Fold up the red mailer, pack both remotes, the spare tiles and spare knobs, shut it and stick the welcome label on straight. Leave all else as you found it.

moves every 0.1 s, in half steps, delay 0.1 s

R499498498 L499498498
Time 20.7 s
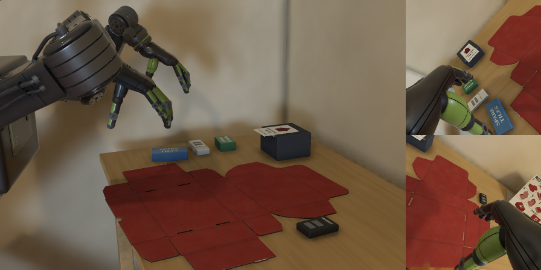C517 R467570508500600501600500508096t515488623i521606624m504606625r487607622l472604602e460526431 L474574601500600500400500492096t515512623i521394624m504394625r487393622l472396602e410578638

R499494498 L499492498
R499482498e500484500 L499482498e500484500
R499468498e500468500 L497468497e498468501
R499454498e500458500 L497454497e500458500
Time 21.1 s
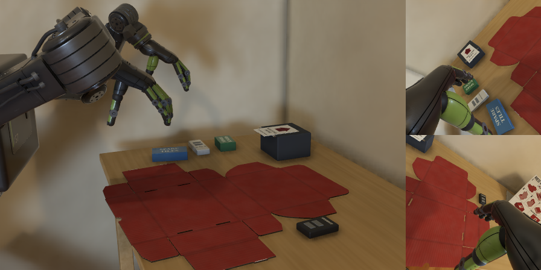C517 R467568508500600501600500508096t515488623i521606624m504606625r487607622l472604602e459525431 L474572601500600500400500492096t515512623i521394624m504394625r487393622l472396602e410576638

R497446497e498454501 L499446498e507454498
R497450497e499456502 L499448498e504456499
R499456498e500458500 L499454498e500458500
R498460499e500458500 L498458499e498460501
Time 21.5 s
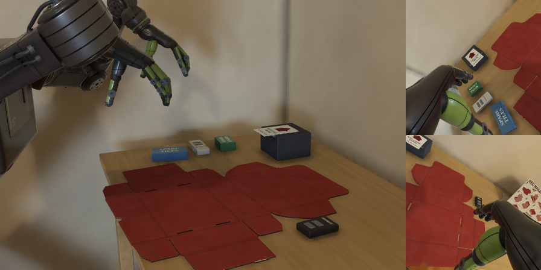C517 R467557508500600501600500508096t515488623i521606624m504606625r487607622l472604602e459515431 L474561601500600500400500492096t515512623i521394624m504394625r487393622l472396602e411567638

R498460499e500460500 L498460499e498462499
R497460497e502462501 L499458498e500462500
R497458497e502460501 L499456498e500458500
R499456498e500458500 L497456497e498458499
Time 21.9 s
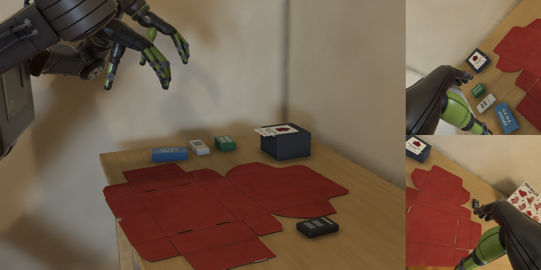C517 R467548508500600500600500508096t515488623i521606624m504606625r487607622l472604602e459506431 L474552601500600500400500492096t515512623i521394624m504394625r487393622l472396602e411558638

R499462498e502460501 L497462497e496462501
R497476497e504470501 L499474498e491470502
hold
hold
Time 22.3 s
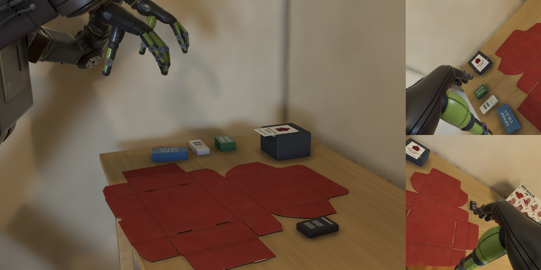C517 R467542508500600500600500508096t515488623i521606624m504606625r487607622l472604602e460498431 L474546601500600500400500492096t515512623i521394624m504394625r487393622l472396602e410549638

hold
hold
L497496497
B499498502
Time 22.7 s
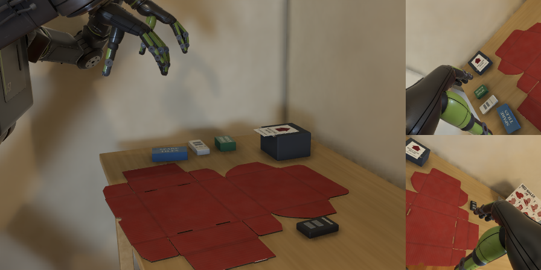C517 R467542508500600500600500508096t515488623i521606624m504606625r487607622l472604602e460498431 L474546601500600500400500492096t515512623i521394624m504394625r487393622l472396602e410549638

B495491512
B488478527
R494496492 B482465543
B477456554
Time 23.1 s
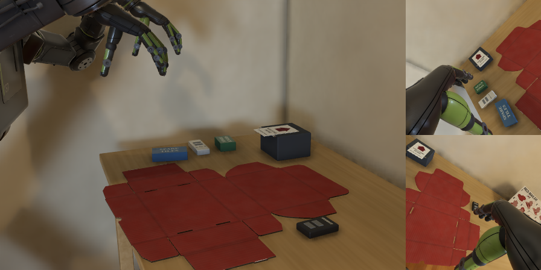C517 R465542508500600500599500514096t515488623i521606624m504606625r487607622l472604602e461498429 L466547601500600500401500486096t515512623i521394624m504394625r487393622l472396602e403549634

B474450560
B474450561
B477454556
B482463546
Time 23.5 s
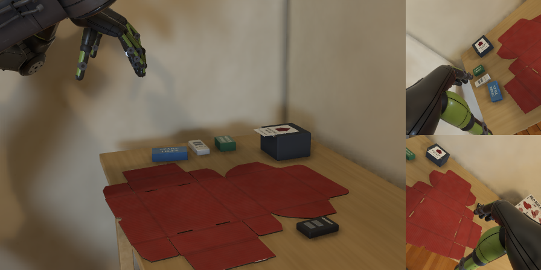C517 R454542499500600501595500531096t515488623i521606624m504606625r487607622l472604602e465498423 L439545591501600501405501469096t515512623i521394624m504394625r487393622l472396602e373549615

B487474532
B494488515
hold
hold
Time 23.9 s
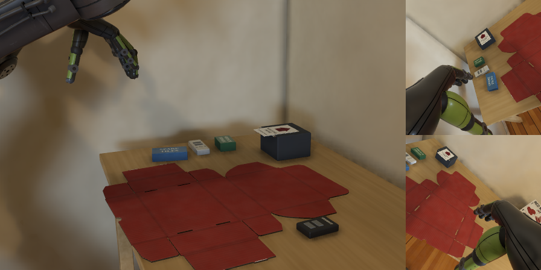C517 R452542495500600501592500539096t515488623i521606624m504606625r487607622l472604602e469498421 L429545585500600501408501461096t515512623i521394624m504394625r487393622l472396602e357549602

hold
hold
hold
hold
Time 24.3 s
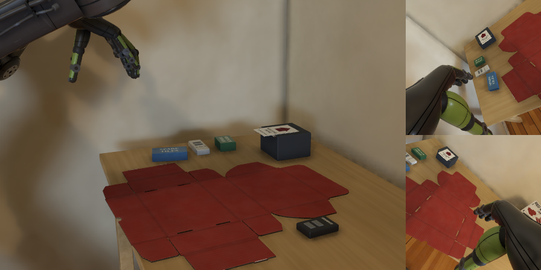C517 R452542497500600500592500539096t515488623i521606624m504606625r487607622l472604602e469498421 L430546587500600500408500461096t515512623i521394624m504394625r487393622l472396602e358549602

hold
hold
hold
hold
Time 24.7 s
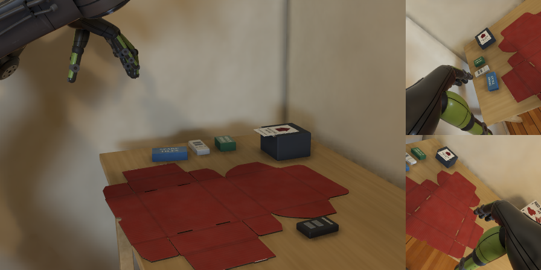C517 R452542497500600500592500539096t515488623i521606624m504606625r487607622l472604602e469498421 L430546587500600500408500461096t515512623i521394624m504394625r487393622l472396602e357549602

E487498
E464494
E444491
E442491
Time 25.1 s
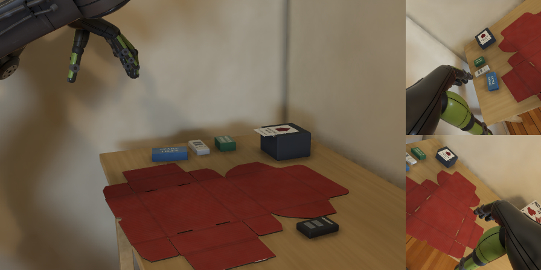C517 R452542497500600500592500539096t515488623i521606624m504606625r487607622l472604602e469498421 L430546587500600500408500461096t515512623i521394624m504394625r487393622l472396602e357549602

E460494
hold
hold
hold
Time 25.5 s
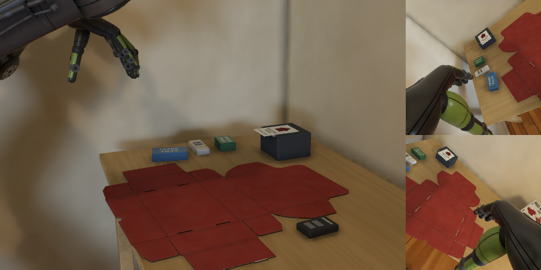C517 R452542497500600500592500539096t515488623i521606624m504606625r487607622l472604602e469498421 L430546587500600500408500461096t515512623i521394624m504394625r487393622l472396602e357549602

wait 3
Lt501500500i500499500
Lt520488503i501493497m500496500r500499500
Lt550458495i502483492m500486497r499491497l499498499
Lt558429477i504469479m500466488r498484494l495492495
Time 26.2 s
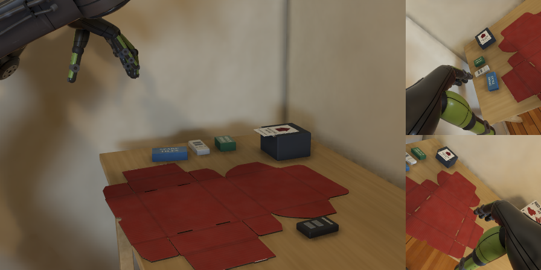C517 R452542497500600500592500539096t515488623i521606624m504606625r487607622l472604602e469498421 L430546587500600500408500461095t540498625i522388622m504388625r487390621l472395602e357549602

Lt532413458i504471478m500467485r496471483l491486489
Lt492424457i503481484m500473483l491486487
Li502491491r498486489
Lt483482491i501497496m501492492r499495495l497496495
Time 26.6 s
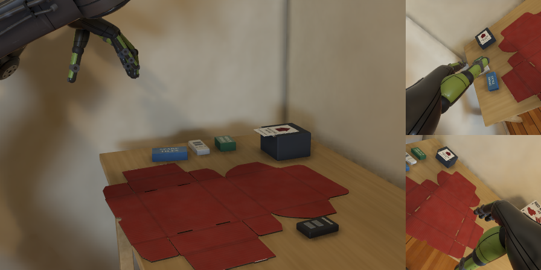C517 R452542497500600500592500539096t515488623i521606624m504606625r487607622l472604602e469498421 L430546587500600500408500461032t565402577i526360602m504350606r483362604l462381591e357549602

Lt495500502i496510509m500507505r499500500
Lt496514510i491540524m499551522r500523514l499508506
Lt489528513i491570523m500594502r504574512l506544514
Lt477539506i496572511m502591463r507593475l514573492
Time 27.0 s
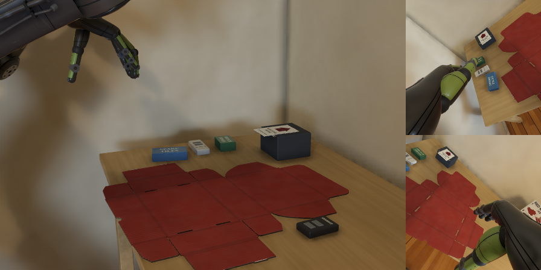C517 R452542497500600500592500539096t515488623i521606624m504606625r487607622l472604602e469498421 L430546587500600500408500461000t554412587i517401626m503405625r484393620l463397602e357549602

Lt469543497i500546500m503551453r506566449l514565463
Lt477528493r503523454l517528456
Lt487515496i500508498m501502492
Lt495504496i500503499m500500495l501500493
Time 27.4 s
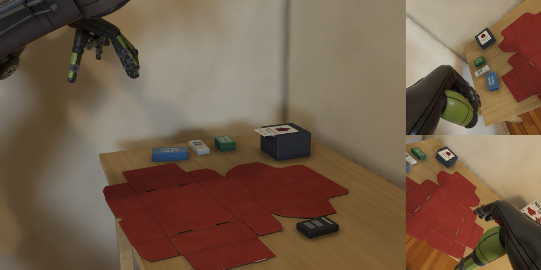C517 R452542497500600500592500539096t515488623i521606624m504606625r487607622l472604602e469498421 L430546587500600500408500461000t524453583i517447626m506456578r490459567l477461562e357549602

Lt498503498i500503499m500500496l500500498
L507500498499500497500i500502500
L527506501498502495500t498501499i500502499l500500499
L552516504496504492500e534528489
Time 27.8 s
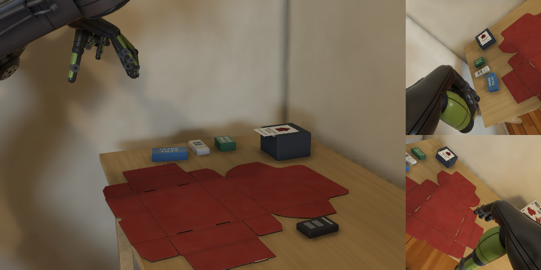C517 R452542497500600500592500539096t515488623i521606624m504606625r487607622l472604602e469498421 L431546587501600500408501462000t522456581i517450625m506456574r490459566l477461560e358550602

L576528508494506487500t499500499e545546480
L596542511495506483500e551556472
L606558513497504484500e554566462
L611578510499504485500i500498501e556572450
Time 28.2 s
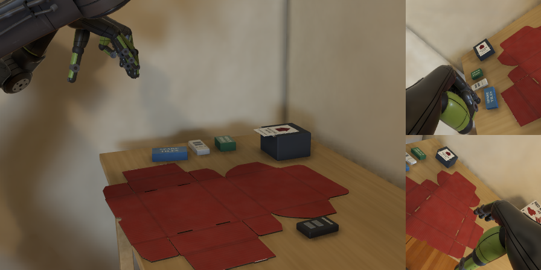C517 R452542497500600500592500539096t515488623i521606624m504606625r487607622l472604602e469498421 L450554590511599495407508465000t521456580i518454624m506456574r490459566l478461560e367558598

L611596504500504487500e555576441
L603608497505502491500e550576433
L592616486508502495500e545572427
L577616477512504496500e535564426
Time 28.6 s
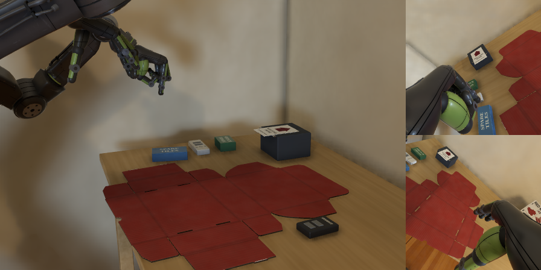C517 R452542497500600500592500539096t515488623i521606624m504606625r487607622l472604602e469498421 L473575591517598496406515468000t521456580i518452624m506456574r490459566l478461560e379574586

L560608470513506498500e527554431
L543590469513506500500e521540442
L529568472510504502500e514530454
L515540482506502500500e508518471
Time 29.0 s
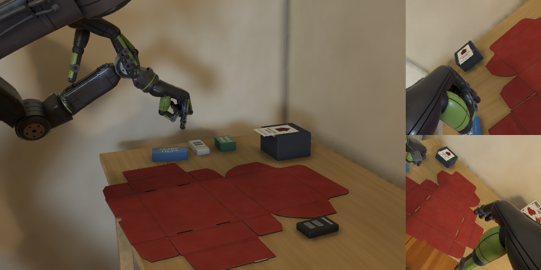C517 R452542497500600500592500539096t515488623i521606624m504606625r487607622l472604602e469497421 L486597585517599503405517474000t521456580i518452625m506456574r490459566l478461560e386585572

L505518491
hold
hold
hold
L498496499
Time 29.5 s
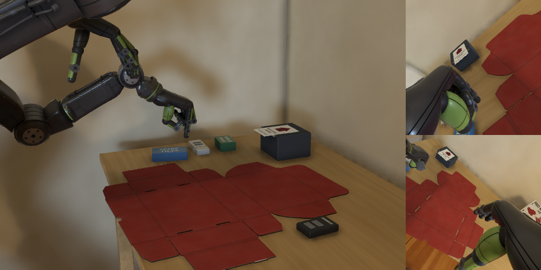C517 R452542497500600501592500539096t515488623i521606624m504606625r487607622l472604602e469497421 L487601584517598504405518474000t521456580i518452625m506456574r490459566l478461560e387587568

hold
L496494499
hold
hold
L499496497
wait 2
Rt509505502i500504498m500501500
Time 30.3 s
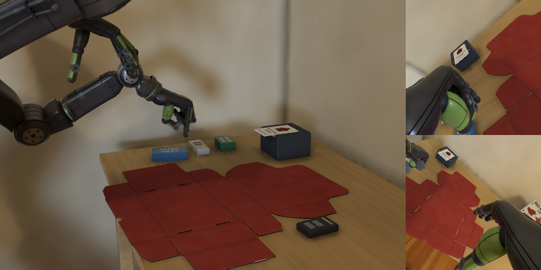C517 R452542497500600500592500539096t515488623i521606624m504606625r487607622l472604602e469497421 L487601584517598504405518474000t521456580i518452625m506456574r490459566l478461560e387587568

Rt540530500i501512494m500511498r500505499l500501499
Rt558560485i504528483m500526493r498515494l497504497
Rt546583464i505535474m500534486r497523488l493512491
Rt504585453i505528477m501527485r496525484l490518485
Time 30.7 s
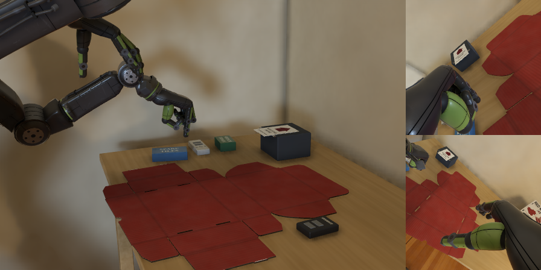C517 R452542497500600500592500539071t576545609i524630611m504633618r486622616l469607600e469497421 L487601584517598504405518474000t521456580i518452625m506456574r490459566l478461560e387587568

Rt482558465i502513487m501516488l491515485
Rt484526484m500509492r498512490l494510489
Rt491506498i498495505m500502498r499507493l498503496
Rt496492507i492472520m499476514r500491507l499500500
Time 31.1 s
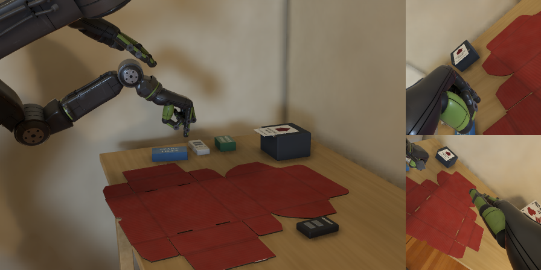C517 R452542497500600501592500539029t562601575i526641601m504649606r483641602l461622587e469497421 L487601584517598504405518474000t521456580i518452625m506456574r490459566l478461560e387587568

Rt490478512i491441527m499422513r502447520l503471517
Rt481465510i494426516m501405480r506408496l511432508
Rt467458499i499441502m503430453r507417456l516424476
Rt465456496i500471497m502472459l512452459
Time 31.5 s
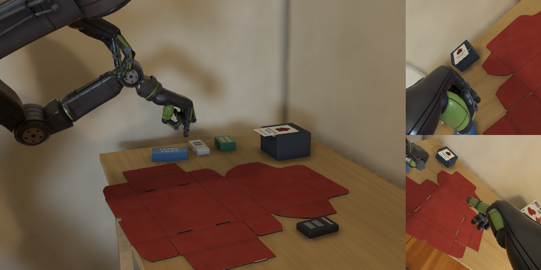C517 R452542497500600500592500539000t556589586i516571629m505557605r487563611l469568602e469497421 L487601584517598504405518474000t521456580i518452625m506456574r490459566l478461560e387587568

Rt468456494i500488498l508485468
Rt473459492i499494499m500499497r500499493l503499487
Rt475460491m500500498r500501495l501500494
Rt474458490i499494498r500501496l500501497
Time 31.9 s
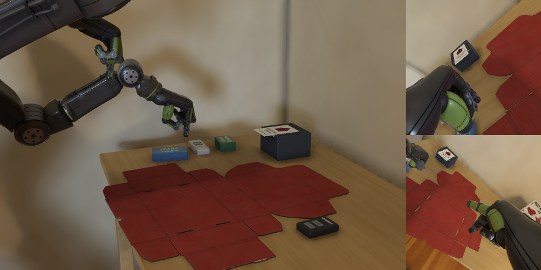C517 R452542497500600501592500539000t539590597i515558627m506544576r490540569l478538561e469497421 L487601584517598504405518474000t521456580i518452625m506456574r490459566l478461560e387587568

R493502502502500505500t487456485i498497499
R487506506505500510500t488468495i499495498
R481512510507500515500t493488500i498500500e505510498
R476516515509500522500t495495499e505514498
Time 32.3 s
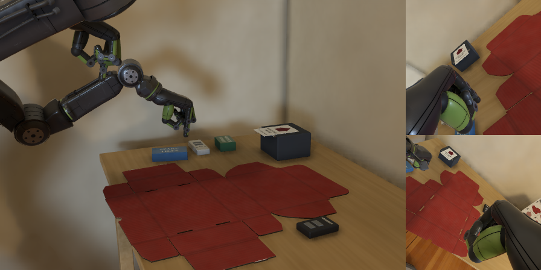C517 R450543498495600503592504539000t527547581i517550625m506544575r490540566l478539559e469499421 L487601584517598504405518474000t521456580i518452625m506456574r490459566l478461560e387587568

R468518518511500529500t499498499e508520496
R460518522514500537500t499499499i498499500e508526495
R453516525517502542500t498500499i499499500e510530495
R447512528518504549500e510534495
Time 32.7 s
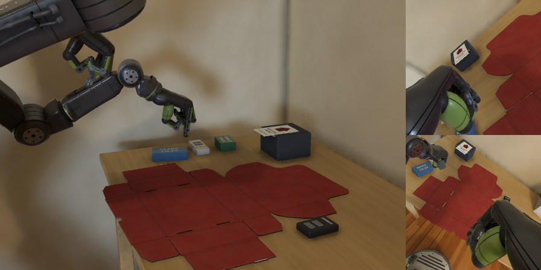C517 R442547503471595511589523540000t524544580i517549625m506544575r490540566l478539559e471502420 L487601584517598504405518474000t521456580i518452625m506456574r490459566l478461560e387587568

R444504533520508556500e511538493
R442496537523510561500i499500500e511544493
R441486538522514568500e510548495
R446472542522518574500t499500500i500499500e510548491
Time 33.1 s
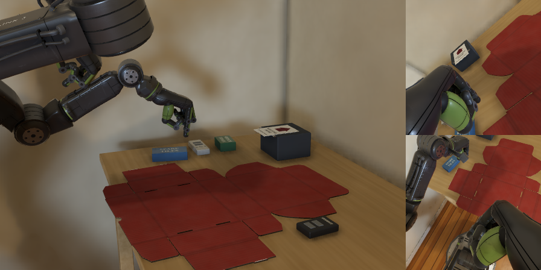C517 R427546512431566529572557540000t522544580i517549625m506544575r490540566l478539559e474513419 L487601584517598504405518474000t521456580i518452625m506456574r490459566l478461560e387587568

R455460543523522578500e508552490
R469448544523526583500e507556488
R488436545523530589500e504554484
R512430545522534593500e502558484
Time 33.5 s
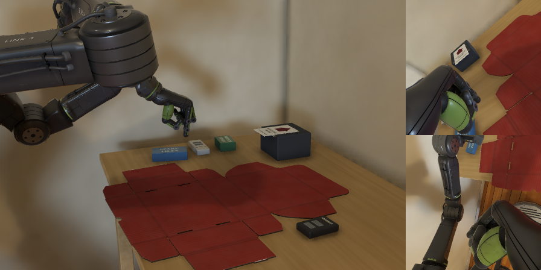C517 R419536522414518548540582541000t521544580i517548625m506544575r490540566l478539559e475521418 L487600584517598504405518474000t521456580i518452625m506456574r490459566l478461560e387587568

R539428544520540599500e500564483
R569432540519544600500e497564480 L498496499
R599446532516546602500e493564483
R626464522516548604500e490566480
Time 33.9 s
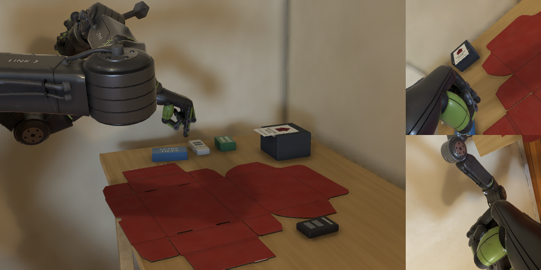C517 R431518532444454569489586549000t521544580i517548625m506544575r490540566l478539559e475533414 L487600584517598504405518474000t521456580i518452625m506456574r490459566l478461560e387587568

R647488511516552604500
R665514496514556603500
R673548480511558604500
R675578463510560601500
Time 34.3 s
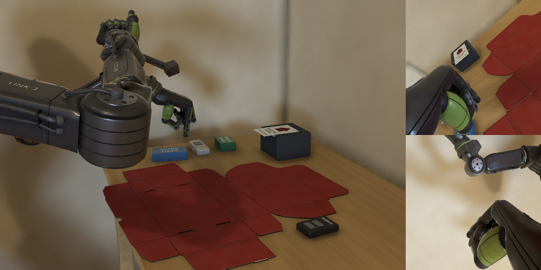C517 R473519533531434568452551572000t521544580i517548625m506544575r490540566l478539559e472548408 L487601584517598504405518474000t521456580i518452625m506456574r490459566l478461560e387587568

R677590447515564601500
R673598433520566603500e477564498
R653592423526564599500e476566508
R626566427535556591500e478558520
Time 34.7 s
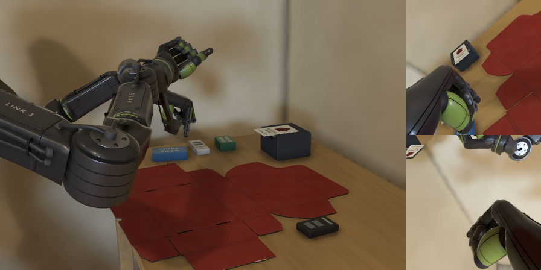C517 R509539521588470537465512593000t521544580i517548625m506544575r490540566l478539559e468558406 L487601584517598504405518474000t521456580i518452625m506456574r490459566l478461560e387587568

R604546431542548583500e482550527
R586550433546544578500e481548529
R569564433545542576500e479546529
R554572434541540574500e477544528
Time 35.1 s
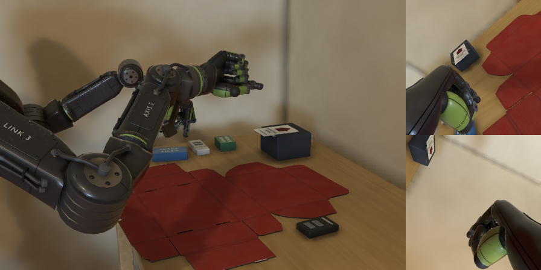C517 R532554505597526502505472596000t521544580i517548625m506544575r490540566l478539559e464569410 L487601584517598504405518474000t521456580i518452625m506456574r490459566l478461560e387588568

R538580437538538571500e476542525
R520584444536534566500e475538523
R508582450533532561500e476534519
R499578457530528558500e477530517
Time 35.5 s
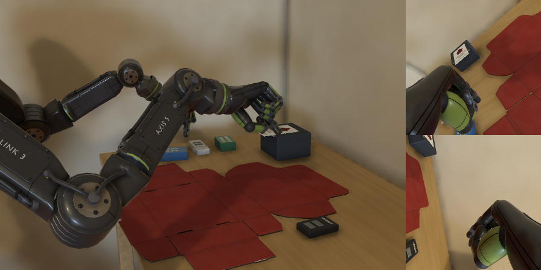C517 R538575491569573494548461579000t521544580i517548625m506544575r490540566l478539559e458578415 L487600584517598504405518474000t521456580i518452625m506456574r490459566l478461560e387587568

R492574463526526552500e479526516
R486566469524522547500e480522514
R482556474521518542500e483520511
R482546481517516534500e486514510
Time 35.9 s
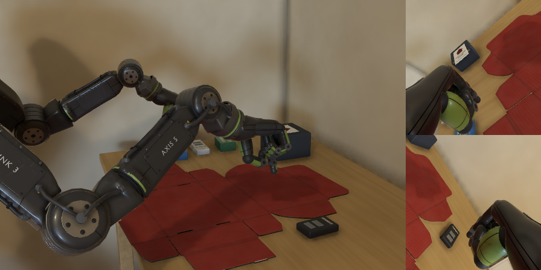C517 R535592484535594501574471561000t521544580i517548625m506544575r490540566l478539559e453584418 L487601584517598504405518474000t521456580i518452625m506456574r490459566l478461560e387587568

R484536486513512528500e488512509
R487526489510510520500
R490518492506506513500
R493506495502502507500
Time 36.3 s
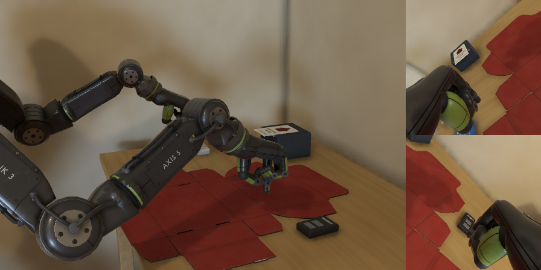C517 R531600481517598508584481551000t521544580i517548625m506544575r490540566l478539559e450587419 L487601584517598504405518474000t521456580i518452625m506456574r490459566l478461560e387588568

R497500497
R498498499500500500500
hold
hold
hold
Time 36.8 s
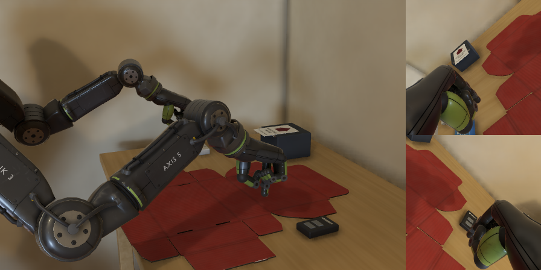C517 R531601481515599509584483551000t521544580i517548625m506544575r490540566l478539559e450587419 L487601584517598504405518474000t521456580i518452625m506456574r490459566l478461560e387587568

hold
R498496499
R497494497
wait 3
R502512501 L500514500
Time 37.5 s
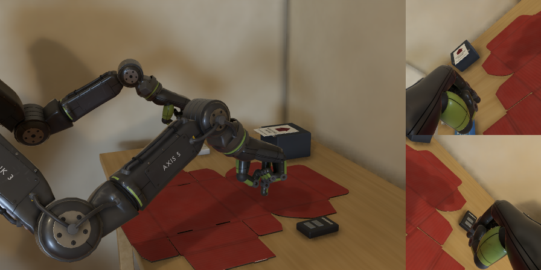C517 R531600481515599509584483551000t521544580i517548625m506544575r490540566l478539559e450587419 L487601584517598504405518474000t521456580i518452625m506456574r490459566l478461560e387587568

R506528502 L504534499
R508542503 L508554501
R509550503 L510564502
R509556503 L510568502
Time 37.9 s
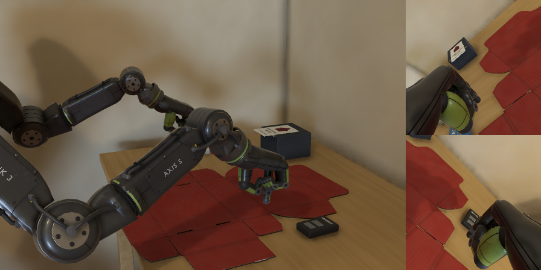C517 R532606481515599509584483551000t521544580i517548625m506544575r490540566l478539559e449588419 L488608584517598504405517474000t521456580i518452625m506456574r490459566l478461560e386589567

R510556502 L510564502
R508550501501502498500 L504550499502500501500
R506540502 L501534498
R502530501 L499526497
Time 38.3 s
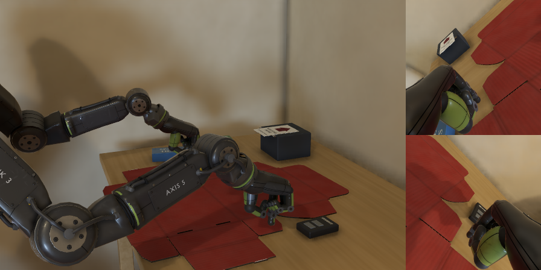C517 R535620482515599509585483550000t521544580i517548625m506544575r490540566l478539559e447590421 L491622585516599505405517475000t521456580i518452625m506456574r490459566l478461560e386591563

R498524499 L499524497
R497520501 L498514499
R499520502 Li499498501
R500512500 L496514499
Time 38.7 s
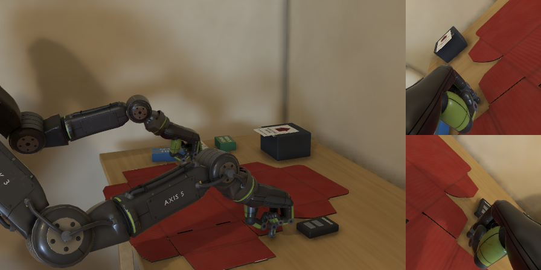C517 R535625482515598509585482550000t521544580i517548625m506544575r490540566l478539559e446591422 L491625585518598505405518475000t521456580i518454624m506456574r490459566l478461560e386591563

Li499498501
hold
hold
R494512506 L499512491i499497501
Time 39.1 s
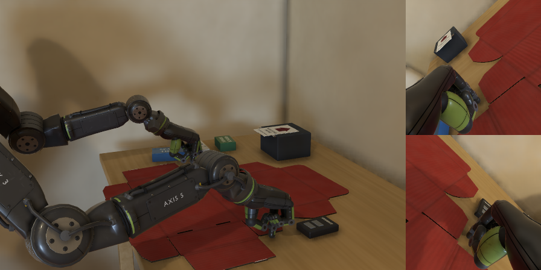C517 R535625482516598510585481550000t521544580i517546624m506544575r490540566l478539559e446591422 L491625585518598505405519475000t521456580i517454624m506456574r490459566l478461560e386591563

R491510512 L501512485
R487510519i500503501 L503510480i499496501
R489508517 L504508478
R491500512 L502500482
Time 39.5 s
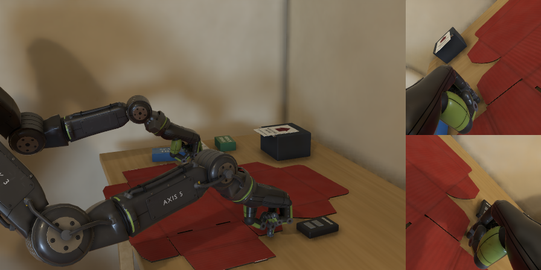C517 R534625484516598509585481550000t521544580i517547624m506544575r490540566l478539559e446591423 L492625583518598505405518475000t521456580i517453624m506456574r490459566l478461560e386592562

R495488509i500501501 L502490490i499495501
R497474509 L503476491
R495460515i499502500 L507460488
R491450524 L512450479
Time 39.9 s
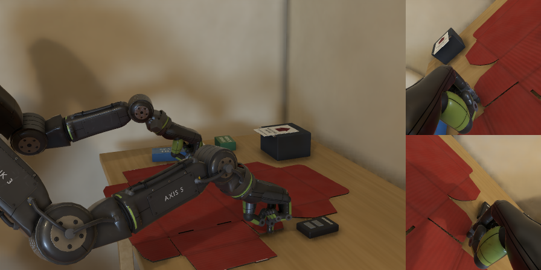C517 R534623486515598508585483550000t521544580i517547624m506544575r490540566l478539559e446591424 L492623581516599506405517474000t521456580i517452624m506456574r490459566l478461560e387592561

R489446536 L517448470i499495502
R486456550 L525454456
R485470560501496503500i499504501 L530466445496504501500
R481488565501488503500i498508503e512486526 L533484438496512501500i499495501e529486491
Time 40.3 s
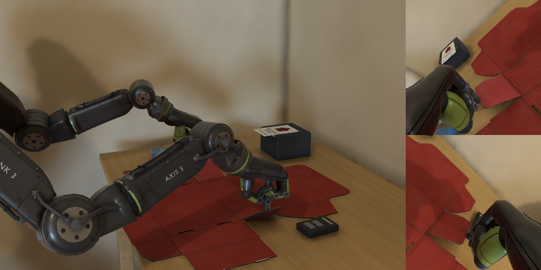C517 R534612490517598508585482550000t521543580i518544623m506544575r490540566l478539559e449589428 L495612578517598507405518474000t521456580i517454624m506456574r490459566l478461560e392589561

R479508565501480504500i498510503e516486510 L533506438497518503500i499495502e520484503
R479526558500472506500e512488507 L529524443496528505500i499494502e514488503
R481540553498466506500i498512504 L523538447498536506500i498492503e511492500
R485550548496462505500i498513504 L521548452498538506500i498490504
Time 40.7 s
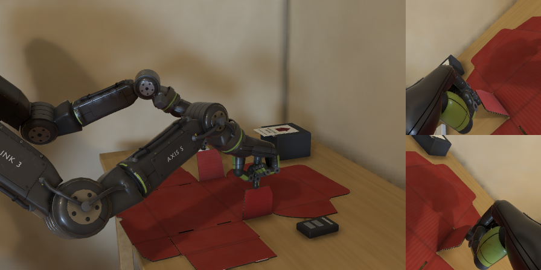C517 R529605502516598512577480560000t521543581i518542622m506544575r490540566l478539559e453584431 L501605566520598503403520486000t521456580i518458622m506456574r490459566l478461560e397585562

R486558544494462504500 L519556458500538506500i498487504
R490566535494464504500i498513504 L517564466500536506500i498489503
R491536542502464501500i498508502 L512568472502536507500
R483526536501468498500 L512532466499532497500i499494502
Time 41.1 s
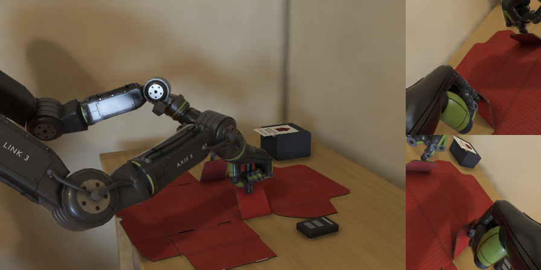C517 R526614512510599514558483580000t521544580i517550625m506544575r490540566l478539559e455582434 L506613556516599498402517514000t521456580i517449625m506456574r490459566l478461560e401583561

R479530529501476498500i499504501 L505528468501524498500i499496501
R483528517502486501500 L501528473501516498500
R492524510 L502524484
R496514505500498500500i500498499 L500516494i500501500
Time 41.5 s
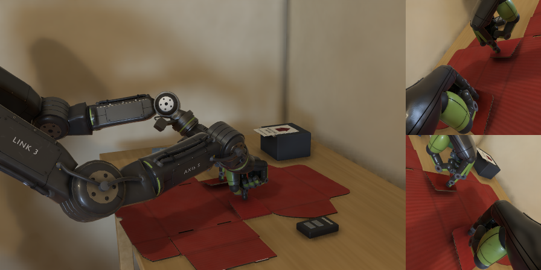C517 R523621519508598516543483589000t521544580i516555627m506544575r490540566l478539559e455580439 L509620550516599495407517532000t521456580i516444627m506456574r490459566l478461560e404581558

Ri500498499 Li500501500
Ri500497499 Li500501500
R494506498499502502500i500497499 L497504497
R493486491499508502500i500496499 L491484501499492502500i500501500
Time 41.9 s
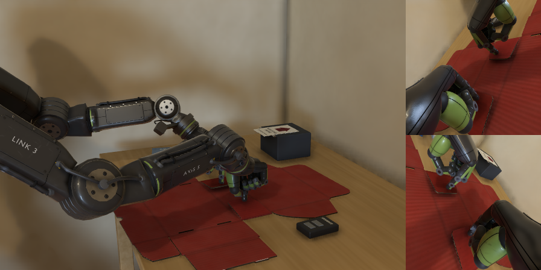C517 R523621520508598516542482589000t521544580i516553626m506544575r490540566l478539559e455580439 L509621550517598495407518532000t521456580i516446626m506456574r490459566l478461560e404581558

R493462483497514501500 L485460507499484502500i500502499
R493430472500522500500i500497499 L477428517500478500500i500503499
R492414459500526500500 L466414524502474501500i500502499
R490416445500528500500i500501500 L455416531502474501500i500502500
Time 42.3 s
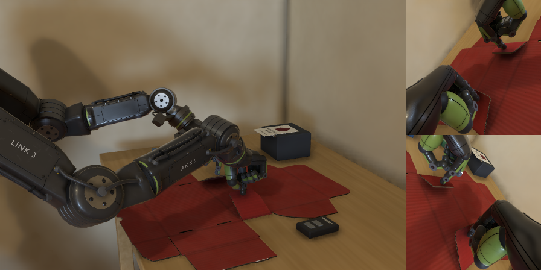C517 R523614516509598515551482584000t521544580i517549625m506544575r490540566l478539559e455582435 L506614551517598496404518522000t521456580i517449625m506456574r490459566l478461560e401583560

R491428435500528500500i500499500 L447430540499474502500i500502500
R492458423500526500500i500499500 L439456552499474502500i501504499
R492482410499524502500 L430482558499474502500i500502499
R490498403499524502500 L424498562500476500500
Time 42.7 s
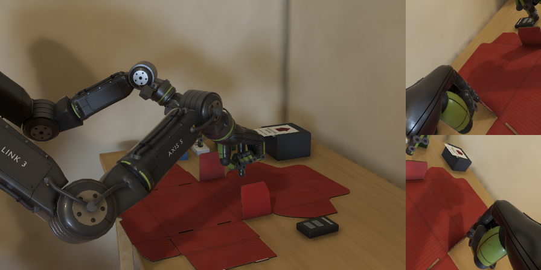C517 R521599500513598513568482571000t521544580i517548625m506544575r490540566l478539559e452585421 L493599562517598500402517501000t521456580i517453624m506456574r490459566l478461560e390586568

R489504400500524500500 L423504566500476500500
R490508399498522499500 L422508568501476503500i500498501
R491512401497522501500 L424512564501478503500i500498501
R493524406499518502500 L429524561500482500500
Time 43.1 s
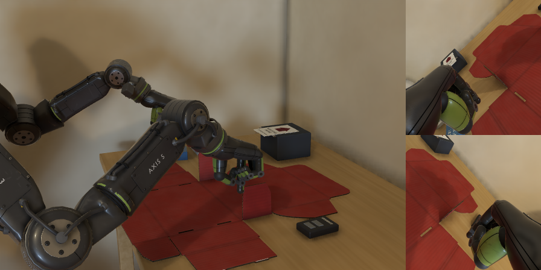C517 R519600481515598511578482559000t521544580i517548624m506544575r490540566l478539559e447589410 L479600574517598503403517485000t521456580i518454624m506456574r490459566l478461560e378589572

R495540413500514500500 L437538558500488500500
R497556425500508500500 L445554552500494500500
R500566434 L451566546500496500500
R500560447 L460562539
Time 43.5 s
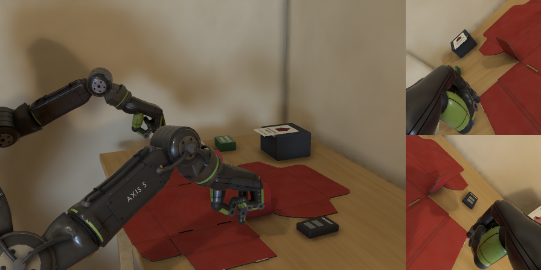C517 R519609462515598509584482550000t521544580i517548624m506544575r490540566l478539559e438591396 L465608587517598504405518475000t521456580i518452625m506456574r490459566l478461560e362591575

R500544460 L473546528
R499524478 L486524516
L494506504
hold
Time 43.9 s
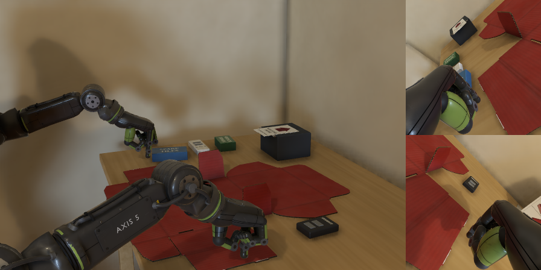C517 R519619453515598509585482550000t521544580i517548624m506544575r490540566l478539559e433591391 L459619593517598504405517474000t521456580i518452625m506456574r490459566l478461560e354591575

hold
hold
hold
L499498497
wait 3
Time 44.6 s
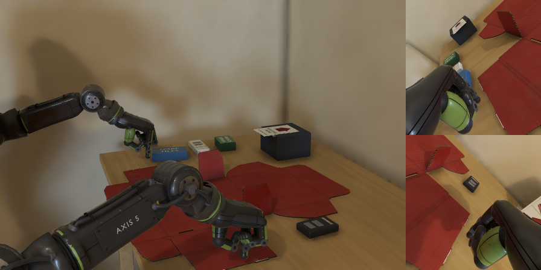C517 R519619453515598509585482550000t521544580i517548624m506544575r490540566l478539559e433591391 L459619593517598505405517474000t521456580i518452625m506456574r490459566l478461560e354591575

R500512500 L500514500
R501528498 L502528501
R501534498 L502534501
R502528501 L503530499
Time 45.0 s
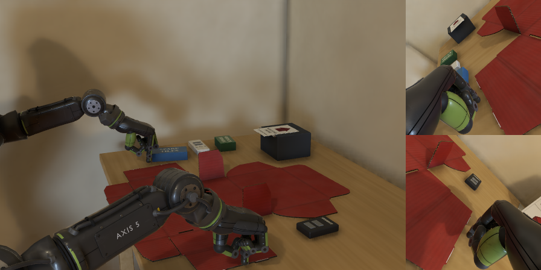C517 R519623453515598509585483550000t521544580i517548624m506544575r490540566l478539559e432592391 L459623593517598504405517475000t521456580i518452625m506456574r490459566l478461560e354592574

R497516508 L503518491
R491512514i500502501 L504512482
R489510519 L506510479499502502500i499498501
R491508518i500502501 L507508481
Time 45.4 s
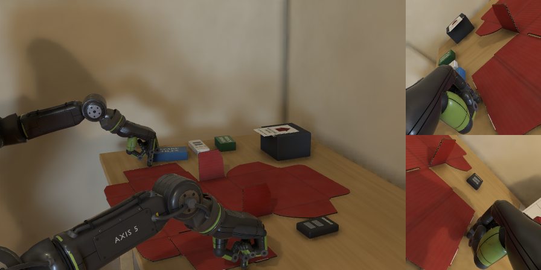C517 R519625455516598509584481550000t521544580i517547624m506544575r490540566l478539559e431593393 L460625592518598505405519475000t521456580i518453624m506456574r490459566l478461560e355593572

R493504512 L505504487
R495498509i499503501 L502498490i499497501
R495492509 L502492490
R495484509 L502484490
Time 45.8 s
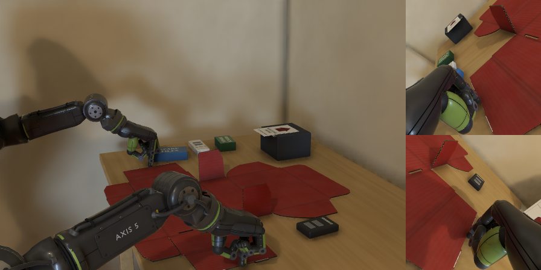C517 R519624456515598508585483550000t521544580i517548625m506544575r490540566l478539559e432593394 L461625591517598505405517475000t521456580i517452625m506456574r490459566l478461560e355594572

R494476511 L502476488
R491470514 L504470484
R488466521 L507466475
R485466531 L512464466
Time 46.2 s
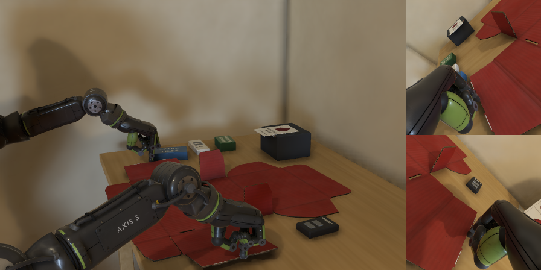C517 R518620456516598508585483550000t521544580i517549625m506544575r490540566l478539559e433593394 L461620590517598506405517475000t521456580i517451625m506456574r490459566l478461560e356593573

R481470542 L516470455
R475478553 L520480444
R469488561i500501500 L523488436
R470500566 L524502432i500499500
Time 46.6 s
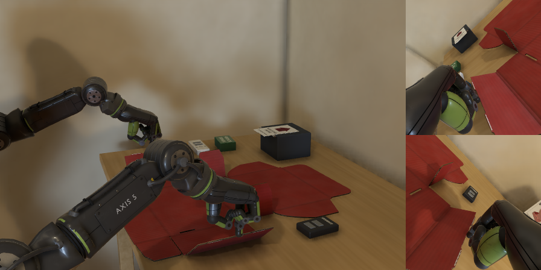C517 R516609463519598508585480549000t521544580i517548625m506544575r490540566l478539559e436593398 L463609584519598508406520474000t521456580i517452625m506456574r490459566l478461560e361593572

R471514564 L526516433
R472526560 L525528437
R473538556i500499500 L521538442i500501500
R478544549 L516546450
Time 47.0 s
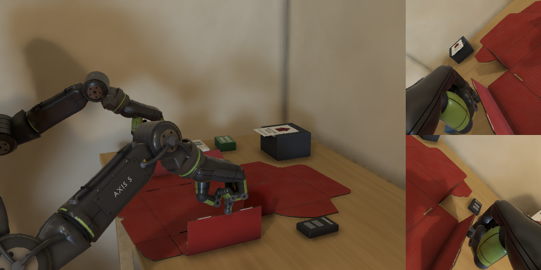C517 R511605474519598511584478550000t521544580i517548625m506544575r490540566l478539559e437594405 L469605572521598506406522475000t521456580i517452624m506456574r490459566l478461560e368595568

R486546527 L508546471
R497540501 L499540497i500499500
R508528473 L487528523
R515516452 L476516542
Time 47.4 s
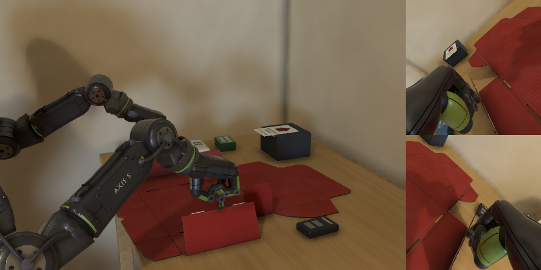C517 R510606477517598512584479550000t521544580i517548624m506544575r490540566l478539559e437595407 L470606569521598504405521475000t521456580i518453624m506456574r490459566l478461560e369595566

R512498438 L465496551i499498501
R503478437 L458476546i499498501
R492458452 L461456531
R484450467 L467450514i499500500
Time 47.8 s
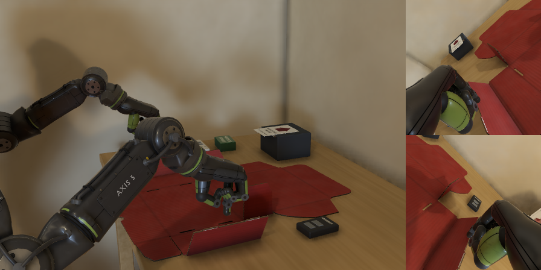C517 R512603466515598509585482550000t521544580i517548625m506544575r490540566l478539559e437593400 L463603578517598504405518475000t521456580i517451625m506456574r490459566l478461560e364593572

R487468483 L478468503i500501500
R496488494
hold
hold
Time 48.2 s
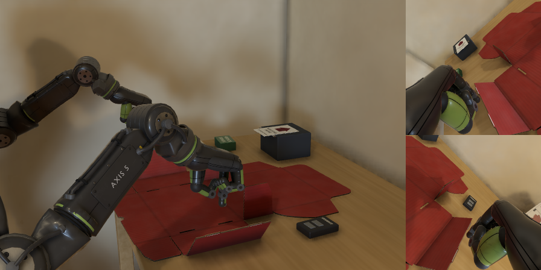C517 R510598463515598509585482550000t521544580i517548625m506544575r490540566l478539559e438591396 L460598579517598505405518475000t521456580i517452625m506456574r490459566l478461560e362591575

hold
hold
hold
L496498501
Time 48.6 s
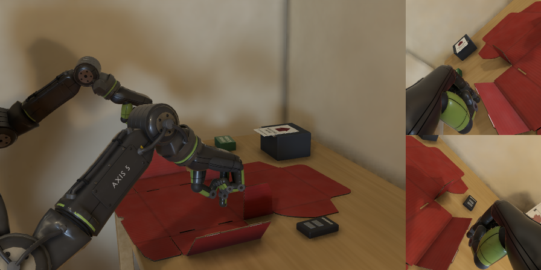C517 R510598463515598509585483551000t521544580i517548625m506544575r490540566l478539559e438591396 L460598579517598505405518475000t521456580i517452625m506456574r490459566l478461560e362591575

L497498501
hold
hold
hold
R486500503500492500500 L508498484500508500500
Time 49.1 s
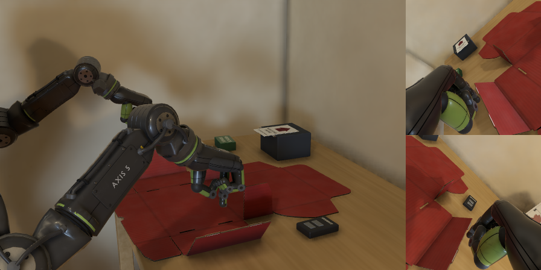C517 R510598463515598509585483551000t521544580i517548625m506544575r490540566l478539559e438591396 L460598579517598505405518475000t521456580i517452625m506456574r490459566l478461560e362591575

R472500507499482497500 L520498469500518500500
R460502511499474496500 L533496457500526500500
R452504517499468496500 L541496447500532500500
R446504519499466496500 L543498441500534500500
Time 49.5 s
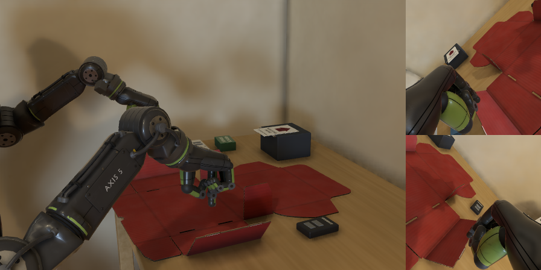C517 R502598466516598511573481565000t521544580i517548625m506544575r490540566l478539559e435590392 L467598570517599502402517493000t521456580i517452625m506456574r490459566l478461560e368590575

R447504517499466496500 L543498439498536499500
R447504517499464496500 L543498439498536499500
R446504519499464496500 L543498439500534500500
R446504519499466496500 L546504438500534500500
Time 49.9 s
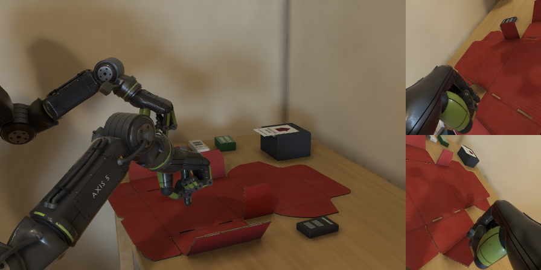C517 R492599470516598514556479580000t521544580i517548625m506544575r490540566l478539559e433589388 L475598559516599497403517516000t521456580i517452625m506456574r490459566l478461560e376588573

R447504517499466496500e492496487 L547510434500534500500
R448506520499464496500e493498491 L549518428500532500500
R448508521498466493500 L552524425500530500500
R449512524499466491500 L555528424500530500500
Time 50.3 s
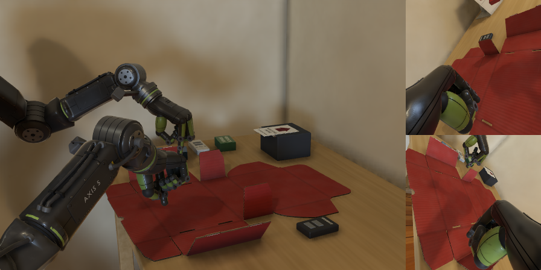C517 R480601475517597517529478593000t521544580i517548625m506544575r490540566l478539559e431588384 L488602541514599493411515542000t521456580i517452625m506456574r490459566l478461560e392585567

R450516527501466492500 L552528425499530502500
R452518532502468488500 L549534428501528503500e557476465
R452522534501468485500 L541542438502524501500e548478468
R453526536501468485500 L526562465500514500500e524496468
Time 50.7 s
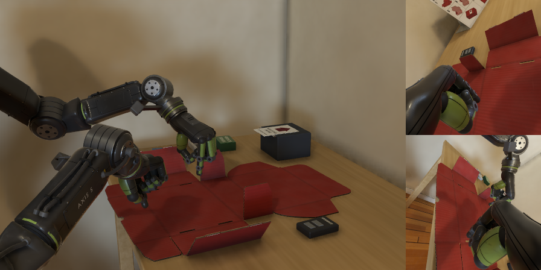C517 R470606482521595522503477597000t521544580i517548625m506544575r490540566l478539559e429589384 L499610526510599492421513561000t521456580i517452625m506456574r490459566l478461560e405580559

R454528539502470484500 L509576486e503510474
R452532540502470484500 L499568496
R452532540502470484500 L497546501501500498500
R454530539502470484500 L496536501
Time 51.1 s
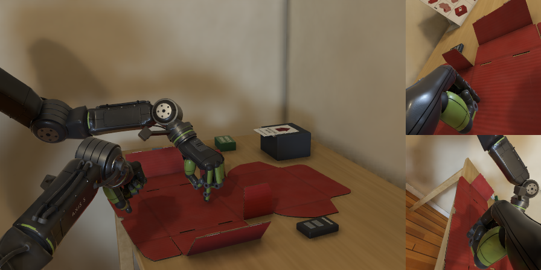C517 R460613490527592529478477595000t521544580i517548625m506544575r490540566l478539559e428592387 L501624524510599491423513562000t521456580i517452625m506456574r490459566l478461560e405582554

R457528538502470484500 L496532501
R465524532503474486500 L492534504i500499501
R477520523502482490500
R489510513499490496500 Li499495502
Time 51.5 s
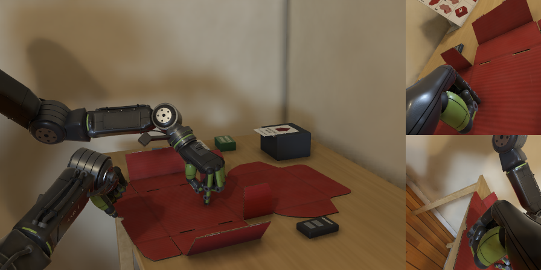C517 R453618497530589535459479589000t521544580i517548625m506544575r490540566l478539559e428593390 L502624524513599491423516562000t521456580i518456623m506456574r490459566l478461560e405582553

Li499497501
R499500502500500500500 Li499496501
Li499494502
Li499495502
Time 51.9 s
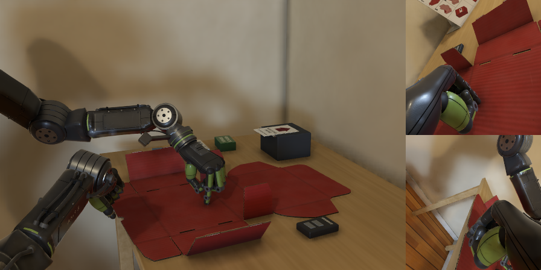C517 R452619498531588535457480588000t521544580i517548625m506544575r490540566l478539559e428594391 L502624523513599491423516562000t521456580i518456623m506456574r490459566l478461560e405582553

hold
Li499494502
R504500501 Li499492503
R506500502
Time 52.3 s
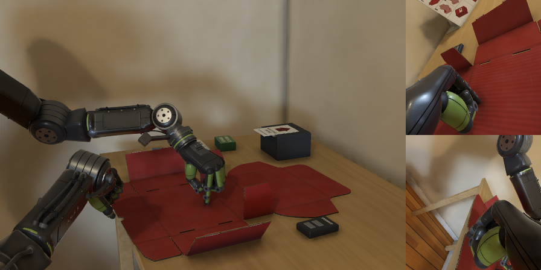C517 R452619498531588535457480588000t521544580i517548625m506544575r490540566l478539559e428594391 L502624524512599491423516562000t521456580i518456623m506456574r490459566l478461560e405582553

hold
R501500503 Li498492503
Li498490503
hold
R503512503498500499500 Li498489503
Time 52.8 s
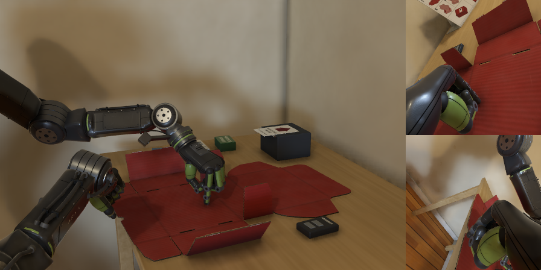C517 R452619498531588535457480588000t521544580i517548625m506544575r490540566l478539559e428594391 L502624524512599491423516562000t521456580i518455624m506456574r490459566l478461560e405582553

R504534506494502498500 Li498489503
R506546506492504497500
R508544507492504497500
R512532509 Li498489503
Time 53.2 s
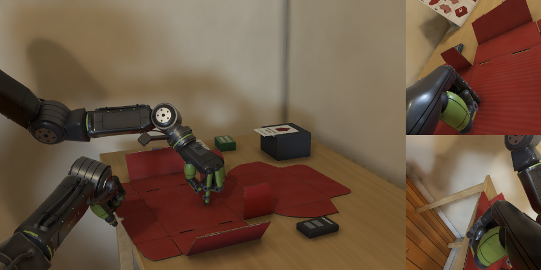C517 R453626499533589531458484589000t521544580i517548625m506544575r490540566l478539559e427596393 L502624524512599491423516562000t521456580i518454624m506456574r490459566l478461560e405582554

R518514509498502499500
R520498509 Li498488503
R518490509
R513482505
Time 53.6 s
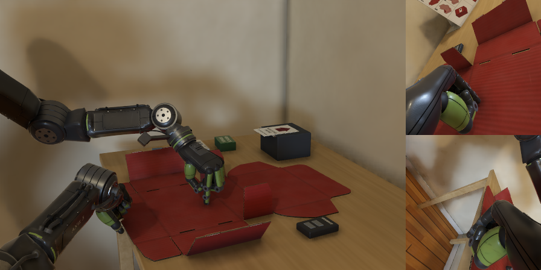C517 R456629500534589529459486590000t521544580i517548625m506544575r490540566l478539559e428596396 L502624524512599491423516562000t521456580i518454624m506456574r490459566l478461560e405582554

R509474503e506500506 Li498487503
R512470502
R516468504 Li498487504
R519466505i500501500 Li498486504
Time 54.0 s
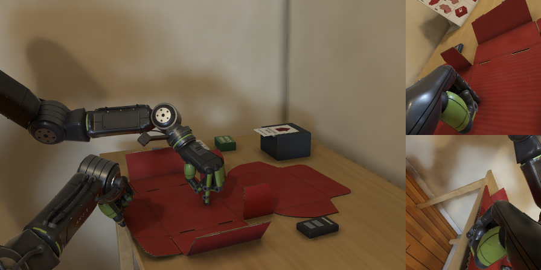C517 R456624501533590529459486590000t521544580i517547624m506544575r490540566l478539559e429596397 L502624524512599491423516562000t521456580i518454624m506456574r490459566l478461560e405583554

R523464508
R530464511 Li498488503
R539460514 Li498488503
R549464518
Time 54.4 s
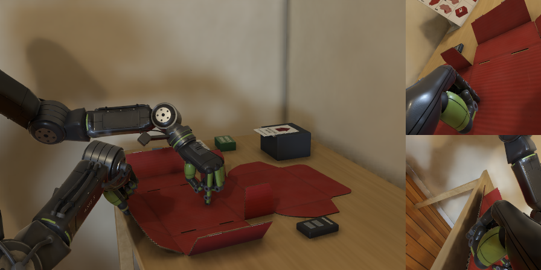C517 R460618502533590530459486590000t521544580i518545624m506544575r490540566l478539559e434594399 L502624524513599491423516562000t521456580i517452625m506456574r490459566l478461560e405582554

R558470523i499503501
R565482526
R570492525i499504501 Li498490503
R570506525
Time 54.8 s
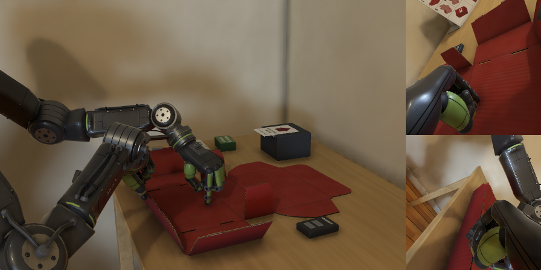C517 R470611507533590530459486590000t521544580i518545624m506544575r490540566l478539559e441592405 L502624524513599491423516562000t521456580i517452625m506456574r490459566l478461560e405583554

R565520526i499504501 Li498488503
R558532523i499505502 Li498486503
R551540518
R540544514 Li498490503
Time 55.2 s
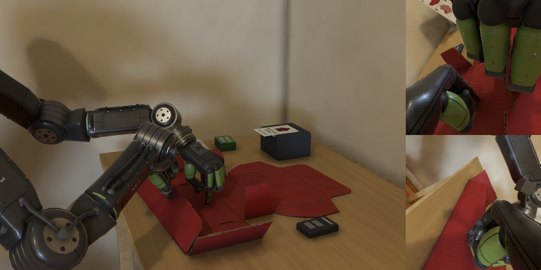C517 R482614512533590530459485590000t521544580i518546624m506544575r490540566l478539559e446590412 L502624524513599491423516562000t521456580i517452625m506456574r490459566l478461560e405583554

R531550507i499506502 Li499492502
R529550502496502499500 Li499494501
R530550500 Li500498500
Ri498512504 Li500501500
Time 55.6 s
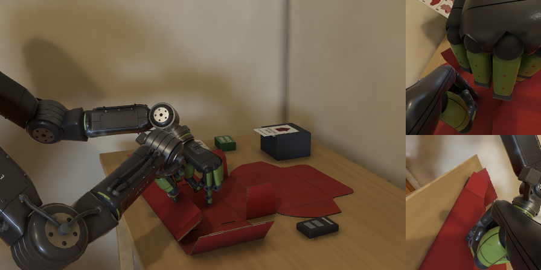C517 R484617514534589532458484589000t521543581i519540621m506544575r490540566l478539559e447590415 L501624525514599491423516562000t521456580i516444627m506456574r490459566l478461560e405582554

R529550496i497514505
R510506502499500502500i497516505 L509506503499500502500i500501500
Ri497516505 L508506503i500502499
R506510506i497515504 Li500502499
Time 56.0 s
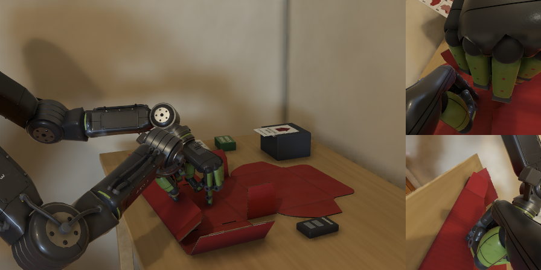C517 R485616514534589531459485590000t521543581i518543623m506544575r490540566l478539559e447590415 L502624524514599491423517562000t521456580i516446626m506456574r490459566l478461560e406582553

Ri497514504 Li500503499
hold
Ri497514503
Ri498510502 Li501504499
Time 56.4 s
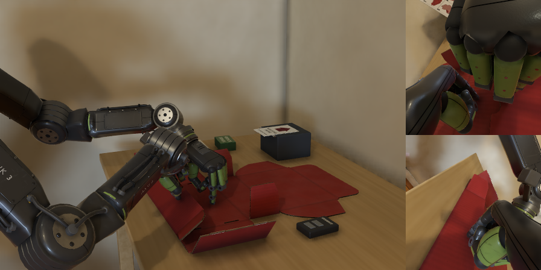C517 R486616515533589532458484589000t521544580i517551626m506544575r490540566l478539559e447590415 L503624524514599491423517562000t521456580i516447626m506456574r490459566l478461560e405582554

R503510503 L495510502i501505498
R512516507496504499500i498508502 L495514502i501507498
R521522507496506499500i498507502 L493516502i501507497
R523528506496506499500 L493516502501500503500i501504498
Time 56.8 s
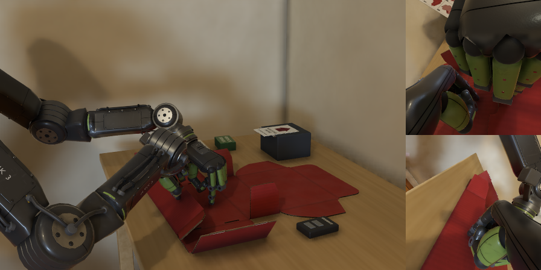C517 R487617516534589531460484590000t521544580i516554626m506544575r490540566l478539559e447589416 L503624524514598490423517562000t521456580i517450625m506456574r490459566l478461560e405582553

R526536505i499506501 Li501503499
R525542503494504500500i499504501 Li501503499
R523546502i499503501 Li501504499
Ri499502500 Li501505498
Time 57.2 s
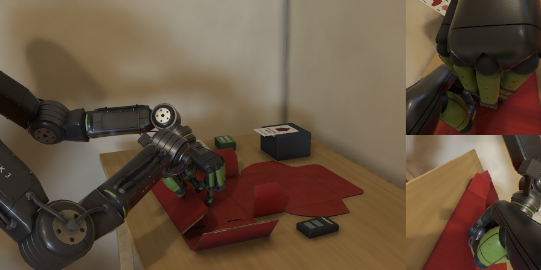C517 R488617517535588531461484590000t521544580i516553626m506544575r490540566l478539559e448589418 L502624524515598491423517562000t521456580i517451625m506456574r490459566l478461560e405583553

R517538495 Li501507498
R510528491 Li501508497
R497506486i499500500
R473478482i500497499 Li501505498
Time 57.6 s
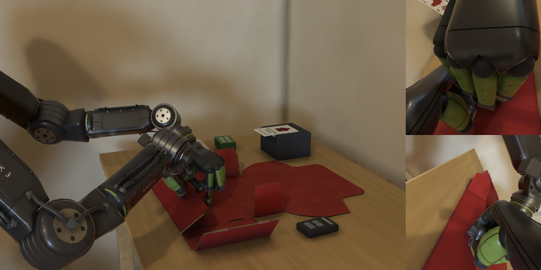C517 R489617517535589531461484591000t521544580i516555626m506544575r490540566l478539559e448589418 L503624524515598490423517562000t521456580i518454624m506456574r490459566l478461560e405582553

R449450475
R437434469i500495499 Li500501499
R435440462499504502500i500496499
R448458456500512506500i501496499
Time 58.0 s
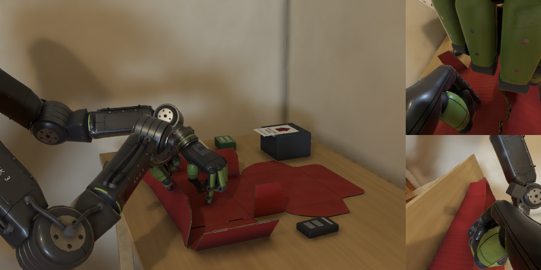C517 R480608511535589528462486591000t521544580i516553626m506544575r490540566l478539559e447589411 L504624523514598490423517562000t521456580i518457623m506456574r490459566l478461560e406583553

R463476455501520509500
R475488457504528512500 Li500502499
R483494458503532516500i500498500 L494506511503502503500
R485494459503532516500 L495488513504506506500
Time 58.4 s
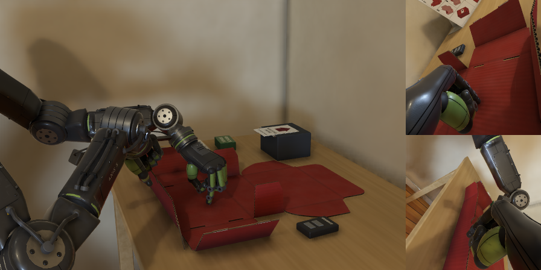C517 R471602501533591525476482596000t521544580i517549625m506544575r490540566l478539559e442590402 L503624523514598490423517562000t521456580i518456623m506456574r490459566l478461560e405583553

R486494461502532513500i500499500 L490474516506512506500i500503499
R486494461502534513500e463514480 L474470514509520503500i500499501
R486494461501534515500 L457480512513524500500i499496502
R487494466499532515500 L447488513515528499500i499495502
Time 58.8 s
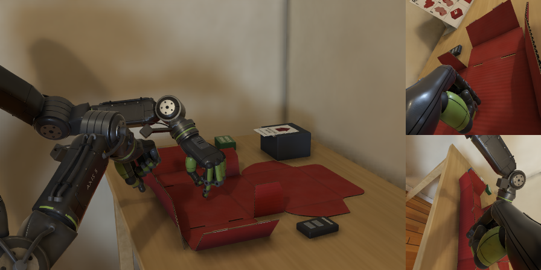C517 R469601492528594519503479598000t521544580i517547624m506544575r490540566l478539559e434592395 L501621527510599494429511569000t521456580i518457622m506456574r490459566l478461560e406580556

R490494469498532512500 L446492514517530500500
R493494472497534514500 L446494514517530500500
R495494473497534514500 L451494512513528500500
R494494475495534513500 L460494511510522502500
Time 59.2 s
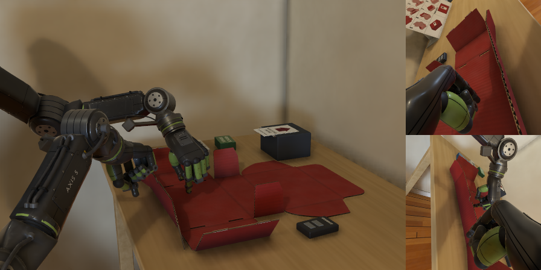C517 R467601484521597513529481594000t521544580i517548624m506544575r490540566l478539559e429595393 L489619529510599504446502584000t521456580i517452624m506456574r490459566l478461560e401581563

R492494474495532513500 L472496507508514501500
R492494474495532513500 L486498503
R494494475495534513500
R494494475495534513500
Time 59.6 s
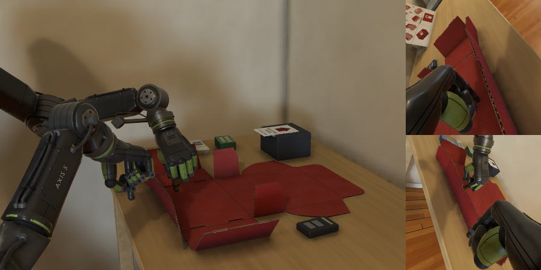C517 R465600477512599505556489582000t521544580i517548624m506544575r490540566l478539559e426597396 L483619531511599509455497589000t521456580i517452624m506456574r490459566l478461560e398581566

R495494473495532513500
R495494473497532514500
R495496479498526512500
R497498490498514506500
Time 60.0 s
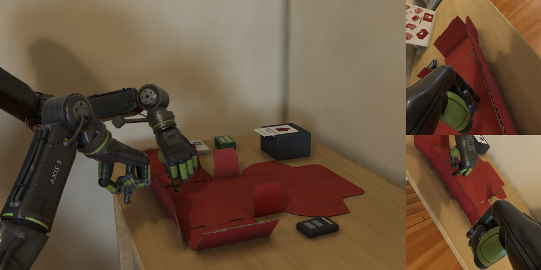C517 R464599472503600501574497568000t521544580i517548624m506544575r490540566l478539559e426598399 L483619531511599509455497589000t521456580i517452624m506456574r490459566l478461560e399581566

hold
hold
hold
R498498499
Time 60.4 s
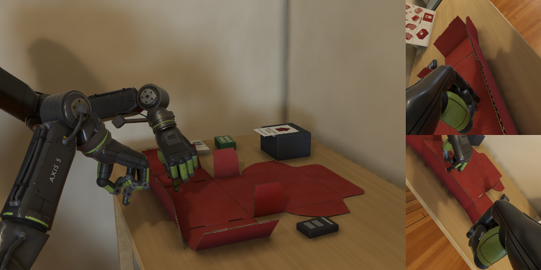C517 R464599471500600500578500563000t521544580i517548624m506544575r490540566l478539559e426599400 L483619531511599509455497589000t521456580i517452624m506456574r490459566l478461560e399581566

hold
R494496498
hold
R496498499
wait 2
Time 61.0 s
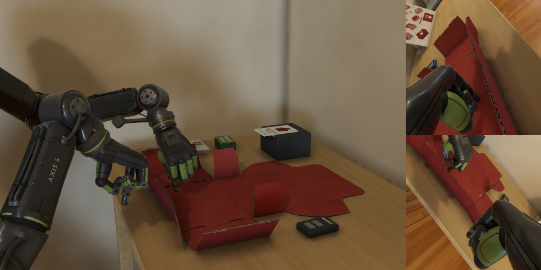C517 R464599470500600500578500563000t521544580i517548624m506544575r490540566l478539559e426599400 L483619531511599509455497589000t521456580i517452624m506456574r490459566l478461560e399581566

hold
B505505495
B514514486
B523521479
B524522479
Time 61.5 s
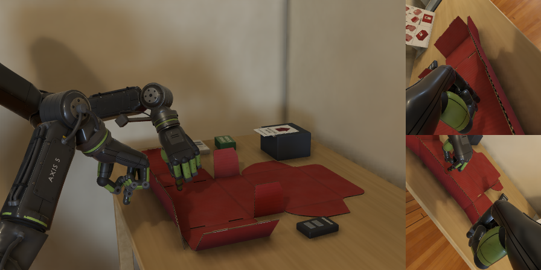C517 R465599472501600501579499561000t521544580i517548624m506544575r490540566l478539559e426599402 L487618532511599509458496591000t521456580i517452624m506456574r490459566l478461560e402581568

B516515486
hold
hold
hold
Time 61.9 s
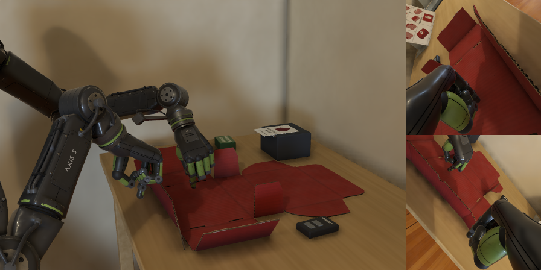C517 R470599478500600500581500558000t521544580i517548624m506544575r490540566l478539559e427599408 L493619537511599508461497592000t521456580i517452624m506456574r490459566l478461560e410581576

hold
hold
hold
hold
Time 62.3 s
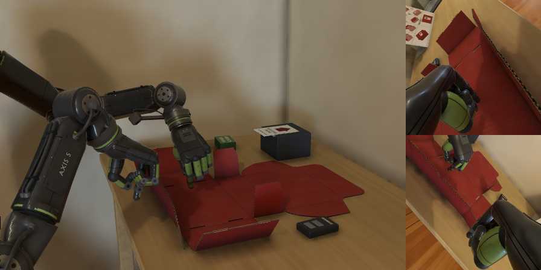C517 R469599476500600500581500558000t521544580i517548624m506544575r490540566l478539559e426599408 L492619536511599508461497592000t521456580i517452624m506456574r490459566l478461560e410581575

hold
hold
hold
Rt500501502i499503501
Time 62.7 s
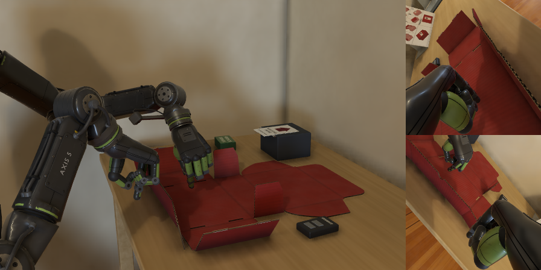C517 R469599476500600500581499558000t521544580i517548624m506544575r490540566l478539559e426599408 L492618536511599508461497592000t521456580i517452624m506456574r490459566l478461560e410581575

Rt499498518i499517504m500501511r500499505l500499501
Rt497481538i500537504m499509531r499501524l500497514
Rt495458539i502545500m498537546r498527550l498510539
Rt495449523i504538496m498559536r498554549l494544546
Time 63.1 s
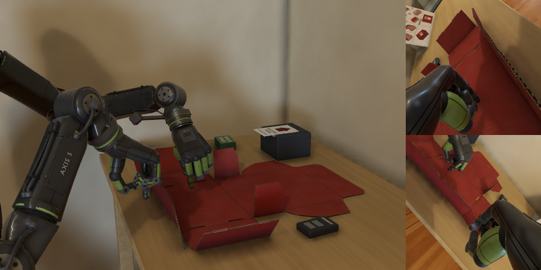C517 R469599476500600500581500558011t519535610i516575629m505548598r489539584l478536569e426599408 L492619536511599508461497592000t521456580i517452624m506456574r490459566l478461560e410581575

Ri504523495m499551517r498562526l494565526
Rm500527502l495551503
Rt500494498m500509499r500518498l500521495
Rl500508496
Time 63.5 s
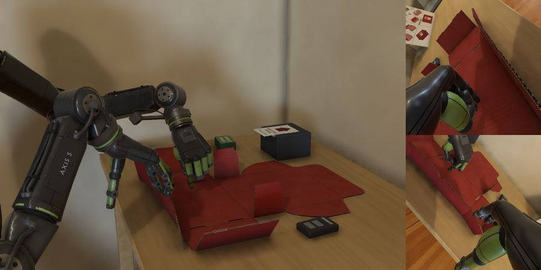C517 R469599476500600500581500558096t515490624i521601626m504605625r487604622l471600605e426599408 L492619536511599508461497592000t521456580i517452624m506456574r490459566l478461560e410581575

hold
hold
hold
Lt500500501i500498501
Lt500499510i499487503m500500507r500501503
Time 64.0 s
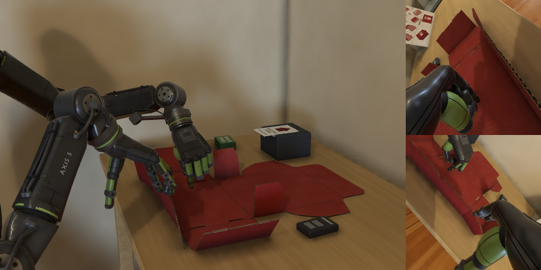C517 R469599476500600500581500558096t515488623i521601626m504606625r488607622l471604603e426599408 L492619536511599508461497592000t521456580i517452624m506456574r490459566l478461560e410581575

Lt497512533i500469504m499490530r500503519l501502510
Lt495539542i501459502m498462547r498481546l499494534
Lt495551530i503462498m498441539r497448551l496465547
Lt497541510i502473495m499449518r498435531l492437531
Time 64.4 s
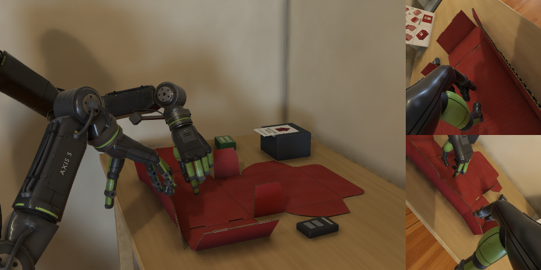C517 R469599476500600500581500558096t515488623i521601626m504606625r488607622l471604603e426599408 L492619536511599508461497592039t517479621i517414629m505434617r489453603l477461585e410581575

Lt499522499i503485497m500474503r500454508l496444507
Lt500509498m500491499
Lr500493499l500490495
hold
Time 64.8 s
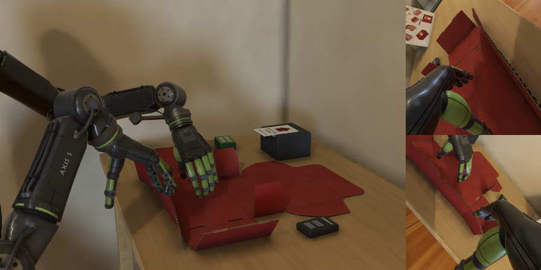C517 R469599476500600500581500558096t515488623i521601626m504606625r488607622l471604603e426599408 L492619536511599508461497592096t515511623i521395624m504395625r488396622l472399604e410581575

hold
Ll500498499
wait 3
R499504502t500506502i501500500m500496500r500497500l501497501 L485500495
R499510504500502500500t500518502i500491500m500488500r500488500l501491505 L472504490500498500500
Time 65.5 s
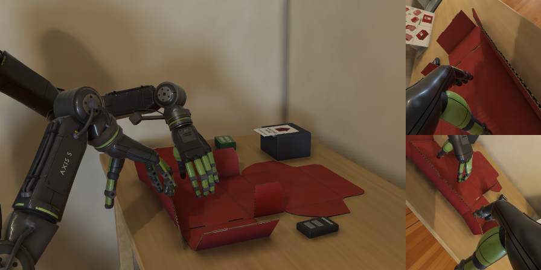C517 R469599476500600500581499558096t515488623i521601626m504606625r488607622l472604603e426599408 L492619535511599508461497592096t515512623i521395625m504394625r488393622l472396602e409581575

R498512506m500487500l501490505 L456506485499496498500
R498512506500504500500i500493499m500488500r500490499l500489504 L449510483499496498500
R499512504t500509499i500492499m500488500r500489500l500490502 L456516485500496500500
R501514504500502500500t500511499i500490499m500488500r500488500l500488501 L472522490502498501500
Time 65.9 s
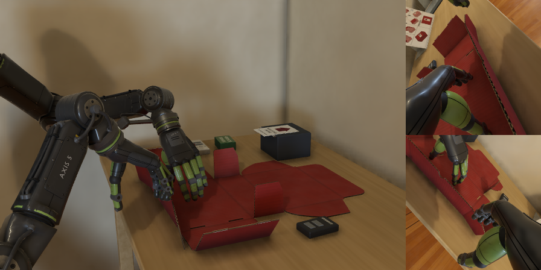C517 R469602477500600500583500556070t515506625i521591626m504591625r488593622l473589609e424600408 L483621532512599508459498591096t515512623i521395625m504394625r488393622l472396602e401586578

R503522505501502498500t500505500i500489500m500488500r500488500 L485526494504500501500
R505530506504504495500t500504500i500495500m500495500r500495500 L494528498
R507540504504504493500t500503500i500495500m500496500r500495500 L498524501503500503500
R508548502505504491500t500499500i500499500m501500500
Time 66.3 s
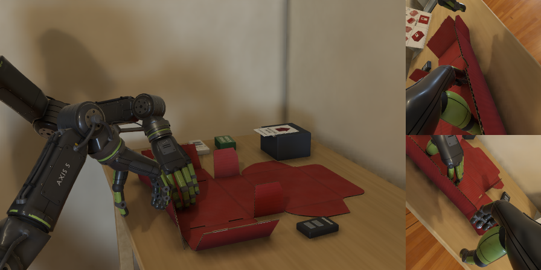C517 R470607478502600501584498555051t515514624i521580625m504579625r488581622l473579610e421600407 L481624531513599509458498591096t515512623i521396625m504395624r488393622l472396602e399587577

R508544502504504493500t500505500i500496500m500497500 Lm500499502
R508532502504502495500t499500500i501500500m500499500 Li501498499
R506516502503502497500t500508499i500496499m500498499 Lm501498502
Rt500499500i500501500m500501500 Li501497499
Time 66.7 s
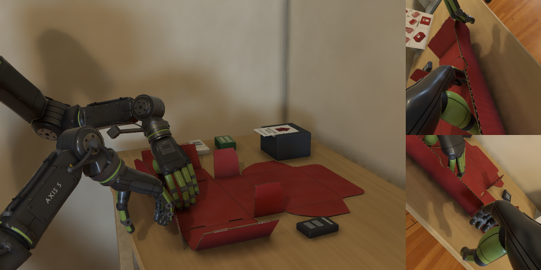C517 R472616479507600504585492553045t515517624i521577625m504577625r488578622l473580609e413601403 L480624531514599507458499591096t515512623i521396625m504395624r488393622l472396602e399588577

Rt500499500i500501500m500501500
Li500496499m500497502
Li500497499
hold
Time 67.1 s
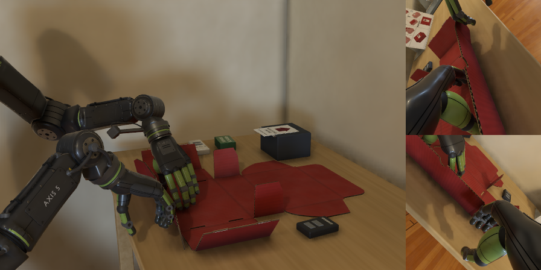C517 R472616479507600504585491552045t515517624i521577625m504577625r488578622l473580609e413601403 L481624531514599507458499591096t515512623i521393624m504395625r488393622l472396602e399588577

R504500501 Li500501501
R506502502 Lm500496501
hold
hold
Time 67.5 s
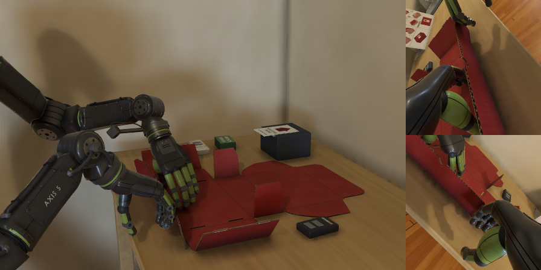C517 R472617479507600504585491552045t515517624i521577625m504577625r488578622l473580609e413601404 L481624531514599507458499591096t515512623i521394624m504395626r488393622l472396602e399588577

R521502498502492499500 Lm500495501
R542504493503484497500
R546504484501478498500
R542502479500478500500
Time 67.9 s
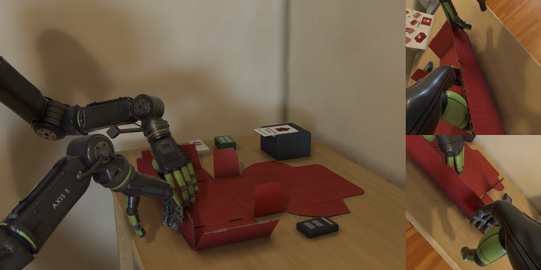C517 R477617479509599506580489559045t515517624i521577625m504577625r488578622l473580609e416599401 L480624531514599507458499591096t515512623i521394624m504394626r488393622l472396602e399588577

R544500484502486501500 Lt500501500m500495500
R545500496502492501500
R542500514499496502500
R536500527497500503500m500500501
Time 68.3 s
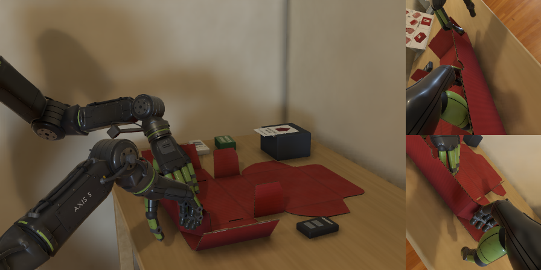C517 R486617476508599507574489566045t515517624i521577625m504577625r488578622l473580609e423595397 L481624531514599507458499591096t515513623i521394624m504394625r488393622l472396602e399588577

R529498536494502507500
R521498542491500508500 Lm500495500
R509496546491502508500
R497496545493506508500t500505500i500496500m500494499r500495500l500496500 Lt500499500m499494500
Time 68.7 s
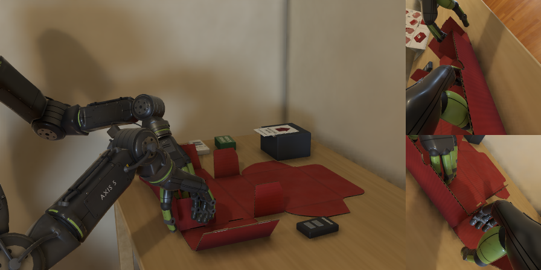C517 R491617485503600503574496567045t515517624i521577625m504577626r488578622l473580609e432596406 L481624531514599507458499591096t515513623i521394624m504394625r488393622l472396602e399588577

R488498540496510505500 L496522499
R483498537498512501500i500496500m500494499r500495500l500496500
R483498530500510500500t500504500i500496500m500495500r500495500l500496500
R486500525500508500500i500496500m500496500r500495500l500496500
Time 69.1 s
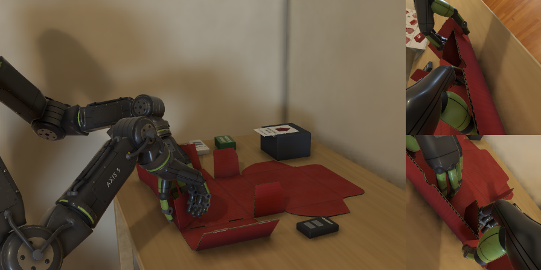C517 R488616493500600500579500561034t515522624i521572625m504570625r488572622l473575609e434598417 L480624531514599507458499591096t515512623i521394624m504394625r488393622l472396602e399588577

R489500522500508500500t500504500i500496500m500496500r500495500l500496500
R489500522500510500500t500504500i500501500m500496500r500495500l500495500
R489498522500510500500t500504500m500496500r500495500l500495500
R490498520500508500500t500504500m500496500r500495500l500495500
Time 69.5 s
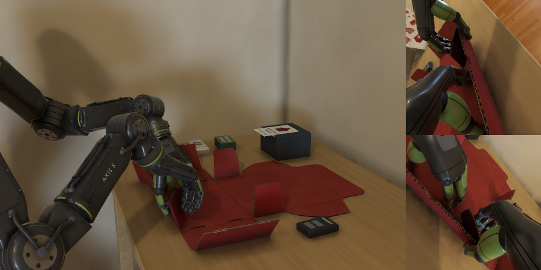C517 R486616498500600500584500555026t515526624i521570625m504565625r488565622l472569609e433600422 L480624531514599507458499591096t515512623i521394624m504394625r488393622l472396602e399588577

R495500511t500504500m500496500r500495500l500495500
R499500502t500505500i500501500m500496500r500495500l500494500 Lm500494501
Rt500499500m500496500r500494500l500494500 Lm500494501
Rm500496500r500494500l500494500
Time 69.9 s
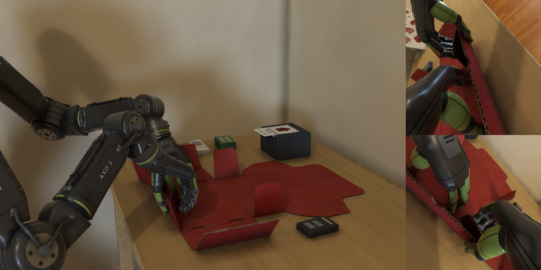C517 R484616500500600500585500553022t515529625i521572625m504560625r488559622l472562609e433601426 L480624531514599507458499591096t515512623i521394624m504394625r488393622l472396602e398588577

Rt500502499m500501500r500502500l500501500
Rt501509498i500497500m500500499r500505500 Lm500493500
Rt501511498i500496500m500499499
Ri500496499m500497499l500502500
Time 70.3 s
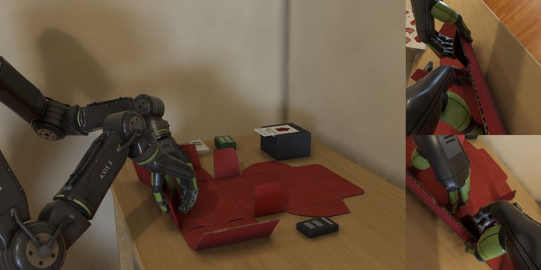C517 R484616500500600500585500553020t515531624i521571625m504559625r488560622l472562609e433601426 L480624531514599507458500591096t515512623i521394624m504394625r488393622l472396602e398588577

Rt501508498i500496499m500496498
Rt501505499m500497499
R502498499t500501500i500501501m500499500l500499500
Rt500497501i500504501m500503501r500501500l500501500
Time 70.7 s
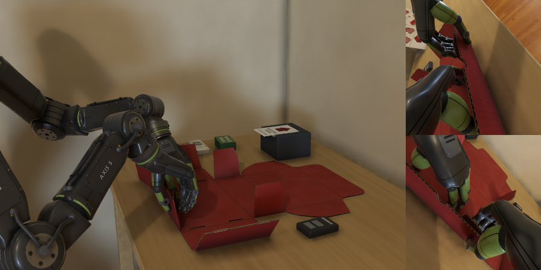C517 R484616500500600500585500553013t515535623i520567624m504558624r488561622l472563609e433601425 L480624531514599507458499591096t515512623i521394624m504394625r488393622l472396602e398588577

R502496499t500495500i500506500m500505500r500503500l500503500
R502490499t500494500i500506500m500506500r500506500l500505500 Lm499493500
R507460498t500485500i500513500m500515500r500512500l499515500
R512430495t500495500i500504500m500507500r500506500l500507500
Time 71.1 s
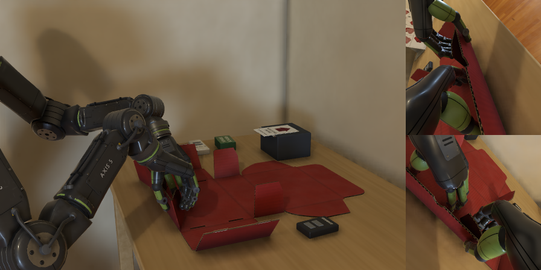C517 R484614500500600500585500553026t515528624i520575625m504564625r488565622l472567610e433600426 L480624531514599507458500591096t515512623i521394624m504394625r488393622l472396602e398588577

R515422490501496498500
R517432484502488499500t500503500i501489500m500498500l501497499
R522456475503480497500t500507499i500499500l501499500 Lm500493500
R525482466504472495500t501513498i500497500m500498500l500499500
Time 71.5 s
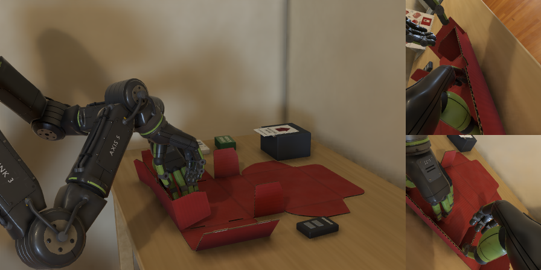C517 R488598498502600502581498558033t515524624i521574625m504570625r488570622l472572609e441596428 L480624531514599507458500591096t515512623i521394624m504393625r488393622l472396602e398588577

R526494460506466493500t500499500i500496500m500500501
R524496459506466493500t500499500i500495500m500499500
R524496459506466493500t499493501i500496500m500501500
R526498460509466492500t500496501
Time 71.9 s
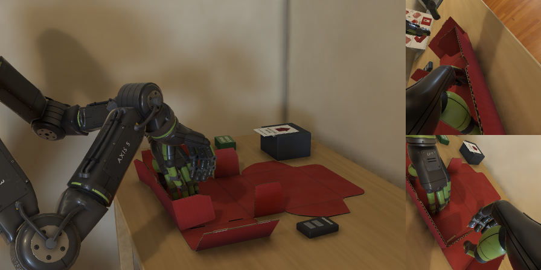C517 R494596489507600507562490578027t515528623i521570625m504569625r488570622l472572609e442592414 L480624531514599507458499591096t515512623i521394624m504394625r488393622l472396602e398588577

R526498460509466492500
R526498460506466493500
R526500460506466493500
R528502462508466494500
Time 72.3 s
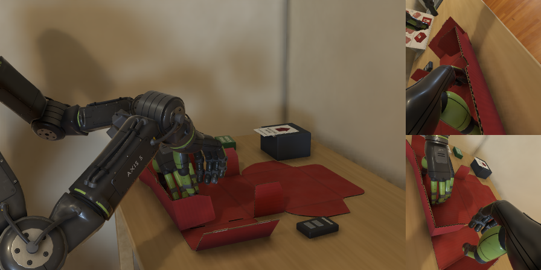C517 R499596481510598515539482590030t515524624i521569625m504570625r488570622l472572609e442588403 L480624531514599507458499591096t515512623i521394624m504394625r488393622l472396602e398588577

R528504462508466494500
R530506461508466494500
R530510461509466496500
R532512463509466496500 Lm499492499
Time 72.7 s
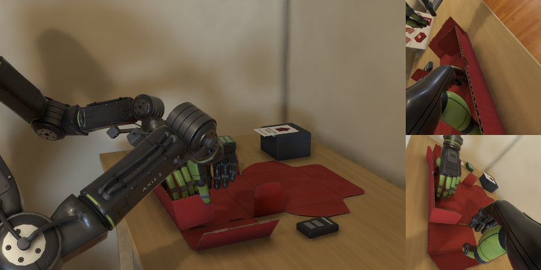C517 R506597473509597524514475596030t515524624i521569625m504570625r488570622l472572609e444584399 L480624531514599507458499591096t515512623i521394624m504394625r488393622l472396602e398588577

R534516464509466496500
R534518464509466498500
R534518464509466498500
R534518464509466496500
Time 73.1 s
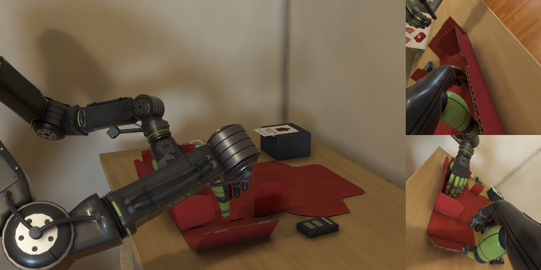C517 R512600466505595532492469595030t515524624i521569625m504570625r488570622l472572609e448582401 L480624531514599507458499591096t515512623i521394624m504394625r488393622l472396602e398588577

R534518464509466496500
R530516467509468498500 Li500501500
R518510480504480499500
Lm499492500
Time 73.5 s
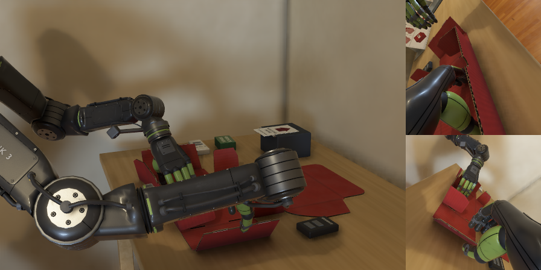C517 R518604460498592539469462587030t515524624i521569625m504570625r488570622l472572609e457575407 L480624531514599507458499591096t515512623i521394624m504394625r488393622l472396602e398588577

R501500498 Li500502501
Li500500501
R501500498500500500500 Li500501501
Li499500500
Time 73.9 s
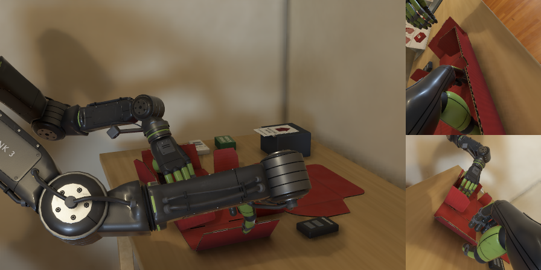C517 R518604459498592539468463587030t515524624i521569625m504570625r488570622l472572609e459574408 L480624531514599507458499591096t515512623i521394624m504394625r488393622l472396602e398588577

Li500499500
Lm500491501
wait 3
Lm499491499
hold
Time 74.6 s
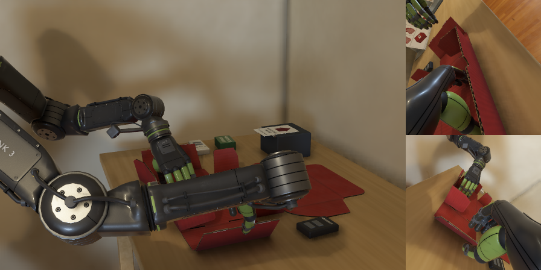C517 R518604459498592539468462587030t515524624i521569625m504570625r488570622l472572609e459574408 L480624531514599507458500591096t515512623i521395625m504394626r488393622l472396602e398588578

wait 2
R500498500
Lm500496499
Li500498499m500496500
Lm500497500
Lm500498500
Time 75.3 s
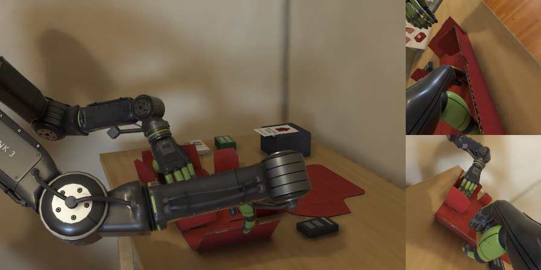C517 R518604459498592539468462587030t515524624i521569625m504570625r488570622l472572609e459574408 L481624531514599507458499591096t515512623i521396625m503391625r488393622l472396602e398588577

Li500497499m500498501
Li500496499m501498501
Lm501499501
Li501497499
Lm501500501
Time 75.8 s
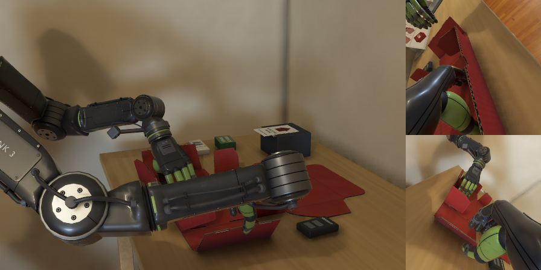C517 R518604459498592539468462587030t515524624i521569625m504570625r488570622l472572609e459574408 L481624531514599507458499591096t515512623i521393624m503391625r488393622l472396602e399588577

Lm501500502
Lm501501502
Li500501500
Li500502501m501501502
Lm501501502
hold
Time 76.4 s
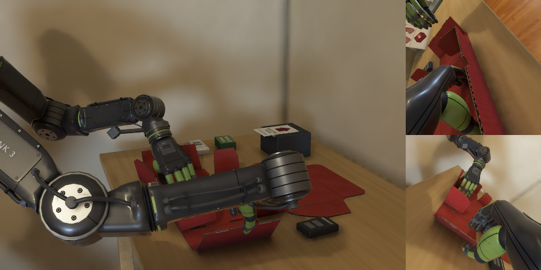C517 R518604459498592539468462587030t515524624i521569625m504570625r488570622l472572609e459574408 L481624531514599507458499591096t515512623i522393624m504392625r488393622l472396602e399588577

Lm501502501
Lm501502501
Lm501502502
Li499501500
Lm501502502
Lm501503502
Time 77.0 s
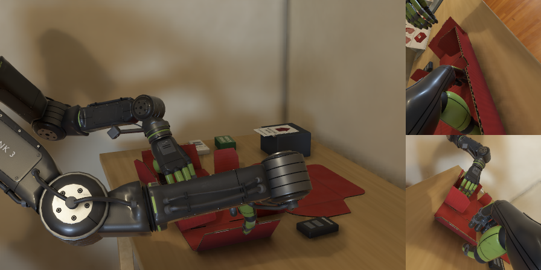C517 R518604459498592539468462587030t515524624i521569625m504570625r488570622l472572609e459574408 L481624530514599507458500591096t515512623i521394624m504392625r488393622l472396602e399588577

hold
hold
Lm502503502
hold
hold
Lm502504502
hold
hold
Lm501504502
hold
hold
Lm501505502
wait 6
Lm502505503
hold
hold
hold
hold
hold
Lm501505502
hold
hold
hold
hold
Lm501505501
hold
hold
R494510507
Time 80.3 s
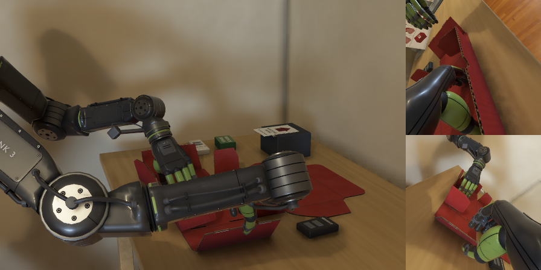C517 R518604459498592539468462587030t515524624i521569625m504570625r488570622l472572609e459574408 L481624530514599507458500591096t515512623i521394624m504393625r488393622l472396602e399588577

R490520514502502501500 Li501500500
R487528521
R488532528500500500500
R489534530 Li500501501m502505503
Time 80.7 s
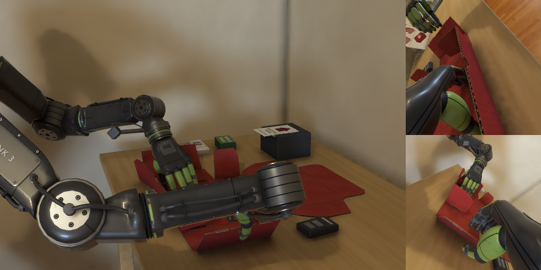C517 R516610463498592540469461587030t515524624i521569625m504570625r488570622l472572609e457577409 L481624530514599507458499591096t515512623i521394624m504393625r488393622l472396602e399588577

R490534528
R493520517 Li500501500
hold
hold
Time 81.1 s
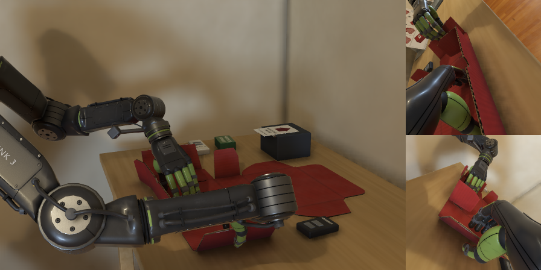C517 R515615467497592540468462587030t515524624i521569625m504570625r488570622l472572609e456580412 L481624530514599507458500591096t515512623i521395624m504393625r488393622l472396602e399588577

Rt500505500i500495500m500495500r500494500l501495500 Li500499500
hold
Rt500505500i500495500m500495500r500494500l500495500
Rt500504500i500495500m500495500r500494500l500495500
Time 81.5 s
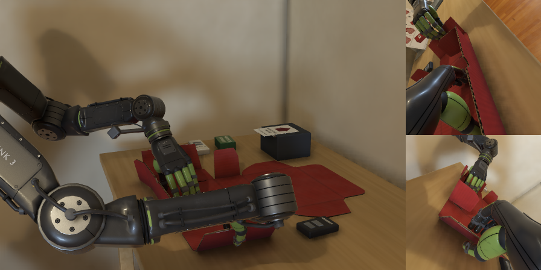C517 R515615467498592540468462587021t515529624i521565625m504565625r488565622l473567609e456580411 L481624530514599507458500591096t515512623i521394624m504393625r488393622l472396602e399588577

Rt500504500i500495500m500495500r500494500l500495500
Rt500504500i500495500m500495500r500494499l500494500
Rt500504500i500495500m500495500r500494499l500495500
Rt500504500i500495500m500495500r500494500l500494500
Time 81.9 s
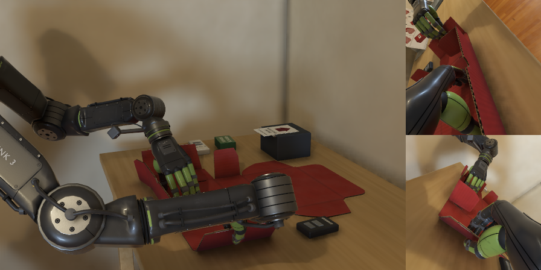C517 R515615467498592540468462587011t515533624i521559626m504559625r488557622l472561609e456580411 L481624530514599507458500591096t515512623i521394624m504393625r488393622l472396602e399588577

Rt500505500i500494500m500495500l500494500 Lm501506502
Rt500505500i500494500m500495500r500496500l500495500
Rt500505500i500496500m500495500
Rt501511496i500494497m500498498r500496500l500496500
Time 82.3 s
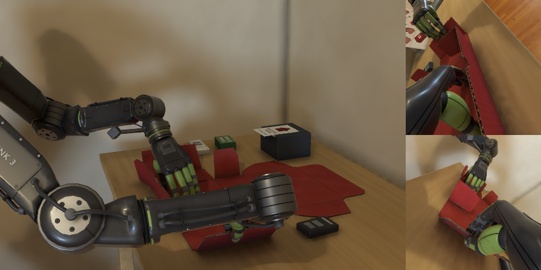C517 R515615467498592540468462587002t515537625i521554626m504554626r488552622l472554609e456580411 L481624530514599507458500591096t515512623i521394624m504394625r488393622l472396602e399588577

Rt502522490i499488494m500496497
Rt504531484i499483491m501493495r501495498
Rt503529486r501494497
Rm501492496l501499500
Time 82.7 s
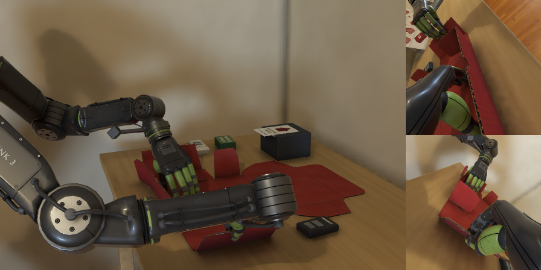C517 R515615467498592540468462587000t515539624i517552625m504553624r487550622l472550609e456580411 L481624530514599507458500591096t515512623i521394624m504394625r488393622l472396602e399588577

R499496502498500499500i503484493m500493497 Lm502506502
R497480512485502495500
R491462522473504492500t503529486
R489454532469504491500
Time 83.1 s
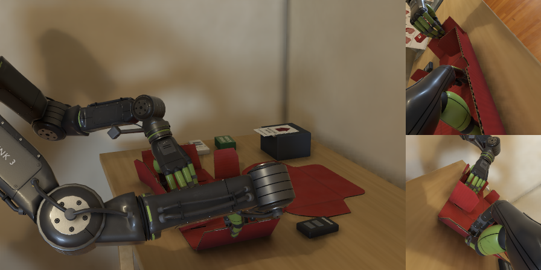C517 R514612468500594533468469589000t515539624i518552625m504552625r487550622l473550610e456579411 L481624530514599507458500591096t515512623i521394624m504394625r488393622l472396602e399588577

R487454538469504491500
R486456540469506491500
R485456544471506492500
R484460547472504490500
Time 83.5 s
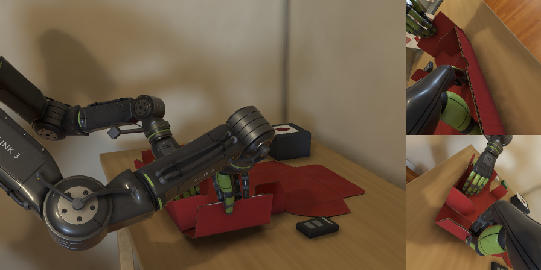C517 R512603475507599510469493595000t515539624i518551625m504552625r487551622l473550610e458577411 L481624530514599507458500591096t515512623i521394624m504394625r488393622l472396602e399588577

R483464551472504490500i501486494m501494497l500498499
R482470553471504492500
R482474555471504492500
R483480559471506492500m500495498r502492496
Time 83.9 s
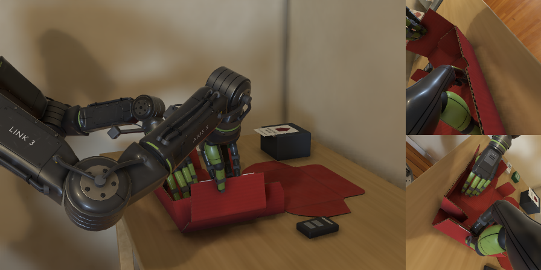C517 R508597485515598488471516594000t515538624i517550624m505552625r487551622l472551610e463573418 L481624530514599507458500591096t515512623i521394624m504394625r488393622l472396602e399588577

R482486561474506490500 Lm502505502
R482492561474506490500
R483496559475506493500
R485500550479504494500
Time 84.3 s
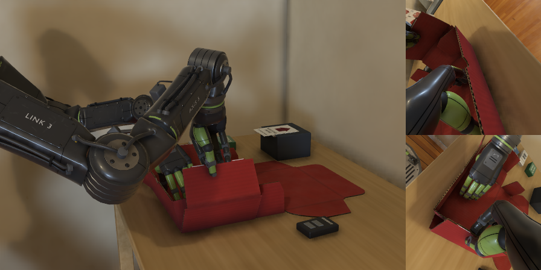C517 R504594496521592467475538589000t515537624i517549624m504551625r488551622l473552610e468568431 L481624530514599507458499591096t515512623i521394624m504393625r488393622l472396602e399588577

R491502537485504494500
R496502520i503489495m500497498r501493496l499496499 Li500500499
R501502504502502501500 Li500501500m502506503
R509502482515502505500i501491496 Li500501500
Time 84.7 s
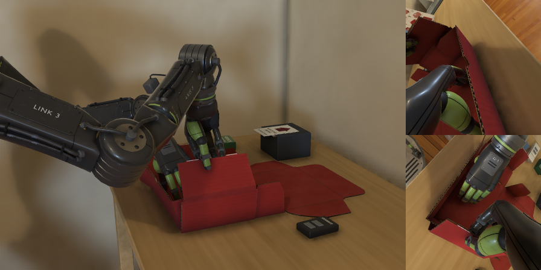C517 R502593503524588458477547585000t515537624i522549624m504551625r488552622l473552610e469565441 L481624530514599507458500591096t515512623i521395624m504393625r488393622l472396602e399588577

R515500463529500508500i499494497l498496498
R518500451534498512500 Li500499500m502507502
R519502449536498513500i499493497 Li500499500
R519508449536500511500l499496499 Lm502507502
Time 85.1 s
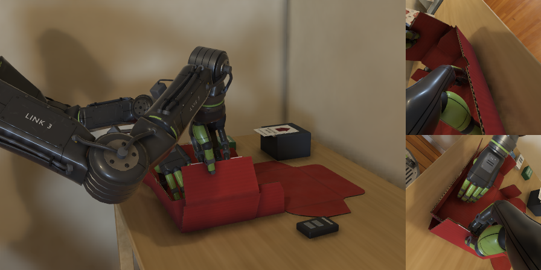C517 R504593495518595476473529592000t515537624i522550624m504551625r487552622l473552609e468568432 L481624530514599507458500591096t515512623i521394624m504393625r488393622l472396602e399588577

R517512449534500512500t503531485
R517516449534498512500
R516518453532498511500t502524490i500494498m500497499r501494497l499498499
R511512470521500506500t500508497i500498499m500499499r500498499l499500500
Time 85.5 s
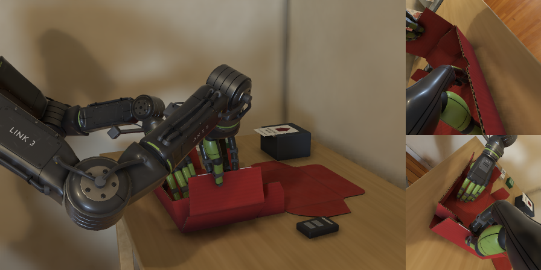C517 R508595485511599500469503595000t515538624i521550625m504552625r487552622l473550609e463573419 L481624530514599507458500591096t515512623i521394624m504394625r488393622l472396602e399588577

Rt500498500i500501500m500501500r500501500l500502500
Rt500496500i500503500m500503500r500503500l500504500 Lm502506502
Rt500495500i500505500m500505500r500504500l501504500
Rt500486500i500516501m500512500r500519500l499518500
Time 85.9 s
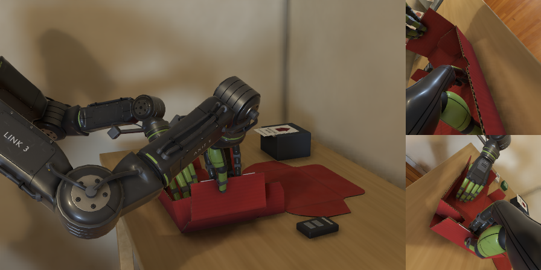C517 R509597483509599507469497595005t515534624i521553625m504555625r487555622l473554609e461575415 L481624530514599507458500591096t515512623i521394624m504393625r488393622l472396602e399588577

Rt500488500i500515500m500513500r500516500l500514500
Rt500493500i500511500m500511500r500510499
Rt500499500l500506500
Rt500501500
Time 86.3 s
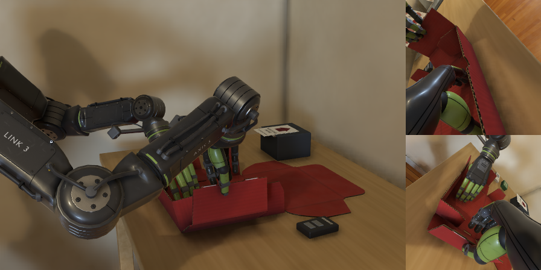C517 R509597483509599507469497595030t515523624i521568625m504568625r487570622l473568609e461575415 L481624530514599507458500591096t515512623i521394624m504394625r488393622l472396602e399588577

R500496500502500501500t500497500i500505500m500505500r500505500l500508500
R501478498508500502500t500489500i500513500m500513500r500512500l500513500
R499460496513498506500t500489500r500512500
R500450494517498505500
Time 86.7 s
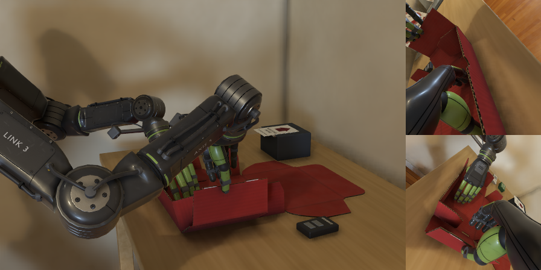C517 R509592483507599512469491595050t515515624i521579625m504580625r487580622l473583610e461574415 L481624530514599507458500591096t515512623i521394624m504394625r488393622l472396602e399588577

R502454494515498505500
R501472496510500503500
R500490500
hold
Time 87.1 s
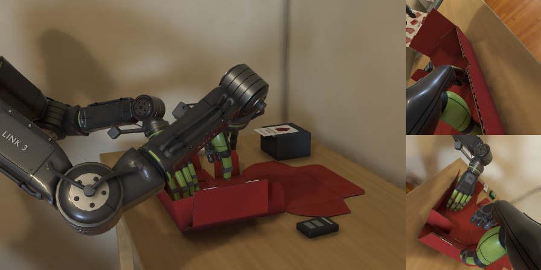C517 R509586482505598520469483593055t515512624i521582625m504582625r487583622l473584610e462573414 L481624530514599507458500591096t515512623i521394624m504394625r488393622l472396602e399588577

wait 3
R497498503
hold
R498498501
hold
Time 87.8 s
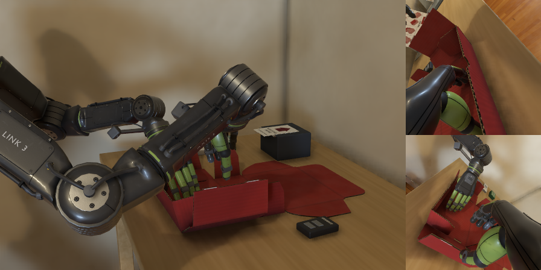C517 R509586483505598520469483593055t515512624i521582625m504582625r487583622l473584610e462573414 L481624530514599507458500591096t515512623i521394624m504394625r488393622l472396602e399588577

R498498499
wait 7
L502500509t500485502i500514502m500512501r500510500l500507504
L511476512t500482501i500517501m500513500r500512500l500509505
L518438511t500485501i500514501r500510499l501509504
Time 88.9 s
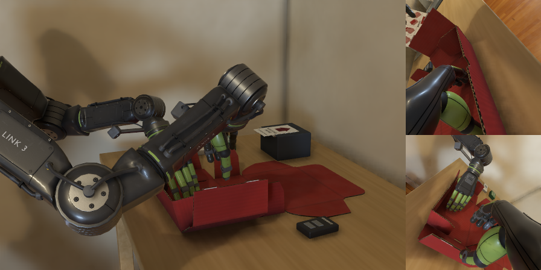C517 R509586482505598520469483593055t515512624i521582625m504582625r487583622l473584610e462573414 L481624531513599508458498591096t515508624i521398625m504395626r488396622l472397603e399587577

R494496505t500494500i500506500m500505500r500505500l500505500 L513406506t500488500i500511500m500511500r500510499l501510504
R485496523496502499500t500482500i500518500m500517500r500517500l500515495 L501404504500496500500t500488500i500512500m500512500r500511500l500508502
R476496545493504496500t500478499i500522499m500523500r501522500l500518493 L490418507500490500500t500494500i500511500m500512500r500512500l500509501
R469498570490506493500t500483498 L472446517498482501500t500496500i500505500m500506500r500511500l500505500
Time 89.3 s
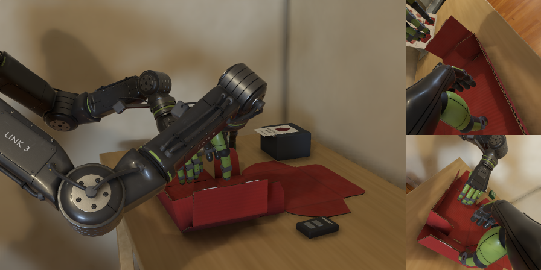C517 R508586486506598518470484594079t515500625i521595626m504594625r487594622l473594607e462574416 L484606533511599510456496590054t515487624i521420626m504415626r488413622l473413609e406580580

R462502587488506492500i500507499r500508500l499508496 L455472524495474503500t500498500i500502500m500505500r500505500l500505500
R461514591488506492500r500503500 L446488528495468503500t500501500i500501500m500501500r500504500l500505500
R463528585490506493500 L442492527495464503500t500494499i500505499m500502499
R467544576489504495500 L440494526495464503500t500498500i500501500m500502500
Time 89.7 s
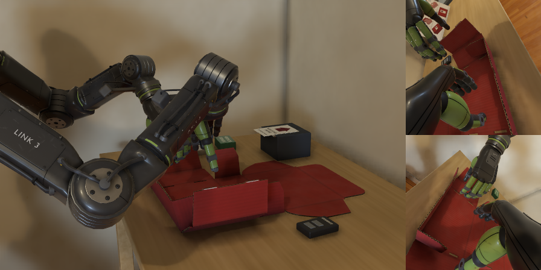C517 R501588501511599510473494596096t515488623i521606624m504606625r488607622l472604603e463575424 L476600537508599509441497581048t515485624i521423626m504421626r488421622l472419609e399582585

R472558567490502497500 L441496524495466503500t500494500i500502500m500503500
R477572550492502498500 L443496525495466503500t500501500i500498500m500501500
R483582530 L443494525495466503500i500498500
R488590513499500498500 L443494525495466503500
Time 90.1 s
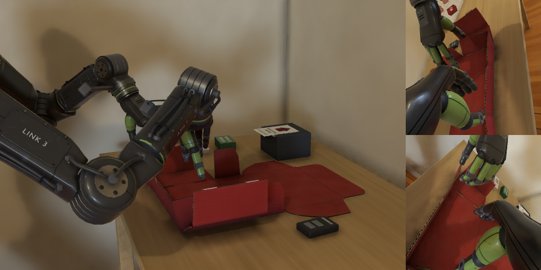C517 R495600516513599501475502597096t515488623i521606624m504606625r488607622l472604602e461579434 L463599543505600506422500562041t515481624i521425625m504423625r488423622l472421609e385585590

R490588499 L443494525495464503500e439508509
R476566491 L443496523495464503500
R465540485 L448498520495466503500
R467528486 L459502513497468503500
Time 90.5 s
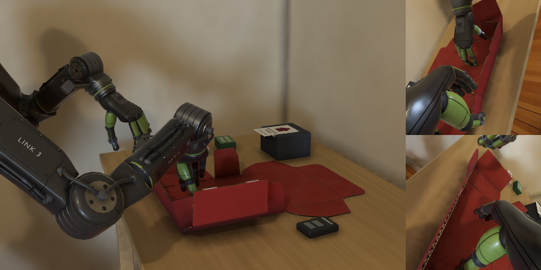C517 R491619517514599500476503597096t515488623i521606624m504606625r488607622l472604602e453587431 L449598549502600502407501536045t515483624i521423625m504423625r488423622l472421609e368586593

R476526491500500500500 L471504506498468501500
R487528494498500499500 L484510499499470502500
R495528496496500499500 L493514496499470502500
R497530495m501501501 L498518493500470500500
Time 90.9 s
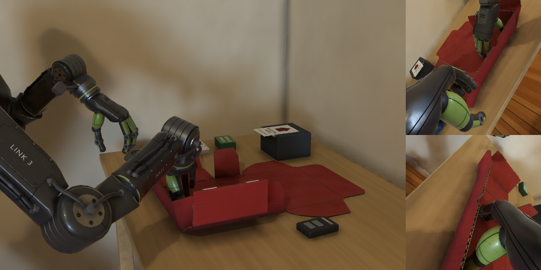C517 R487623515515599501476502597096t515488623i521606624m503605624r488607622l472604602e451589429 L443599550501600500401501516045t515483624i521423625m504423625r488423622l472421609e364588591

L500518492500472500500
Rm502502502 L502526494501476498500
Rm502502503 L505534497501480496500
L508546500502488494500
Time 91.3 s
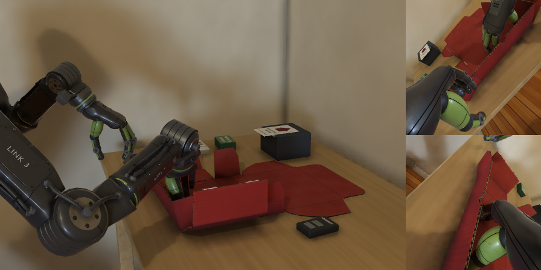C517 R487624515515599504476500597096t515488623i521606624m503605624r488607622l472604602e450589429 L443604548501600500400501494045t515483624i521423625m504423625r488423622l472421609e363592585

L512552503503494490500
Rm502503502 L509548505503496490500
L507534504500498492500
L505518504
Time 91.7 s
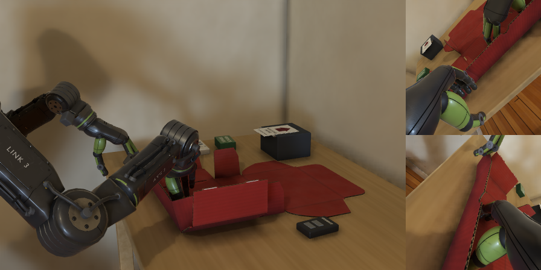C517 R487624515516599505476499597096t515488623i521606624m503605625r488607622l472604602e450589429 L445614549507600501401507487045t515483624i521423625m504423625r488423622l472421609e356595582

Rm502504502
hold
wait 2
Rm502505501
L505502504
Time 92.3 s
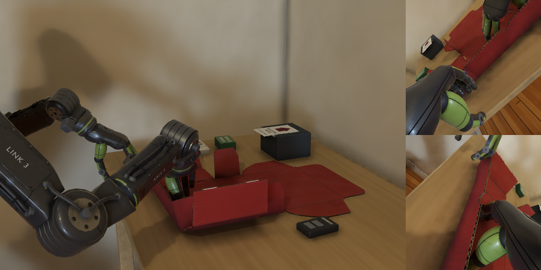C517 R487624515516599505476499597096t515488623i521606624m504605626r488607622l472604602e450589429 L445616549509600501401509487045t515483624i521423625m504423625r488423622l472421609e354595581

Rm502505500 L507502504
Rm502506500 L505502504
hold
hold
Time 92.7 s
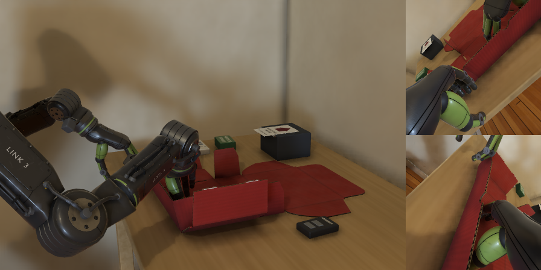C517 R487624515516599505476499597096t515488623i521606624m504606625r488607622l472604602e450589429 L446617549509600501401509487045t515483624i521423625m504423625r488423622l472421609e354595581

L516502515500506500500
L529504527501514498500m499500500
Rm503506501 L529504538499518498500
L521502544498520499500
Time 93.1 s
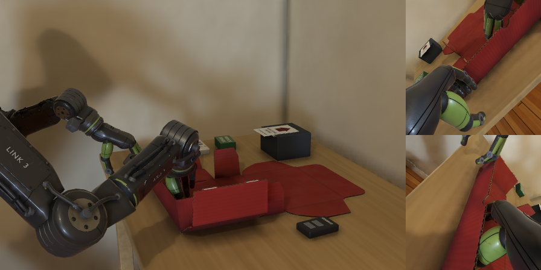C517 R487624515516599505476499597096t515488623i521606624m504606625r488607622l472604602e450589429 L450617554510599501401510496044t515483624i521423625m504423625r488423622l472421609e355592586

L526500541500516500500
L535498531499508502500
Rm502506500 L542500514m500500501
L546500501499500504500
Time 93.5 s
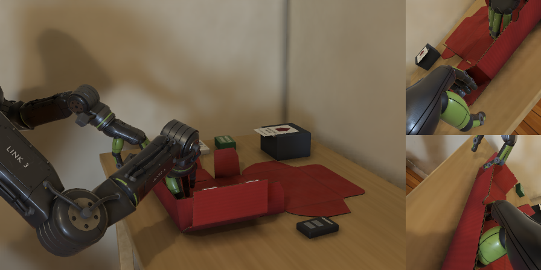C517 R487624515516599505476499597096t515488623i521606624m504606626r488607622l472604602e450589429 L456617560510600500401510504044t515483624i521423625m503424625r488423622l472421609e358588591

Rm502507500 L545500488500500508500m500499500
L542498479501500511500
L534496470500498513500
Rm501507500 L525496464501494511500t500495500i500505500m501505500r500505500l500505500
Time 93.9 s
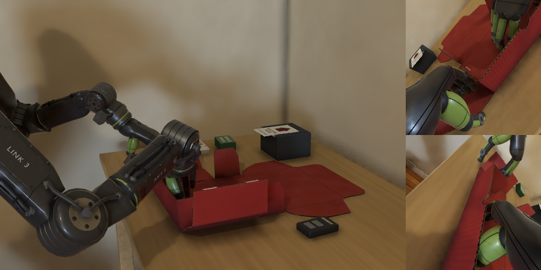C517 R488624515516599504476499597096t515488623i521606624m505606625r488607622l472604602e450589429 L464617557504600500400504504044t515483624i521424625m503423625r488423622l472421609e370590588

L518498461500490506500
L509500461499488502500i500505500m500505500r500505500l500505500
L506500466500490500500t500497500i500505500m500505500r500505500l500505500
L507500471500490500500t500497500i501505500m500505500r500505500l500505500
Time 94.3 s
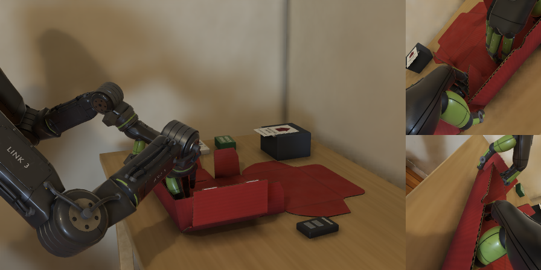C517 R487624515516599505476499597096t515488623i521606624m504606625r488607622l472604602e450589429 L467617549500600500400500496034t515478624i520430625m504428625r488428622l472426609e379593582

L505500474500490500500t500497500i501505500m500505500r500505500l500505500
L505500476500492500500t500497500i500499500m500505500r500505500l500505500
Ri499499500 L504500478500492500500t500496500m500505500r500505500l500505500
Rm501507501 L504500480500492500500t500496500m500505500r500505500l500505500
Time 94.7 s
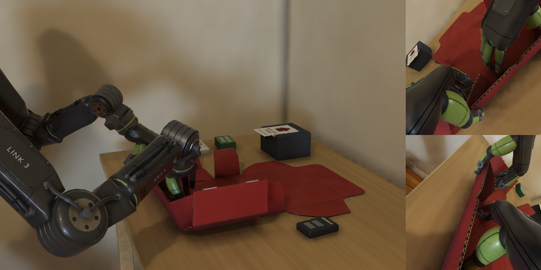C517 R487624515516599505476499597096t515488623i521606624m504606625r488607622l472604602e450589428 L469616543500600500401500489026t515475624i521433625m504435625r488435622l472433609e382596576

L504500487t500496500m500505500r500505500l500505500
Lt500496500m500505500r500505500l500505500
Ri501500500 Lt500501500m500505500r500505500l500505500
Lt500501500m500506500r500505500l500505500
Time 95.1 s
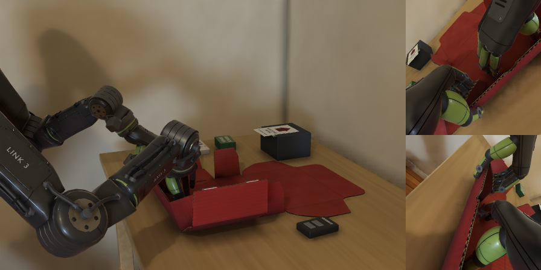C517 R487624515516599505476499597096t515488623i520605624m504606625r488607622l472604602e450589428 L469616540500600500401500486020t515471624i521431625m504441626r488441622l472439609e384597573

Lm500506500r500505500l500505500
Lt500494499i500503500m500501499r500499500l501499500
Rm501507500 Lt501490498i500504499m500500498
hold
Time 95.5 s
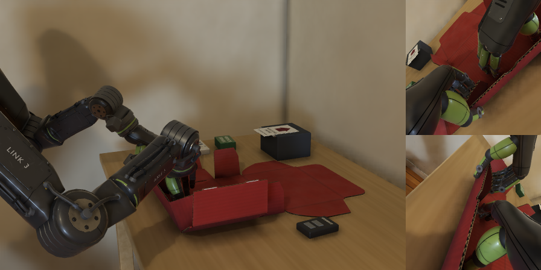C517 R487624515516599505476499597096t515488623i521606624m504606625r488607622l472604602e450589428 L469616540500600500401500486016t515470624i521433625m504444625r488444622l473442609e384597573

Lt500492498i500504499m500504498r499500500
Lt500495499m500503499r500501500l500501500
L501498502t500499500i500500501m500501500
Lt500503500i500497500m500498500r501499500l500499500
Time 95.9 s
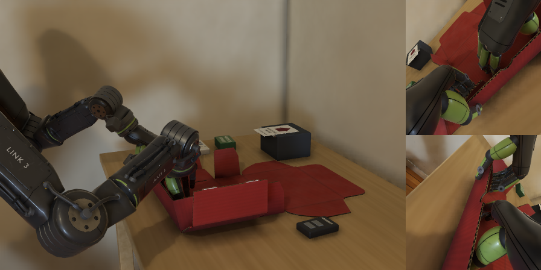C517 R487624515516599505476499597096t515488623i521606624m504606625r488607622l472604602e450589428 L469616540500600500401500486011t515466623i521436624m504445625r487444622l473442609e384597573

L501496502t500505500i500494500m500495500r500496500l500496500
L501490502t500507500i500493500m500494500r500494500l500494500
L503464505t500514500i500485500m500481500r500481500l500482500
L505434510t500512500i500485500r500483500
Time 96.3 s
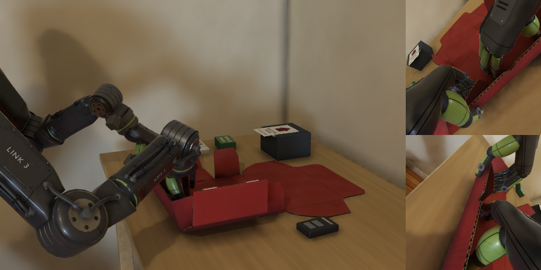C517 R487624515516599505476499597096t515488623i521606624m504606625r488607622l472604602e450589428 L469614540500600500401500486025t515473624i521428625m504438625r488439622l473436609e384596573

L511418518t500509501i501487500m500488500r500488500l500488500
L515416525i501497500
L517438534t500501500i500504500l500498500
L518464539t500499500i500508500r500499500
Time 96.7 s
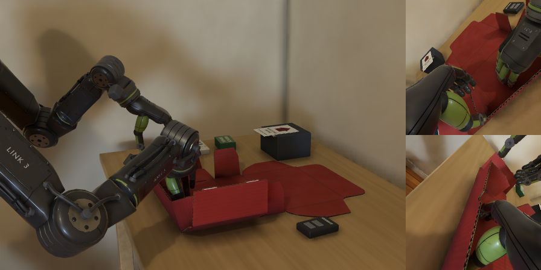C517 R487624515516599505476499597096t515488623i521606624m504607625r488607622l472604602e450589428 L472597544500600500401500486050t515485625i521415625m504423625r488423622l472421610e393592575

L513484527i500507500
L505496512
hold
hold
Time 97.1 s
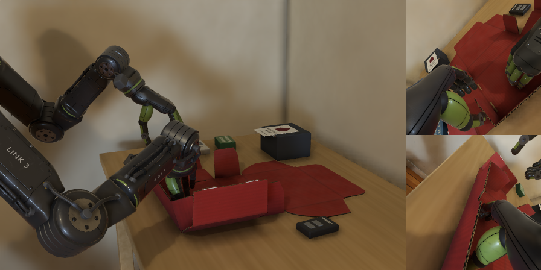C517 R487624515516599505476499597096t515488623i521606624m504606625r488607622l472604602e450589428 L474594549500600500401500486045t515484624i521423625m504423625r488423622l473421609e396589578

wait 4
Lt500502500i499497501m500503499
Lt500509501i498489502m501516491r500508498l501504500
Lt500520501i496479501m501528474r501528482l503521494
Ri500499500 Lt500524499i495478498m502528458r502535462l506536477
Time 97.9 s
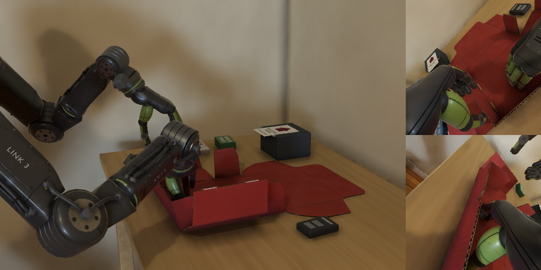C517 R487624515516599505476499597096t515488623i521606624m504607625r488607622l472604602e450589428 L474594549500600500401500486048t515486625i520418626m504429622r488425621l473422609e396589578

Ri500497500 Lt500519497i498484496m500515466r502525452l505533457
Ri500496501 Li498492497m501505479r501509465l504517462
Ri499496501 Li499496499m501502493r501501484l501503476
Ri499495502 Lm501500495
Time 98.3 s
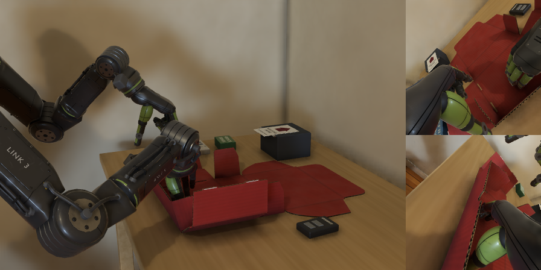C517 R487624515516599505476499597096t515488623i521603624m504607625r488607622l472604602e450589428 L474594549500600500401500486069t515512623i516398625m506456578r490460569l479462566e396589578

Ri499494502 Li499497499r500500499l500499497
Ri500493502 Lm500499498r500499499l500500499
Ri500492502 Ll500500499
Ri500492502
Ri500491502
Ri500491502m501508499
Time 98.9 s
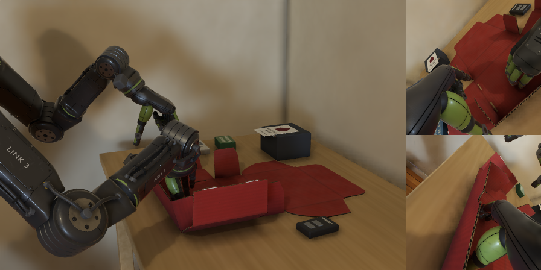C517 R487624515515599505476499597096t515488623i521602625m504605626r488607622l472604602e450589429 L474594549500600500401500486072t515512623i515394624m506456574r490460566l479461560e396589578

R497528497i500490502m501509499
L505498506500506500500t501485502i500509502
Rm501500500 L515496513503518497500t501483502i500512502
Rm500494500 L523496521504530493500t500486501i500513501
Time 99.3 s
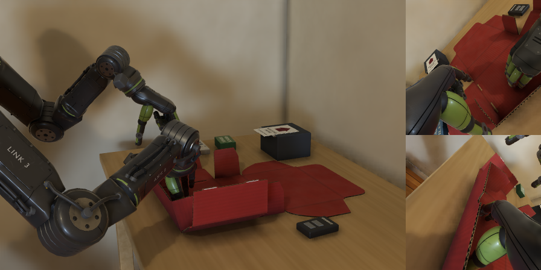C517 R487624516515599505475499597096t515488623i519600625m505614625r488607622l472604602e450589429 L474594549500600501401500490061t515504624i515400625m506456574r490460566l479461560e396589578

Ri502491502m499494500 L524496524505534491500t500490500i500511500
Rm499496500 L524496524507534492500t500489500i500510500
L525496522506534493500t500488500i500511500
L525496522506534493500t500490500i500511500
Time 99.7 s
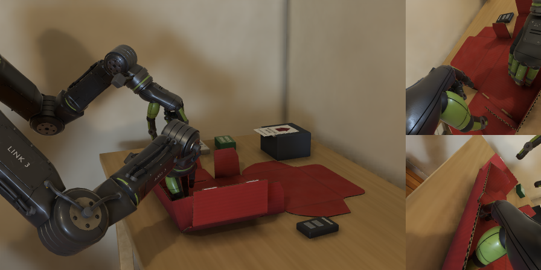C517 R487624516514599505475499597096t515488623i520600626m504607625r488607622l472604602e450589429 L480593554507600505401506515038t515489625i515415626m506456574r490460566l479461560e394586583

Ri503491502 L525496522505534491500t500491500i500511500
L527496522505536491500t500496500
L527496522507534492500t500497499i500506499m500500499r500500499
L530498519506534493500i500503500m500501500r499500500
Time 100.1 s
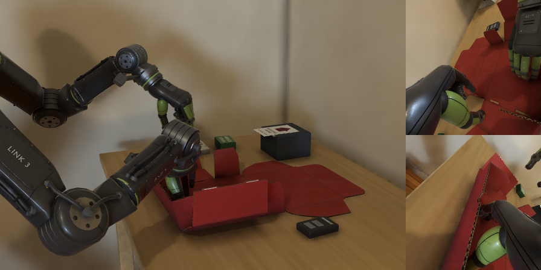C517 R487624516514599505475499597096t515488623i520600626m504607625r488607622l472604602e450589429 L486592559514599507409510541022t515479625i515427626m506456574r490460566l479461560e395582588

L533502516508534494500t500496499i500505499
L535504516508534494500t500499500i500501500m500500501
L535504515508534494500t500497500i500504499m500499500
L538506513510534495500t499500500i499500500
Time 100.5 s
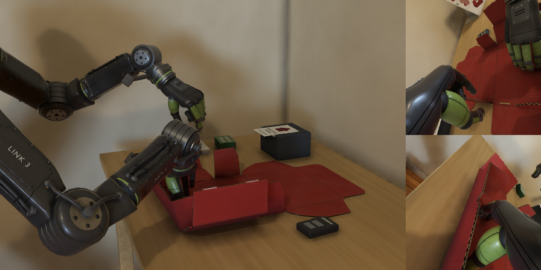C517 R487624516514599505476499597096t515488623i520600626m504607625r488607622l472604602e450589429 L493593563520598509423510563018t515477624i516431625m506457574r490460566l479461560e399577589

L541508510510534495500t500497500i500504500
L543510510510534495500t500500501i500499501
Ri503491502 L545510509512534493500
L545510511512534493500t500501500
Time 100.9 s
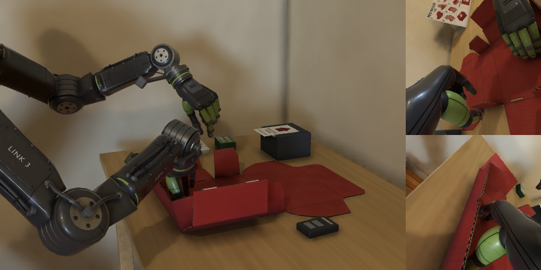C517 R487624516514599505476499597096t515488623i521600626m504607625r488607622l472604602e450589429 L502595565526596510443507582016t515475625i515432626m506456574r490460566l479461560e407572587

L545512509512534495500
L538510507509528496500
L520502504505516497500
hold
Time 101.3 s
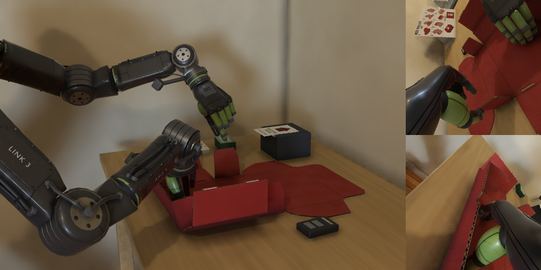C517 R487624516514599505476499597096t515488623i521600626m504607625r488607622l472604602e450589429 L512597567531594511463501593017t515476624i515431626m506456574r490460566l479461560e418564582

Ri502491502
hold
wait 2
L498500499
hold
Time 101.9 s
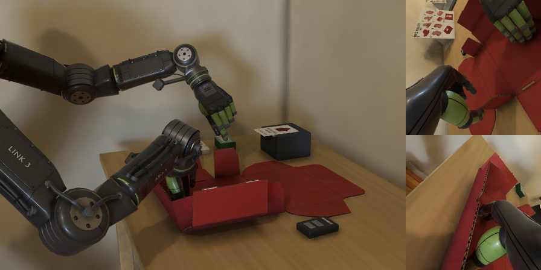C517 R487624516514599505476499597096t515488623i521600626m504607625r488607622l472604602e450589429 L512597567532594511463501593017t515476624i515431626m506456574r490460566l479461560e418564582

Ri501491502
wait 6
Ri502492501
hold
hold
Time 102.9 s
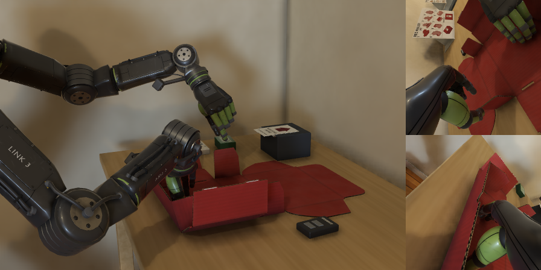C517 R487624516514599505476499597096t515488623i521600626m504607625r488607622l472604602e450589429 L511597567532594511463501593017t515476624i515431626m506456574r490460566l479461560e418564582

Ri502490502
Ri502489503
hold
Ri502491502
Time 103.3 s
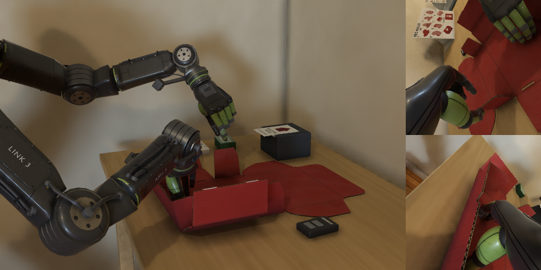C517 R487624516514599505476499597096t515488623i521600626m504607625r488607622l472604602e450589429 L511597567532594511463501593017t515476624i515431626m506456574r490460566l479461560e418564582

hold
Ri502492501
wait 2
Ri502490502
Ri502489503
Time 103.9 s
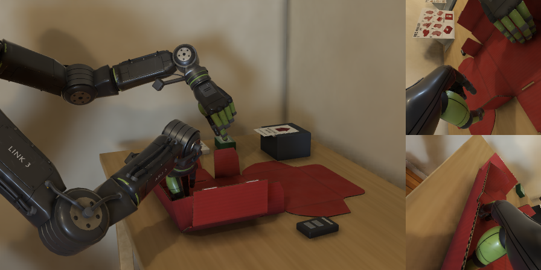C517 R487624516514599505476499597096t515488623i521600625m504607625r488607622l472604602e450589429 L511597567532594511463501593017t515476624i515431626m506456574r490460566l479461560e418564582

hold
Ri502491502
Ri502492501
Ri502493501
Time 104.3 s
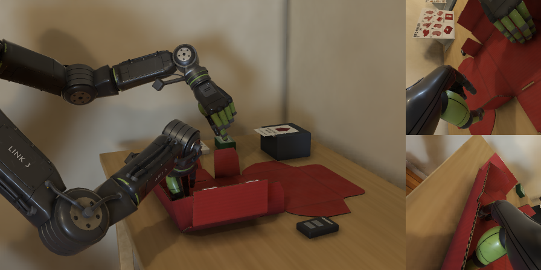C517 R487624516514599505476499597096t515488623i521600626m504607625r488607622l472604602e450589429 L511597567532594511463501593017t515476624i515431626m506456574r490460566l479461560e418564582

hold
Ri502492502
Ri502491502
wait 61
L499528502
L501558502501500498500
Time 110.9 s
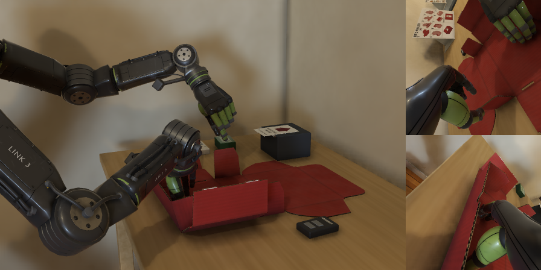C517 R487624516514599505476499597096t515488623i521600626m504607625r488607622l472604602e450589429 L512598567532594511463501593017t515476624i515431626m506456574r490460566l479461560e418564582

L499564502
L499550502
L500528500
hold
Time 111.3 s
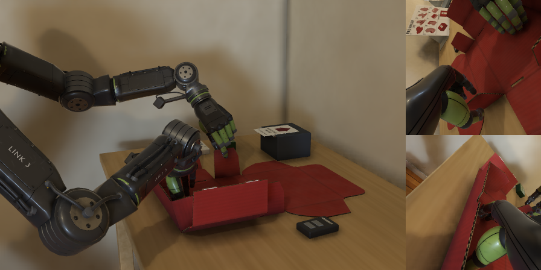C517 R487624516514599505476499597096t515488623i521600626m504607625r488607622l472604602e450589429 L512610568532594512463501593017t515476624i515431626m506456574r490460566l479461560e417569580

hold
Lt500495500i500506500
hold
Lt500495500i500507499
Lt500496500i501507500
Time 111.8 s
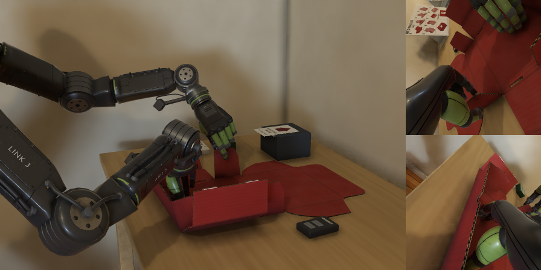C517 R487624516514599505476499597096t515488623i521600626m504607625r488607622l472604602e450589429 L512610567533594512463501593010t515472624i516436626m506456574r490460566l479461560e417569580

Lt500496500
Lt499496500i500505500
Lt499496500i500506500
Lt500496500i501506500
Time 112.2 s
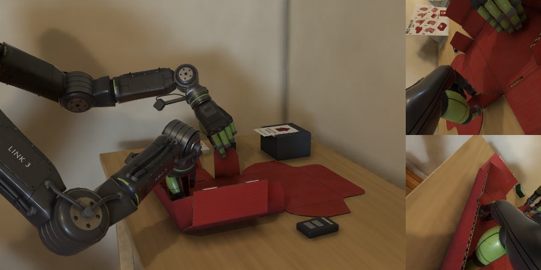C517 R487624516514599505476499597096t515488623i521600626m504607625r488607622l472604602e450589429 L512610567533594512463501593003t515467624i516443626m506456574r490460566l479461560e417569580

Lt500496500i501506499
Lt500495500
Lt500499500
Lt501495498i501507498m500500499r500500499l500500499
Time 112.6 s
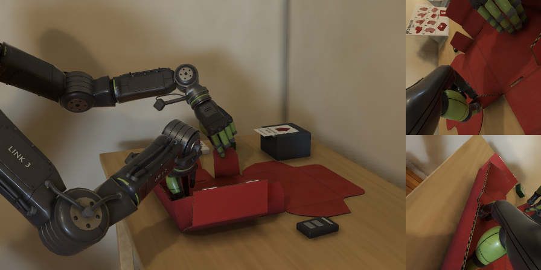C517 R487624516514599505476499597096t515488623i521600626m504607625r488607622l472604602e450589429 L512610567533594512463501593000t515463625i517448626m506456574r490460566l479461560e417569580

L498500499t501490496i502512496m500500497r500500497l500500498
L485496495504500493500t501487495i502514494l501500497
L469494491506500485500i502513495m500500497r500500497l501499497
L460496486506500481500t502486496m500500497r500500497
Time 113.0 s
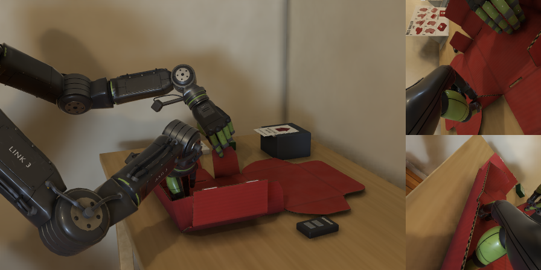C517 R487624516514599505475499597096t515488623i521600626m504607625r488607622l472604602e450589429 L510610567536592514463501593000t515463624i517450625m506456571r490460563l479461557e415571581

L458498486506500481500t502487496i502514495m500500497l501499498
L457504483508500481500m500500497r500500497l500500498
L457510483508500481500
L459516484505500483500t504487496m500500497r500499497l500500498
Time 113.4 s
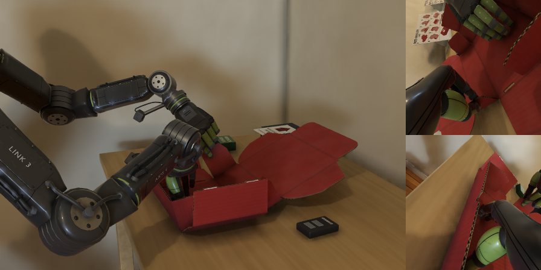C517 R487624516514599505475499597096t515488623i521600626m504607625r488607622l472604602e450589429 L501610563551584519463502593000t513463624i517450625m506456567r490460560l479460554e398581586

L460522486505500483500
L464526487506500485500i502512495m500500497r500499498l500499498
R500526494t500511501i500490502m500493500r500494500l500496502 L470528487506500485500
R507508496t500517501i500487500m500487500r500488500l500491505 L474532488506502487500
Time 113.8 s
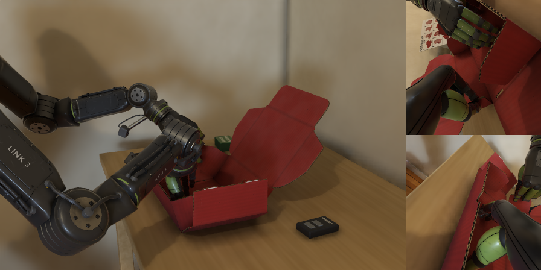C517 R487624516514599505476499597096t515490624i521600626m504605625r488605622l472603603e450589429 L495613561562575523463502593000t513464624i517451625m506456564r490459557l478459552e386587587

R515486500t500515501i500488500m500487500r500489500 L476532491505502489500t505486495i502511496m500499499r500499499l500499499
R518450501t500513500m500487500r500489500l500494503 L485522495504500493500
R513418504t500507500i500491499m500488500r500489500l500492503 L494512498
R501408502t500506500i500496500m500495500r500489500l500490502
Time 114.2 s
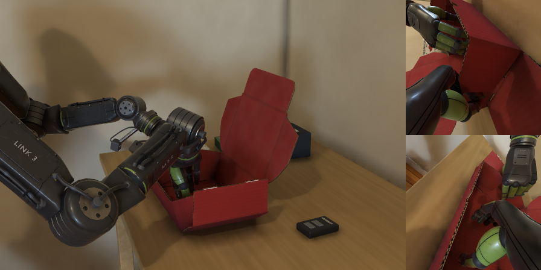C517 R490617516514599500476504597066t515508624i521588626m504589625r488592622l472594607e453587431 L492616559567570524464502593000t513463624i517450625m506455563r490458556l478458551e381589586

R485418502499502496500i500495500m500495500r500496500 L498508499499500502500
R458442507505504491500t500504500i500499500m500499500r500497500l500496500
R431470513510504486500t500508500i500497500m500498500
R411488518514504481500t500501500i500499500
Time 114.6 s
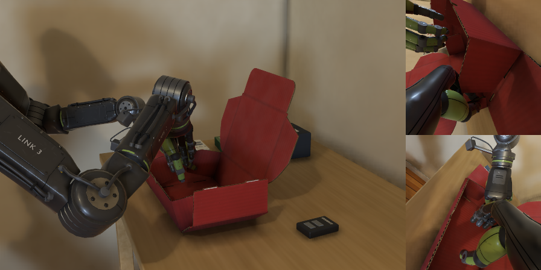C517 R484602518520598502478503597055t515513624i521583625m504584625r488584622l472585609e457583432 L492616559567570524464503593000t513463624i517451625m506455563r490458556l478458551e381589586

R405496518514504479500t500498500m500498500e453544490
R405500518514504479500
R411508518514504481500m500499500 L498506499
R435528514510504486500t500499500
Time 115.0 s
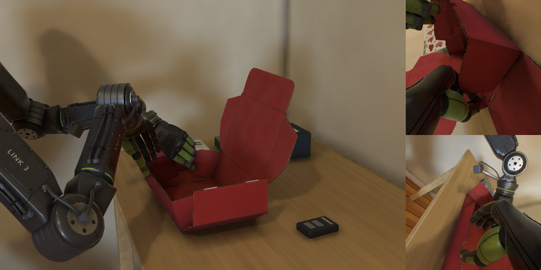C517 R465601522535593511481496598054t515513624i521582625m504582625r488583622l472585609e447592429 L492616559567570524464502593000t513463624i517451625m506455563r490458556l478458551e381589586

R462550510507502492500 Lt506486496i502511496r500499499
R484556504
R496550499
R501530498
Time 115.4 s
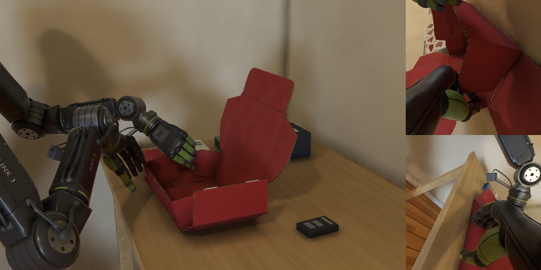C517 R458613524540591514482493598054t515512624i521582625m504582625r488583622l472585609e437598425 L492616559567570524464502593000t514463624i517450625m506455563r490457556l478458551e381589586

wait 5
R501498498
hold
hold
hold
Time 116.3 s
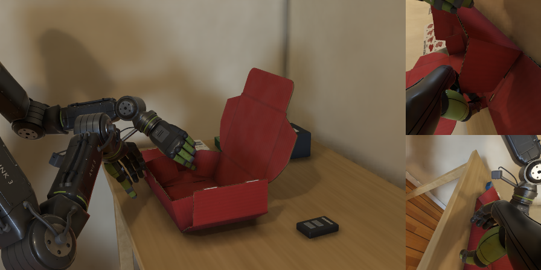C517 R458614524540591514482493598054t515512624i521582625m504582625r488583622l472585609e437598425 L492616559567570524464502593000t514463624i517450625m506455563r490457556l478458551e381589586

R512498501
R526498505500498500500 L498508499t506485495i502510496
R531498509 L494512498
R526498510 L488518497499498502500
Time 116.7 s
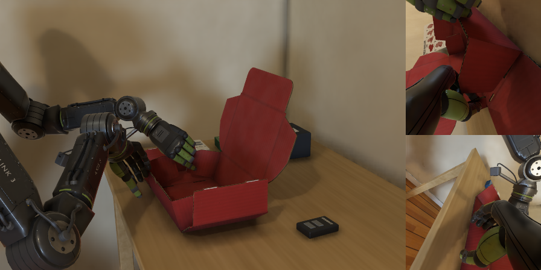C517 R462614525540591514481493598054t515512624i521582625m504582625r488583622l472585609e438597425 L492616559567570524464502593000t515463624i518451625m506455563r490457556l478458551e381589586

R515498505 L487520496
L489520495
R501500498r499500500 L491520495
Rl501500500 L493522496
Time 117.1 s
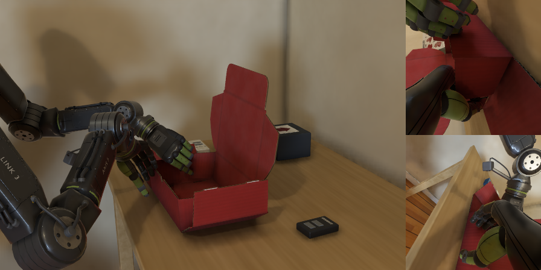C517 R465614526540591514481493598054t515512624i521582625m504582625r488582622l472585609e440596426 L490619558567570525463503593000t515463625i518451625m506455563r490457556l478458551e379590586

L497524497
R499498498 L499522498
R489492495
R481484488 L496520499
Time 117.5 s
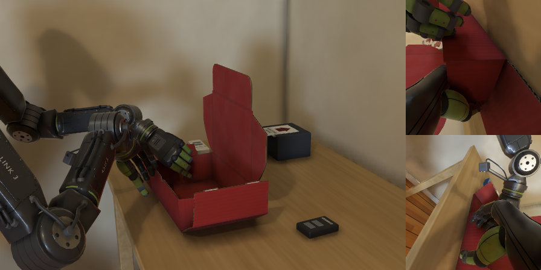C517 R464614526540591514481493598054t515512624i521582625m504582625r487582622l472585609e440596426 L490621558567570524463503593000t515464625i518452625m506455562r490457556l478458551e378591585

R489470467503500505500
R506456445505498510500
R521448429506498514500 L499520498
R531446422508500515500e514470431
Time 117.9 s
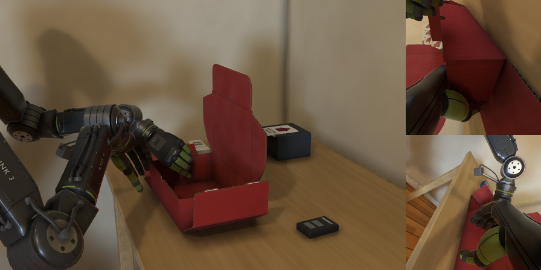C517 R463606517535592517481489598054t515512624i521582625m504582625r487582622l473585609e441595420 L490621558567570524463503593000t515464625i518452625m506455562r490457556l478458551e378591585

R540452420508500515500
R548462422508500515500
R556472423509498513500
R562482422509498511500
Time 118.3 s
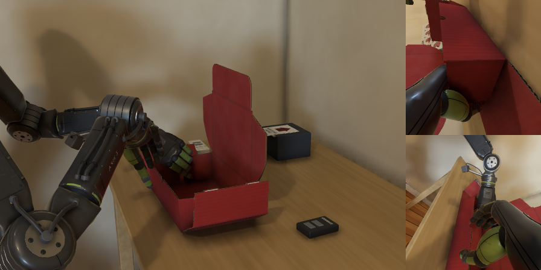C517 R472597500525594523482481596054t515512624i521582625m504582625r487582622l473585609e444587404 L490621558567570524463503593000t515464625i518452625m506455562r490457556l478458551e378591585

R564486423509500511500e491468445
R564486425507500510500e490474457
R566486425508500509500
R568486424510500509500
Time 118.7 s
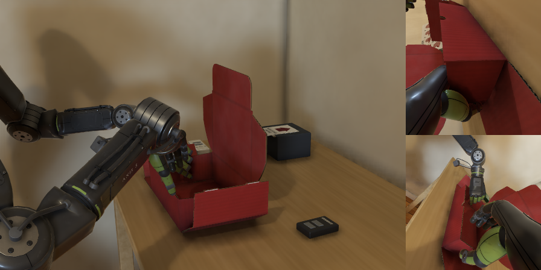C517 R488593481518593531483472594054t515512624i521582625m504582625r487582622l473585609e442578389 L490621558567570524463503593000t515464625i518452625m506455562r490457556l478458551e378591585

R568488430510498509500
R574492438510498509500
R584502456510500509500
R589512474512502508500
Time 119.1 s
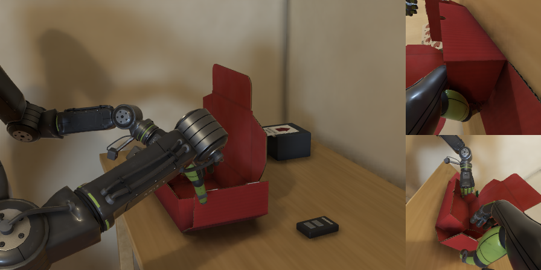C517 R502591469512592538484464592054t515512624i521582625m504582625r487582622l473585609e444576388 L490621558567570524463503593000t515464625i518452625m506455562r490457556l478458551e378591585

R580530484517502505500
R562546489520504504500
R535554494520506504500
R513552498516506501500
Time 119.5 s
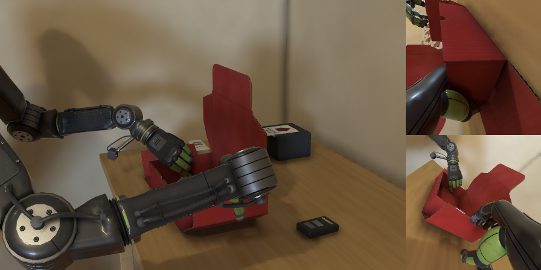C517 R517599465508586551488450586054t515512624i521582625m504582625r487582622l473585609e450577397 L490621558567570524463503593000t515464625i518452625m506455562r490457556l478458551e378591585

R502534501508504500500
hold
hold
hold
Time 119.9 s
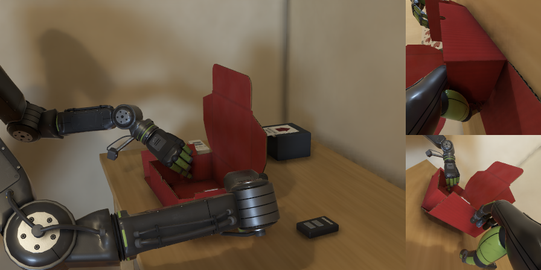C517 R518604465509583556490445583054t515512624i521582625m504582625r487582622l473585609e448581401 L490621558567570524463503593000t515464625i518452625m506455562r490457556l478458551e378591585

hold
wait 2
R501498504
hold
hold
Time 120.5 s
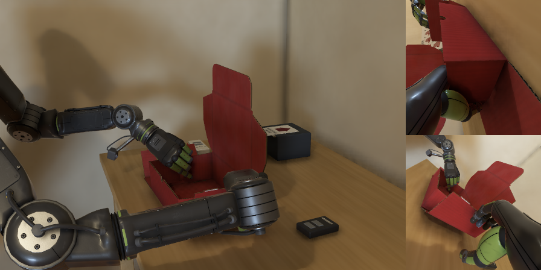C517 R518604466509583555490445583054t515512624i521582625m504582625r487582622l473585609e449581400 L490621558567570524463503593000t515464625i518452625m506455562r490457556l478458551e378591585

hold
R494500521501496498500
R490502541501494498500
R489502551500494500500
R489500551498494499500
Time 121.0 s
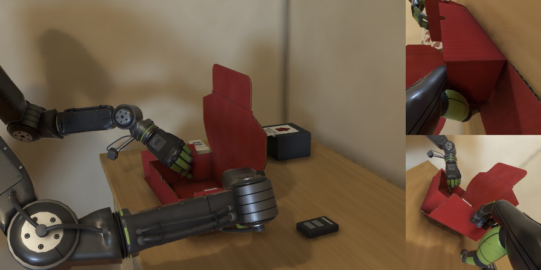C517 R517605470508583556488445583054t515512624i521582625m504582625r487582622l473585609e449582403 L490621558567570524463503593000t515464625i518452625m506455562r490457556l478458551e378591585

R490496549498490501500
R494492548498486501500
R498490549497484503500i500501500
R499488548494482505500
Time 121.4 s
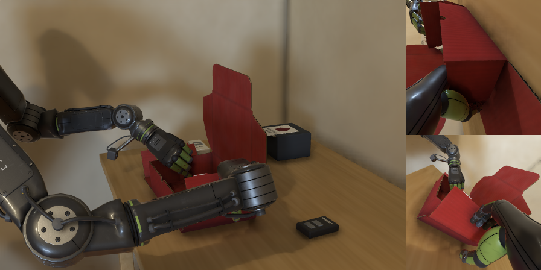C517 R515604481503583555482446582054t515512624i521581625m504582625r487582622l473585609e452582409 L490621558567570524463503593000t515464625i518452625m506455562r490457556l478458551e378591585

R499488548494480505500
R500492550496480505500
R498496549496482505500
R495498546498486506500
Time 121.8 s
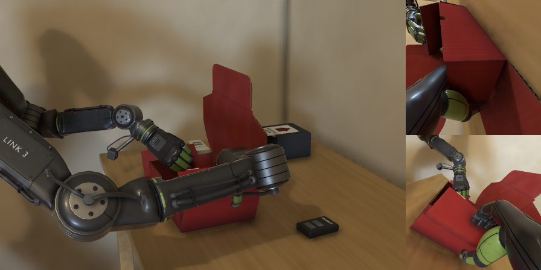C517 R514602493491585552471448580054t515512624i521581625m504582625r487582622l473585609e462576423 L490621558567570524463503593000t515464625i518452625m506455561r490457556l478458551e378591585

R491500543501492504500i500502500
R491506539503498505500
R490512533496500501500
R492518527487500496500i500496500m500496500r500496500l500496500
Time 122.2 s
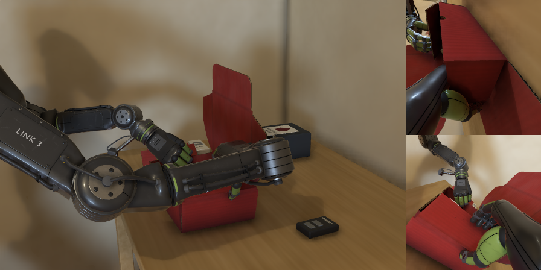C517 R512603501485584552468446578056t515512624i521583625m504582625r487582622l473585609e463575429 L490621558567570524463503593000t515464625i518452625m506455561r490457556l478458551e378591585

R495522517477502493500t500508500m500498500r500494500l500494500
R496526507470502489500
R497524503468502489500t500509500i500498500m500498500r500497500l500497500
R499522502472502490500i500497500m500497500r500497500l500497500e507488496
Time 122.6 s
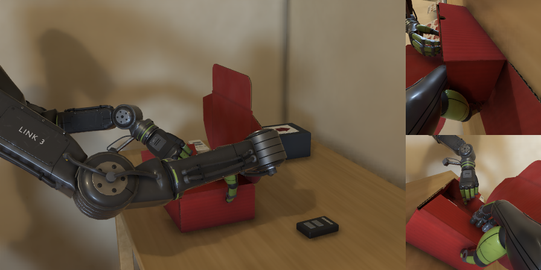C517 R511608504490592538466461586050t515515624i521580625m504581625r487577622l473579609e464575430 L490621558567570524463503593000t515464625i518452625m506455561r490457556l478458551e378591585

R499520502476500491500t500505500i500495500m500496500r500497500l500497500
R501518498481500492500t500504499i500494499m500495499r500497500l500497500
R499518498485502494500t500504499i500494499r500497500l500497500
R501516496487502494500t500505499m500497500r500496500l500497500
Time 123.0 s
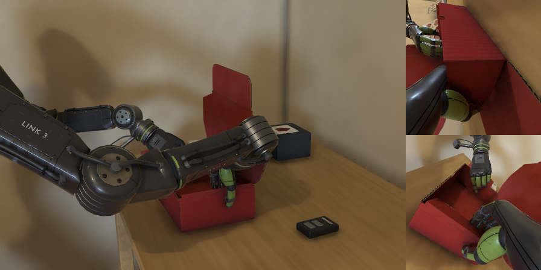C517 R511612504497598520465480592040t515521624i521576625m504577625r487574622l473576609e465573430 L490621558567570524463503593000t515464625i518452625m506455561r490457556l478458551e378591585

R501516496487500496500
R501514496488500497500m500498501l500498500
R502514494490500497500t500503500i500498500m500498500r500498500l500498500
R502512492492500498500i500497501m500498500l500498500
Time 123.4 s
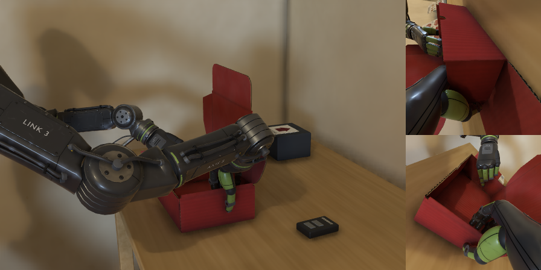C517 R512616503500599511465490593033t515525623i521573624m504574625r487570622l473573609e465572431 L490621558567570524463503593000t515464625i518452625m506455561r490457556l478458551e378591585

R500508494492500498500t500503500m500498500l500498500
R500508492493500496500t500503500i500496500m500497500l500497500
R501508490494500498500m500497500l500497500
R499510489494502498500i500495499
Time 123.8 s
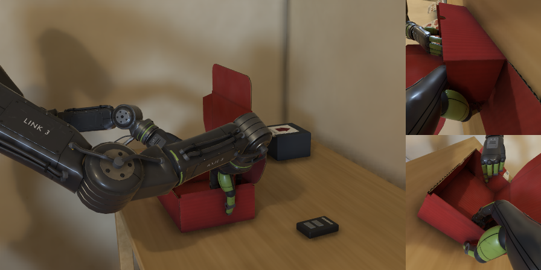C517 R512617502503600505465496594029t515529623i521572626m504572625r487570622l472570609e465572431 L490621558567570524463503593000t515464625i518452625m506455561r490457556l478458551e378591585

R499510489494502498500i500496499
R500510487494500498500t500502499i500495499m500497499r500498499
Rt500503499
Rt500504499i500495499m500497499
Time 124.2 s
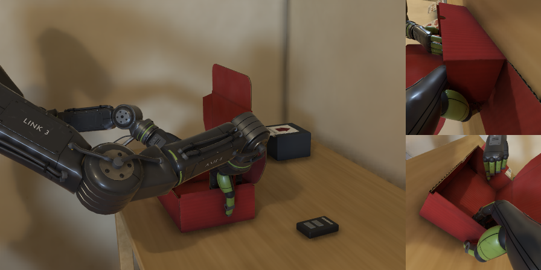C517 R512618501504600503465499594026t515530623i521571625m504571625r487569622l472568609e465572430 L490621558567570524463503593000t515464625i518452625m506455561r490457556l478458551e378591585

Rt500505499i500493499m500496499l500499500
R500506492t501505499
R500510492t501505499i500492499m500495500l500499500
R500516492t501506499i500492499l500499500
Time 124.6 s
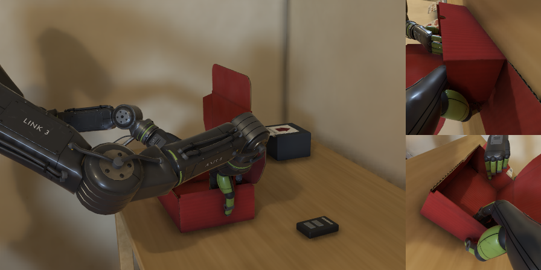C517 R512618501504600502465499594020t516535622i521570625m504570625r487569621l472567609e465572430 L490621558567570524463503593000t515464625i518452625m506455561r490457556l478458551e378591585

R500520492t501507498i500491498m500495499r501499500l500498500
R500522494t500508498i500491499m500495499l500498500
R499520496t500508497i499490498m500494499r500499500l500498500
R499520496t501509497r500499500
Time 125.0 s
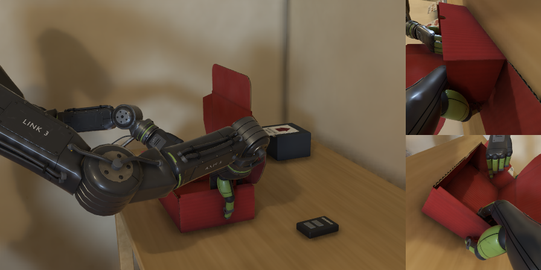C517 R512621500504600502465499594014t516537622i521566625m504567624r488568621l472565609e465573430 L490621558567570524463503593000t515464625i518452625m506455561r490457556l478458551e378591585

Rt501511496i500491498m500495499r500499500l500498500
R501512496t501512496i500491498r500499500
Rt501513496i500491498m501495499r500498500
Rt501513495i499490497l500499500
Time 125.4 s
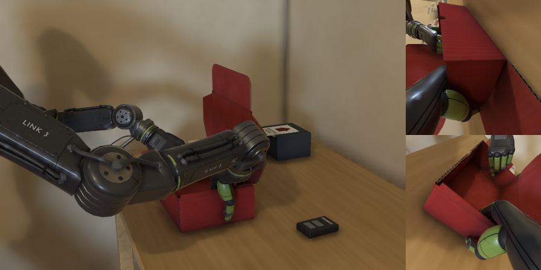C517 R512622500504600502465500594010t516539621i521563624m504564624r488567621l472563609e465573431 L490621558567570524463503593000t515464625i518452625m506455561r490457556l478458551e378591585

Rt501514495i499489497m500495499r500498500l500499500
Rt501515494m500494498r500498500l500498500
Rt502516493i500489496
Rt502518493i500488496m500494498r500498500
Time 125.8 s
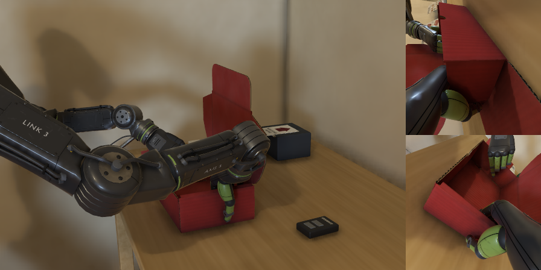C517 R512622500504600502465500594007t516540621i520562624m504562624r488564621l472562609e465573431 L490621558567570524463503593000t515464625i518452625m506455562r490457556l478458551e378591585

R498508499
Rt502519492i500487496m500494498r500498499
hold
Ri499487496m501493498r500498500l501498500
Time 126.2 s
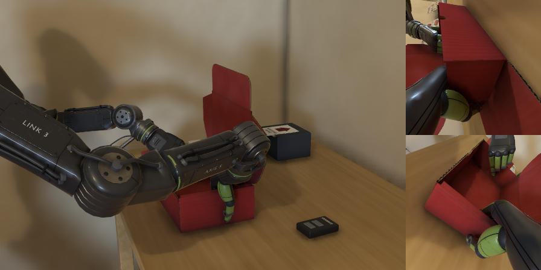C517 R512622499504600502465500594004t516542621i521561624m504561624r488562621l472561609e465573431 L490621558567570524463503593000t515464625i518452625m506455561r490457556l478458551e378591585

Rt502517493i499488496r500499500 Lt504486495i500507497
Rt501511496i499491497m500496499l500499500 Lt502494498i500503499m500500501
Rt501507498i500494498m500497499l500499500 Lt500501500i500499500m500500501
Rt500505499i500495499m500498500r500501500 Lt500503500i500497501m500500501
Rt500504499i500496499 Lt501504500i500495502m501500501
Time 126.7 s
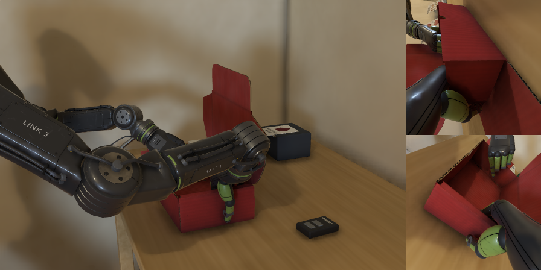C517 R512622500504600502465500594005t515540622i521560624m504560624r488561621l472560609e465573431 L490622558567571524463503593000t514466625i518452625m505455561r490457556l478458551e378591585

Rt500503499i500498500m500499500 Lt501512499i498479502m501501505r500501504l501502502
Rt500505499i500497500l500499500 Lt501514499i498478500m501502510l501503503
Rt500504499 Lt500506500i498486499m501502514r500502507l501502505
Rr500501501 Lt500498500i499496499m501500506r500501504
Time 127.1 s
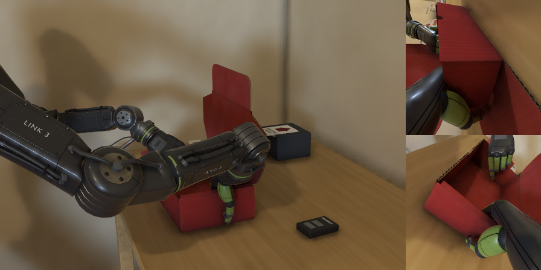C517 R512623500504600501465500594006t515539623i521560625m504560625r488562621l472559609e465573431 L490623558566571524463503593020t515479624i516431626m506457570r490459560l479461554e379591585

R498502499m500498500 Li499501500m500500503r500500504l500500503
L498506501m500500502r500500502
Rr500499500l501499500 L494488500m500500502r500500502l500500502
L492464498r500500502
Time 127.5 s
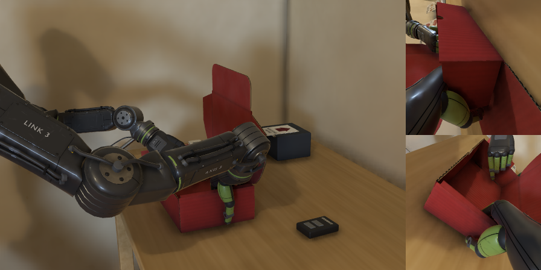C517 R512623500504600501465500594006t515539623i521560625m504560625r488563622l472559610e464573431 L489622558565572524463502593015t515475624i515431626m506457573r490459564l478461558e378591585

L491430495m500500501r500500502l501500502
Rr500499500l500499500 L487406494
L486410485497500503500
L485426473493500510500
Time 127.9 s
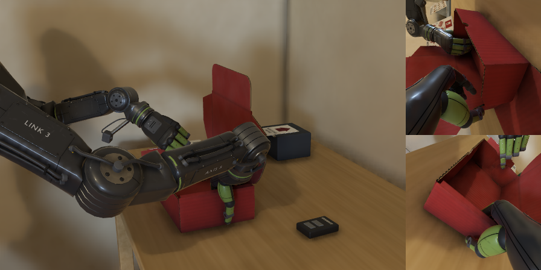C517 R512623500504600501465500594006t515539623i521560625m504560625r488562621l473559610e464573431 L487607557566571524463503593015t515475624i515432626m506457574r490459566l479461559e378588588

L487448459489498517500
L491468445483498524500
L491482439479500529500
L491484439479500529500
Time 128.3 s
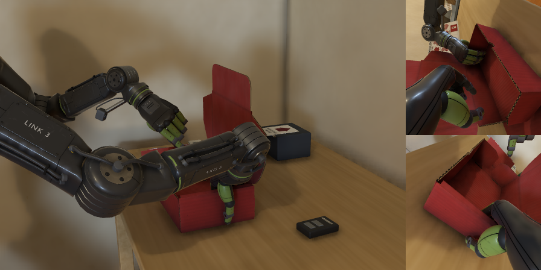C517 R512623500504600501465500594006t515539623i521560625m504560625r488562621l472559610e464573431 L484598547555582516462507592015t515475624i515432626m506457574r490459566l479461559e385586588

L490486447482500526500
L493488458486500519500
L495494476491500510500
Rt501504499r500499500l500499499 L498496491497500503500
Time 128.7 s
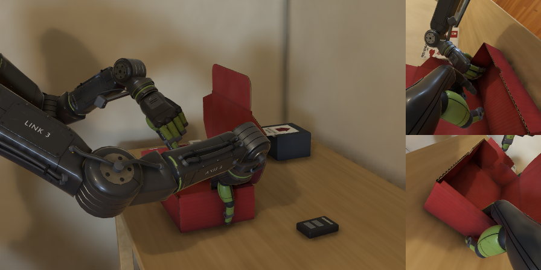C517 R512623500504600501465500594006t515539623i521560625m504560625r488562621l473559610e464573431 L482596536540592506460512591015t515475624i515432626m506457574r490459566l479461559e394585584

L498498499
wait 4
Rm500498499r500499500l500501500 L499498498
hold
hold
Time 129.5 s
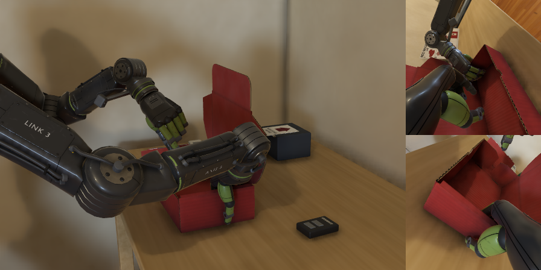C517 R512623500504600501465500594006t515539623i521560625m504560625r488560621l472559609e464573431 L482596536539592505460512591015t515475624i515432626m506457574r490459566l479461559e395585584

hold
Lt502499500i500498500
Lt523488499i500486500m499499512r500500502
Lt544470488i501458494m498479541r499496528l500502509
Lt547452472i505438480m496429547r494460553l494486536
Lt525443459i508448476m498398516r492408535l483445541
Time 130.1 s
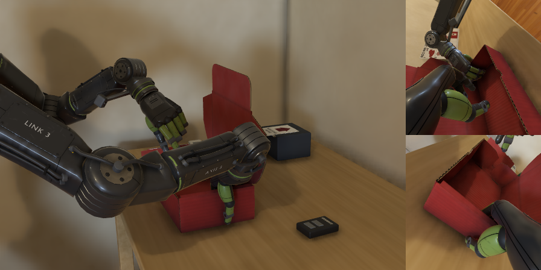C517 R512623500504600501465500594006t515539623i521560625m504560625r488560622l472559609e464573431 L482596536539592505460512591014t540463623i515413626m505455593r491461574l479462562e395585584

Lt495449461i509471480m500419488r492408504l479419515
Lt490471476i507488489r499444482l486434489
Lt493489490i503499499m501492493r501484489l495477489
Lt500503503i500533518m501515510r502503502l498496495
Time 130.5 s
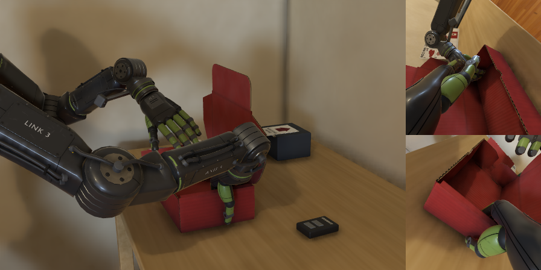C517 R512623500504600502465500594006t515539623i521560625m504560625r488560622l472559609e464573431 L482596536539592505460512591028t560399575i526359600m504353608r482363605l459383591e395585584

Lt499515515i496581509m501570517r503539517l501515509
Lt489525522i495591468m501602482r506587500l511555509
Lt477527520i496558445m501582446r506590455l519577480
Lt478519512r504554439l515558454
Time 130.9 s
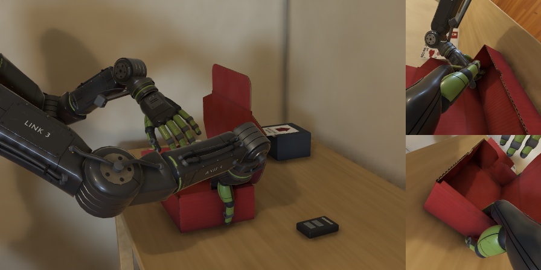C517 R512623500504600502465500594006t515539623i521560625m504560625r488560622l472559609e464573431 L482596536539592505460512591000t557413590i522442606m505426621r486409621l462406602e395585584

Lt488513506r501512457l510521460
Lt496505501i500499496m500500493l503501480
Lt499503500m500499494r500499496l501499494
L500500492l500499497
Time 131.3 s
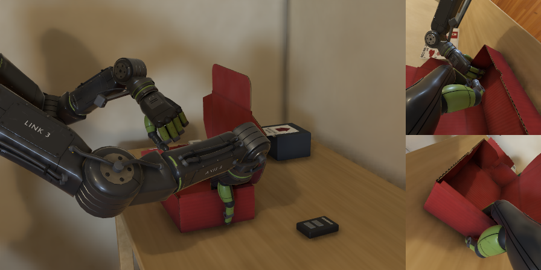C517 R512623500504600501465500594006t515539623i521560625m504560625r488560622l472559609e464573431 L482596536539592505460512591000t536433602i521458564m506461569r490463560l478463558e395585584

L507500475t499501500m500499497
L515502455502498501500l500500499
L522506433502498499500
L526508420
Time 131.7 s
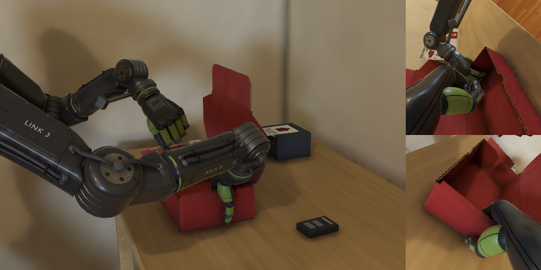C517 R512623500504600501465500594006t515538623i521560625m504560625r488560622l472559609e464573431 L484596531539592506459511591000t535434602i521458563m506460564r490462558l478463555e398586580

L528506419502500499500
L528506419502500499500
L526506418503498497500e544490457
L524506424e540488462
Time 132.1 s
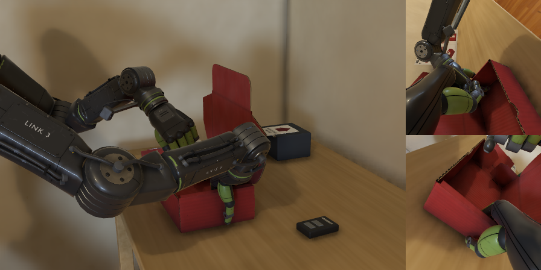C517 R512623500504600502465500594006t515539623i521560625m504560625r488560622l472559609e464573431 L491599513539592508459510591000t535434602i521458563m506460564r490462558l478463554e407587569

L519504441502500499500
L512502460
L506500481
hold
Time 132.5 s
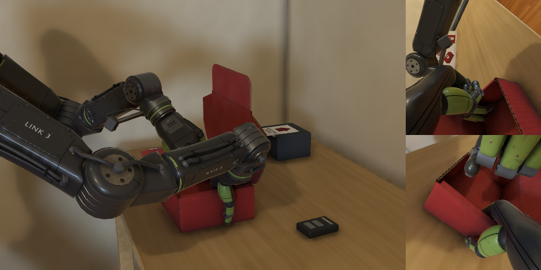C517 R512623500504600502465500594006t515539623i521560625m504560625r488560622l472559609e465574431 L496600499540591510459508591000t535434602i521458563m506460564r490462558l478463554e414584561

hold
hold
hold
R498498499 L501514490
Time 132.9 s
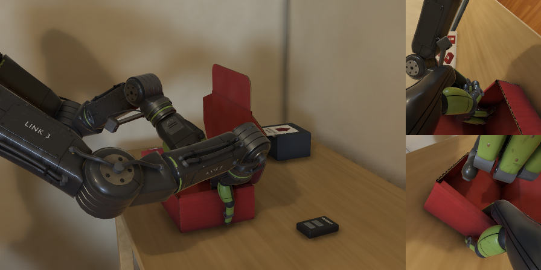C517 R512623500504600502465500594006t515539623i521560625m504560625r488560622l472559609e464574431 L496600499540591509459509591000t535434602i521458563m506460564r490462558l478463554e414585561

R496496499 L504530480
R496494499 L503532484
R496492501t502505499r500499500 L500526494
L496524499
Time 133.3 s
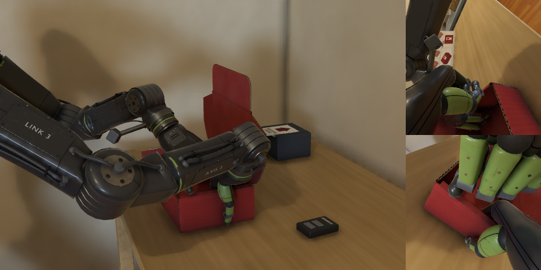C517 R512623500504600501465500594006t516538623i521560625m504560625r488560622l472559609e464574430 L497606496540591509459509591000t535434602i521458563m506460564r490462558l478463554e414586559

L495524503
R498494501t501506498i499496499 L493526508
Rr500499500 L493532510t500502502
Rt501507498m500498500 L495536511502500501500t501504504
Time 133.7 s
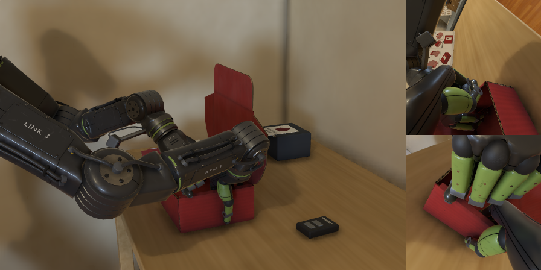C517 R512622500504600501465500594006t516538624i521559625m504559625r488559622l472559609e464574430 L496609497541591508459511591000t534431598i521457563m506460564r490462558l478463554e412588559

L495542511
Rr500498499 L493542510
Ri500496499 Lt501506506
Lt501507507
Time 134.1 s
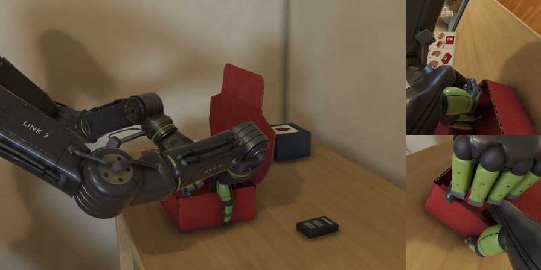C517 R512622500504600501465500594006t516538624i520559625m504559625r488559621l472559609e465574430 L496609497541591506459513590000t533431596i521457563m506460564r490462558l478463554e411588560

Rr500499500 Lt502507508
Lt502508509i500501500
Lt502509510
Rt501508497m500498499 Lt502510511
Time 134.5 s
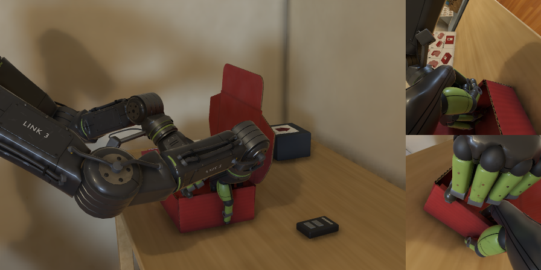C517 R512622500504600501465500594006t516538624i521559625m504559625r487559622l472559609e465574430 L496609497541591506459512590000t533431597i521457563m506460564r490462558l478463554e411588560

R498494499 Lt502511511
Lt503512512
Lt503513513
hold
Lt503514514
Rt502517494i500493498m500496499 Lt503515514
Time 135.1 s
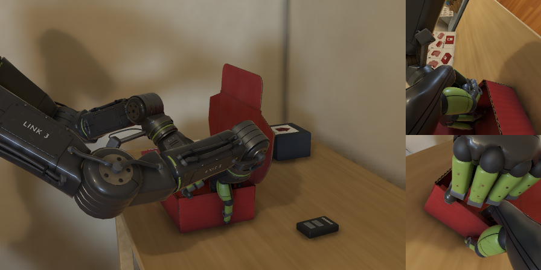C517 R512622500504600502465500594005t516539623i521559626m504559626r487559622l472559609e465574430 L496609497541591506459513590000t534431598i521457563m506460564r490462558l478463554e411588560

Rt503528487i500486495m500493497r500497499l500499500 Lt503516515
R499496502t504534482i499483493m501491496r500496499 Lt504517515
Ri499482492l500498500 L495538509t504518515
Rm501490495r501495498 Lt504519516
Lt504520516
Rt502518493i499491497m500495498r500498499
Rt500501500i499500500m500500501r499500500l500501500 Lt504521516
Rt500498500i499503500m500503500r500503500l500503500
Rt500497500i500504500m500504500r500505500l500505500 Lt504522516
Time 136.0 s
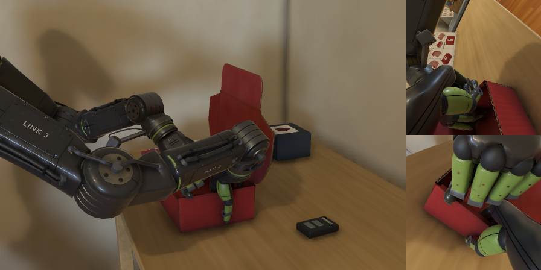C517 R512622500504600502465500594005t516539624i521559626m504559626r487559622l472558609e465574430 L496609497541591506459513590000t534432600i521457563m506460564r490462558l478463554e411588560

Rt500490500i500510500m500510500r500510500l500511500
Rt500487500m500509500r500509500l500511500 Lt504523516
hold
Rt500495500 Lt505524517
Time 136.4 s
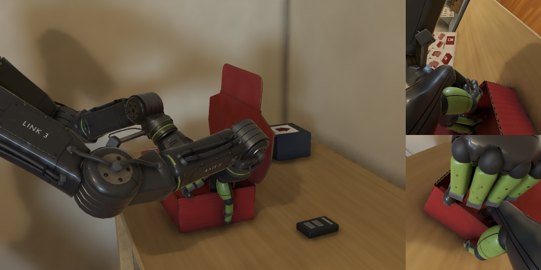C517 R511621500504600502465500594024t515529624i520568626m504568626r487568622l472569609e465573430 L496609497541591506459513590000t534433600i521457563m506460564r490462558l478463554e411588560

Rt500499500
Lt505525517
Ri501500500m500499500
L494542513
L495530509t505525517
L496510505
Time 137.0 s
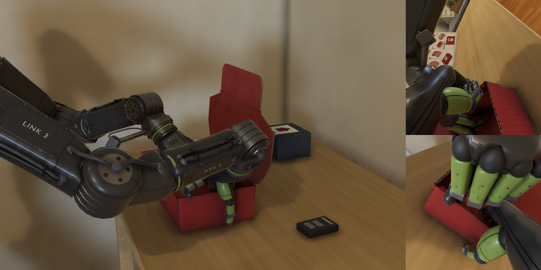C517 R512622500504600502465500594030t515524624i521569626m504569626r487570622l473572609e465573430 L496609496541591506459513590000t534433601i521457563m506460564r490462558l478463554e411588559

L496488505t505525516
L495468511t504523512
L495456511t503514506
L495452509t501505501i500500501
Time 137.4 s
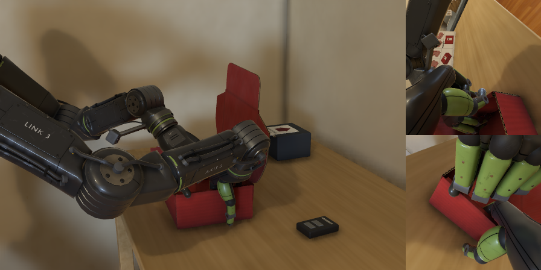C517 R512622500504600502465500594031t515524624i521571626m504569626r487570622l473572609e465574430 L496605497540591508459510591000t538453616i521458563m506460564r490462558l478463554e413586560

L494466505t497487492
L496484501t496482489
Lt497483490
Lt499489492
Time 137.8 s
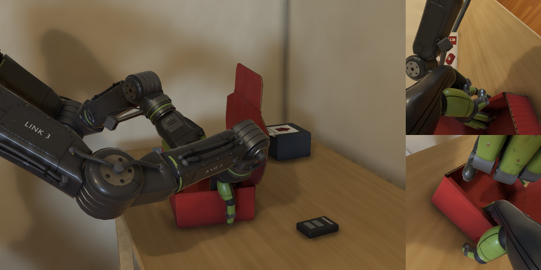C517 R512622500504600502465500594030t515524624i521570626m504569626r487570622l473572609e465574430 L496598498541591509459509591000t536447611i521458564m506460564r490462558l478463554e415584561

Lt499492494
L498498501
hold
R496500501 L497498503t500499499
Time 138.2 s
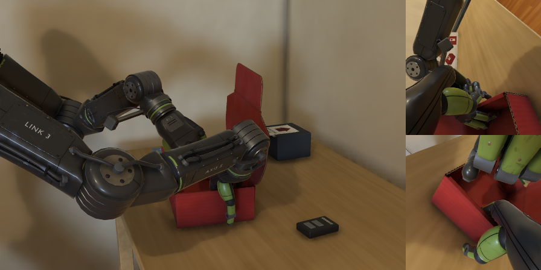C517 R512622500504600502465500594030t515524624i521570626m504569626r487570622l473572609e465574430 L496598498541591509459509591000t535435602i521458564m506460564r490462558l478463554e415584561

hold
hold
hold
R495494503500506500500t500504501i500494500m500494500r500494500l500495500 L484492518495496503500
R493488504500514500500 L468484539492492506500e480500540
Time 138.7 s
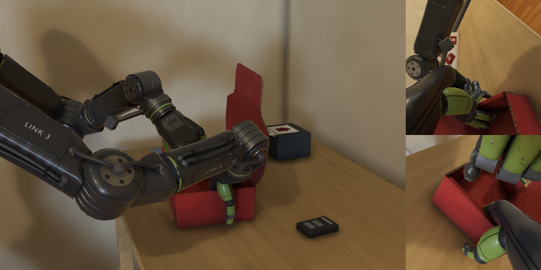C517 R512622500504600502465500594030t515524624i521570626m504569626r487570622l473572609e464574430 L496598498541591509459509591000t535435602i521458564m506460564r490462558l478463554e415584561

R493486504500516500500t500505500i500494500m500494500r500494500l500495500 L453480559487488509500e469494564
R494488505500516500500t500506500i499500500m500494500r500494500l500495500 L445476573484488512500
R494488507499514502500t500506500m500494500r500494500l500495500 L443476579484490512500
R494490505499514502500t500505500m500494500r500494500l500495500 L447476582486492511500
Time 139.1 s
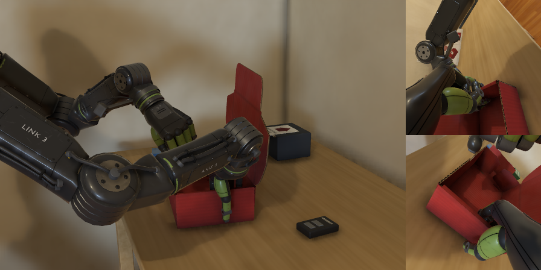C517 R511620501503600501477500597017t516531625i521564626m504561626r487561622l473565609e463575427 L485594512533594502451515586000t535435602i521458564m506460564r490462558l478463554e405584576

R495492503t499506499m500493499r500494500l500495500 L450478585489496509500
R496496499t499506499m500499499r500494500l500495500 L454478586490500505500
R500498487500492500500t500504499i500497499m500498499r501498500l500496500 L456478587493500504500
R503498474500484500500t501510496i500493498m500497498r501498499 L458480586493500504500
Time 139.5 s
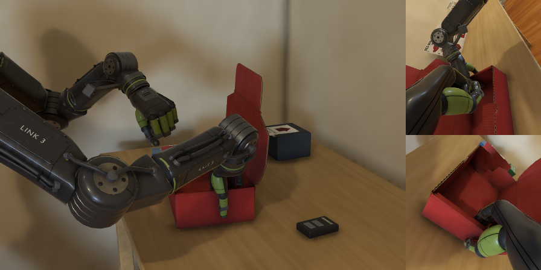C517 R510619501503600501481500598011t515535625i520566626m504557626r487555623l473558609e463575426 L474589530529596495448520583000t535435602i521458564m506460564r490462558l478463554e392582590

R505498468500480500500t502515494i500491497m500494497 L465482571494502505500
R502498471500480500500t501516494i500492498r500497498 L472486552495502503500
R501496482500488500500t501513495i500495499m500493497r500497498 L486492527
Rt500510497i500496499m500495498r500498499
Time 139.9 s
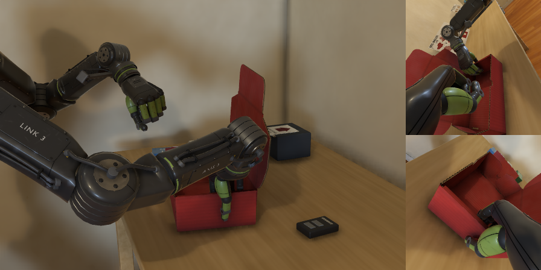C517 R511619496503600501468500595005t516538623i521560624m504556625r488554622l473557609e464574425 L468586543527596491448522582000t535435602i521458564m506460564r490462558l478463554e384579596

Rt500503499i500499499m500498499r500500501
Rt500499500i500501500m500501500r500502501l500501500 L499498498
Rt500497500i500503500m500504500r500504500l500504500
Rt500495500i500505500m500506500r500506500l500506500
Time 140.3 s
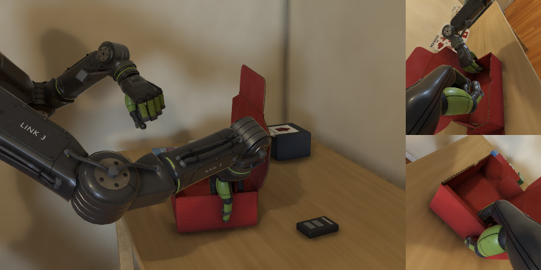C517 R511619495502600501467500594007t517537624i521561624m504557625r487555622l473557609e464573425 L467586544526596491448522582000t535435602i521458564m506460564r490462558l478463554e383578596

Rt499489500i500512500m501513499r500513500l500512500 L498498499
Ri500508501m500510500r500512500l499511500
Ri500502501m500506500l500508500
Rt499497501i500498501
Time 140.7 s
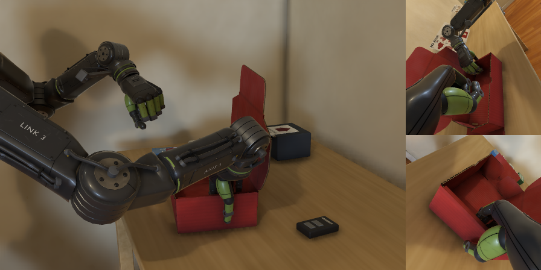C517 R511619495503600501467500594029t516526624i521571625m504569625r487568622l472570609e464573425 L467586544526596491448522582000t535435602i521458564m506460564r490462558l478463554e383578596

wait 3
Ri500501500
hold
hold
R499500498 L499498498
hold
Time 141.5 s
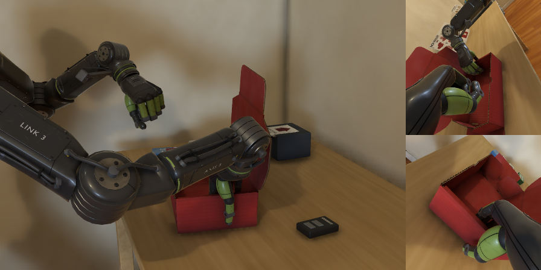C517 R511619495503600501467500594030t515524625i521570626m504570625r487570622l473572609e464573425 L467586544526596491448522582000t535435602i521458564m506460564r490462558l478463554e383578596

hold
hold
R498484499501506498500 L506500521498504499500
R496468499501514498500 L517502549497508497500
R494454498501522498500 L528504575495512494500
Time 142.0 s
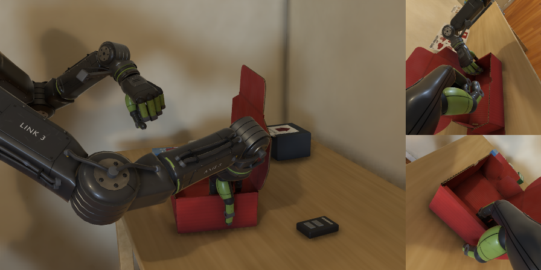C517 R511617495503600501470500595030t515524625i521570626m504570625r487570622l473572609e464573423 L468587547526596490449523583000t535435602i521458564m506460564r490462558l478463554e383577597

R490444497501526498500 L534504589495516494500
R485430494501522496500 L536504596495518494500
R478422496502514494500 L536506592493518494500
R470428510505510491500e503486476 L529504577495514494500
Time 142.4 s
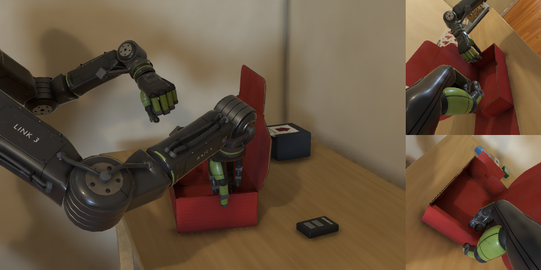C517 R510606494505600501485500599030t515524625i521570626m504570625r487570622l473572609e463573418 L475588564528595484459527587000t535435602i521458564m506460564r490462558l478463554e385575599

R462440529508508488500 L521502556497510495500
R463458535510506486500 L510500530
R468472532510506488500
R480486519
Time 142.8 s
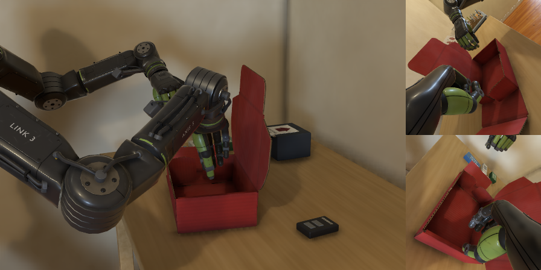C517 R503593499514599506491496600030t515524625i521570626m504570625r487570622l473572609e463571414 L480589577530593479467531589000t535435602i521458564m506460564r490462558l478463554e391572598

R494494507502500499500
R500498500
hold
B500501499
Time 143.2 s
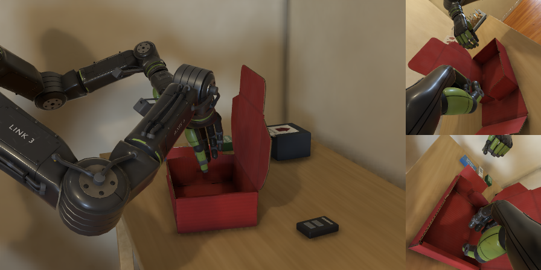C517 R501591502517598508493493600030t515524625i521570626m504570625r487570622l473572609e462572414 L480589577530593479467531589000t535435602i521458564m506460564r490462558l478463554e391572598

B502505489
B504512472
B507519456
B508522449
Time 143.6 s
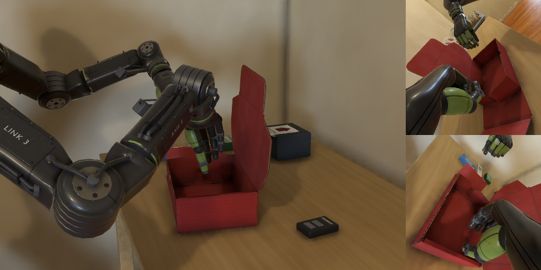C517 R501591499517598507496493600030t515524625i521570626m504570625r487570622l473572609e460572413 L484589575529593478470530591000t535435602i521458564m506460564r490462558l478463554e396572600

B508521451
B506516462
B503509479
hold
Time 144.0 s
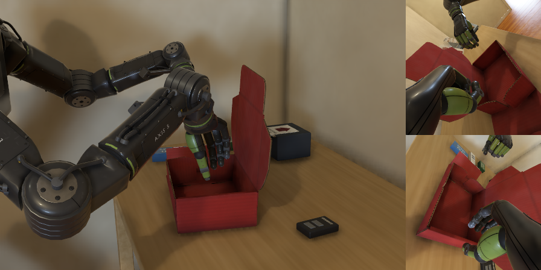C517 R503591491518598504510494599030t515524625i521570626m504570625r487570622l473572609e449572411 L496590569525593474483531594000t535435602i521458564m506460564r490462558l478463554e412571605

hold
hold
hold
hold
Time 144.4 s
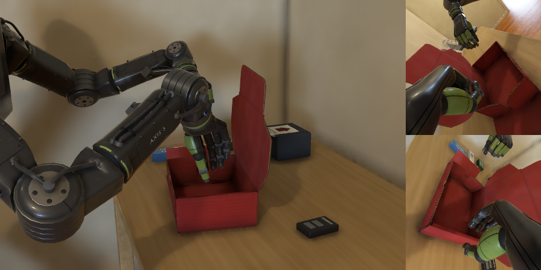C517 R503591489518598505512493599030t515524625i521570626m504570625r487570622l473572609e448572410 L497589567525593474484530594000t535435602i521458564m506460564r490462558l478463554e413572605

hold
hold
hold
hold
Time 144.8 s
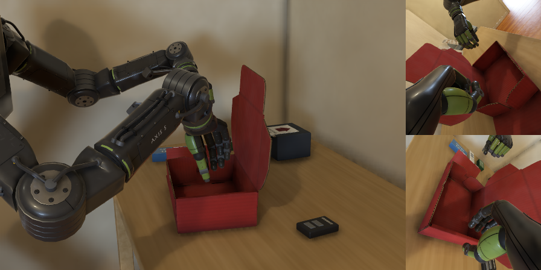C517 R503591490518598504511493599030t515524625i521570626m504570625r487570622l473572609e449572410 L497589567525593474484530594000t535435602i521458564m506460564r490462558l478463554e413572605

hold
E509500
E524500
E534501
E530501
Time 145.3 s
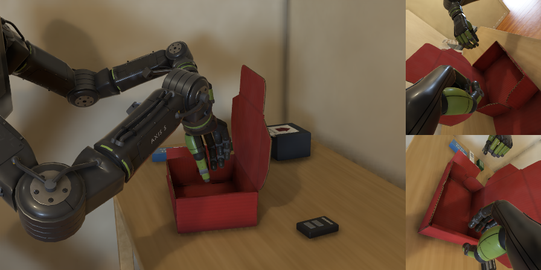C517 R503591490518598504511493599030t515524625i521570626m504570625r487570622l473572609e449572410 L497589567525593474484530594000t535435602i521458564m506460564r490462558l478463554e413572605

hold
hold
hold
hold
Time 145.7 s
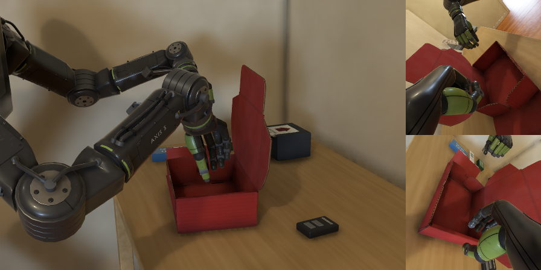C517 R503591490518598504511493599030t515524625i521570626m504570625r487570622l473572609e449572410 L497589567525593474484530594000t535435602i521458564m506460564r490462558l478463554e413572605

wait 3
Lt499503504i500504508m500501503
Lt499521517i500503534m500502517r500503509l501501503
Lt492546524i501478557m499481548r499496539l502504521
Lt485556517i502444552m499451555r498464560l499486547
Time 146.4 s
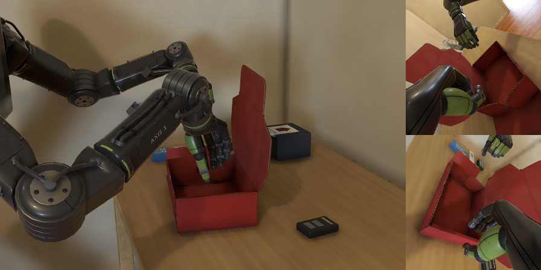C517 R503591490518598504511493599030t515524625i521570626m504570625r487570622l473572609e449572410 L497589567525593474484530594000t535449615i520464586m506462576r490465565l478464557e413572605

Lt485552504i501438525m499440539r498437550l493447548
Lt488533497i499461502m499458513r499443523l493434524
Lt493518496i499484497m500478500l497455501
Li500493498m500489499r500484498l500481495
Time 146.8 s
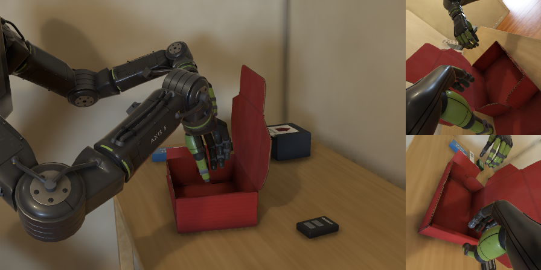C517 R503591490518598504511493599030t515524625i521570626m504570625r487570622l473572609e449572410 L497589567525593474484530594091t518507624i521400625m504403626r488405624l472410608e413572605

Li500496499l500493497
Lm500497500l500496498
Lr500498499l499496498
Ll500498499
Rt506503500i501505500m500501501 Ll500498499
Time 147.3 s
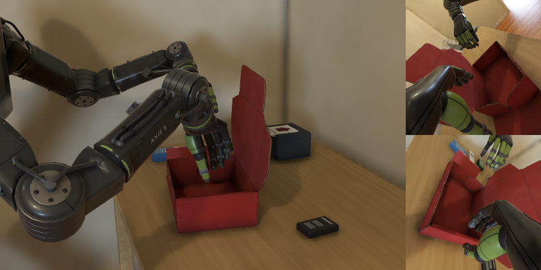C517 R503591490518598504511493599030t515524625i521570626m504570625r487570622l473572609e449572410 L497589567525593474484530594096t515512623i521394624m504394625r488394622l472397603e413572605

Rt531517496i502526499m500512503r500507501l499501500
Rt548536483i504549490m500545501r498529501l497509500
Rt544553467i504557479m500562490r497548495l491528493
Rt515559457i503541478m501559479r496556482l490539485
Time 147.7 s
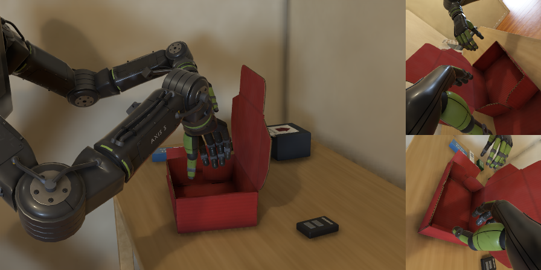C517 R503591490518598504511493599041t557549616i524608621m504601629r486589624l471578609e449572410 L497589567525593474484530594096t515512623i521394624m504394625r488393621l472395602e413572605

Rt493545465i502520485r497545475l492535481
Rt486523483i501509492r499517489
Rt490507496i500496503m500505495r500505495
Rt499494507i498456518m500474515r501488509
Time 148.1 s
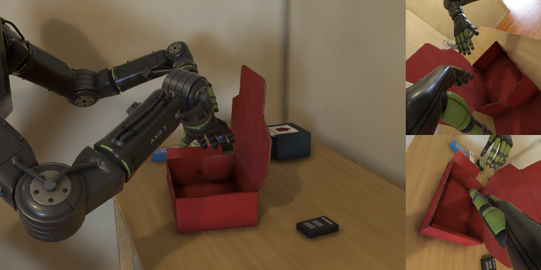C517 R503591490518598504511493599027t560601576i526640601m504647609r483639603l461618590e449572410 L497589567525593474484530594096t515512623i521394624m504394625r488393621l472395602e413572605

Rt498483516i495413501m500418511r503446517l503475513
Rt489473522i495416458m501397470r506406491l512433506
Rt479472518i498454447m501428443r506417449l516423473
Rt480481510i499490465r503459440l511450455
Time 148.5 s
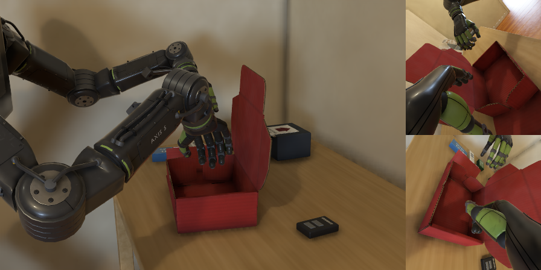C517 R503591490518598504511493599000t551581596i521543585m505548601r488558610l471568602e449572410 L497589567525593474484530594096t515512623i521394624m504394625r488393621l472395602e413572605

Rl506487463
Rt495496501i500500496m500500493l503500484
Rt499497501m500501495l501501494
Rt500498501r500500499
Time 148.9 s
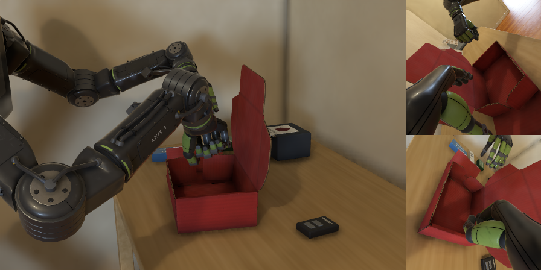C517 R503591490518598504511493599000t534566602i521542564m505539566r490538559l478537556e448572410 L497589567525593474484530594096t515512623i521394624m504394625r488393621l472395602e413572605

Rt500499500m500501498
Rt500500499l500500499
hold
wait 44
R497500503 L498498501t500498501i500502501m500501500r500502500l500501501
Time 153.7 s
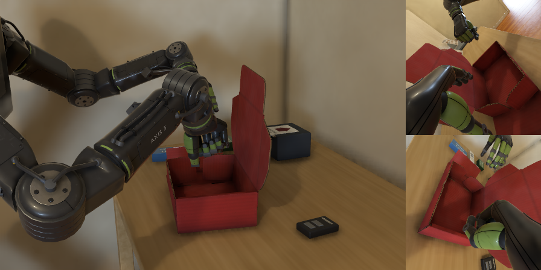C517 R503591490518598504511493599000t535565602i521542564m505540564r490538559l478538554e449572410 L497589567525593474484530594096t515512623i521394624m504394625r488393621l472395602e413572605

R497508520500496498500 L493504511t500483501i500516501m500512500r500512500l500509505
R498518543502494499500 L491510522500502502500r500512500
R498530567502492499500 L489514530497502503500t500487500i500511500m500512500r500512500l500510504
R498538584505488497500 L488514532497502503500t500489500i500510500m500512500r500512500l500511503
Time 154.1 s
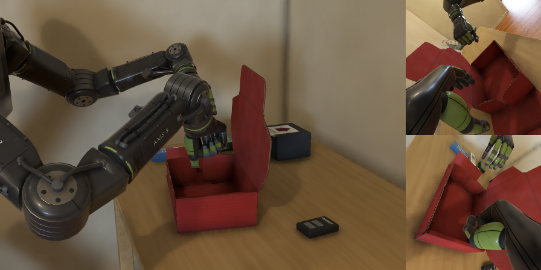C517 R503594496518598506508492599000t535565602i521542564m505540564r490538559l478538554e449574414 L496591570524593473485531594074t515497624i521410625m504405625r488405621l472404607e413571606

R497540590505486495500 L487516530t500486500i500512500m500512500r500512500l500512502
R496544585505488495500 L487514528500502502500t500487500i500511500m500512500r500512500l500510500
R497556565503492497500 L487514528499502504500t500490500i500512500m500512500r500512500
R496570542502494499500 L489512528t500492500i500505500m500512500r500512500l500508499
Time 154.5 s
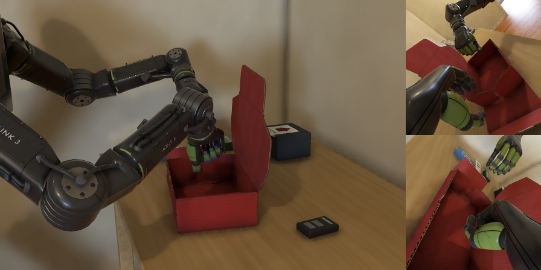C517 R503607517520597511498490599000t535565602i521542564m505540564r490538559l478538554e451579430 L493595578521593472485532594042t515481624i521424626m504422625r488422622l473421610e411571607

R497586520502496499500 L487512528498502501500t500498500i500506500m500505500r500505500l500503500
R497592503 L488514526497502503500t500498500m500504500r500504500l500504500
R499572498 L490514526499502504500m500501500l500503500
R499548498 L489512528500502502500t501492499i500505499m500503500
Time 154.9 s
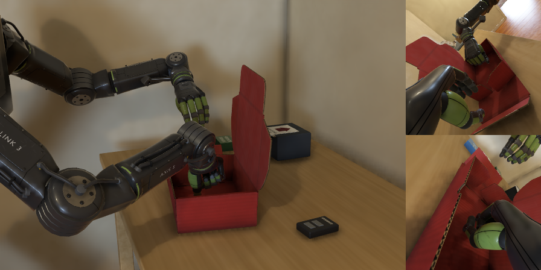C517 R503625520520597512497489599000t535565602i521542564m505540564r490538559l478538554e447584434 L491599585519593470486533593032t515477624i521430626m504429625r488430622l473427609e410571608

R499534498 L487512528500502502500t500498500i500502500m500501500
R499528498 L487514528499502504500i500499500
R497520497 L489514528i500498500
R496520499t499499502 L492514525500502502500
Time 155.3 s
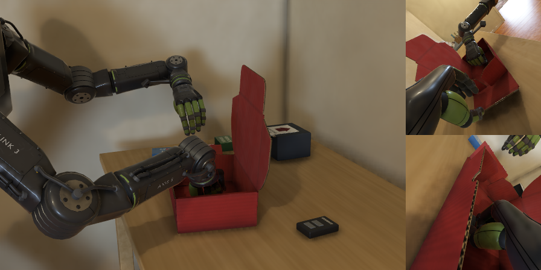C517 R503629520520597512497488599000t535567600i521542564m505540564r490538559l478538554e446585435 L488602590517593469486534593028t515475624i521431625m504431625r488430622l473428609e410570608

L496510516t500501500
L499502504500500502500
Rt499498503 L500498500
hold
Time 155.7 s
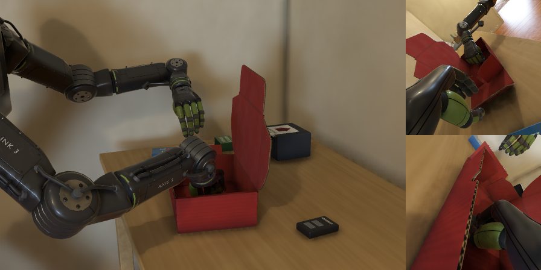C517 R503629520520597512497488599000t535566600i521542564m505540564r490538559l478538554e446585435 L487603593516593468486534593030t515476624i521431625m504430625r488430622l473428609e411569608

L500500498
Rt498497503 L504510493
L505522487
Rt498497503 L505530479
L504534474
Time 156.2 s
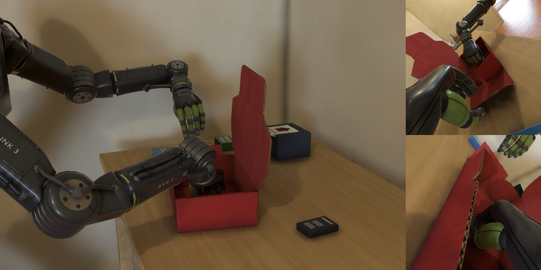C517 R503629520520597512497488599000t535566601i521542564m505540564r490538559l478538554e446585435 L488607592516593468486534593030t515476624i521431625m504430625r488430622l473428609e412571607

Rt498497504 L503536472
L505534472
L502520484
L501506494
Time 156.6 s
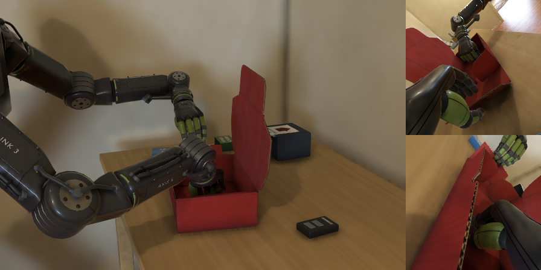C517 R502629520520597512497488599000t534566601i521542564m505540564r490538559l478538554e446585435 L489614586516593468486534593030t515476624i521431625m504430625r488430622l473428609e412574604

hold
Lt500495500i500504500m500505500r500505500l500505500
hold
Lt500495500i500504500m500505500r500505500l500505500
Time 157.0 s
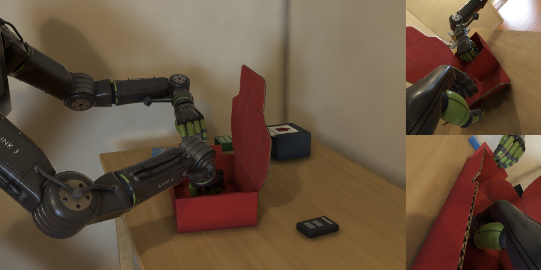C517 R502629520520597513497488599000t534566601i521542564m505540564r490538559l478538554e446585435 L489615586516593468486534593025t515473624i521433625m504433625r488433622l472431609e412574604

Lt500496500i500505500m500505500r500505500l500505500
Rt498497504 Lt500496500m500505500r500505500l500505500
Lt500496500i500505500m500505500r500505500l500505500
Lt500496500i500505500m500505500r500505500l500505500
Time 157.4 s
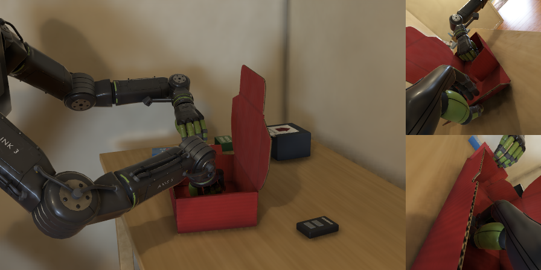C517 R502629520520597513497488599000t534566601i521542564m505540564r490538559l478538554e446585435 L489614586516593468486534593014t515468624i521438625m504439625r488439622l472437609e412574604

L500500500t500496500i500505500m500505500r500505500l500505500
Lt500495500i500505500m500505500r500505500l500506500
Lt500495500i500505500m500505500r500505500l500506500
Lt500495500i500505500m500505500r500504500
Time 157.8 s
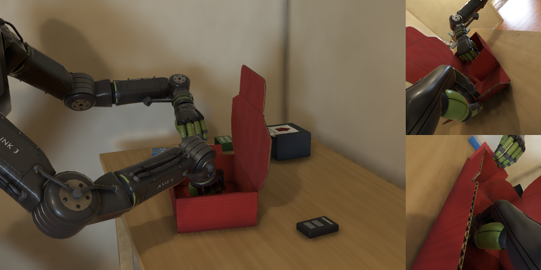C517 R502629520520597513497488599000t534566601i521542564m505540564r490538559l478538554e446585435 L489615586516593468486534593002t515463625i521445626m504446626r488446622l472445609e412574604

Lt500494498i500503499m500502499r500505500l501504500
Lt502482493i499508496m500504497
Rt498496505 Lt503472486i499513493m500507495r500504498
Lt504470485i499514493m500508495r501505497
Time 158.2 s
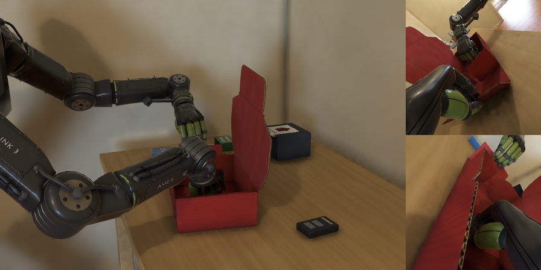C517 R502629520520597513497488599000t534566601i521542564m505540564r490538559l478538554e446585435 L489615586516593468487534593000t515461624i520447625m504447625r487449622l473449610e412574604

Li499515494m501509496r501506497l500501500
L500496498m501508496r501505498
L502486492506498501500
L503474486514496503500
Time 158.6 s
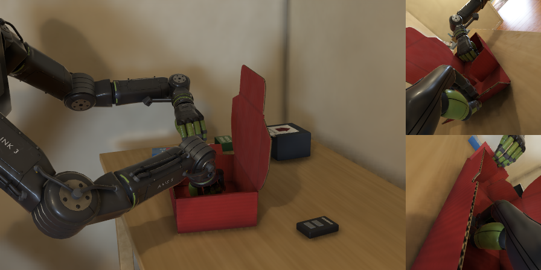C517 R502629520519597513497488599000t534566602i521542564m505540564r490538559l478538554e446585435 L489614585516594468487534593000t515460624i519448625m504447625r487449622l473450610e412574604

L504462476522496503500
L506454466528496505500
L508452459531496507500
L509454455532496506500e517476506
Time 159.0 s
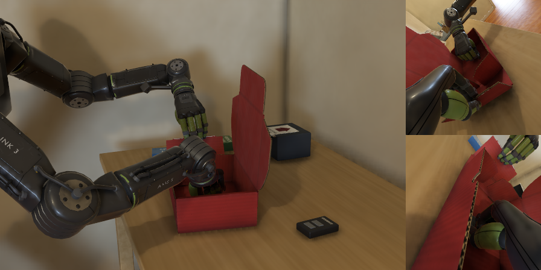C517 R502629520519597513497488599000t534566601i521542564m505540564r490538559l478538554e446585435 L490606580513598486484516597000t515460624i519448625m504447625r487448622l473450610e410573606

L507458452530496505500t504471486r501507497l500502499
Rt499495505 L506460448530496505500
L508460442532496506500
Rt499494506 L509464438532494506500
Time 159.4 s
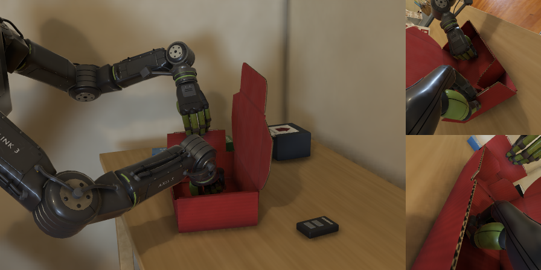C517 R503628520520597513497487599000t534567600i521543564m505540564r490538559l478538554e446585435 L491599571509599510482491598000t514461624i519449625m504448625r487448623l473449609e415568606

L510468434530494505500i501511495m501507497r502508496l499502499
Rt499493508 L510472431528496505500
L511480427528496505500t505468485i501509495m500505497l498504499
R494542499 L512484425526496502500i500512494m500506496r500506497l500504499
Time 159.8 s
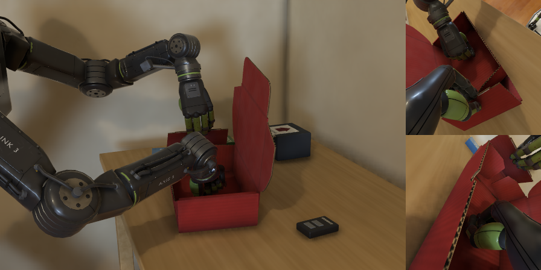C517 R503628520519597513496487599000t534566601i521543563m505540564r490538559l478538554e446584435 L493594559503594533480468593000t514463625i520450624m505449625r488448623l473449609e426564599

Rt500494506 L509494445522496501500m500507496l499501500
L505500462516498502500
L502502482508498502500
L499500498500498502500
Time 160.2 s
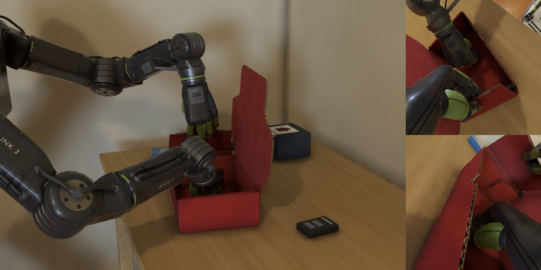C517 R503629520519597513497487599000t534565602i521542564m505540564r490538559l478538554e446585436 L495593549502588548479454586000t514463625i527452624m504450624r487448622l474450609e435561589

L495498519486500499500
Rt500494506 L493498539472502495500i493512494
L492496552465502494500
L491498553465502494500i494513493r502506498
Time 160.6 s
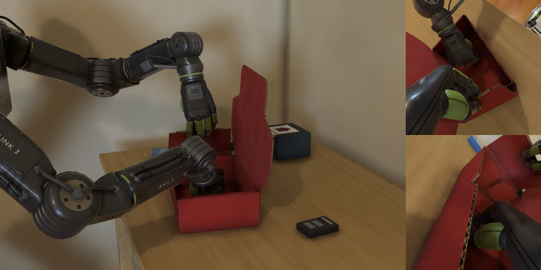C517 R503629520520597513497487599000t534565602i521542564m505540564r490538559l478538554e446585435 L494593554504593536480466592000t514463625i524451624m504450624r487448622l473450609e432563593

L492502552465502494500
Rt500495506 L494508552466504494500
L493512554466504494500
L494516550468502494500t504475489i499510495m501505497r500504498l501500500
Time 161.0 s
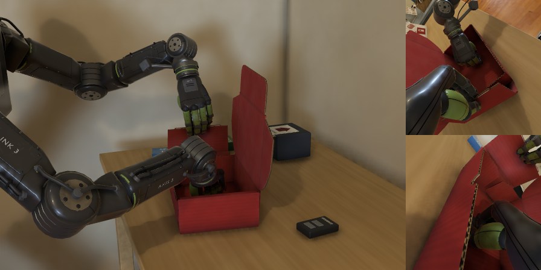C517 R503629520520597513497487599000t534566602i521542564m505540564r490538559l478538554e446585435 L492594564509599510482491598000t514462624i520451624m504449624r488449622l472451609e421567602

L496512532481500495500t501491497i500504498m500502499r500501499l500499500
Rt501494505 Lt500501500i501499500m500499500r500499500
Lt500503500i501497500m500497500r500497500l499496500
Lt500505500i500495500m500495500r500496500l500495500
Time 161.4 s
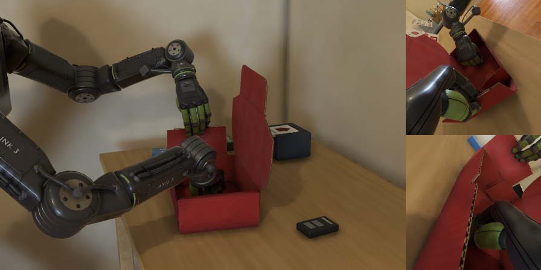C517 R503629520520597513497487599000t534565602i521543564m505540564r490538559l478538554e446585435 L492596569512599498482504598002t514465625i521448624m504448624r488447622l473449609e415569606

Lt500514500i500483501m500487500r501481500l499483500
Lt501512499m500486500r500484500l500483500
Lt501507500m500489501r500490499
Lt501501500m500494501r500497499l501493500
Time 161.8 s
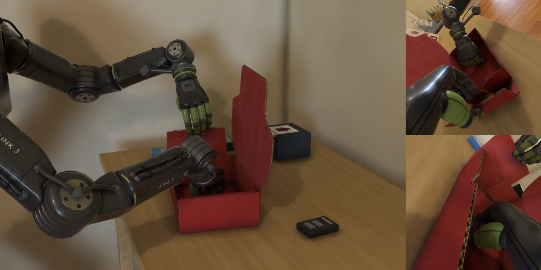C517 R503629520520597513497487599000t534565602i521542564m505540564r490538559l478538554e446585435 L492596569511599499482503598027t514476624i521433625m504434624r488431622l472432609e415569606

Lt500499500l500497500
L500496500498500500500t500503500i500495500m500495500r500495500l500494500
L500484502494500501500t500512500i500487500m500487500r500488500l500490500
L499470504490502500500t500511500
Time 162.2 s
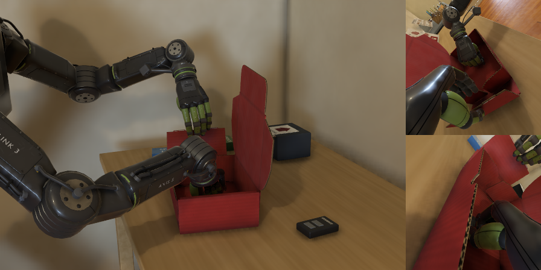C517 R503629520520597513497488599000t534565602i521542564m505540564r490538559l478538554e446585436 L492596569511599497482505598035t515478624i521429625m504428625r488427622l473426609e415569606

Rt501495505 L498458510484502496500r500493500l500494500
L496454516479498495500l500496500
L495474530475492492500
L495500546474486490500
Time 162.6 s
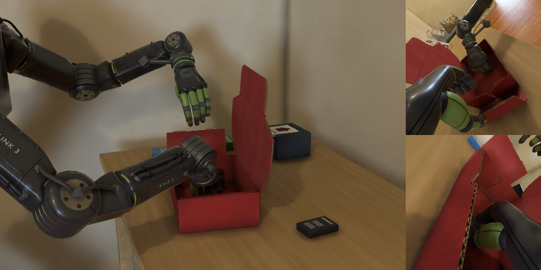C517 R503629520520597513497488599000t534565602i521542564m505540564r490538559l478538554e446585436 L491587572515598484482518597054t515488624i521419625m504418625r488418622l473416609e414568607

Rt500495505 L494516558474482490500
L494524560474480490500
L496538550474482490500
L499552537472484487500
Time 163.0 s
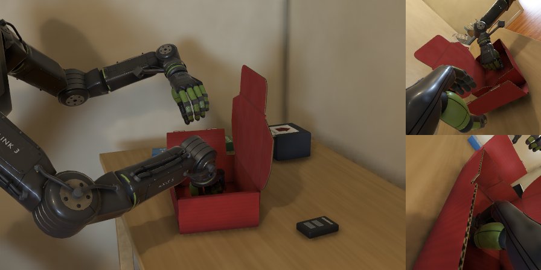C517 R503629520520597513497488599000t534565602i521542564m505540564r490538559l478538554e446585435 L491591583526591468471539588054t515488624i521419625m504418625r488418622l473416609e405572610

L503558521476490488500
L502554509483494492500
L502532500493496496500
L500510498498498500500
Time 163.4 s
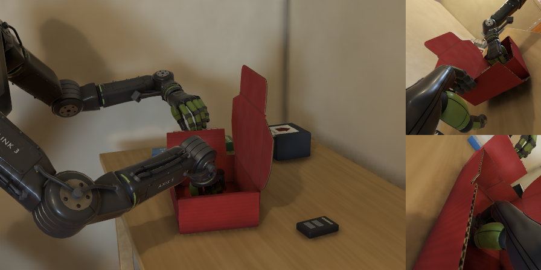C517 R503629520520597513497488599000t534565602i521542564m505540564r490538559l478538554e446585435 L491603587535583456469554578054t515488624i521419625m504418625r488418622l473416609e401579606

Rt501496504
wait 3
L500498498
L502498499
hold
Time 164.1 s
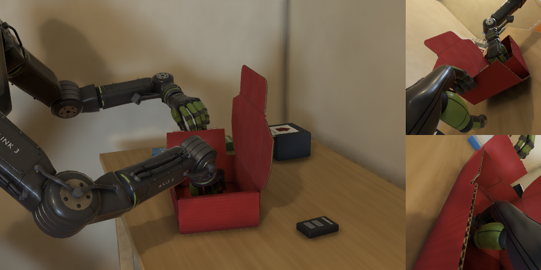C517 R503629520520597513497488599000t534565602i521542564m505540564r490538559l478538554e446585435 L492603587535583456469555578054t515488624i521419625m504418625r488418622l473416609e401580606

L500498498
hold
hold
L503502478500504500500
L508506459500506500500e506504493
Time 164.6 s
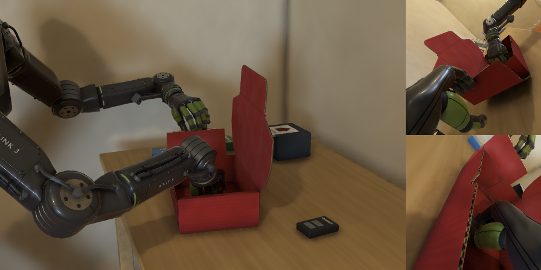C517 R503629520520597513497488599000t534565602i521542564m505540564r490538559l478538554e446585435 L492603587535583456469555578054t515488624i521419625m504418625r488418622l473416609e401580606

L510508451502506500500
L511506453502506500500
L513498454501510502500i500499500
L517492457501514504500
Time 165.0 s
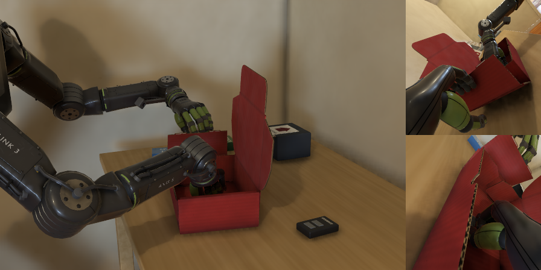C517 R503629520520597513497488599000t534565602i521542564m505540564r490538559l478538554e446585435 L494604575531583454474554580054t515488624i521419625m504418625r488418622l473416609e405581603

L520488458501518506500
L523488456501520506500
L523490456501520506500
L521492456501520506500i500499501
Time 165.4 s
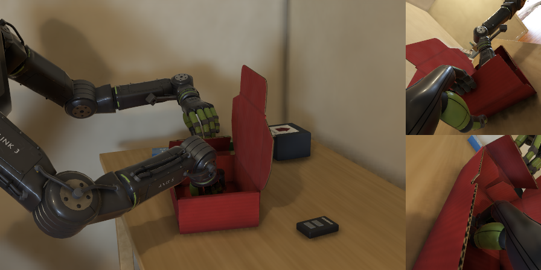C517 R503629520520597513497488599000t534565602i521542564m505540564r490538559l478538554e446585435 L499602566520585451483552583055t515488624i521419625m504418625r488418622l473416609e416577598

Rt500496503 L519496455501516504500
L515498454499512504500
L512502458495506503500
L509506463495502503500
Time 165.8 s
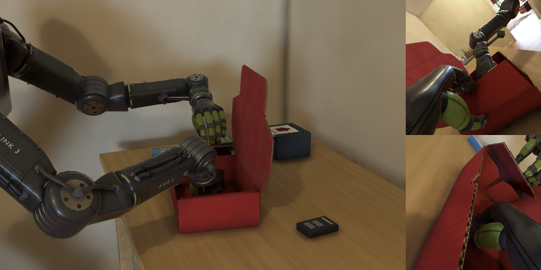C517 R503629520520597513497488599000t534565601i521542564m505540564r490538559l478538554e446585435 L502602556513584448489553584056t515489624i521418626m504418625r488418622l473416609e425575591

L506516468505500505500i500500499
L504520474518500504500i500504499m500504500r500504500l500504500
Rt501497503 L504522484526498504500
L500524492532498506500t500493500i500502500m500501500r500504500l500504500
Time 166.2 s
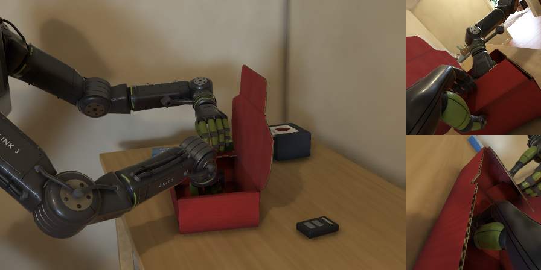C517 R503629520520597513497488599000t534565601i521542563m505540564r490538559l478538554e446585435 L503606551510589455488546588054t515489624i521420625m504419625r488420622l473418609e426575589

L499524496532498504500t501492500i500501500
Rt501497503 L500520498530500503500t501491499i500502500m500502499r500503500l500503500
L500518500524500504500i500504500m500504500r500503500l500503500
L500518500520498503500i500505500m500505500r500503500l500503500
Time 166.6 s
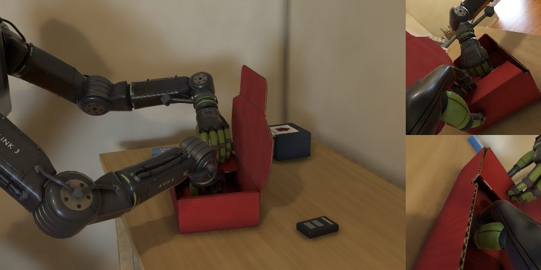C517 R503629520520597513497488599000t534566601i521542563m505540564r490538559l478538554e446585435 L503611551507597476486524596046t516482624i521421625m504420625r488424622l473422609e426574590

Rt501497503 L498518501516498504500t499496500i500505500m500504500r500503500l500503500
L499516504514500503500t499496500i500505500m500503500r500503500l500503500
Rt501498503 L499516504512500501500t499496500r500503500l500503500
L499514504512500501500t500496500i500504500m500503500r500503500l500503500
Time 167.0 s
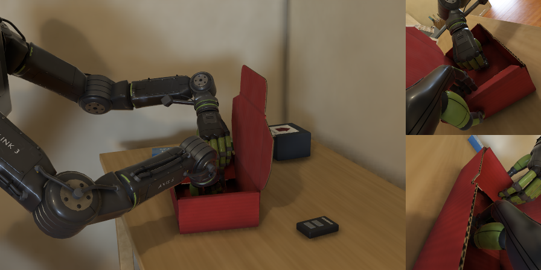C517 R503629520520597513497488599000t534566601i521542563m505540564r490538559l478538554e446585435 L503614552505599488485513598037t515478624i521427625m504425625r488428622l473426609e427573590

L497514505510500502500t500495500r500503500l500503500
L497512505508500502500i500504500m500503500r500503500l500503500
L497510505508500502500t501495499r500503500l500503500
Rt500497503 L497506505508500500500t501495499i500504499m500503500r500504500l499503500
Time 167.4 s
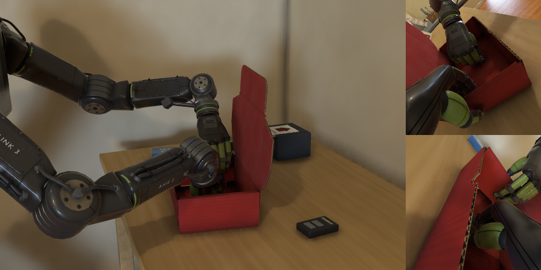C517 R503629520520597513497488599000t535566601i521543564m505540564r490538559l478538554e446585435 L503617553504600495485506599030t515474624i521429625m504428625r488431622l473429609e427573589

L497504505m500503499r500501500l499503500
L496506507504500501500t500497500m500503500r500502499
L496506509506500501500t500496500i500504500r500502499
L494506509t500496499i500506499m500503499l500501500
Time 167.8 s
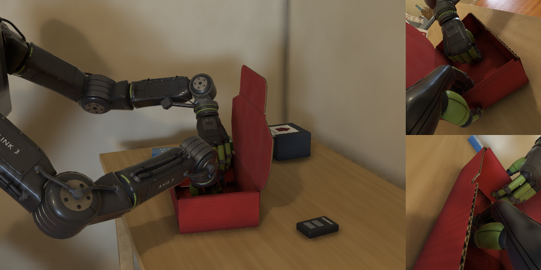C517 R503629520520597513497488599000t534566601i521543564m505540564r490538559l478538554e446585435 L502618554504600499485501599024t515470623i521430625m504430625r488432621l472433609e427573590

Rt500496503 L494506509503498503500t500495499i500507499m500505499l500502500
Lt500494498i500508498m500505499
Lt501493498i500508498m500505499
Lt501493498i500509498r500503500
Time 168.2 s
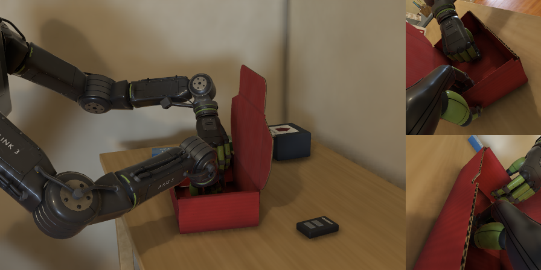C517 R503629520520597513497488599000t534567600i521543564m505540564r490538559l478538554e446585436 L502618555504600500484500599021t515467623i521432625m504431625r488433621l472434609e427573590

L497508503t501492498m500505499
L497514503t501491497i500509498r500503499l500501500
L497518503t501490497i500509498m500505499r500503499
L497522503t501489497i500509498m500505499
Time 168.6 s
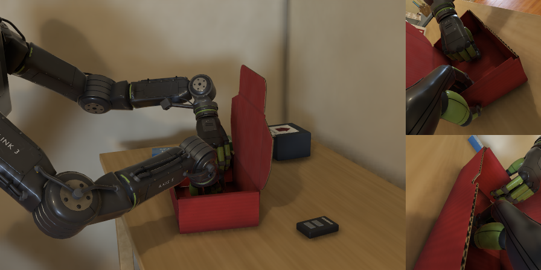C517 R503629520520597513497488599000t534566601i521543563m505540564r490538559l478538554e446585436 L502619555504600500484500599017t515466622i521434624m504434625r487435621l472435609e427573590

L498524501t501488497i500508498l500501500
L498522501t501487496i499508498m501504499r500502500
Rt501496504 L498518501t501486495i499509498m501504499l500502500
Lt502486495i499509498m500504499r500502500
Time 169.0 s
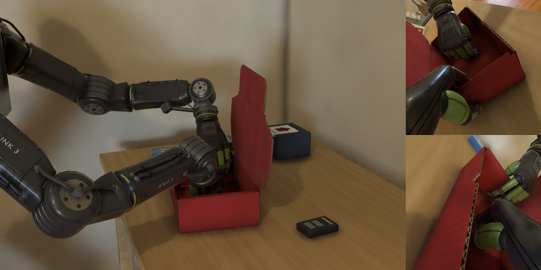C517 R503629520520597513497488599000t534566601i521543563m505540564r490538559l478538554e446585436 L502622555503600500484500599012t515464622i521437624m504436624r487436621l472436609e427574589

Lt502485495i500509498m500504499r501503500
Rt501496503 Lt502484495i500510498m500505499l500501500
Lt502483494i500510497r500503499
Lt502481493i500511497m500505499r500504499l500502500
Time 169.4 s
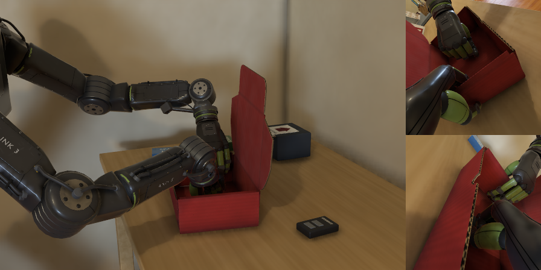C517 R503629520520597513497488599000t534566601i521543563m505540564r490538559l478538554e446585436 L502622556503600501484500599008t515462622i521439624m504438624r488438621l472438609e427574589

Lt502480492i499512496m500506498
Lt503479491
hold
hold
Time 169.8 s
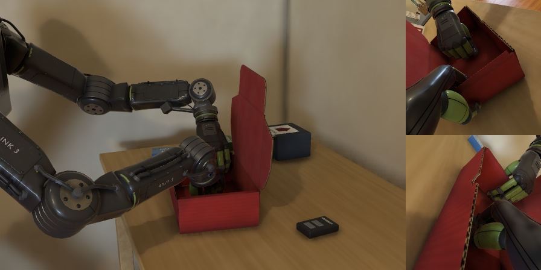C517 R503629520520597513497488599000t534566601i521543563m505540564r490538559l478538554e446585436 L502622556503600501484500599006t515461622i520440624m504440624r488440621l472439609e427574589

hold
R497498495
R498472493 Lt502485495i500509498m500504499
R501436496501500496500 Lt501490497i500506498m500502499
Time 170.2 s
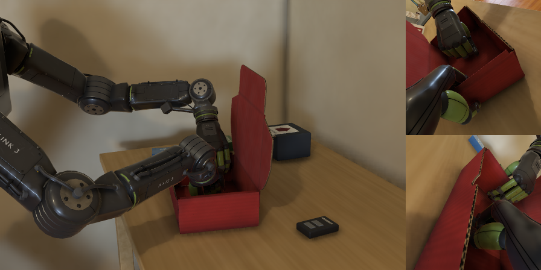C517 R502628520519597512497489599000t535564603i521542564m505540564r490538559l478538554e446585435 L502622556503600501484500599005t515461621i520440624m504440624r488440621l472439609e427574589

R497410503501498494500t500502499 Lt501493498i500505499r500502500
R483410519501500488500 L497508495t501494498i500503499m500501500r500501500
R470420538500500484500 Lt501495499i500502500m500500501
R464436557500500482500 Lt500495499i500501500m500499501
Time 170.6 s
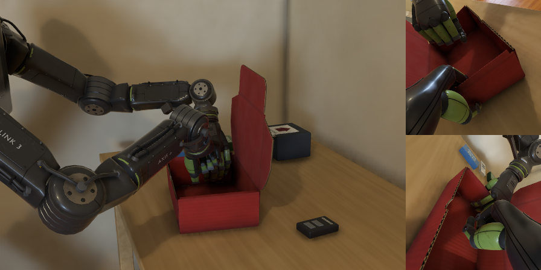C517 R501610522526596512496488599000t535564603i521542564m505540564r490538559l478538554e449582433 L502622556503600501484500599008t515463622i520441624m504440624r488440621l472439609e427574589

R461450569500500484500 Lt500496499
R461468579499498487500 Lt500494499i500503500m500501500l500502500
R463480584498496489500 Lt500495499
R469490571498496491500
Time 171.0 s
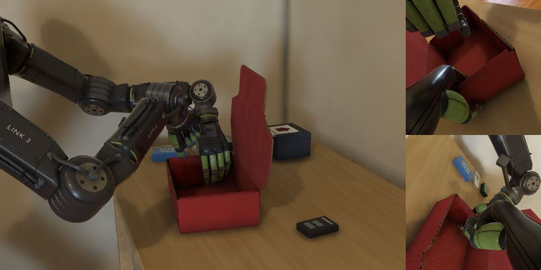C517 R493601538536592512493490599000t535564603i521542564m505540564r490538559l478538554e450581441 L502623556503600501484500599009t515464623i520440625m504439625r488440621l472440609e427574589

R475492552498498493500 Lt501494499m500502500l500502500
R485494527 Ll500501500
Lr499500500
Ll500501500
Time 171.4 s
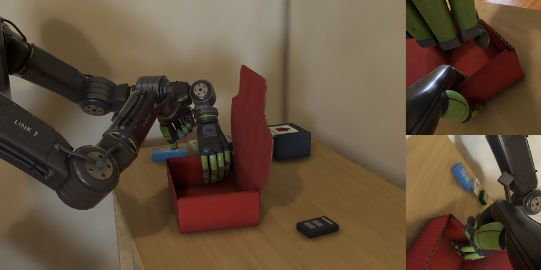C517 R489600548540591511492492599000t535564603i521542564m505540564r490538559l478538554e451580451 L502623556503600501484500599008t515463624i520440625m504440625r488440621l472441609e427574589

hold
Lr501500500
hold
R497506503
R495518513 L496498499
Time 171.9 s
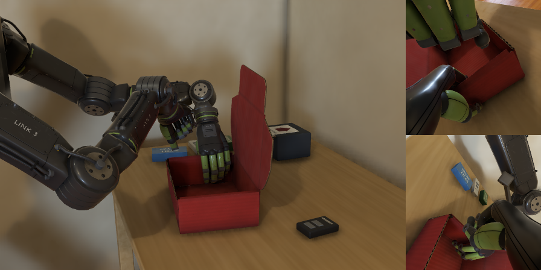C517 R489600548540591511492491599000t535564603i521542564m505540564r490538559l478538554e451580451 L502623556503600501484500599008t515464624i520440625m504440625r488440621l472441610e427574589

R494526517502498499500 L494496501
R494526515 L494494501t500493498i500504499m500503499l501502499
R494524509 L496492499
R496520501
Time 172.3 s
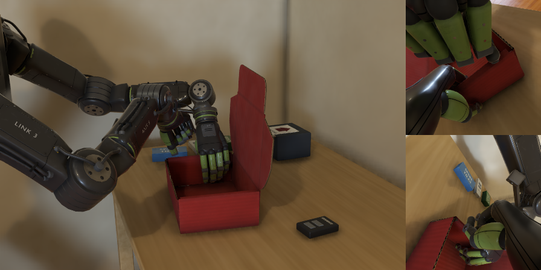C517 R488605552540591512491491599000t535564603i521542564m505540564r490538559l478538554e449581453 L501623556503600501484500599008t515463624i520440626m504440625r488440621l472442609e426574590

R499520496 Li500505499l499500500
R500524492
R500528492
R498534489t501498503 Lt501491497l501501500
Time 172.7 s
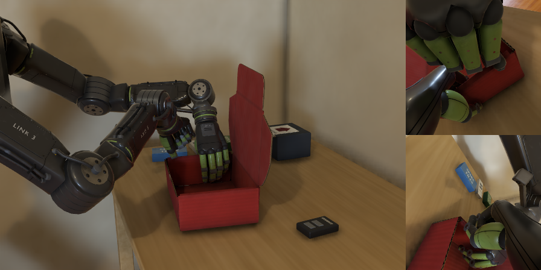C517 R488608552540591514491489599000t534567599i521543563m505540564r490538559l478538554e448583453 L501622556503600501484500599008t515464624i521441626m504441625r488440621l472442609e426574590

R499540487t501497504
R499544485 Lm500502500
R499544485t502496505
R499542487t502495506
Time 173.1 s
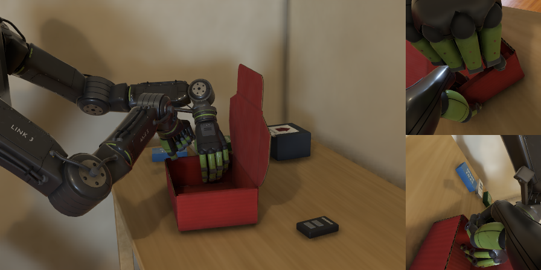C517 R488609551539591515491487599000t533569597i521543563m505540564r490538559l478538554e447583452 L501622556503600501484500599006t515463624i521442625m504442625r488440621l473443609e426574590

Rt502494507
hold
Rt503493508
Rt503492509i499499500 Ll499500500
Rt503491510
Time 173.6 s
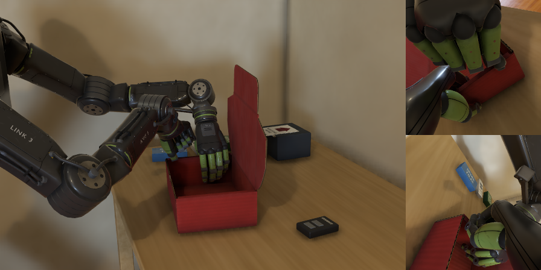C517 R488609551539591516491487599000t533569597i520543563m505540564r490538559l478538554e447583452 L501622556503600501484500599006t515463624i521442625m503442625r488440621l472442609e426574590

Rt504491511 L500494500
Rt504490512
Rt504489512i500499499
Rt504488513 Lt502492498i500502499l501501500
Rt505486514
Ri500499499 Lt502489496i500504498m501503498
Rt505484515 Lt503478491i500510496m501506497r500502500l500502499
Lt504467483i499516493m501510495r500503499l500503499
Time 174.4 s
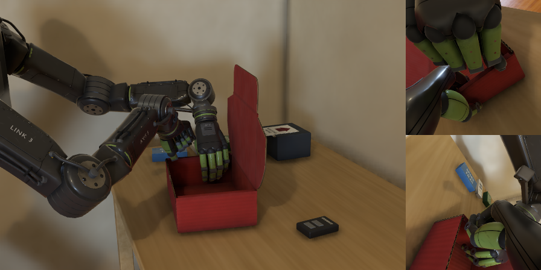C517 R488609551539591516491486599000t534569598i521544563m505540564r490538559l478538554e447583452 L501622556503600501484500599005t515462624i521442625m504442625r488440621l472442610e426574590

Rt505483515 Li499517493r500503499
Rt506482516i500499499 Lt505468483r500503499
Rt506481516 Lt505468483
Rt506480516 Lt503475488i499512495m500507496r500502500
Lt501491497i499504499m500503499r500501500l500501500
Rt506480516 Lt500501500i500499500m500499500r500499500l500499500
Rt506479516 Lt500503500i500497500m500497500r500496500l500498500
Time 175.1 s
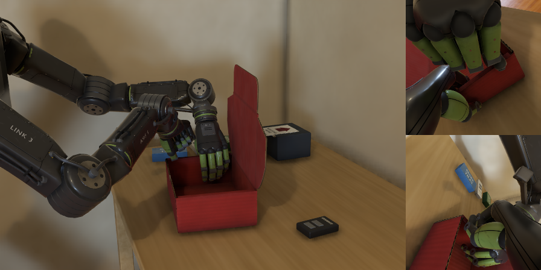C517 R488609551539591516491486599000t534568600i521544563m505540564r490538559l478538554e447583452 L501622556503600501484500599005t515462624i521442625m504442625r488442621l472443609e426574590

Lt500504500i500495500m500495500r500494500l499494500
Rt507478516 Lt500512500i500489500m500490500r500490500l500490500
Lt500512500i500491500
Lt500507500l501492500
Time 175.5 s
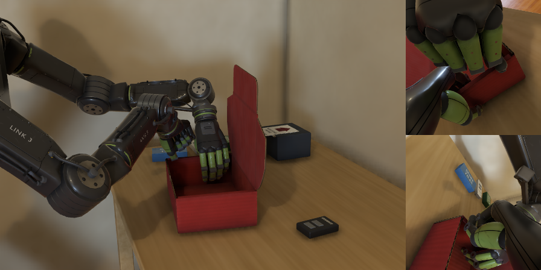C517 R488608551539591517491486599000t534568601i521544563m505540564r490538559l478538554e447583452 L501621556503600501484500599022t515471624i521434625m504434625r488433621l472434609e426574590

Rt507478515
Rt507477515
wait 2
R500542490
R499524494t508476515
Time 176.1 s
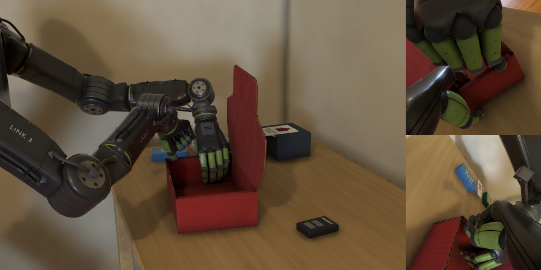C517 R488608551539591516491486599000t534567601i521544563m505540564r490538559l478538554e447583452 L501621556503600501484500599030t515476624i521431625m504431625r488430621l473429609e426574590

R499504498i500499499
R499480494i500499500
R501462486t506482510i500499501
R502456484t503488505
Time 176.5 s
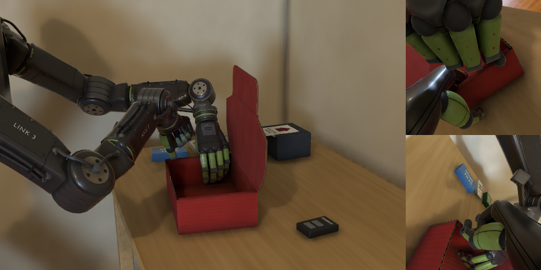C517 R488606552538591513491489599000t539554610i521543562m505540564r490538559l478538554e449582453 L501622556503600500484500599030t515476624i521431625m504431625r488430621l473429609e426574590

R498458489t498502498i500500501
R497474495t494514492
Rt494516490
Rt496513491
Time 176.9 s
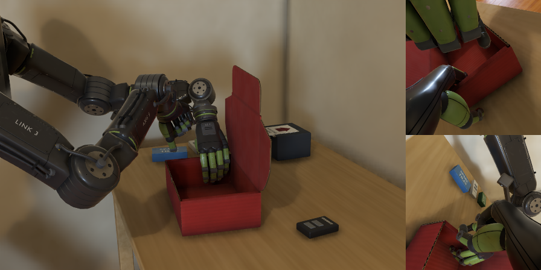C517 R488598550540591513491490599000t537553610i521542563m505540564r490538559l478538554e451579452 L501622556503600501484500599030t515476624i521431625m504431625r488430621l473429609e426574590

Rt498509494
hold
Rt500503498
R499498496 L497498497
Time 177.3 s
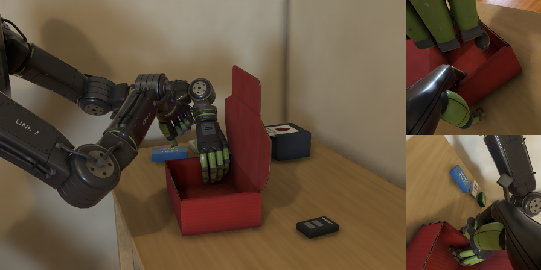C517 R488598550540591513491490599000t534564603i521542563m505540564r490538559l478538554e451579452 L501622556503600501484500599030t515476624i521431625m504431625r488430621l473429609e426574590

hold
L497500497
hold
hold
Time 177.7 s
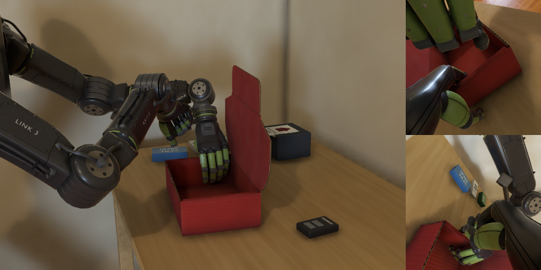C517 R488598550540591513491490599000t535565602i521542563m505540564r490538559l478538554e451579452 L501622556503600501484500599030t515476624i521431625m504431625r488430621l473429609e426574590

hold
R498492473501504504500 L497482495500498498500e500492510
R499486444504506509500 L494464492
R501480418507510514500 L490448489500496500500
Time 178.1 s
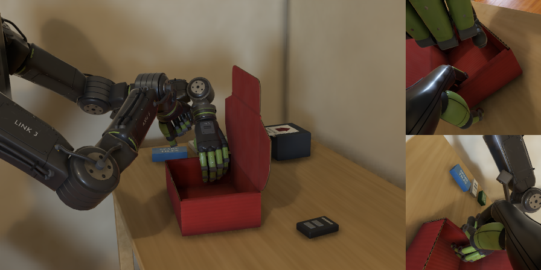C517 R488597546538592512493490599000t535565602i521542563m505540564r490538559l478538554e451580450 L501620555504600501483500599030t515476624i521431625m504431625r488430621l473429609e425574591

R503478400508512518500 L488438489500494500500
R510480399507516520500 L485426492501494496500
R518486406507520520500 L480418497501492496500
R531494415506526518500 L482428500499486496500
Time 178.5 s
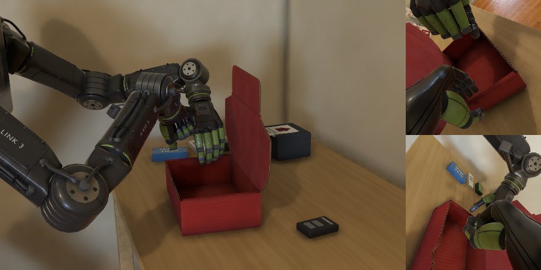C517 R490594526527595515505483598000t535565602i521542563m505540564r490538559l478538554e449582434 L498606554505600501479500598030t515476624i521431625m504431625r488430621l473429609e424572595

R540500419505532515500 L485446501495480495500
R545502422505534515500 L492470500493474496500
R547504425506534516500 L498486500492468498500
R549504425506534516500 L499496498492466500500
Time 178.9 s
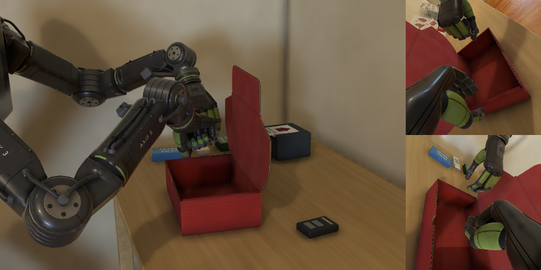C517 R499594508518597514530481594000t535565602i521542563m505540564r490538559l478538554e446582423 L496596554509600499463504593030t515476624i521431625m504431625r488430621l473429609e419571601

R546502427505534515500 L499498498490464498500
R537502439503528513500 L499498498490464498500
R525500455502520509500 L499496498492466498500
R514500475501510504500 L500496500492466498500
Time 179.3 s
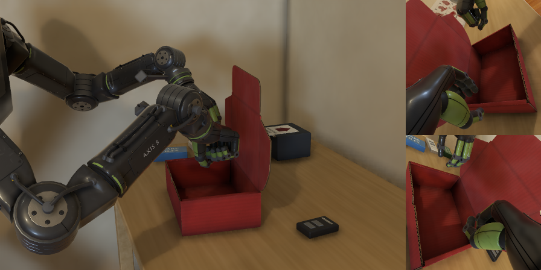C517 R508595494510598514552482583000t535565602i521542563m505540564r490538559l478538554e444581416 L496596553511599494440511579030t515476624i521431625m504431625r488430621l473429609e414574603

L498498500492464498500
L499496498490464498500
L499496498492468498500
L499498498496480499500
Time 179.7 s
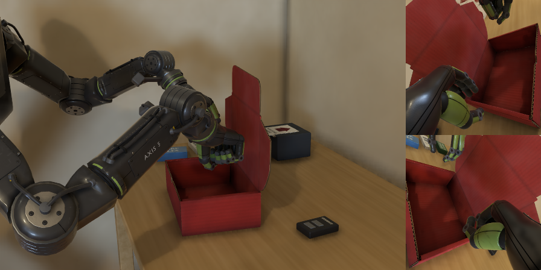C517 R509595492510599514555483582000t535565602i521542563m505540564r490538559l478538554e444581415 L497595553514599490420517557030t515476624i521431625m504431625r488430621l473429609e408578603

hold
hold
L498498500
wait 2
L498498501
R498496501
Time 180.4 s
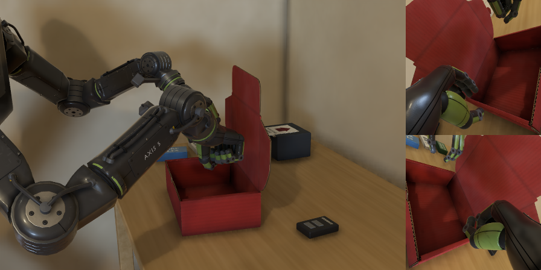C517 R509595492510599514555483582000t535565602i521542563m505540564r490538559l478538554e444581415 L497595553515598490418518555030t515476624i521431625m504431625r488430621l473429609e408578603

hold
R498498500
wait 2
Lt504498501i500496501m500499501r500500501
Lt528485498i501481501m500486504r499495502l499499500
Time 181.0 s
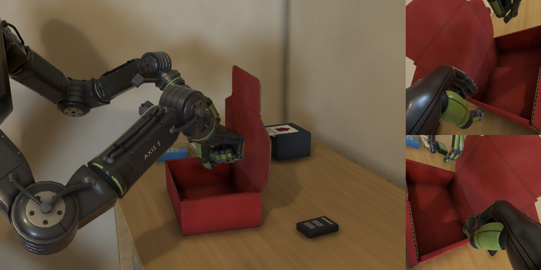C517 R509595492510599514555483582000t535565602i521542563m505540564r490538559l478538554e444581415 L497595553515598490418518555030t515476624i521430625m504431625r488430621l473429609e408578603

Lt547466485i503455493m499461503r498474502l496489499
L498498500t545448468i505437475m500432487r497455496l493476495
Lt519442457i504451474m500437476r497443483l490460484
Lt495453463i502477484m501461476r497454476l492465482
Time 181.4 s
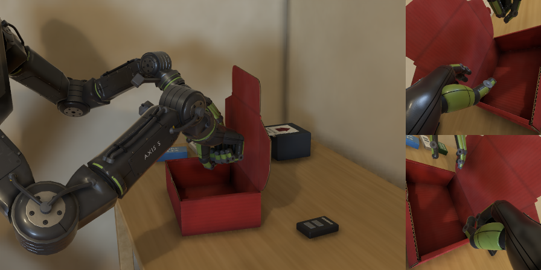C517 R509595492510599514555483582000t535565602i521542563m505540564r490538559l478538554e444581415 L497595553515598490418518555045t569434603i525373612m504373623r485393622l467410607e408578603

Lt486473479i501492492m501485487r498474481l495476483
Lt492491493i499501501m500496496r499491492
Lt497506505i494522517m499522515r500506505l500498497
Lt495520512i490555528m499570519r502548520l502521513
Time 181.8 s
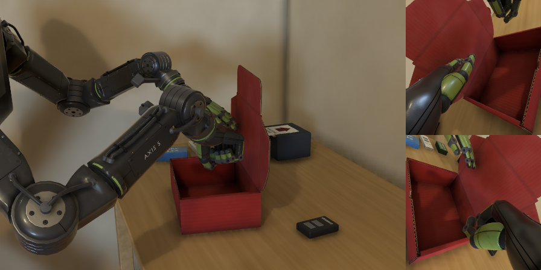C517 R509595492510599514555483582000t535565602i521542563m505540564r490538559l478538554e444581415 L497595553515598490418518555024t558399576i524366606m504354610r483360602l461379588e407578603

Lt485534512i493579520m501598486r505589500l510562511
Lt473542503i498568505m503577457r507586461l515576482
Lt472538496i501540496m502534457r506548451l513554461
Lm501507480
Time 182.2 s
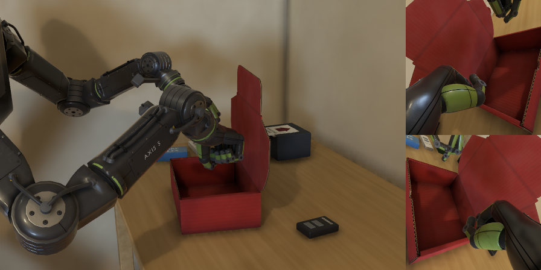C517 R509595492510599514555483582000t535565602i521542563m505540564r490538559l478538554e444581415 L497595553515598490418518555000t537437587i517445626m505454589r489456588l472454587e407578603

Lt491511496i500502500m500502493
Lt496503497i500501500m500500495r500500494l501501494
Rt502502499i500498504m500500501 Lt497502497i500502500l500500495
Rt511510496i500504531m500497515r500498504l500500501 Lt499501499i500501500m500500498
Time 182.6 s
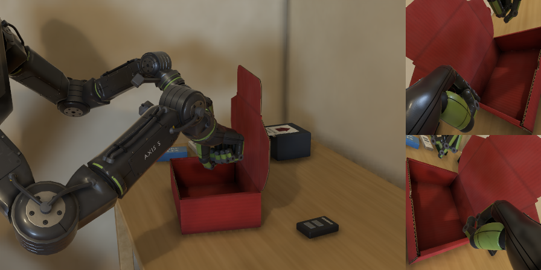C517 R509595492510599514555483582000t535565602i521542564m505540564r490538559l478538554e444581415 L497595553515598490418518555000t522455581i517452625m506456575r490460567l478462561e407578603

Rt521520490i504541555m499520551r500503535l500498517 Lt499501499
Rt520528481i508591535m499576557r496544561l493518544
Rt510529476i510594500m499611520r492602537l483564542
Rt501521480i501558478m500585489r494597505l479583511
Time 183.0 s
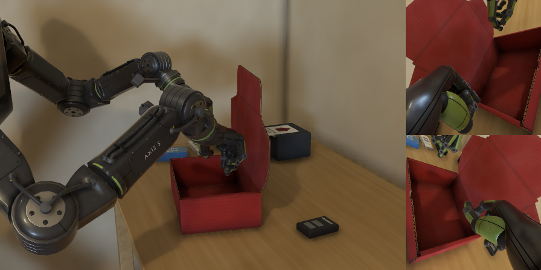C517 R509595492510599514555483582000t559588589i527607619m504587627r487559614l476544590e444581415 L497595553515598490418518555000t521456580i517453624m506457574r490460566l478461559e407578603

Rt496510490r498555481l488561488
Rt497502499i496500500m500506495l498523487
Rt500492506i492477519m499479513r500494504l501503498 Li500499500
Rt496478512i490445529m499431514r502455517l502484510
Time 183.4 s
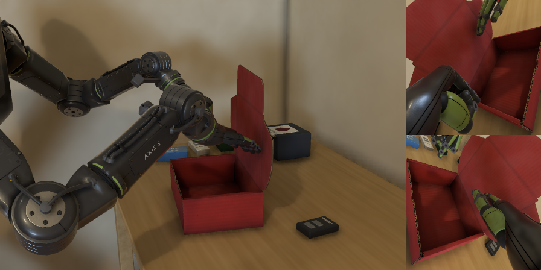C517 R509595492510599514555483582025t557603575i526639602m504646609r483638604l459618590e444581415 L497595553515598490418518555000t521456580i517453624m506457574r490460566l478461559e407578603

Rt486464512i492421521m501405480r505414496l510442510
Rt474457502i498434506m503427453r506417458l517425479 Li500498501
Rt473463494m502469456r505454451l514445462 Li500498501
Rt481476496i501486497l510481463
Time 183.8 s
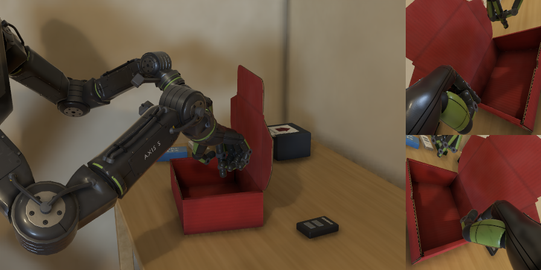C517 R509595492510599514555483582000t536562586i517557627m506545586r489543587l472545586e444581415 L497595553515598490418518555000t521456580i518454624m506457574r490460566l478461559e407578603

Rt490489496i500492498m500499494r501499492
Rt496498498i500495499r500500494l501500494
R500504500500502500500t498499499i500498499 L502504500
R504516501500504500500t499499499 L508516502500502500500
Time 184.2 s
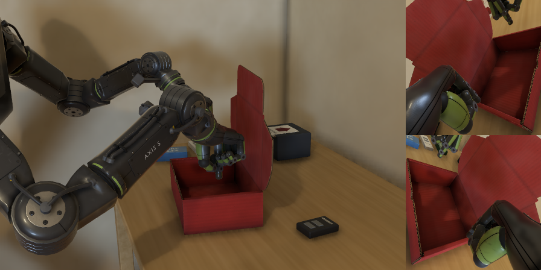C517 R509595492510599514555483582000t522545581i517548625m506543575r490540568l478538560e444581415 L497595553515598490418518555000t521456580i518453624m506457574r490460566l478461559e407578603

R505528503500504500500i500501500 L512528503500504500500
R507534504500504500500 L512532503
R506532501i500502501 L510532502500502500500
R500526500 L504526501
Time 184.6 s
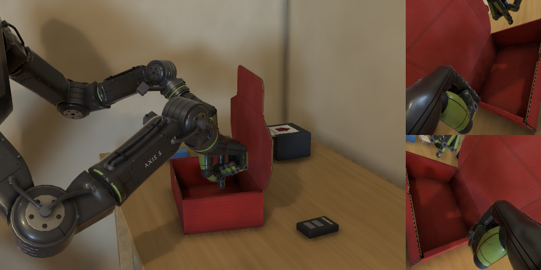C517 R511602493510599514557483580000t522544580i518546624m506543575r490540566l478538560e443583416 L499602554514598490419517556000t521456580i518453624m506457574r490460566l478461559e408580602

R498522500 L498522500
R496520499 L498520500
R497530497 L498522500
R499538498i499502501 L498532500i499499500
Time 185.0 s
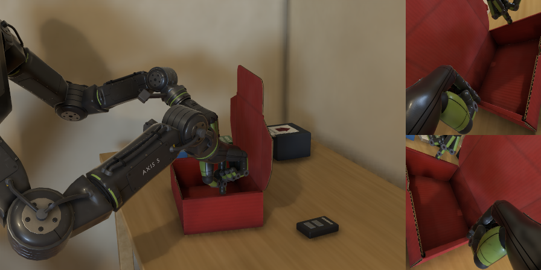C517 R511604493512598515557481580000t521544580i518547624m506543575r490540566l478538560e441584417 L500605554516598490420519557000t521456580i518453624m506457574r490460566l478461559e407581601

R499542498 L498536500
R497542495i499503501 Li499498501
R497540495497500505500 Li500499500
R499540496 Li499497501
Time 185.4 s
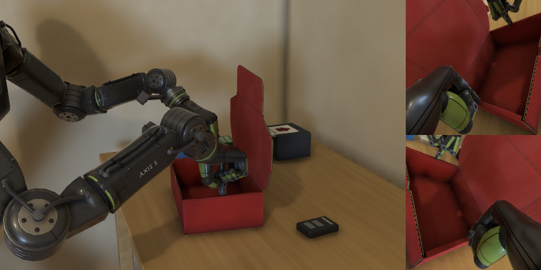C517 R511605493513598516557480580000t521544580i517547624m506543575r490540566l478538560e441584417 L500605554517598489420520556000t521456580i517454624m506457574r490460566l478461559e407582600

Ri499503501 Li499498501
R499532496i499504501 L497528503
R499518496 L499512504i499497501
R496494493494502507500i499504501 L495490505i499497501
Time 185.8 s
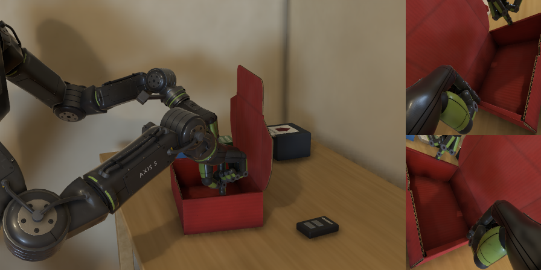C517 R511605493512598515557481580000t521544580i517547624m506543575r490540566l478538560e441584417 L500605554516598489420519557000t521456580i517453624m506457574r490460566l478461559e407581601

R487466487495506505500i499505502 L484462506503494505500
R473438475495512503500 L466434514505488503500i500499500
R452422460491518502500i500501500 L441422523507482506500i500501500
R447430456489520502500i500497499 L435430523509480506500i500501500
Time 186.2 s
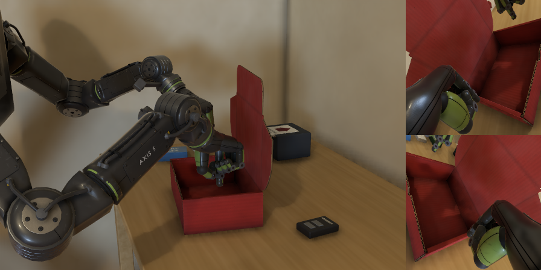C517 R508596489510599511563485577000t521544580i517551625m506543575r490540566l478538560e442582414 L495596557513599493416515552000t521456580i517451625m506457574r490460566l478461559e406579604

R457446463491518502500 L448446518507482506500i500501500
R475466476495512503500 L470466513505488505500
R490484489 L488484505
hold
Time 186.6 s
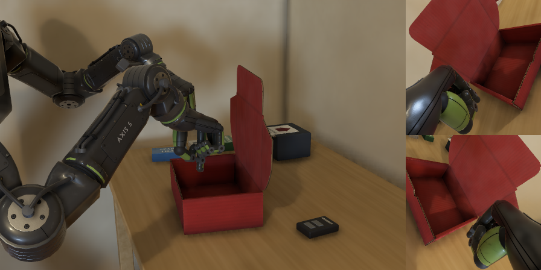C517 R500586482510599505571490570000t521544580i517548625m506543575r490540566l478538560e442579409 L485587561510599499410510543000t521456580i517452625m506457574r490460566l478461559e403574610

hold
hold
L496498499t500499502i500497501m500500501
Lt499502518i499483504m500499512r500501505l500500501
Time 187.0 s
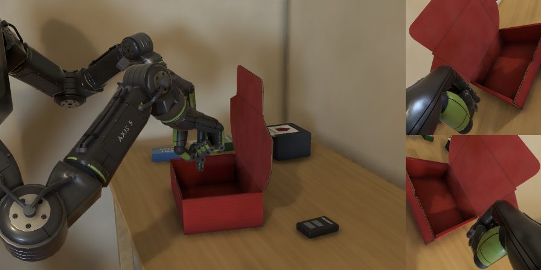C517 R500586482509599505571490570000t521544580i517548625m506543575r490540566l478538560e442579409 L485586560510600499410509543000t521456580i517452625m506457574r490460566l478461559e403574610

Lt497519538i500465504m499488532r499499524l501503514
Lt495542540i502457501m498460546r497473549l499490539
Lt496551523i504463497m498441536r496446549l494457546
Lt498536505i502479496m499459517r498438526l493437527
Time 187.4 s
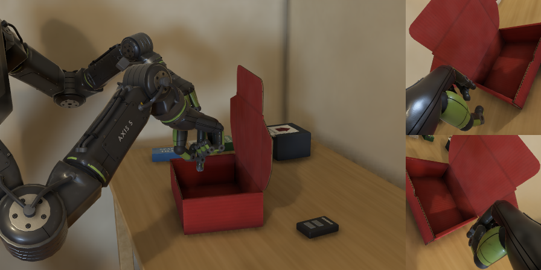C517 R500586482509599505571490570000t521544580i517548625m506543575r490540566l478538560e442579409 L485587561510600499410509543047t517484624i518412628m504432618r488448608l477460590e403574610

Lt499517498i502487497m500478501r500465506l496448503
Lt499507498m500490499r501483498l500478495
Lr500493499l500491495
Lm500496500
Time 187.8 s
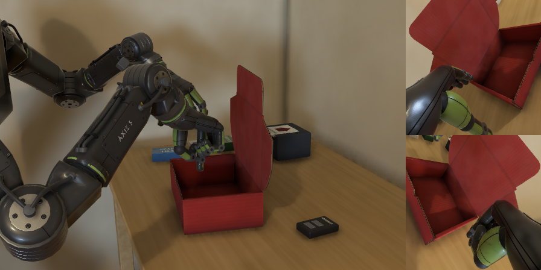C517 R500586482509599505571490570000t521544580i517548625m506543575r490540566l478538560e442579409 L485586561510600499410509543096t515511623i520395625m504396625r487397623l472400605e403574610

hold
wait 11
L495502511500508500500t500494502i500504501m500503500r500503500l500504502
L492506527500516500500t500490502i500509501m500510500r500510500
L488510542502524500500m500505500
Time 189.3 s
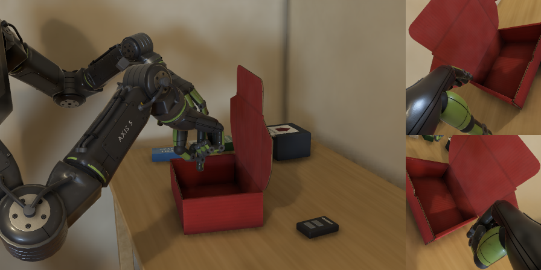C517 R500586482509599505571490570000t521544580i517548625m506543575r490540566l478538560e442579409 L485587561510600499411509545096t515511623i521396625m504395625r487395622l472400605e402573611

L484512552501530502500m500505500r500503499
L483516554501534502500i500501500m500501500r500501500
L485514554501534502500t500491501i500505501m500504500
L483516554501534502500t500498500i500503500m500501500
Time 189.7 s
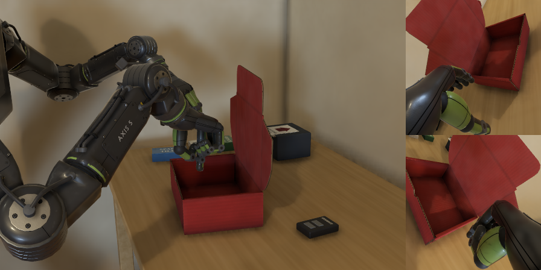C517 R500586482509599505571490570000t521544580i517548625m506543575r490540566l478538560e442579409 L482591573508600498425507565084t515502625i520404625m504402625r487403622l473405607e395569616

L484514552501534502500t501492501i500505501m500503500
R499498498 L483514554501534502500t500505499i501497500m500501500
L483514554503534503500
L484516552503534503500m500499500
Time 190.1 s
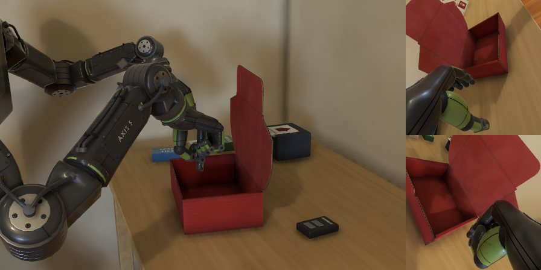C517 R500586482509599505571490570000t521544580i517548625m506543575r490540566l478538560e442579409 L479594584505600497441506581075t515497626i521408626m504405625r487403622l473405607e394567618

L485516552503534503500
L485516552503534503500
L484514552501534502500
L484514552501534502500
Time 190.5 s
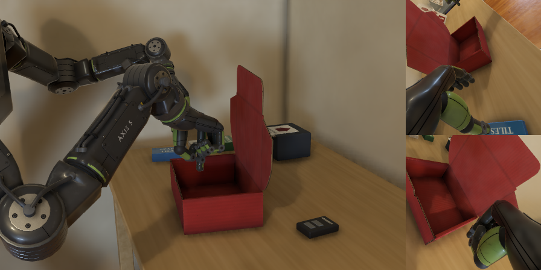C517 R500586482509599505571490570000t521544580i517548625m506543575r490540566l478538560e442579408 L475598598502600498467502594083t515502625i521404626m504404625r487403622l473404607e397564618

L484514550504534501500
L486512540504528501500
L489508530501520502500
L494502515502510500500
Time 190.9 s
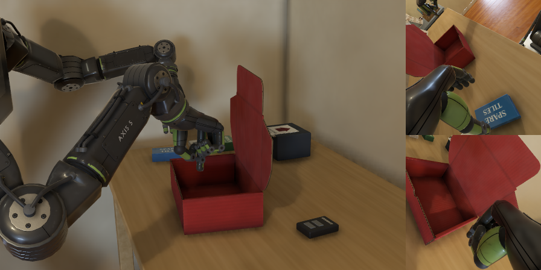C517 R500586482509599505571490570000t521544580i517548625m506543575r490540566l478538560e442579408 L472602607501600499487501599083t515502625i521404626m504404625r487403622l473404607e401563617

L497498503502504500500
hold
hold
hold
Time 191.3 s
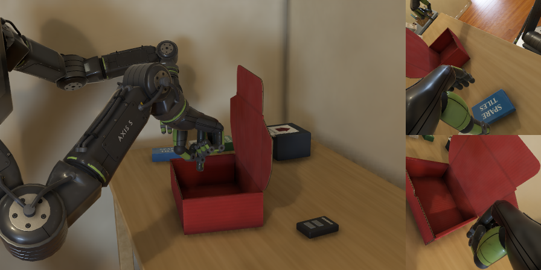C517 R500586482509599505571490570000t521544580i517548625m506543575r490540566l478538560e442579408 L472602609500600499492501600083t515502625i521404626m504404625r487403622l473404607e402562617

hold
hold
L501496496
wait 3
L496518499
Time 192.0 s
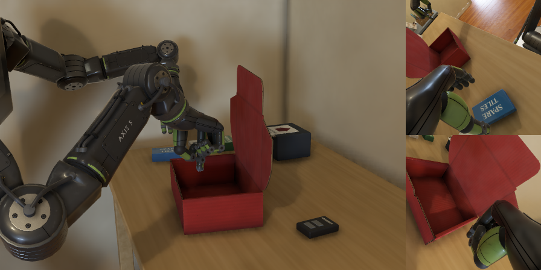C517 R500586482509599505571490570000t521544580i517548625m506543575r490540566l478538560e442579408 L472602609500600500492500600083t515502625i521404626m504404625r487403622l473404607e403562617

L496540501
L498558501500498500500
L498566501
L498560500
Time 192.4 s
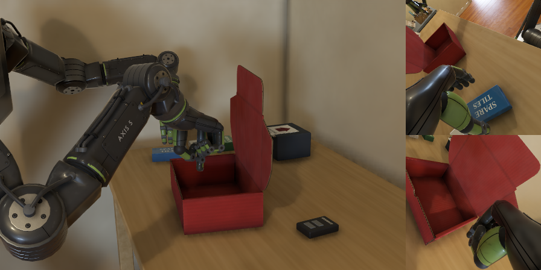C517 R500586482509599505571490570000t521544580i517548625m506543575r490540566l478538560e442579408 L472612610500600499491501600083t515502625i521404626m504404625r487403622l473404607e402565616

L497546497
L499532498502500499500
L499524498
L498512500
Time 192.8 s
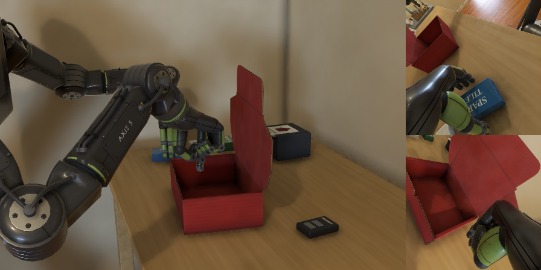C517 R500586482509599505571490570000t521544580i517548625m506543575r490540566l478538560e442579408 L472622610500600500491500600083t515502625i521404626m504404625r487403622l473404607e403568613

hold
hold
Lt500496500i500503500m500505500r500504500l500505502
hold
Lt500496500i500503500m500505500r500504500l500505502
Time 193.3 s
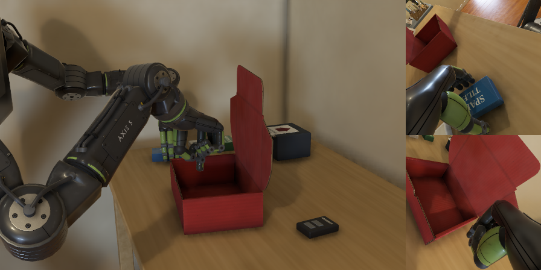C517 R500586482509599505571490570000t521544580i517548625m506543575r490540566l478538560e442579408 L472623610500600500491500600077t515499625i521407626m504408625r487406622l473409608e403569613

Lt500496500i500503500m500505500r500504500l500505501
Lt500496500m500505500r500504500l500504500
Lt500496500i500503500m500505500r500504500l500503500
Lt500496500i500503500m500505500r500504500l500504500
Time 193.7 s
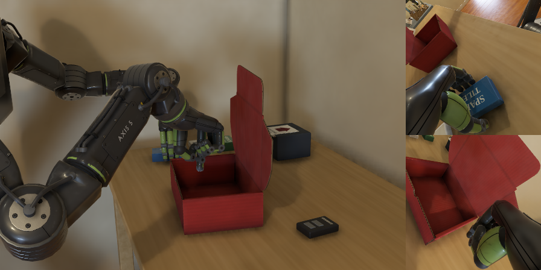C517 R500586482509599505571490570000t521544580i517548625m506543575r490540566l478538560e442579408 L472623610500600500491500600069t515495625i521410626m504413625r487411622l473414609e403569613

Lt500496500i500503500m500505500r500504500l500505500
Lt500496500i500503500m500505500r500504500
Lt500496500i500503500m500505500r500505500l500504500
Lt500496500i500503500m500500499r500505500l500504500
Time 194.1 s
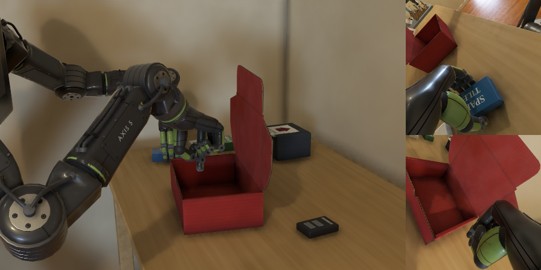C517 R500586482509599505571490570000t521544580i517548625m506543575r490540566l478538560e442579408 L472623610500600500491500600059t515490625i521414626m504419626r487416622l473420609e403569613

Lt500496500i500503500m500499500r500505500l500504500
Lt500496500i500503500r500505500l500504500
Lt500496500i500504500r500501500l500499500
Lt500501500i500504500
Li500504500
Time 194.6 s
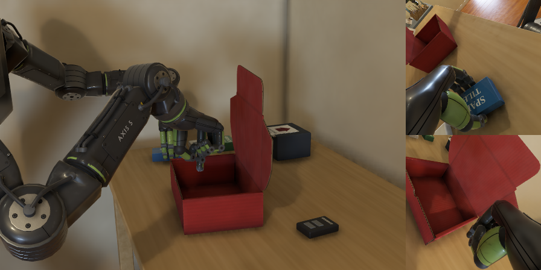C517 R500586482509599505571490570000t521544580i517548625m506543575r490540566l478538560e442579408 L472623610500600500491500600054t515487625i521418626m504418626r487420622l472423609e403569613

Lt500499500i500500499m500501500
Lt500492499i500503499m500502499r500501499
Lt501485498i500507499m500504499r500502499
Lt501482497i499509499m500505499r500503499
hold
Lt501482497i500511499m500506499
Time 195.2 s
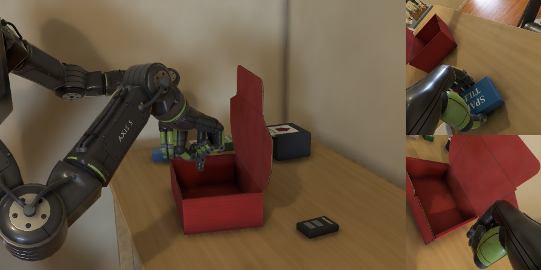C517 R500586482509599505571490570000t521544580i517548625m506543575r490540566l478538560e442579408 L472623610500600500491500600050t515485624i521420625m504419625r487420621l473422609e403569613

L499494498i500511499
L499482498
L499466498
L499446498
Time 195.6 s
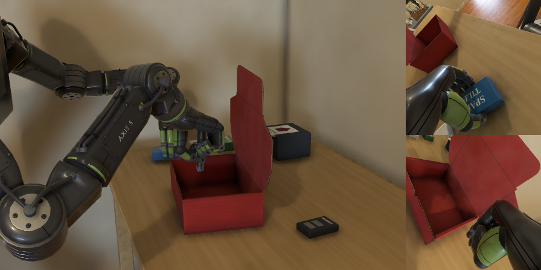C517 R500586482509599505571490570000t521544580i517548625m506543575r490540566l478538560e442579408 L472620610500600500491500600050t515485624i521420625m504420625r487420621l473422609e403568614

L499434498
L499422498
L499418498
L499428498
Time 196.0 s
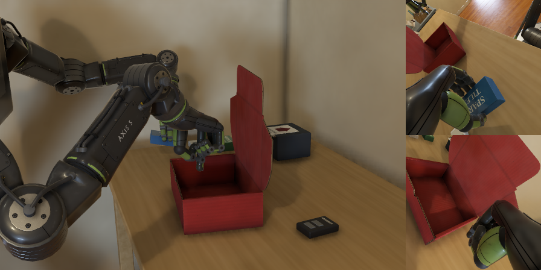C517 R500586482509599505571490570000t521544580i517548625m506543575r490540566l478538560e442579408 L472607610500600500491500600050t515485624i521420625m504420625r487422621l473422609e402565616

L498446500
L499470498t500483497r500501500
L499488498
hold
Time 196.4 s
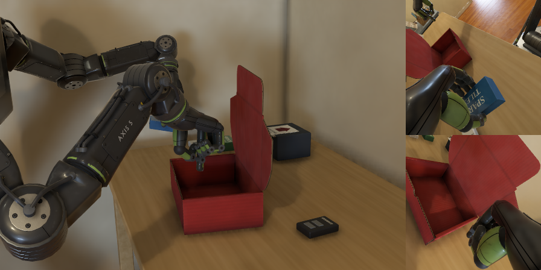C517 R500586482509599505571490570000t521544580i517548625m506543575r490540566l478538560e442579408 L472598610500600500491500600050t515485624i521420625m504420625r487423621l473422609e402561617

hold
hold
L502494482500492500500
L508490467500482500500
L514488452500474500500e487506503
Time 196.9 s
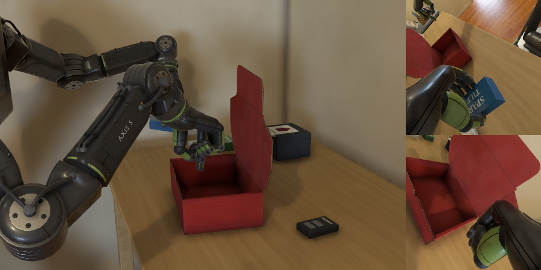C517 R500586482509599505571490570000t521544580i517548625m506543575r490540566l478538560e442579408 L472598608500600500487500599050t515485624i521420625m504420625r487423621l473422609e401562617

L518486443500468500500
L519486437500464500500
L519486437500462498500
L521486437500464498500
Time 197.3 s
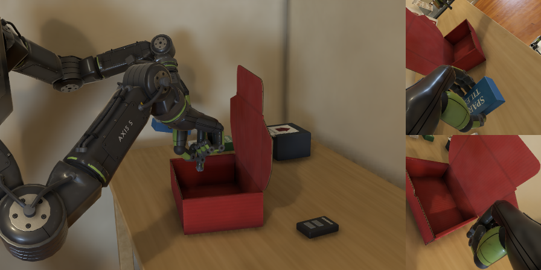C517 R500586482509599505571490570000t521544580i517548625m506543575r490540566l478538560e442579408 L476596597499600500466500594050t514485624i521420625m504420625r487423621l473422609e399564618

L521486439500464500500
L519488437500464500500
L519488437500464500500
L519488437500464500500
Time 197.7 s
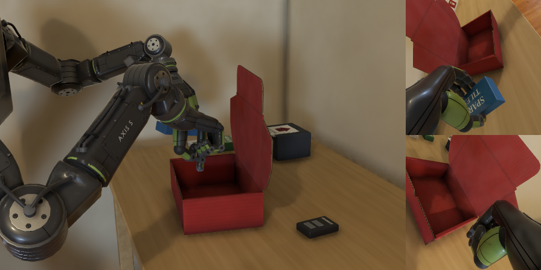C517 R500586482509599505571490570000t521544580i517548625m506543575r490540566l478538560e442579408 L481594584500600501442499581050t514485624i521420625m504420625r487423621l473422609e399566616

L519486437500464498500
L519486437499464498500
L519486437498464500500
L519486437500464500500
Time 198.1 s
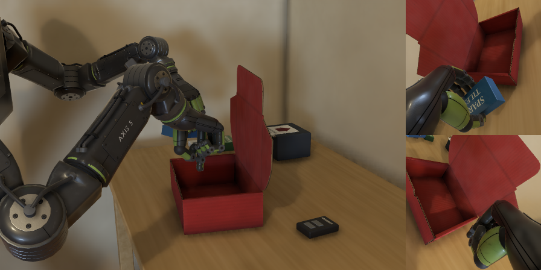C517 R500586482509599505571490570000t521544580i517548625m506543575r490540566l478538560e442579408 L486592570500600500422500563050t514485624i521420625m504420625r487423621l473422609e403569613

L519486437500464500500
L519488437500464500500
L519488437500464498500
L519490439500464498500
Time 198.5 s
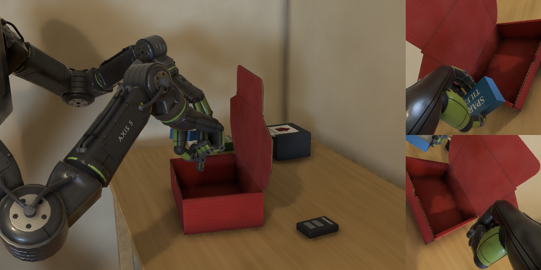C517 R500586482509599505571490570000t521544580i517548625m506543575r490540566l478538560e442579408 L490590557500600500408500539050t514485624i521420625m504420625r487423621l473422609e411573606

L520494441500464500500
L524504444502464500500t501483498r500502500
L525514448502464500500
L527526455500464500500
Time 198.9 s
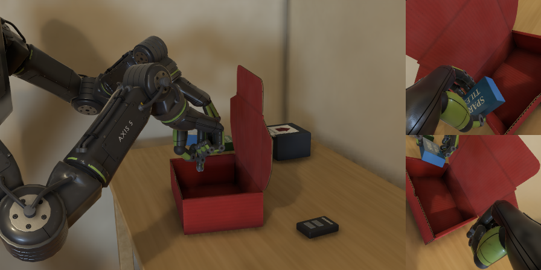C517 R500586482509599505571490570000t521544580i517548625m506543575r490540566l478538560e442579408 L496590544500600500401500513050t514485624i521420625m504420625r487424621l473422609e421576594

L528530459500466500500
L522528466500472500500
L516520475500478498500
L507510487
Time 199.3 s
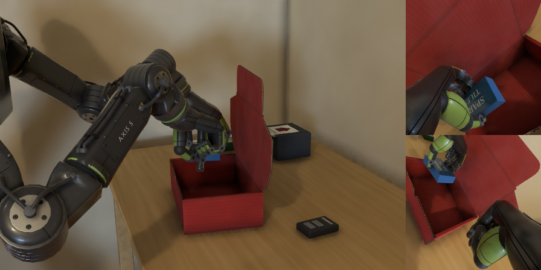C517 R500587482509599505571490570000t521544580i517548625m506543575r490540566l478538560e442579408 L502597535500600500401500488050t514485624i521420625m504420625r487424621l473422609e428579582

hold
hold
L498496501500500500500
hold
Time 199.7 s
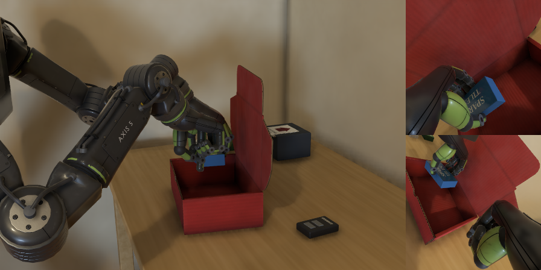C517 R500586482509599505571490570000t521544580i517548625m506543575r490540566l478538560e442579408 L503598533500600500401500483050t514485624i521420625m504420625r487424621l473422609e428579579

L498506501
L498524501
L498542501
L498552501
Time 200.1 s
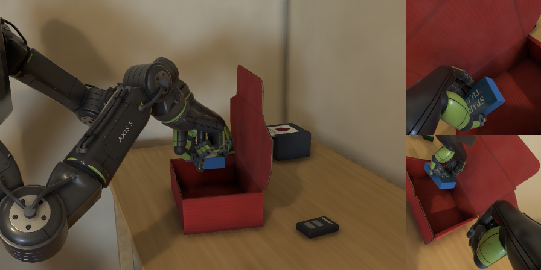C517 R500587482509599505571490570000t521544580i517548625m506543575r490540566l478538560e442579408 L503601533500600500401500483050t514485624i521420625m504420625r487424621l473422609e427580579

L498556501500500500500
L498556501
L498550501
L496540501
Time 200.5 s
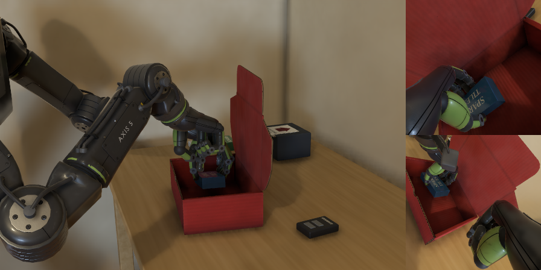C517 R500587482509599505571490570000t521544580i517548625m506543575r490540566l478538560e442579408 L503615533500600500401500483050t514485624i521420625m504420625r487424621l473422609e422586579

L498530500
L495530503
L495528505t501491499i500505500m500503500r500500501
L494526507t500499500i500499500m500499500r500500501
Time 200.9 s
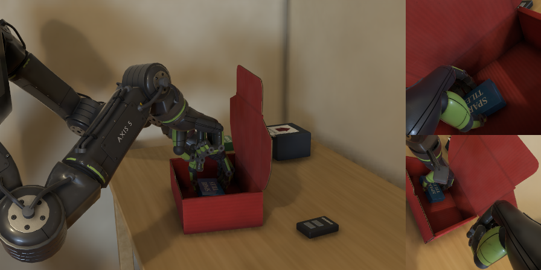C517 R499586482509599505571490570000t521544580i517548625m506543575r490540566l478538560e442579408 L504619533502600501401502483050t515486625i521421625m504421625r488425619l473422609e421587578

Lt500501500i500497500m500497500r500497501l500498500
Lt500502500i500494500m500495500r499495502l500495500
Lt500509499i500489500m500489500r499486503l500488499
Lt500509499i500492500m500492500
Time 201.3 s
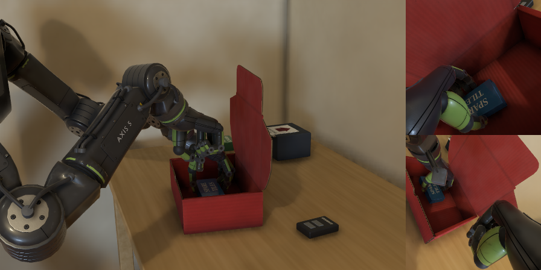C517 R500586482509599505571490570000t521544580i517548625m506543575r490540566l478538560e442579409 L504620533503600501401503483059t515491625i521416625m504417625r488427617l472418609e421587578

Lr500483502l500494499
Lt500501500r500493501l500498500
L496486499r500498500l500498500
L496468499
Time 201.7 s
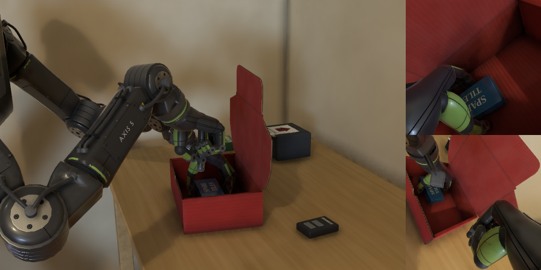C517 R500586482509599505571490570000t521544580i517548625m506543575r490540566l478538560e442579409 L503623534500600500401500483073t515498624i521410625m504410625r487407622l472408608e420587578

L498452500
L500444502
L500434500
L498422500e528470503
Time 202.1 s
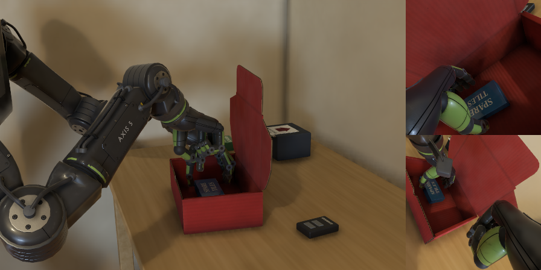C517 R500586482509599505571490570000t521544580i517548625m506543575r490540566l478538560e442579408 L503614534500600500402500483072t515497624i521410625m504410625r487409621l473409609e422586579

L498422500
L498436501
L498460500
L498482500
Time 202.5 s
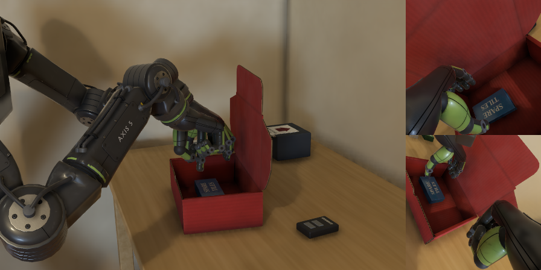C517 R500586482509599505571490570000t521544580i517548625m506543575r490540566l478538560e442579408 L503599533500600500402500483072t515497624i521410625m504410625r487409621l473409609e428580579

hold
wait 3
L498498501
L497498503
hold
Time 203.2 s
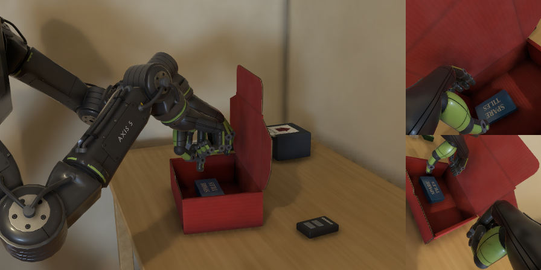C517 R500586482509599505571490570000t521544580i517548625m506543575r490540566l478538560e442579408 L503597533500600500401500483072t515497624i521410625m504410625r487409621l473409609e429579579

hold
hold
L490498524t500499500i500501500m500501500r500501500l500499500
L482496551500498500500
L471496577500496500500
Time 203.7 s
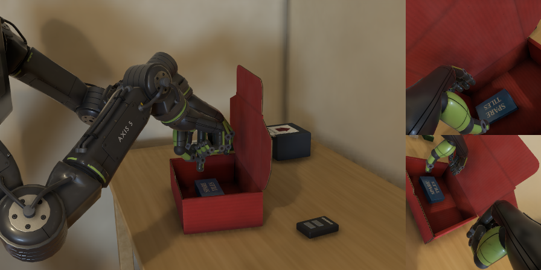C517 R500587482509599505571490570000t521544580i517548625m506543575r490540566l478538560e442579408 L502597535500600500401500483072t515497624i521410625m504410625r487409621l473409609e427579580

L464496592500496500500t500499500
L462494600500496500500
L464494600500496500500e444488571
L472498600500496500500e445482567
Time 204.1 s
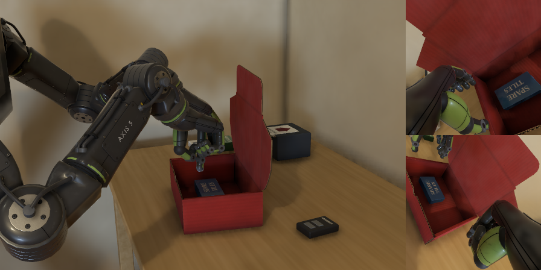C517 R500586482509599505571490570000t521544580i517548625m506543575r490540566l478538560e442579408 L495596554500600500402500480070t515496624i521411625m504411625r487410621l473408608e417580594

L480500600500494500500
L488504600
L496506602500496500500
L504508604500494500500
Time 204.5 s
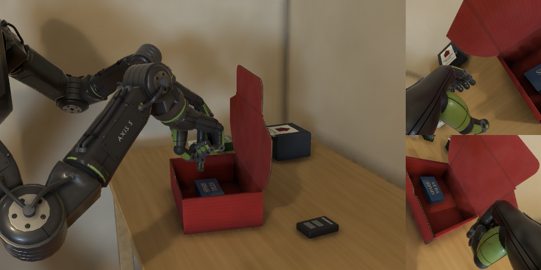C517 R500586482509599505571490570000t521544580i517548625m506543575r490540566l478538560e442579408 L491597579500600500403500476070t515496624i521411625m504411625r487410621l473408608e403575609

L508510603500494500500
L511512601500496500500
L511510601500496500500
L510510603500494500500
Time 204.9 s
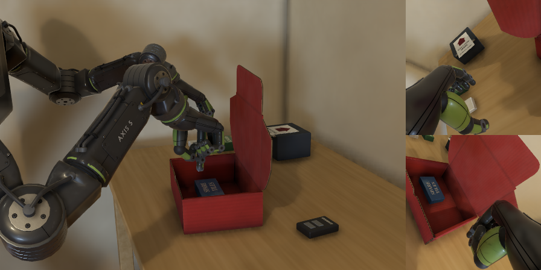C517 R500586482509599505571490570000t521544580i517548625m506543575r490540566l478538560e442579408 L493600599500600500404500473070t515496624i521411625m504411625r487410621l473408608e398572613

L509510599
L507508582500496498500
L506504559
R499498498 L503500532
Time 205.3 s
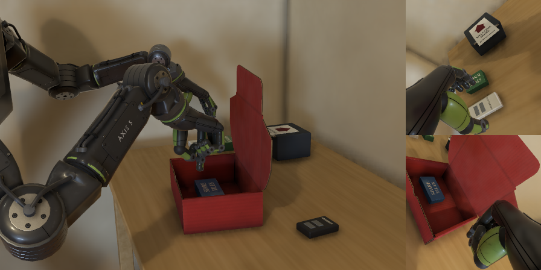C517 R500586482509599505571490570000t521544580i517548625m506543575r490540566l478538560e442579408 L495603621499600499405499470070t515496624i521411625m504411625r487410621l473408608e397568616

hold
hold
hold
hold
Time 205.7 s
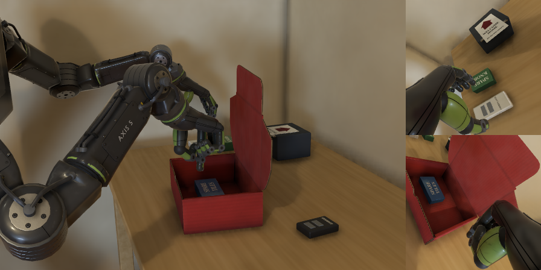C517 R500586482509599505571490570000t521544580i517548625m506543575r490540566l478538560e442579408 L496603625500600500405500470070t515496624i521411625m504411625r487410621l473408608e397568616

hold
L499498496
hold
L499496496
hold
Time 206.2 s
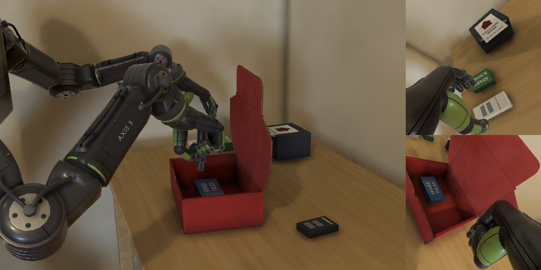C517 R500586482509599505571490570000t521544580i517548625m506543575r490540566l478538560e442579408 L496603625500600500405500470070t515496624i521411625m504411625r487410621l473408608e397568616

hold
hold
L499522498
L499548498
L498566500500502500500
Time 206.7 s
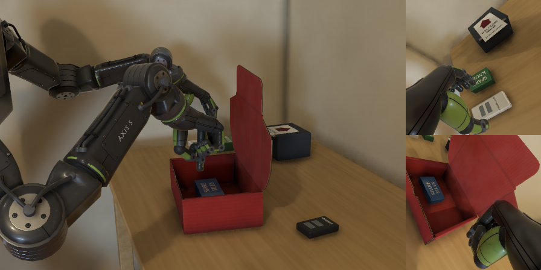C517 R500586482509599505571490570000t521544580i517548625m506543575r490540566l478538560e442579408 L496608624500600500405500470070t515496624i521411625m504411625r487410621l473408608e397570615

L498570500
L498562500
L498546500
L499534498
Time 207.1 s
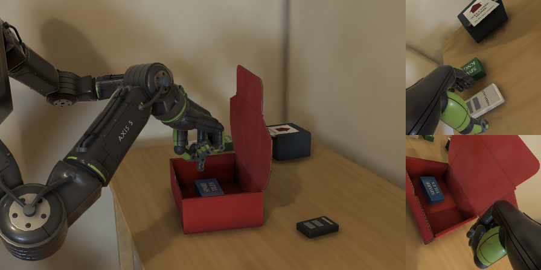C517 R500586482509599505571490570000t521544580i517548625m506543575r490540566l478538560e442579408 L496621625500600499404500471070t515496624i521411625m504411625r487410621l473408608e397573613

L499526498
L499514498
Lm500499501
Lm500498501
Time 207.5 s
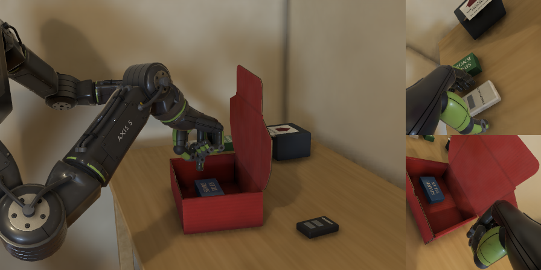C517 R500586482509599505571490570000t521544580i517548625m506543575r490540566l478538560e442579408 L496625625501600500404501470069t515496624i521411625m504412625r487410621l473408608e397575611

hold
Li500499500
L497502497
L496498499t500494500i500505500m500504501r500505500l500506501
Li500505500l500507501
Lt500494500i500505500m500505500r500505500l500506500
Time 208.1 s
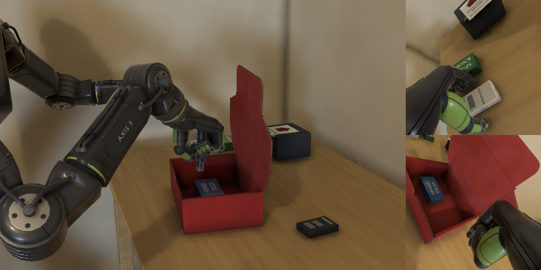C517 R500586482509599505571490570000t521544580i517548625m506543575r490540566l478538560e442579409 L496625625501600500404501471065t515493624i521414625m504412625r487412621l473412609e396575611

L497498497t500495500i500505500m500505500r500505500l500504500
Lt500495500i500505500m500505500r500505500l500505500
Lt500495500i500505500m500505500r500505500l500505500
Lt500496500i500505500m500505500r500505500l500505500
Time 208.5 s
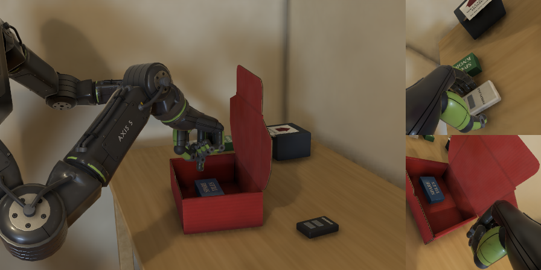C517 R500586482509599505571490570000t521544580i517548625m506543575r490540566l478538560e442579409 L496625625500600500404500471053t515487624i521420625m504417625r487419621l473419609e397575611

Lt500496500i500505500m500505500r500505500l500505500
Lt500496500i500505500m500505500r500505500l500505500
Lt500496500i500505500m500505500r500505500l500505500
Lt500497500i500505500m500505500r500505500l500505500
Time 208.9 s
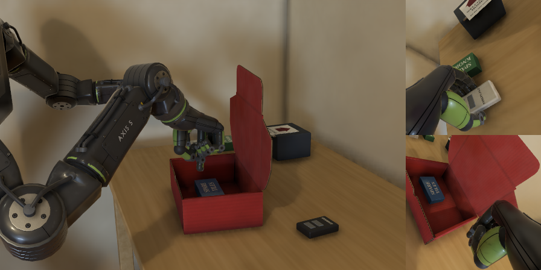C517 R500586482509599505571490570000t521544580i517548625m506543575r490540566l478538560e442579408 L496625625500600500404500470042t515482624i521425625m504423625r487425621l473426609e397575611

Lt499500500i500505500m500505500r500505500l500505500
Lt500501500i500501500m500505500r500499500l500505500
Lm500505500l500505500
Lt500494500i500503500m500500499r500501500l499500500
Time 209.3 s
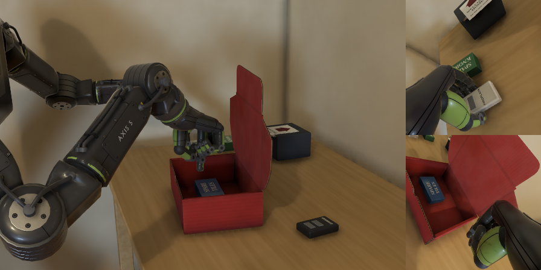C517 R500586482509599505571490570000t521544580i517548625m506543575r490540566l478538560e442579408 L496624625500600500404500470040t515483624i521427626m504429625r487427622l473432609e397575611

Lt500487498i500507499m500500499r500501500l500499500
Lt501481497i500510498m500502499r500502500l500498500
Lm500505499r500503499
Lt501483497i499512498m500507499l500501500
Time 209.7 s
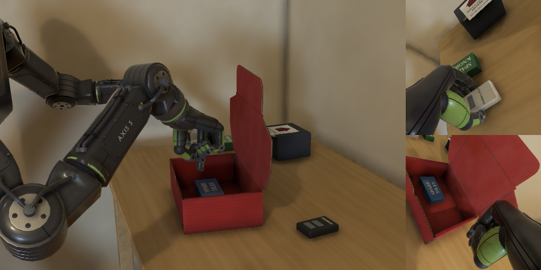C517 R500586482509599505571490570000t521544580i517548625m506543575r490540566l478538560e442579408 L496624625500600500404500470037t516480624i521428626m504427625r487427622l472432609e397575611

Li499512497
hold
L498486500t500482496r501502500
L498468500
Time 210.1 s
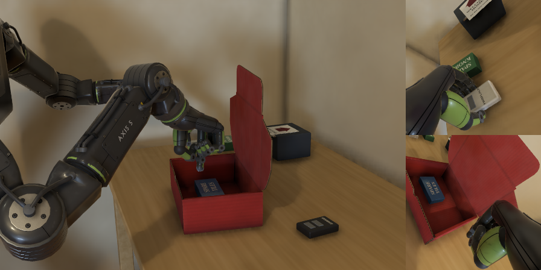C517 R500586482509599505571490570000t521544580i517548625m506543575r490540566l478538560e442579408 L496624625500600500404500470037t516480624i521429625m503429625r487429621l472433609e397575611

L500446498
L499432498
L498420500e504470519
L499418498
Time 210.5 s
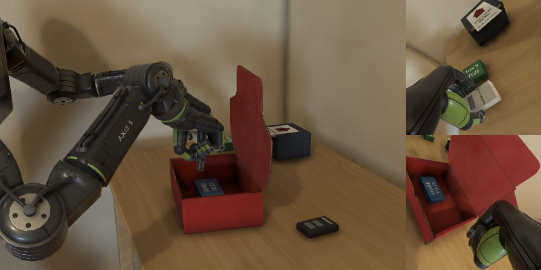C517 R500586482509599505571490570000t521544580i517548625m506543575r490540566l478538560e442579408 L496613625500600500404500470037t516480624i521429625m503429625r488429622l472433609e396572613

L499430498
L499448498
L499470498
hold
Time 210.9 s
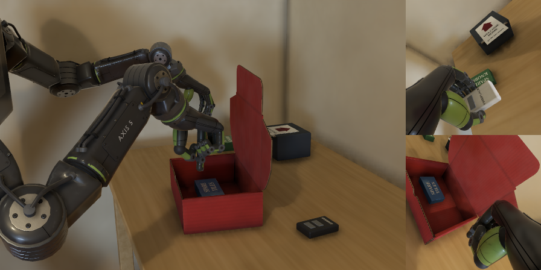C517 R500586482509599505571490570000t521544580i517548625m506543575r490540566l478538560e442579408 L496600625500600500405500470037t516480624i521429625m503429625r488429622l472433609e397567617

L499496498
hold
L499496496
L497488477
L497480452502502500500
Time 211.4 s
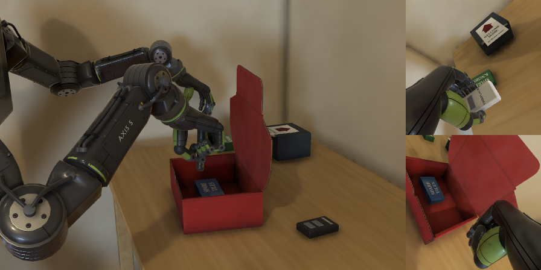C517 R500586482509599505571490570000t521544580i517548625m506543575r490540566l478538560e442579409 L496600624500600500405500470037t516480624i521429625m503429625r488429622l472433609e398567617

L494472429502504500500
L494464412
L494462406500502500500
L494462404500504500500
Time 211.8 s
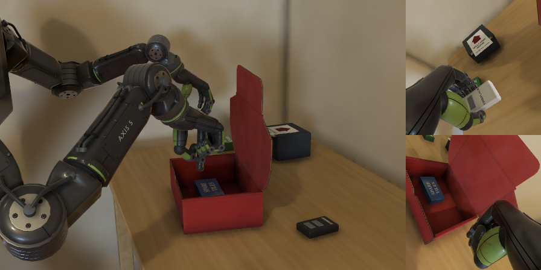C517 R500586482509599505571490570000t521544580i517548625m506543575r490540566l478538560e442579408 L495593608500600500404500472037t516480624i521429625m503429625r488429622l472433609e399568616

L494462404500504500500
L494462404500504500500
L494462404
L492462405500504502500
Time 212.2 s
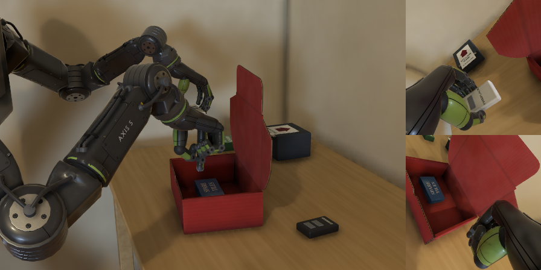C517 R500586482509599505571490570000t521544580i517548625m506543575r490540566l478538560e442579409 L494586587501600501403501475037t516480624i521429625m503429625r488429622l472433609e406569611

L492462405
L494464406500504500500
L498470407500504500500
L501480412500504500500
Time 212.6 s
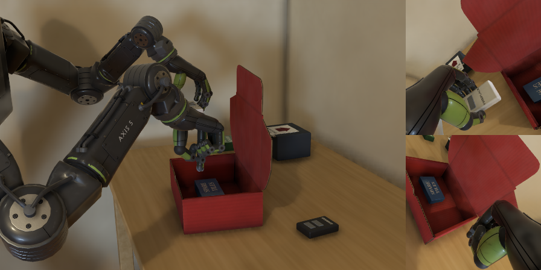C517 R500586482509599505571490570000t521544580i517548625m506543575r490540566l478538560e442579409 L493578567500600501403501477037t516480624i521429625m503429625r488429622l472433609e417570604

L505500417500504500500
L512518425
L520540433500504502500t500482496i500510498m501506498r499502500
L525556438e513518462
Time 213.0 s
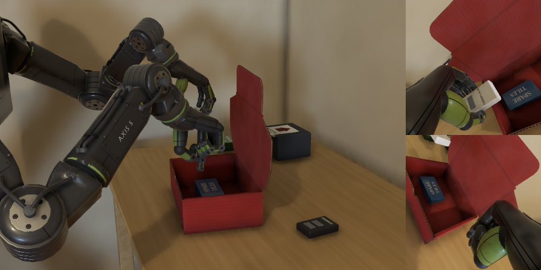C517 R500586482509599505571490570000t521544580i517548625m506543575r490540566l478538560e442579409 L496582547500600501402500480037t516480624i521429625m504429625r488429622l472433609e427572591

L529568441498502500500e507520463
L530570445499504498500
L523558454
L517542465
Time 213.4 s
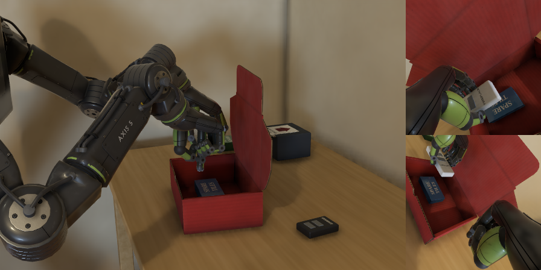C517 R500587482509599505571490570000t521544580i517548625m506543575r490540566l478538560e442579408 L503596535500600500402500482037t516481624i521429625m504429625r487429622l472433609e429577582

L509522481
hold
hold
hold
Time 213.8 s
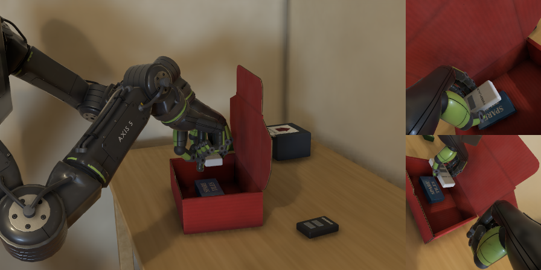C517 R500586482509599505571490570000t521544580i517548625m506543575r490540566l478538560e442579408 L504599533500600500402500482037t516481624i521429625m504429625r487429622l472433609e429578580

hold
hold
L499498504
hold
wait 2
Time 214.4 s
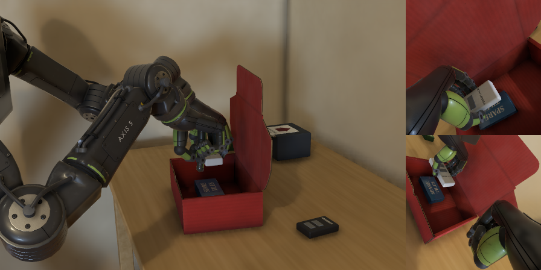C517 R500586482509599505571490570000t521544580i517548625m506543575r490540566l478538560e442579408 L504599533500600500402500482037t516481624i521429625m504429625r487429622l472433609e429578581

L495516503
L493534504502502500500
L493548502
L496554501500500500500
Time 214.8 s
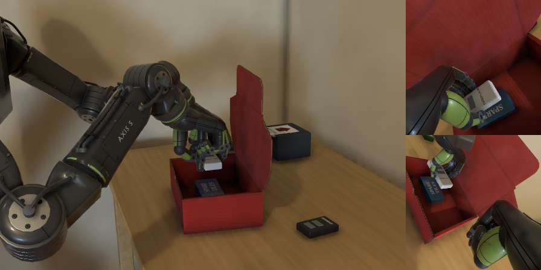C517 R500586482509599505571490570000t521544580i517548625m506543575r490540566l478538560e442579408 L504604534500600501401500483037t516481624i521429625m504429625r487429622l472433609e426580581

L498548501
L498538501
L498528501
L498522501t499486498i500508499m500504499
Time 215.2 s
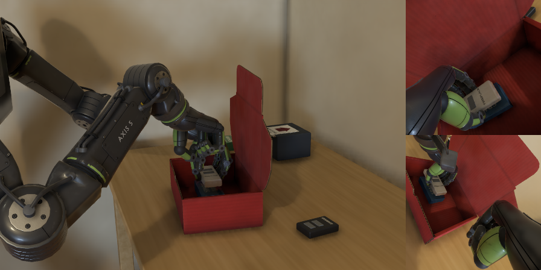C517 R500586482509599505571490570000t521544580i517548625m506543575r490540566l478538560e442579408 L503614534500600500401500483037t516481624i521429625m504429625r487429622l472433609e424583580

Lt500495500i500503500m500501500r500501500
L498502500t500501500i500499500m500499500r500499500l500499500
Lt500503500i500497500m500497500r500496500l500496500
Lt500504500i500495500m500495500r500494500l500494500
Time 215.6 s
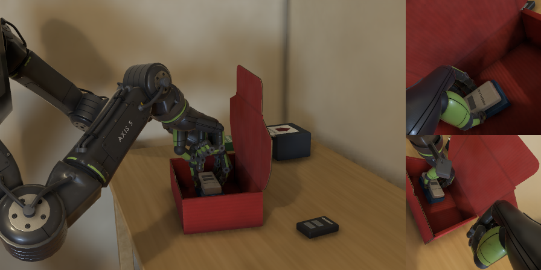C517 R500586482509599505571490570000t521544580i517548625m506543575r490540566l478538560e442579408 L503617534500600500401500483039t515482625i521428626m504428626r487428622l472433609e423584580

Lt500512499i500486499m500487499r500487500l499481500
Lt500509500i500489500m500489500r500489500l500483500
hold
Lt500501500m500498500r501497500
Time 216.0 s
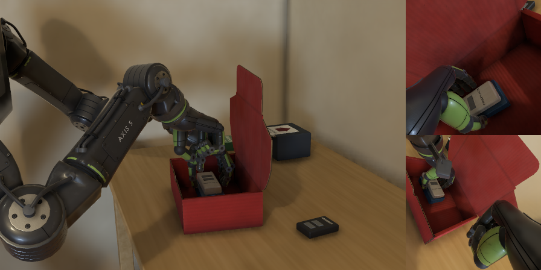C517 R500586482509599505571490570000t521544580i517548625m506543575r490540566l478538560e442579408 L503617534500600500401500483061t515492624i521416625m504416625r487416622l472415610e423584580

hold
L498494501t500499500
L498478501
L500456502
L498438500e521478505
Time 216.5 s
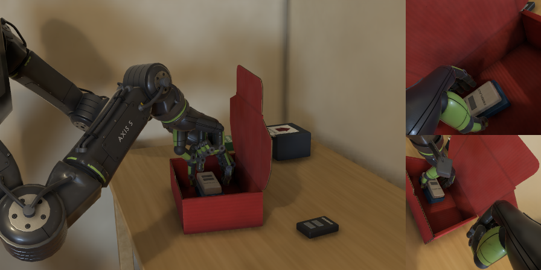C517 R500586482509599505571490570000t521544580i517548625m506543575r490540566l478538560e442579408 L503615534500600500401500483063t515492625i521414626m504414625r488413622l472412609e423584580

L498430500e526472504
L498434500
L498444500
L498466500
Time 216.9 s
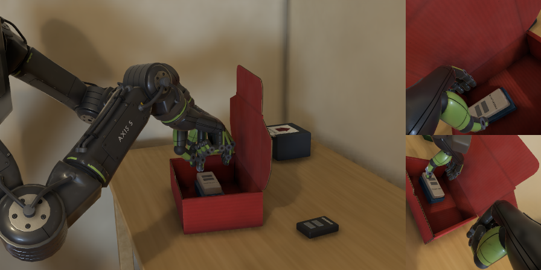C517 R500586482509599505571490570000t521544580i517548625m506543575r490540566l478538560e442579408 L503602534500600500401500483063t515492625i521414626m504414625r488413622l472412609e428579581

hold
hold
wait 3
Rt499500508i499509503m500500504r500500501
Rt498492529i499527505m499504520r500498513l500499505
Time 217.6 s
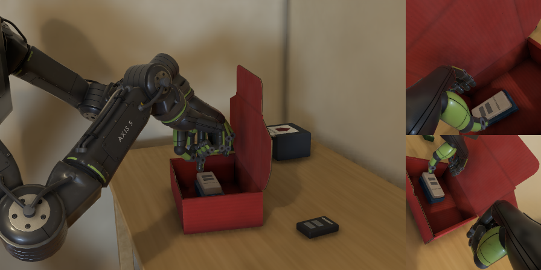C517 R500586482509599505571490570000t521544580i517548625m506543575r490540566l478538560e442579408 L503598534500600500401500483063t515492625i521414626m504414625r488413622l472412609e429577581

Rt495467542i501543502m498525541r499507537l500501526
Rt495449533i504543498m499548543r497544552l497525545
Rt497456514i503526497m499556527r498561540l493560536
Rt499474500i503518496r499550515l494559515
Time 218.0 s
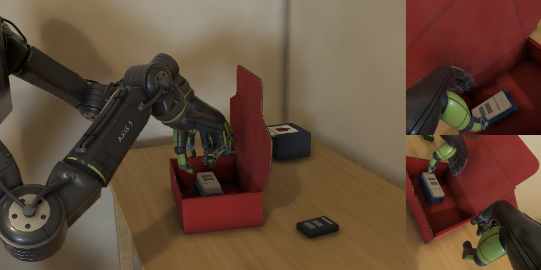C517 R500587482509599505571490570066t516505625i519594627m504578623r488564617l475550600e442579408 L503598534500600500401500483063t515492625i521414626m504414625r488413622l472412609e429577581

Rt499490498m500518500r500528500l498538496
Rm500506499r500513498l500514494
Rl501506497
R498498500t500506501i500495501m500495500r500495499l501497501 L497496505t500507500i500493500m500493500r500494500l500494498
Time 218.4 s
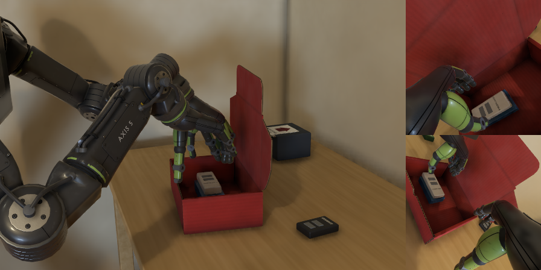C517 R500586482509599505571490570096t515489623i521605624m504605626r488605622l472602604e442579408 L503598534500600500401500483063t515492625i521414626m504414625r488413622l472412609e429577581

R507502489498492500500t500508501i500488501m500488500r500489500l501492504 L491494522t500508500m500492500r500493500l500493498
R514508477497482497500t500508501m500489500r500489500l500493504 L483492545500502500500
R523512464497472497500t500506500i500499499m500495500r500495500l500496502 L477488571500504500500
R529516456495466497500t500502500i500502499r500498500e495488476 L470486590500506500500
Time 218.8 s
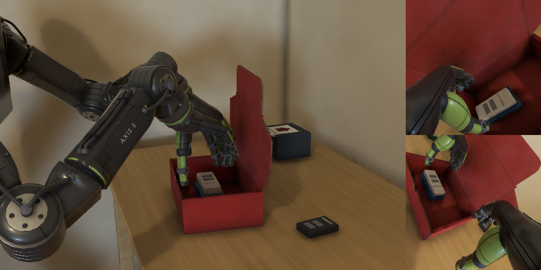C517 R502588478510599504564490576082t515497625i521593626m504595625r488595622l472596606e441577405 L501597540500600501401500484077t515499625i521408626m504407625r488407622l472405607e425577588

R532516450495464495500t500507501i500498500m500498500e498488481 L469486595500506500500
R531516450495462495500t500501500i500498500m500499500 L471486596498506500500
R532516450495462495500t500506501i500498501m500498500 L478488593498506500500
R534518451493462494500t500497500i500501500m500500499 L486494591500506500500e454474557
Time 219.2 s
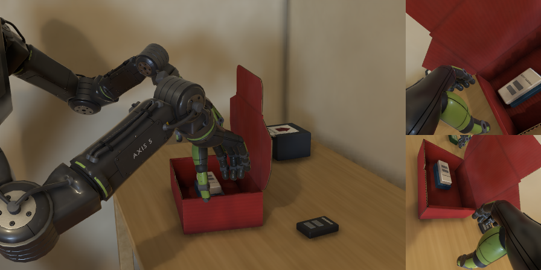C517 R509591469512599503543492590076t515502625i521593626m504594625r488594622l472595607e441575402 L496595559500600500401500488078t515500625i521408626m504407625r488407622l472405607e416575600

R534518451493462494500t500498500i501500500m500500499l500499501 L503502589500506500500
R534518453495462495500t500497499i500500499m500501500 L516508586500506500500
R536516453495462495500l500500501 L532516582500506500500
R538516454493464494500m500500501 L543520580500504500500
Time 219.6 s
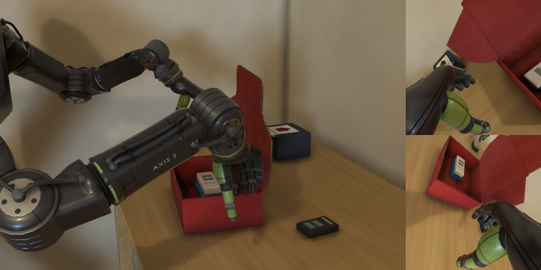C517 R517596458515599503516494599078t515500625i521593626m504593625r488594622l472594607e444570402 L496595578500600500400500493078t515500625i521407626m504407625r488407622l472405607e407571610

R540516454494464492500 L547524579500504500500
R537516455495464495500 L548524575500506498500
R530512462495470495500 L540520563
R521508472495478495500 L530514546500502498500
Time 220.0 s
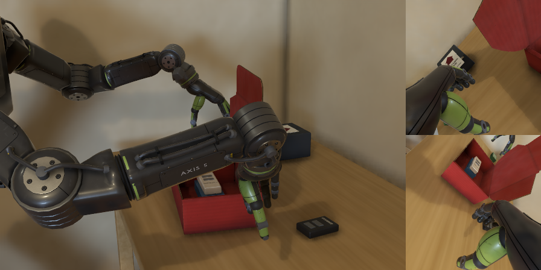C517 R526600449518598504488498599079t515500624i521593625m504594626r488594622l473593608e452564407 L506601596499600500400499497078t515500625i521407626m504407625r488407622l472405607e409568610

R510504484497488497500 L515504524
L502498507
hold
hold
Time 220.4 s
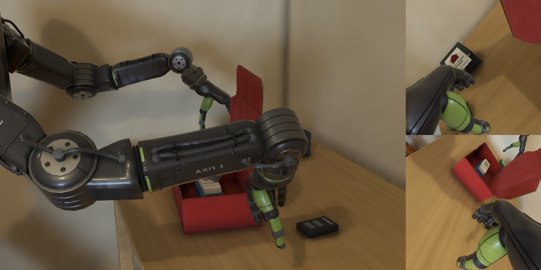C517 R529602445520598505477500597079t515500624i521593625m504594626r488594622l473593608e456561411 L511603602500600500400500498078t515500625i521407626m504407625r488407622l472405607e412567609

R498498500500500500500
hold
L499498498
hold
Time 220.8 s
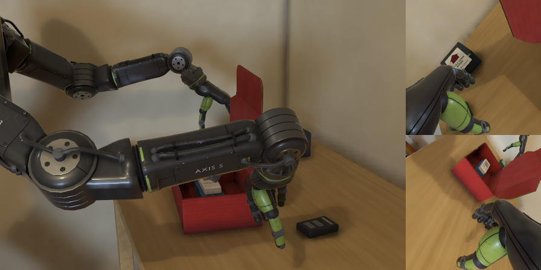C517 R529602445520598504477500597079t515500624i521593625m504594626r488594622l473593608e456561411 L511603602500600500400500498078t515500625i521407626m504407625r488407622l472405607e412567609

L499498498
hold
hold
hold
L498474500
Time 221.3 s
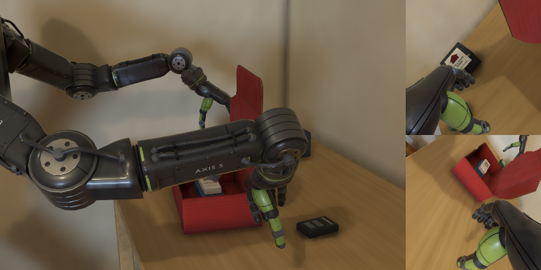C517 R529602445520598504477500597079t515500624i521593625m504594626r488594622l473593608e456561411 L511603602500600500400500498078t515500625i521407626m504407625r488407622l472405607e412567609

L498448500
L496438499
L497444497
L499466498
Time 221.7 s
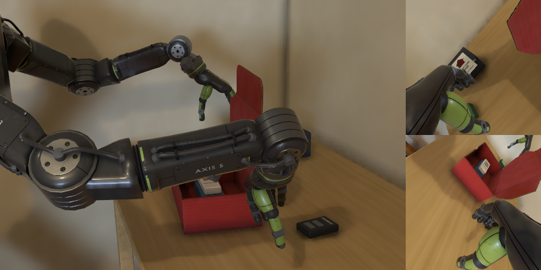C517 R529601445520598504477500597079t515500624i521593625m504594626r488594622l473593608e456561411 L511593602500600500400500498078t515500625i521407626m504407625r488407622l472405607e413565610

hold
L498498500
L498498500500502500500
hold
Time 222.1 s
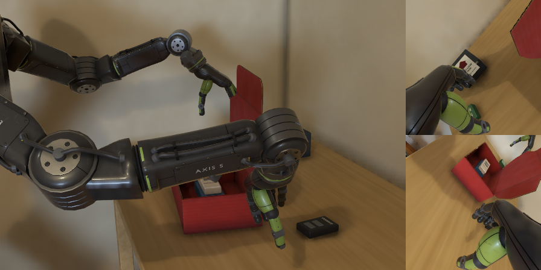C517 R529602445520598504477500597079t515500624i521593625m504594626r488594622l473593608e456561411 L511590602500600500400500498078t515500625i521407626m504407625r488407622l472405607e414563610

L496498499500500500500
B501500501
L498498500 B507499507
B519497518
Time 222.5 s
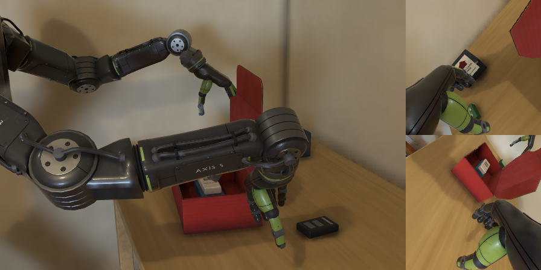C517 R530601445520598504477500597079t515500624i521593625m504594626r488594622l473593608e456561411 L511590602500600500400500498078t515500625i521407626m504407625r488407622l472405607e414563610

B531496530
R508504500 B540495539
B544495542
B542495540
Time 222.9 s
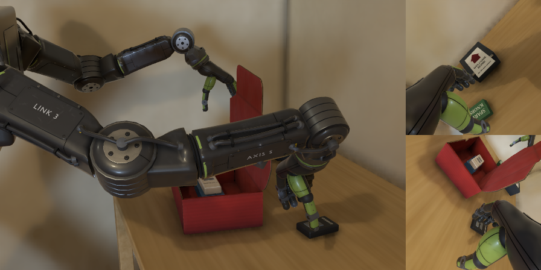C517 R548601461519598506468500595079t515500624i521593625m504594626r488594622l473593608e475560419 L514590616500600500401500488078t515500625i521407626m504407625r488407622l472405607e417563613

B535495533
B524497523
B510499511
hold
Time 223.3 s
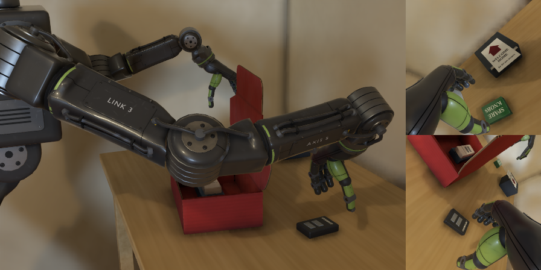C517 R565602478518598508459500591079t515500624i521593625m504594626r488594622l473593608e498561430 L517591629500600500402500480078t515500625i521407626m504407625r488407622l472405607e419563619

hold
hold
hold
hold
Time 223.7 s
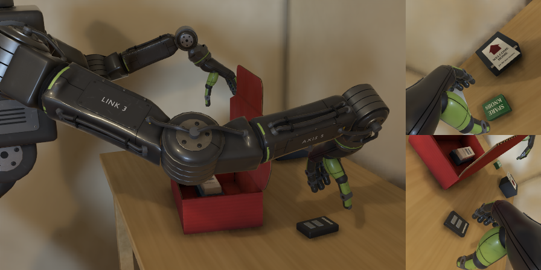C517 R563601478519598508460500591079t515500624i521593625m504594626r488594622l473593608e498561430 L516590628500600500402500480078t515500625i521407626m504407625r488407622l472405607e420563618

hold
hold
hold
hold
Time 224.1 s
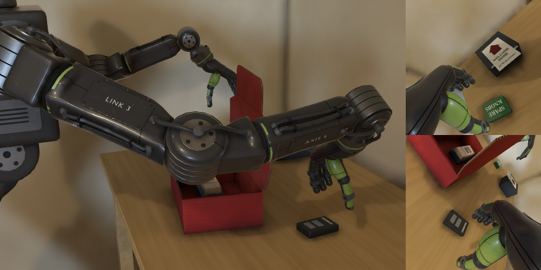C517 R564602478519598508460500591079t515500624i521593625m504594626r488594622l473593608e498561430 L516591629500600500402500480078t515500625i521407626m504407625r488407622l472405607e420563618

R491502525 L501542503
R485504548 L505580504
R480504559 L503564503
R481504553501500498500 L499520502
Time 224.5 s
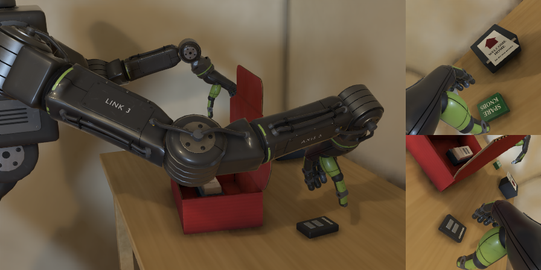C517 R562602484519598508460500591079t515500624i521593625m504593626r488594622l473593608e498562432 L517601629499600500402499480078t515500625i521407626m504407625r488407622l472405607e419566617

R486502531
hold
hold
hold
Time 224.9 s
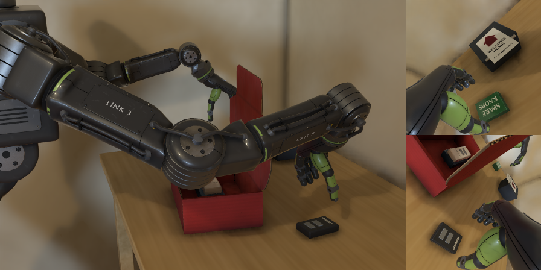C517 R560603490519598508460500592079t515500624i521593625m504593626r488594622l473593608e497564434 L517602629500600500402500480078t515500625i521407626m504407625r488407622l472405607e419567617

R496522498500498500500 L500518500500498500500
R496548500 L501540498
R496566500500498500500 L501560498500498500500
R496572498502498501500 L501564498500496500500
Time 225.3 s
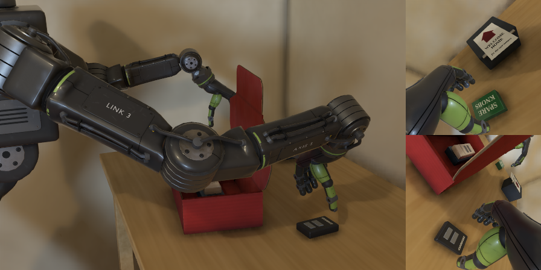C517 R559610490519598508459500591079t515500624i521593625m504593626r488594622l473593608e496566435 L517608629500600500402500479078t515500625i521407626m504407625r488407622l472405607e419569616

R496562498 L498558499
R496546498500498500500 L498546499
R498532499 L496534498
R498526499 L496524498
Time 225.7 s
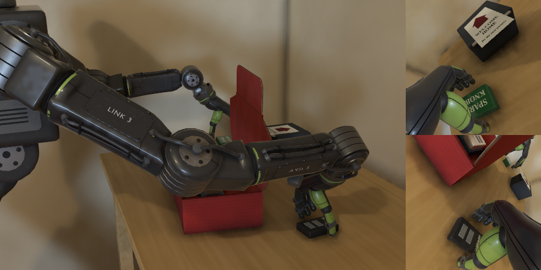C517 R559623490518598509457499591079t515500624i521593625m504593626r488594622l473593608e495569438 L517621629499600500403499477078t515500625i521407626m504407625r488407622l472405607e419573613

R498514499 L499512497
hold
R499512497i501500501
hold
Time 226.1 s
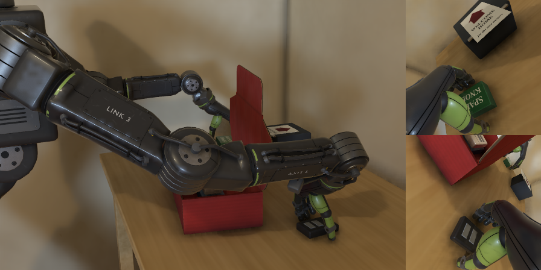C517 R559624490518598511457498590079t515500624i520593625m504593626r488594622l473593608e495569440 L517623629500600500403500477078t515500625i521407626m504407625r488407622l472405607e419574612

Ri501500501 L500498500
Rt500501500
R496510498
R496504498i501499500
R498500499t500506500i501497500m500495500r500496500l500495502 Lt500496500i500503500m500505500r500504500l500504502
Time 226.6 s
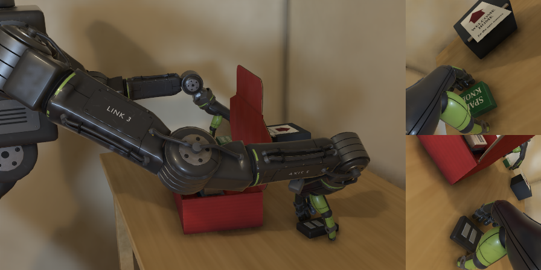C517 R559624490518598511457498590078t515500624i520593626m504593626r488594622l473593608e495569440 L517623629500600500403500477078t515500625i521407626m504407625r488407622l472405607e419574612

Ri501496500
R496500498t500505500i500495500m500495500r500496500l500495501 Lt500496500i500503500m500505500r500504500l500504501
Rt500505500i500495500m500495500r500496500l500496500 Lt500496500i500503500m500505500r500504500l500507501
Rt500505500i500495500m500495500r500495500 Lt500496500i500503500m500505500r500504500l500506501
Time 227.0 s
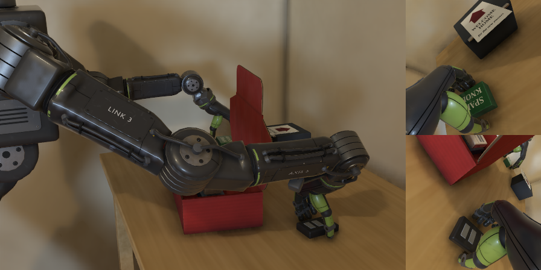C517 R559624491518598510457499590070t515506624i521592625m504589626r488590622l473588610e495570440 L517623630500600500403500477070t515496625i521410626m504411625r488410622l472409609e419574612

Rt500505500i500494500m500495500r500495500l500496500 Lt500496500i500503500m500505500r500504500l500506500
Rt500505500i500494500m500495500r500495500l500495500 Lt500496500i500503500m500505500r500504500l500505500
Ri500494500m500495499r500495500 Lt500496500i500503500m500505500r500505500l500504500
Rt500504500i500494500m500494499r500495500l500496500 Lt500496500i500503500m500505500r500505500l500505500
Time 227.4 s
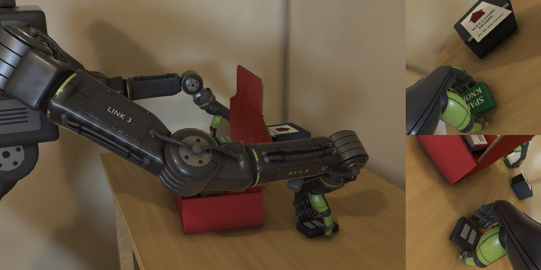C517 R559624491518598510457499590058t515512624i521588625m504581626r488583622l473581609e495570439 L517623630500600500403500477059t515491625i521415626m504419625r488416622l472419609e419574612

Rt500504500i500494500m500495500r500495500l500496500 Lt500496500i500503500m500505500r500505500
Ri501494500m500496500r500495500l500496500 Lt500496500i500504500m500505500r500505500l500504500
Rt500499500i501494500m500501500r500495500l500496500 Lt500496500i500504500m500505500r500505500l500505500
Ri500494501r500495500l500496500 Lt500501500i500505500m500500499r500506500l500505500
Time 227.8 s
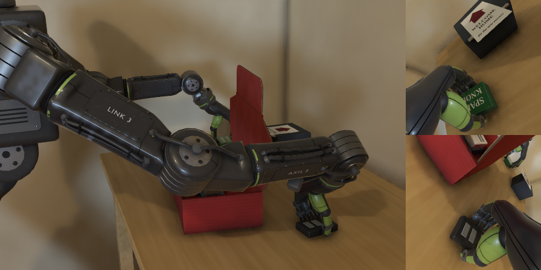C517 R559624491518598510457499590052t515515624i521585625m504577625r488578622l473577609e495570439 L517623630500600500403500477051t515487625i521418626m504423625r488422622l472423609e419574612

Ri500494501r500499500l500496500 Li500506500m500499500r500506500l500505500
Rt500504500i500498500m500499500r500499500l500503500 Lt499500500i500506500r500503500l500499500
Rt500511499i500495500m500497500l500504500 Li500506500r500500499
Rt500517497i500491499m500495499r500498499 Li500507500
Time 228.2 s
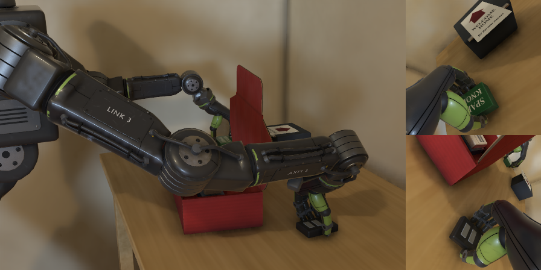C517 R559624491518598510457499590052t516513624i521583626m504578625r488575622l472574609e495570439 L517623629500600500403500477050t516489625i521425626m504423625r488427622l472428609e419574612

Rt500517497i500490499m500495499 Lt500494499i500503499m500501499r500501499l501500500
Rt500516497i500490499m500492498r500496499l500498500 Lt501487498i500505498m500503499
Rm500491498 Lt501480497i500508498m500505499
Rt499515497 Li499510498r500502500
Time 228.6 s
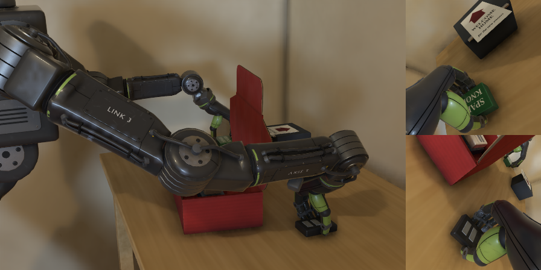C517 R559624491518598510457499590045t517519624i521580625m504578625r488576622l472577609e495570439 L517623629500600500403500477047t515488624i521426626m504425625r488427621l473426609e419574612

Lt501482498i499513498m500505500
R500494496 L499488497
R500480496 L499476497m500504499
R499460497 L498456499r500503500
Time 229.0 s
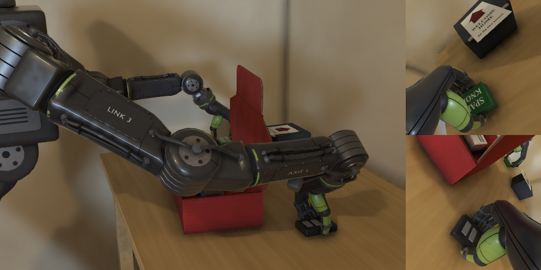C517 R559624490518598509457499590045t517518624i520579625m504577625r487575622l472575609e495570439 L517623629500600500403500477045t516486624i521427626m504426625r487427621l473426609e419574612

R496440498 L498440499
R496428498 L498426499
R498420499t498517497i500494499 L498418499
R498426499 L498424499
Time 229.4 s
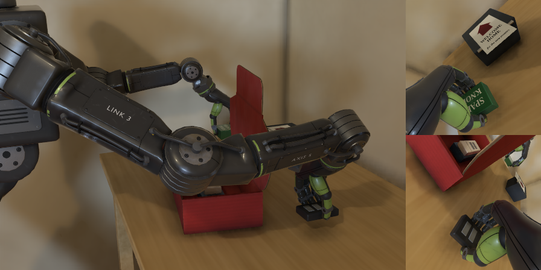C517 R559612490519598509457500590045t517518624i521579625m504577625r487575622l472575609e496567436 L517611629500600500403500477045t516487624i521427626m504426625r487427622l473426609e419571614

R498438499 L498440499
R498460499e509480495 L499460497
L499480497t500481497r500504499
hold
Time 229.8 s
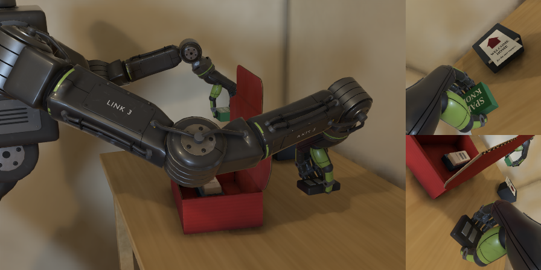C517 R559599490519598509457500590045t516518624i521579625m504577625r487575622l472575609e498563434 L517598629500600500403500477045t516487624i521427626m504426625r487427622l473426609e420566617

R498498499
hold
L493492486
R496498498 L485484465
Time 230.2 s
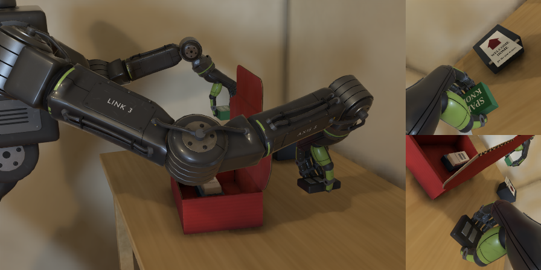C517 R559599490518598509457500590045t516518624i521579625m504577625r487575622l472575609e498563434 L517598628500600500403500477045t516487624i520427626m504427625r487428622l473426609e420566617

L476476441500502500500
L468466420e481502507
L463462407500502500500
L463462402
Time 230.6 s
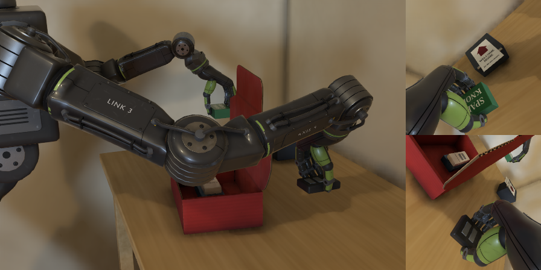C517 R559599490518598509457499590045t516518624i521579625m504577625r487575622l472575609e498563434 L512593615500600500402500478045t516487624i520427626m504427625r487428622l473426609e416567618

L463462402
L464462400t499481497r501503499
L464462400499502502500
Rt497517497i500494500 L464462400
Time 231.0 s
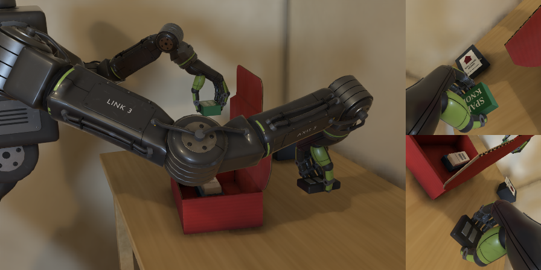C517 R559599490518598509457499590045t516518624i521579625m504577625r487575622l472575609e498563434 L504585594500600500402500479045t516487624i520427626m504427625r487428621l473426609e416568617

L466464401
L470470401500502500500
L477482400
L488494400499502502500
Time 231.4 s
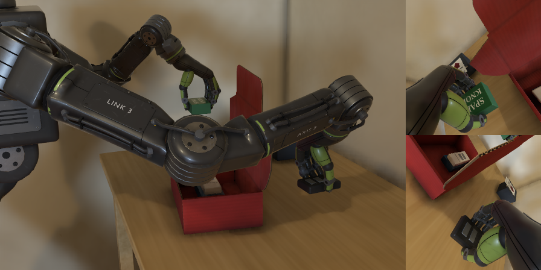C517 R559599490518598509457499590045t514517624i521578625m504577625r487576622l472575609e498563434 L498578572501600500402501480045t515487624i521427626m504426625r488427621l473426609e424570612

L501508402499502502500
L511522402
Rt500517497 L518532401500502500500
L520536402
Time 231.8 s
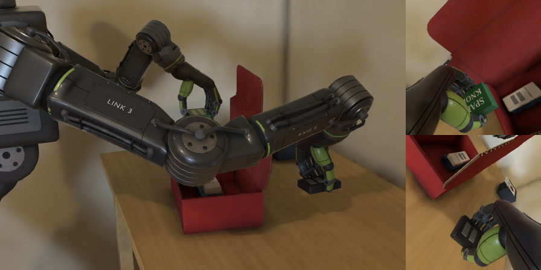C517 R559599490518598509457499590045t514517624i521578625m504577625r487576622l472575609e498563434 L499582550500600500402500481045t515487624i521427626m504426625r488427621l473426609e436573601

L520538402500502500500
L518538401e540500441
L521536400e547476455
L522536402501502498500e546474451
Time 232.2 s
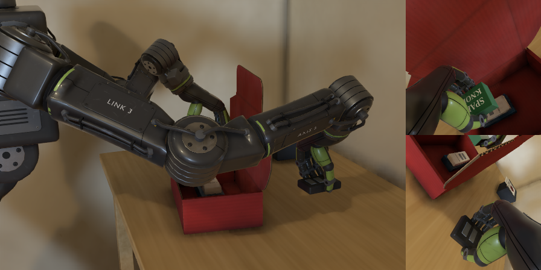C517 R559599490518598509457499590045t515517624i521578625m504577625r487575622l472575609e498563434 L504591528499600500402499482045t515487624i521427626m504426625r488427621l473426609e446576586

L519532414e532490444
L513526431498502499500e519502447
L506516457
hold
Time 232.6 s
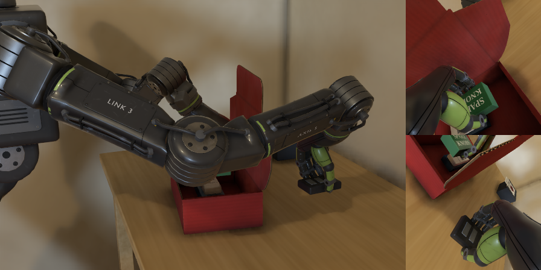C517 R559600490518598509457499590045t515517624i521578625m504577625r487575622l472575609e498562434 L508598511499600500401500483045t515487624i521427626m504426625r488427621l473426609e453573575

L498496499
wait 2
L497498501
Rt501517497
L497498503
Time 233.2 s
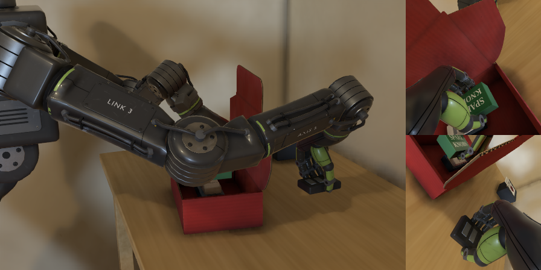C517 R559599490518598509457499590045t515517624i521578625m504577625r487575622l472575609e498563434 L508598510500600500401500483045t515487624i521427626m504426625r488427621l473426609e454574573

hold
hold
hold
L494516499
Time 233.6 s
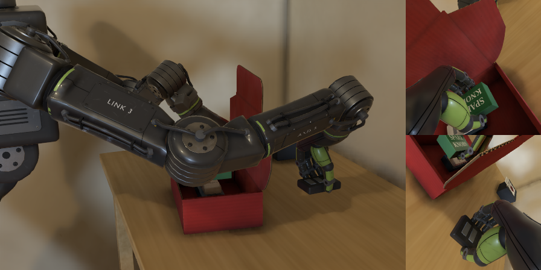C517 R559599490518598509457499590045t516517624i521578625m504577625r487575622l472575609e498563434 L508598510500600500401500483045t515487624i521427626m504426625r488427621l473426609e454574573

L492536499500498500500
L494550499
L497554501
L499558502
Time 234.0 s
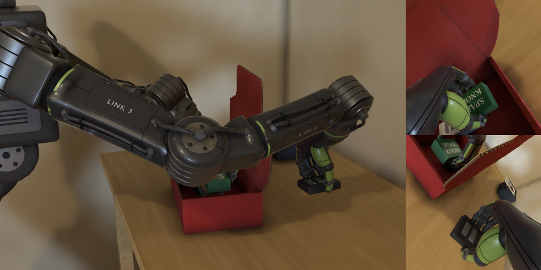C517 R559599490518598509457499590045t516517624i521578625m504577625r487575622l472575609e498563434 L508607509500600500402500483045t515487624i521427626m504426625r488427621l473426609e451577573

L497556501501500498500
L497546501e488512501
L497538501e492508503
L499528502
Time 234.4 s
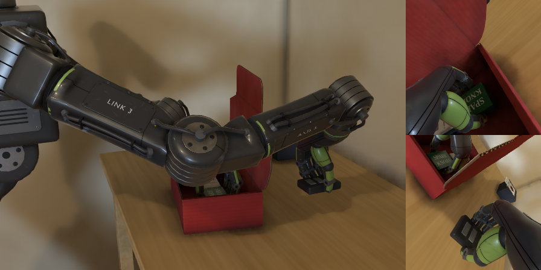C517 R559599490518598509457499590045t516517624i521578625m504577625r487575622l472575609e498563434 L508619509500600500402500483045t515487624i521427626m504426625r488427621l473426609e448581573

L497522501t500486498i500509498r500502500
L497510501t500495500i500503500m500501500r500501500
Lt500501500i500499500m500499500r500499500l500499500
Lt500503500i500497500m500496500r500497500l500496500
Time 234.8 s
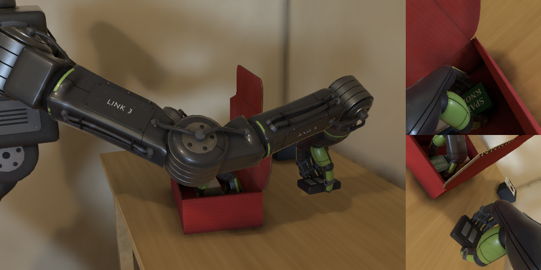C517 R559599490518598509457499590045t516517624i521578625m504577625r487575622l472575609e498563434 L508623509500600500402500483046t515488624i521426626m504426625r488427622l473426609e446583573

Lt500504500i500495500m500495500r500495500l500494500
Lt500514499i500480499m500484500r500484500l500483499
Lt500509500i500484499r500485500
Lt500504500i500491499r500489500l500491498
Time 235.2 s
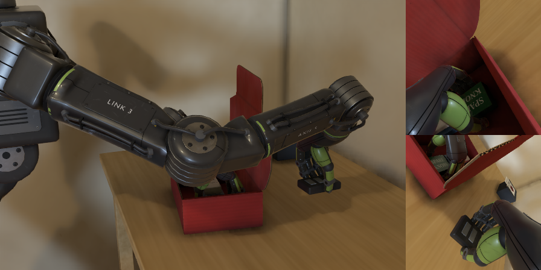C517 R559599490518598509457499590045t516517624i521578625m504577625r487575622l472575609e498563434 L508623509500600500402500483069t515497624i521412626m504415625r487415622l473412609e446583573

hold
hold
L497494501
L497480501l499497499
L497462501
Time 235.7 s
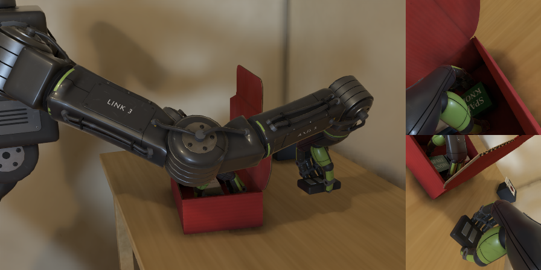C517 R559599490518598509457499590045t516517624i521578625m504577625r487575622l472575609e498563434 L508623509500600500402500483074t515498624i521408625m504409625r487409622l473410609e446583573

L498448499
L498440499
L499428502e524470500
L497420501
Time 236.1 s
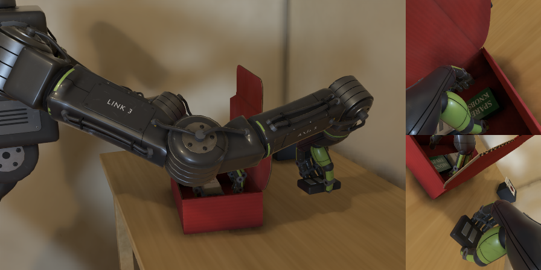C517 R559599490518598509457499590045t516517624i521578625m504577625r487575622l472575609e498563434 L508613509500600500402500482074t515498624i521408625m504409625r487409622l472407608e449580573

Rt499517497m501492498r501497500 L497428501
L497446501
L497470501
L497490501
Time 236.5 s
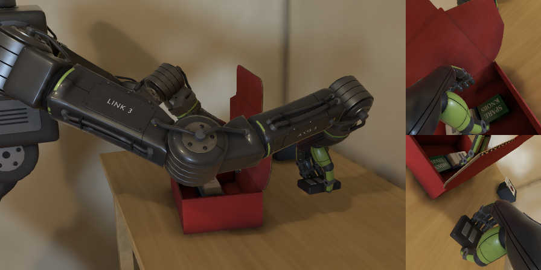C517 R559599490518598509457499590045t516517624i521578625m504577625r488575622l472575609e498563434 L508598510500600500402500483074t515498624i521408625m504409625r487409622l472407608e453574572

hold
hold
Le496510494
Le484530477
Le474546464
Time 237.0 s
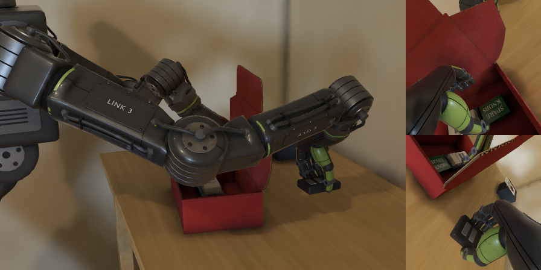C517 R559600490518598509457499590045t516517624i521578625m504577625r488575622l472575609e498563434 L508597510500600500402500483074t515498624i521408625m504409625r487409622l472407608e452577570

L497498501500500500500e471546458
L496500500e470544456
L497500501500500500500e472536459
L497500501e485520476
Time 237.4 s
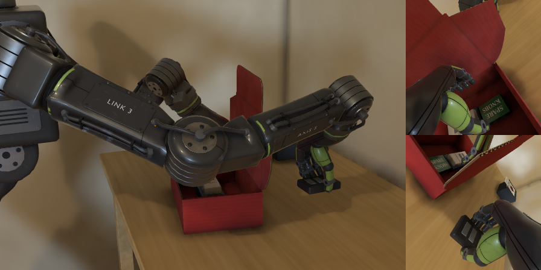C517 R559599490518598509457499590045t516517624i521578625m504577625r488575622l472575609e498563434 L508597509500600500402500483074t515498624i521408625m504409625r487409622l472407608e446586561

hold
hold
R506474496500506500500 L488494521500504500500e500494529
R517448488498510499500 L477488542500506500500e499488561
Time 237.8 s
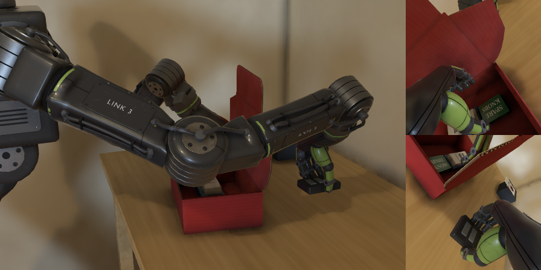C517 R559599490518598509457499590045t516517624i521578625m504577625r488575622l472575609e498563434 L508597509500600500402500483074t515498624i521408625m504409625r487409622l472407608e445587560

R526422481499514497500 L467484564500510500500e496478592
R530408478500518500500 L460480579500512500500e491464617
R530400476500518500500 L457480586500512500500e482456623
R530400478500518500500 L455480585500512500500e466466610
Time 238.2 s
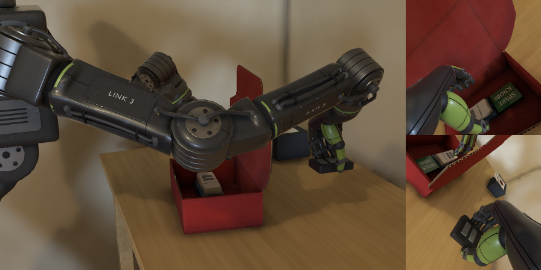C517 R565585486519598507467500594045t516517624i521578625m504577625r488575622l472575609e501555434 L501594522500600501401500490074t515498624i521408625m504409625r487409622l472407608e444582579

R517406488500518500500 L455480585499514502500e450480592
R502412501499520497500 L456480583499514502500e439484582
R481420518499520497500 L456482583500512500500e432482579
R463424534500518500500 L457482586500512500500
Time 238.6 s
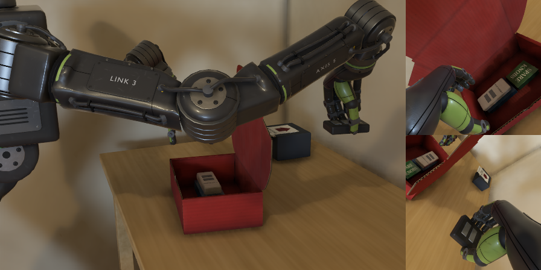C517 R569565483520598504480500598045t516517624i521578625m504577625r488575622l472575609e504545434 L492591540500600500400500500074t515498624i521408625m504409625r487409622l472407608e434576600

R447432549500518500500 L455482585499512502500
R437436557500518500500 L456480583500512500500
R431440561500518500500 L458480584500514500500
R431438561500518500500 L459482582500514500500
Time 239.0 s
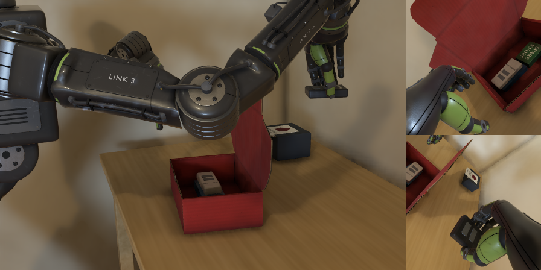C517 R557548494521598501496500600045t516517624i521578625m504577625r488575622l472575609e504544434 L481586561500600501401500510074t515498624i521408625m504409625r487409622l472407608e410568619

R431438561500518500500 L465484568500510500500
R433438560500520500500 L473488549500506500500
R434440558502518501500 L486494527499504502500
R434438558502518501500
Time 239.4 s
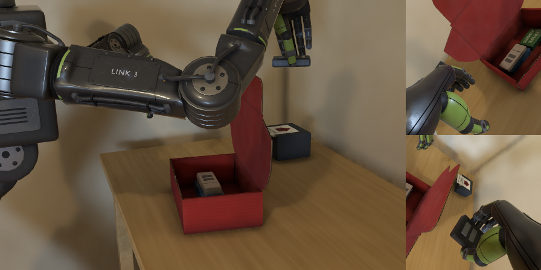C517 R544536506521598498508500600045t516517624i521578625m504577625r488575622l472575609e505540438 L475584573501600500401500517074t515498624i521408625m504409625r487409622l472407608e397560625

R435438556500518500500e508442532 L501498498500500500500
R432438557500518500500e505426524 L499496497e503500499
R431438556502518501500e501426531 Le499496502
R431436556502518501500e495424540
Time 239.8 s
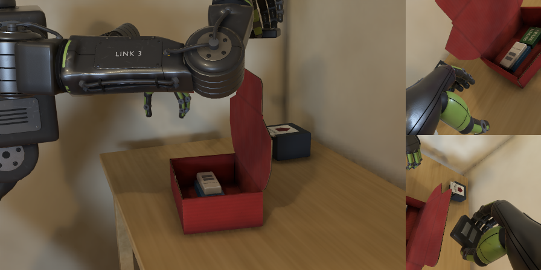C517 R530523519520598495522500598045t516517624i521578625m504577625r488575622l472575609e507529446 L475584575500600500402500518074t515498624i521408625m504409625r487409622l472407608e395559626

R432438557500520500500e489418543
R434438558500520500500e482414540
R434438558503518499500e475412546
R435438556503518499500e466410546
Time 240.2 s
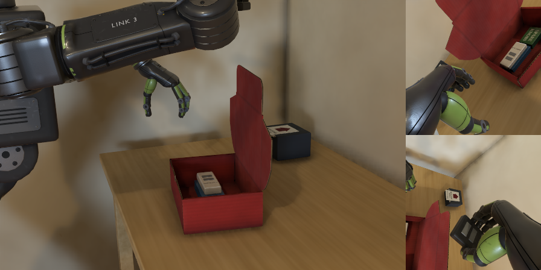C517 R515510532519598492536501593045t516517624i521578625m504577625r488575622l472575609e504510455 L475584575500600500402500518074t515498624i521408625m504409625r487409622l472407608e395559626

R433438555502518501500e453402545
R434438554500518500500e440398541
R434440554501518498500e430404543
R438444551503518499500e433426551 L499498497
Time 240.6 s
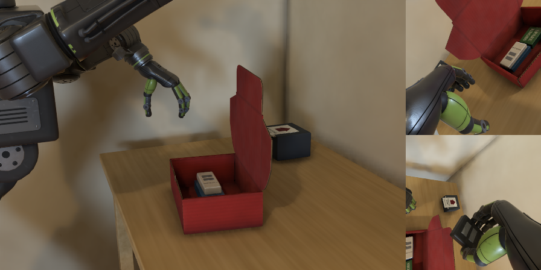C517 R499495546518598489550501587045t516517624i521578625m504577625r488575622l472575609e490484467 L475584575500600500402500518074t515498624i521408625m504409625r487409622l472407608e396559626

R448464538503518499500e447454549
R463488523500518500500e462470531
R480520504500518500500e482482505
R493548486503518499500e506500487
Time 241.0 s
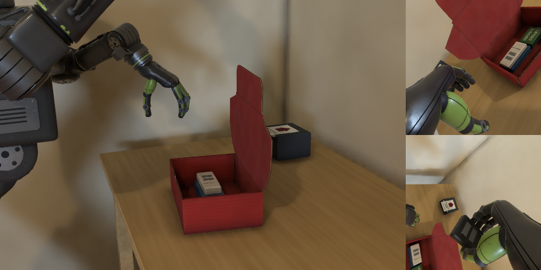C517 R489490554516598487560500580045t516517624i521578625m504577625r488575622l472575609e482477474 L474584575500600500402500518074t515498624i521408625m504409625r487409622l472407608e396559626

R505572469503518499500e528520473
R514588460500518500500e536530468
R516596459499518502500e536532468
R516598459500518500500
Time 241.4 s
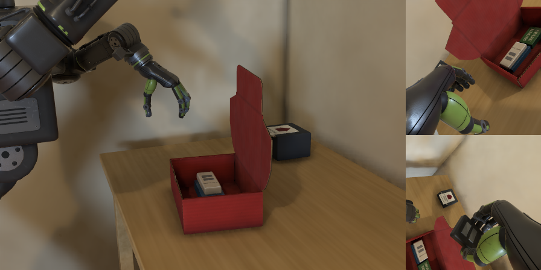C517 R490505549515598486571500571045t516517624i521578625m504577625r488575622l472575609e486480468 L475584575500600500402500518074t515498624i521408625m504409625r487409622l472407608e396559626

R514594458500518500500
R514594458500518500500
R516596459500518500500t500517497
R516596459500518500500e524536480
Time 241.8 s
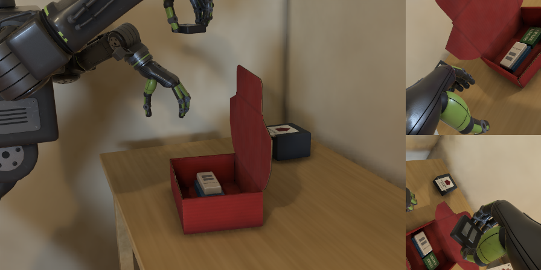C517 R493526541513598484580500560045t516517624i521578625m504577625r488575622l472575609e494488461 L475584575500600500402500518074t515498624i521408625m504409625r487409622l472407608e396559626

R517596457500518500500e521534483
R517594457500518500500
R514594458499518502500
R514596458500518500500
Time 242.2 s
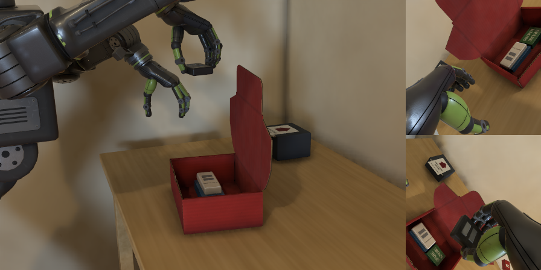C517 R498551531510598483588500547045t516517624i521578625m504577625r488575622l472575609e501499456 L475584575500600500402500518074t515498624i521408625m504409625r487409622l472407608e395559626

R516596459500518500500
R516594459500518500500e514548493
R516594459498518499500e513544491
R517594457500518500500e511548490
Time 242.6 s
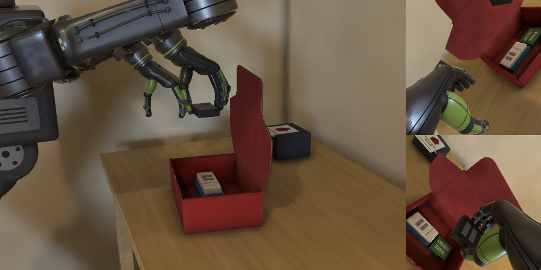C517 R502572523507598481594500534045t516517624i521578625m504577625r488575622l472575609e504510453 L475584575500600500402500518074t515498624i521408625m504409625r487409622l472407608e395559626

R517596457500518500500
R516592459500518500500
R513576466500514500500
R509556475501510498500
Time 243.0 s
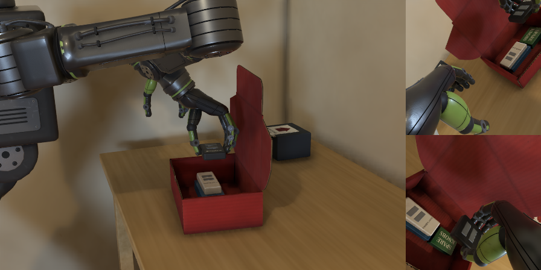C517 R506593514504598480598501521045t516517624i521578625m504577625r488575622l472575609e506522450 L475584575500600500402500518074t515498624i521408625m504409625r487409622l472407608e395559626

R502528486501506498500
hold
R499498497
hold
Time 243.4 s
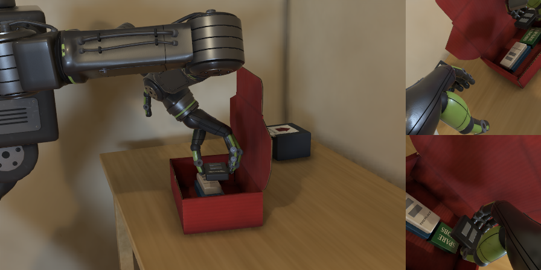C517 R507599512504598480598500517045t516517624i521578625m504577625r488575622l472575609e507524450 L475584575500600500402500518074t515498624i521408625m504409625r487409622l472407608e395559626

hold
hold
L500496496
L501496494
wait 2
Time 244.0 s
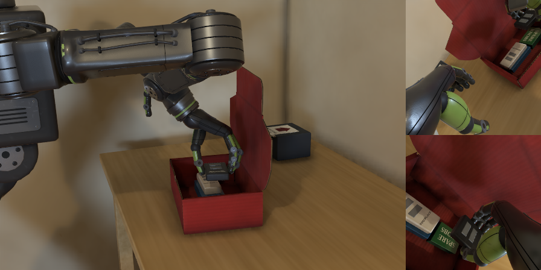C517 R507599512504598480598500518045t516517624i521578625m504577625r488575622l472575609e507524450 L475584574500600500402500518074t515498624i521408625m504409625r487409622l472407608e396559626

hold
R501516498
R502536501498502499500e502518516
R500550500e501526518 Le500500500
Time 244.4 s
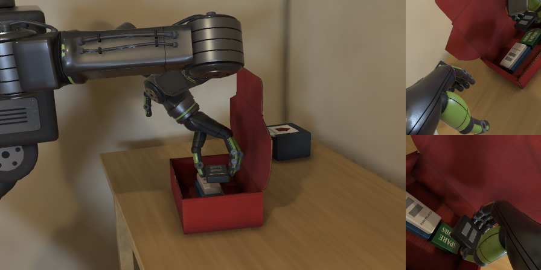C517 R507602512504598480599500517045t516517624i521578625m504577625r488575622l472575609e507525450 L475584574500600500402500518074t515498624i521408625m504409625r487409622l472407608e396559626

R500552500500500500500e498528514
R498548495e499532508
R499532497
R497528497
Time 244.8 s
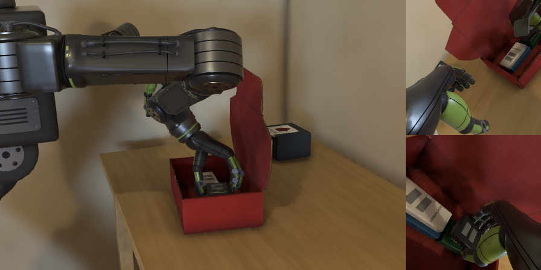C517 R508613512503598479599500517045t516517624i521578625m504577625r488575622l472575609e507531453 L475584574500600500402500518074t515498624i521408625m504409625r487409622l472407608e396559626

R499520497t500513498i500495499m500494498r500498500
R499510497t500504500i500498500m500498500r500499500
Rt500499500i500501500m500501500r500501500l500501500
R499502497t500497500i500504500m500503500r500503500l500504500
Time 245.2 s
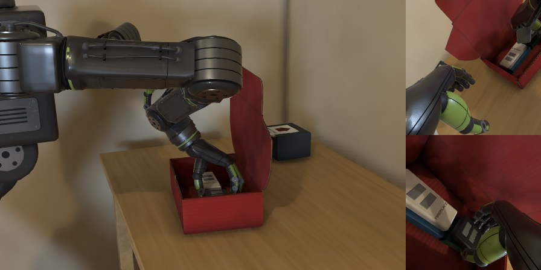C517 R508616512503598479599500517047t516516624i521579625m504577625r488575622l472575609e506535454 L475584574500600500402500518074t515498624i521408625m504409625r487409622l472407608e396559626

Rt500496500i500505500m500505500r500506500l500506500
Rt500489500i500510500m500511500r500513500l501511500
Rt499491500i500506500m500508500r500510500l501509500
hold
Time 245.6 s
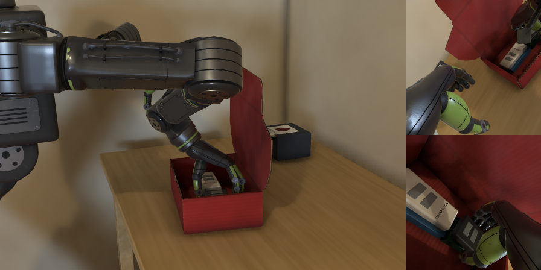C517 R508617512503598479599500517066t516507624i521588625m504587625r488587622l473587610e506535454 L475584574500600500402500518074t515498624i521408625m504409625r487409622l472407608e396559626

Rl500502500
Rl499503499
R498494499
R498478499t500501500
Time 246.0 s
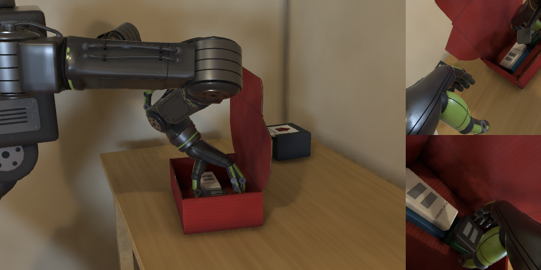C517 R508617512503598479599500517068t515505624i521588625m504588625r488588622l473589609e506535454 L475584574500600500402500518074t515498624i521408625m504409625r487409622l472407608e396559626

R499458497
R499442497
R499432497e500454489
R499436497
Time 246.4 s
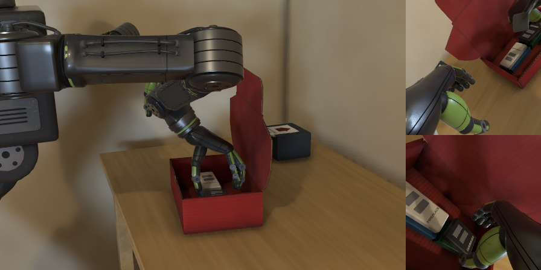C517 R507607512503598479599500517067t515506624i521588625m504588625r488588622l473587610e507530452 L475584574500600500402500518074t515498624i521408625m504409625r487409622l472407608e396559626

R499446497
R498470499
R498490499
hold
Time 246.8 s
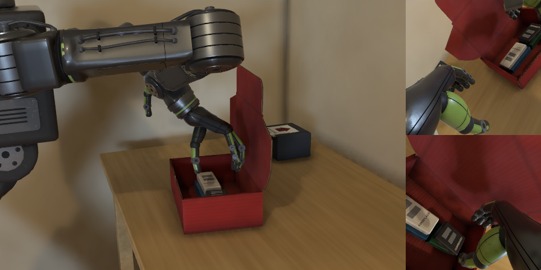C517 R507598512503598479599500517067t515506624i521588625m504588625r488588622l473587610e507523450 L475584574500600500402500518074t515498624i521408625m504409625r487409622l472407608e396559626

hold
R501472498
R501444498
R499416497e493446486
R499404497
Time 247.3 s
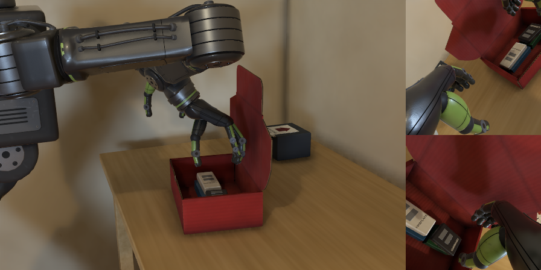C517 R508592513504598479599500517067t515506624i521588625m504588625r488588622l473587610e506520449 L475584574500600500402500518074t515498624i521408625m504409625r487409622l472407608e396559626

R498412499
R499434497
R501464498
R501488498
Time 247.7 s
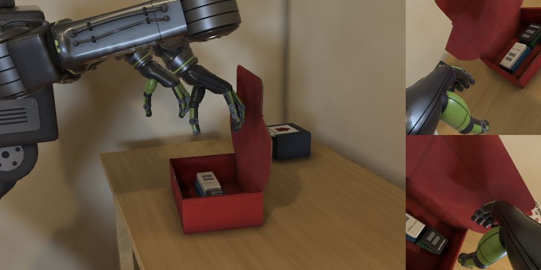C517 R507574513503598479599500517067t515506624i521588625m504588625r488588622l473587610e504510446 L475584574500600500402500518074t515498624i521408625m504409625r487409622l472407608e396559626

hold
hold
R497498497 B496499495
B483498481
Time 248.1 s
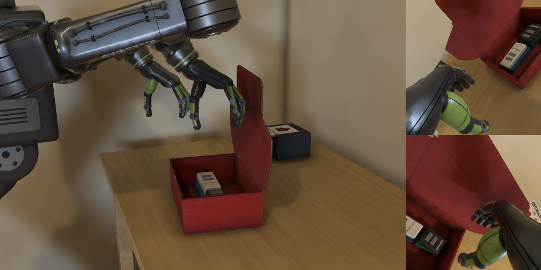C517 R508573513503598479599500517067t515506624i521588625m504588625r488588622l473587610e504509446 L475584574500600500402500518074t515498624i521408625m504409625r487409622l472407608e396559626

B468497464
B458496453
B457496453
B465496462
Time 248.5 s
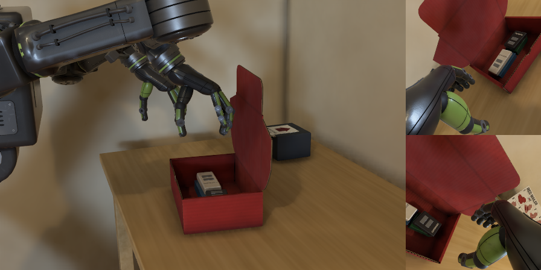C517 R498573497501598479600500508067t515506624i521588625m504588625r488588622l473587610e488509431 L471584562500600500404500527074t515498624i521408625m504409625r487409622l472407608e397559621

B482498479
hold
hold
hold
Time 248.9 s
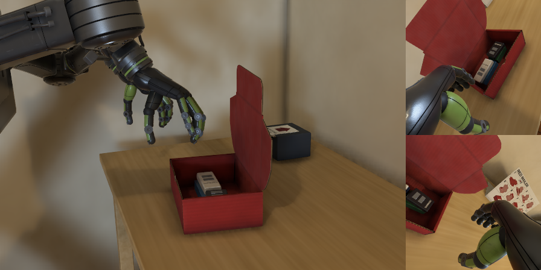C517 R487572485501598479600500501067t515506624i521588625m504588625r488588622l473587610e474509421 L465583552500600500406500534074t515498624i521408625m504409625r487409622l472407608e398560616

hold
hold
hold
hold
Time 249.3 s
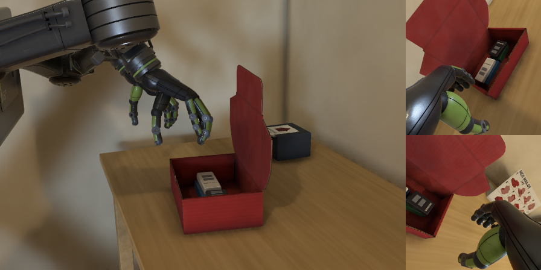C517 R489573486500598479600500501067t515506624i521588625m504588625r488588622l473587610e475509422 L467584553500600500406500534074t515498624i521408625m504409625r487409622l472407608e398559617

hold
hold
hold
R495504497e500506500 L495504497e500506500
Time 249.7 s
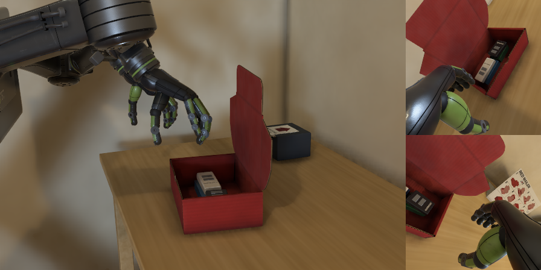C517 R489573487500598479600500501067t515506624i521588625m504588625r488588622l473587610e475509422 L467584553500600500406500534074t515498624i521408625m504409625r487409622l472407608e398559617

R497518497e500522500 L497518497e500522500
R499534498e500538500 L499534498e500536500
R499542498e500544500 L499542498e500544500
R499540498e500542500 L498540499e500544500
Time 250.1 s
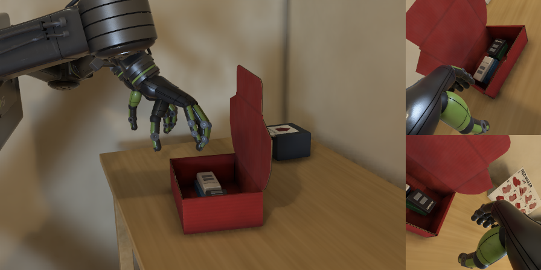C517 R489577486500598479600500501067t515506624i521588625m504588625r488588622l473587610e475514422 L467588552500600500406500534074t515498624i521408625m504409625r487409622l472407608e398564617

R499528498e500532500 L498528499e502534501
R499510498 Le502516501
R499500498 L499500498
hold
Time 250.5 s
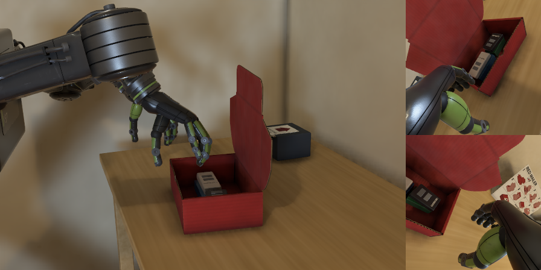C517 R489584486500598479600500501067t515506624i521588625m504588625r488588622l473587610e475520421 L467595553500600500406500534074t515498624i521408625m504409625r487409622l472407608e398570617

hold
hold
E500499
E500492
E501484
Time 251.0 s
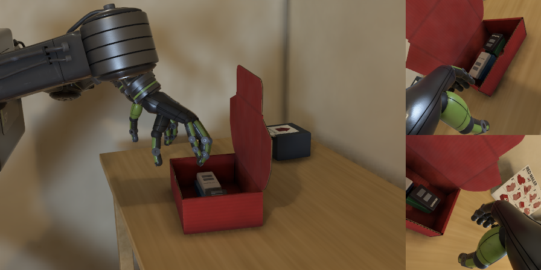C517 R489584486500598479600500501067t515506624i521588625m504588625r488588622l473587610e475520421 L467595553500600500406500534074t515498624i521408625m504409625r487409622l472407608e398570617

E501483
hold
hold
hold
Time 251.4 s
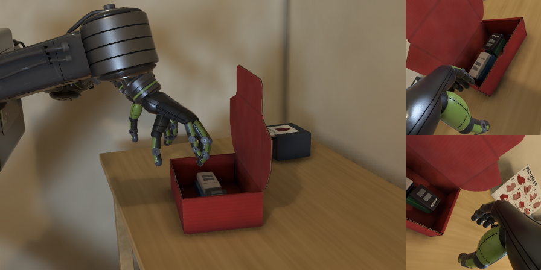C517 R489584486500598479600500501067t515506624i521588625m504588625r488588622l473587610e475520421 L467595553500600500406500534074t515498624i521408625m504409625r487409622l472407608e398570617

hold
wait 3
R498498499e505520497
Re510548494
Re511564490
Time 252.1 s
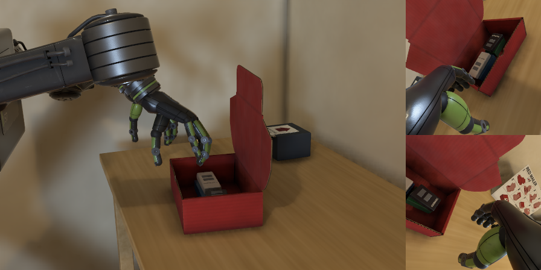C517 R489584487500598479600500501067t515506624i521588625m504588625r488588622l473587610e475522421 L467595553500600500406500534074t515498624i521408625m504409625r487409622l472407608e398570617

Re509572498
Re507572498
Re503568503 Le500500500
Re501560504
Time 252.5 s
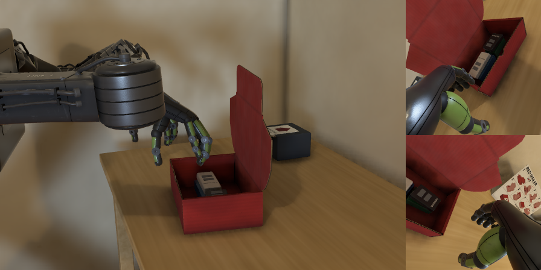C517 R489584486500598479600500500067t515506624i521588625m504588625r488588622l473587610e477537420 L467595553500600500406500534074t515498624i521408625m504409625r487409622l472407608e398571617

Re500542508
hold
hold
hold
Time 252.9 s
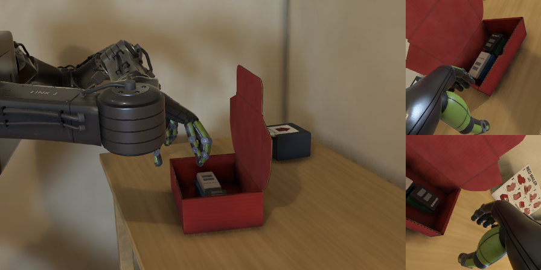C517 R489584486500598479600500500067t515506624i521588625m504588625r488588622l473587610e477546421 L467595553500600500406500534074t515498624i521408625m504409625r487409622l472407608e398571617

hold
R507480512503498495500t500503500i500497500m500498500r500499500l500502499e503468505 L509488505492496500500t500497500i500504500m500503500r500502500l500502501
R518460526505496491500t500512500i500488500m500488500r500489500l500492499e503438513 L520476511484492500500t500488500i500513500m500512500r500511500l500512501
R529438539507494488500t500512500i500488500m500488500e499414518 L530466520478488498500t500488500i500513500m500512500r500511500
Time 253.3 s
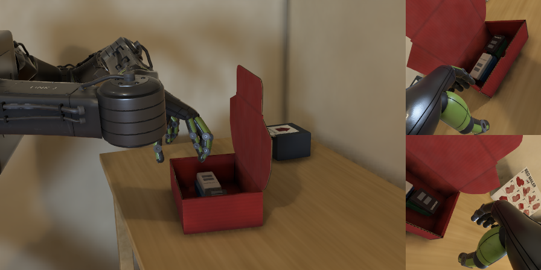C517 R491580489504598481600497502059t515510624i521583625m504584625r488585622l473585610e477539423 L469593554500600494405502531065t515494624i521414625m504413625r487412622l473412609e397570617

R537426547510492484500t500511500i500488500m500488500r500489499l499493499e492402523 L535458524471486499500t500489500i500513500m500512500r500512500l500511500
R542418553511492482500t500509500i500495500m500495500l499492500e489412524 L538456527469486498500t500490500i500505500m500505500l500504500
R540420552511492482500t500502500i500495500m500495500r500495500l500495500e491440527 L538458527469484498500i500504500m500505500r500505500l500505500
R540420552511490482500t500503500i500496500m500496500r500495500l500496500e493460527 L541456525468484498500t500498500i500503500m500504500r500504500l500504500
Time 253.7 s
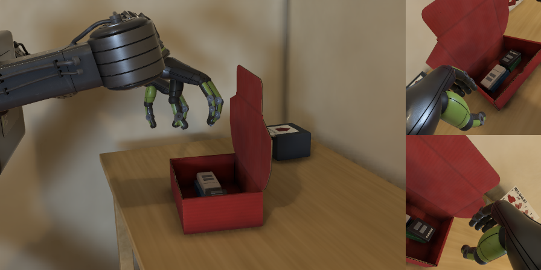C517 R499565500515598487599486506036t515521625i521573625m504573625r488575621l472575610e476524426 L477585558502597475402508521042t515481624i521425625m504424625r487424622l473422609e396569618

R540420550511490482500t500501500i500499500m500499500l500498500 L541456525468484498500i500501500m501500500
R540422550511492482500t500508498i500497499m500499499 L539458525469484498500t500495499i500503500m500501500
R544424551511492482500t500503500i500498500m500499500 L537458524469484498500t500498500i500501500m500501500r500501500
R553440551511490482500t500507499i500495500m500497500 L537458524468484498500t500495499i500502500m500502500
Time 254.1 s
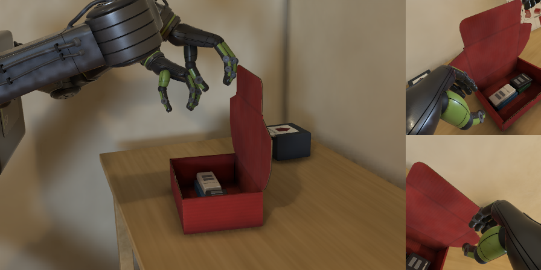C517 R509548512527596496596473511029t515526624i521569625m504570625r488570621l472572609e475516433 L486576564508588453401512506036t515478624i521428625m504426625r488427622l473426609e396569618

R561458549511490480500t500500501i501500500m500500501 L539458523469484498500t500501500i500499500m500499500
R567484545511492482500t500497500i500502500 L539458523469484498500m500501500
R564506538509494484500m500501500 L539458523469484498500
R538530520506496485500 L537462522469484498500m500501500
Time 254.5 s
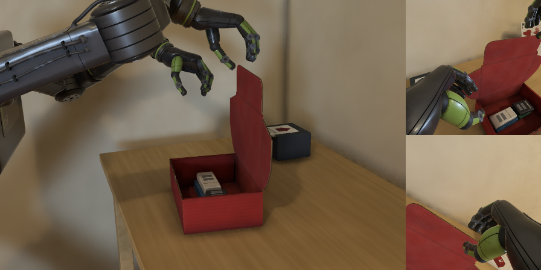C517 R523541524539592505591460515028t515526624i521568625m504570626r488570621l472572609e475516440 L495566569516574435401513491035t515478624i521428625m504427625r488427622l473426609e399571617

R509548506506498487500 L535468524468484498500i500501500
R497556497503500488500 L531480523468484498500
R495554497503500488500 L529496522469486498500
R495534497 L527516524469484498500
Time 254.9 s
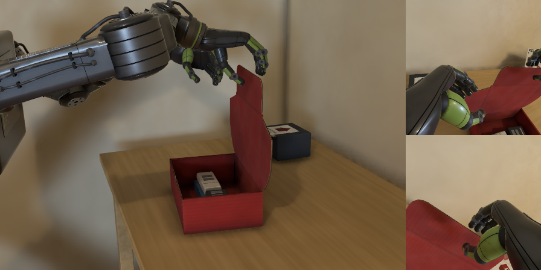C517 R527551526548588508586452515030t515524624i521569625m504570625r488570621l472572609e477523441 L504560574525556421403510477035t515478624i521428625m504428625r488427622l473426609e402574615

R497512497 L525532523469484498500
L520544524469484498500
L519552524469484498500
L514546516473488499500
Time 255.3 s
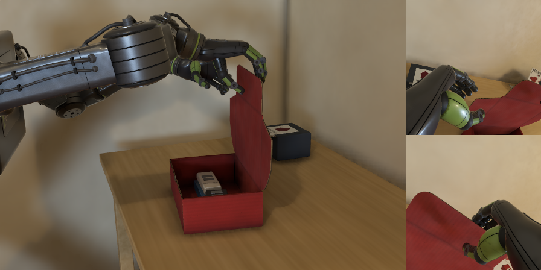C517 R526554526549587509585450514030t515524624i521569625m504570625r488570621l472572609e477526440 L510568580535536414407504464035t515478624i521429625m504428625r488427622l473426609e400581611

R499498498 L510532511482490499500
L505516505492494500500
hold
L499498498500500500500
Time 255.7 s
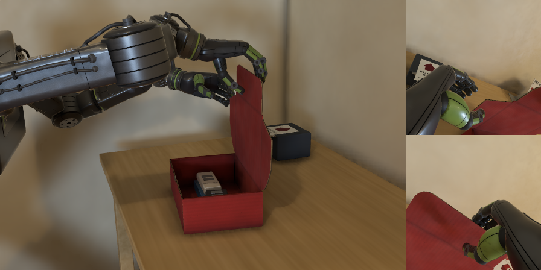C517 R526554526549587509586450514030t515524624i521569625m504570625r488570621l472572609e477526440 L512574582540526412409500458035t515478624i521429625m504428625r488427622l473426609e399588607

hold
Rt500504500i500496500m500495500r500496500l500495500
hold
Ri500496500m500495500r500496500l500495500
Rt500503500i500496500m500495500r500496500l500494500
Ri500496500m500495500r500496500l500494500
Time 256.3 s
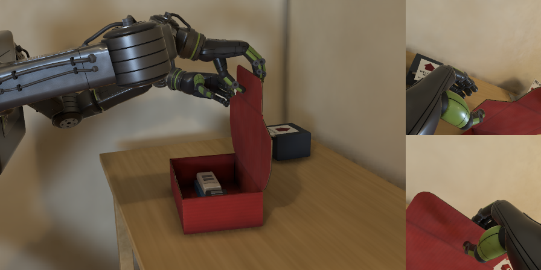C517 R526554526549587509586450514022t515528624i521565625m504565625r488566621l472567610e477526440 L512574582540526412409500458035t515478624i521429625m504428625r488427622l473426609e399588607

Rt500503500i500495500m500495500r500496500l500494500
Rt500503500i500495500m500495500r500496500l500494500
Rt500503500i500495500m500495500r500496500l501494500
Rt500503500i500495500m500495500r500495500l501494500
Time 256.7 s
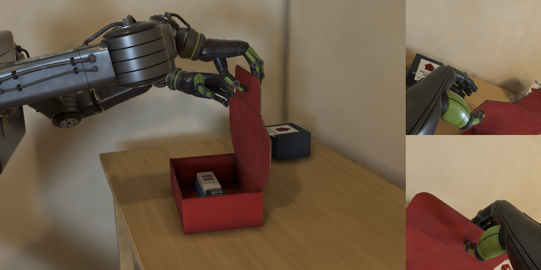C517 R526554526549587509586450514013t515531624i521560625m504558625r488561621l472559610e477526440 L512574582540526412409500458035t515478624i521429625m504428625r488427622l473426609e399588607

Rt500499500i500495500m500495500r500495500l501499499
Ri500495500m500495500r500495500
Rt500502500i500498500m500500499r500492500l500498499
Rt500510498i500497498m500499499l500499500
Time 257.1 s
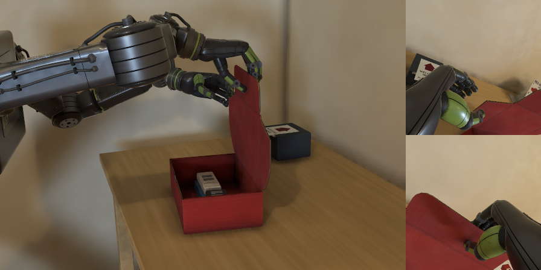C517 R526554526549587509586450514008t515530624i521554626m504552626r488555622l473557609e477526440 L512574582540526412409500458035t515478624i521429625m504428625r488427622l473426609e399588607

Rt501518495i500494497m500498498
Rt502522492i499492496m500496498r500497499l501498500
Rr501496498 L499496498
R497496497501500496500t502520493i499493497m500496499r501495498l501497499
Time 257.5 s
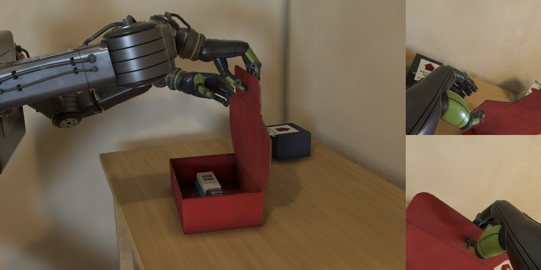C517 R526555526549587509586450515001t515535624i521550624m504551624r487551622l472557610e477526440 L512574582540526412409500458035t515478624i521429625m504428625r488427622l473426609e399588607

R487498494502500484500t502519493l501497499
R475500493505502472500e501504498
R469504494507502467500e501508502
R467506493505500466500e502514507
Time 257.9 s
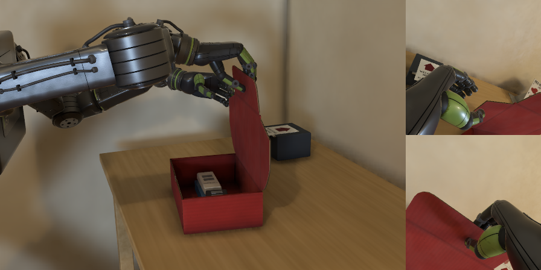C517 R524555525558581510580442514000t515535624i520550624m504550624r488550622l472556610e477527439 L512574582540526412409500458035t515478624i521429625m504428625r488427622l473426609e399588607

R469508494507500467500e502512507
R469512494507500465500
R469516494507502465500l500497499
R469518494507502467500
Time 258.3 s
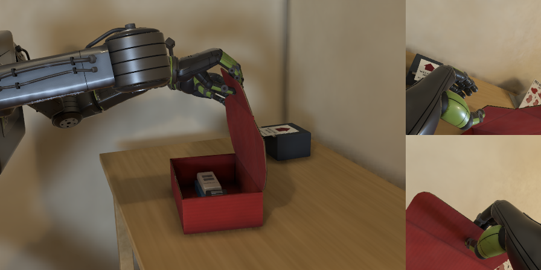C517 R518556524576563514562423511000t515535624i520550624m504550624r488550622l472557610e478529440 L512574582540526412409500458035t515478624i521429625m504428625r488427622l473426609e399588607

R470524494505502466500
R472532495505500466500
R474538495507500467500e502560523
R477542494507500467500t502516494i500491496m501495497r501494497l501496499e501576519 Le500500500
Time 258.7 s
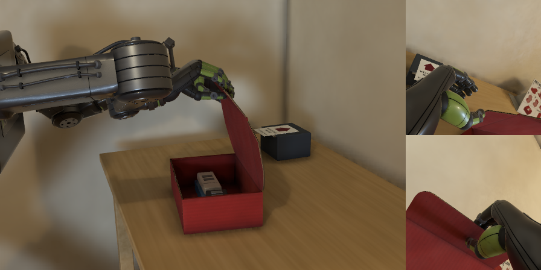C517 R512558523590541515541409508000t515537623i520551624m504551625r487551623l471557610e478535444 L512574582540526412409500458035t515478624i521429625m504428625r488427622l473426609e399588607

R483548495506500469500e496576522
R488554497506502469500e493578519
R496556499506500469500e489578518
R504554501505500472500e486574513
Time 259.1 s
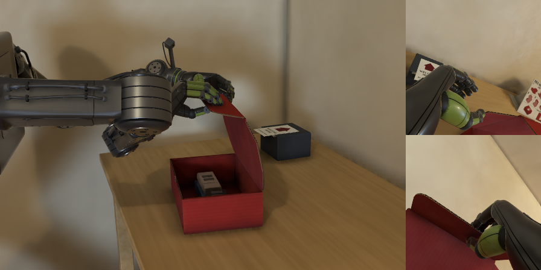C517 R508566522597517517517401503000t515538623i520551624m504551625r487551622l472553609e478549448 L512574582540526412409500458035t515478624i521429625m504428625r488427622l473426609e399588607

R504538501502500484500e490550508
R502520501t502515495m500492496r501495498e495520503
R504500501497500512500e500508485
R508480500496500522500e503502474
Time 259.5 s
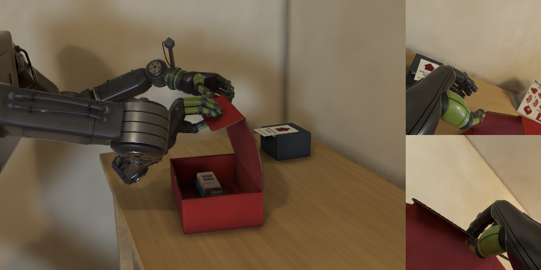C517 R508571522599501517501400500000t515538623i520552624m504553625r487551622l472553609e476558449 L512573582540526412409500458035t515478624i521429625m504428625r488427622l473426609e399588607

R516462502496500530500e503500464
R522450504495500534500e502504461
R522454504496500530500t502516494i500490496m501492496e501508467
R520464503496500522500t502512496i500492497m501494497r500496498e499508479
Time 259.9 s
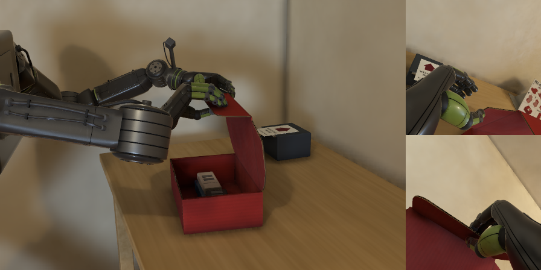C517 R511564523597520516520402503000t514537623i520551624m503551624r488550622l472553609e477559442 L512574582540526412409500458035t515478624i521429625m504428625r488427622l473426609e399588607

R512478501499500512500t501504499i500498499m500498499r500499499
Rt500499500i500502500m500502500r500501500l500501500
Rt500497500i500504500m500504500r501503500l500503500
R499498498501500498500t500496500i500505500m500506500r501505500l499504500
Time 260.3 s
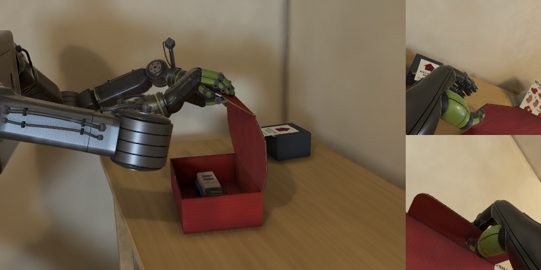C517 R514560524594531516531405505000t514536624i520551624m503551625r487551622l472554609e477559439 L512574582540526412409500458035t515478624i521429625m504428625r488427622l473426609e399588607

R499498498t501484500i500518501m500519500r500522500l500518500
Rt501487500r500519500l500515500
Rt501492501i501512501m500512501r500511499l500510500
Rr500503499l501505500
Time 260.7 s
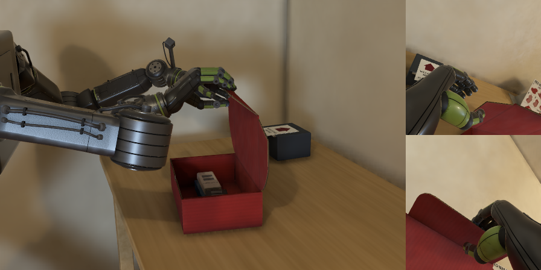C517 R514560524594531516530405505029t515523624i520567625m503568624r488569622l472569609e477559439 L512574582540526412409500458035t515478624i521429625m504428625r488427622l473426609e399588607

Ri501502500
Rm501500500
Rm501500500l500501500
R495496497
R473480493499500502500
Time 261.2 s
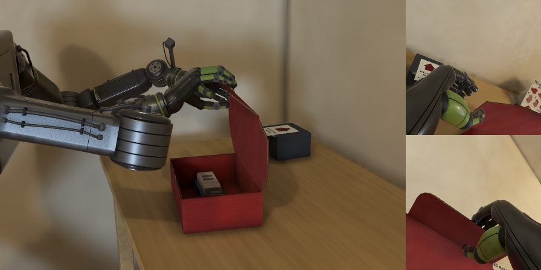C517 R514560524594531516530405505035t515522625i521572625m504572625r488572622l473574609e477559439 L512574582540526412409500458035t515478624i521429625m504428625r488427622l473426609e399588607

R451462489499500504500e499500502
R441452488501500504500e495520505
R443456489499500504500e491532510
R465472493499500502500
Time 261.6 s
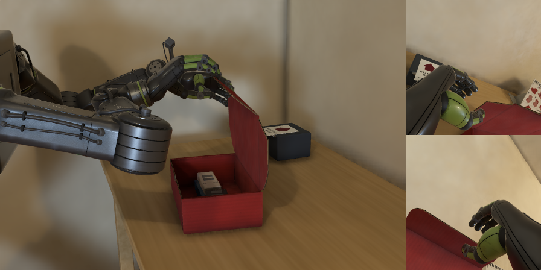C517 R504552522593534516533406505035t515522625i521572625m504572625r488572622l473574609e476561439 L512574582540526412409500458035t515478624i521429625m504428625r488427622l473426609e399587607

hold
hold
hold
R500492484507498506500
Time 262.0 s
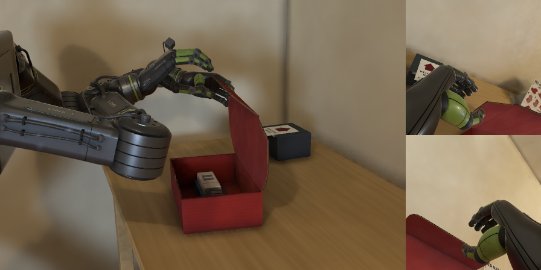C517 R502550522593534516534406506035t515522625i521572625m504572625r488572622l473574609e476563440 L512574582540526412409500458035t515478624i521429625m504428625r488427622l473426609e399588607

R502484468513494512500
R507480450518490517500
R510476440522488520500
R511474437525488523500e491500425
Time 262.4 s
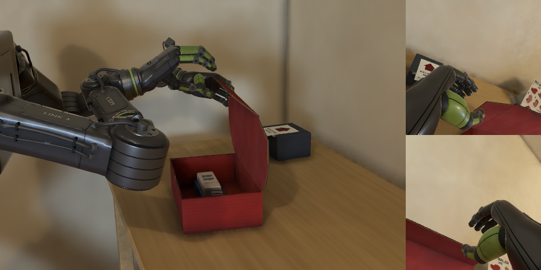C517 R503547514588541525543410498035t515522625i521572625m504572625r488572622l473574609e475564433 L512574582540526412409500458035t515478624i521429625m504428625r488427622l473426609e399588607

R513476437525488523500e487496424
R513478437525488523500e482498421
R512480439525488523500e476500421
R514486442525488523500e471500422
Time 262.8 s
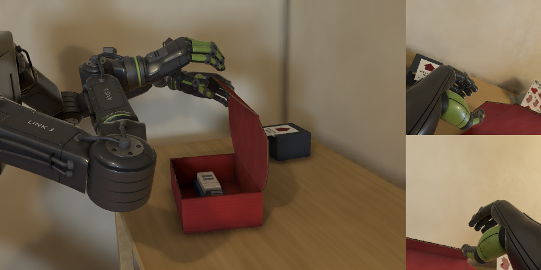C517 R506543502576550542559420487035t515522625i521572625m504572625r488572622l473574609e473564416 L512574582540526412409500458035t515478624i521429625m504428625r488427622l473426609e399588607

R516494446525488523500
R519504451525486523500
R521512454525486523500
R524522457524488525500
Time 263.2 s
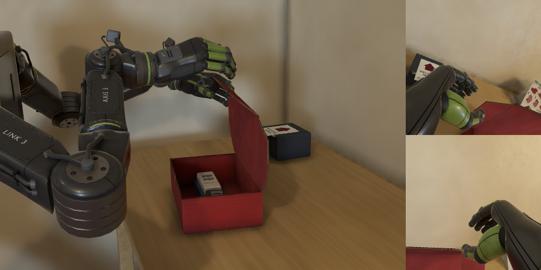C517 R509543491561553558574436481035t515522625i521572625m504572625r488572622l473574609e465565399 L512574582540526412409500458035t515478624i521429625m504428625r488427622l473426609e399588607

R525528461524488525500
R528536466525488523500
R529542470525488523500
R531548471525488523500e460504464
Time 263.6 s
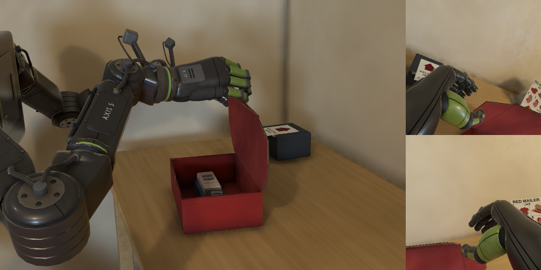C517 R515550484545551573586455478035t515522625i521572625m504572625r488572622l473574609e455566386 L512574582540526412409500458035t515478624i521429625m504428625r488427622l473426609e399588607

R532550473525488523500e465504470
R531552475525488523500e471502476
R531552475525486523500
R530550475525486523500
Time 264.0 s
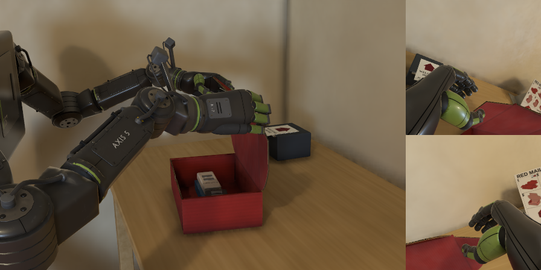C517 R522561479529543586595475480035t515522625i521572625m504572625r488572622l473574609e448567380 L512574582540526412409500458035t515478624i521429625m504428625r488427622l473426609e399588607

R530550475525488523500 L499498498
R528550481523488523500 L504502486
R526544488520490520500 L509506473500502500500
R521532508513494512500 L514508464
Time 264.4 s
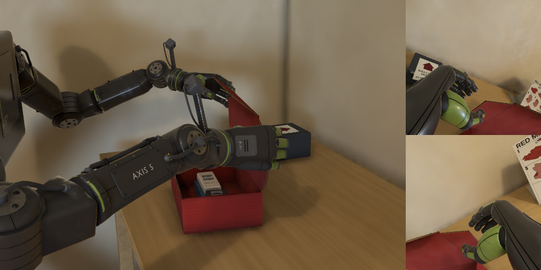C517 R528572475513530594599495487035t515522625i521572625m504572625r488572622l473574609e445566377 L513574580540526412409500459035t515478624i521429625m504428625r488427622l473426609e399588607

R512522532507498506500 L515512459
R506516547 L515512459
R504512549 L515510460
R500504531 L509504475
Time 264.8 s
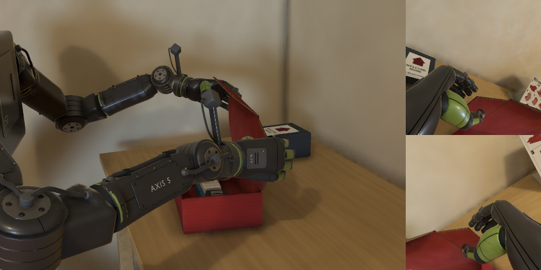C517 R531577482510526596599500489035t515522625i521572625m504572625r488572622l473574609e449569382 L517577571539526412409500459035t515478624i521429625m504428625r488427622l473426609e403590604

R499500510
hold
hold
hold
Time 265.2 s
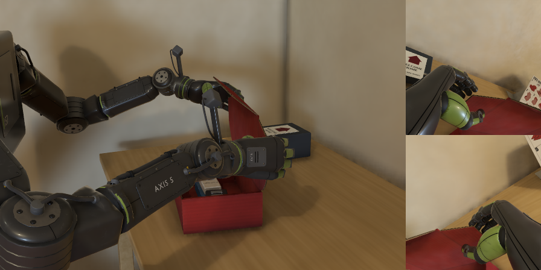C517 R531578485511526596599500489035t515522625i521572625m504572625r488572622l473574609e451572385 L517578569539526412409500459035t515478624i521429625m504428625r488427622l473426609e404591603

hold
R498498501
R496498501 L498498501
R496498501
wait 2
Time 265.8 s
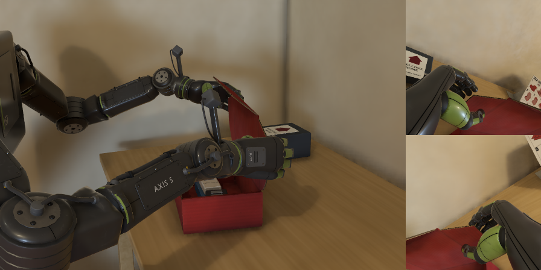C517 R531578485511526596599500489035t515522625i521572625m504572625r488572622l473574609e451573385 L517578570539526412409500459035t515478624i521429625m504428625r488427622l473426609e404591603

Rt500506500i500496500m500495500r500495500l500495500 Lt500496500i500504500m500505500r500506500l500505500
hold
Rt500506500i500496500m500495500r500495500l500495500 Li500504500m500505500r500506500l500505500
Rt500506500i500496500m500495500r500495500l500495500 Lt500497500i500504500m500505500r500506500l500505500
Rt500505500i500496500m500495500r500495500l500495500 Lt500497500i500504500m500505500r500506500l500505500
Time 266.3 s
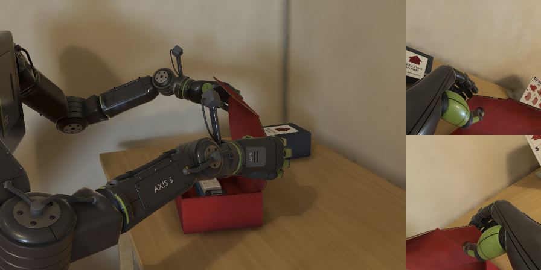C517 R531578485511526596599500489024t515528625i521567625m504566626r488567622l473569609e451573385 L517578570539526412409500459026t515474624i521433625m504434625r488434622l472431609e404591603

Rt500505500i500496500m500494500r500495500l500495500 Lt500497500i500504500m500505500r500506500l500505500
Rt499506500i500496500m500494500r500495500l500495500 Lt500497500i500504500m500505500r500506500l500505500
Rt499505499i500495500m500494499r500495500l500495500 Lt500497500i500504500m500505500r500506500l500505500
Rt500506499i500495500m500494499r500495500l500495500 Lt500496500i500504500m500505500r500506500l500505500
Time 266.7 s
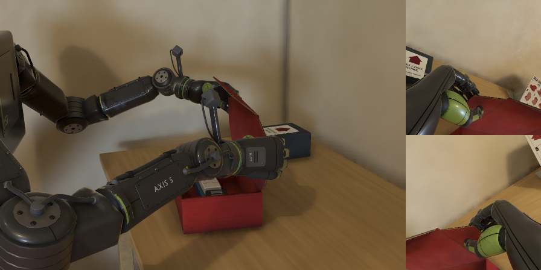C517 R531578485511526596599500489012t515534625i521563625m504560626r488562622l473563609e451573385 L517578570539526412409500459018t515471624i521437625m504439625r487441622l472437609e404591603

Rt500505500i500495500m500495500r500495500l500495500 Lt500496500i500504500m500505500r500506500l500506500
Ri500495500m500495500r500494500l500495500 Lt499496500i500505500m500505500l500506500
Rt500498500i500495500m500501500r500500499l500495500 Lt499496500i500505500m500505500r500503499l500505500
Ri500495500 Lt500501500i500505500m500504500r500501499
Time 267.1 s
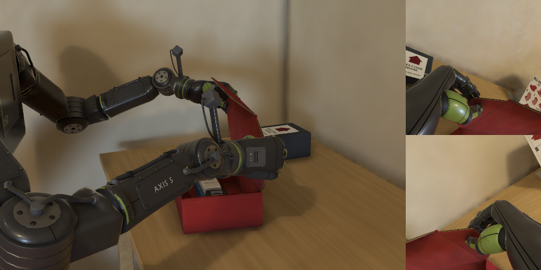C517 R531578485511526596599500489002t515538625i521556626m504554626r487556623l473556609e451572385 L517578570539526412409500459007t515467624i521444625m504446625r487447623l472445609e404591603

Rt500506498i500499499m500498499r500498499l500496500 Li500505500
Rt501513497i500497498m500495499r500499500l500499500 Lt500495499i500501499r500502499l500503500
Rt502518494i499495497m500494498r500499500l500497500 Lt501488497i500503498m500502499
Rt502519494i499493498m500494498r501497499 Lt501482495i500506497m500504498r501503499l500503500
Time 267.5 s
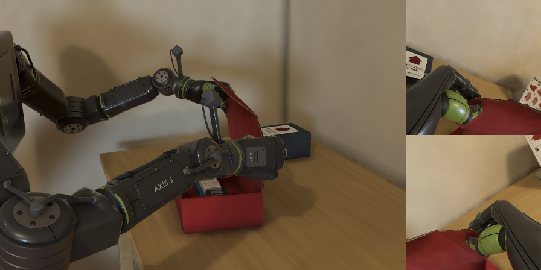C517 R531578485511526596599500489000t515538625i521553625m504554626r487556622l472553610e451572385 L517578570539526412409500459003t515467624i521448625m504449626r487448622l472448609e404591603

Rt502517494i499493497m500494497l500497499 Lm500505497
Lm501506497r501505498
Rm501494497r500498499 Li499506498
R493500502502508501500 L494498500500490500500
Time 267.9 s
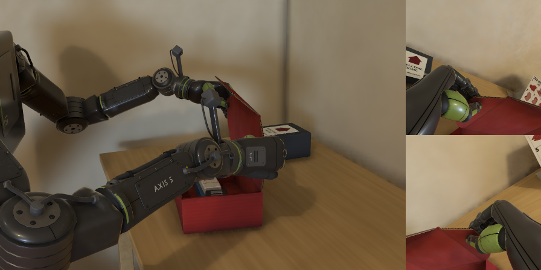C517 R531578485511526596599500489000t515540625i520553625m504554626r488555621l472551609e451572385 L517578570539526412409500459000t515463624i521449624m504449626r487448622l472450610e404591603

R484500504502522501500 L485500496499476502500
R477498502500534500500e468582533 L475502491499466502500
R477498502500538500500 L472502488500464500500
R477498502502540501500 L473502485500462500500
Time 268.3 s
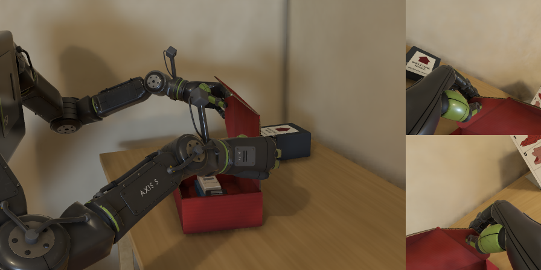C517 R529578485524527593597499475000t515540625i520553625m504554626r488556621l472551609e447583389 L515578569552526419416500446000t515463624i520450624m505449626r487447622l472451609e398592604

R474498503502540501500 L474504483501460502500
R471498507500540500500 L472504480501460504500
R468498510499538502500t501516494l502500500 L471506476501462504500
R465498515499538502500m500492496l501500500e496544576 L472506472501462504500
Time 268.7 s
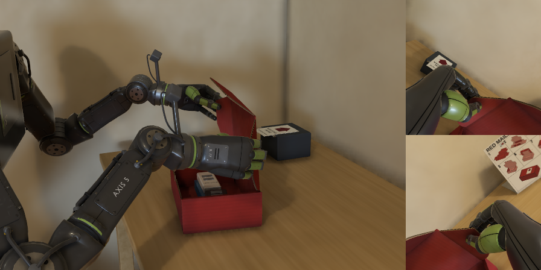C517 R524579486550528582586499449000t515540625i520553625m504555626r487557622l472550609e442598401 L510578567573527437435501424000t515463624i520450624m505449626r487447623l472451609e394605590

R465498524499538502500 L474508466501462504500
R465498532499534502500 L476508458500466506500
R465500538499528502500 L480510451500470506500
R463506538499522502500 L477516453501476504500e500516436
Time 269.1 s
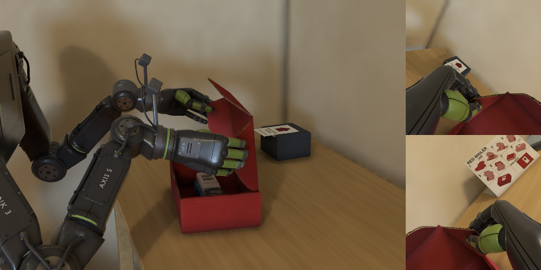C517 R518579489569529566569500427000t514541624i520554625m504555626r488556621l473551609e440607418 L505578561587529460458501409000t516463624i520450624m505449626r487448622l472451609e396616569

R457516528499518502500 L470526459501482504500e482510474
R456524519500514500500 L465534468501488504500m500506497r500501500e469508494
R456530517500508500500i500493498 L464540472499492502500e460506504
R460538512500504500500 L466544479499496502500e452504508
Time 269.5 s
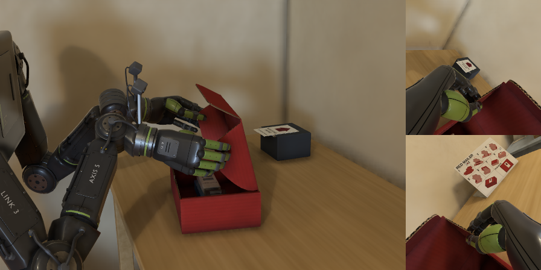C517 R510583493578530554557500418000t514541624i520555625m504555626r488554621l473551609e436611429 L499582554592530474472501404000t517463624i520448625m504449626r488451621l472451609e393619561

R465544505502500499500 L471550486498500499500e445504506
R468548502502498499500t502513495m501490495e467510475 L472554490498502499500t499487495i500509496e437502502
R471550501 L473556491498502499500e438500500
R479538501502496501500 L481544493
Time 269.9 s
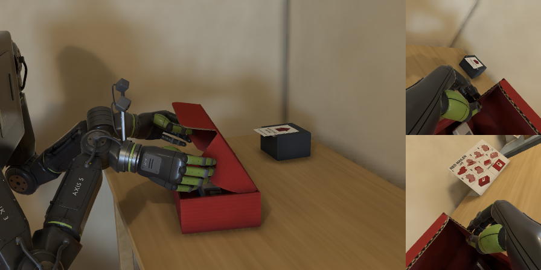C517 R502591493581528552554500416000t514542624i521557626m504557627r488554621l473551609e429615427 L491590552593528476475501403000t516463624i521447625m504448626r488452621l472451609e381619562

R489518503502496501500i499488496
R497504503 L499510496
hold
Ri500490496
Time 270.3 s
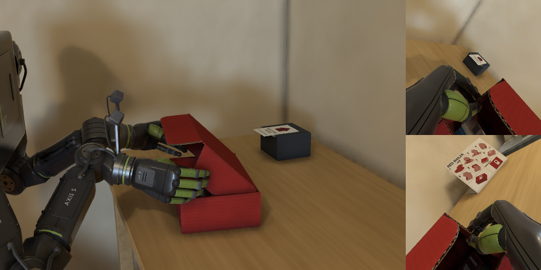C517 R500596493581527552554500416001t514541624i521557626m504556627r488554621l473551609e426616424 L489595552593526476475500403000t516463624i521448625m504448626r488452621l472451609e375619561

Rt501507498i500495499m500495498
Rt500501500i499500500m500500501
R499500504t500498500i499502500m500502500r500502500l500502500
Rt500496499i500504499m500504499r500505500l500505500
Rt500489499i500509499m500507498r500509500l499513501
Rt501486500i500512499m500510498r500510501l499514500
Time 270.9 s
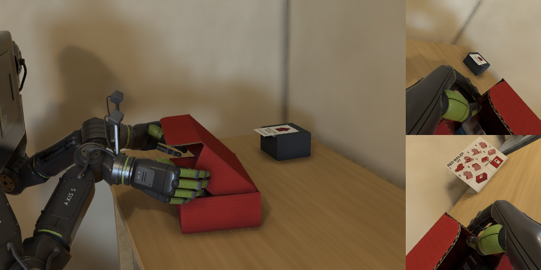C517 R499596494580527553555500416006t514539624i521560626m504560627r488556620l473553609e426616424 L489596552593527476475500403000t516463624i521448625m504449626r488452621l472451609e375619561

Rm500510499r500510501l500510500
Rt501495501i500502500m500504500l501508500
Ri500498500 Lt500488496
Ri500497500m500498500l500504500
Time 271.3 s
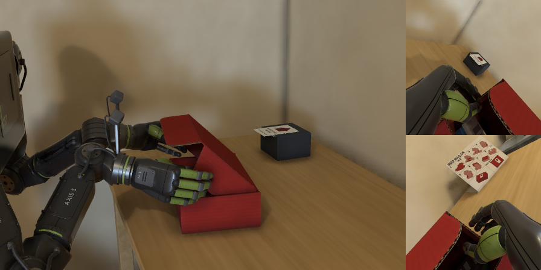C517 R499596494580527553555500417030t515525624i521571625m504570625r488568621l473568609e426615424 L489596552593527476475500403000t516463624i521448625m504448626r488452621l472451609e375619562

R494496492
R483492485500496500500
R472488474500494500500t500488500i500511500m500511500r500512500l500511500
R462482465500492500500t500476500i500523500m500523500r500522500l499523498
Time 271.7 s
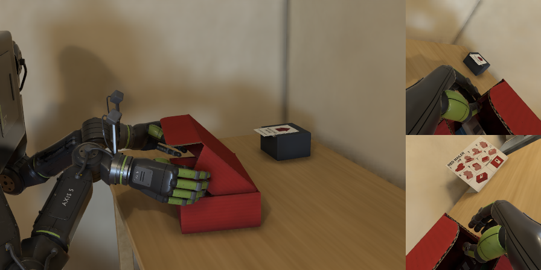C517 R498596493579527554556500417028t515525625i521569625m504568625r488569621l472571609e425615422 L489596552593527476475500403000t516463624i521448625m504449626r488452621l472451609e375619562

R477468461495488503500t500477500i500523500m500522500r500520501l500522497e501484451
R514446462490486508500m500514500r500514500e540472459
R538434467483482510500l501503499e565462468
R542438474478478513500e572456470
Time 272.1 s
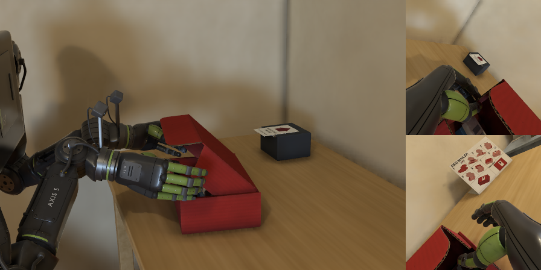C517 R494588485574531559563499422076t515501625i521593625m504592626r488592622l472595607e426612413 L489596552593527476475500403000t515463624i521448625m504449626r488452621l472451609e375619562

R534450482476476514500e567454472
R521466491475476516500e556456478
R513478497475476516500
R508484500476476514500
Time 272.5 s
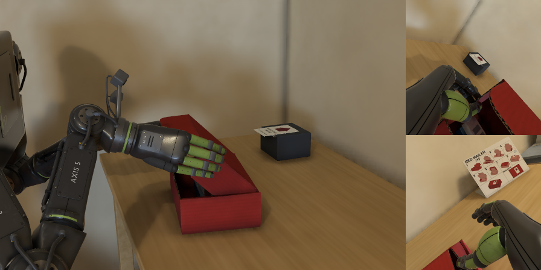C517 R501578481557552564577493437079t515500625i521594625m504594626r488594622l473595607e443600406 L489596551593527476475500403000t515463624i521448625m504449626r488452621l472451609e375619562

R508488502476476514500
R508488502475476516500
R508488502475476516500
R507488504476476514500
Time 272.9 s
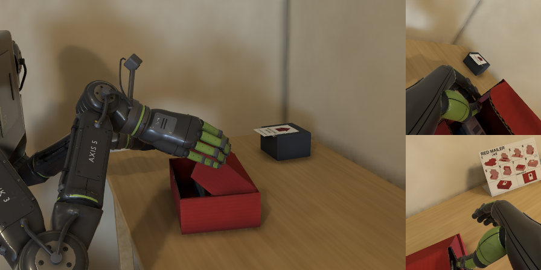C517 R502576482538569562588492454079t515500625i521594625m504594626r488594622l473595607e451592405 L489596551593527476475500403000t516463624i521448625m504449626r488452621l472451609e375619562

R509488505476476514500
R509488505475476516500
R507488504475476516500
R507488504476476514500 Li499509496m500507496
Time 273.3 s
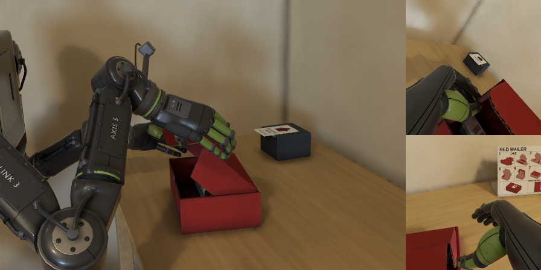C517 R503574482521581554595495470079t515500625i521594625m504594626r488594622l473595607e457586406 L489596551593527476475500403000t516463624i521448625m504449626r488452621l472451609e375619562

R505488512476476514500e537448510
R502488523476476514500e543432509
R496488545476476514500e549418526
R489486574476476514500e553412549
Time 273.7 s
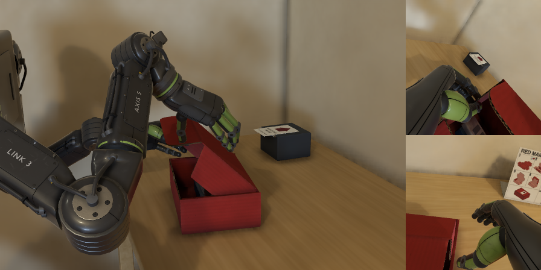C517 R503572485503592540599502489079t515500625i521594625m504594626r488594622l473595607e466574408 L489596552593527476475500403000t515463624i521448624m503449625r488452621l472451609e375619562

R485484593476476514500e552406570
R483486601476476514500e544402584
R481486603476476514500e532406596
R481486603476478514500e520410603
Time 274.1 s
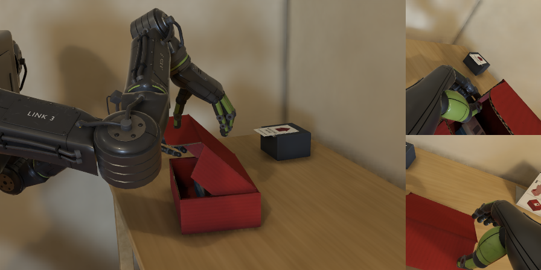C517 R499570503486597520599513506079t515500625i521594625m504594626r488594622l473595607e476554423 L489596552593527476475500403000t515463624i521448624m503449625r488452621l472451609e375619561

R481488601477478515500e506412603
R481488596478478513500e493412604
R484498576483482508500e488440586
R489516543494490500500e492478545
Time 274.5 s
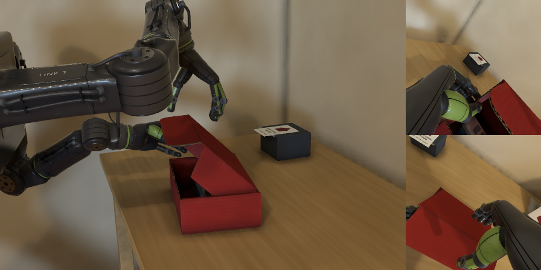C517 R494568525474596498595526520079t515500625i521594625m504594626r488594622l473595607e478534446 L489596552593527476475500403000t515463624i521449624m503449625r488452621l472451609e375619561

R493534512499496496500
R492540498502498494500
R493544496503500495500
R493544496503500495500
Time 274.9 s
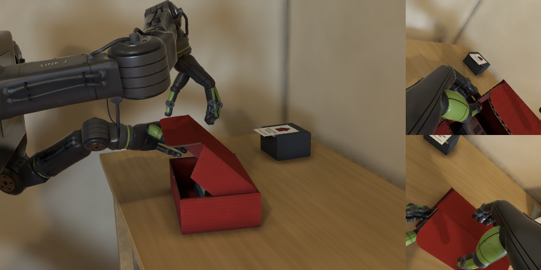C517 R492575530476597494594525523079t515500625i521594625m504594626r488594622l473595607e477535451 L489596551593527476475500403000t515463624i521449624m503449625r488452621l472451609e375619561

R494532498502500494500
hold
R499502498
hold
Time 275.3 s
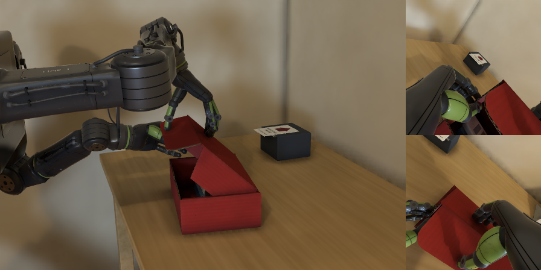C517 R492581530479598495595522524080t514499625i521594625m504594626r488594622l473595607e478538450 L489596552593527476475500403000t515463624i521449624m503449625r488452621l472451609e375619562

Rt501500499m500500499
Lt500493498i499505498m501503498
Lt499500500i500501500m500501500
Rt501500500 Lt500502500i500498500m500498500r500498500l500498500
Lt500504500i500496500m499496500r500495500l500495500
Lt500510500i500487501m500488500r500482501l500489500
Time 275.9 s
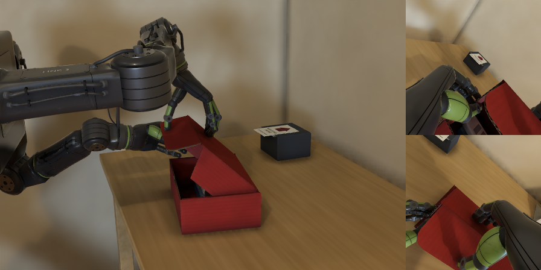C517 R492581530479598495595522524080t515499624i521594625m504594625r488594622l473595607e478538450 L489596552593527476475500403002t515465624i521448625m503449625r488451621l472450609e375619562

Rt501501501m500500501 Lt500510500i500483500m500482499r500485501l500481500
Lt500506500i500487500m501486500r500491500l500485500
Li500495500m501494500r500494500l500491500
Li500500501
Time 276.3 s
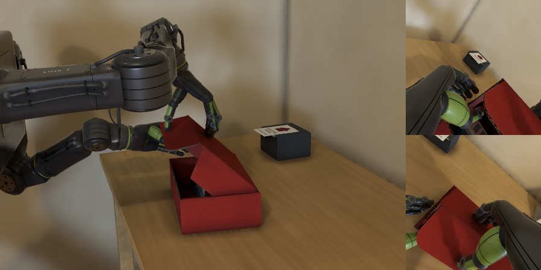C517 R492581530479598495595522524081t516499624i521594625m504594625r488594622l473595607e478538450 L489596551593528475474500403028t515475624i521432625m503432625r488435622l472432610e375619562

Rt500501500
L491496502500502500500
Ri500499500 L480490507500504500500
L466486518500508500500t500495500i500506500m500504500r500505500l501506500
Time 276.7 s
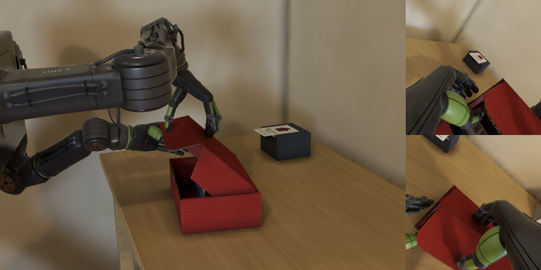C517 R492581530478598495595522524080t516499624i521594625m504594626r488594622l473595607e478538450 L489596551593528475474500403029t515475624i521431626m504431625r488431622l472430610e374619562

L459486528500510500500
L479490546501510498500t500498500i500506500m500504500r500505500l500506500e468470572
Rt499501500 L515498566502506499500t500501500i500504500m500504501r500504500e498468578
Rm500500499 L552502568506506500500m500504501e531472570
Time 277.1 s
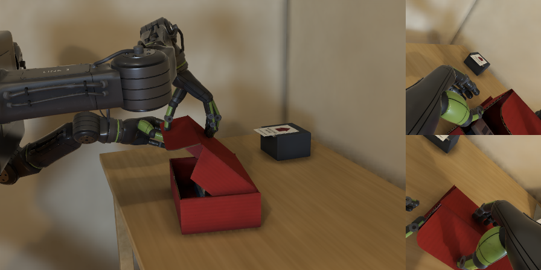C517 R492581530479598495595522524080t515499624i521595625m504594626r488594622l473595607e478538450 L483594560591527468467500406020t515472624i521438626m504436625r488437622l472436610e367613578

R499500498 L577500552510512501500t500496499i500502499m500500499e558476561
Rt500501500 L593498533515516500500t501489498i499504499m500501499e577478554
L600494520517518498500t500495500i499500500m500502500e587474546
L596494513519520499500t500499500i500501500m500501500e582468541
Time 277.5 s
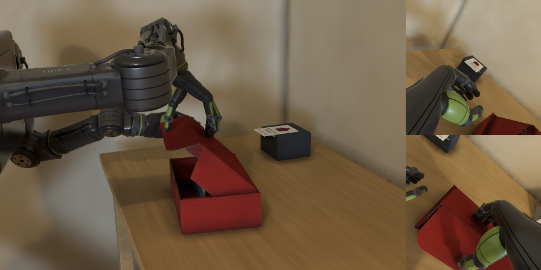C517 R492581530479598495595522523080t515499624i521594625m504594625r488594622l473595607e478538450 L498595569588530463459507409014t515468624i521441625m504438625r488439622l472437610e378609587

Ri501498501 L584494510521520499500t500495499i500503499m500503500e572462540
L563492504523522500500t500500501i500499500m500501500e553458541
L538490498525526500500t500501501
L523492492525528500500m500499500
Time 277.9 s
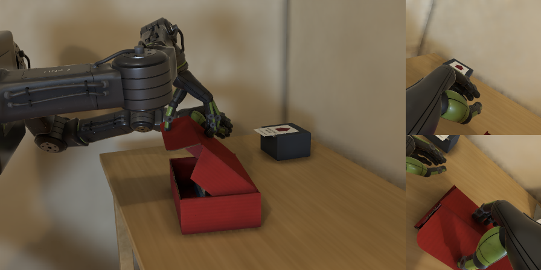C517 R492581530479598495595522523080t515499624i521594626m504594625r488594622l473595607e478538450 L516595572582535455446520418007t515464623i521443625m504440625r488439622l472437610e393601596

Ri500499500 L517492490525528500500
L517490490527528499500
L517490492527528499500
L517492492525528500500
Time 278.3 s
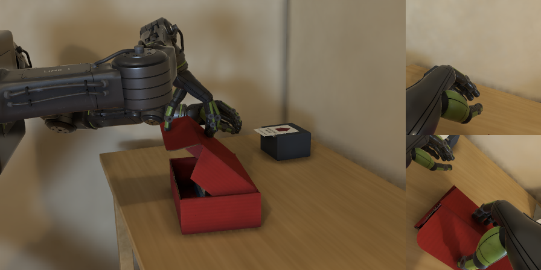C517 R492581530479598495595522523080t515500624i521594626m504594625r488594622l473595607e478538450 L520594570571545446431534437011t515467624i521440625m504439625r488439622l472437610e398590606

L519492493525528500500
L519490491527528499500
Ri499498500 L517490490527526499500
L513490489525526498500
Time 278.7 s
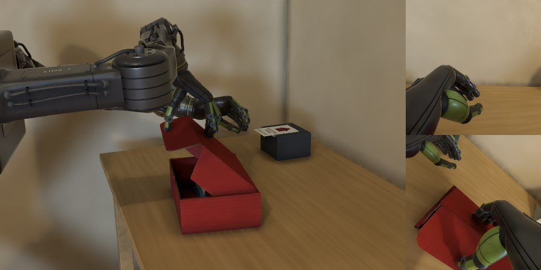C517 R492581530479598495595522523080t515500624i521594626m504594625r488594622l473595607e478538450 L524593569560555442420544460012t515467624i521440625m504439625r488439622l472437610e405575613

L514492487525528498500
L512492487525528500500
Rt501501501 L512492487527526501500
L510494484527526499500
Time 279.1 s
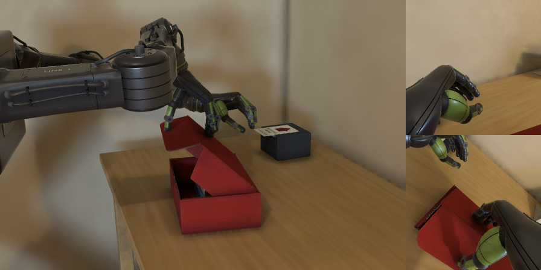C517 R492581530479598495595522524080t515500624i521594625m504594625r488594622l473595607e478538450 L528592567547567443414550490012t515467624i521440625m504439625r488439622l472437610e417552615

Ri500499500 L507496481525528498500
L505498481527528501500
Rt500501500i500498500m500498500r500494500l500495502 L505498481527526501500e540458475
Rt500505501i500496501m500497501 L504498478527526499500e536468474
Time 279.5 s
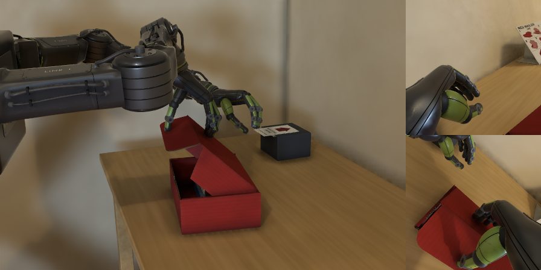C517 R492581530479598495595522524080t515500625i521594625m504594625r488594622l473595607e478538450 L529593564537577447415551514012t515467624i521440625m504439625r488439622l472437610e424542612

L500502475525528498500e534468472
Rt500505500 L501500473525528500500e538466467
L501500473527526501500e533470468
Ri500497500 L499500473527526499500e533476468
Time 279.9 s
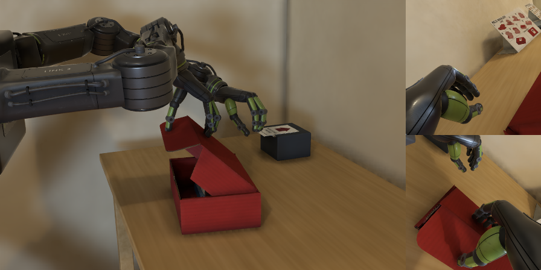C517 R492581530479598495595522524075t515502626i521593626m504592626r488589622l473590609e478537450 L529594560527586456421546540012t515467624i521440625m504439625r488439622l472437610e431534606

Rt500503500i500497500m500499500r500499500l500499500 L499500473525528498500
Rt500503500i500496500m500498500r500498500 L499502473525528498500e529490468
Rl500499500 L499502473525526498500e529496470
Rt500501500i500497500l500499500 L497502474525526500500e527496470
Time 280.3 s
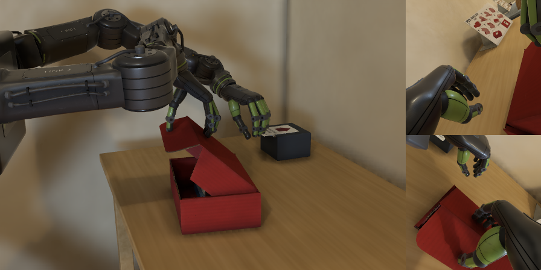C517 R492581530479598495595522524072t515505625i521591626m504592626r488587622l473589609e478538450 L529595555519594471434534567012t515467624i521440625m504439625r488439622l472437610e438529598

Rt500499500i500498500 L497502472525528500500e528496466
Rt500498500i500499500 L497502472525528498500e525498467
Rm500499500 L497502472527526499500e525500467
Rt500498500 L497502472527526499500
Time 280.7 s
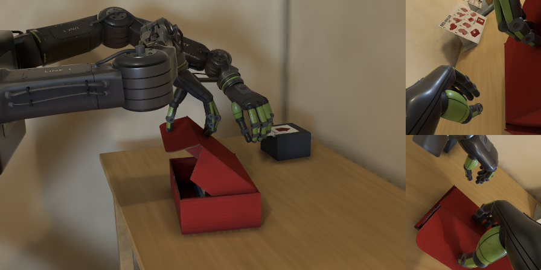C517 R492581530479598495595522523073t515503625i521591626m504591626r488587622l473588609e478538450 L529596550515598486450520584012t515467624i521440625m504439625r488439622l472437610e444528592

L497502472525526498500
Ri501500500 L496512476521522499500e521506468
Rt500499500 L492528483515516500500
L489542489508510500500
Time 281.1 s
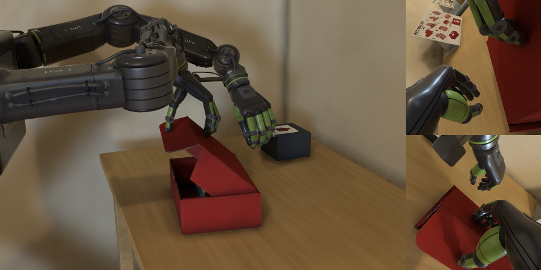C517 R492581530479598495595522524074t515502625i521591626m504591626r488587622l473588609e478538450 L529599546514599500466505594012t515467624i521440625m504439625r488439622l472437610e448529586

L486548492
L485544496
Ri499500500 L486532498
Rt500499500 L488518497
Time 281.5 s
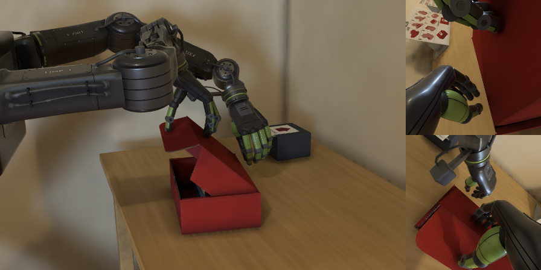C517 R492581530479598495595522524075t515501625i521591626m504591626r488587622l473588609e478538450 L526608545514599502469502595012t515467624i521440625m504439625r488439622l472437610e448532586

Rm500500499
hold
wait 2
Rm500500501
L497496495
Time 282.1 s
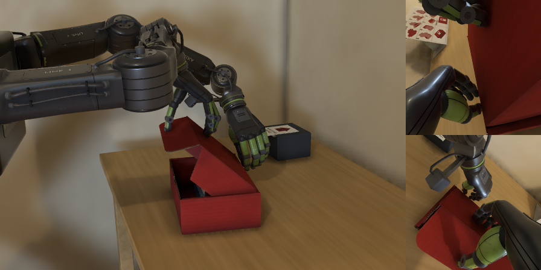C517 R492581530479598495595522524076t515500625i521592625m504591625r488587622l473588609e478538450 L525611545514599502468503595012t515467624i521440625m504439625r488439622l472437610e448533587

hold
hold
hold
R496504499504500486500t500507500i500496500m500498499
R494510498507500473500
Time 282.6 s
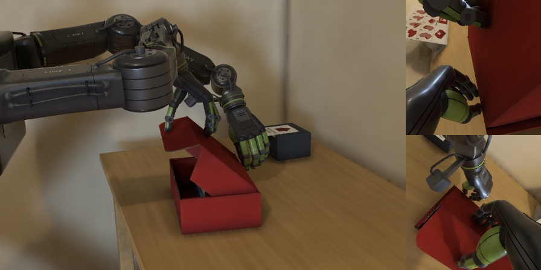C517 R492581530479598495595522524076t515500625i521592625m504591626r488587622l473588609e478538450 L525611544514599502468503595012t515467624i521440625m504439625r488439622l472437610e448533587

R492512498509500467500 L499496498
R494512500509500467500t501506500i500496500m500498500r500498500l500499500
R496512501509500467500t501506500r500497500l500498500
R496514499509498467500t501506500i500496500m500497500r500497500l500498500e500504500
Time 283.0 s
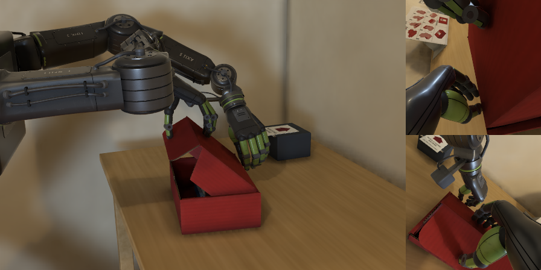C517 R492584531504600501597496524068t514505625i520588625m504589625r488586622l473587609e478539448 L525610544514599502468503595012t515467624i521440625m504439625r488439622l472437610e448533587

R498514499509498467500t502506500i500496500m500497500r500497500l500497500e500502500
R500512500509500467500t502506500i500496500m500497500r500497500l500497500
R500512500508500469500t502506500m500497500r500497500l500497500
R498510499508500471500
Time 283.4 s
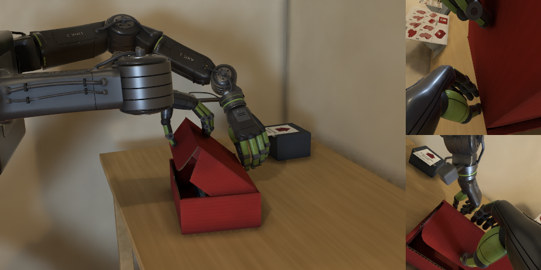C517 R492586531525597507594474524061t513509624i520583625m504585625r488582622l473584609e478539448 L525611544514599502468503595012t515467624i521440625m504439625r488439622l472437610e448533586

R498512499507500473500
R500512500507500473500
R501512498507500473500e498508516
R501510498507500475500
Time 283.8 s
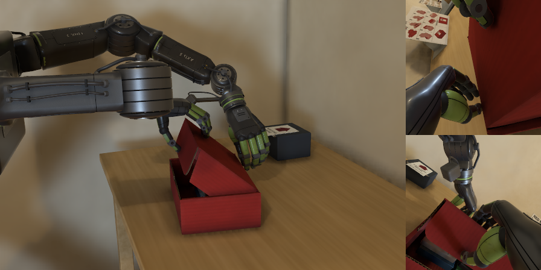C517 R493588531544589512586455522057t514511624i520582625m504584625r488581622l473582609e478542449 L525610544514599502468503595012t515467625i521440625m504439625r488439622l472437610e448533586

R501510498507502475500
R499510498507502475500t501505500i501495500m500496500r500496500l500497500
R499512498505500481500l500496500
R496512499503500488500t501505500i500495500m500496500r500496500l500496500
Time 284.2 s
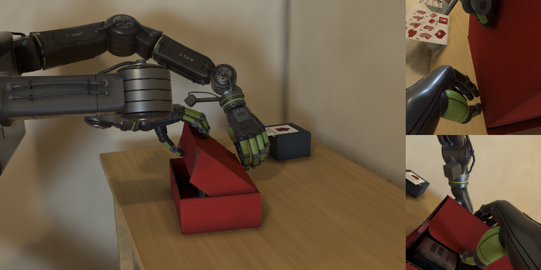C517 R493590531559579515577439519054t515513624i521582625m504583625r488580622l473581609e477544453 L525610544514599502468503595012t515467624i521440625m504439625r488439622l472437610e448533586

R494510498501500496500t501506500i500495500m500497500r500499499l500497500
R490510497499500504500m500497500
R488510497498500508500t501507499l500498500
R488512497498500508500i500495499m500497500
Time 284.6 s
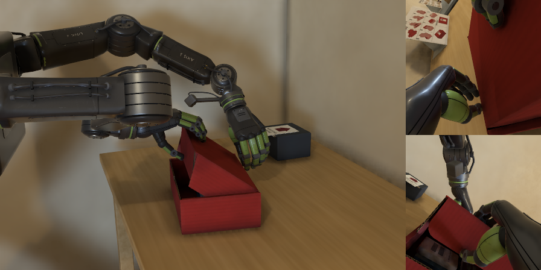C517 R492592531562577516574436519051t515514625i521580626m504580625r488578621l473577609e477546454 L525611544514599502468503595012t515467624i521440625m504439625r488439622l472437610e448533587

R488514497i500494499
R488514497t500504500
R488512497499500502500
R490510497e498500506
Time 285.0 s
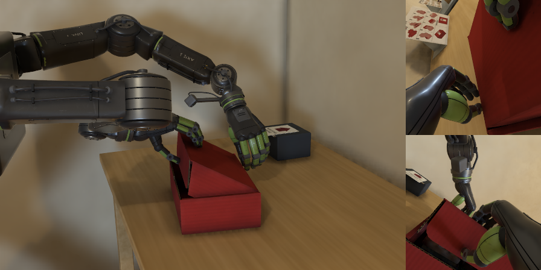C517 R490595531559579516577438519049t515516624i521580625m504579625r488578621l473575609e477548454 L525611544514599502468503595012t515467624i521440625m504439625r488439622l472437610e448533587

R490508497499500504500
R492506498499500504500t500506499i500495500
R495506497498500506500
R495504497
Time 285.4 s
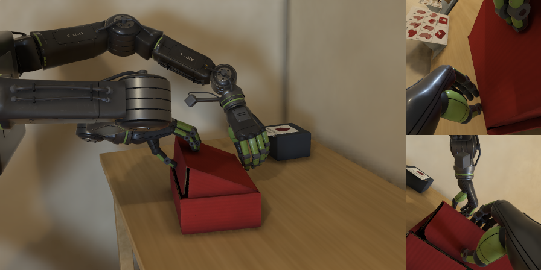C517 R488597531558580515578441519050t515515624i521580625m504580625r488578621l473575609e476548455 L525611544514599502468503595012t515467624i521440625m504439625r488439622l472437610e448533587

R497502497499500502500
Rt499504500m500496499
R499500498
hold
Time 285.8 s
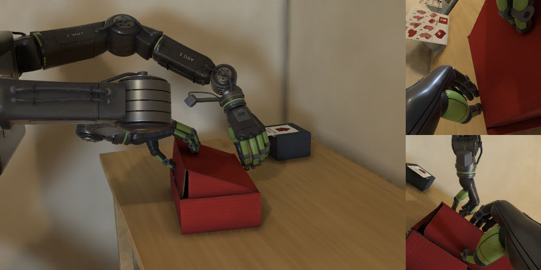C517 R488598530556582515579442520049t515516624i521580625m504579625r488578621l473575609e477549455 L525611544514599502468503595012t515467625i521440625m504439625r488439622l472437610e448533587

R499500498499500502500t499503500i500496500m500498500
R495500495498500508500t500501500i500499500m500499500
R491500494496500514500t500499500i500501500m500501500r500501500l500501500
R488500491496500515500t500497500i500503500m500503500r500504500l500504500
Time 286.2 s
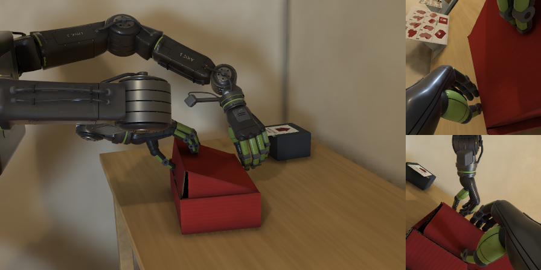C517 R487598530554583514581444520050t515515624i521580626m504580625r488578621l473575609e477549454 L525611544514599502468503595012t515467624i521440625m504439625r488439622l472437610e448533587

R488502491495500517500t500494500i500504500m500504500r500506500l500506500
R488502491495500517500t500484500i500515500m500515500r500516500l500520497
R488502491495500517500t500484500i499515499m500517499r500515500l500518497
R486502490495500519500i499514498m500515498r500511500
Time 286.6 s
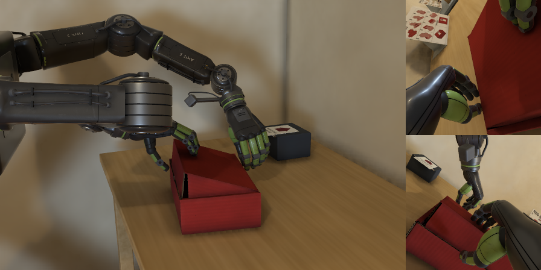C517 R485598529543589511587455522067t515508625i521590626m504589626r488586621l472586609e477549452 L525611544514599502468503595012t515467625i521440625m504439625r488439622l472437610e448533587

R481502493495500519500i500502499m500504499l500503499e502496492
R477504494496500522500i500497501m500497501e502496492
R473508493495500526500i500493501m500493501
R479512494494500521500i500492502m500493501
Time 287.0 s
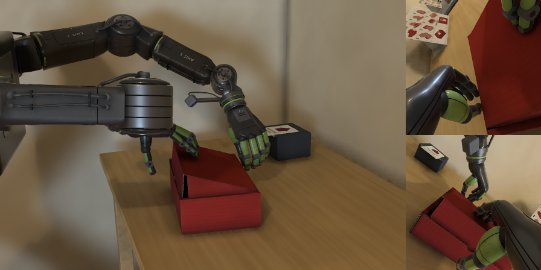C517 R481600527529595508592470523091t515497624i521602624m504602624r488598621l472597606e477548450 L525611544514599502468503595012t515467624i521440625m504439625r488439622l472437610e448533587

R486516496495500517500i500493501m500493501
R492520498496500515500
R497522497497500512500m500495500
R497524497497502512500i501500500
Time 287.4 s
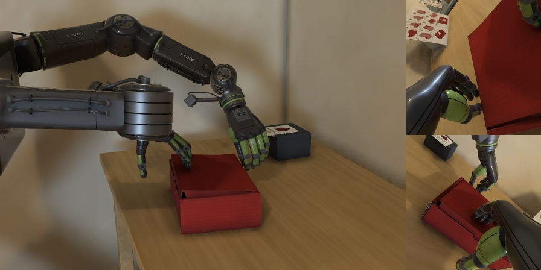C517 R477604527515599504596485524084t515497624i521594626m504597626r488597621l472597606e477552449 L525611544514599502468503595012t515467624i521440625m504439625r488439622l472437610e448533587

R497522497497502512500i500502500
hold
R497504495i500502500 L499498502
R500476484m500497502 L506494518
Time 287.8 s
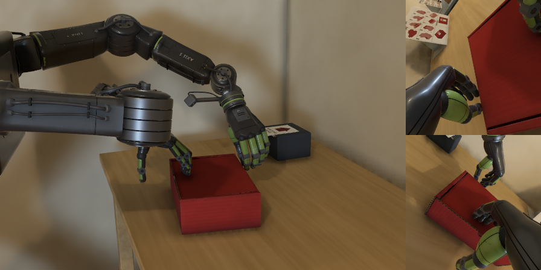C517 R477606527510599503597489524085t515496624i521596626m504597624r488597621l472597606e477553448 L525610544514599502468503595012t515467624i521440625m504439625r488439622l472437610e448533587

R504440470i500501500e509460467 L509482536
R505416464m500500501 L495454542
R503418466m500502500 L477430541
R499448479m500502499 L466418541
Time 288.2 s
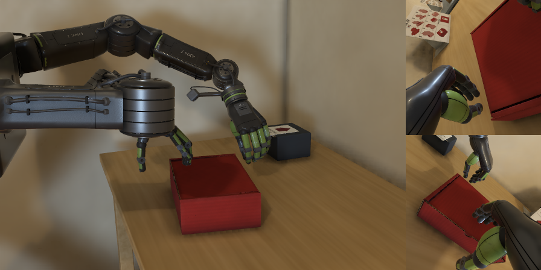C517 R478594521509600502597491524084t515497624i521597626m504594626r488597621l472597606e479544441 L525604552514599502468503595012t515467624i521440625m504439625r488439622l472437610e444529591

Rm500502499 L465420536e461462539
L471434530
L479452523
L489474511
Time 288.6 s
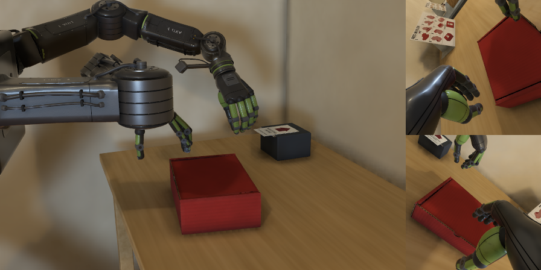C517 R478590519509600502597491524085t515497624i521597626m504597625r488597621l472597606e479543441 L519589560514599502468503595012t515467624i521440625m504439625r488439622l472437610e436522598

L496488501
hold
hold
hold
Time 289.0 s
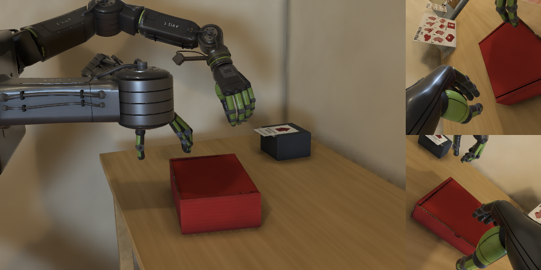C517 R478590519509600502597491524086t515497624i521597626m504597625r488597621l472597606e479543441 L518587561514599502468503595012t515467624i521440625m504439625r488439622l472437610e436521599

hold
R499496498
R499496496
hold
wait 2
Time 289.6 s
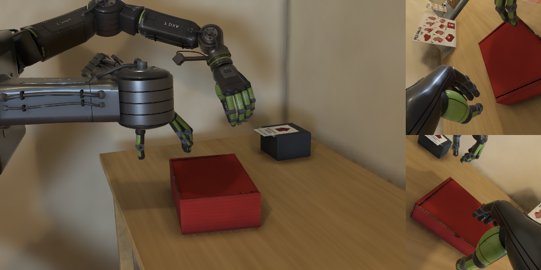C517 R478590519509600502597491524086t515497624i521597626m504597625r488597621l472597606e479543440 L518587561514599502468503595012t515467624i521440625m504439625r488439622l472437610e436521599

R499494498 L499492498
R497480497e501482498 L499480498e502484499
R497462497e501464498 L497462497e502466499
R499452498e501456498 L499450498e501458498
R499454498e501460498 L498452499e502462499
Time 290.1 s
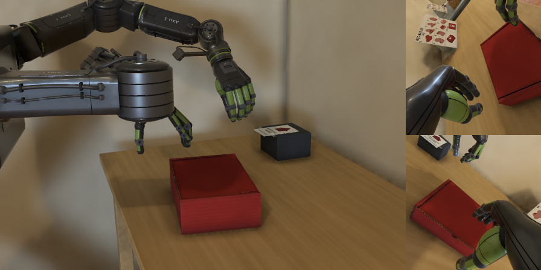C517 R478585519509600502597491524086t515497624i521597626m504597625r488597621l472597606e479538440 L518583561514599502468503595012t515467624i521440625m504439625r488439622l472437610e436517599

R499460498e501462498 L499458498e502462499
R499474498e501472498 L497474497e504472499
hold
hold
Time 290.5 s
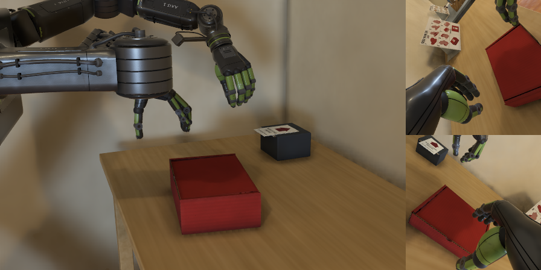C517 R478577519509600502597491524086t515497624i521597626m504597625r488597621l472597606e479530440 L518574561514599502468503595012t515467624i521440625m504439625r488439622l472437610e436509599

hold
hold
hold
Lt500501500i501498501
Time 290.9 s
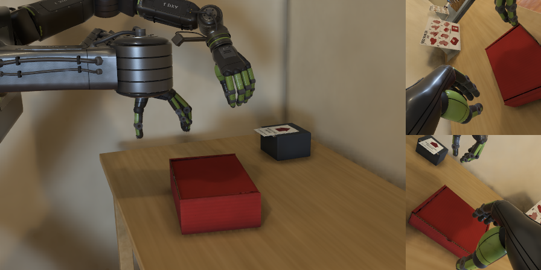C517 R478577519509600502597491524086t515497624i521597626m504597625r488597621l472597606e479530440 L518575561514599502468503595012t515467624i521440625m504439625r488439622l472437610e436509599

Lt499509502i501487503m500494502r500504498l501501499
Lt499525502i502475503m500479503r501517485l504510494
Lt500534501i502469501m501466502r503524464l508523478
Lt501534497i502468496m502465499r503515458l506522464
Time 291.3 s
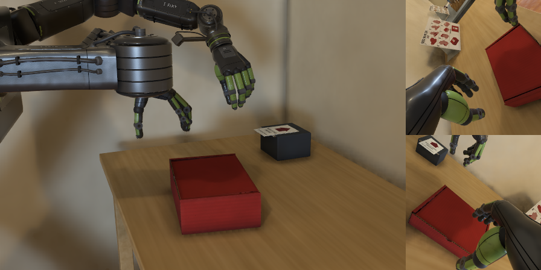C517 R478577519509600502597491524086t515497624i521597626m504597625r488597621l472597606e479530440 L518575561514599502468503595045t514483627i522421629m504425628r488452611l475445605e436509599

Lt501523496m502479498r501504466l503511462
Lm501488497r499497485
Lr500499494l500499490
Lr500500498
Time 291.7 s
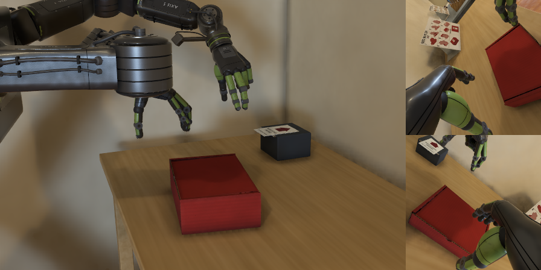C517 R478577519509600502597491524086t515497624i521597626m504597625r488597621l472597606e479530440 L518575561514599502468503595096t515512623i524398626m506395625r490461570l479462563e436509599

L499502504499494496500t500489501i500509500m500510500r500499496l500499497
L502510517493484488500t500484501i500510500m500512500
R498498499 L501516529488476482500t500485501i500509499m500512500
L500520531486472482500t500488500i500509499m500512500l500500499
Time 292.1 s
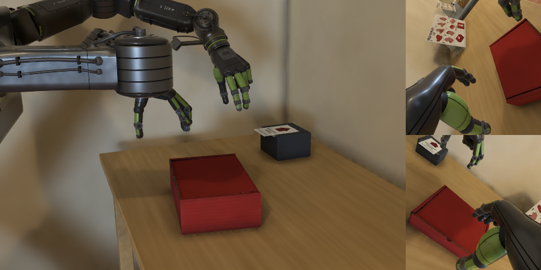C517 R478577519509600502597491524086t515497624i521597626m504597625r488597621l472597606e479530440 L519576563520598500461508592078t515499624i524407626m506405625r490460567l479461560e433510601

L501520529487472480500t500486500i500511500m500512500
L502518530487474480500t500487500i500513500m500512500
L503518528489474480500t500489500i500512500m500512500
L501520527489474480500t500491500i500512500m500512500
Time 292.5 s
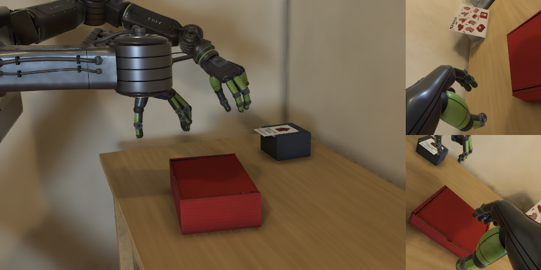C517 R478577519509600502597491524086t515497624i521597626m504597625r488597621l472597606e479530440 L520582571536593496444525579045t515482625i524423625m506422625r490460566l479461560e423516611

L501520527487474480500t500499500i500501500m500501500r500500499
L501520529487472480500t501489498i499506499m500505499r500500498l500500498
L501520529487472480500t500499500i500501500m500501500r500501500l501500500
L501522527487474480500t500490498i500507499m500507499r500500499l500500499
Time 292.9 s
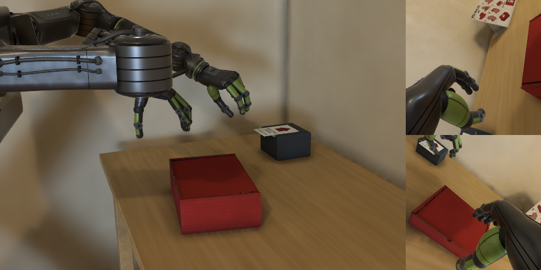C517 R478577519509600502597491524086t515497624i521597626m504597625r488597621l472597606e479530440 L521586576549587496435540565031t516475624i523429625m506428625r490460565l479461559e417523615

L501522527489474480500t499502501i501501501m500502501r500500501l500500501
L501520527489472480500t500493499i500503500m500503499r500499500l500500499
L503520526489472480500t500504501i500499500m500499500r500500501l500500501
L503522528489474480500i500499500
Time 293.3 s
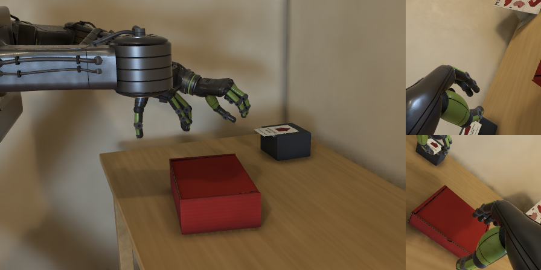C517 R478577519509600502597491524086t515497624i521597626m504597625r488597621l472597606e479530440 L523591583562579499430555546024t515471624i524432625m506432625r490460566l479461559e410538618

L501522527487474480500
L501522527487472480500
L503522526487472478500
L503520526487472478500
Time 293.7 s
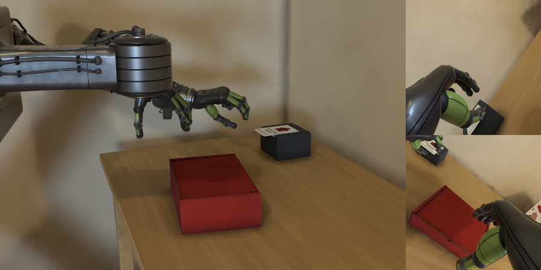C517 R478577519509600502597491524086t515497624i521597626m504597625r488597621l472597606e479530440 L524595589572569506432569527030t515476624i524431625m506430625r490460566l478461560e403558616

L502522525487472480500e487574463
L503522526489472480500
L503522526489472480500
L503520526487472480500
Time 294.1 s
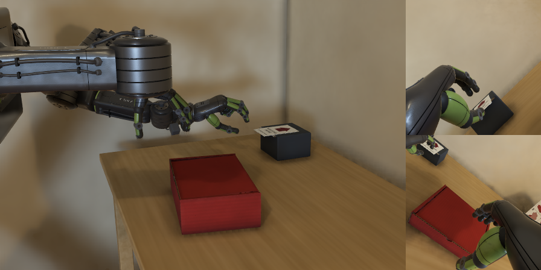C517 R478577519509600502597491524086t515497624i521597626m504597625r488597621l472597606e479531440 L525600596579559516440580506030t515476624i524431625m506430625r490460566l478461560e400574608

L504522524487474480500
L504522524489474480500
L502516517492478483500
L500506506496488491500
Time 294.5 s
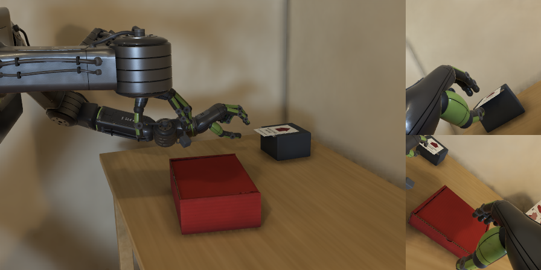C517 R478577519509600502597491524086t515497624i521597626m504597625r488597621l472597606e479530440 L527605602583549526453587487030t515476624i524431625m506430625r490460566l478461560e402584599

hold
hold
hold
L520506503
L541514509
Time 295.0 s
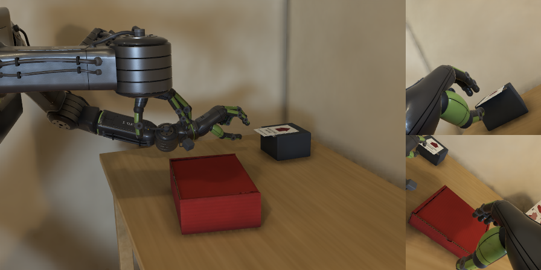C517 R478577519509600502597491524086t515497624i521597626m504597625r488597621l472597606e479530440 L527605603584547529456588485030t515476624i524431625m506430625r490460566l478461560e403586596

L545512510
L539504510
L532498511
L528496510
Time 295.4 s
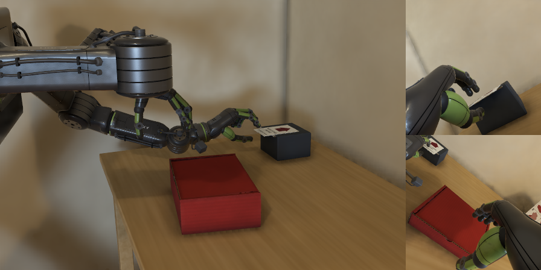C517 R478577519509600502597491524086t515497624i521597626m504597625r488597621l472597606e479530440 L537608606584547529456588485030t515476624i524431625m506430625r490460566l478461560e415584592

L515496504
L504496499
hold
L497496497500500500500t500495500i500505500m500504501
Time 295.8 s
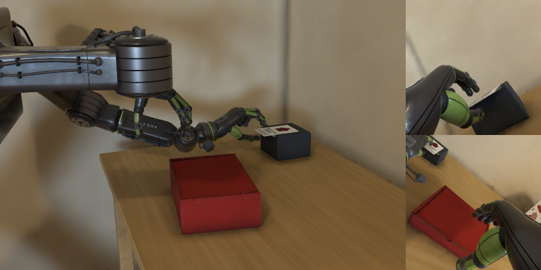C517 R478577519509600502597491524086t515497624i521597626m504597625r488597621l472597606e479530440 L540608608583547529455588485030t515476624i524431625m506430625r490460566l478461560e418583591

hold
Lt500495500i500505500m500505500
Lt500496500i500505500m500506500
Lt499496500i500505500m500506500
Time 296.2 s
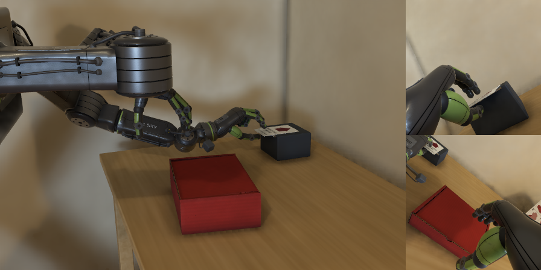C517 R478577519509600502597491524086t515497624i521597626m504597625r488597621l472597606e479530440 L540608607583547529455588485019t516470624i524436625m506435625r490460566l478461560e417583591

Lt499496500i500506500m500505500
Lt500496500i500506500m500506500
Lt500495500i500506500m500506500
Lt500495500i500506500m500506500
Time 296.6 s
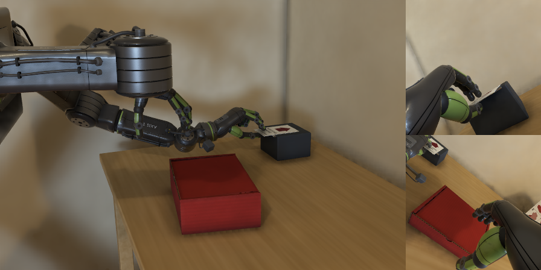C517 R478577519509600502597491524086t515497624i521597626m504597625r488597621l472597606e479530440 L540608607583547529455588485007t515466624i524444626m506443626r490460566l478461560e417583591

Lt500495500i500505500m500506500
Lt500495500
Lt500495498i499503498m500502498
Lt501490496i498505498m500504497r500500498l501500498
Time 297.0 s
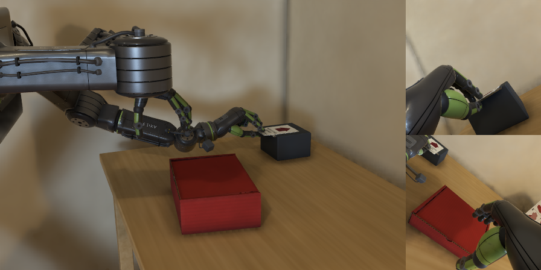C517 R478577519509600502597491524086t515497624i521597626m504597625r488597621l472597606e479530440 L540608607583547529456588485000t515463625i524448626m506447627r490460566l478461560e417583591

L491494495t502485494i498508497m500507496r500500497
L479490492i498508497r500500497l501500497
L470488488i498509496m499508496r500500497
L468484487i497509496r500500497l501500497
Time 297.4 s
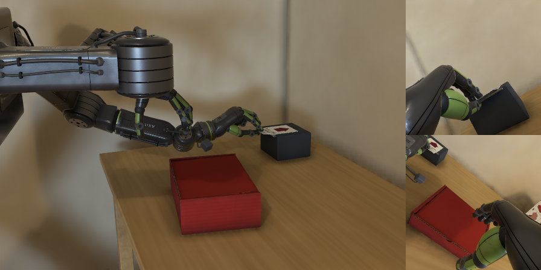C517 R478577519509600502597491524086t515497624i521597626m504597625r488597621l472597606e479530440 L538607607583547529455588485000t516460624i524448626m507448625r490460563l479461557e415584592

L472482490r500500497
L476480489r500500497l500500498
L476472489t501488496r500500497l500500498
L474464489
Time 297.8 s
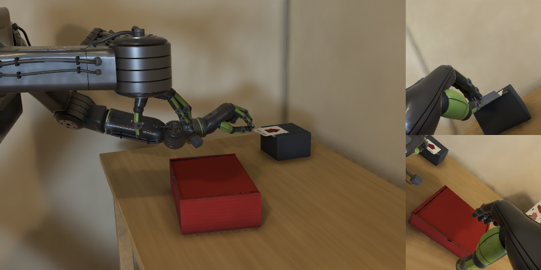C517 R478577519509600502597491524086t515497624i521597626m504597625r488597621l472597606e479530440 L532604605583547529455588485000t515460624i523449625m506449625r490460560l479461554e408585595

L472458490r500499498l500499498
R497498497 L473454491500500500500
L483438493
L493422496i499507498r499499499l500499499e495472528
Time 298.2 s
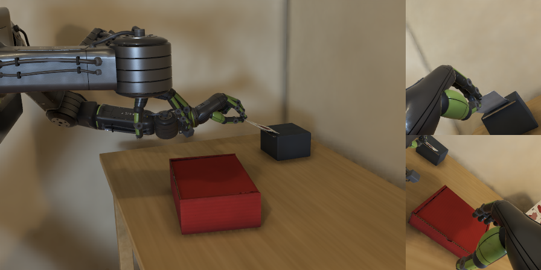C517 R478577519509600502597491524086t515497624i521597626m504597625r488597621l472597606e479530440 L527595603583547528455588485000t515460624i523449625m506449625r491460557l479460552e401585598

L497428497
L499444496
L499468498r500498499l500499500
hold
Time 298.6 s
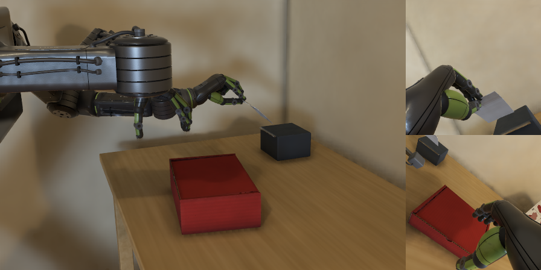C517 R478577519509600502597491524086t515497624i521597626m504597625r488597621l472597606e479530440 L526581603583547529455588485000t515460624i524450626m506449625r490459557l478459551e401579603

L499494498
L499496498
R501498496500496500500t500505500i500496500m500495500r500494500l500496502 L498496493
R518502488500484500500 L490498475500502500500
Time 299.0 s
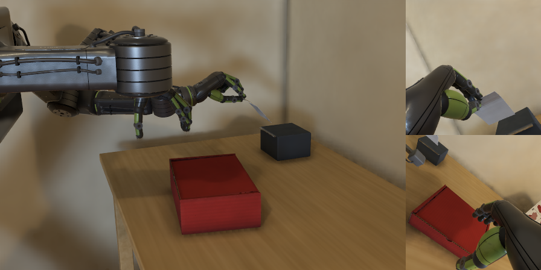C517 R478577519509600502597491524085t515497624i521597626m504597625r488597621l472597606e479530440 L526581603583547529455588485000t515460624i524450626m506449625r490457556l478458551e401579604

R536504481498470499500t500504500i500496500m500495500r500494500l500496502 L484498452
R546506475496464501500t500504500i500496500m500495500r500494500l500496502 L476498427500504500500
R548506476498464501500t500504500i500496500m500495500r500495500l500495501 L470500409500506500500e493516488
R545506477498464499500t500504500i500496500m500495500r500495500l500495501 L468500404500506500500e495516486
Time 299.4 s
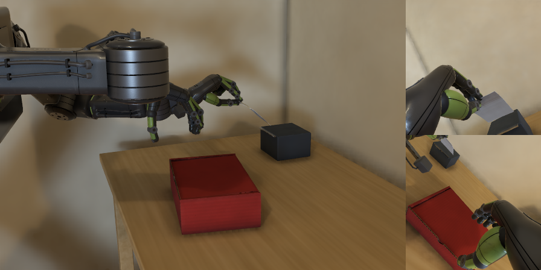C517 R486579515508600502589492545072t515503624i521591626m504589625r488588621l472591609e478530429 L522581591584547526455588486000t515460624i524450626m506449625r490457556l478458551e399581602

R543506478498462499500t500504500i500496500m500495500r500495500l500494500 L468500404500506500500e499522479
R545506479498462499500t500504500i500496500m500495500r500495500l500494500 L469500405500506500500e501526473
R545506477498464499500t500504500i500496500m500495500r500495500l500495500 L469500405500506500500e504526470
R545506477496464499500t500504500i500496500m500495500r500495500l500495500 L468500402500506500500e505528466
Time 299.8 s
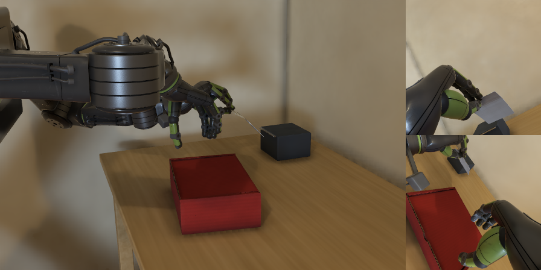C517 R498580510508600502570493571060t515508624i521585626m504582625r488581621l472582609e476530415 L515581567585547522454588488000t515460624i524450626m506449625r490457556l478458551e399587597

R545508477496464499500t500504500i500496500m500495500r500495500l500495500 L468500402500506500500t500487495m500506497e506530462
R545506479498462499500t500504500i500496500m500495500r500495500l500495500 L468500404500506500500e507530458
R545506479498462499500t500504500i500495500m500495500r500495500l500495500 L468502404500506500500e508530455
R545506479498464499500t500505500i500495500m500495500r500495500l500495500 L469500405500506500500e509530451
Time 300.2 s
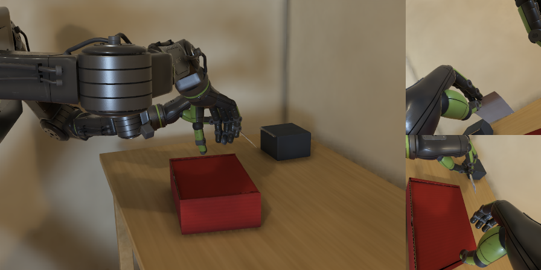C517 R507582507508600502551494586051t515513624i521581626m504577625r488576621l472576609e474530411 L509582549586547519454588489000t515460624i524450626m507449625r490457556l478458551e400592590

R545506479496464499500t500505500i500495500m500495500r500495500l500495500 L469500405500506500500e508528446
R547506479496462499500t500505500i500494500m500495500r500495500l500495500 L468500404502506501500e507526444
R542504482498464499500t500505500i500494500m500495500r500496500l500495500 L469500407502506501500e507524444
R524502488501476498500t500505500i500494500m500495500r500496500l500495500 L473500424500506500500e507520452
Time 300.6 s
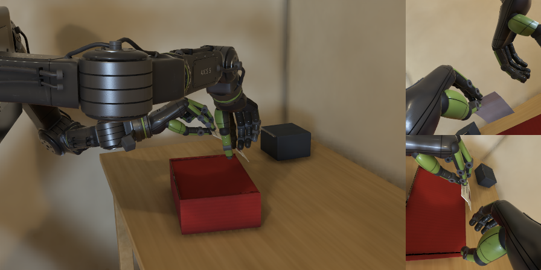C517 R518584502508600502526496597039t515518624i521574626m504570625r488569621l472570609e474531411 L502582528587547516453588492000t515460624i524450626m507449625r490457556l478458551e401598578

Rt500505500i500494500m500495500r500496500l500495500 L480500445e503514464
Rt500505500i500494500m500495500r500496500l501495500 L487498470
R496498501498500499500t500505500i500494500m500495500r500496500l501495500 L494498490
Rt500505500i500494500m500495500r500496500l500495500
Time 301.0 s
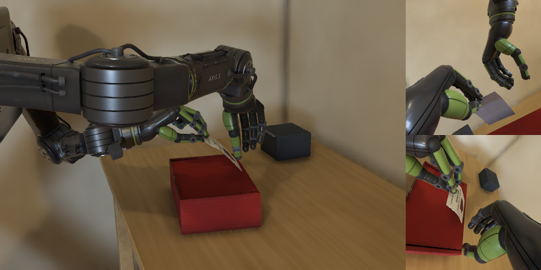C517 R520584501508600503519496598026t515524625i521566626m504564625r488564621l472563609e474533412 L499582518587547514453588493000t515460624i524450626m507449625r490457556l478458551e402601570

Rt500506500i500494500m500495500r500496500l500495500
Rt500506500i500494500m500495500r500496500l500495500
Rt500505500i500494500m500495500r500496500l500495500
Rt500506500i500493500m500495500r500495500l500495500 L498498501
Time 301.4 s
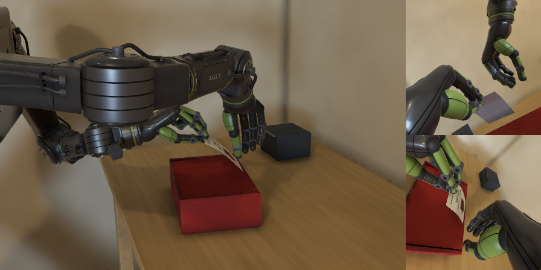C517 R520584501508600502519497598012t515531625i521559626m504558625r488559621l472557609e475533412 L499582518587547514453588493000t515460624i524450626m507449625r490457556l478458551e402601570

Rt500506500i500493500m500495500r500495500 L497498503
Rt500506500m500495500r500495500
Rt500506500r500496500
Rt499506500
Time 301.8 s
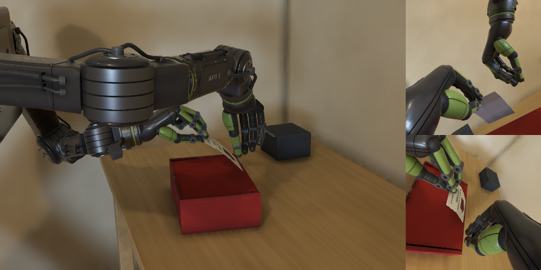C517 R520584501508600502519497598000t515539625i521551626m504551626r488552622l472553609e475533412 L499582518587547514453588493000t515460624i524450626m507449625r490457556l478458551e402601570

Rt500504499i500497499
Rt500506498i500496498m500499499
Rt500503498i500497498
Rt500504499i500497499
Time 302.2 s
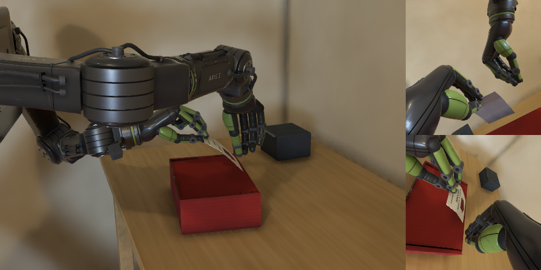C517 R520584501508600502519497598000t515541625i521551626m504550625r488551622l472553609e475533412 L499582518587547514453588493000t515460624i524450626m507449625r490457556l478458551e402601570

Rt501504499
Le495504495
L498498499e478514475
Le459522458
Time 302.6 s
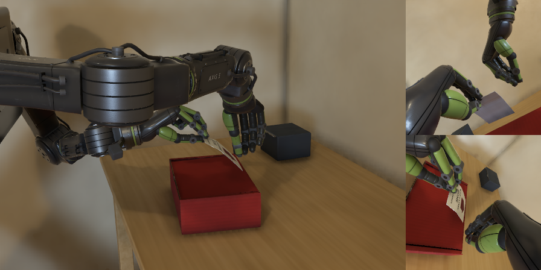C517 R520584501508600502519497598000t515541624i522551626m504550625r488551622l472553609e475533412 L499582518587547514453588493000t515460624i524450626m507449625r490457556l478458551e401602570

Ri499497499 Le454524448
L498500499e454520446
Le466514458
hold
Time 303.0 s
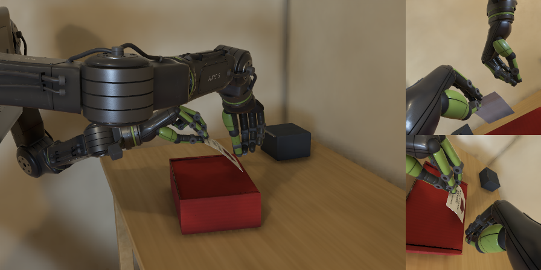C517 R520584501508600502519497598000t515541624i521552626m504550625r488551622l472553609e475533412 L499582518587547514453588493000t515460624i524450626m507449625r490457556l478458551e392606559

hold
Li499505498
L498498501
hold
hold
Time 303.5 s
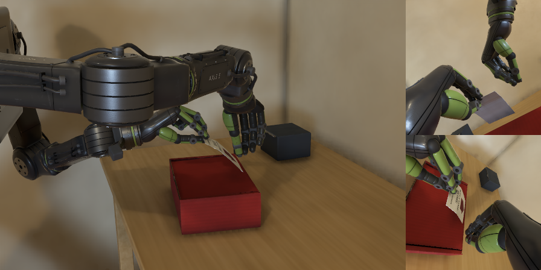C517 R520584501508600502519497598000t515541624i521552626m504550625r488551622l472553609e475533412 L499582518587547514453588493000t515460624i524450626m507449625r490457556l478458551e391607557

hold
hold
hold
hold
hold
hold
hold
hold
hold
hold
hold
hold
hold
hold
hold
hold
Lt501487495
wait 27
L498498501
hold
hold
hold
hold
hold
hold
hold
hold
hold
hold
Rt500503499
hold
hold
hold
Lt502487495
hold
hold
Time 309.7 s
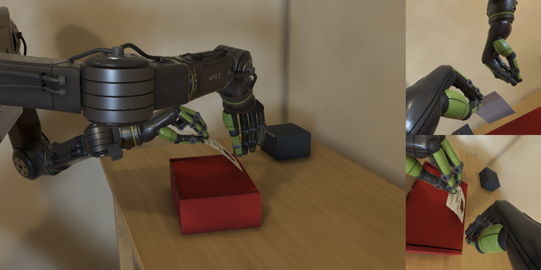C517 R520584501508600502519497598000t515541624i521551626m504550625r488551622l472553609e475533412 L499582518587547514453588493000t516460624i525449626m507449625r490457556l478458551e390607557

hold
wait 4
R494510521499496502500 L500510500500502500500e507498514
R491522543497490503500 L501522498e511494528
R487534565497486503500 L502526501500502500500e506494522
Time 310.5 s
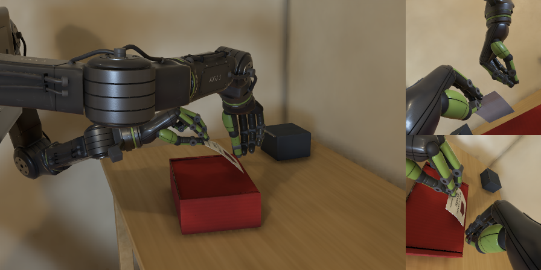C517 R519587505507600501515498599000t515541624i521551626m504550625r488551622l472553609e476535416 L499585517587547513453588493000t516460624i525449626m507449625r490457556l478458551e392606560

R485538579497482503500 L502526501
R483536570497484503500 L494526498500502500500
R486524552499488504500 L488524497
R491512527 L485522496
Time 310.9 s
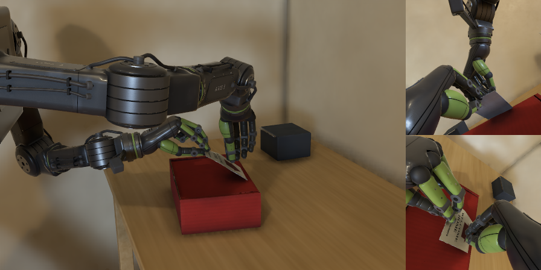C517 R516594519504600500505500600000t515541624i521551626m504550625r488551622l472553609e478539429 L499590517587547512453588494000t516460624i525449626m507449625r490457556l478458551e391606561

L485522496e479504494
R499498498501500498500 L484522498e477504494
R497500497 L484522498499500502500
R490516497 L486522498498500506500
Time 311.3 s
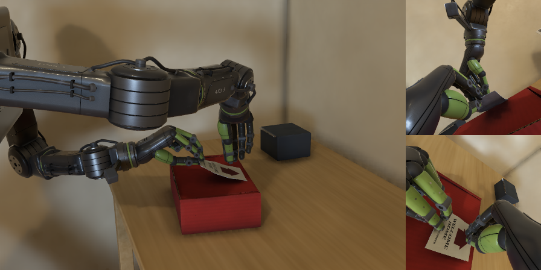C517 R516595521503600500503500600000t515541624i521551626m504550625r488551622l472553609e478540432 L496595517587547512453588494000t516460624i525449626m507449625r490457556l478458551e386607560

R482536497 L488522499498500508500
R480542497 L492512500498500506500
R482536497e497514495 L496502499
R488530497
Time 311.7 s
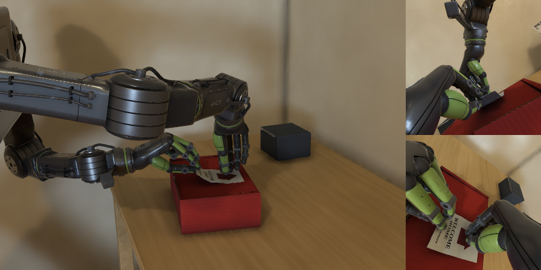C517 R513603520503600500503500600000t515541624i521551626m504550625r488551622l472553609e477544431 L494599517585551511449586493000t516460624i525449626m507449625r490457556l478458551e384607560

R495526497
R495526497t501506498i500497499m500499500
Rt502512496i500495498m500498499 Lt501490497i498505498m499504498
Rt502515495i499493497m500497499 L496494499t500497499i499502499m500501499
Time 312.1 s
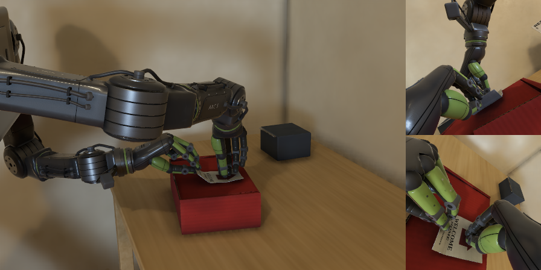C517 R512603521504600501504498600000t514540624i521550625m504550625r488551622l472553609e477544431 L494600516585552511449586493000t516460624i525449626m507449625r490457556l478458551e384607560

L496492499t500501500i500499500m500499500
Rt502512495i499494497 L494490500t500503500i500496500m500496500
Rt503511496i500495498 L494490500t500504499i501493500m500494500
L492490500t499507499i500488501m500490500r500502504l501502502
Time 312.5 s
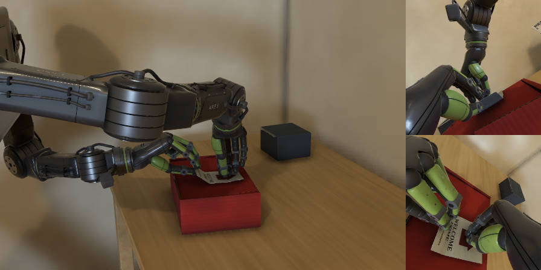C517 R512604521504600501503498600000t514542624i521549625m504549625r488551622l472553609e477544431 L494599517585551511449586493006t517467625i524446625m507446625r490457556l478458551e384607560

Rt503514495i499493498 L488490499t498505498i500492500r500501504l500501503
L478490496t498503499i499496500r500502507l501502506
L468490496t498499498l500501504
Rt502510496i500495498 L462490494r500501505l500500503
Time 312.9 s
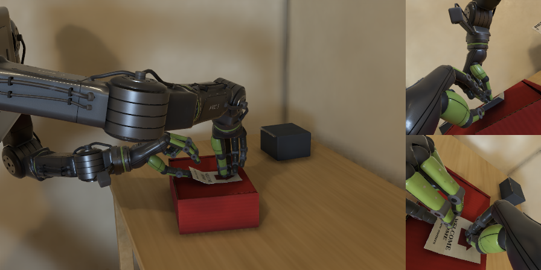C517 R511604521503600501503499600000t514542624i521549625m504549625r488551622l472553609e477544431 L491598516585551512449586493022t515475625i524438626m507438625r490460563l479461557e381607560

Rt502511496 L462488494t499496499r500500502l500500502
L474478497501500504500t500496501r500500502
Rt502513495i499493497 L481460501500502508500t500505501i500491499m499491500
L487456526500500508500t500518501i500479500m499479501l500500501
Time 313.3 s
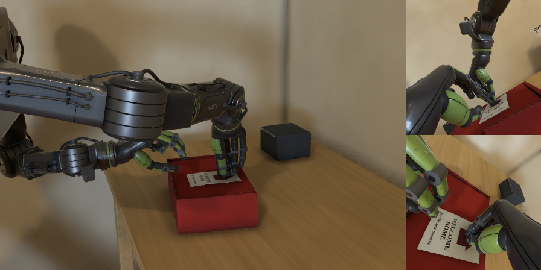C517 R512604521504600502503498600000t514542624i522549625m504549625r488551622l472553609e477545431 L485594515584553511448585493018t515471624i524438626m507437625r490460566l478461558e377607560

R496524493 L490462553t500530500i500471500m499474501e495490542
R484524491 L496474578t501533499i500466499m500466500e492482568
R470524488 L504484594t501523498e487474581
R458524487 L504490600499498498500t500512498e482466584
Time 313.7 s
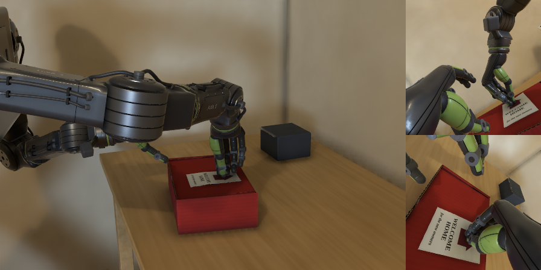C517 R511604521504600502504498600000t513542624i521549625m504549625r488551622l472553609e477545430 L483587529583555511445583493089t515505625i524399626m506402626r490460566l478461559e376605568

R452524487 L501490598
R449524489 L501488598501498496500
R454522488 L501488596m500499500
R454522488 L502490579e480456559
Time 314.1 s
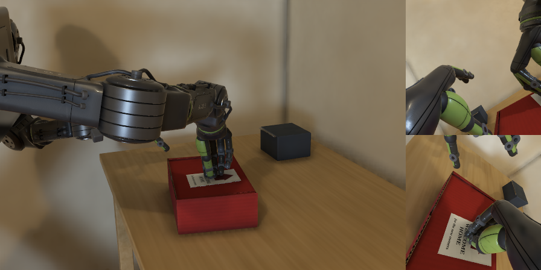C517 R503604520505600502503498600000t513543623i521549625m504549625r488551622l472553609e477543425 L484586550584554512447584492096t515512623i524394624m506394625r490460566l478461559e371596586

R457522489 L501492558501498498500e487466542
R467522491 L502494532
R482520491
R503520495 L499500498500500500500
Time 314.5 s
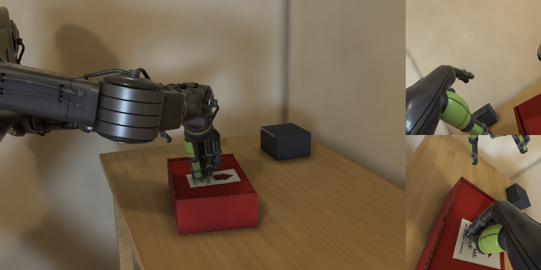C517 R497604519505600501503498600000t512543623i521548625m504550625r488551622l472553609e476543422 L484584561584553512448585492096t515512623i524394624m506394625r490460566l478461559e368589596

R521520497
R537520500
R548520500e502510523
R550520499e502508523
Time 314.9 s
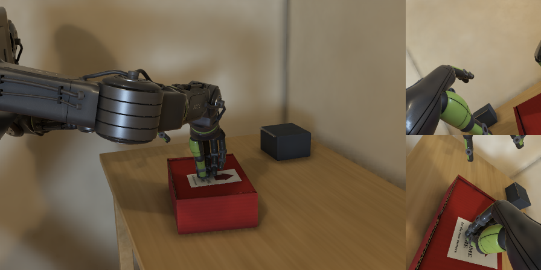C517 R502604520503600501503499600000t514543623i521549625m504549625r488551622l472553609e477544426 L483584561584553512448585492096t515512623i524394624m506394625r490460566l478461559e367589595

R550520499e502512525
R548520498e501516527 L504500499
R548520498e501516529
R548522498e501512529
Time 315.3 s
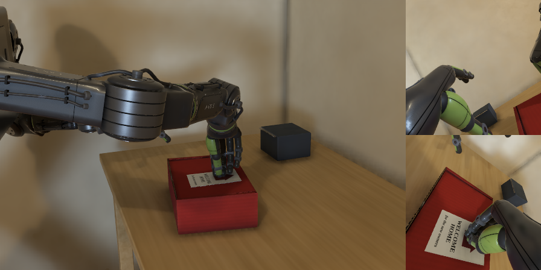C517 R510604521503600501503499600000t514543623i521549625m504549624r488551622l472553609e477544430 L484584561584553512448585492096t515512623i524394624m506394625r490460566l478461559e367589595

R544518497
R534500497t502512496
R521476491t503511496i499495498l500501500
R513450474501504498500t502496501i500508502m500511502r498513504l497512502
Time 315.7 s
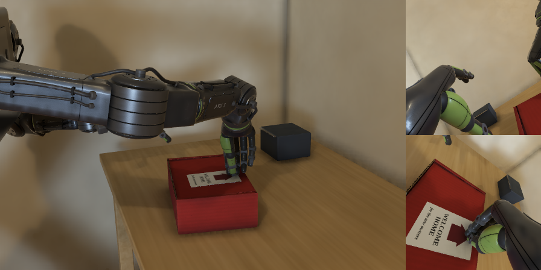C517 R517603521503600500503500600000t513544623i522550625m504549625r488551622l472553609e477545435 L484585561584553512448585492096t515512623i524394624m506394625r490460566l478461559e368589596

R507432452501510496500t501466504i501533504m499531504r498534505l496530502
R502426430502514494500t500450502i502546501m499549502r500545501l499541496e495456424
R504426424502516494500t501453498i499542497m501539499r502534498l502532493e490452421
R505440433502514494500i498525495l503517493
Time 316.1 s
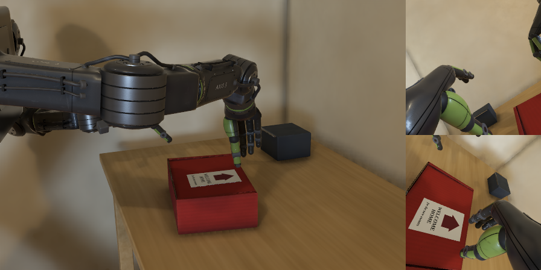C517 R520589510507600501511499599068t514506627i523589629m503589629r487591626l469589609e477538424 L484584561584553512448585492096t515512623i524394624m506394625r490460566l478461559e367589595

R505460452501510498500m501511497r500511497l503508496
R503474474t500496499l501507496
R500490492500500500500
R498498499r500502499l499506497
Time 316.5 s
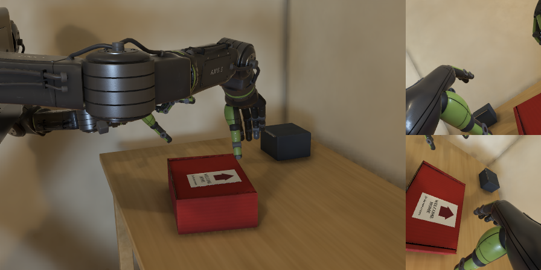C517 R521581501508600501517498599096t515488623i521605624m504605626r487606622l473600605e475532413 L484585561584553512448585492096t515512623i524394624m506394625r490460566l478461559e368589596

Rm500501500
hold
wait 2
L497500497
hold
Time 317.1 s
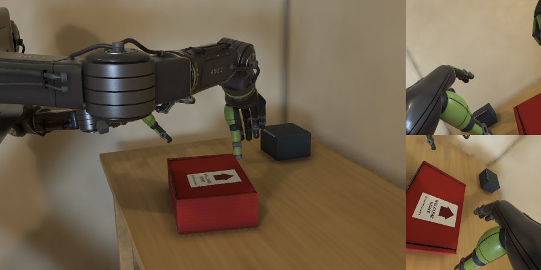C517 R521581502509600501517498599096t515488623i521606624m504606625r487607622l472605602e475532413 L484585561584553512448585492096t515512623i524394624m506394625r490460566l478461559e368589596

L499498498
hold
hold
hold
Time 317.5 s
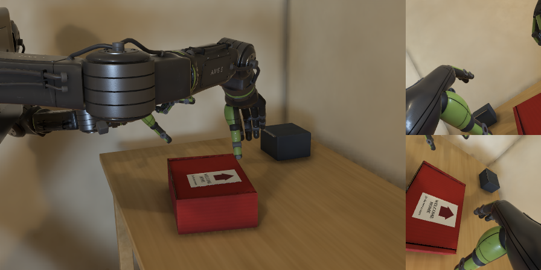C517 R521581502509600501517498599096t515488623i521606624m504606625r487607622l472605602e475532413 L484585561584553512448585492096t515512623i524394624m506394625r490460566l478461559e367590595

hold
hold
hold
hold
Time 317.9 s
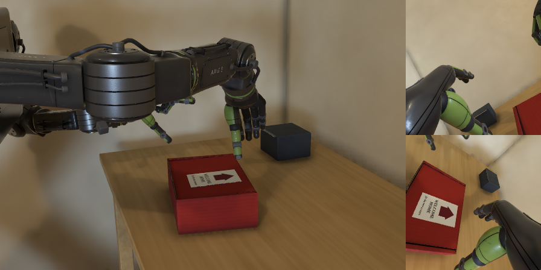C517 R521581502509600501517498599096t515488623i521606624m504606625r487607622l472605602e475532413 L484585561584553512448585492096t515512623i524394624m506394625r490460566l478461559e368590595

done
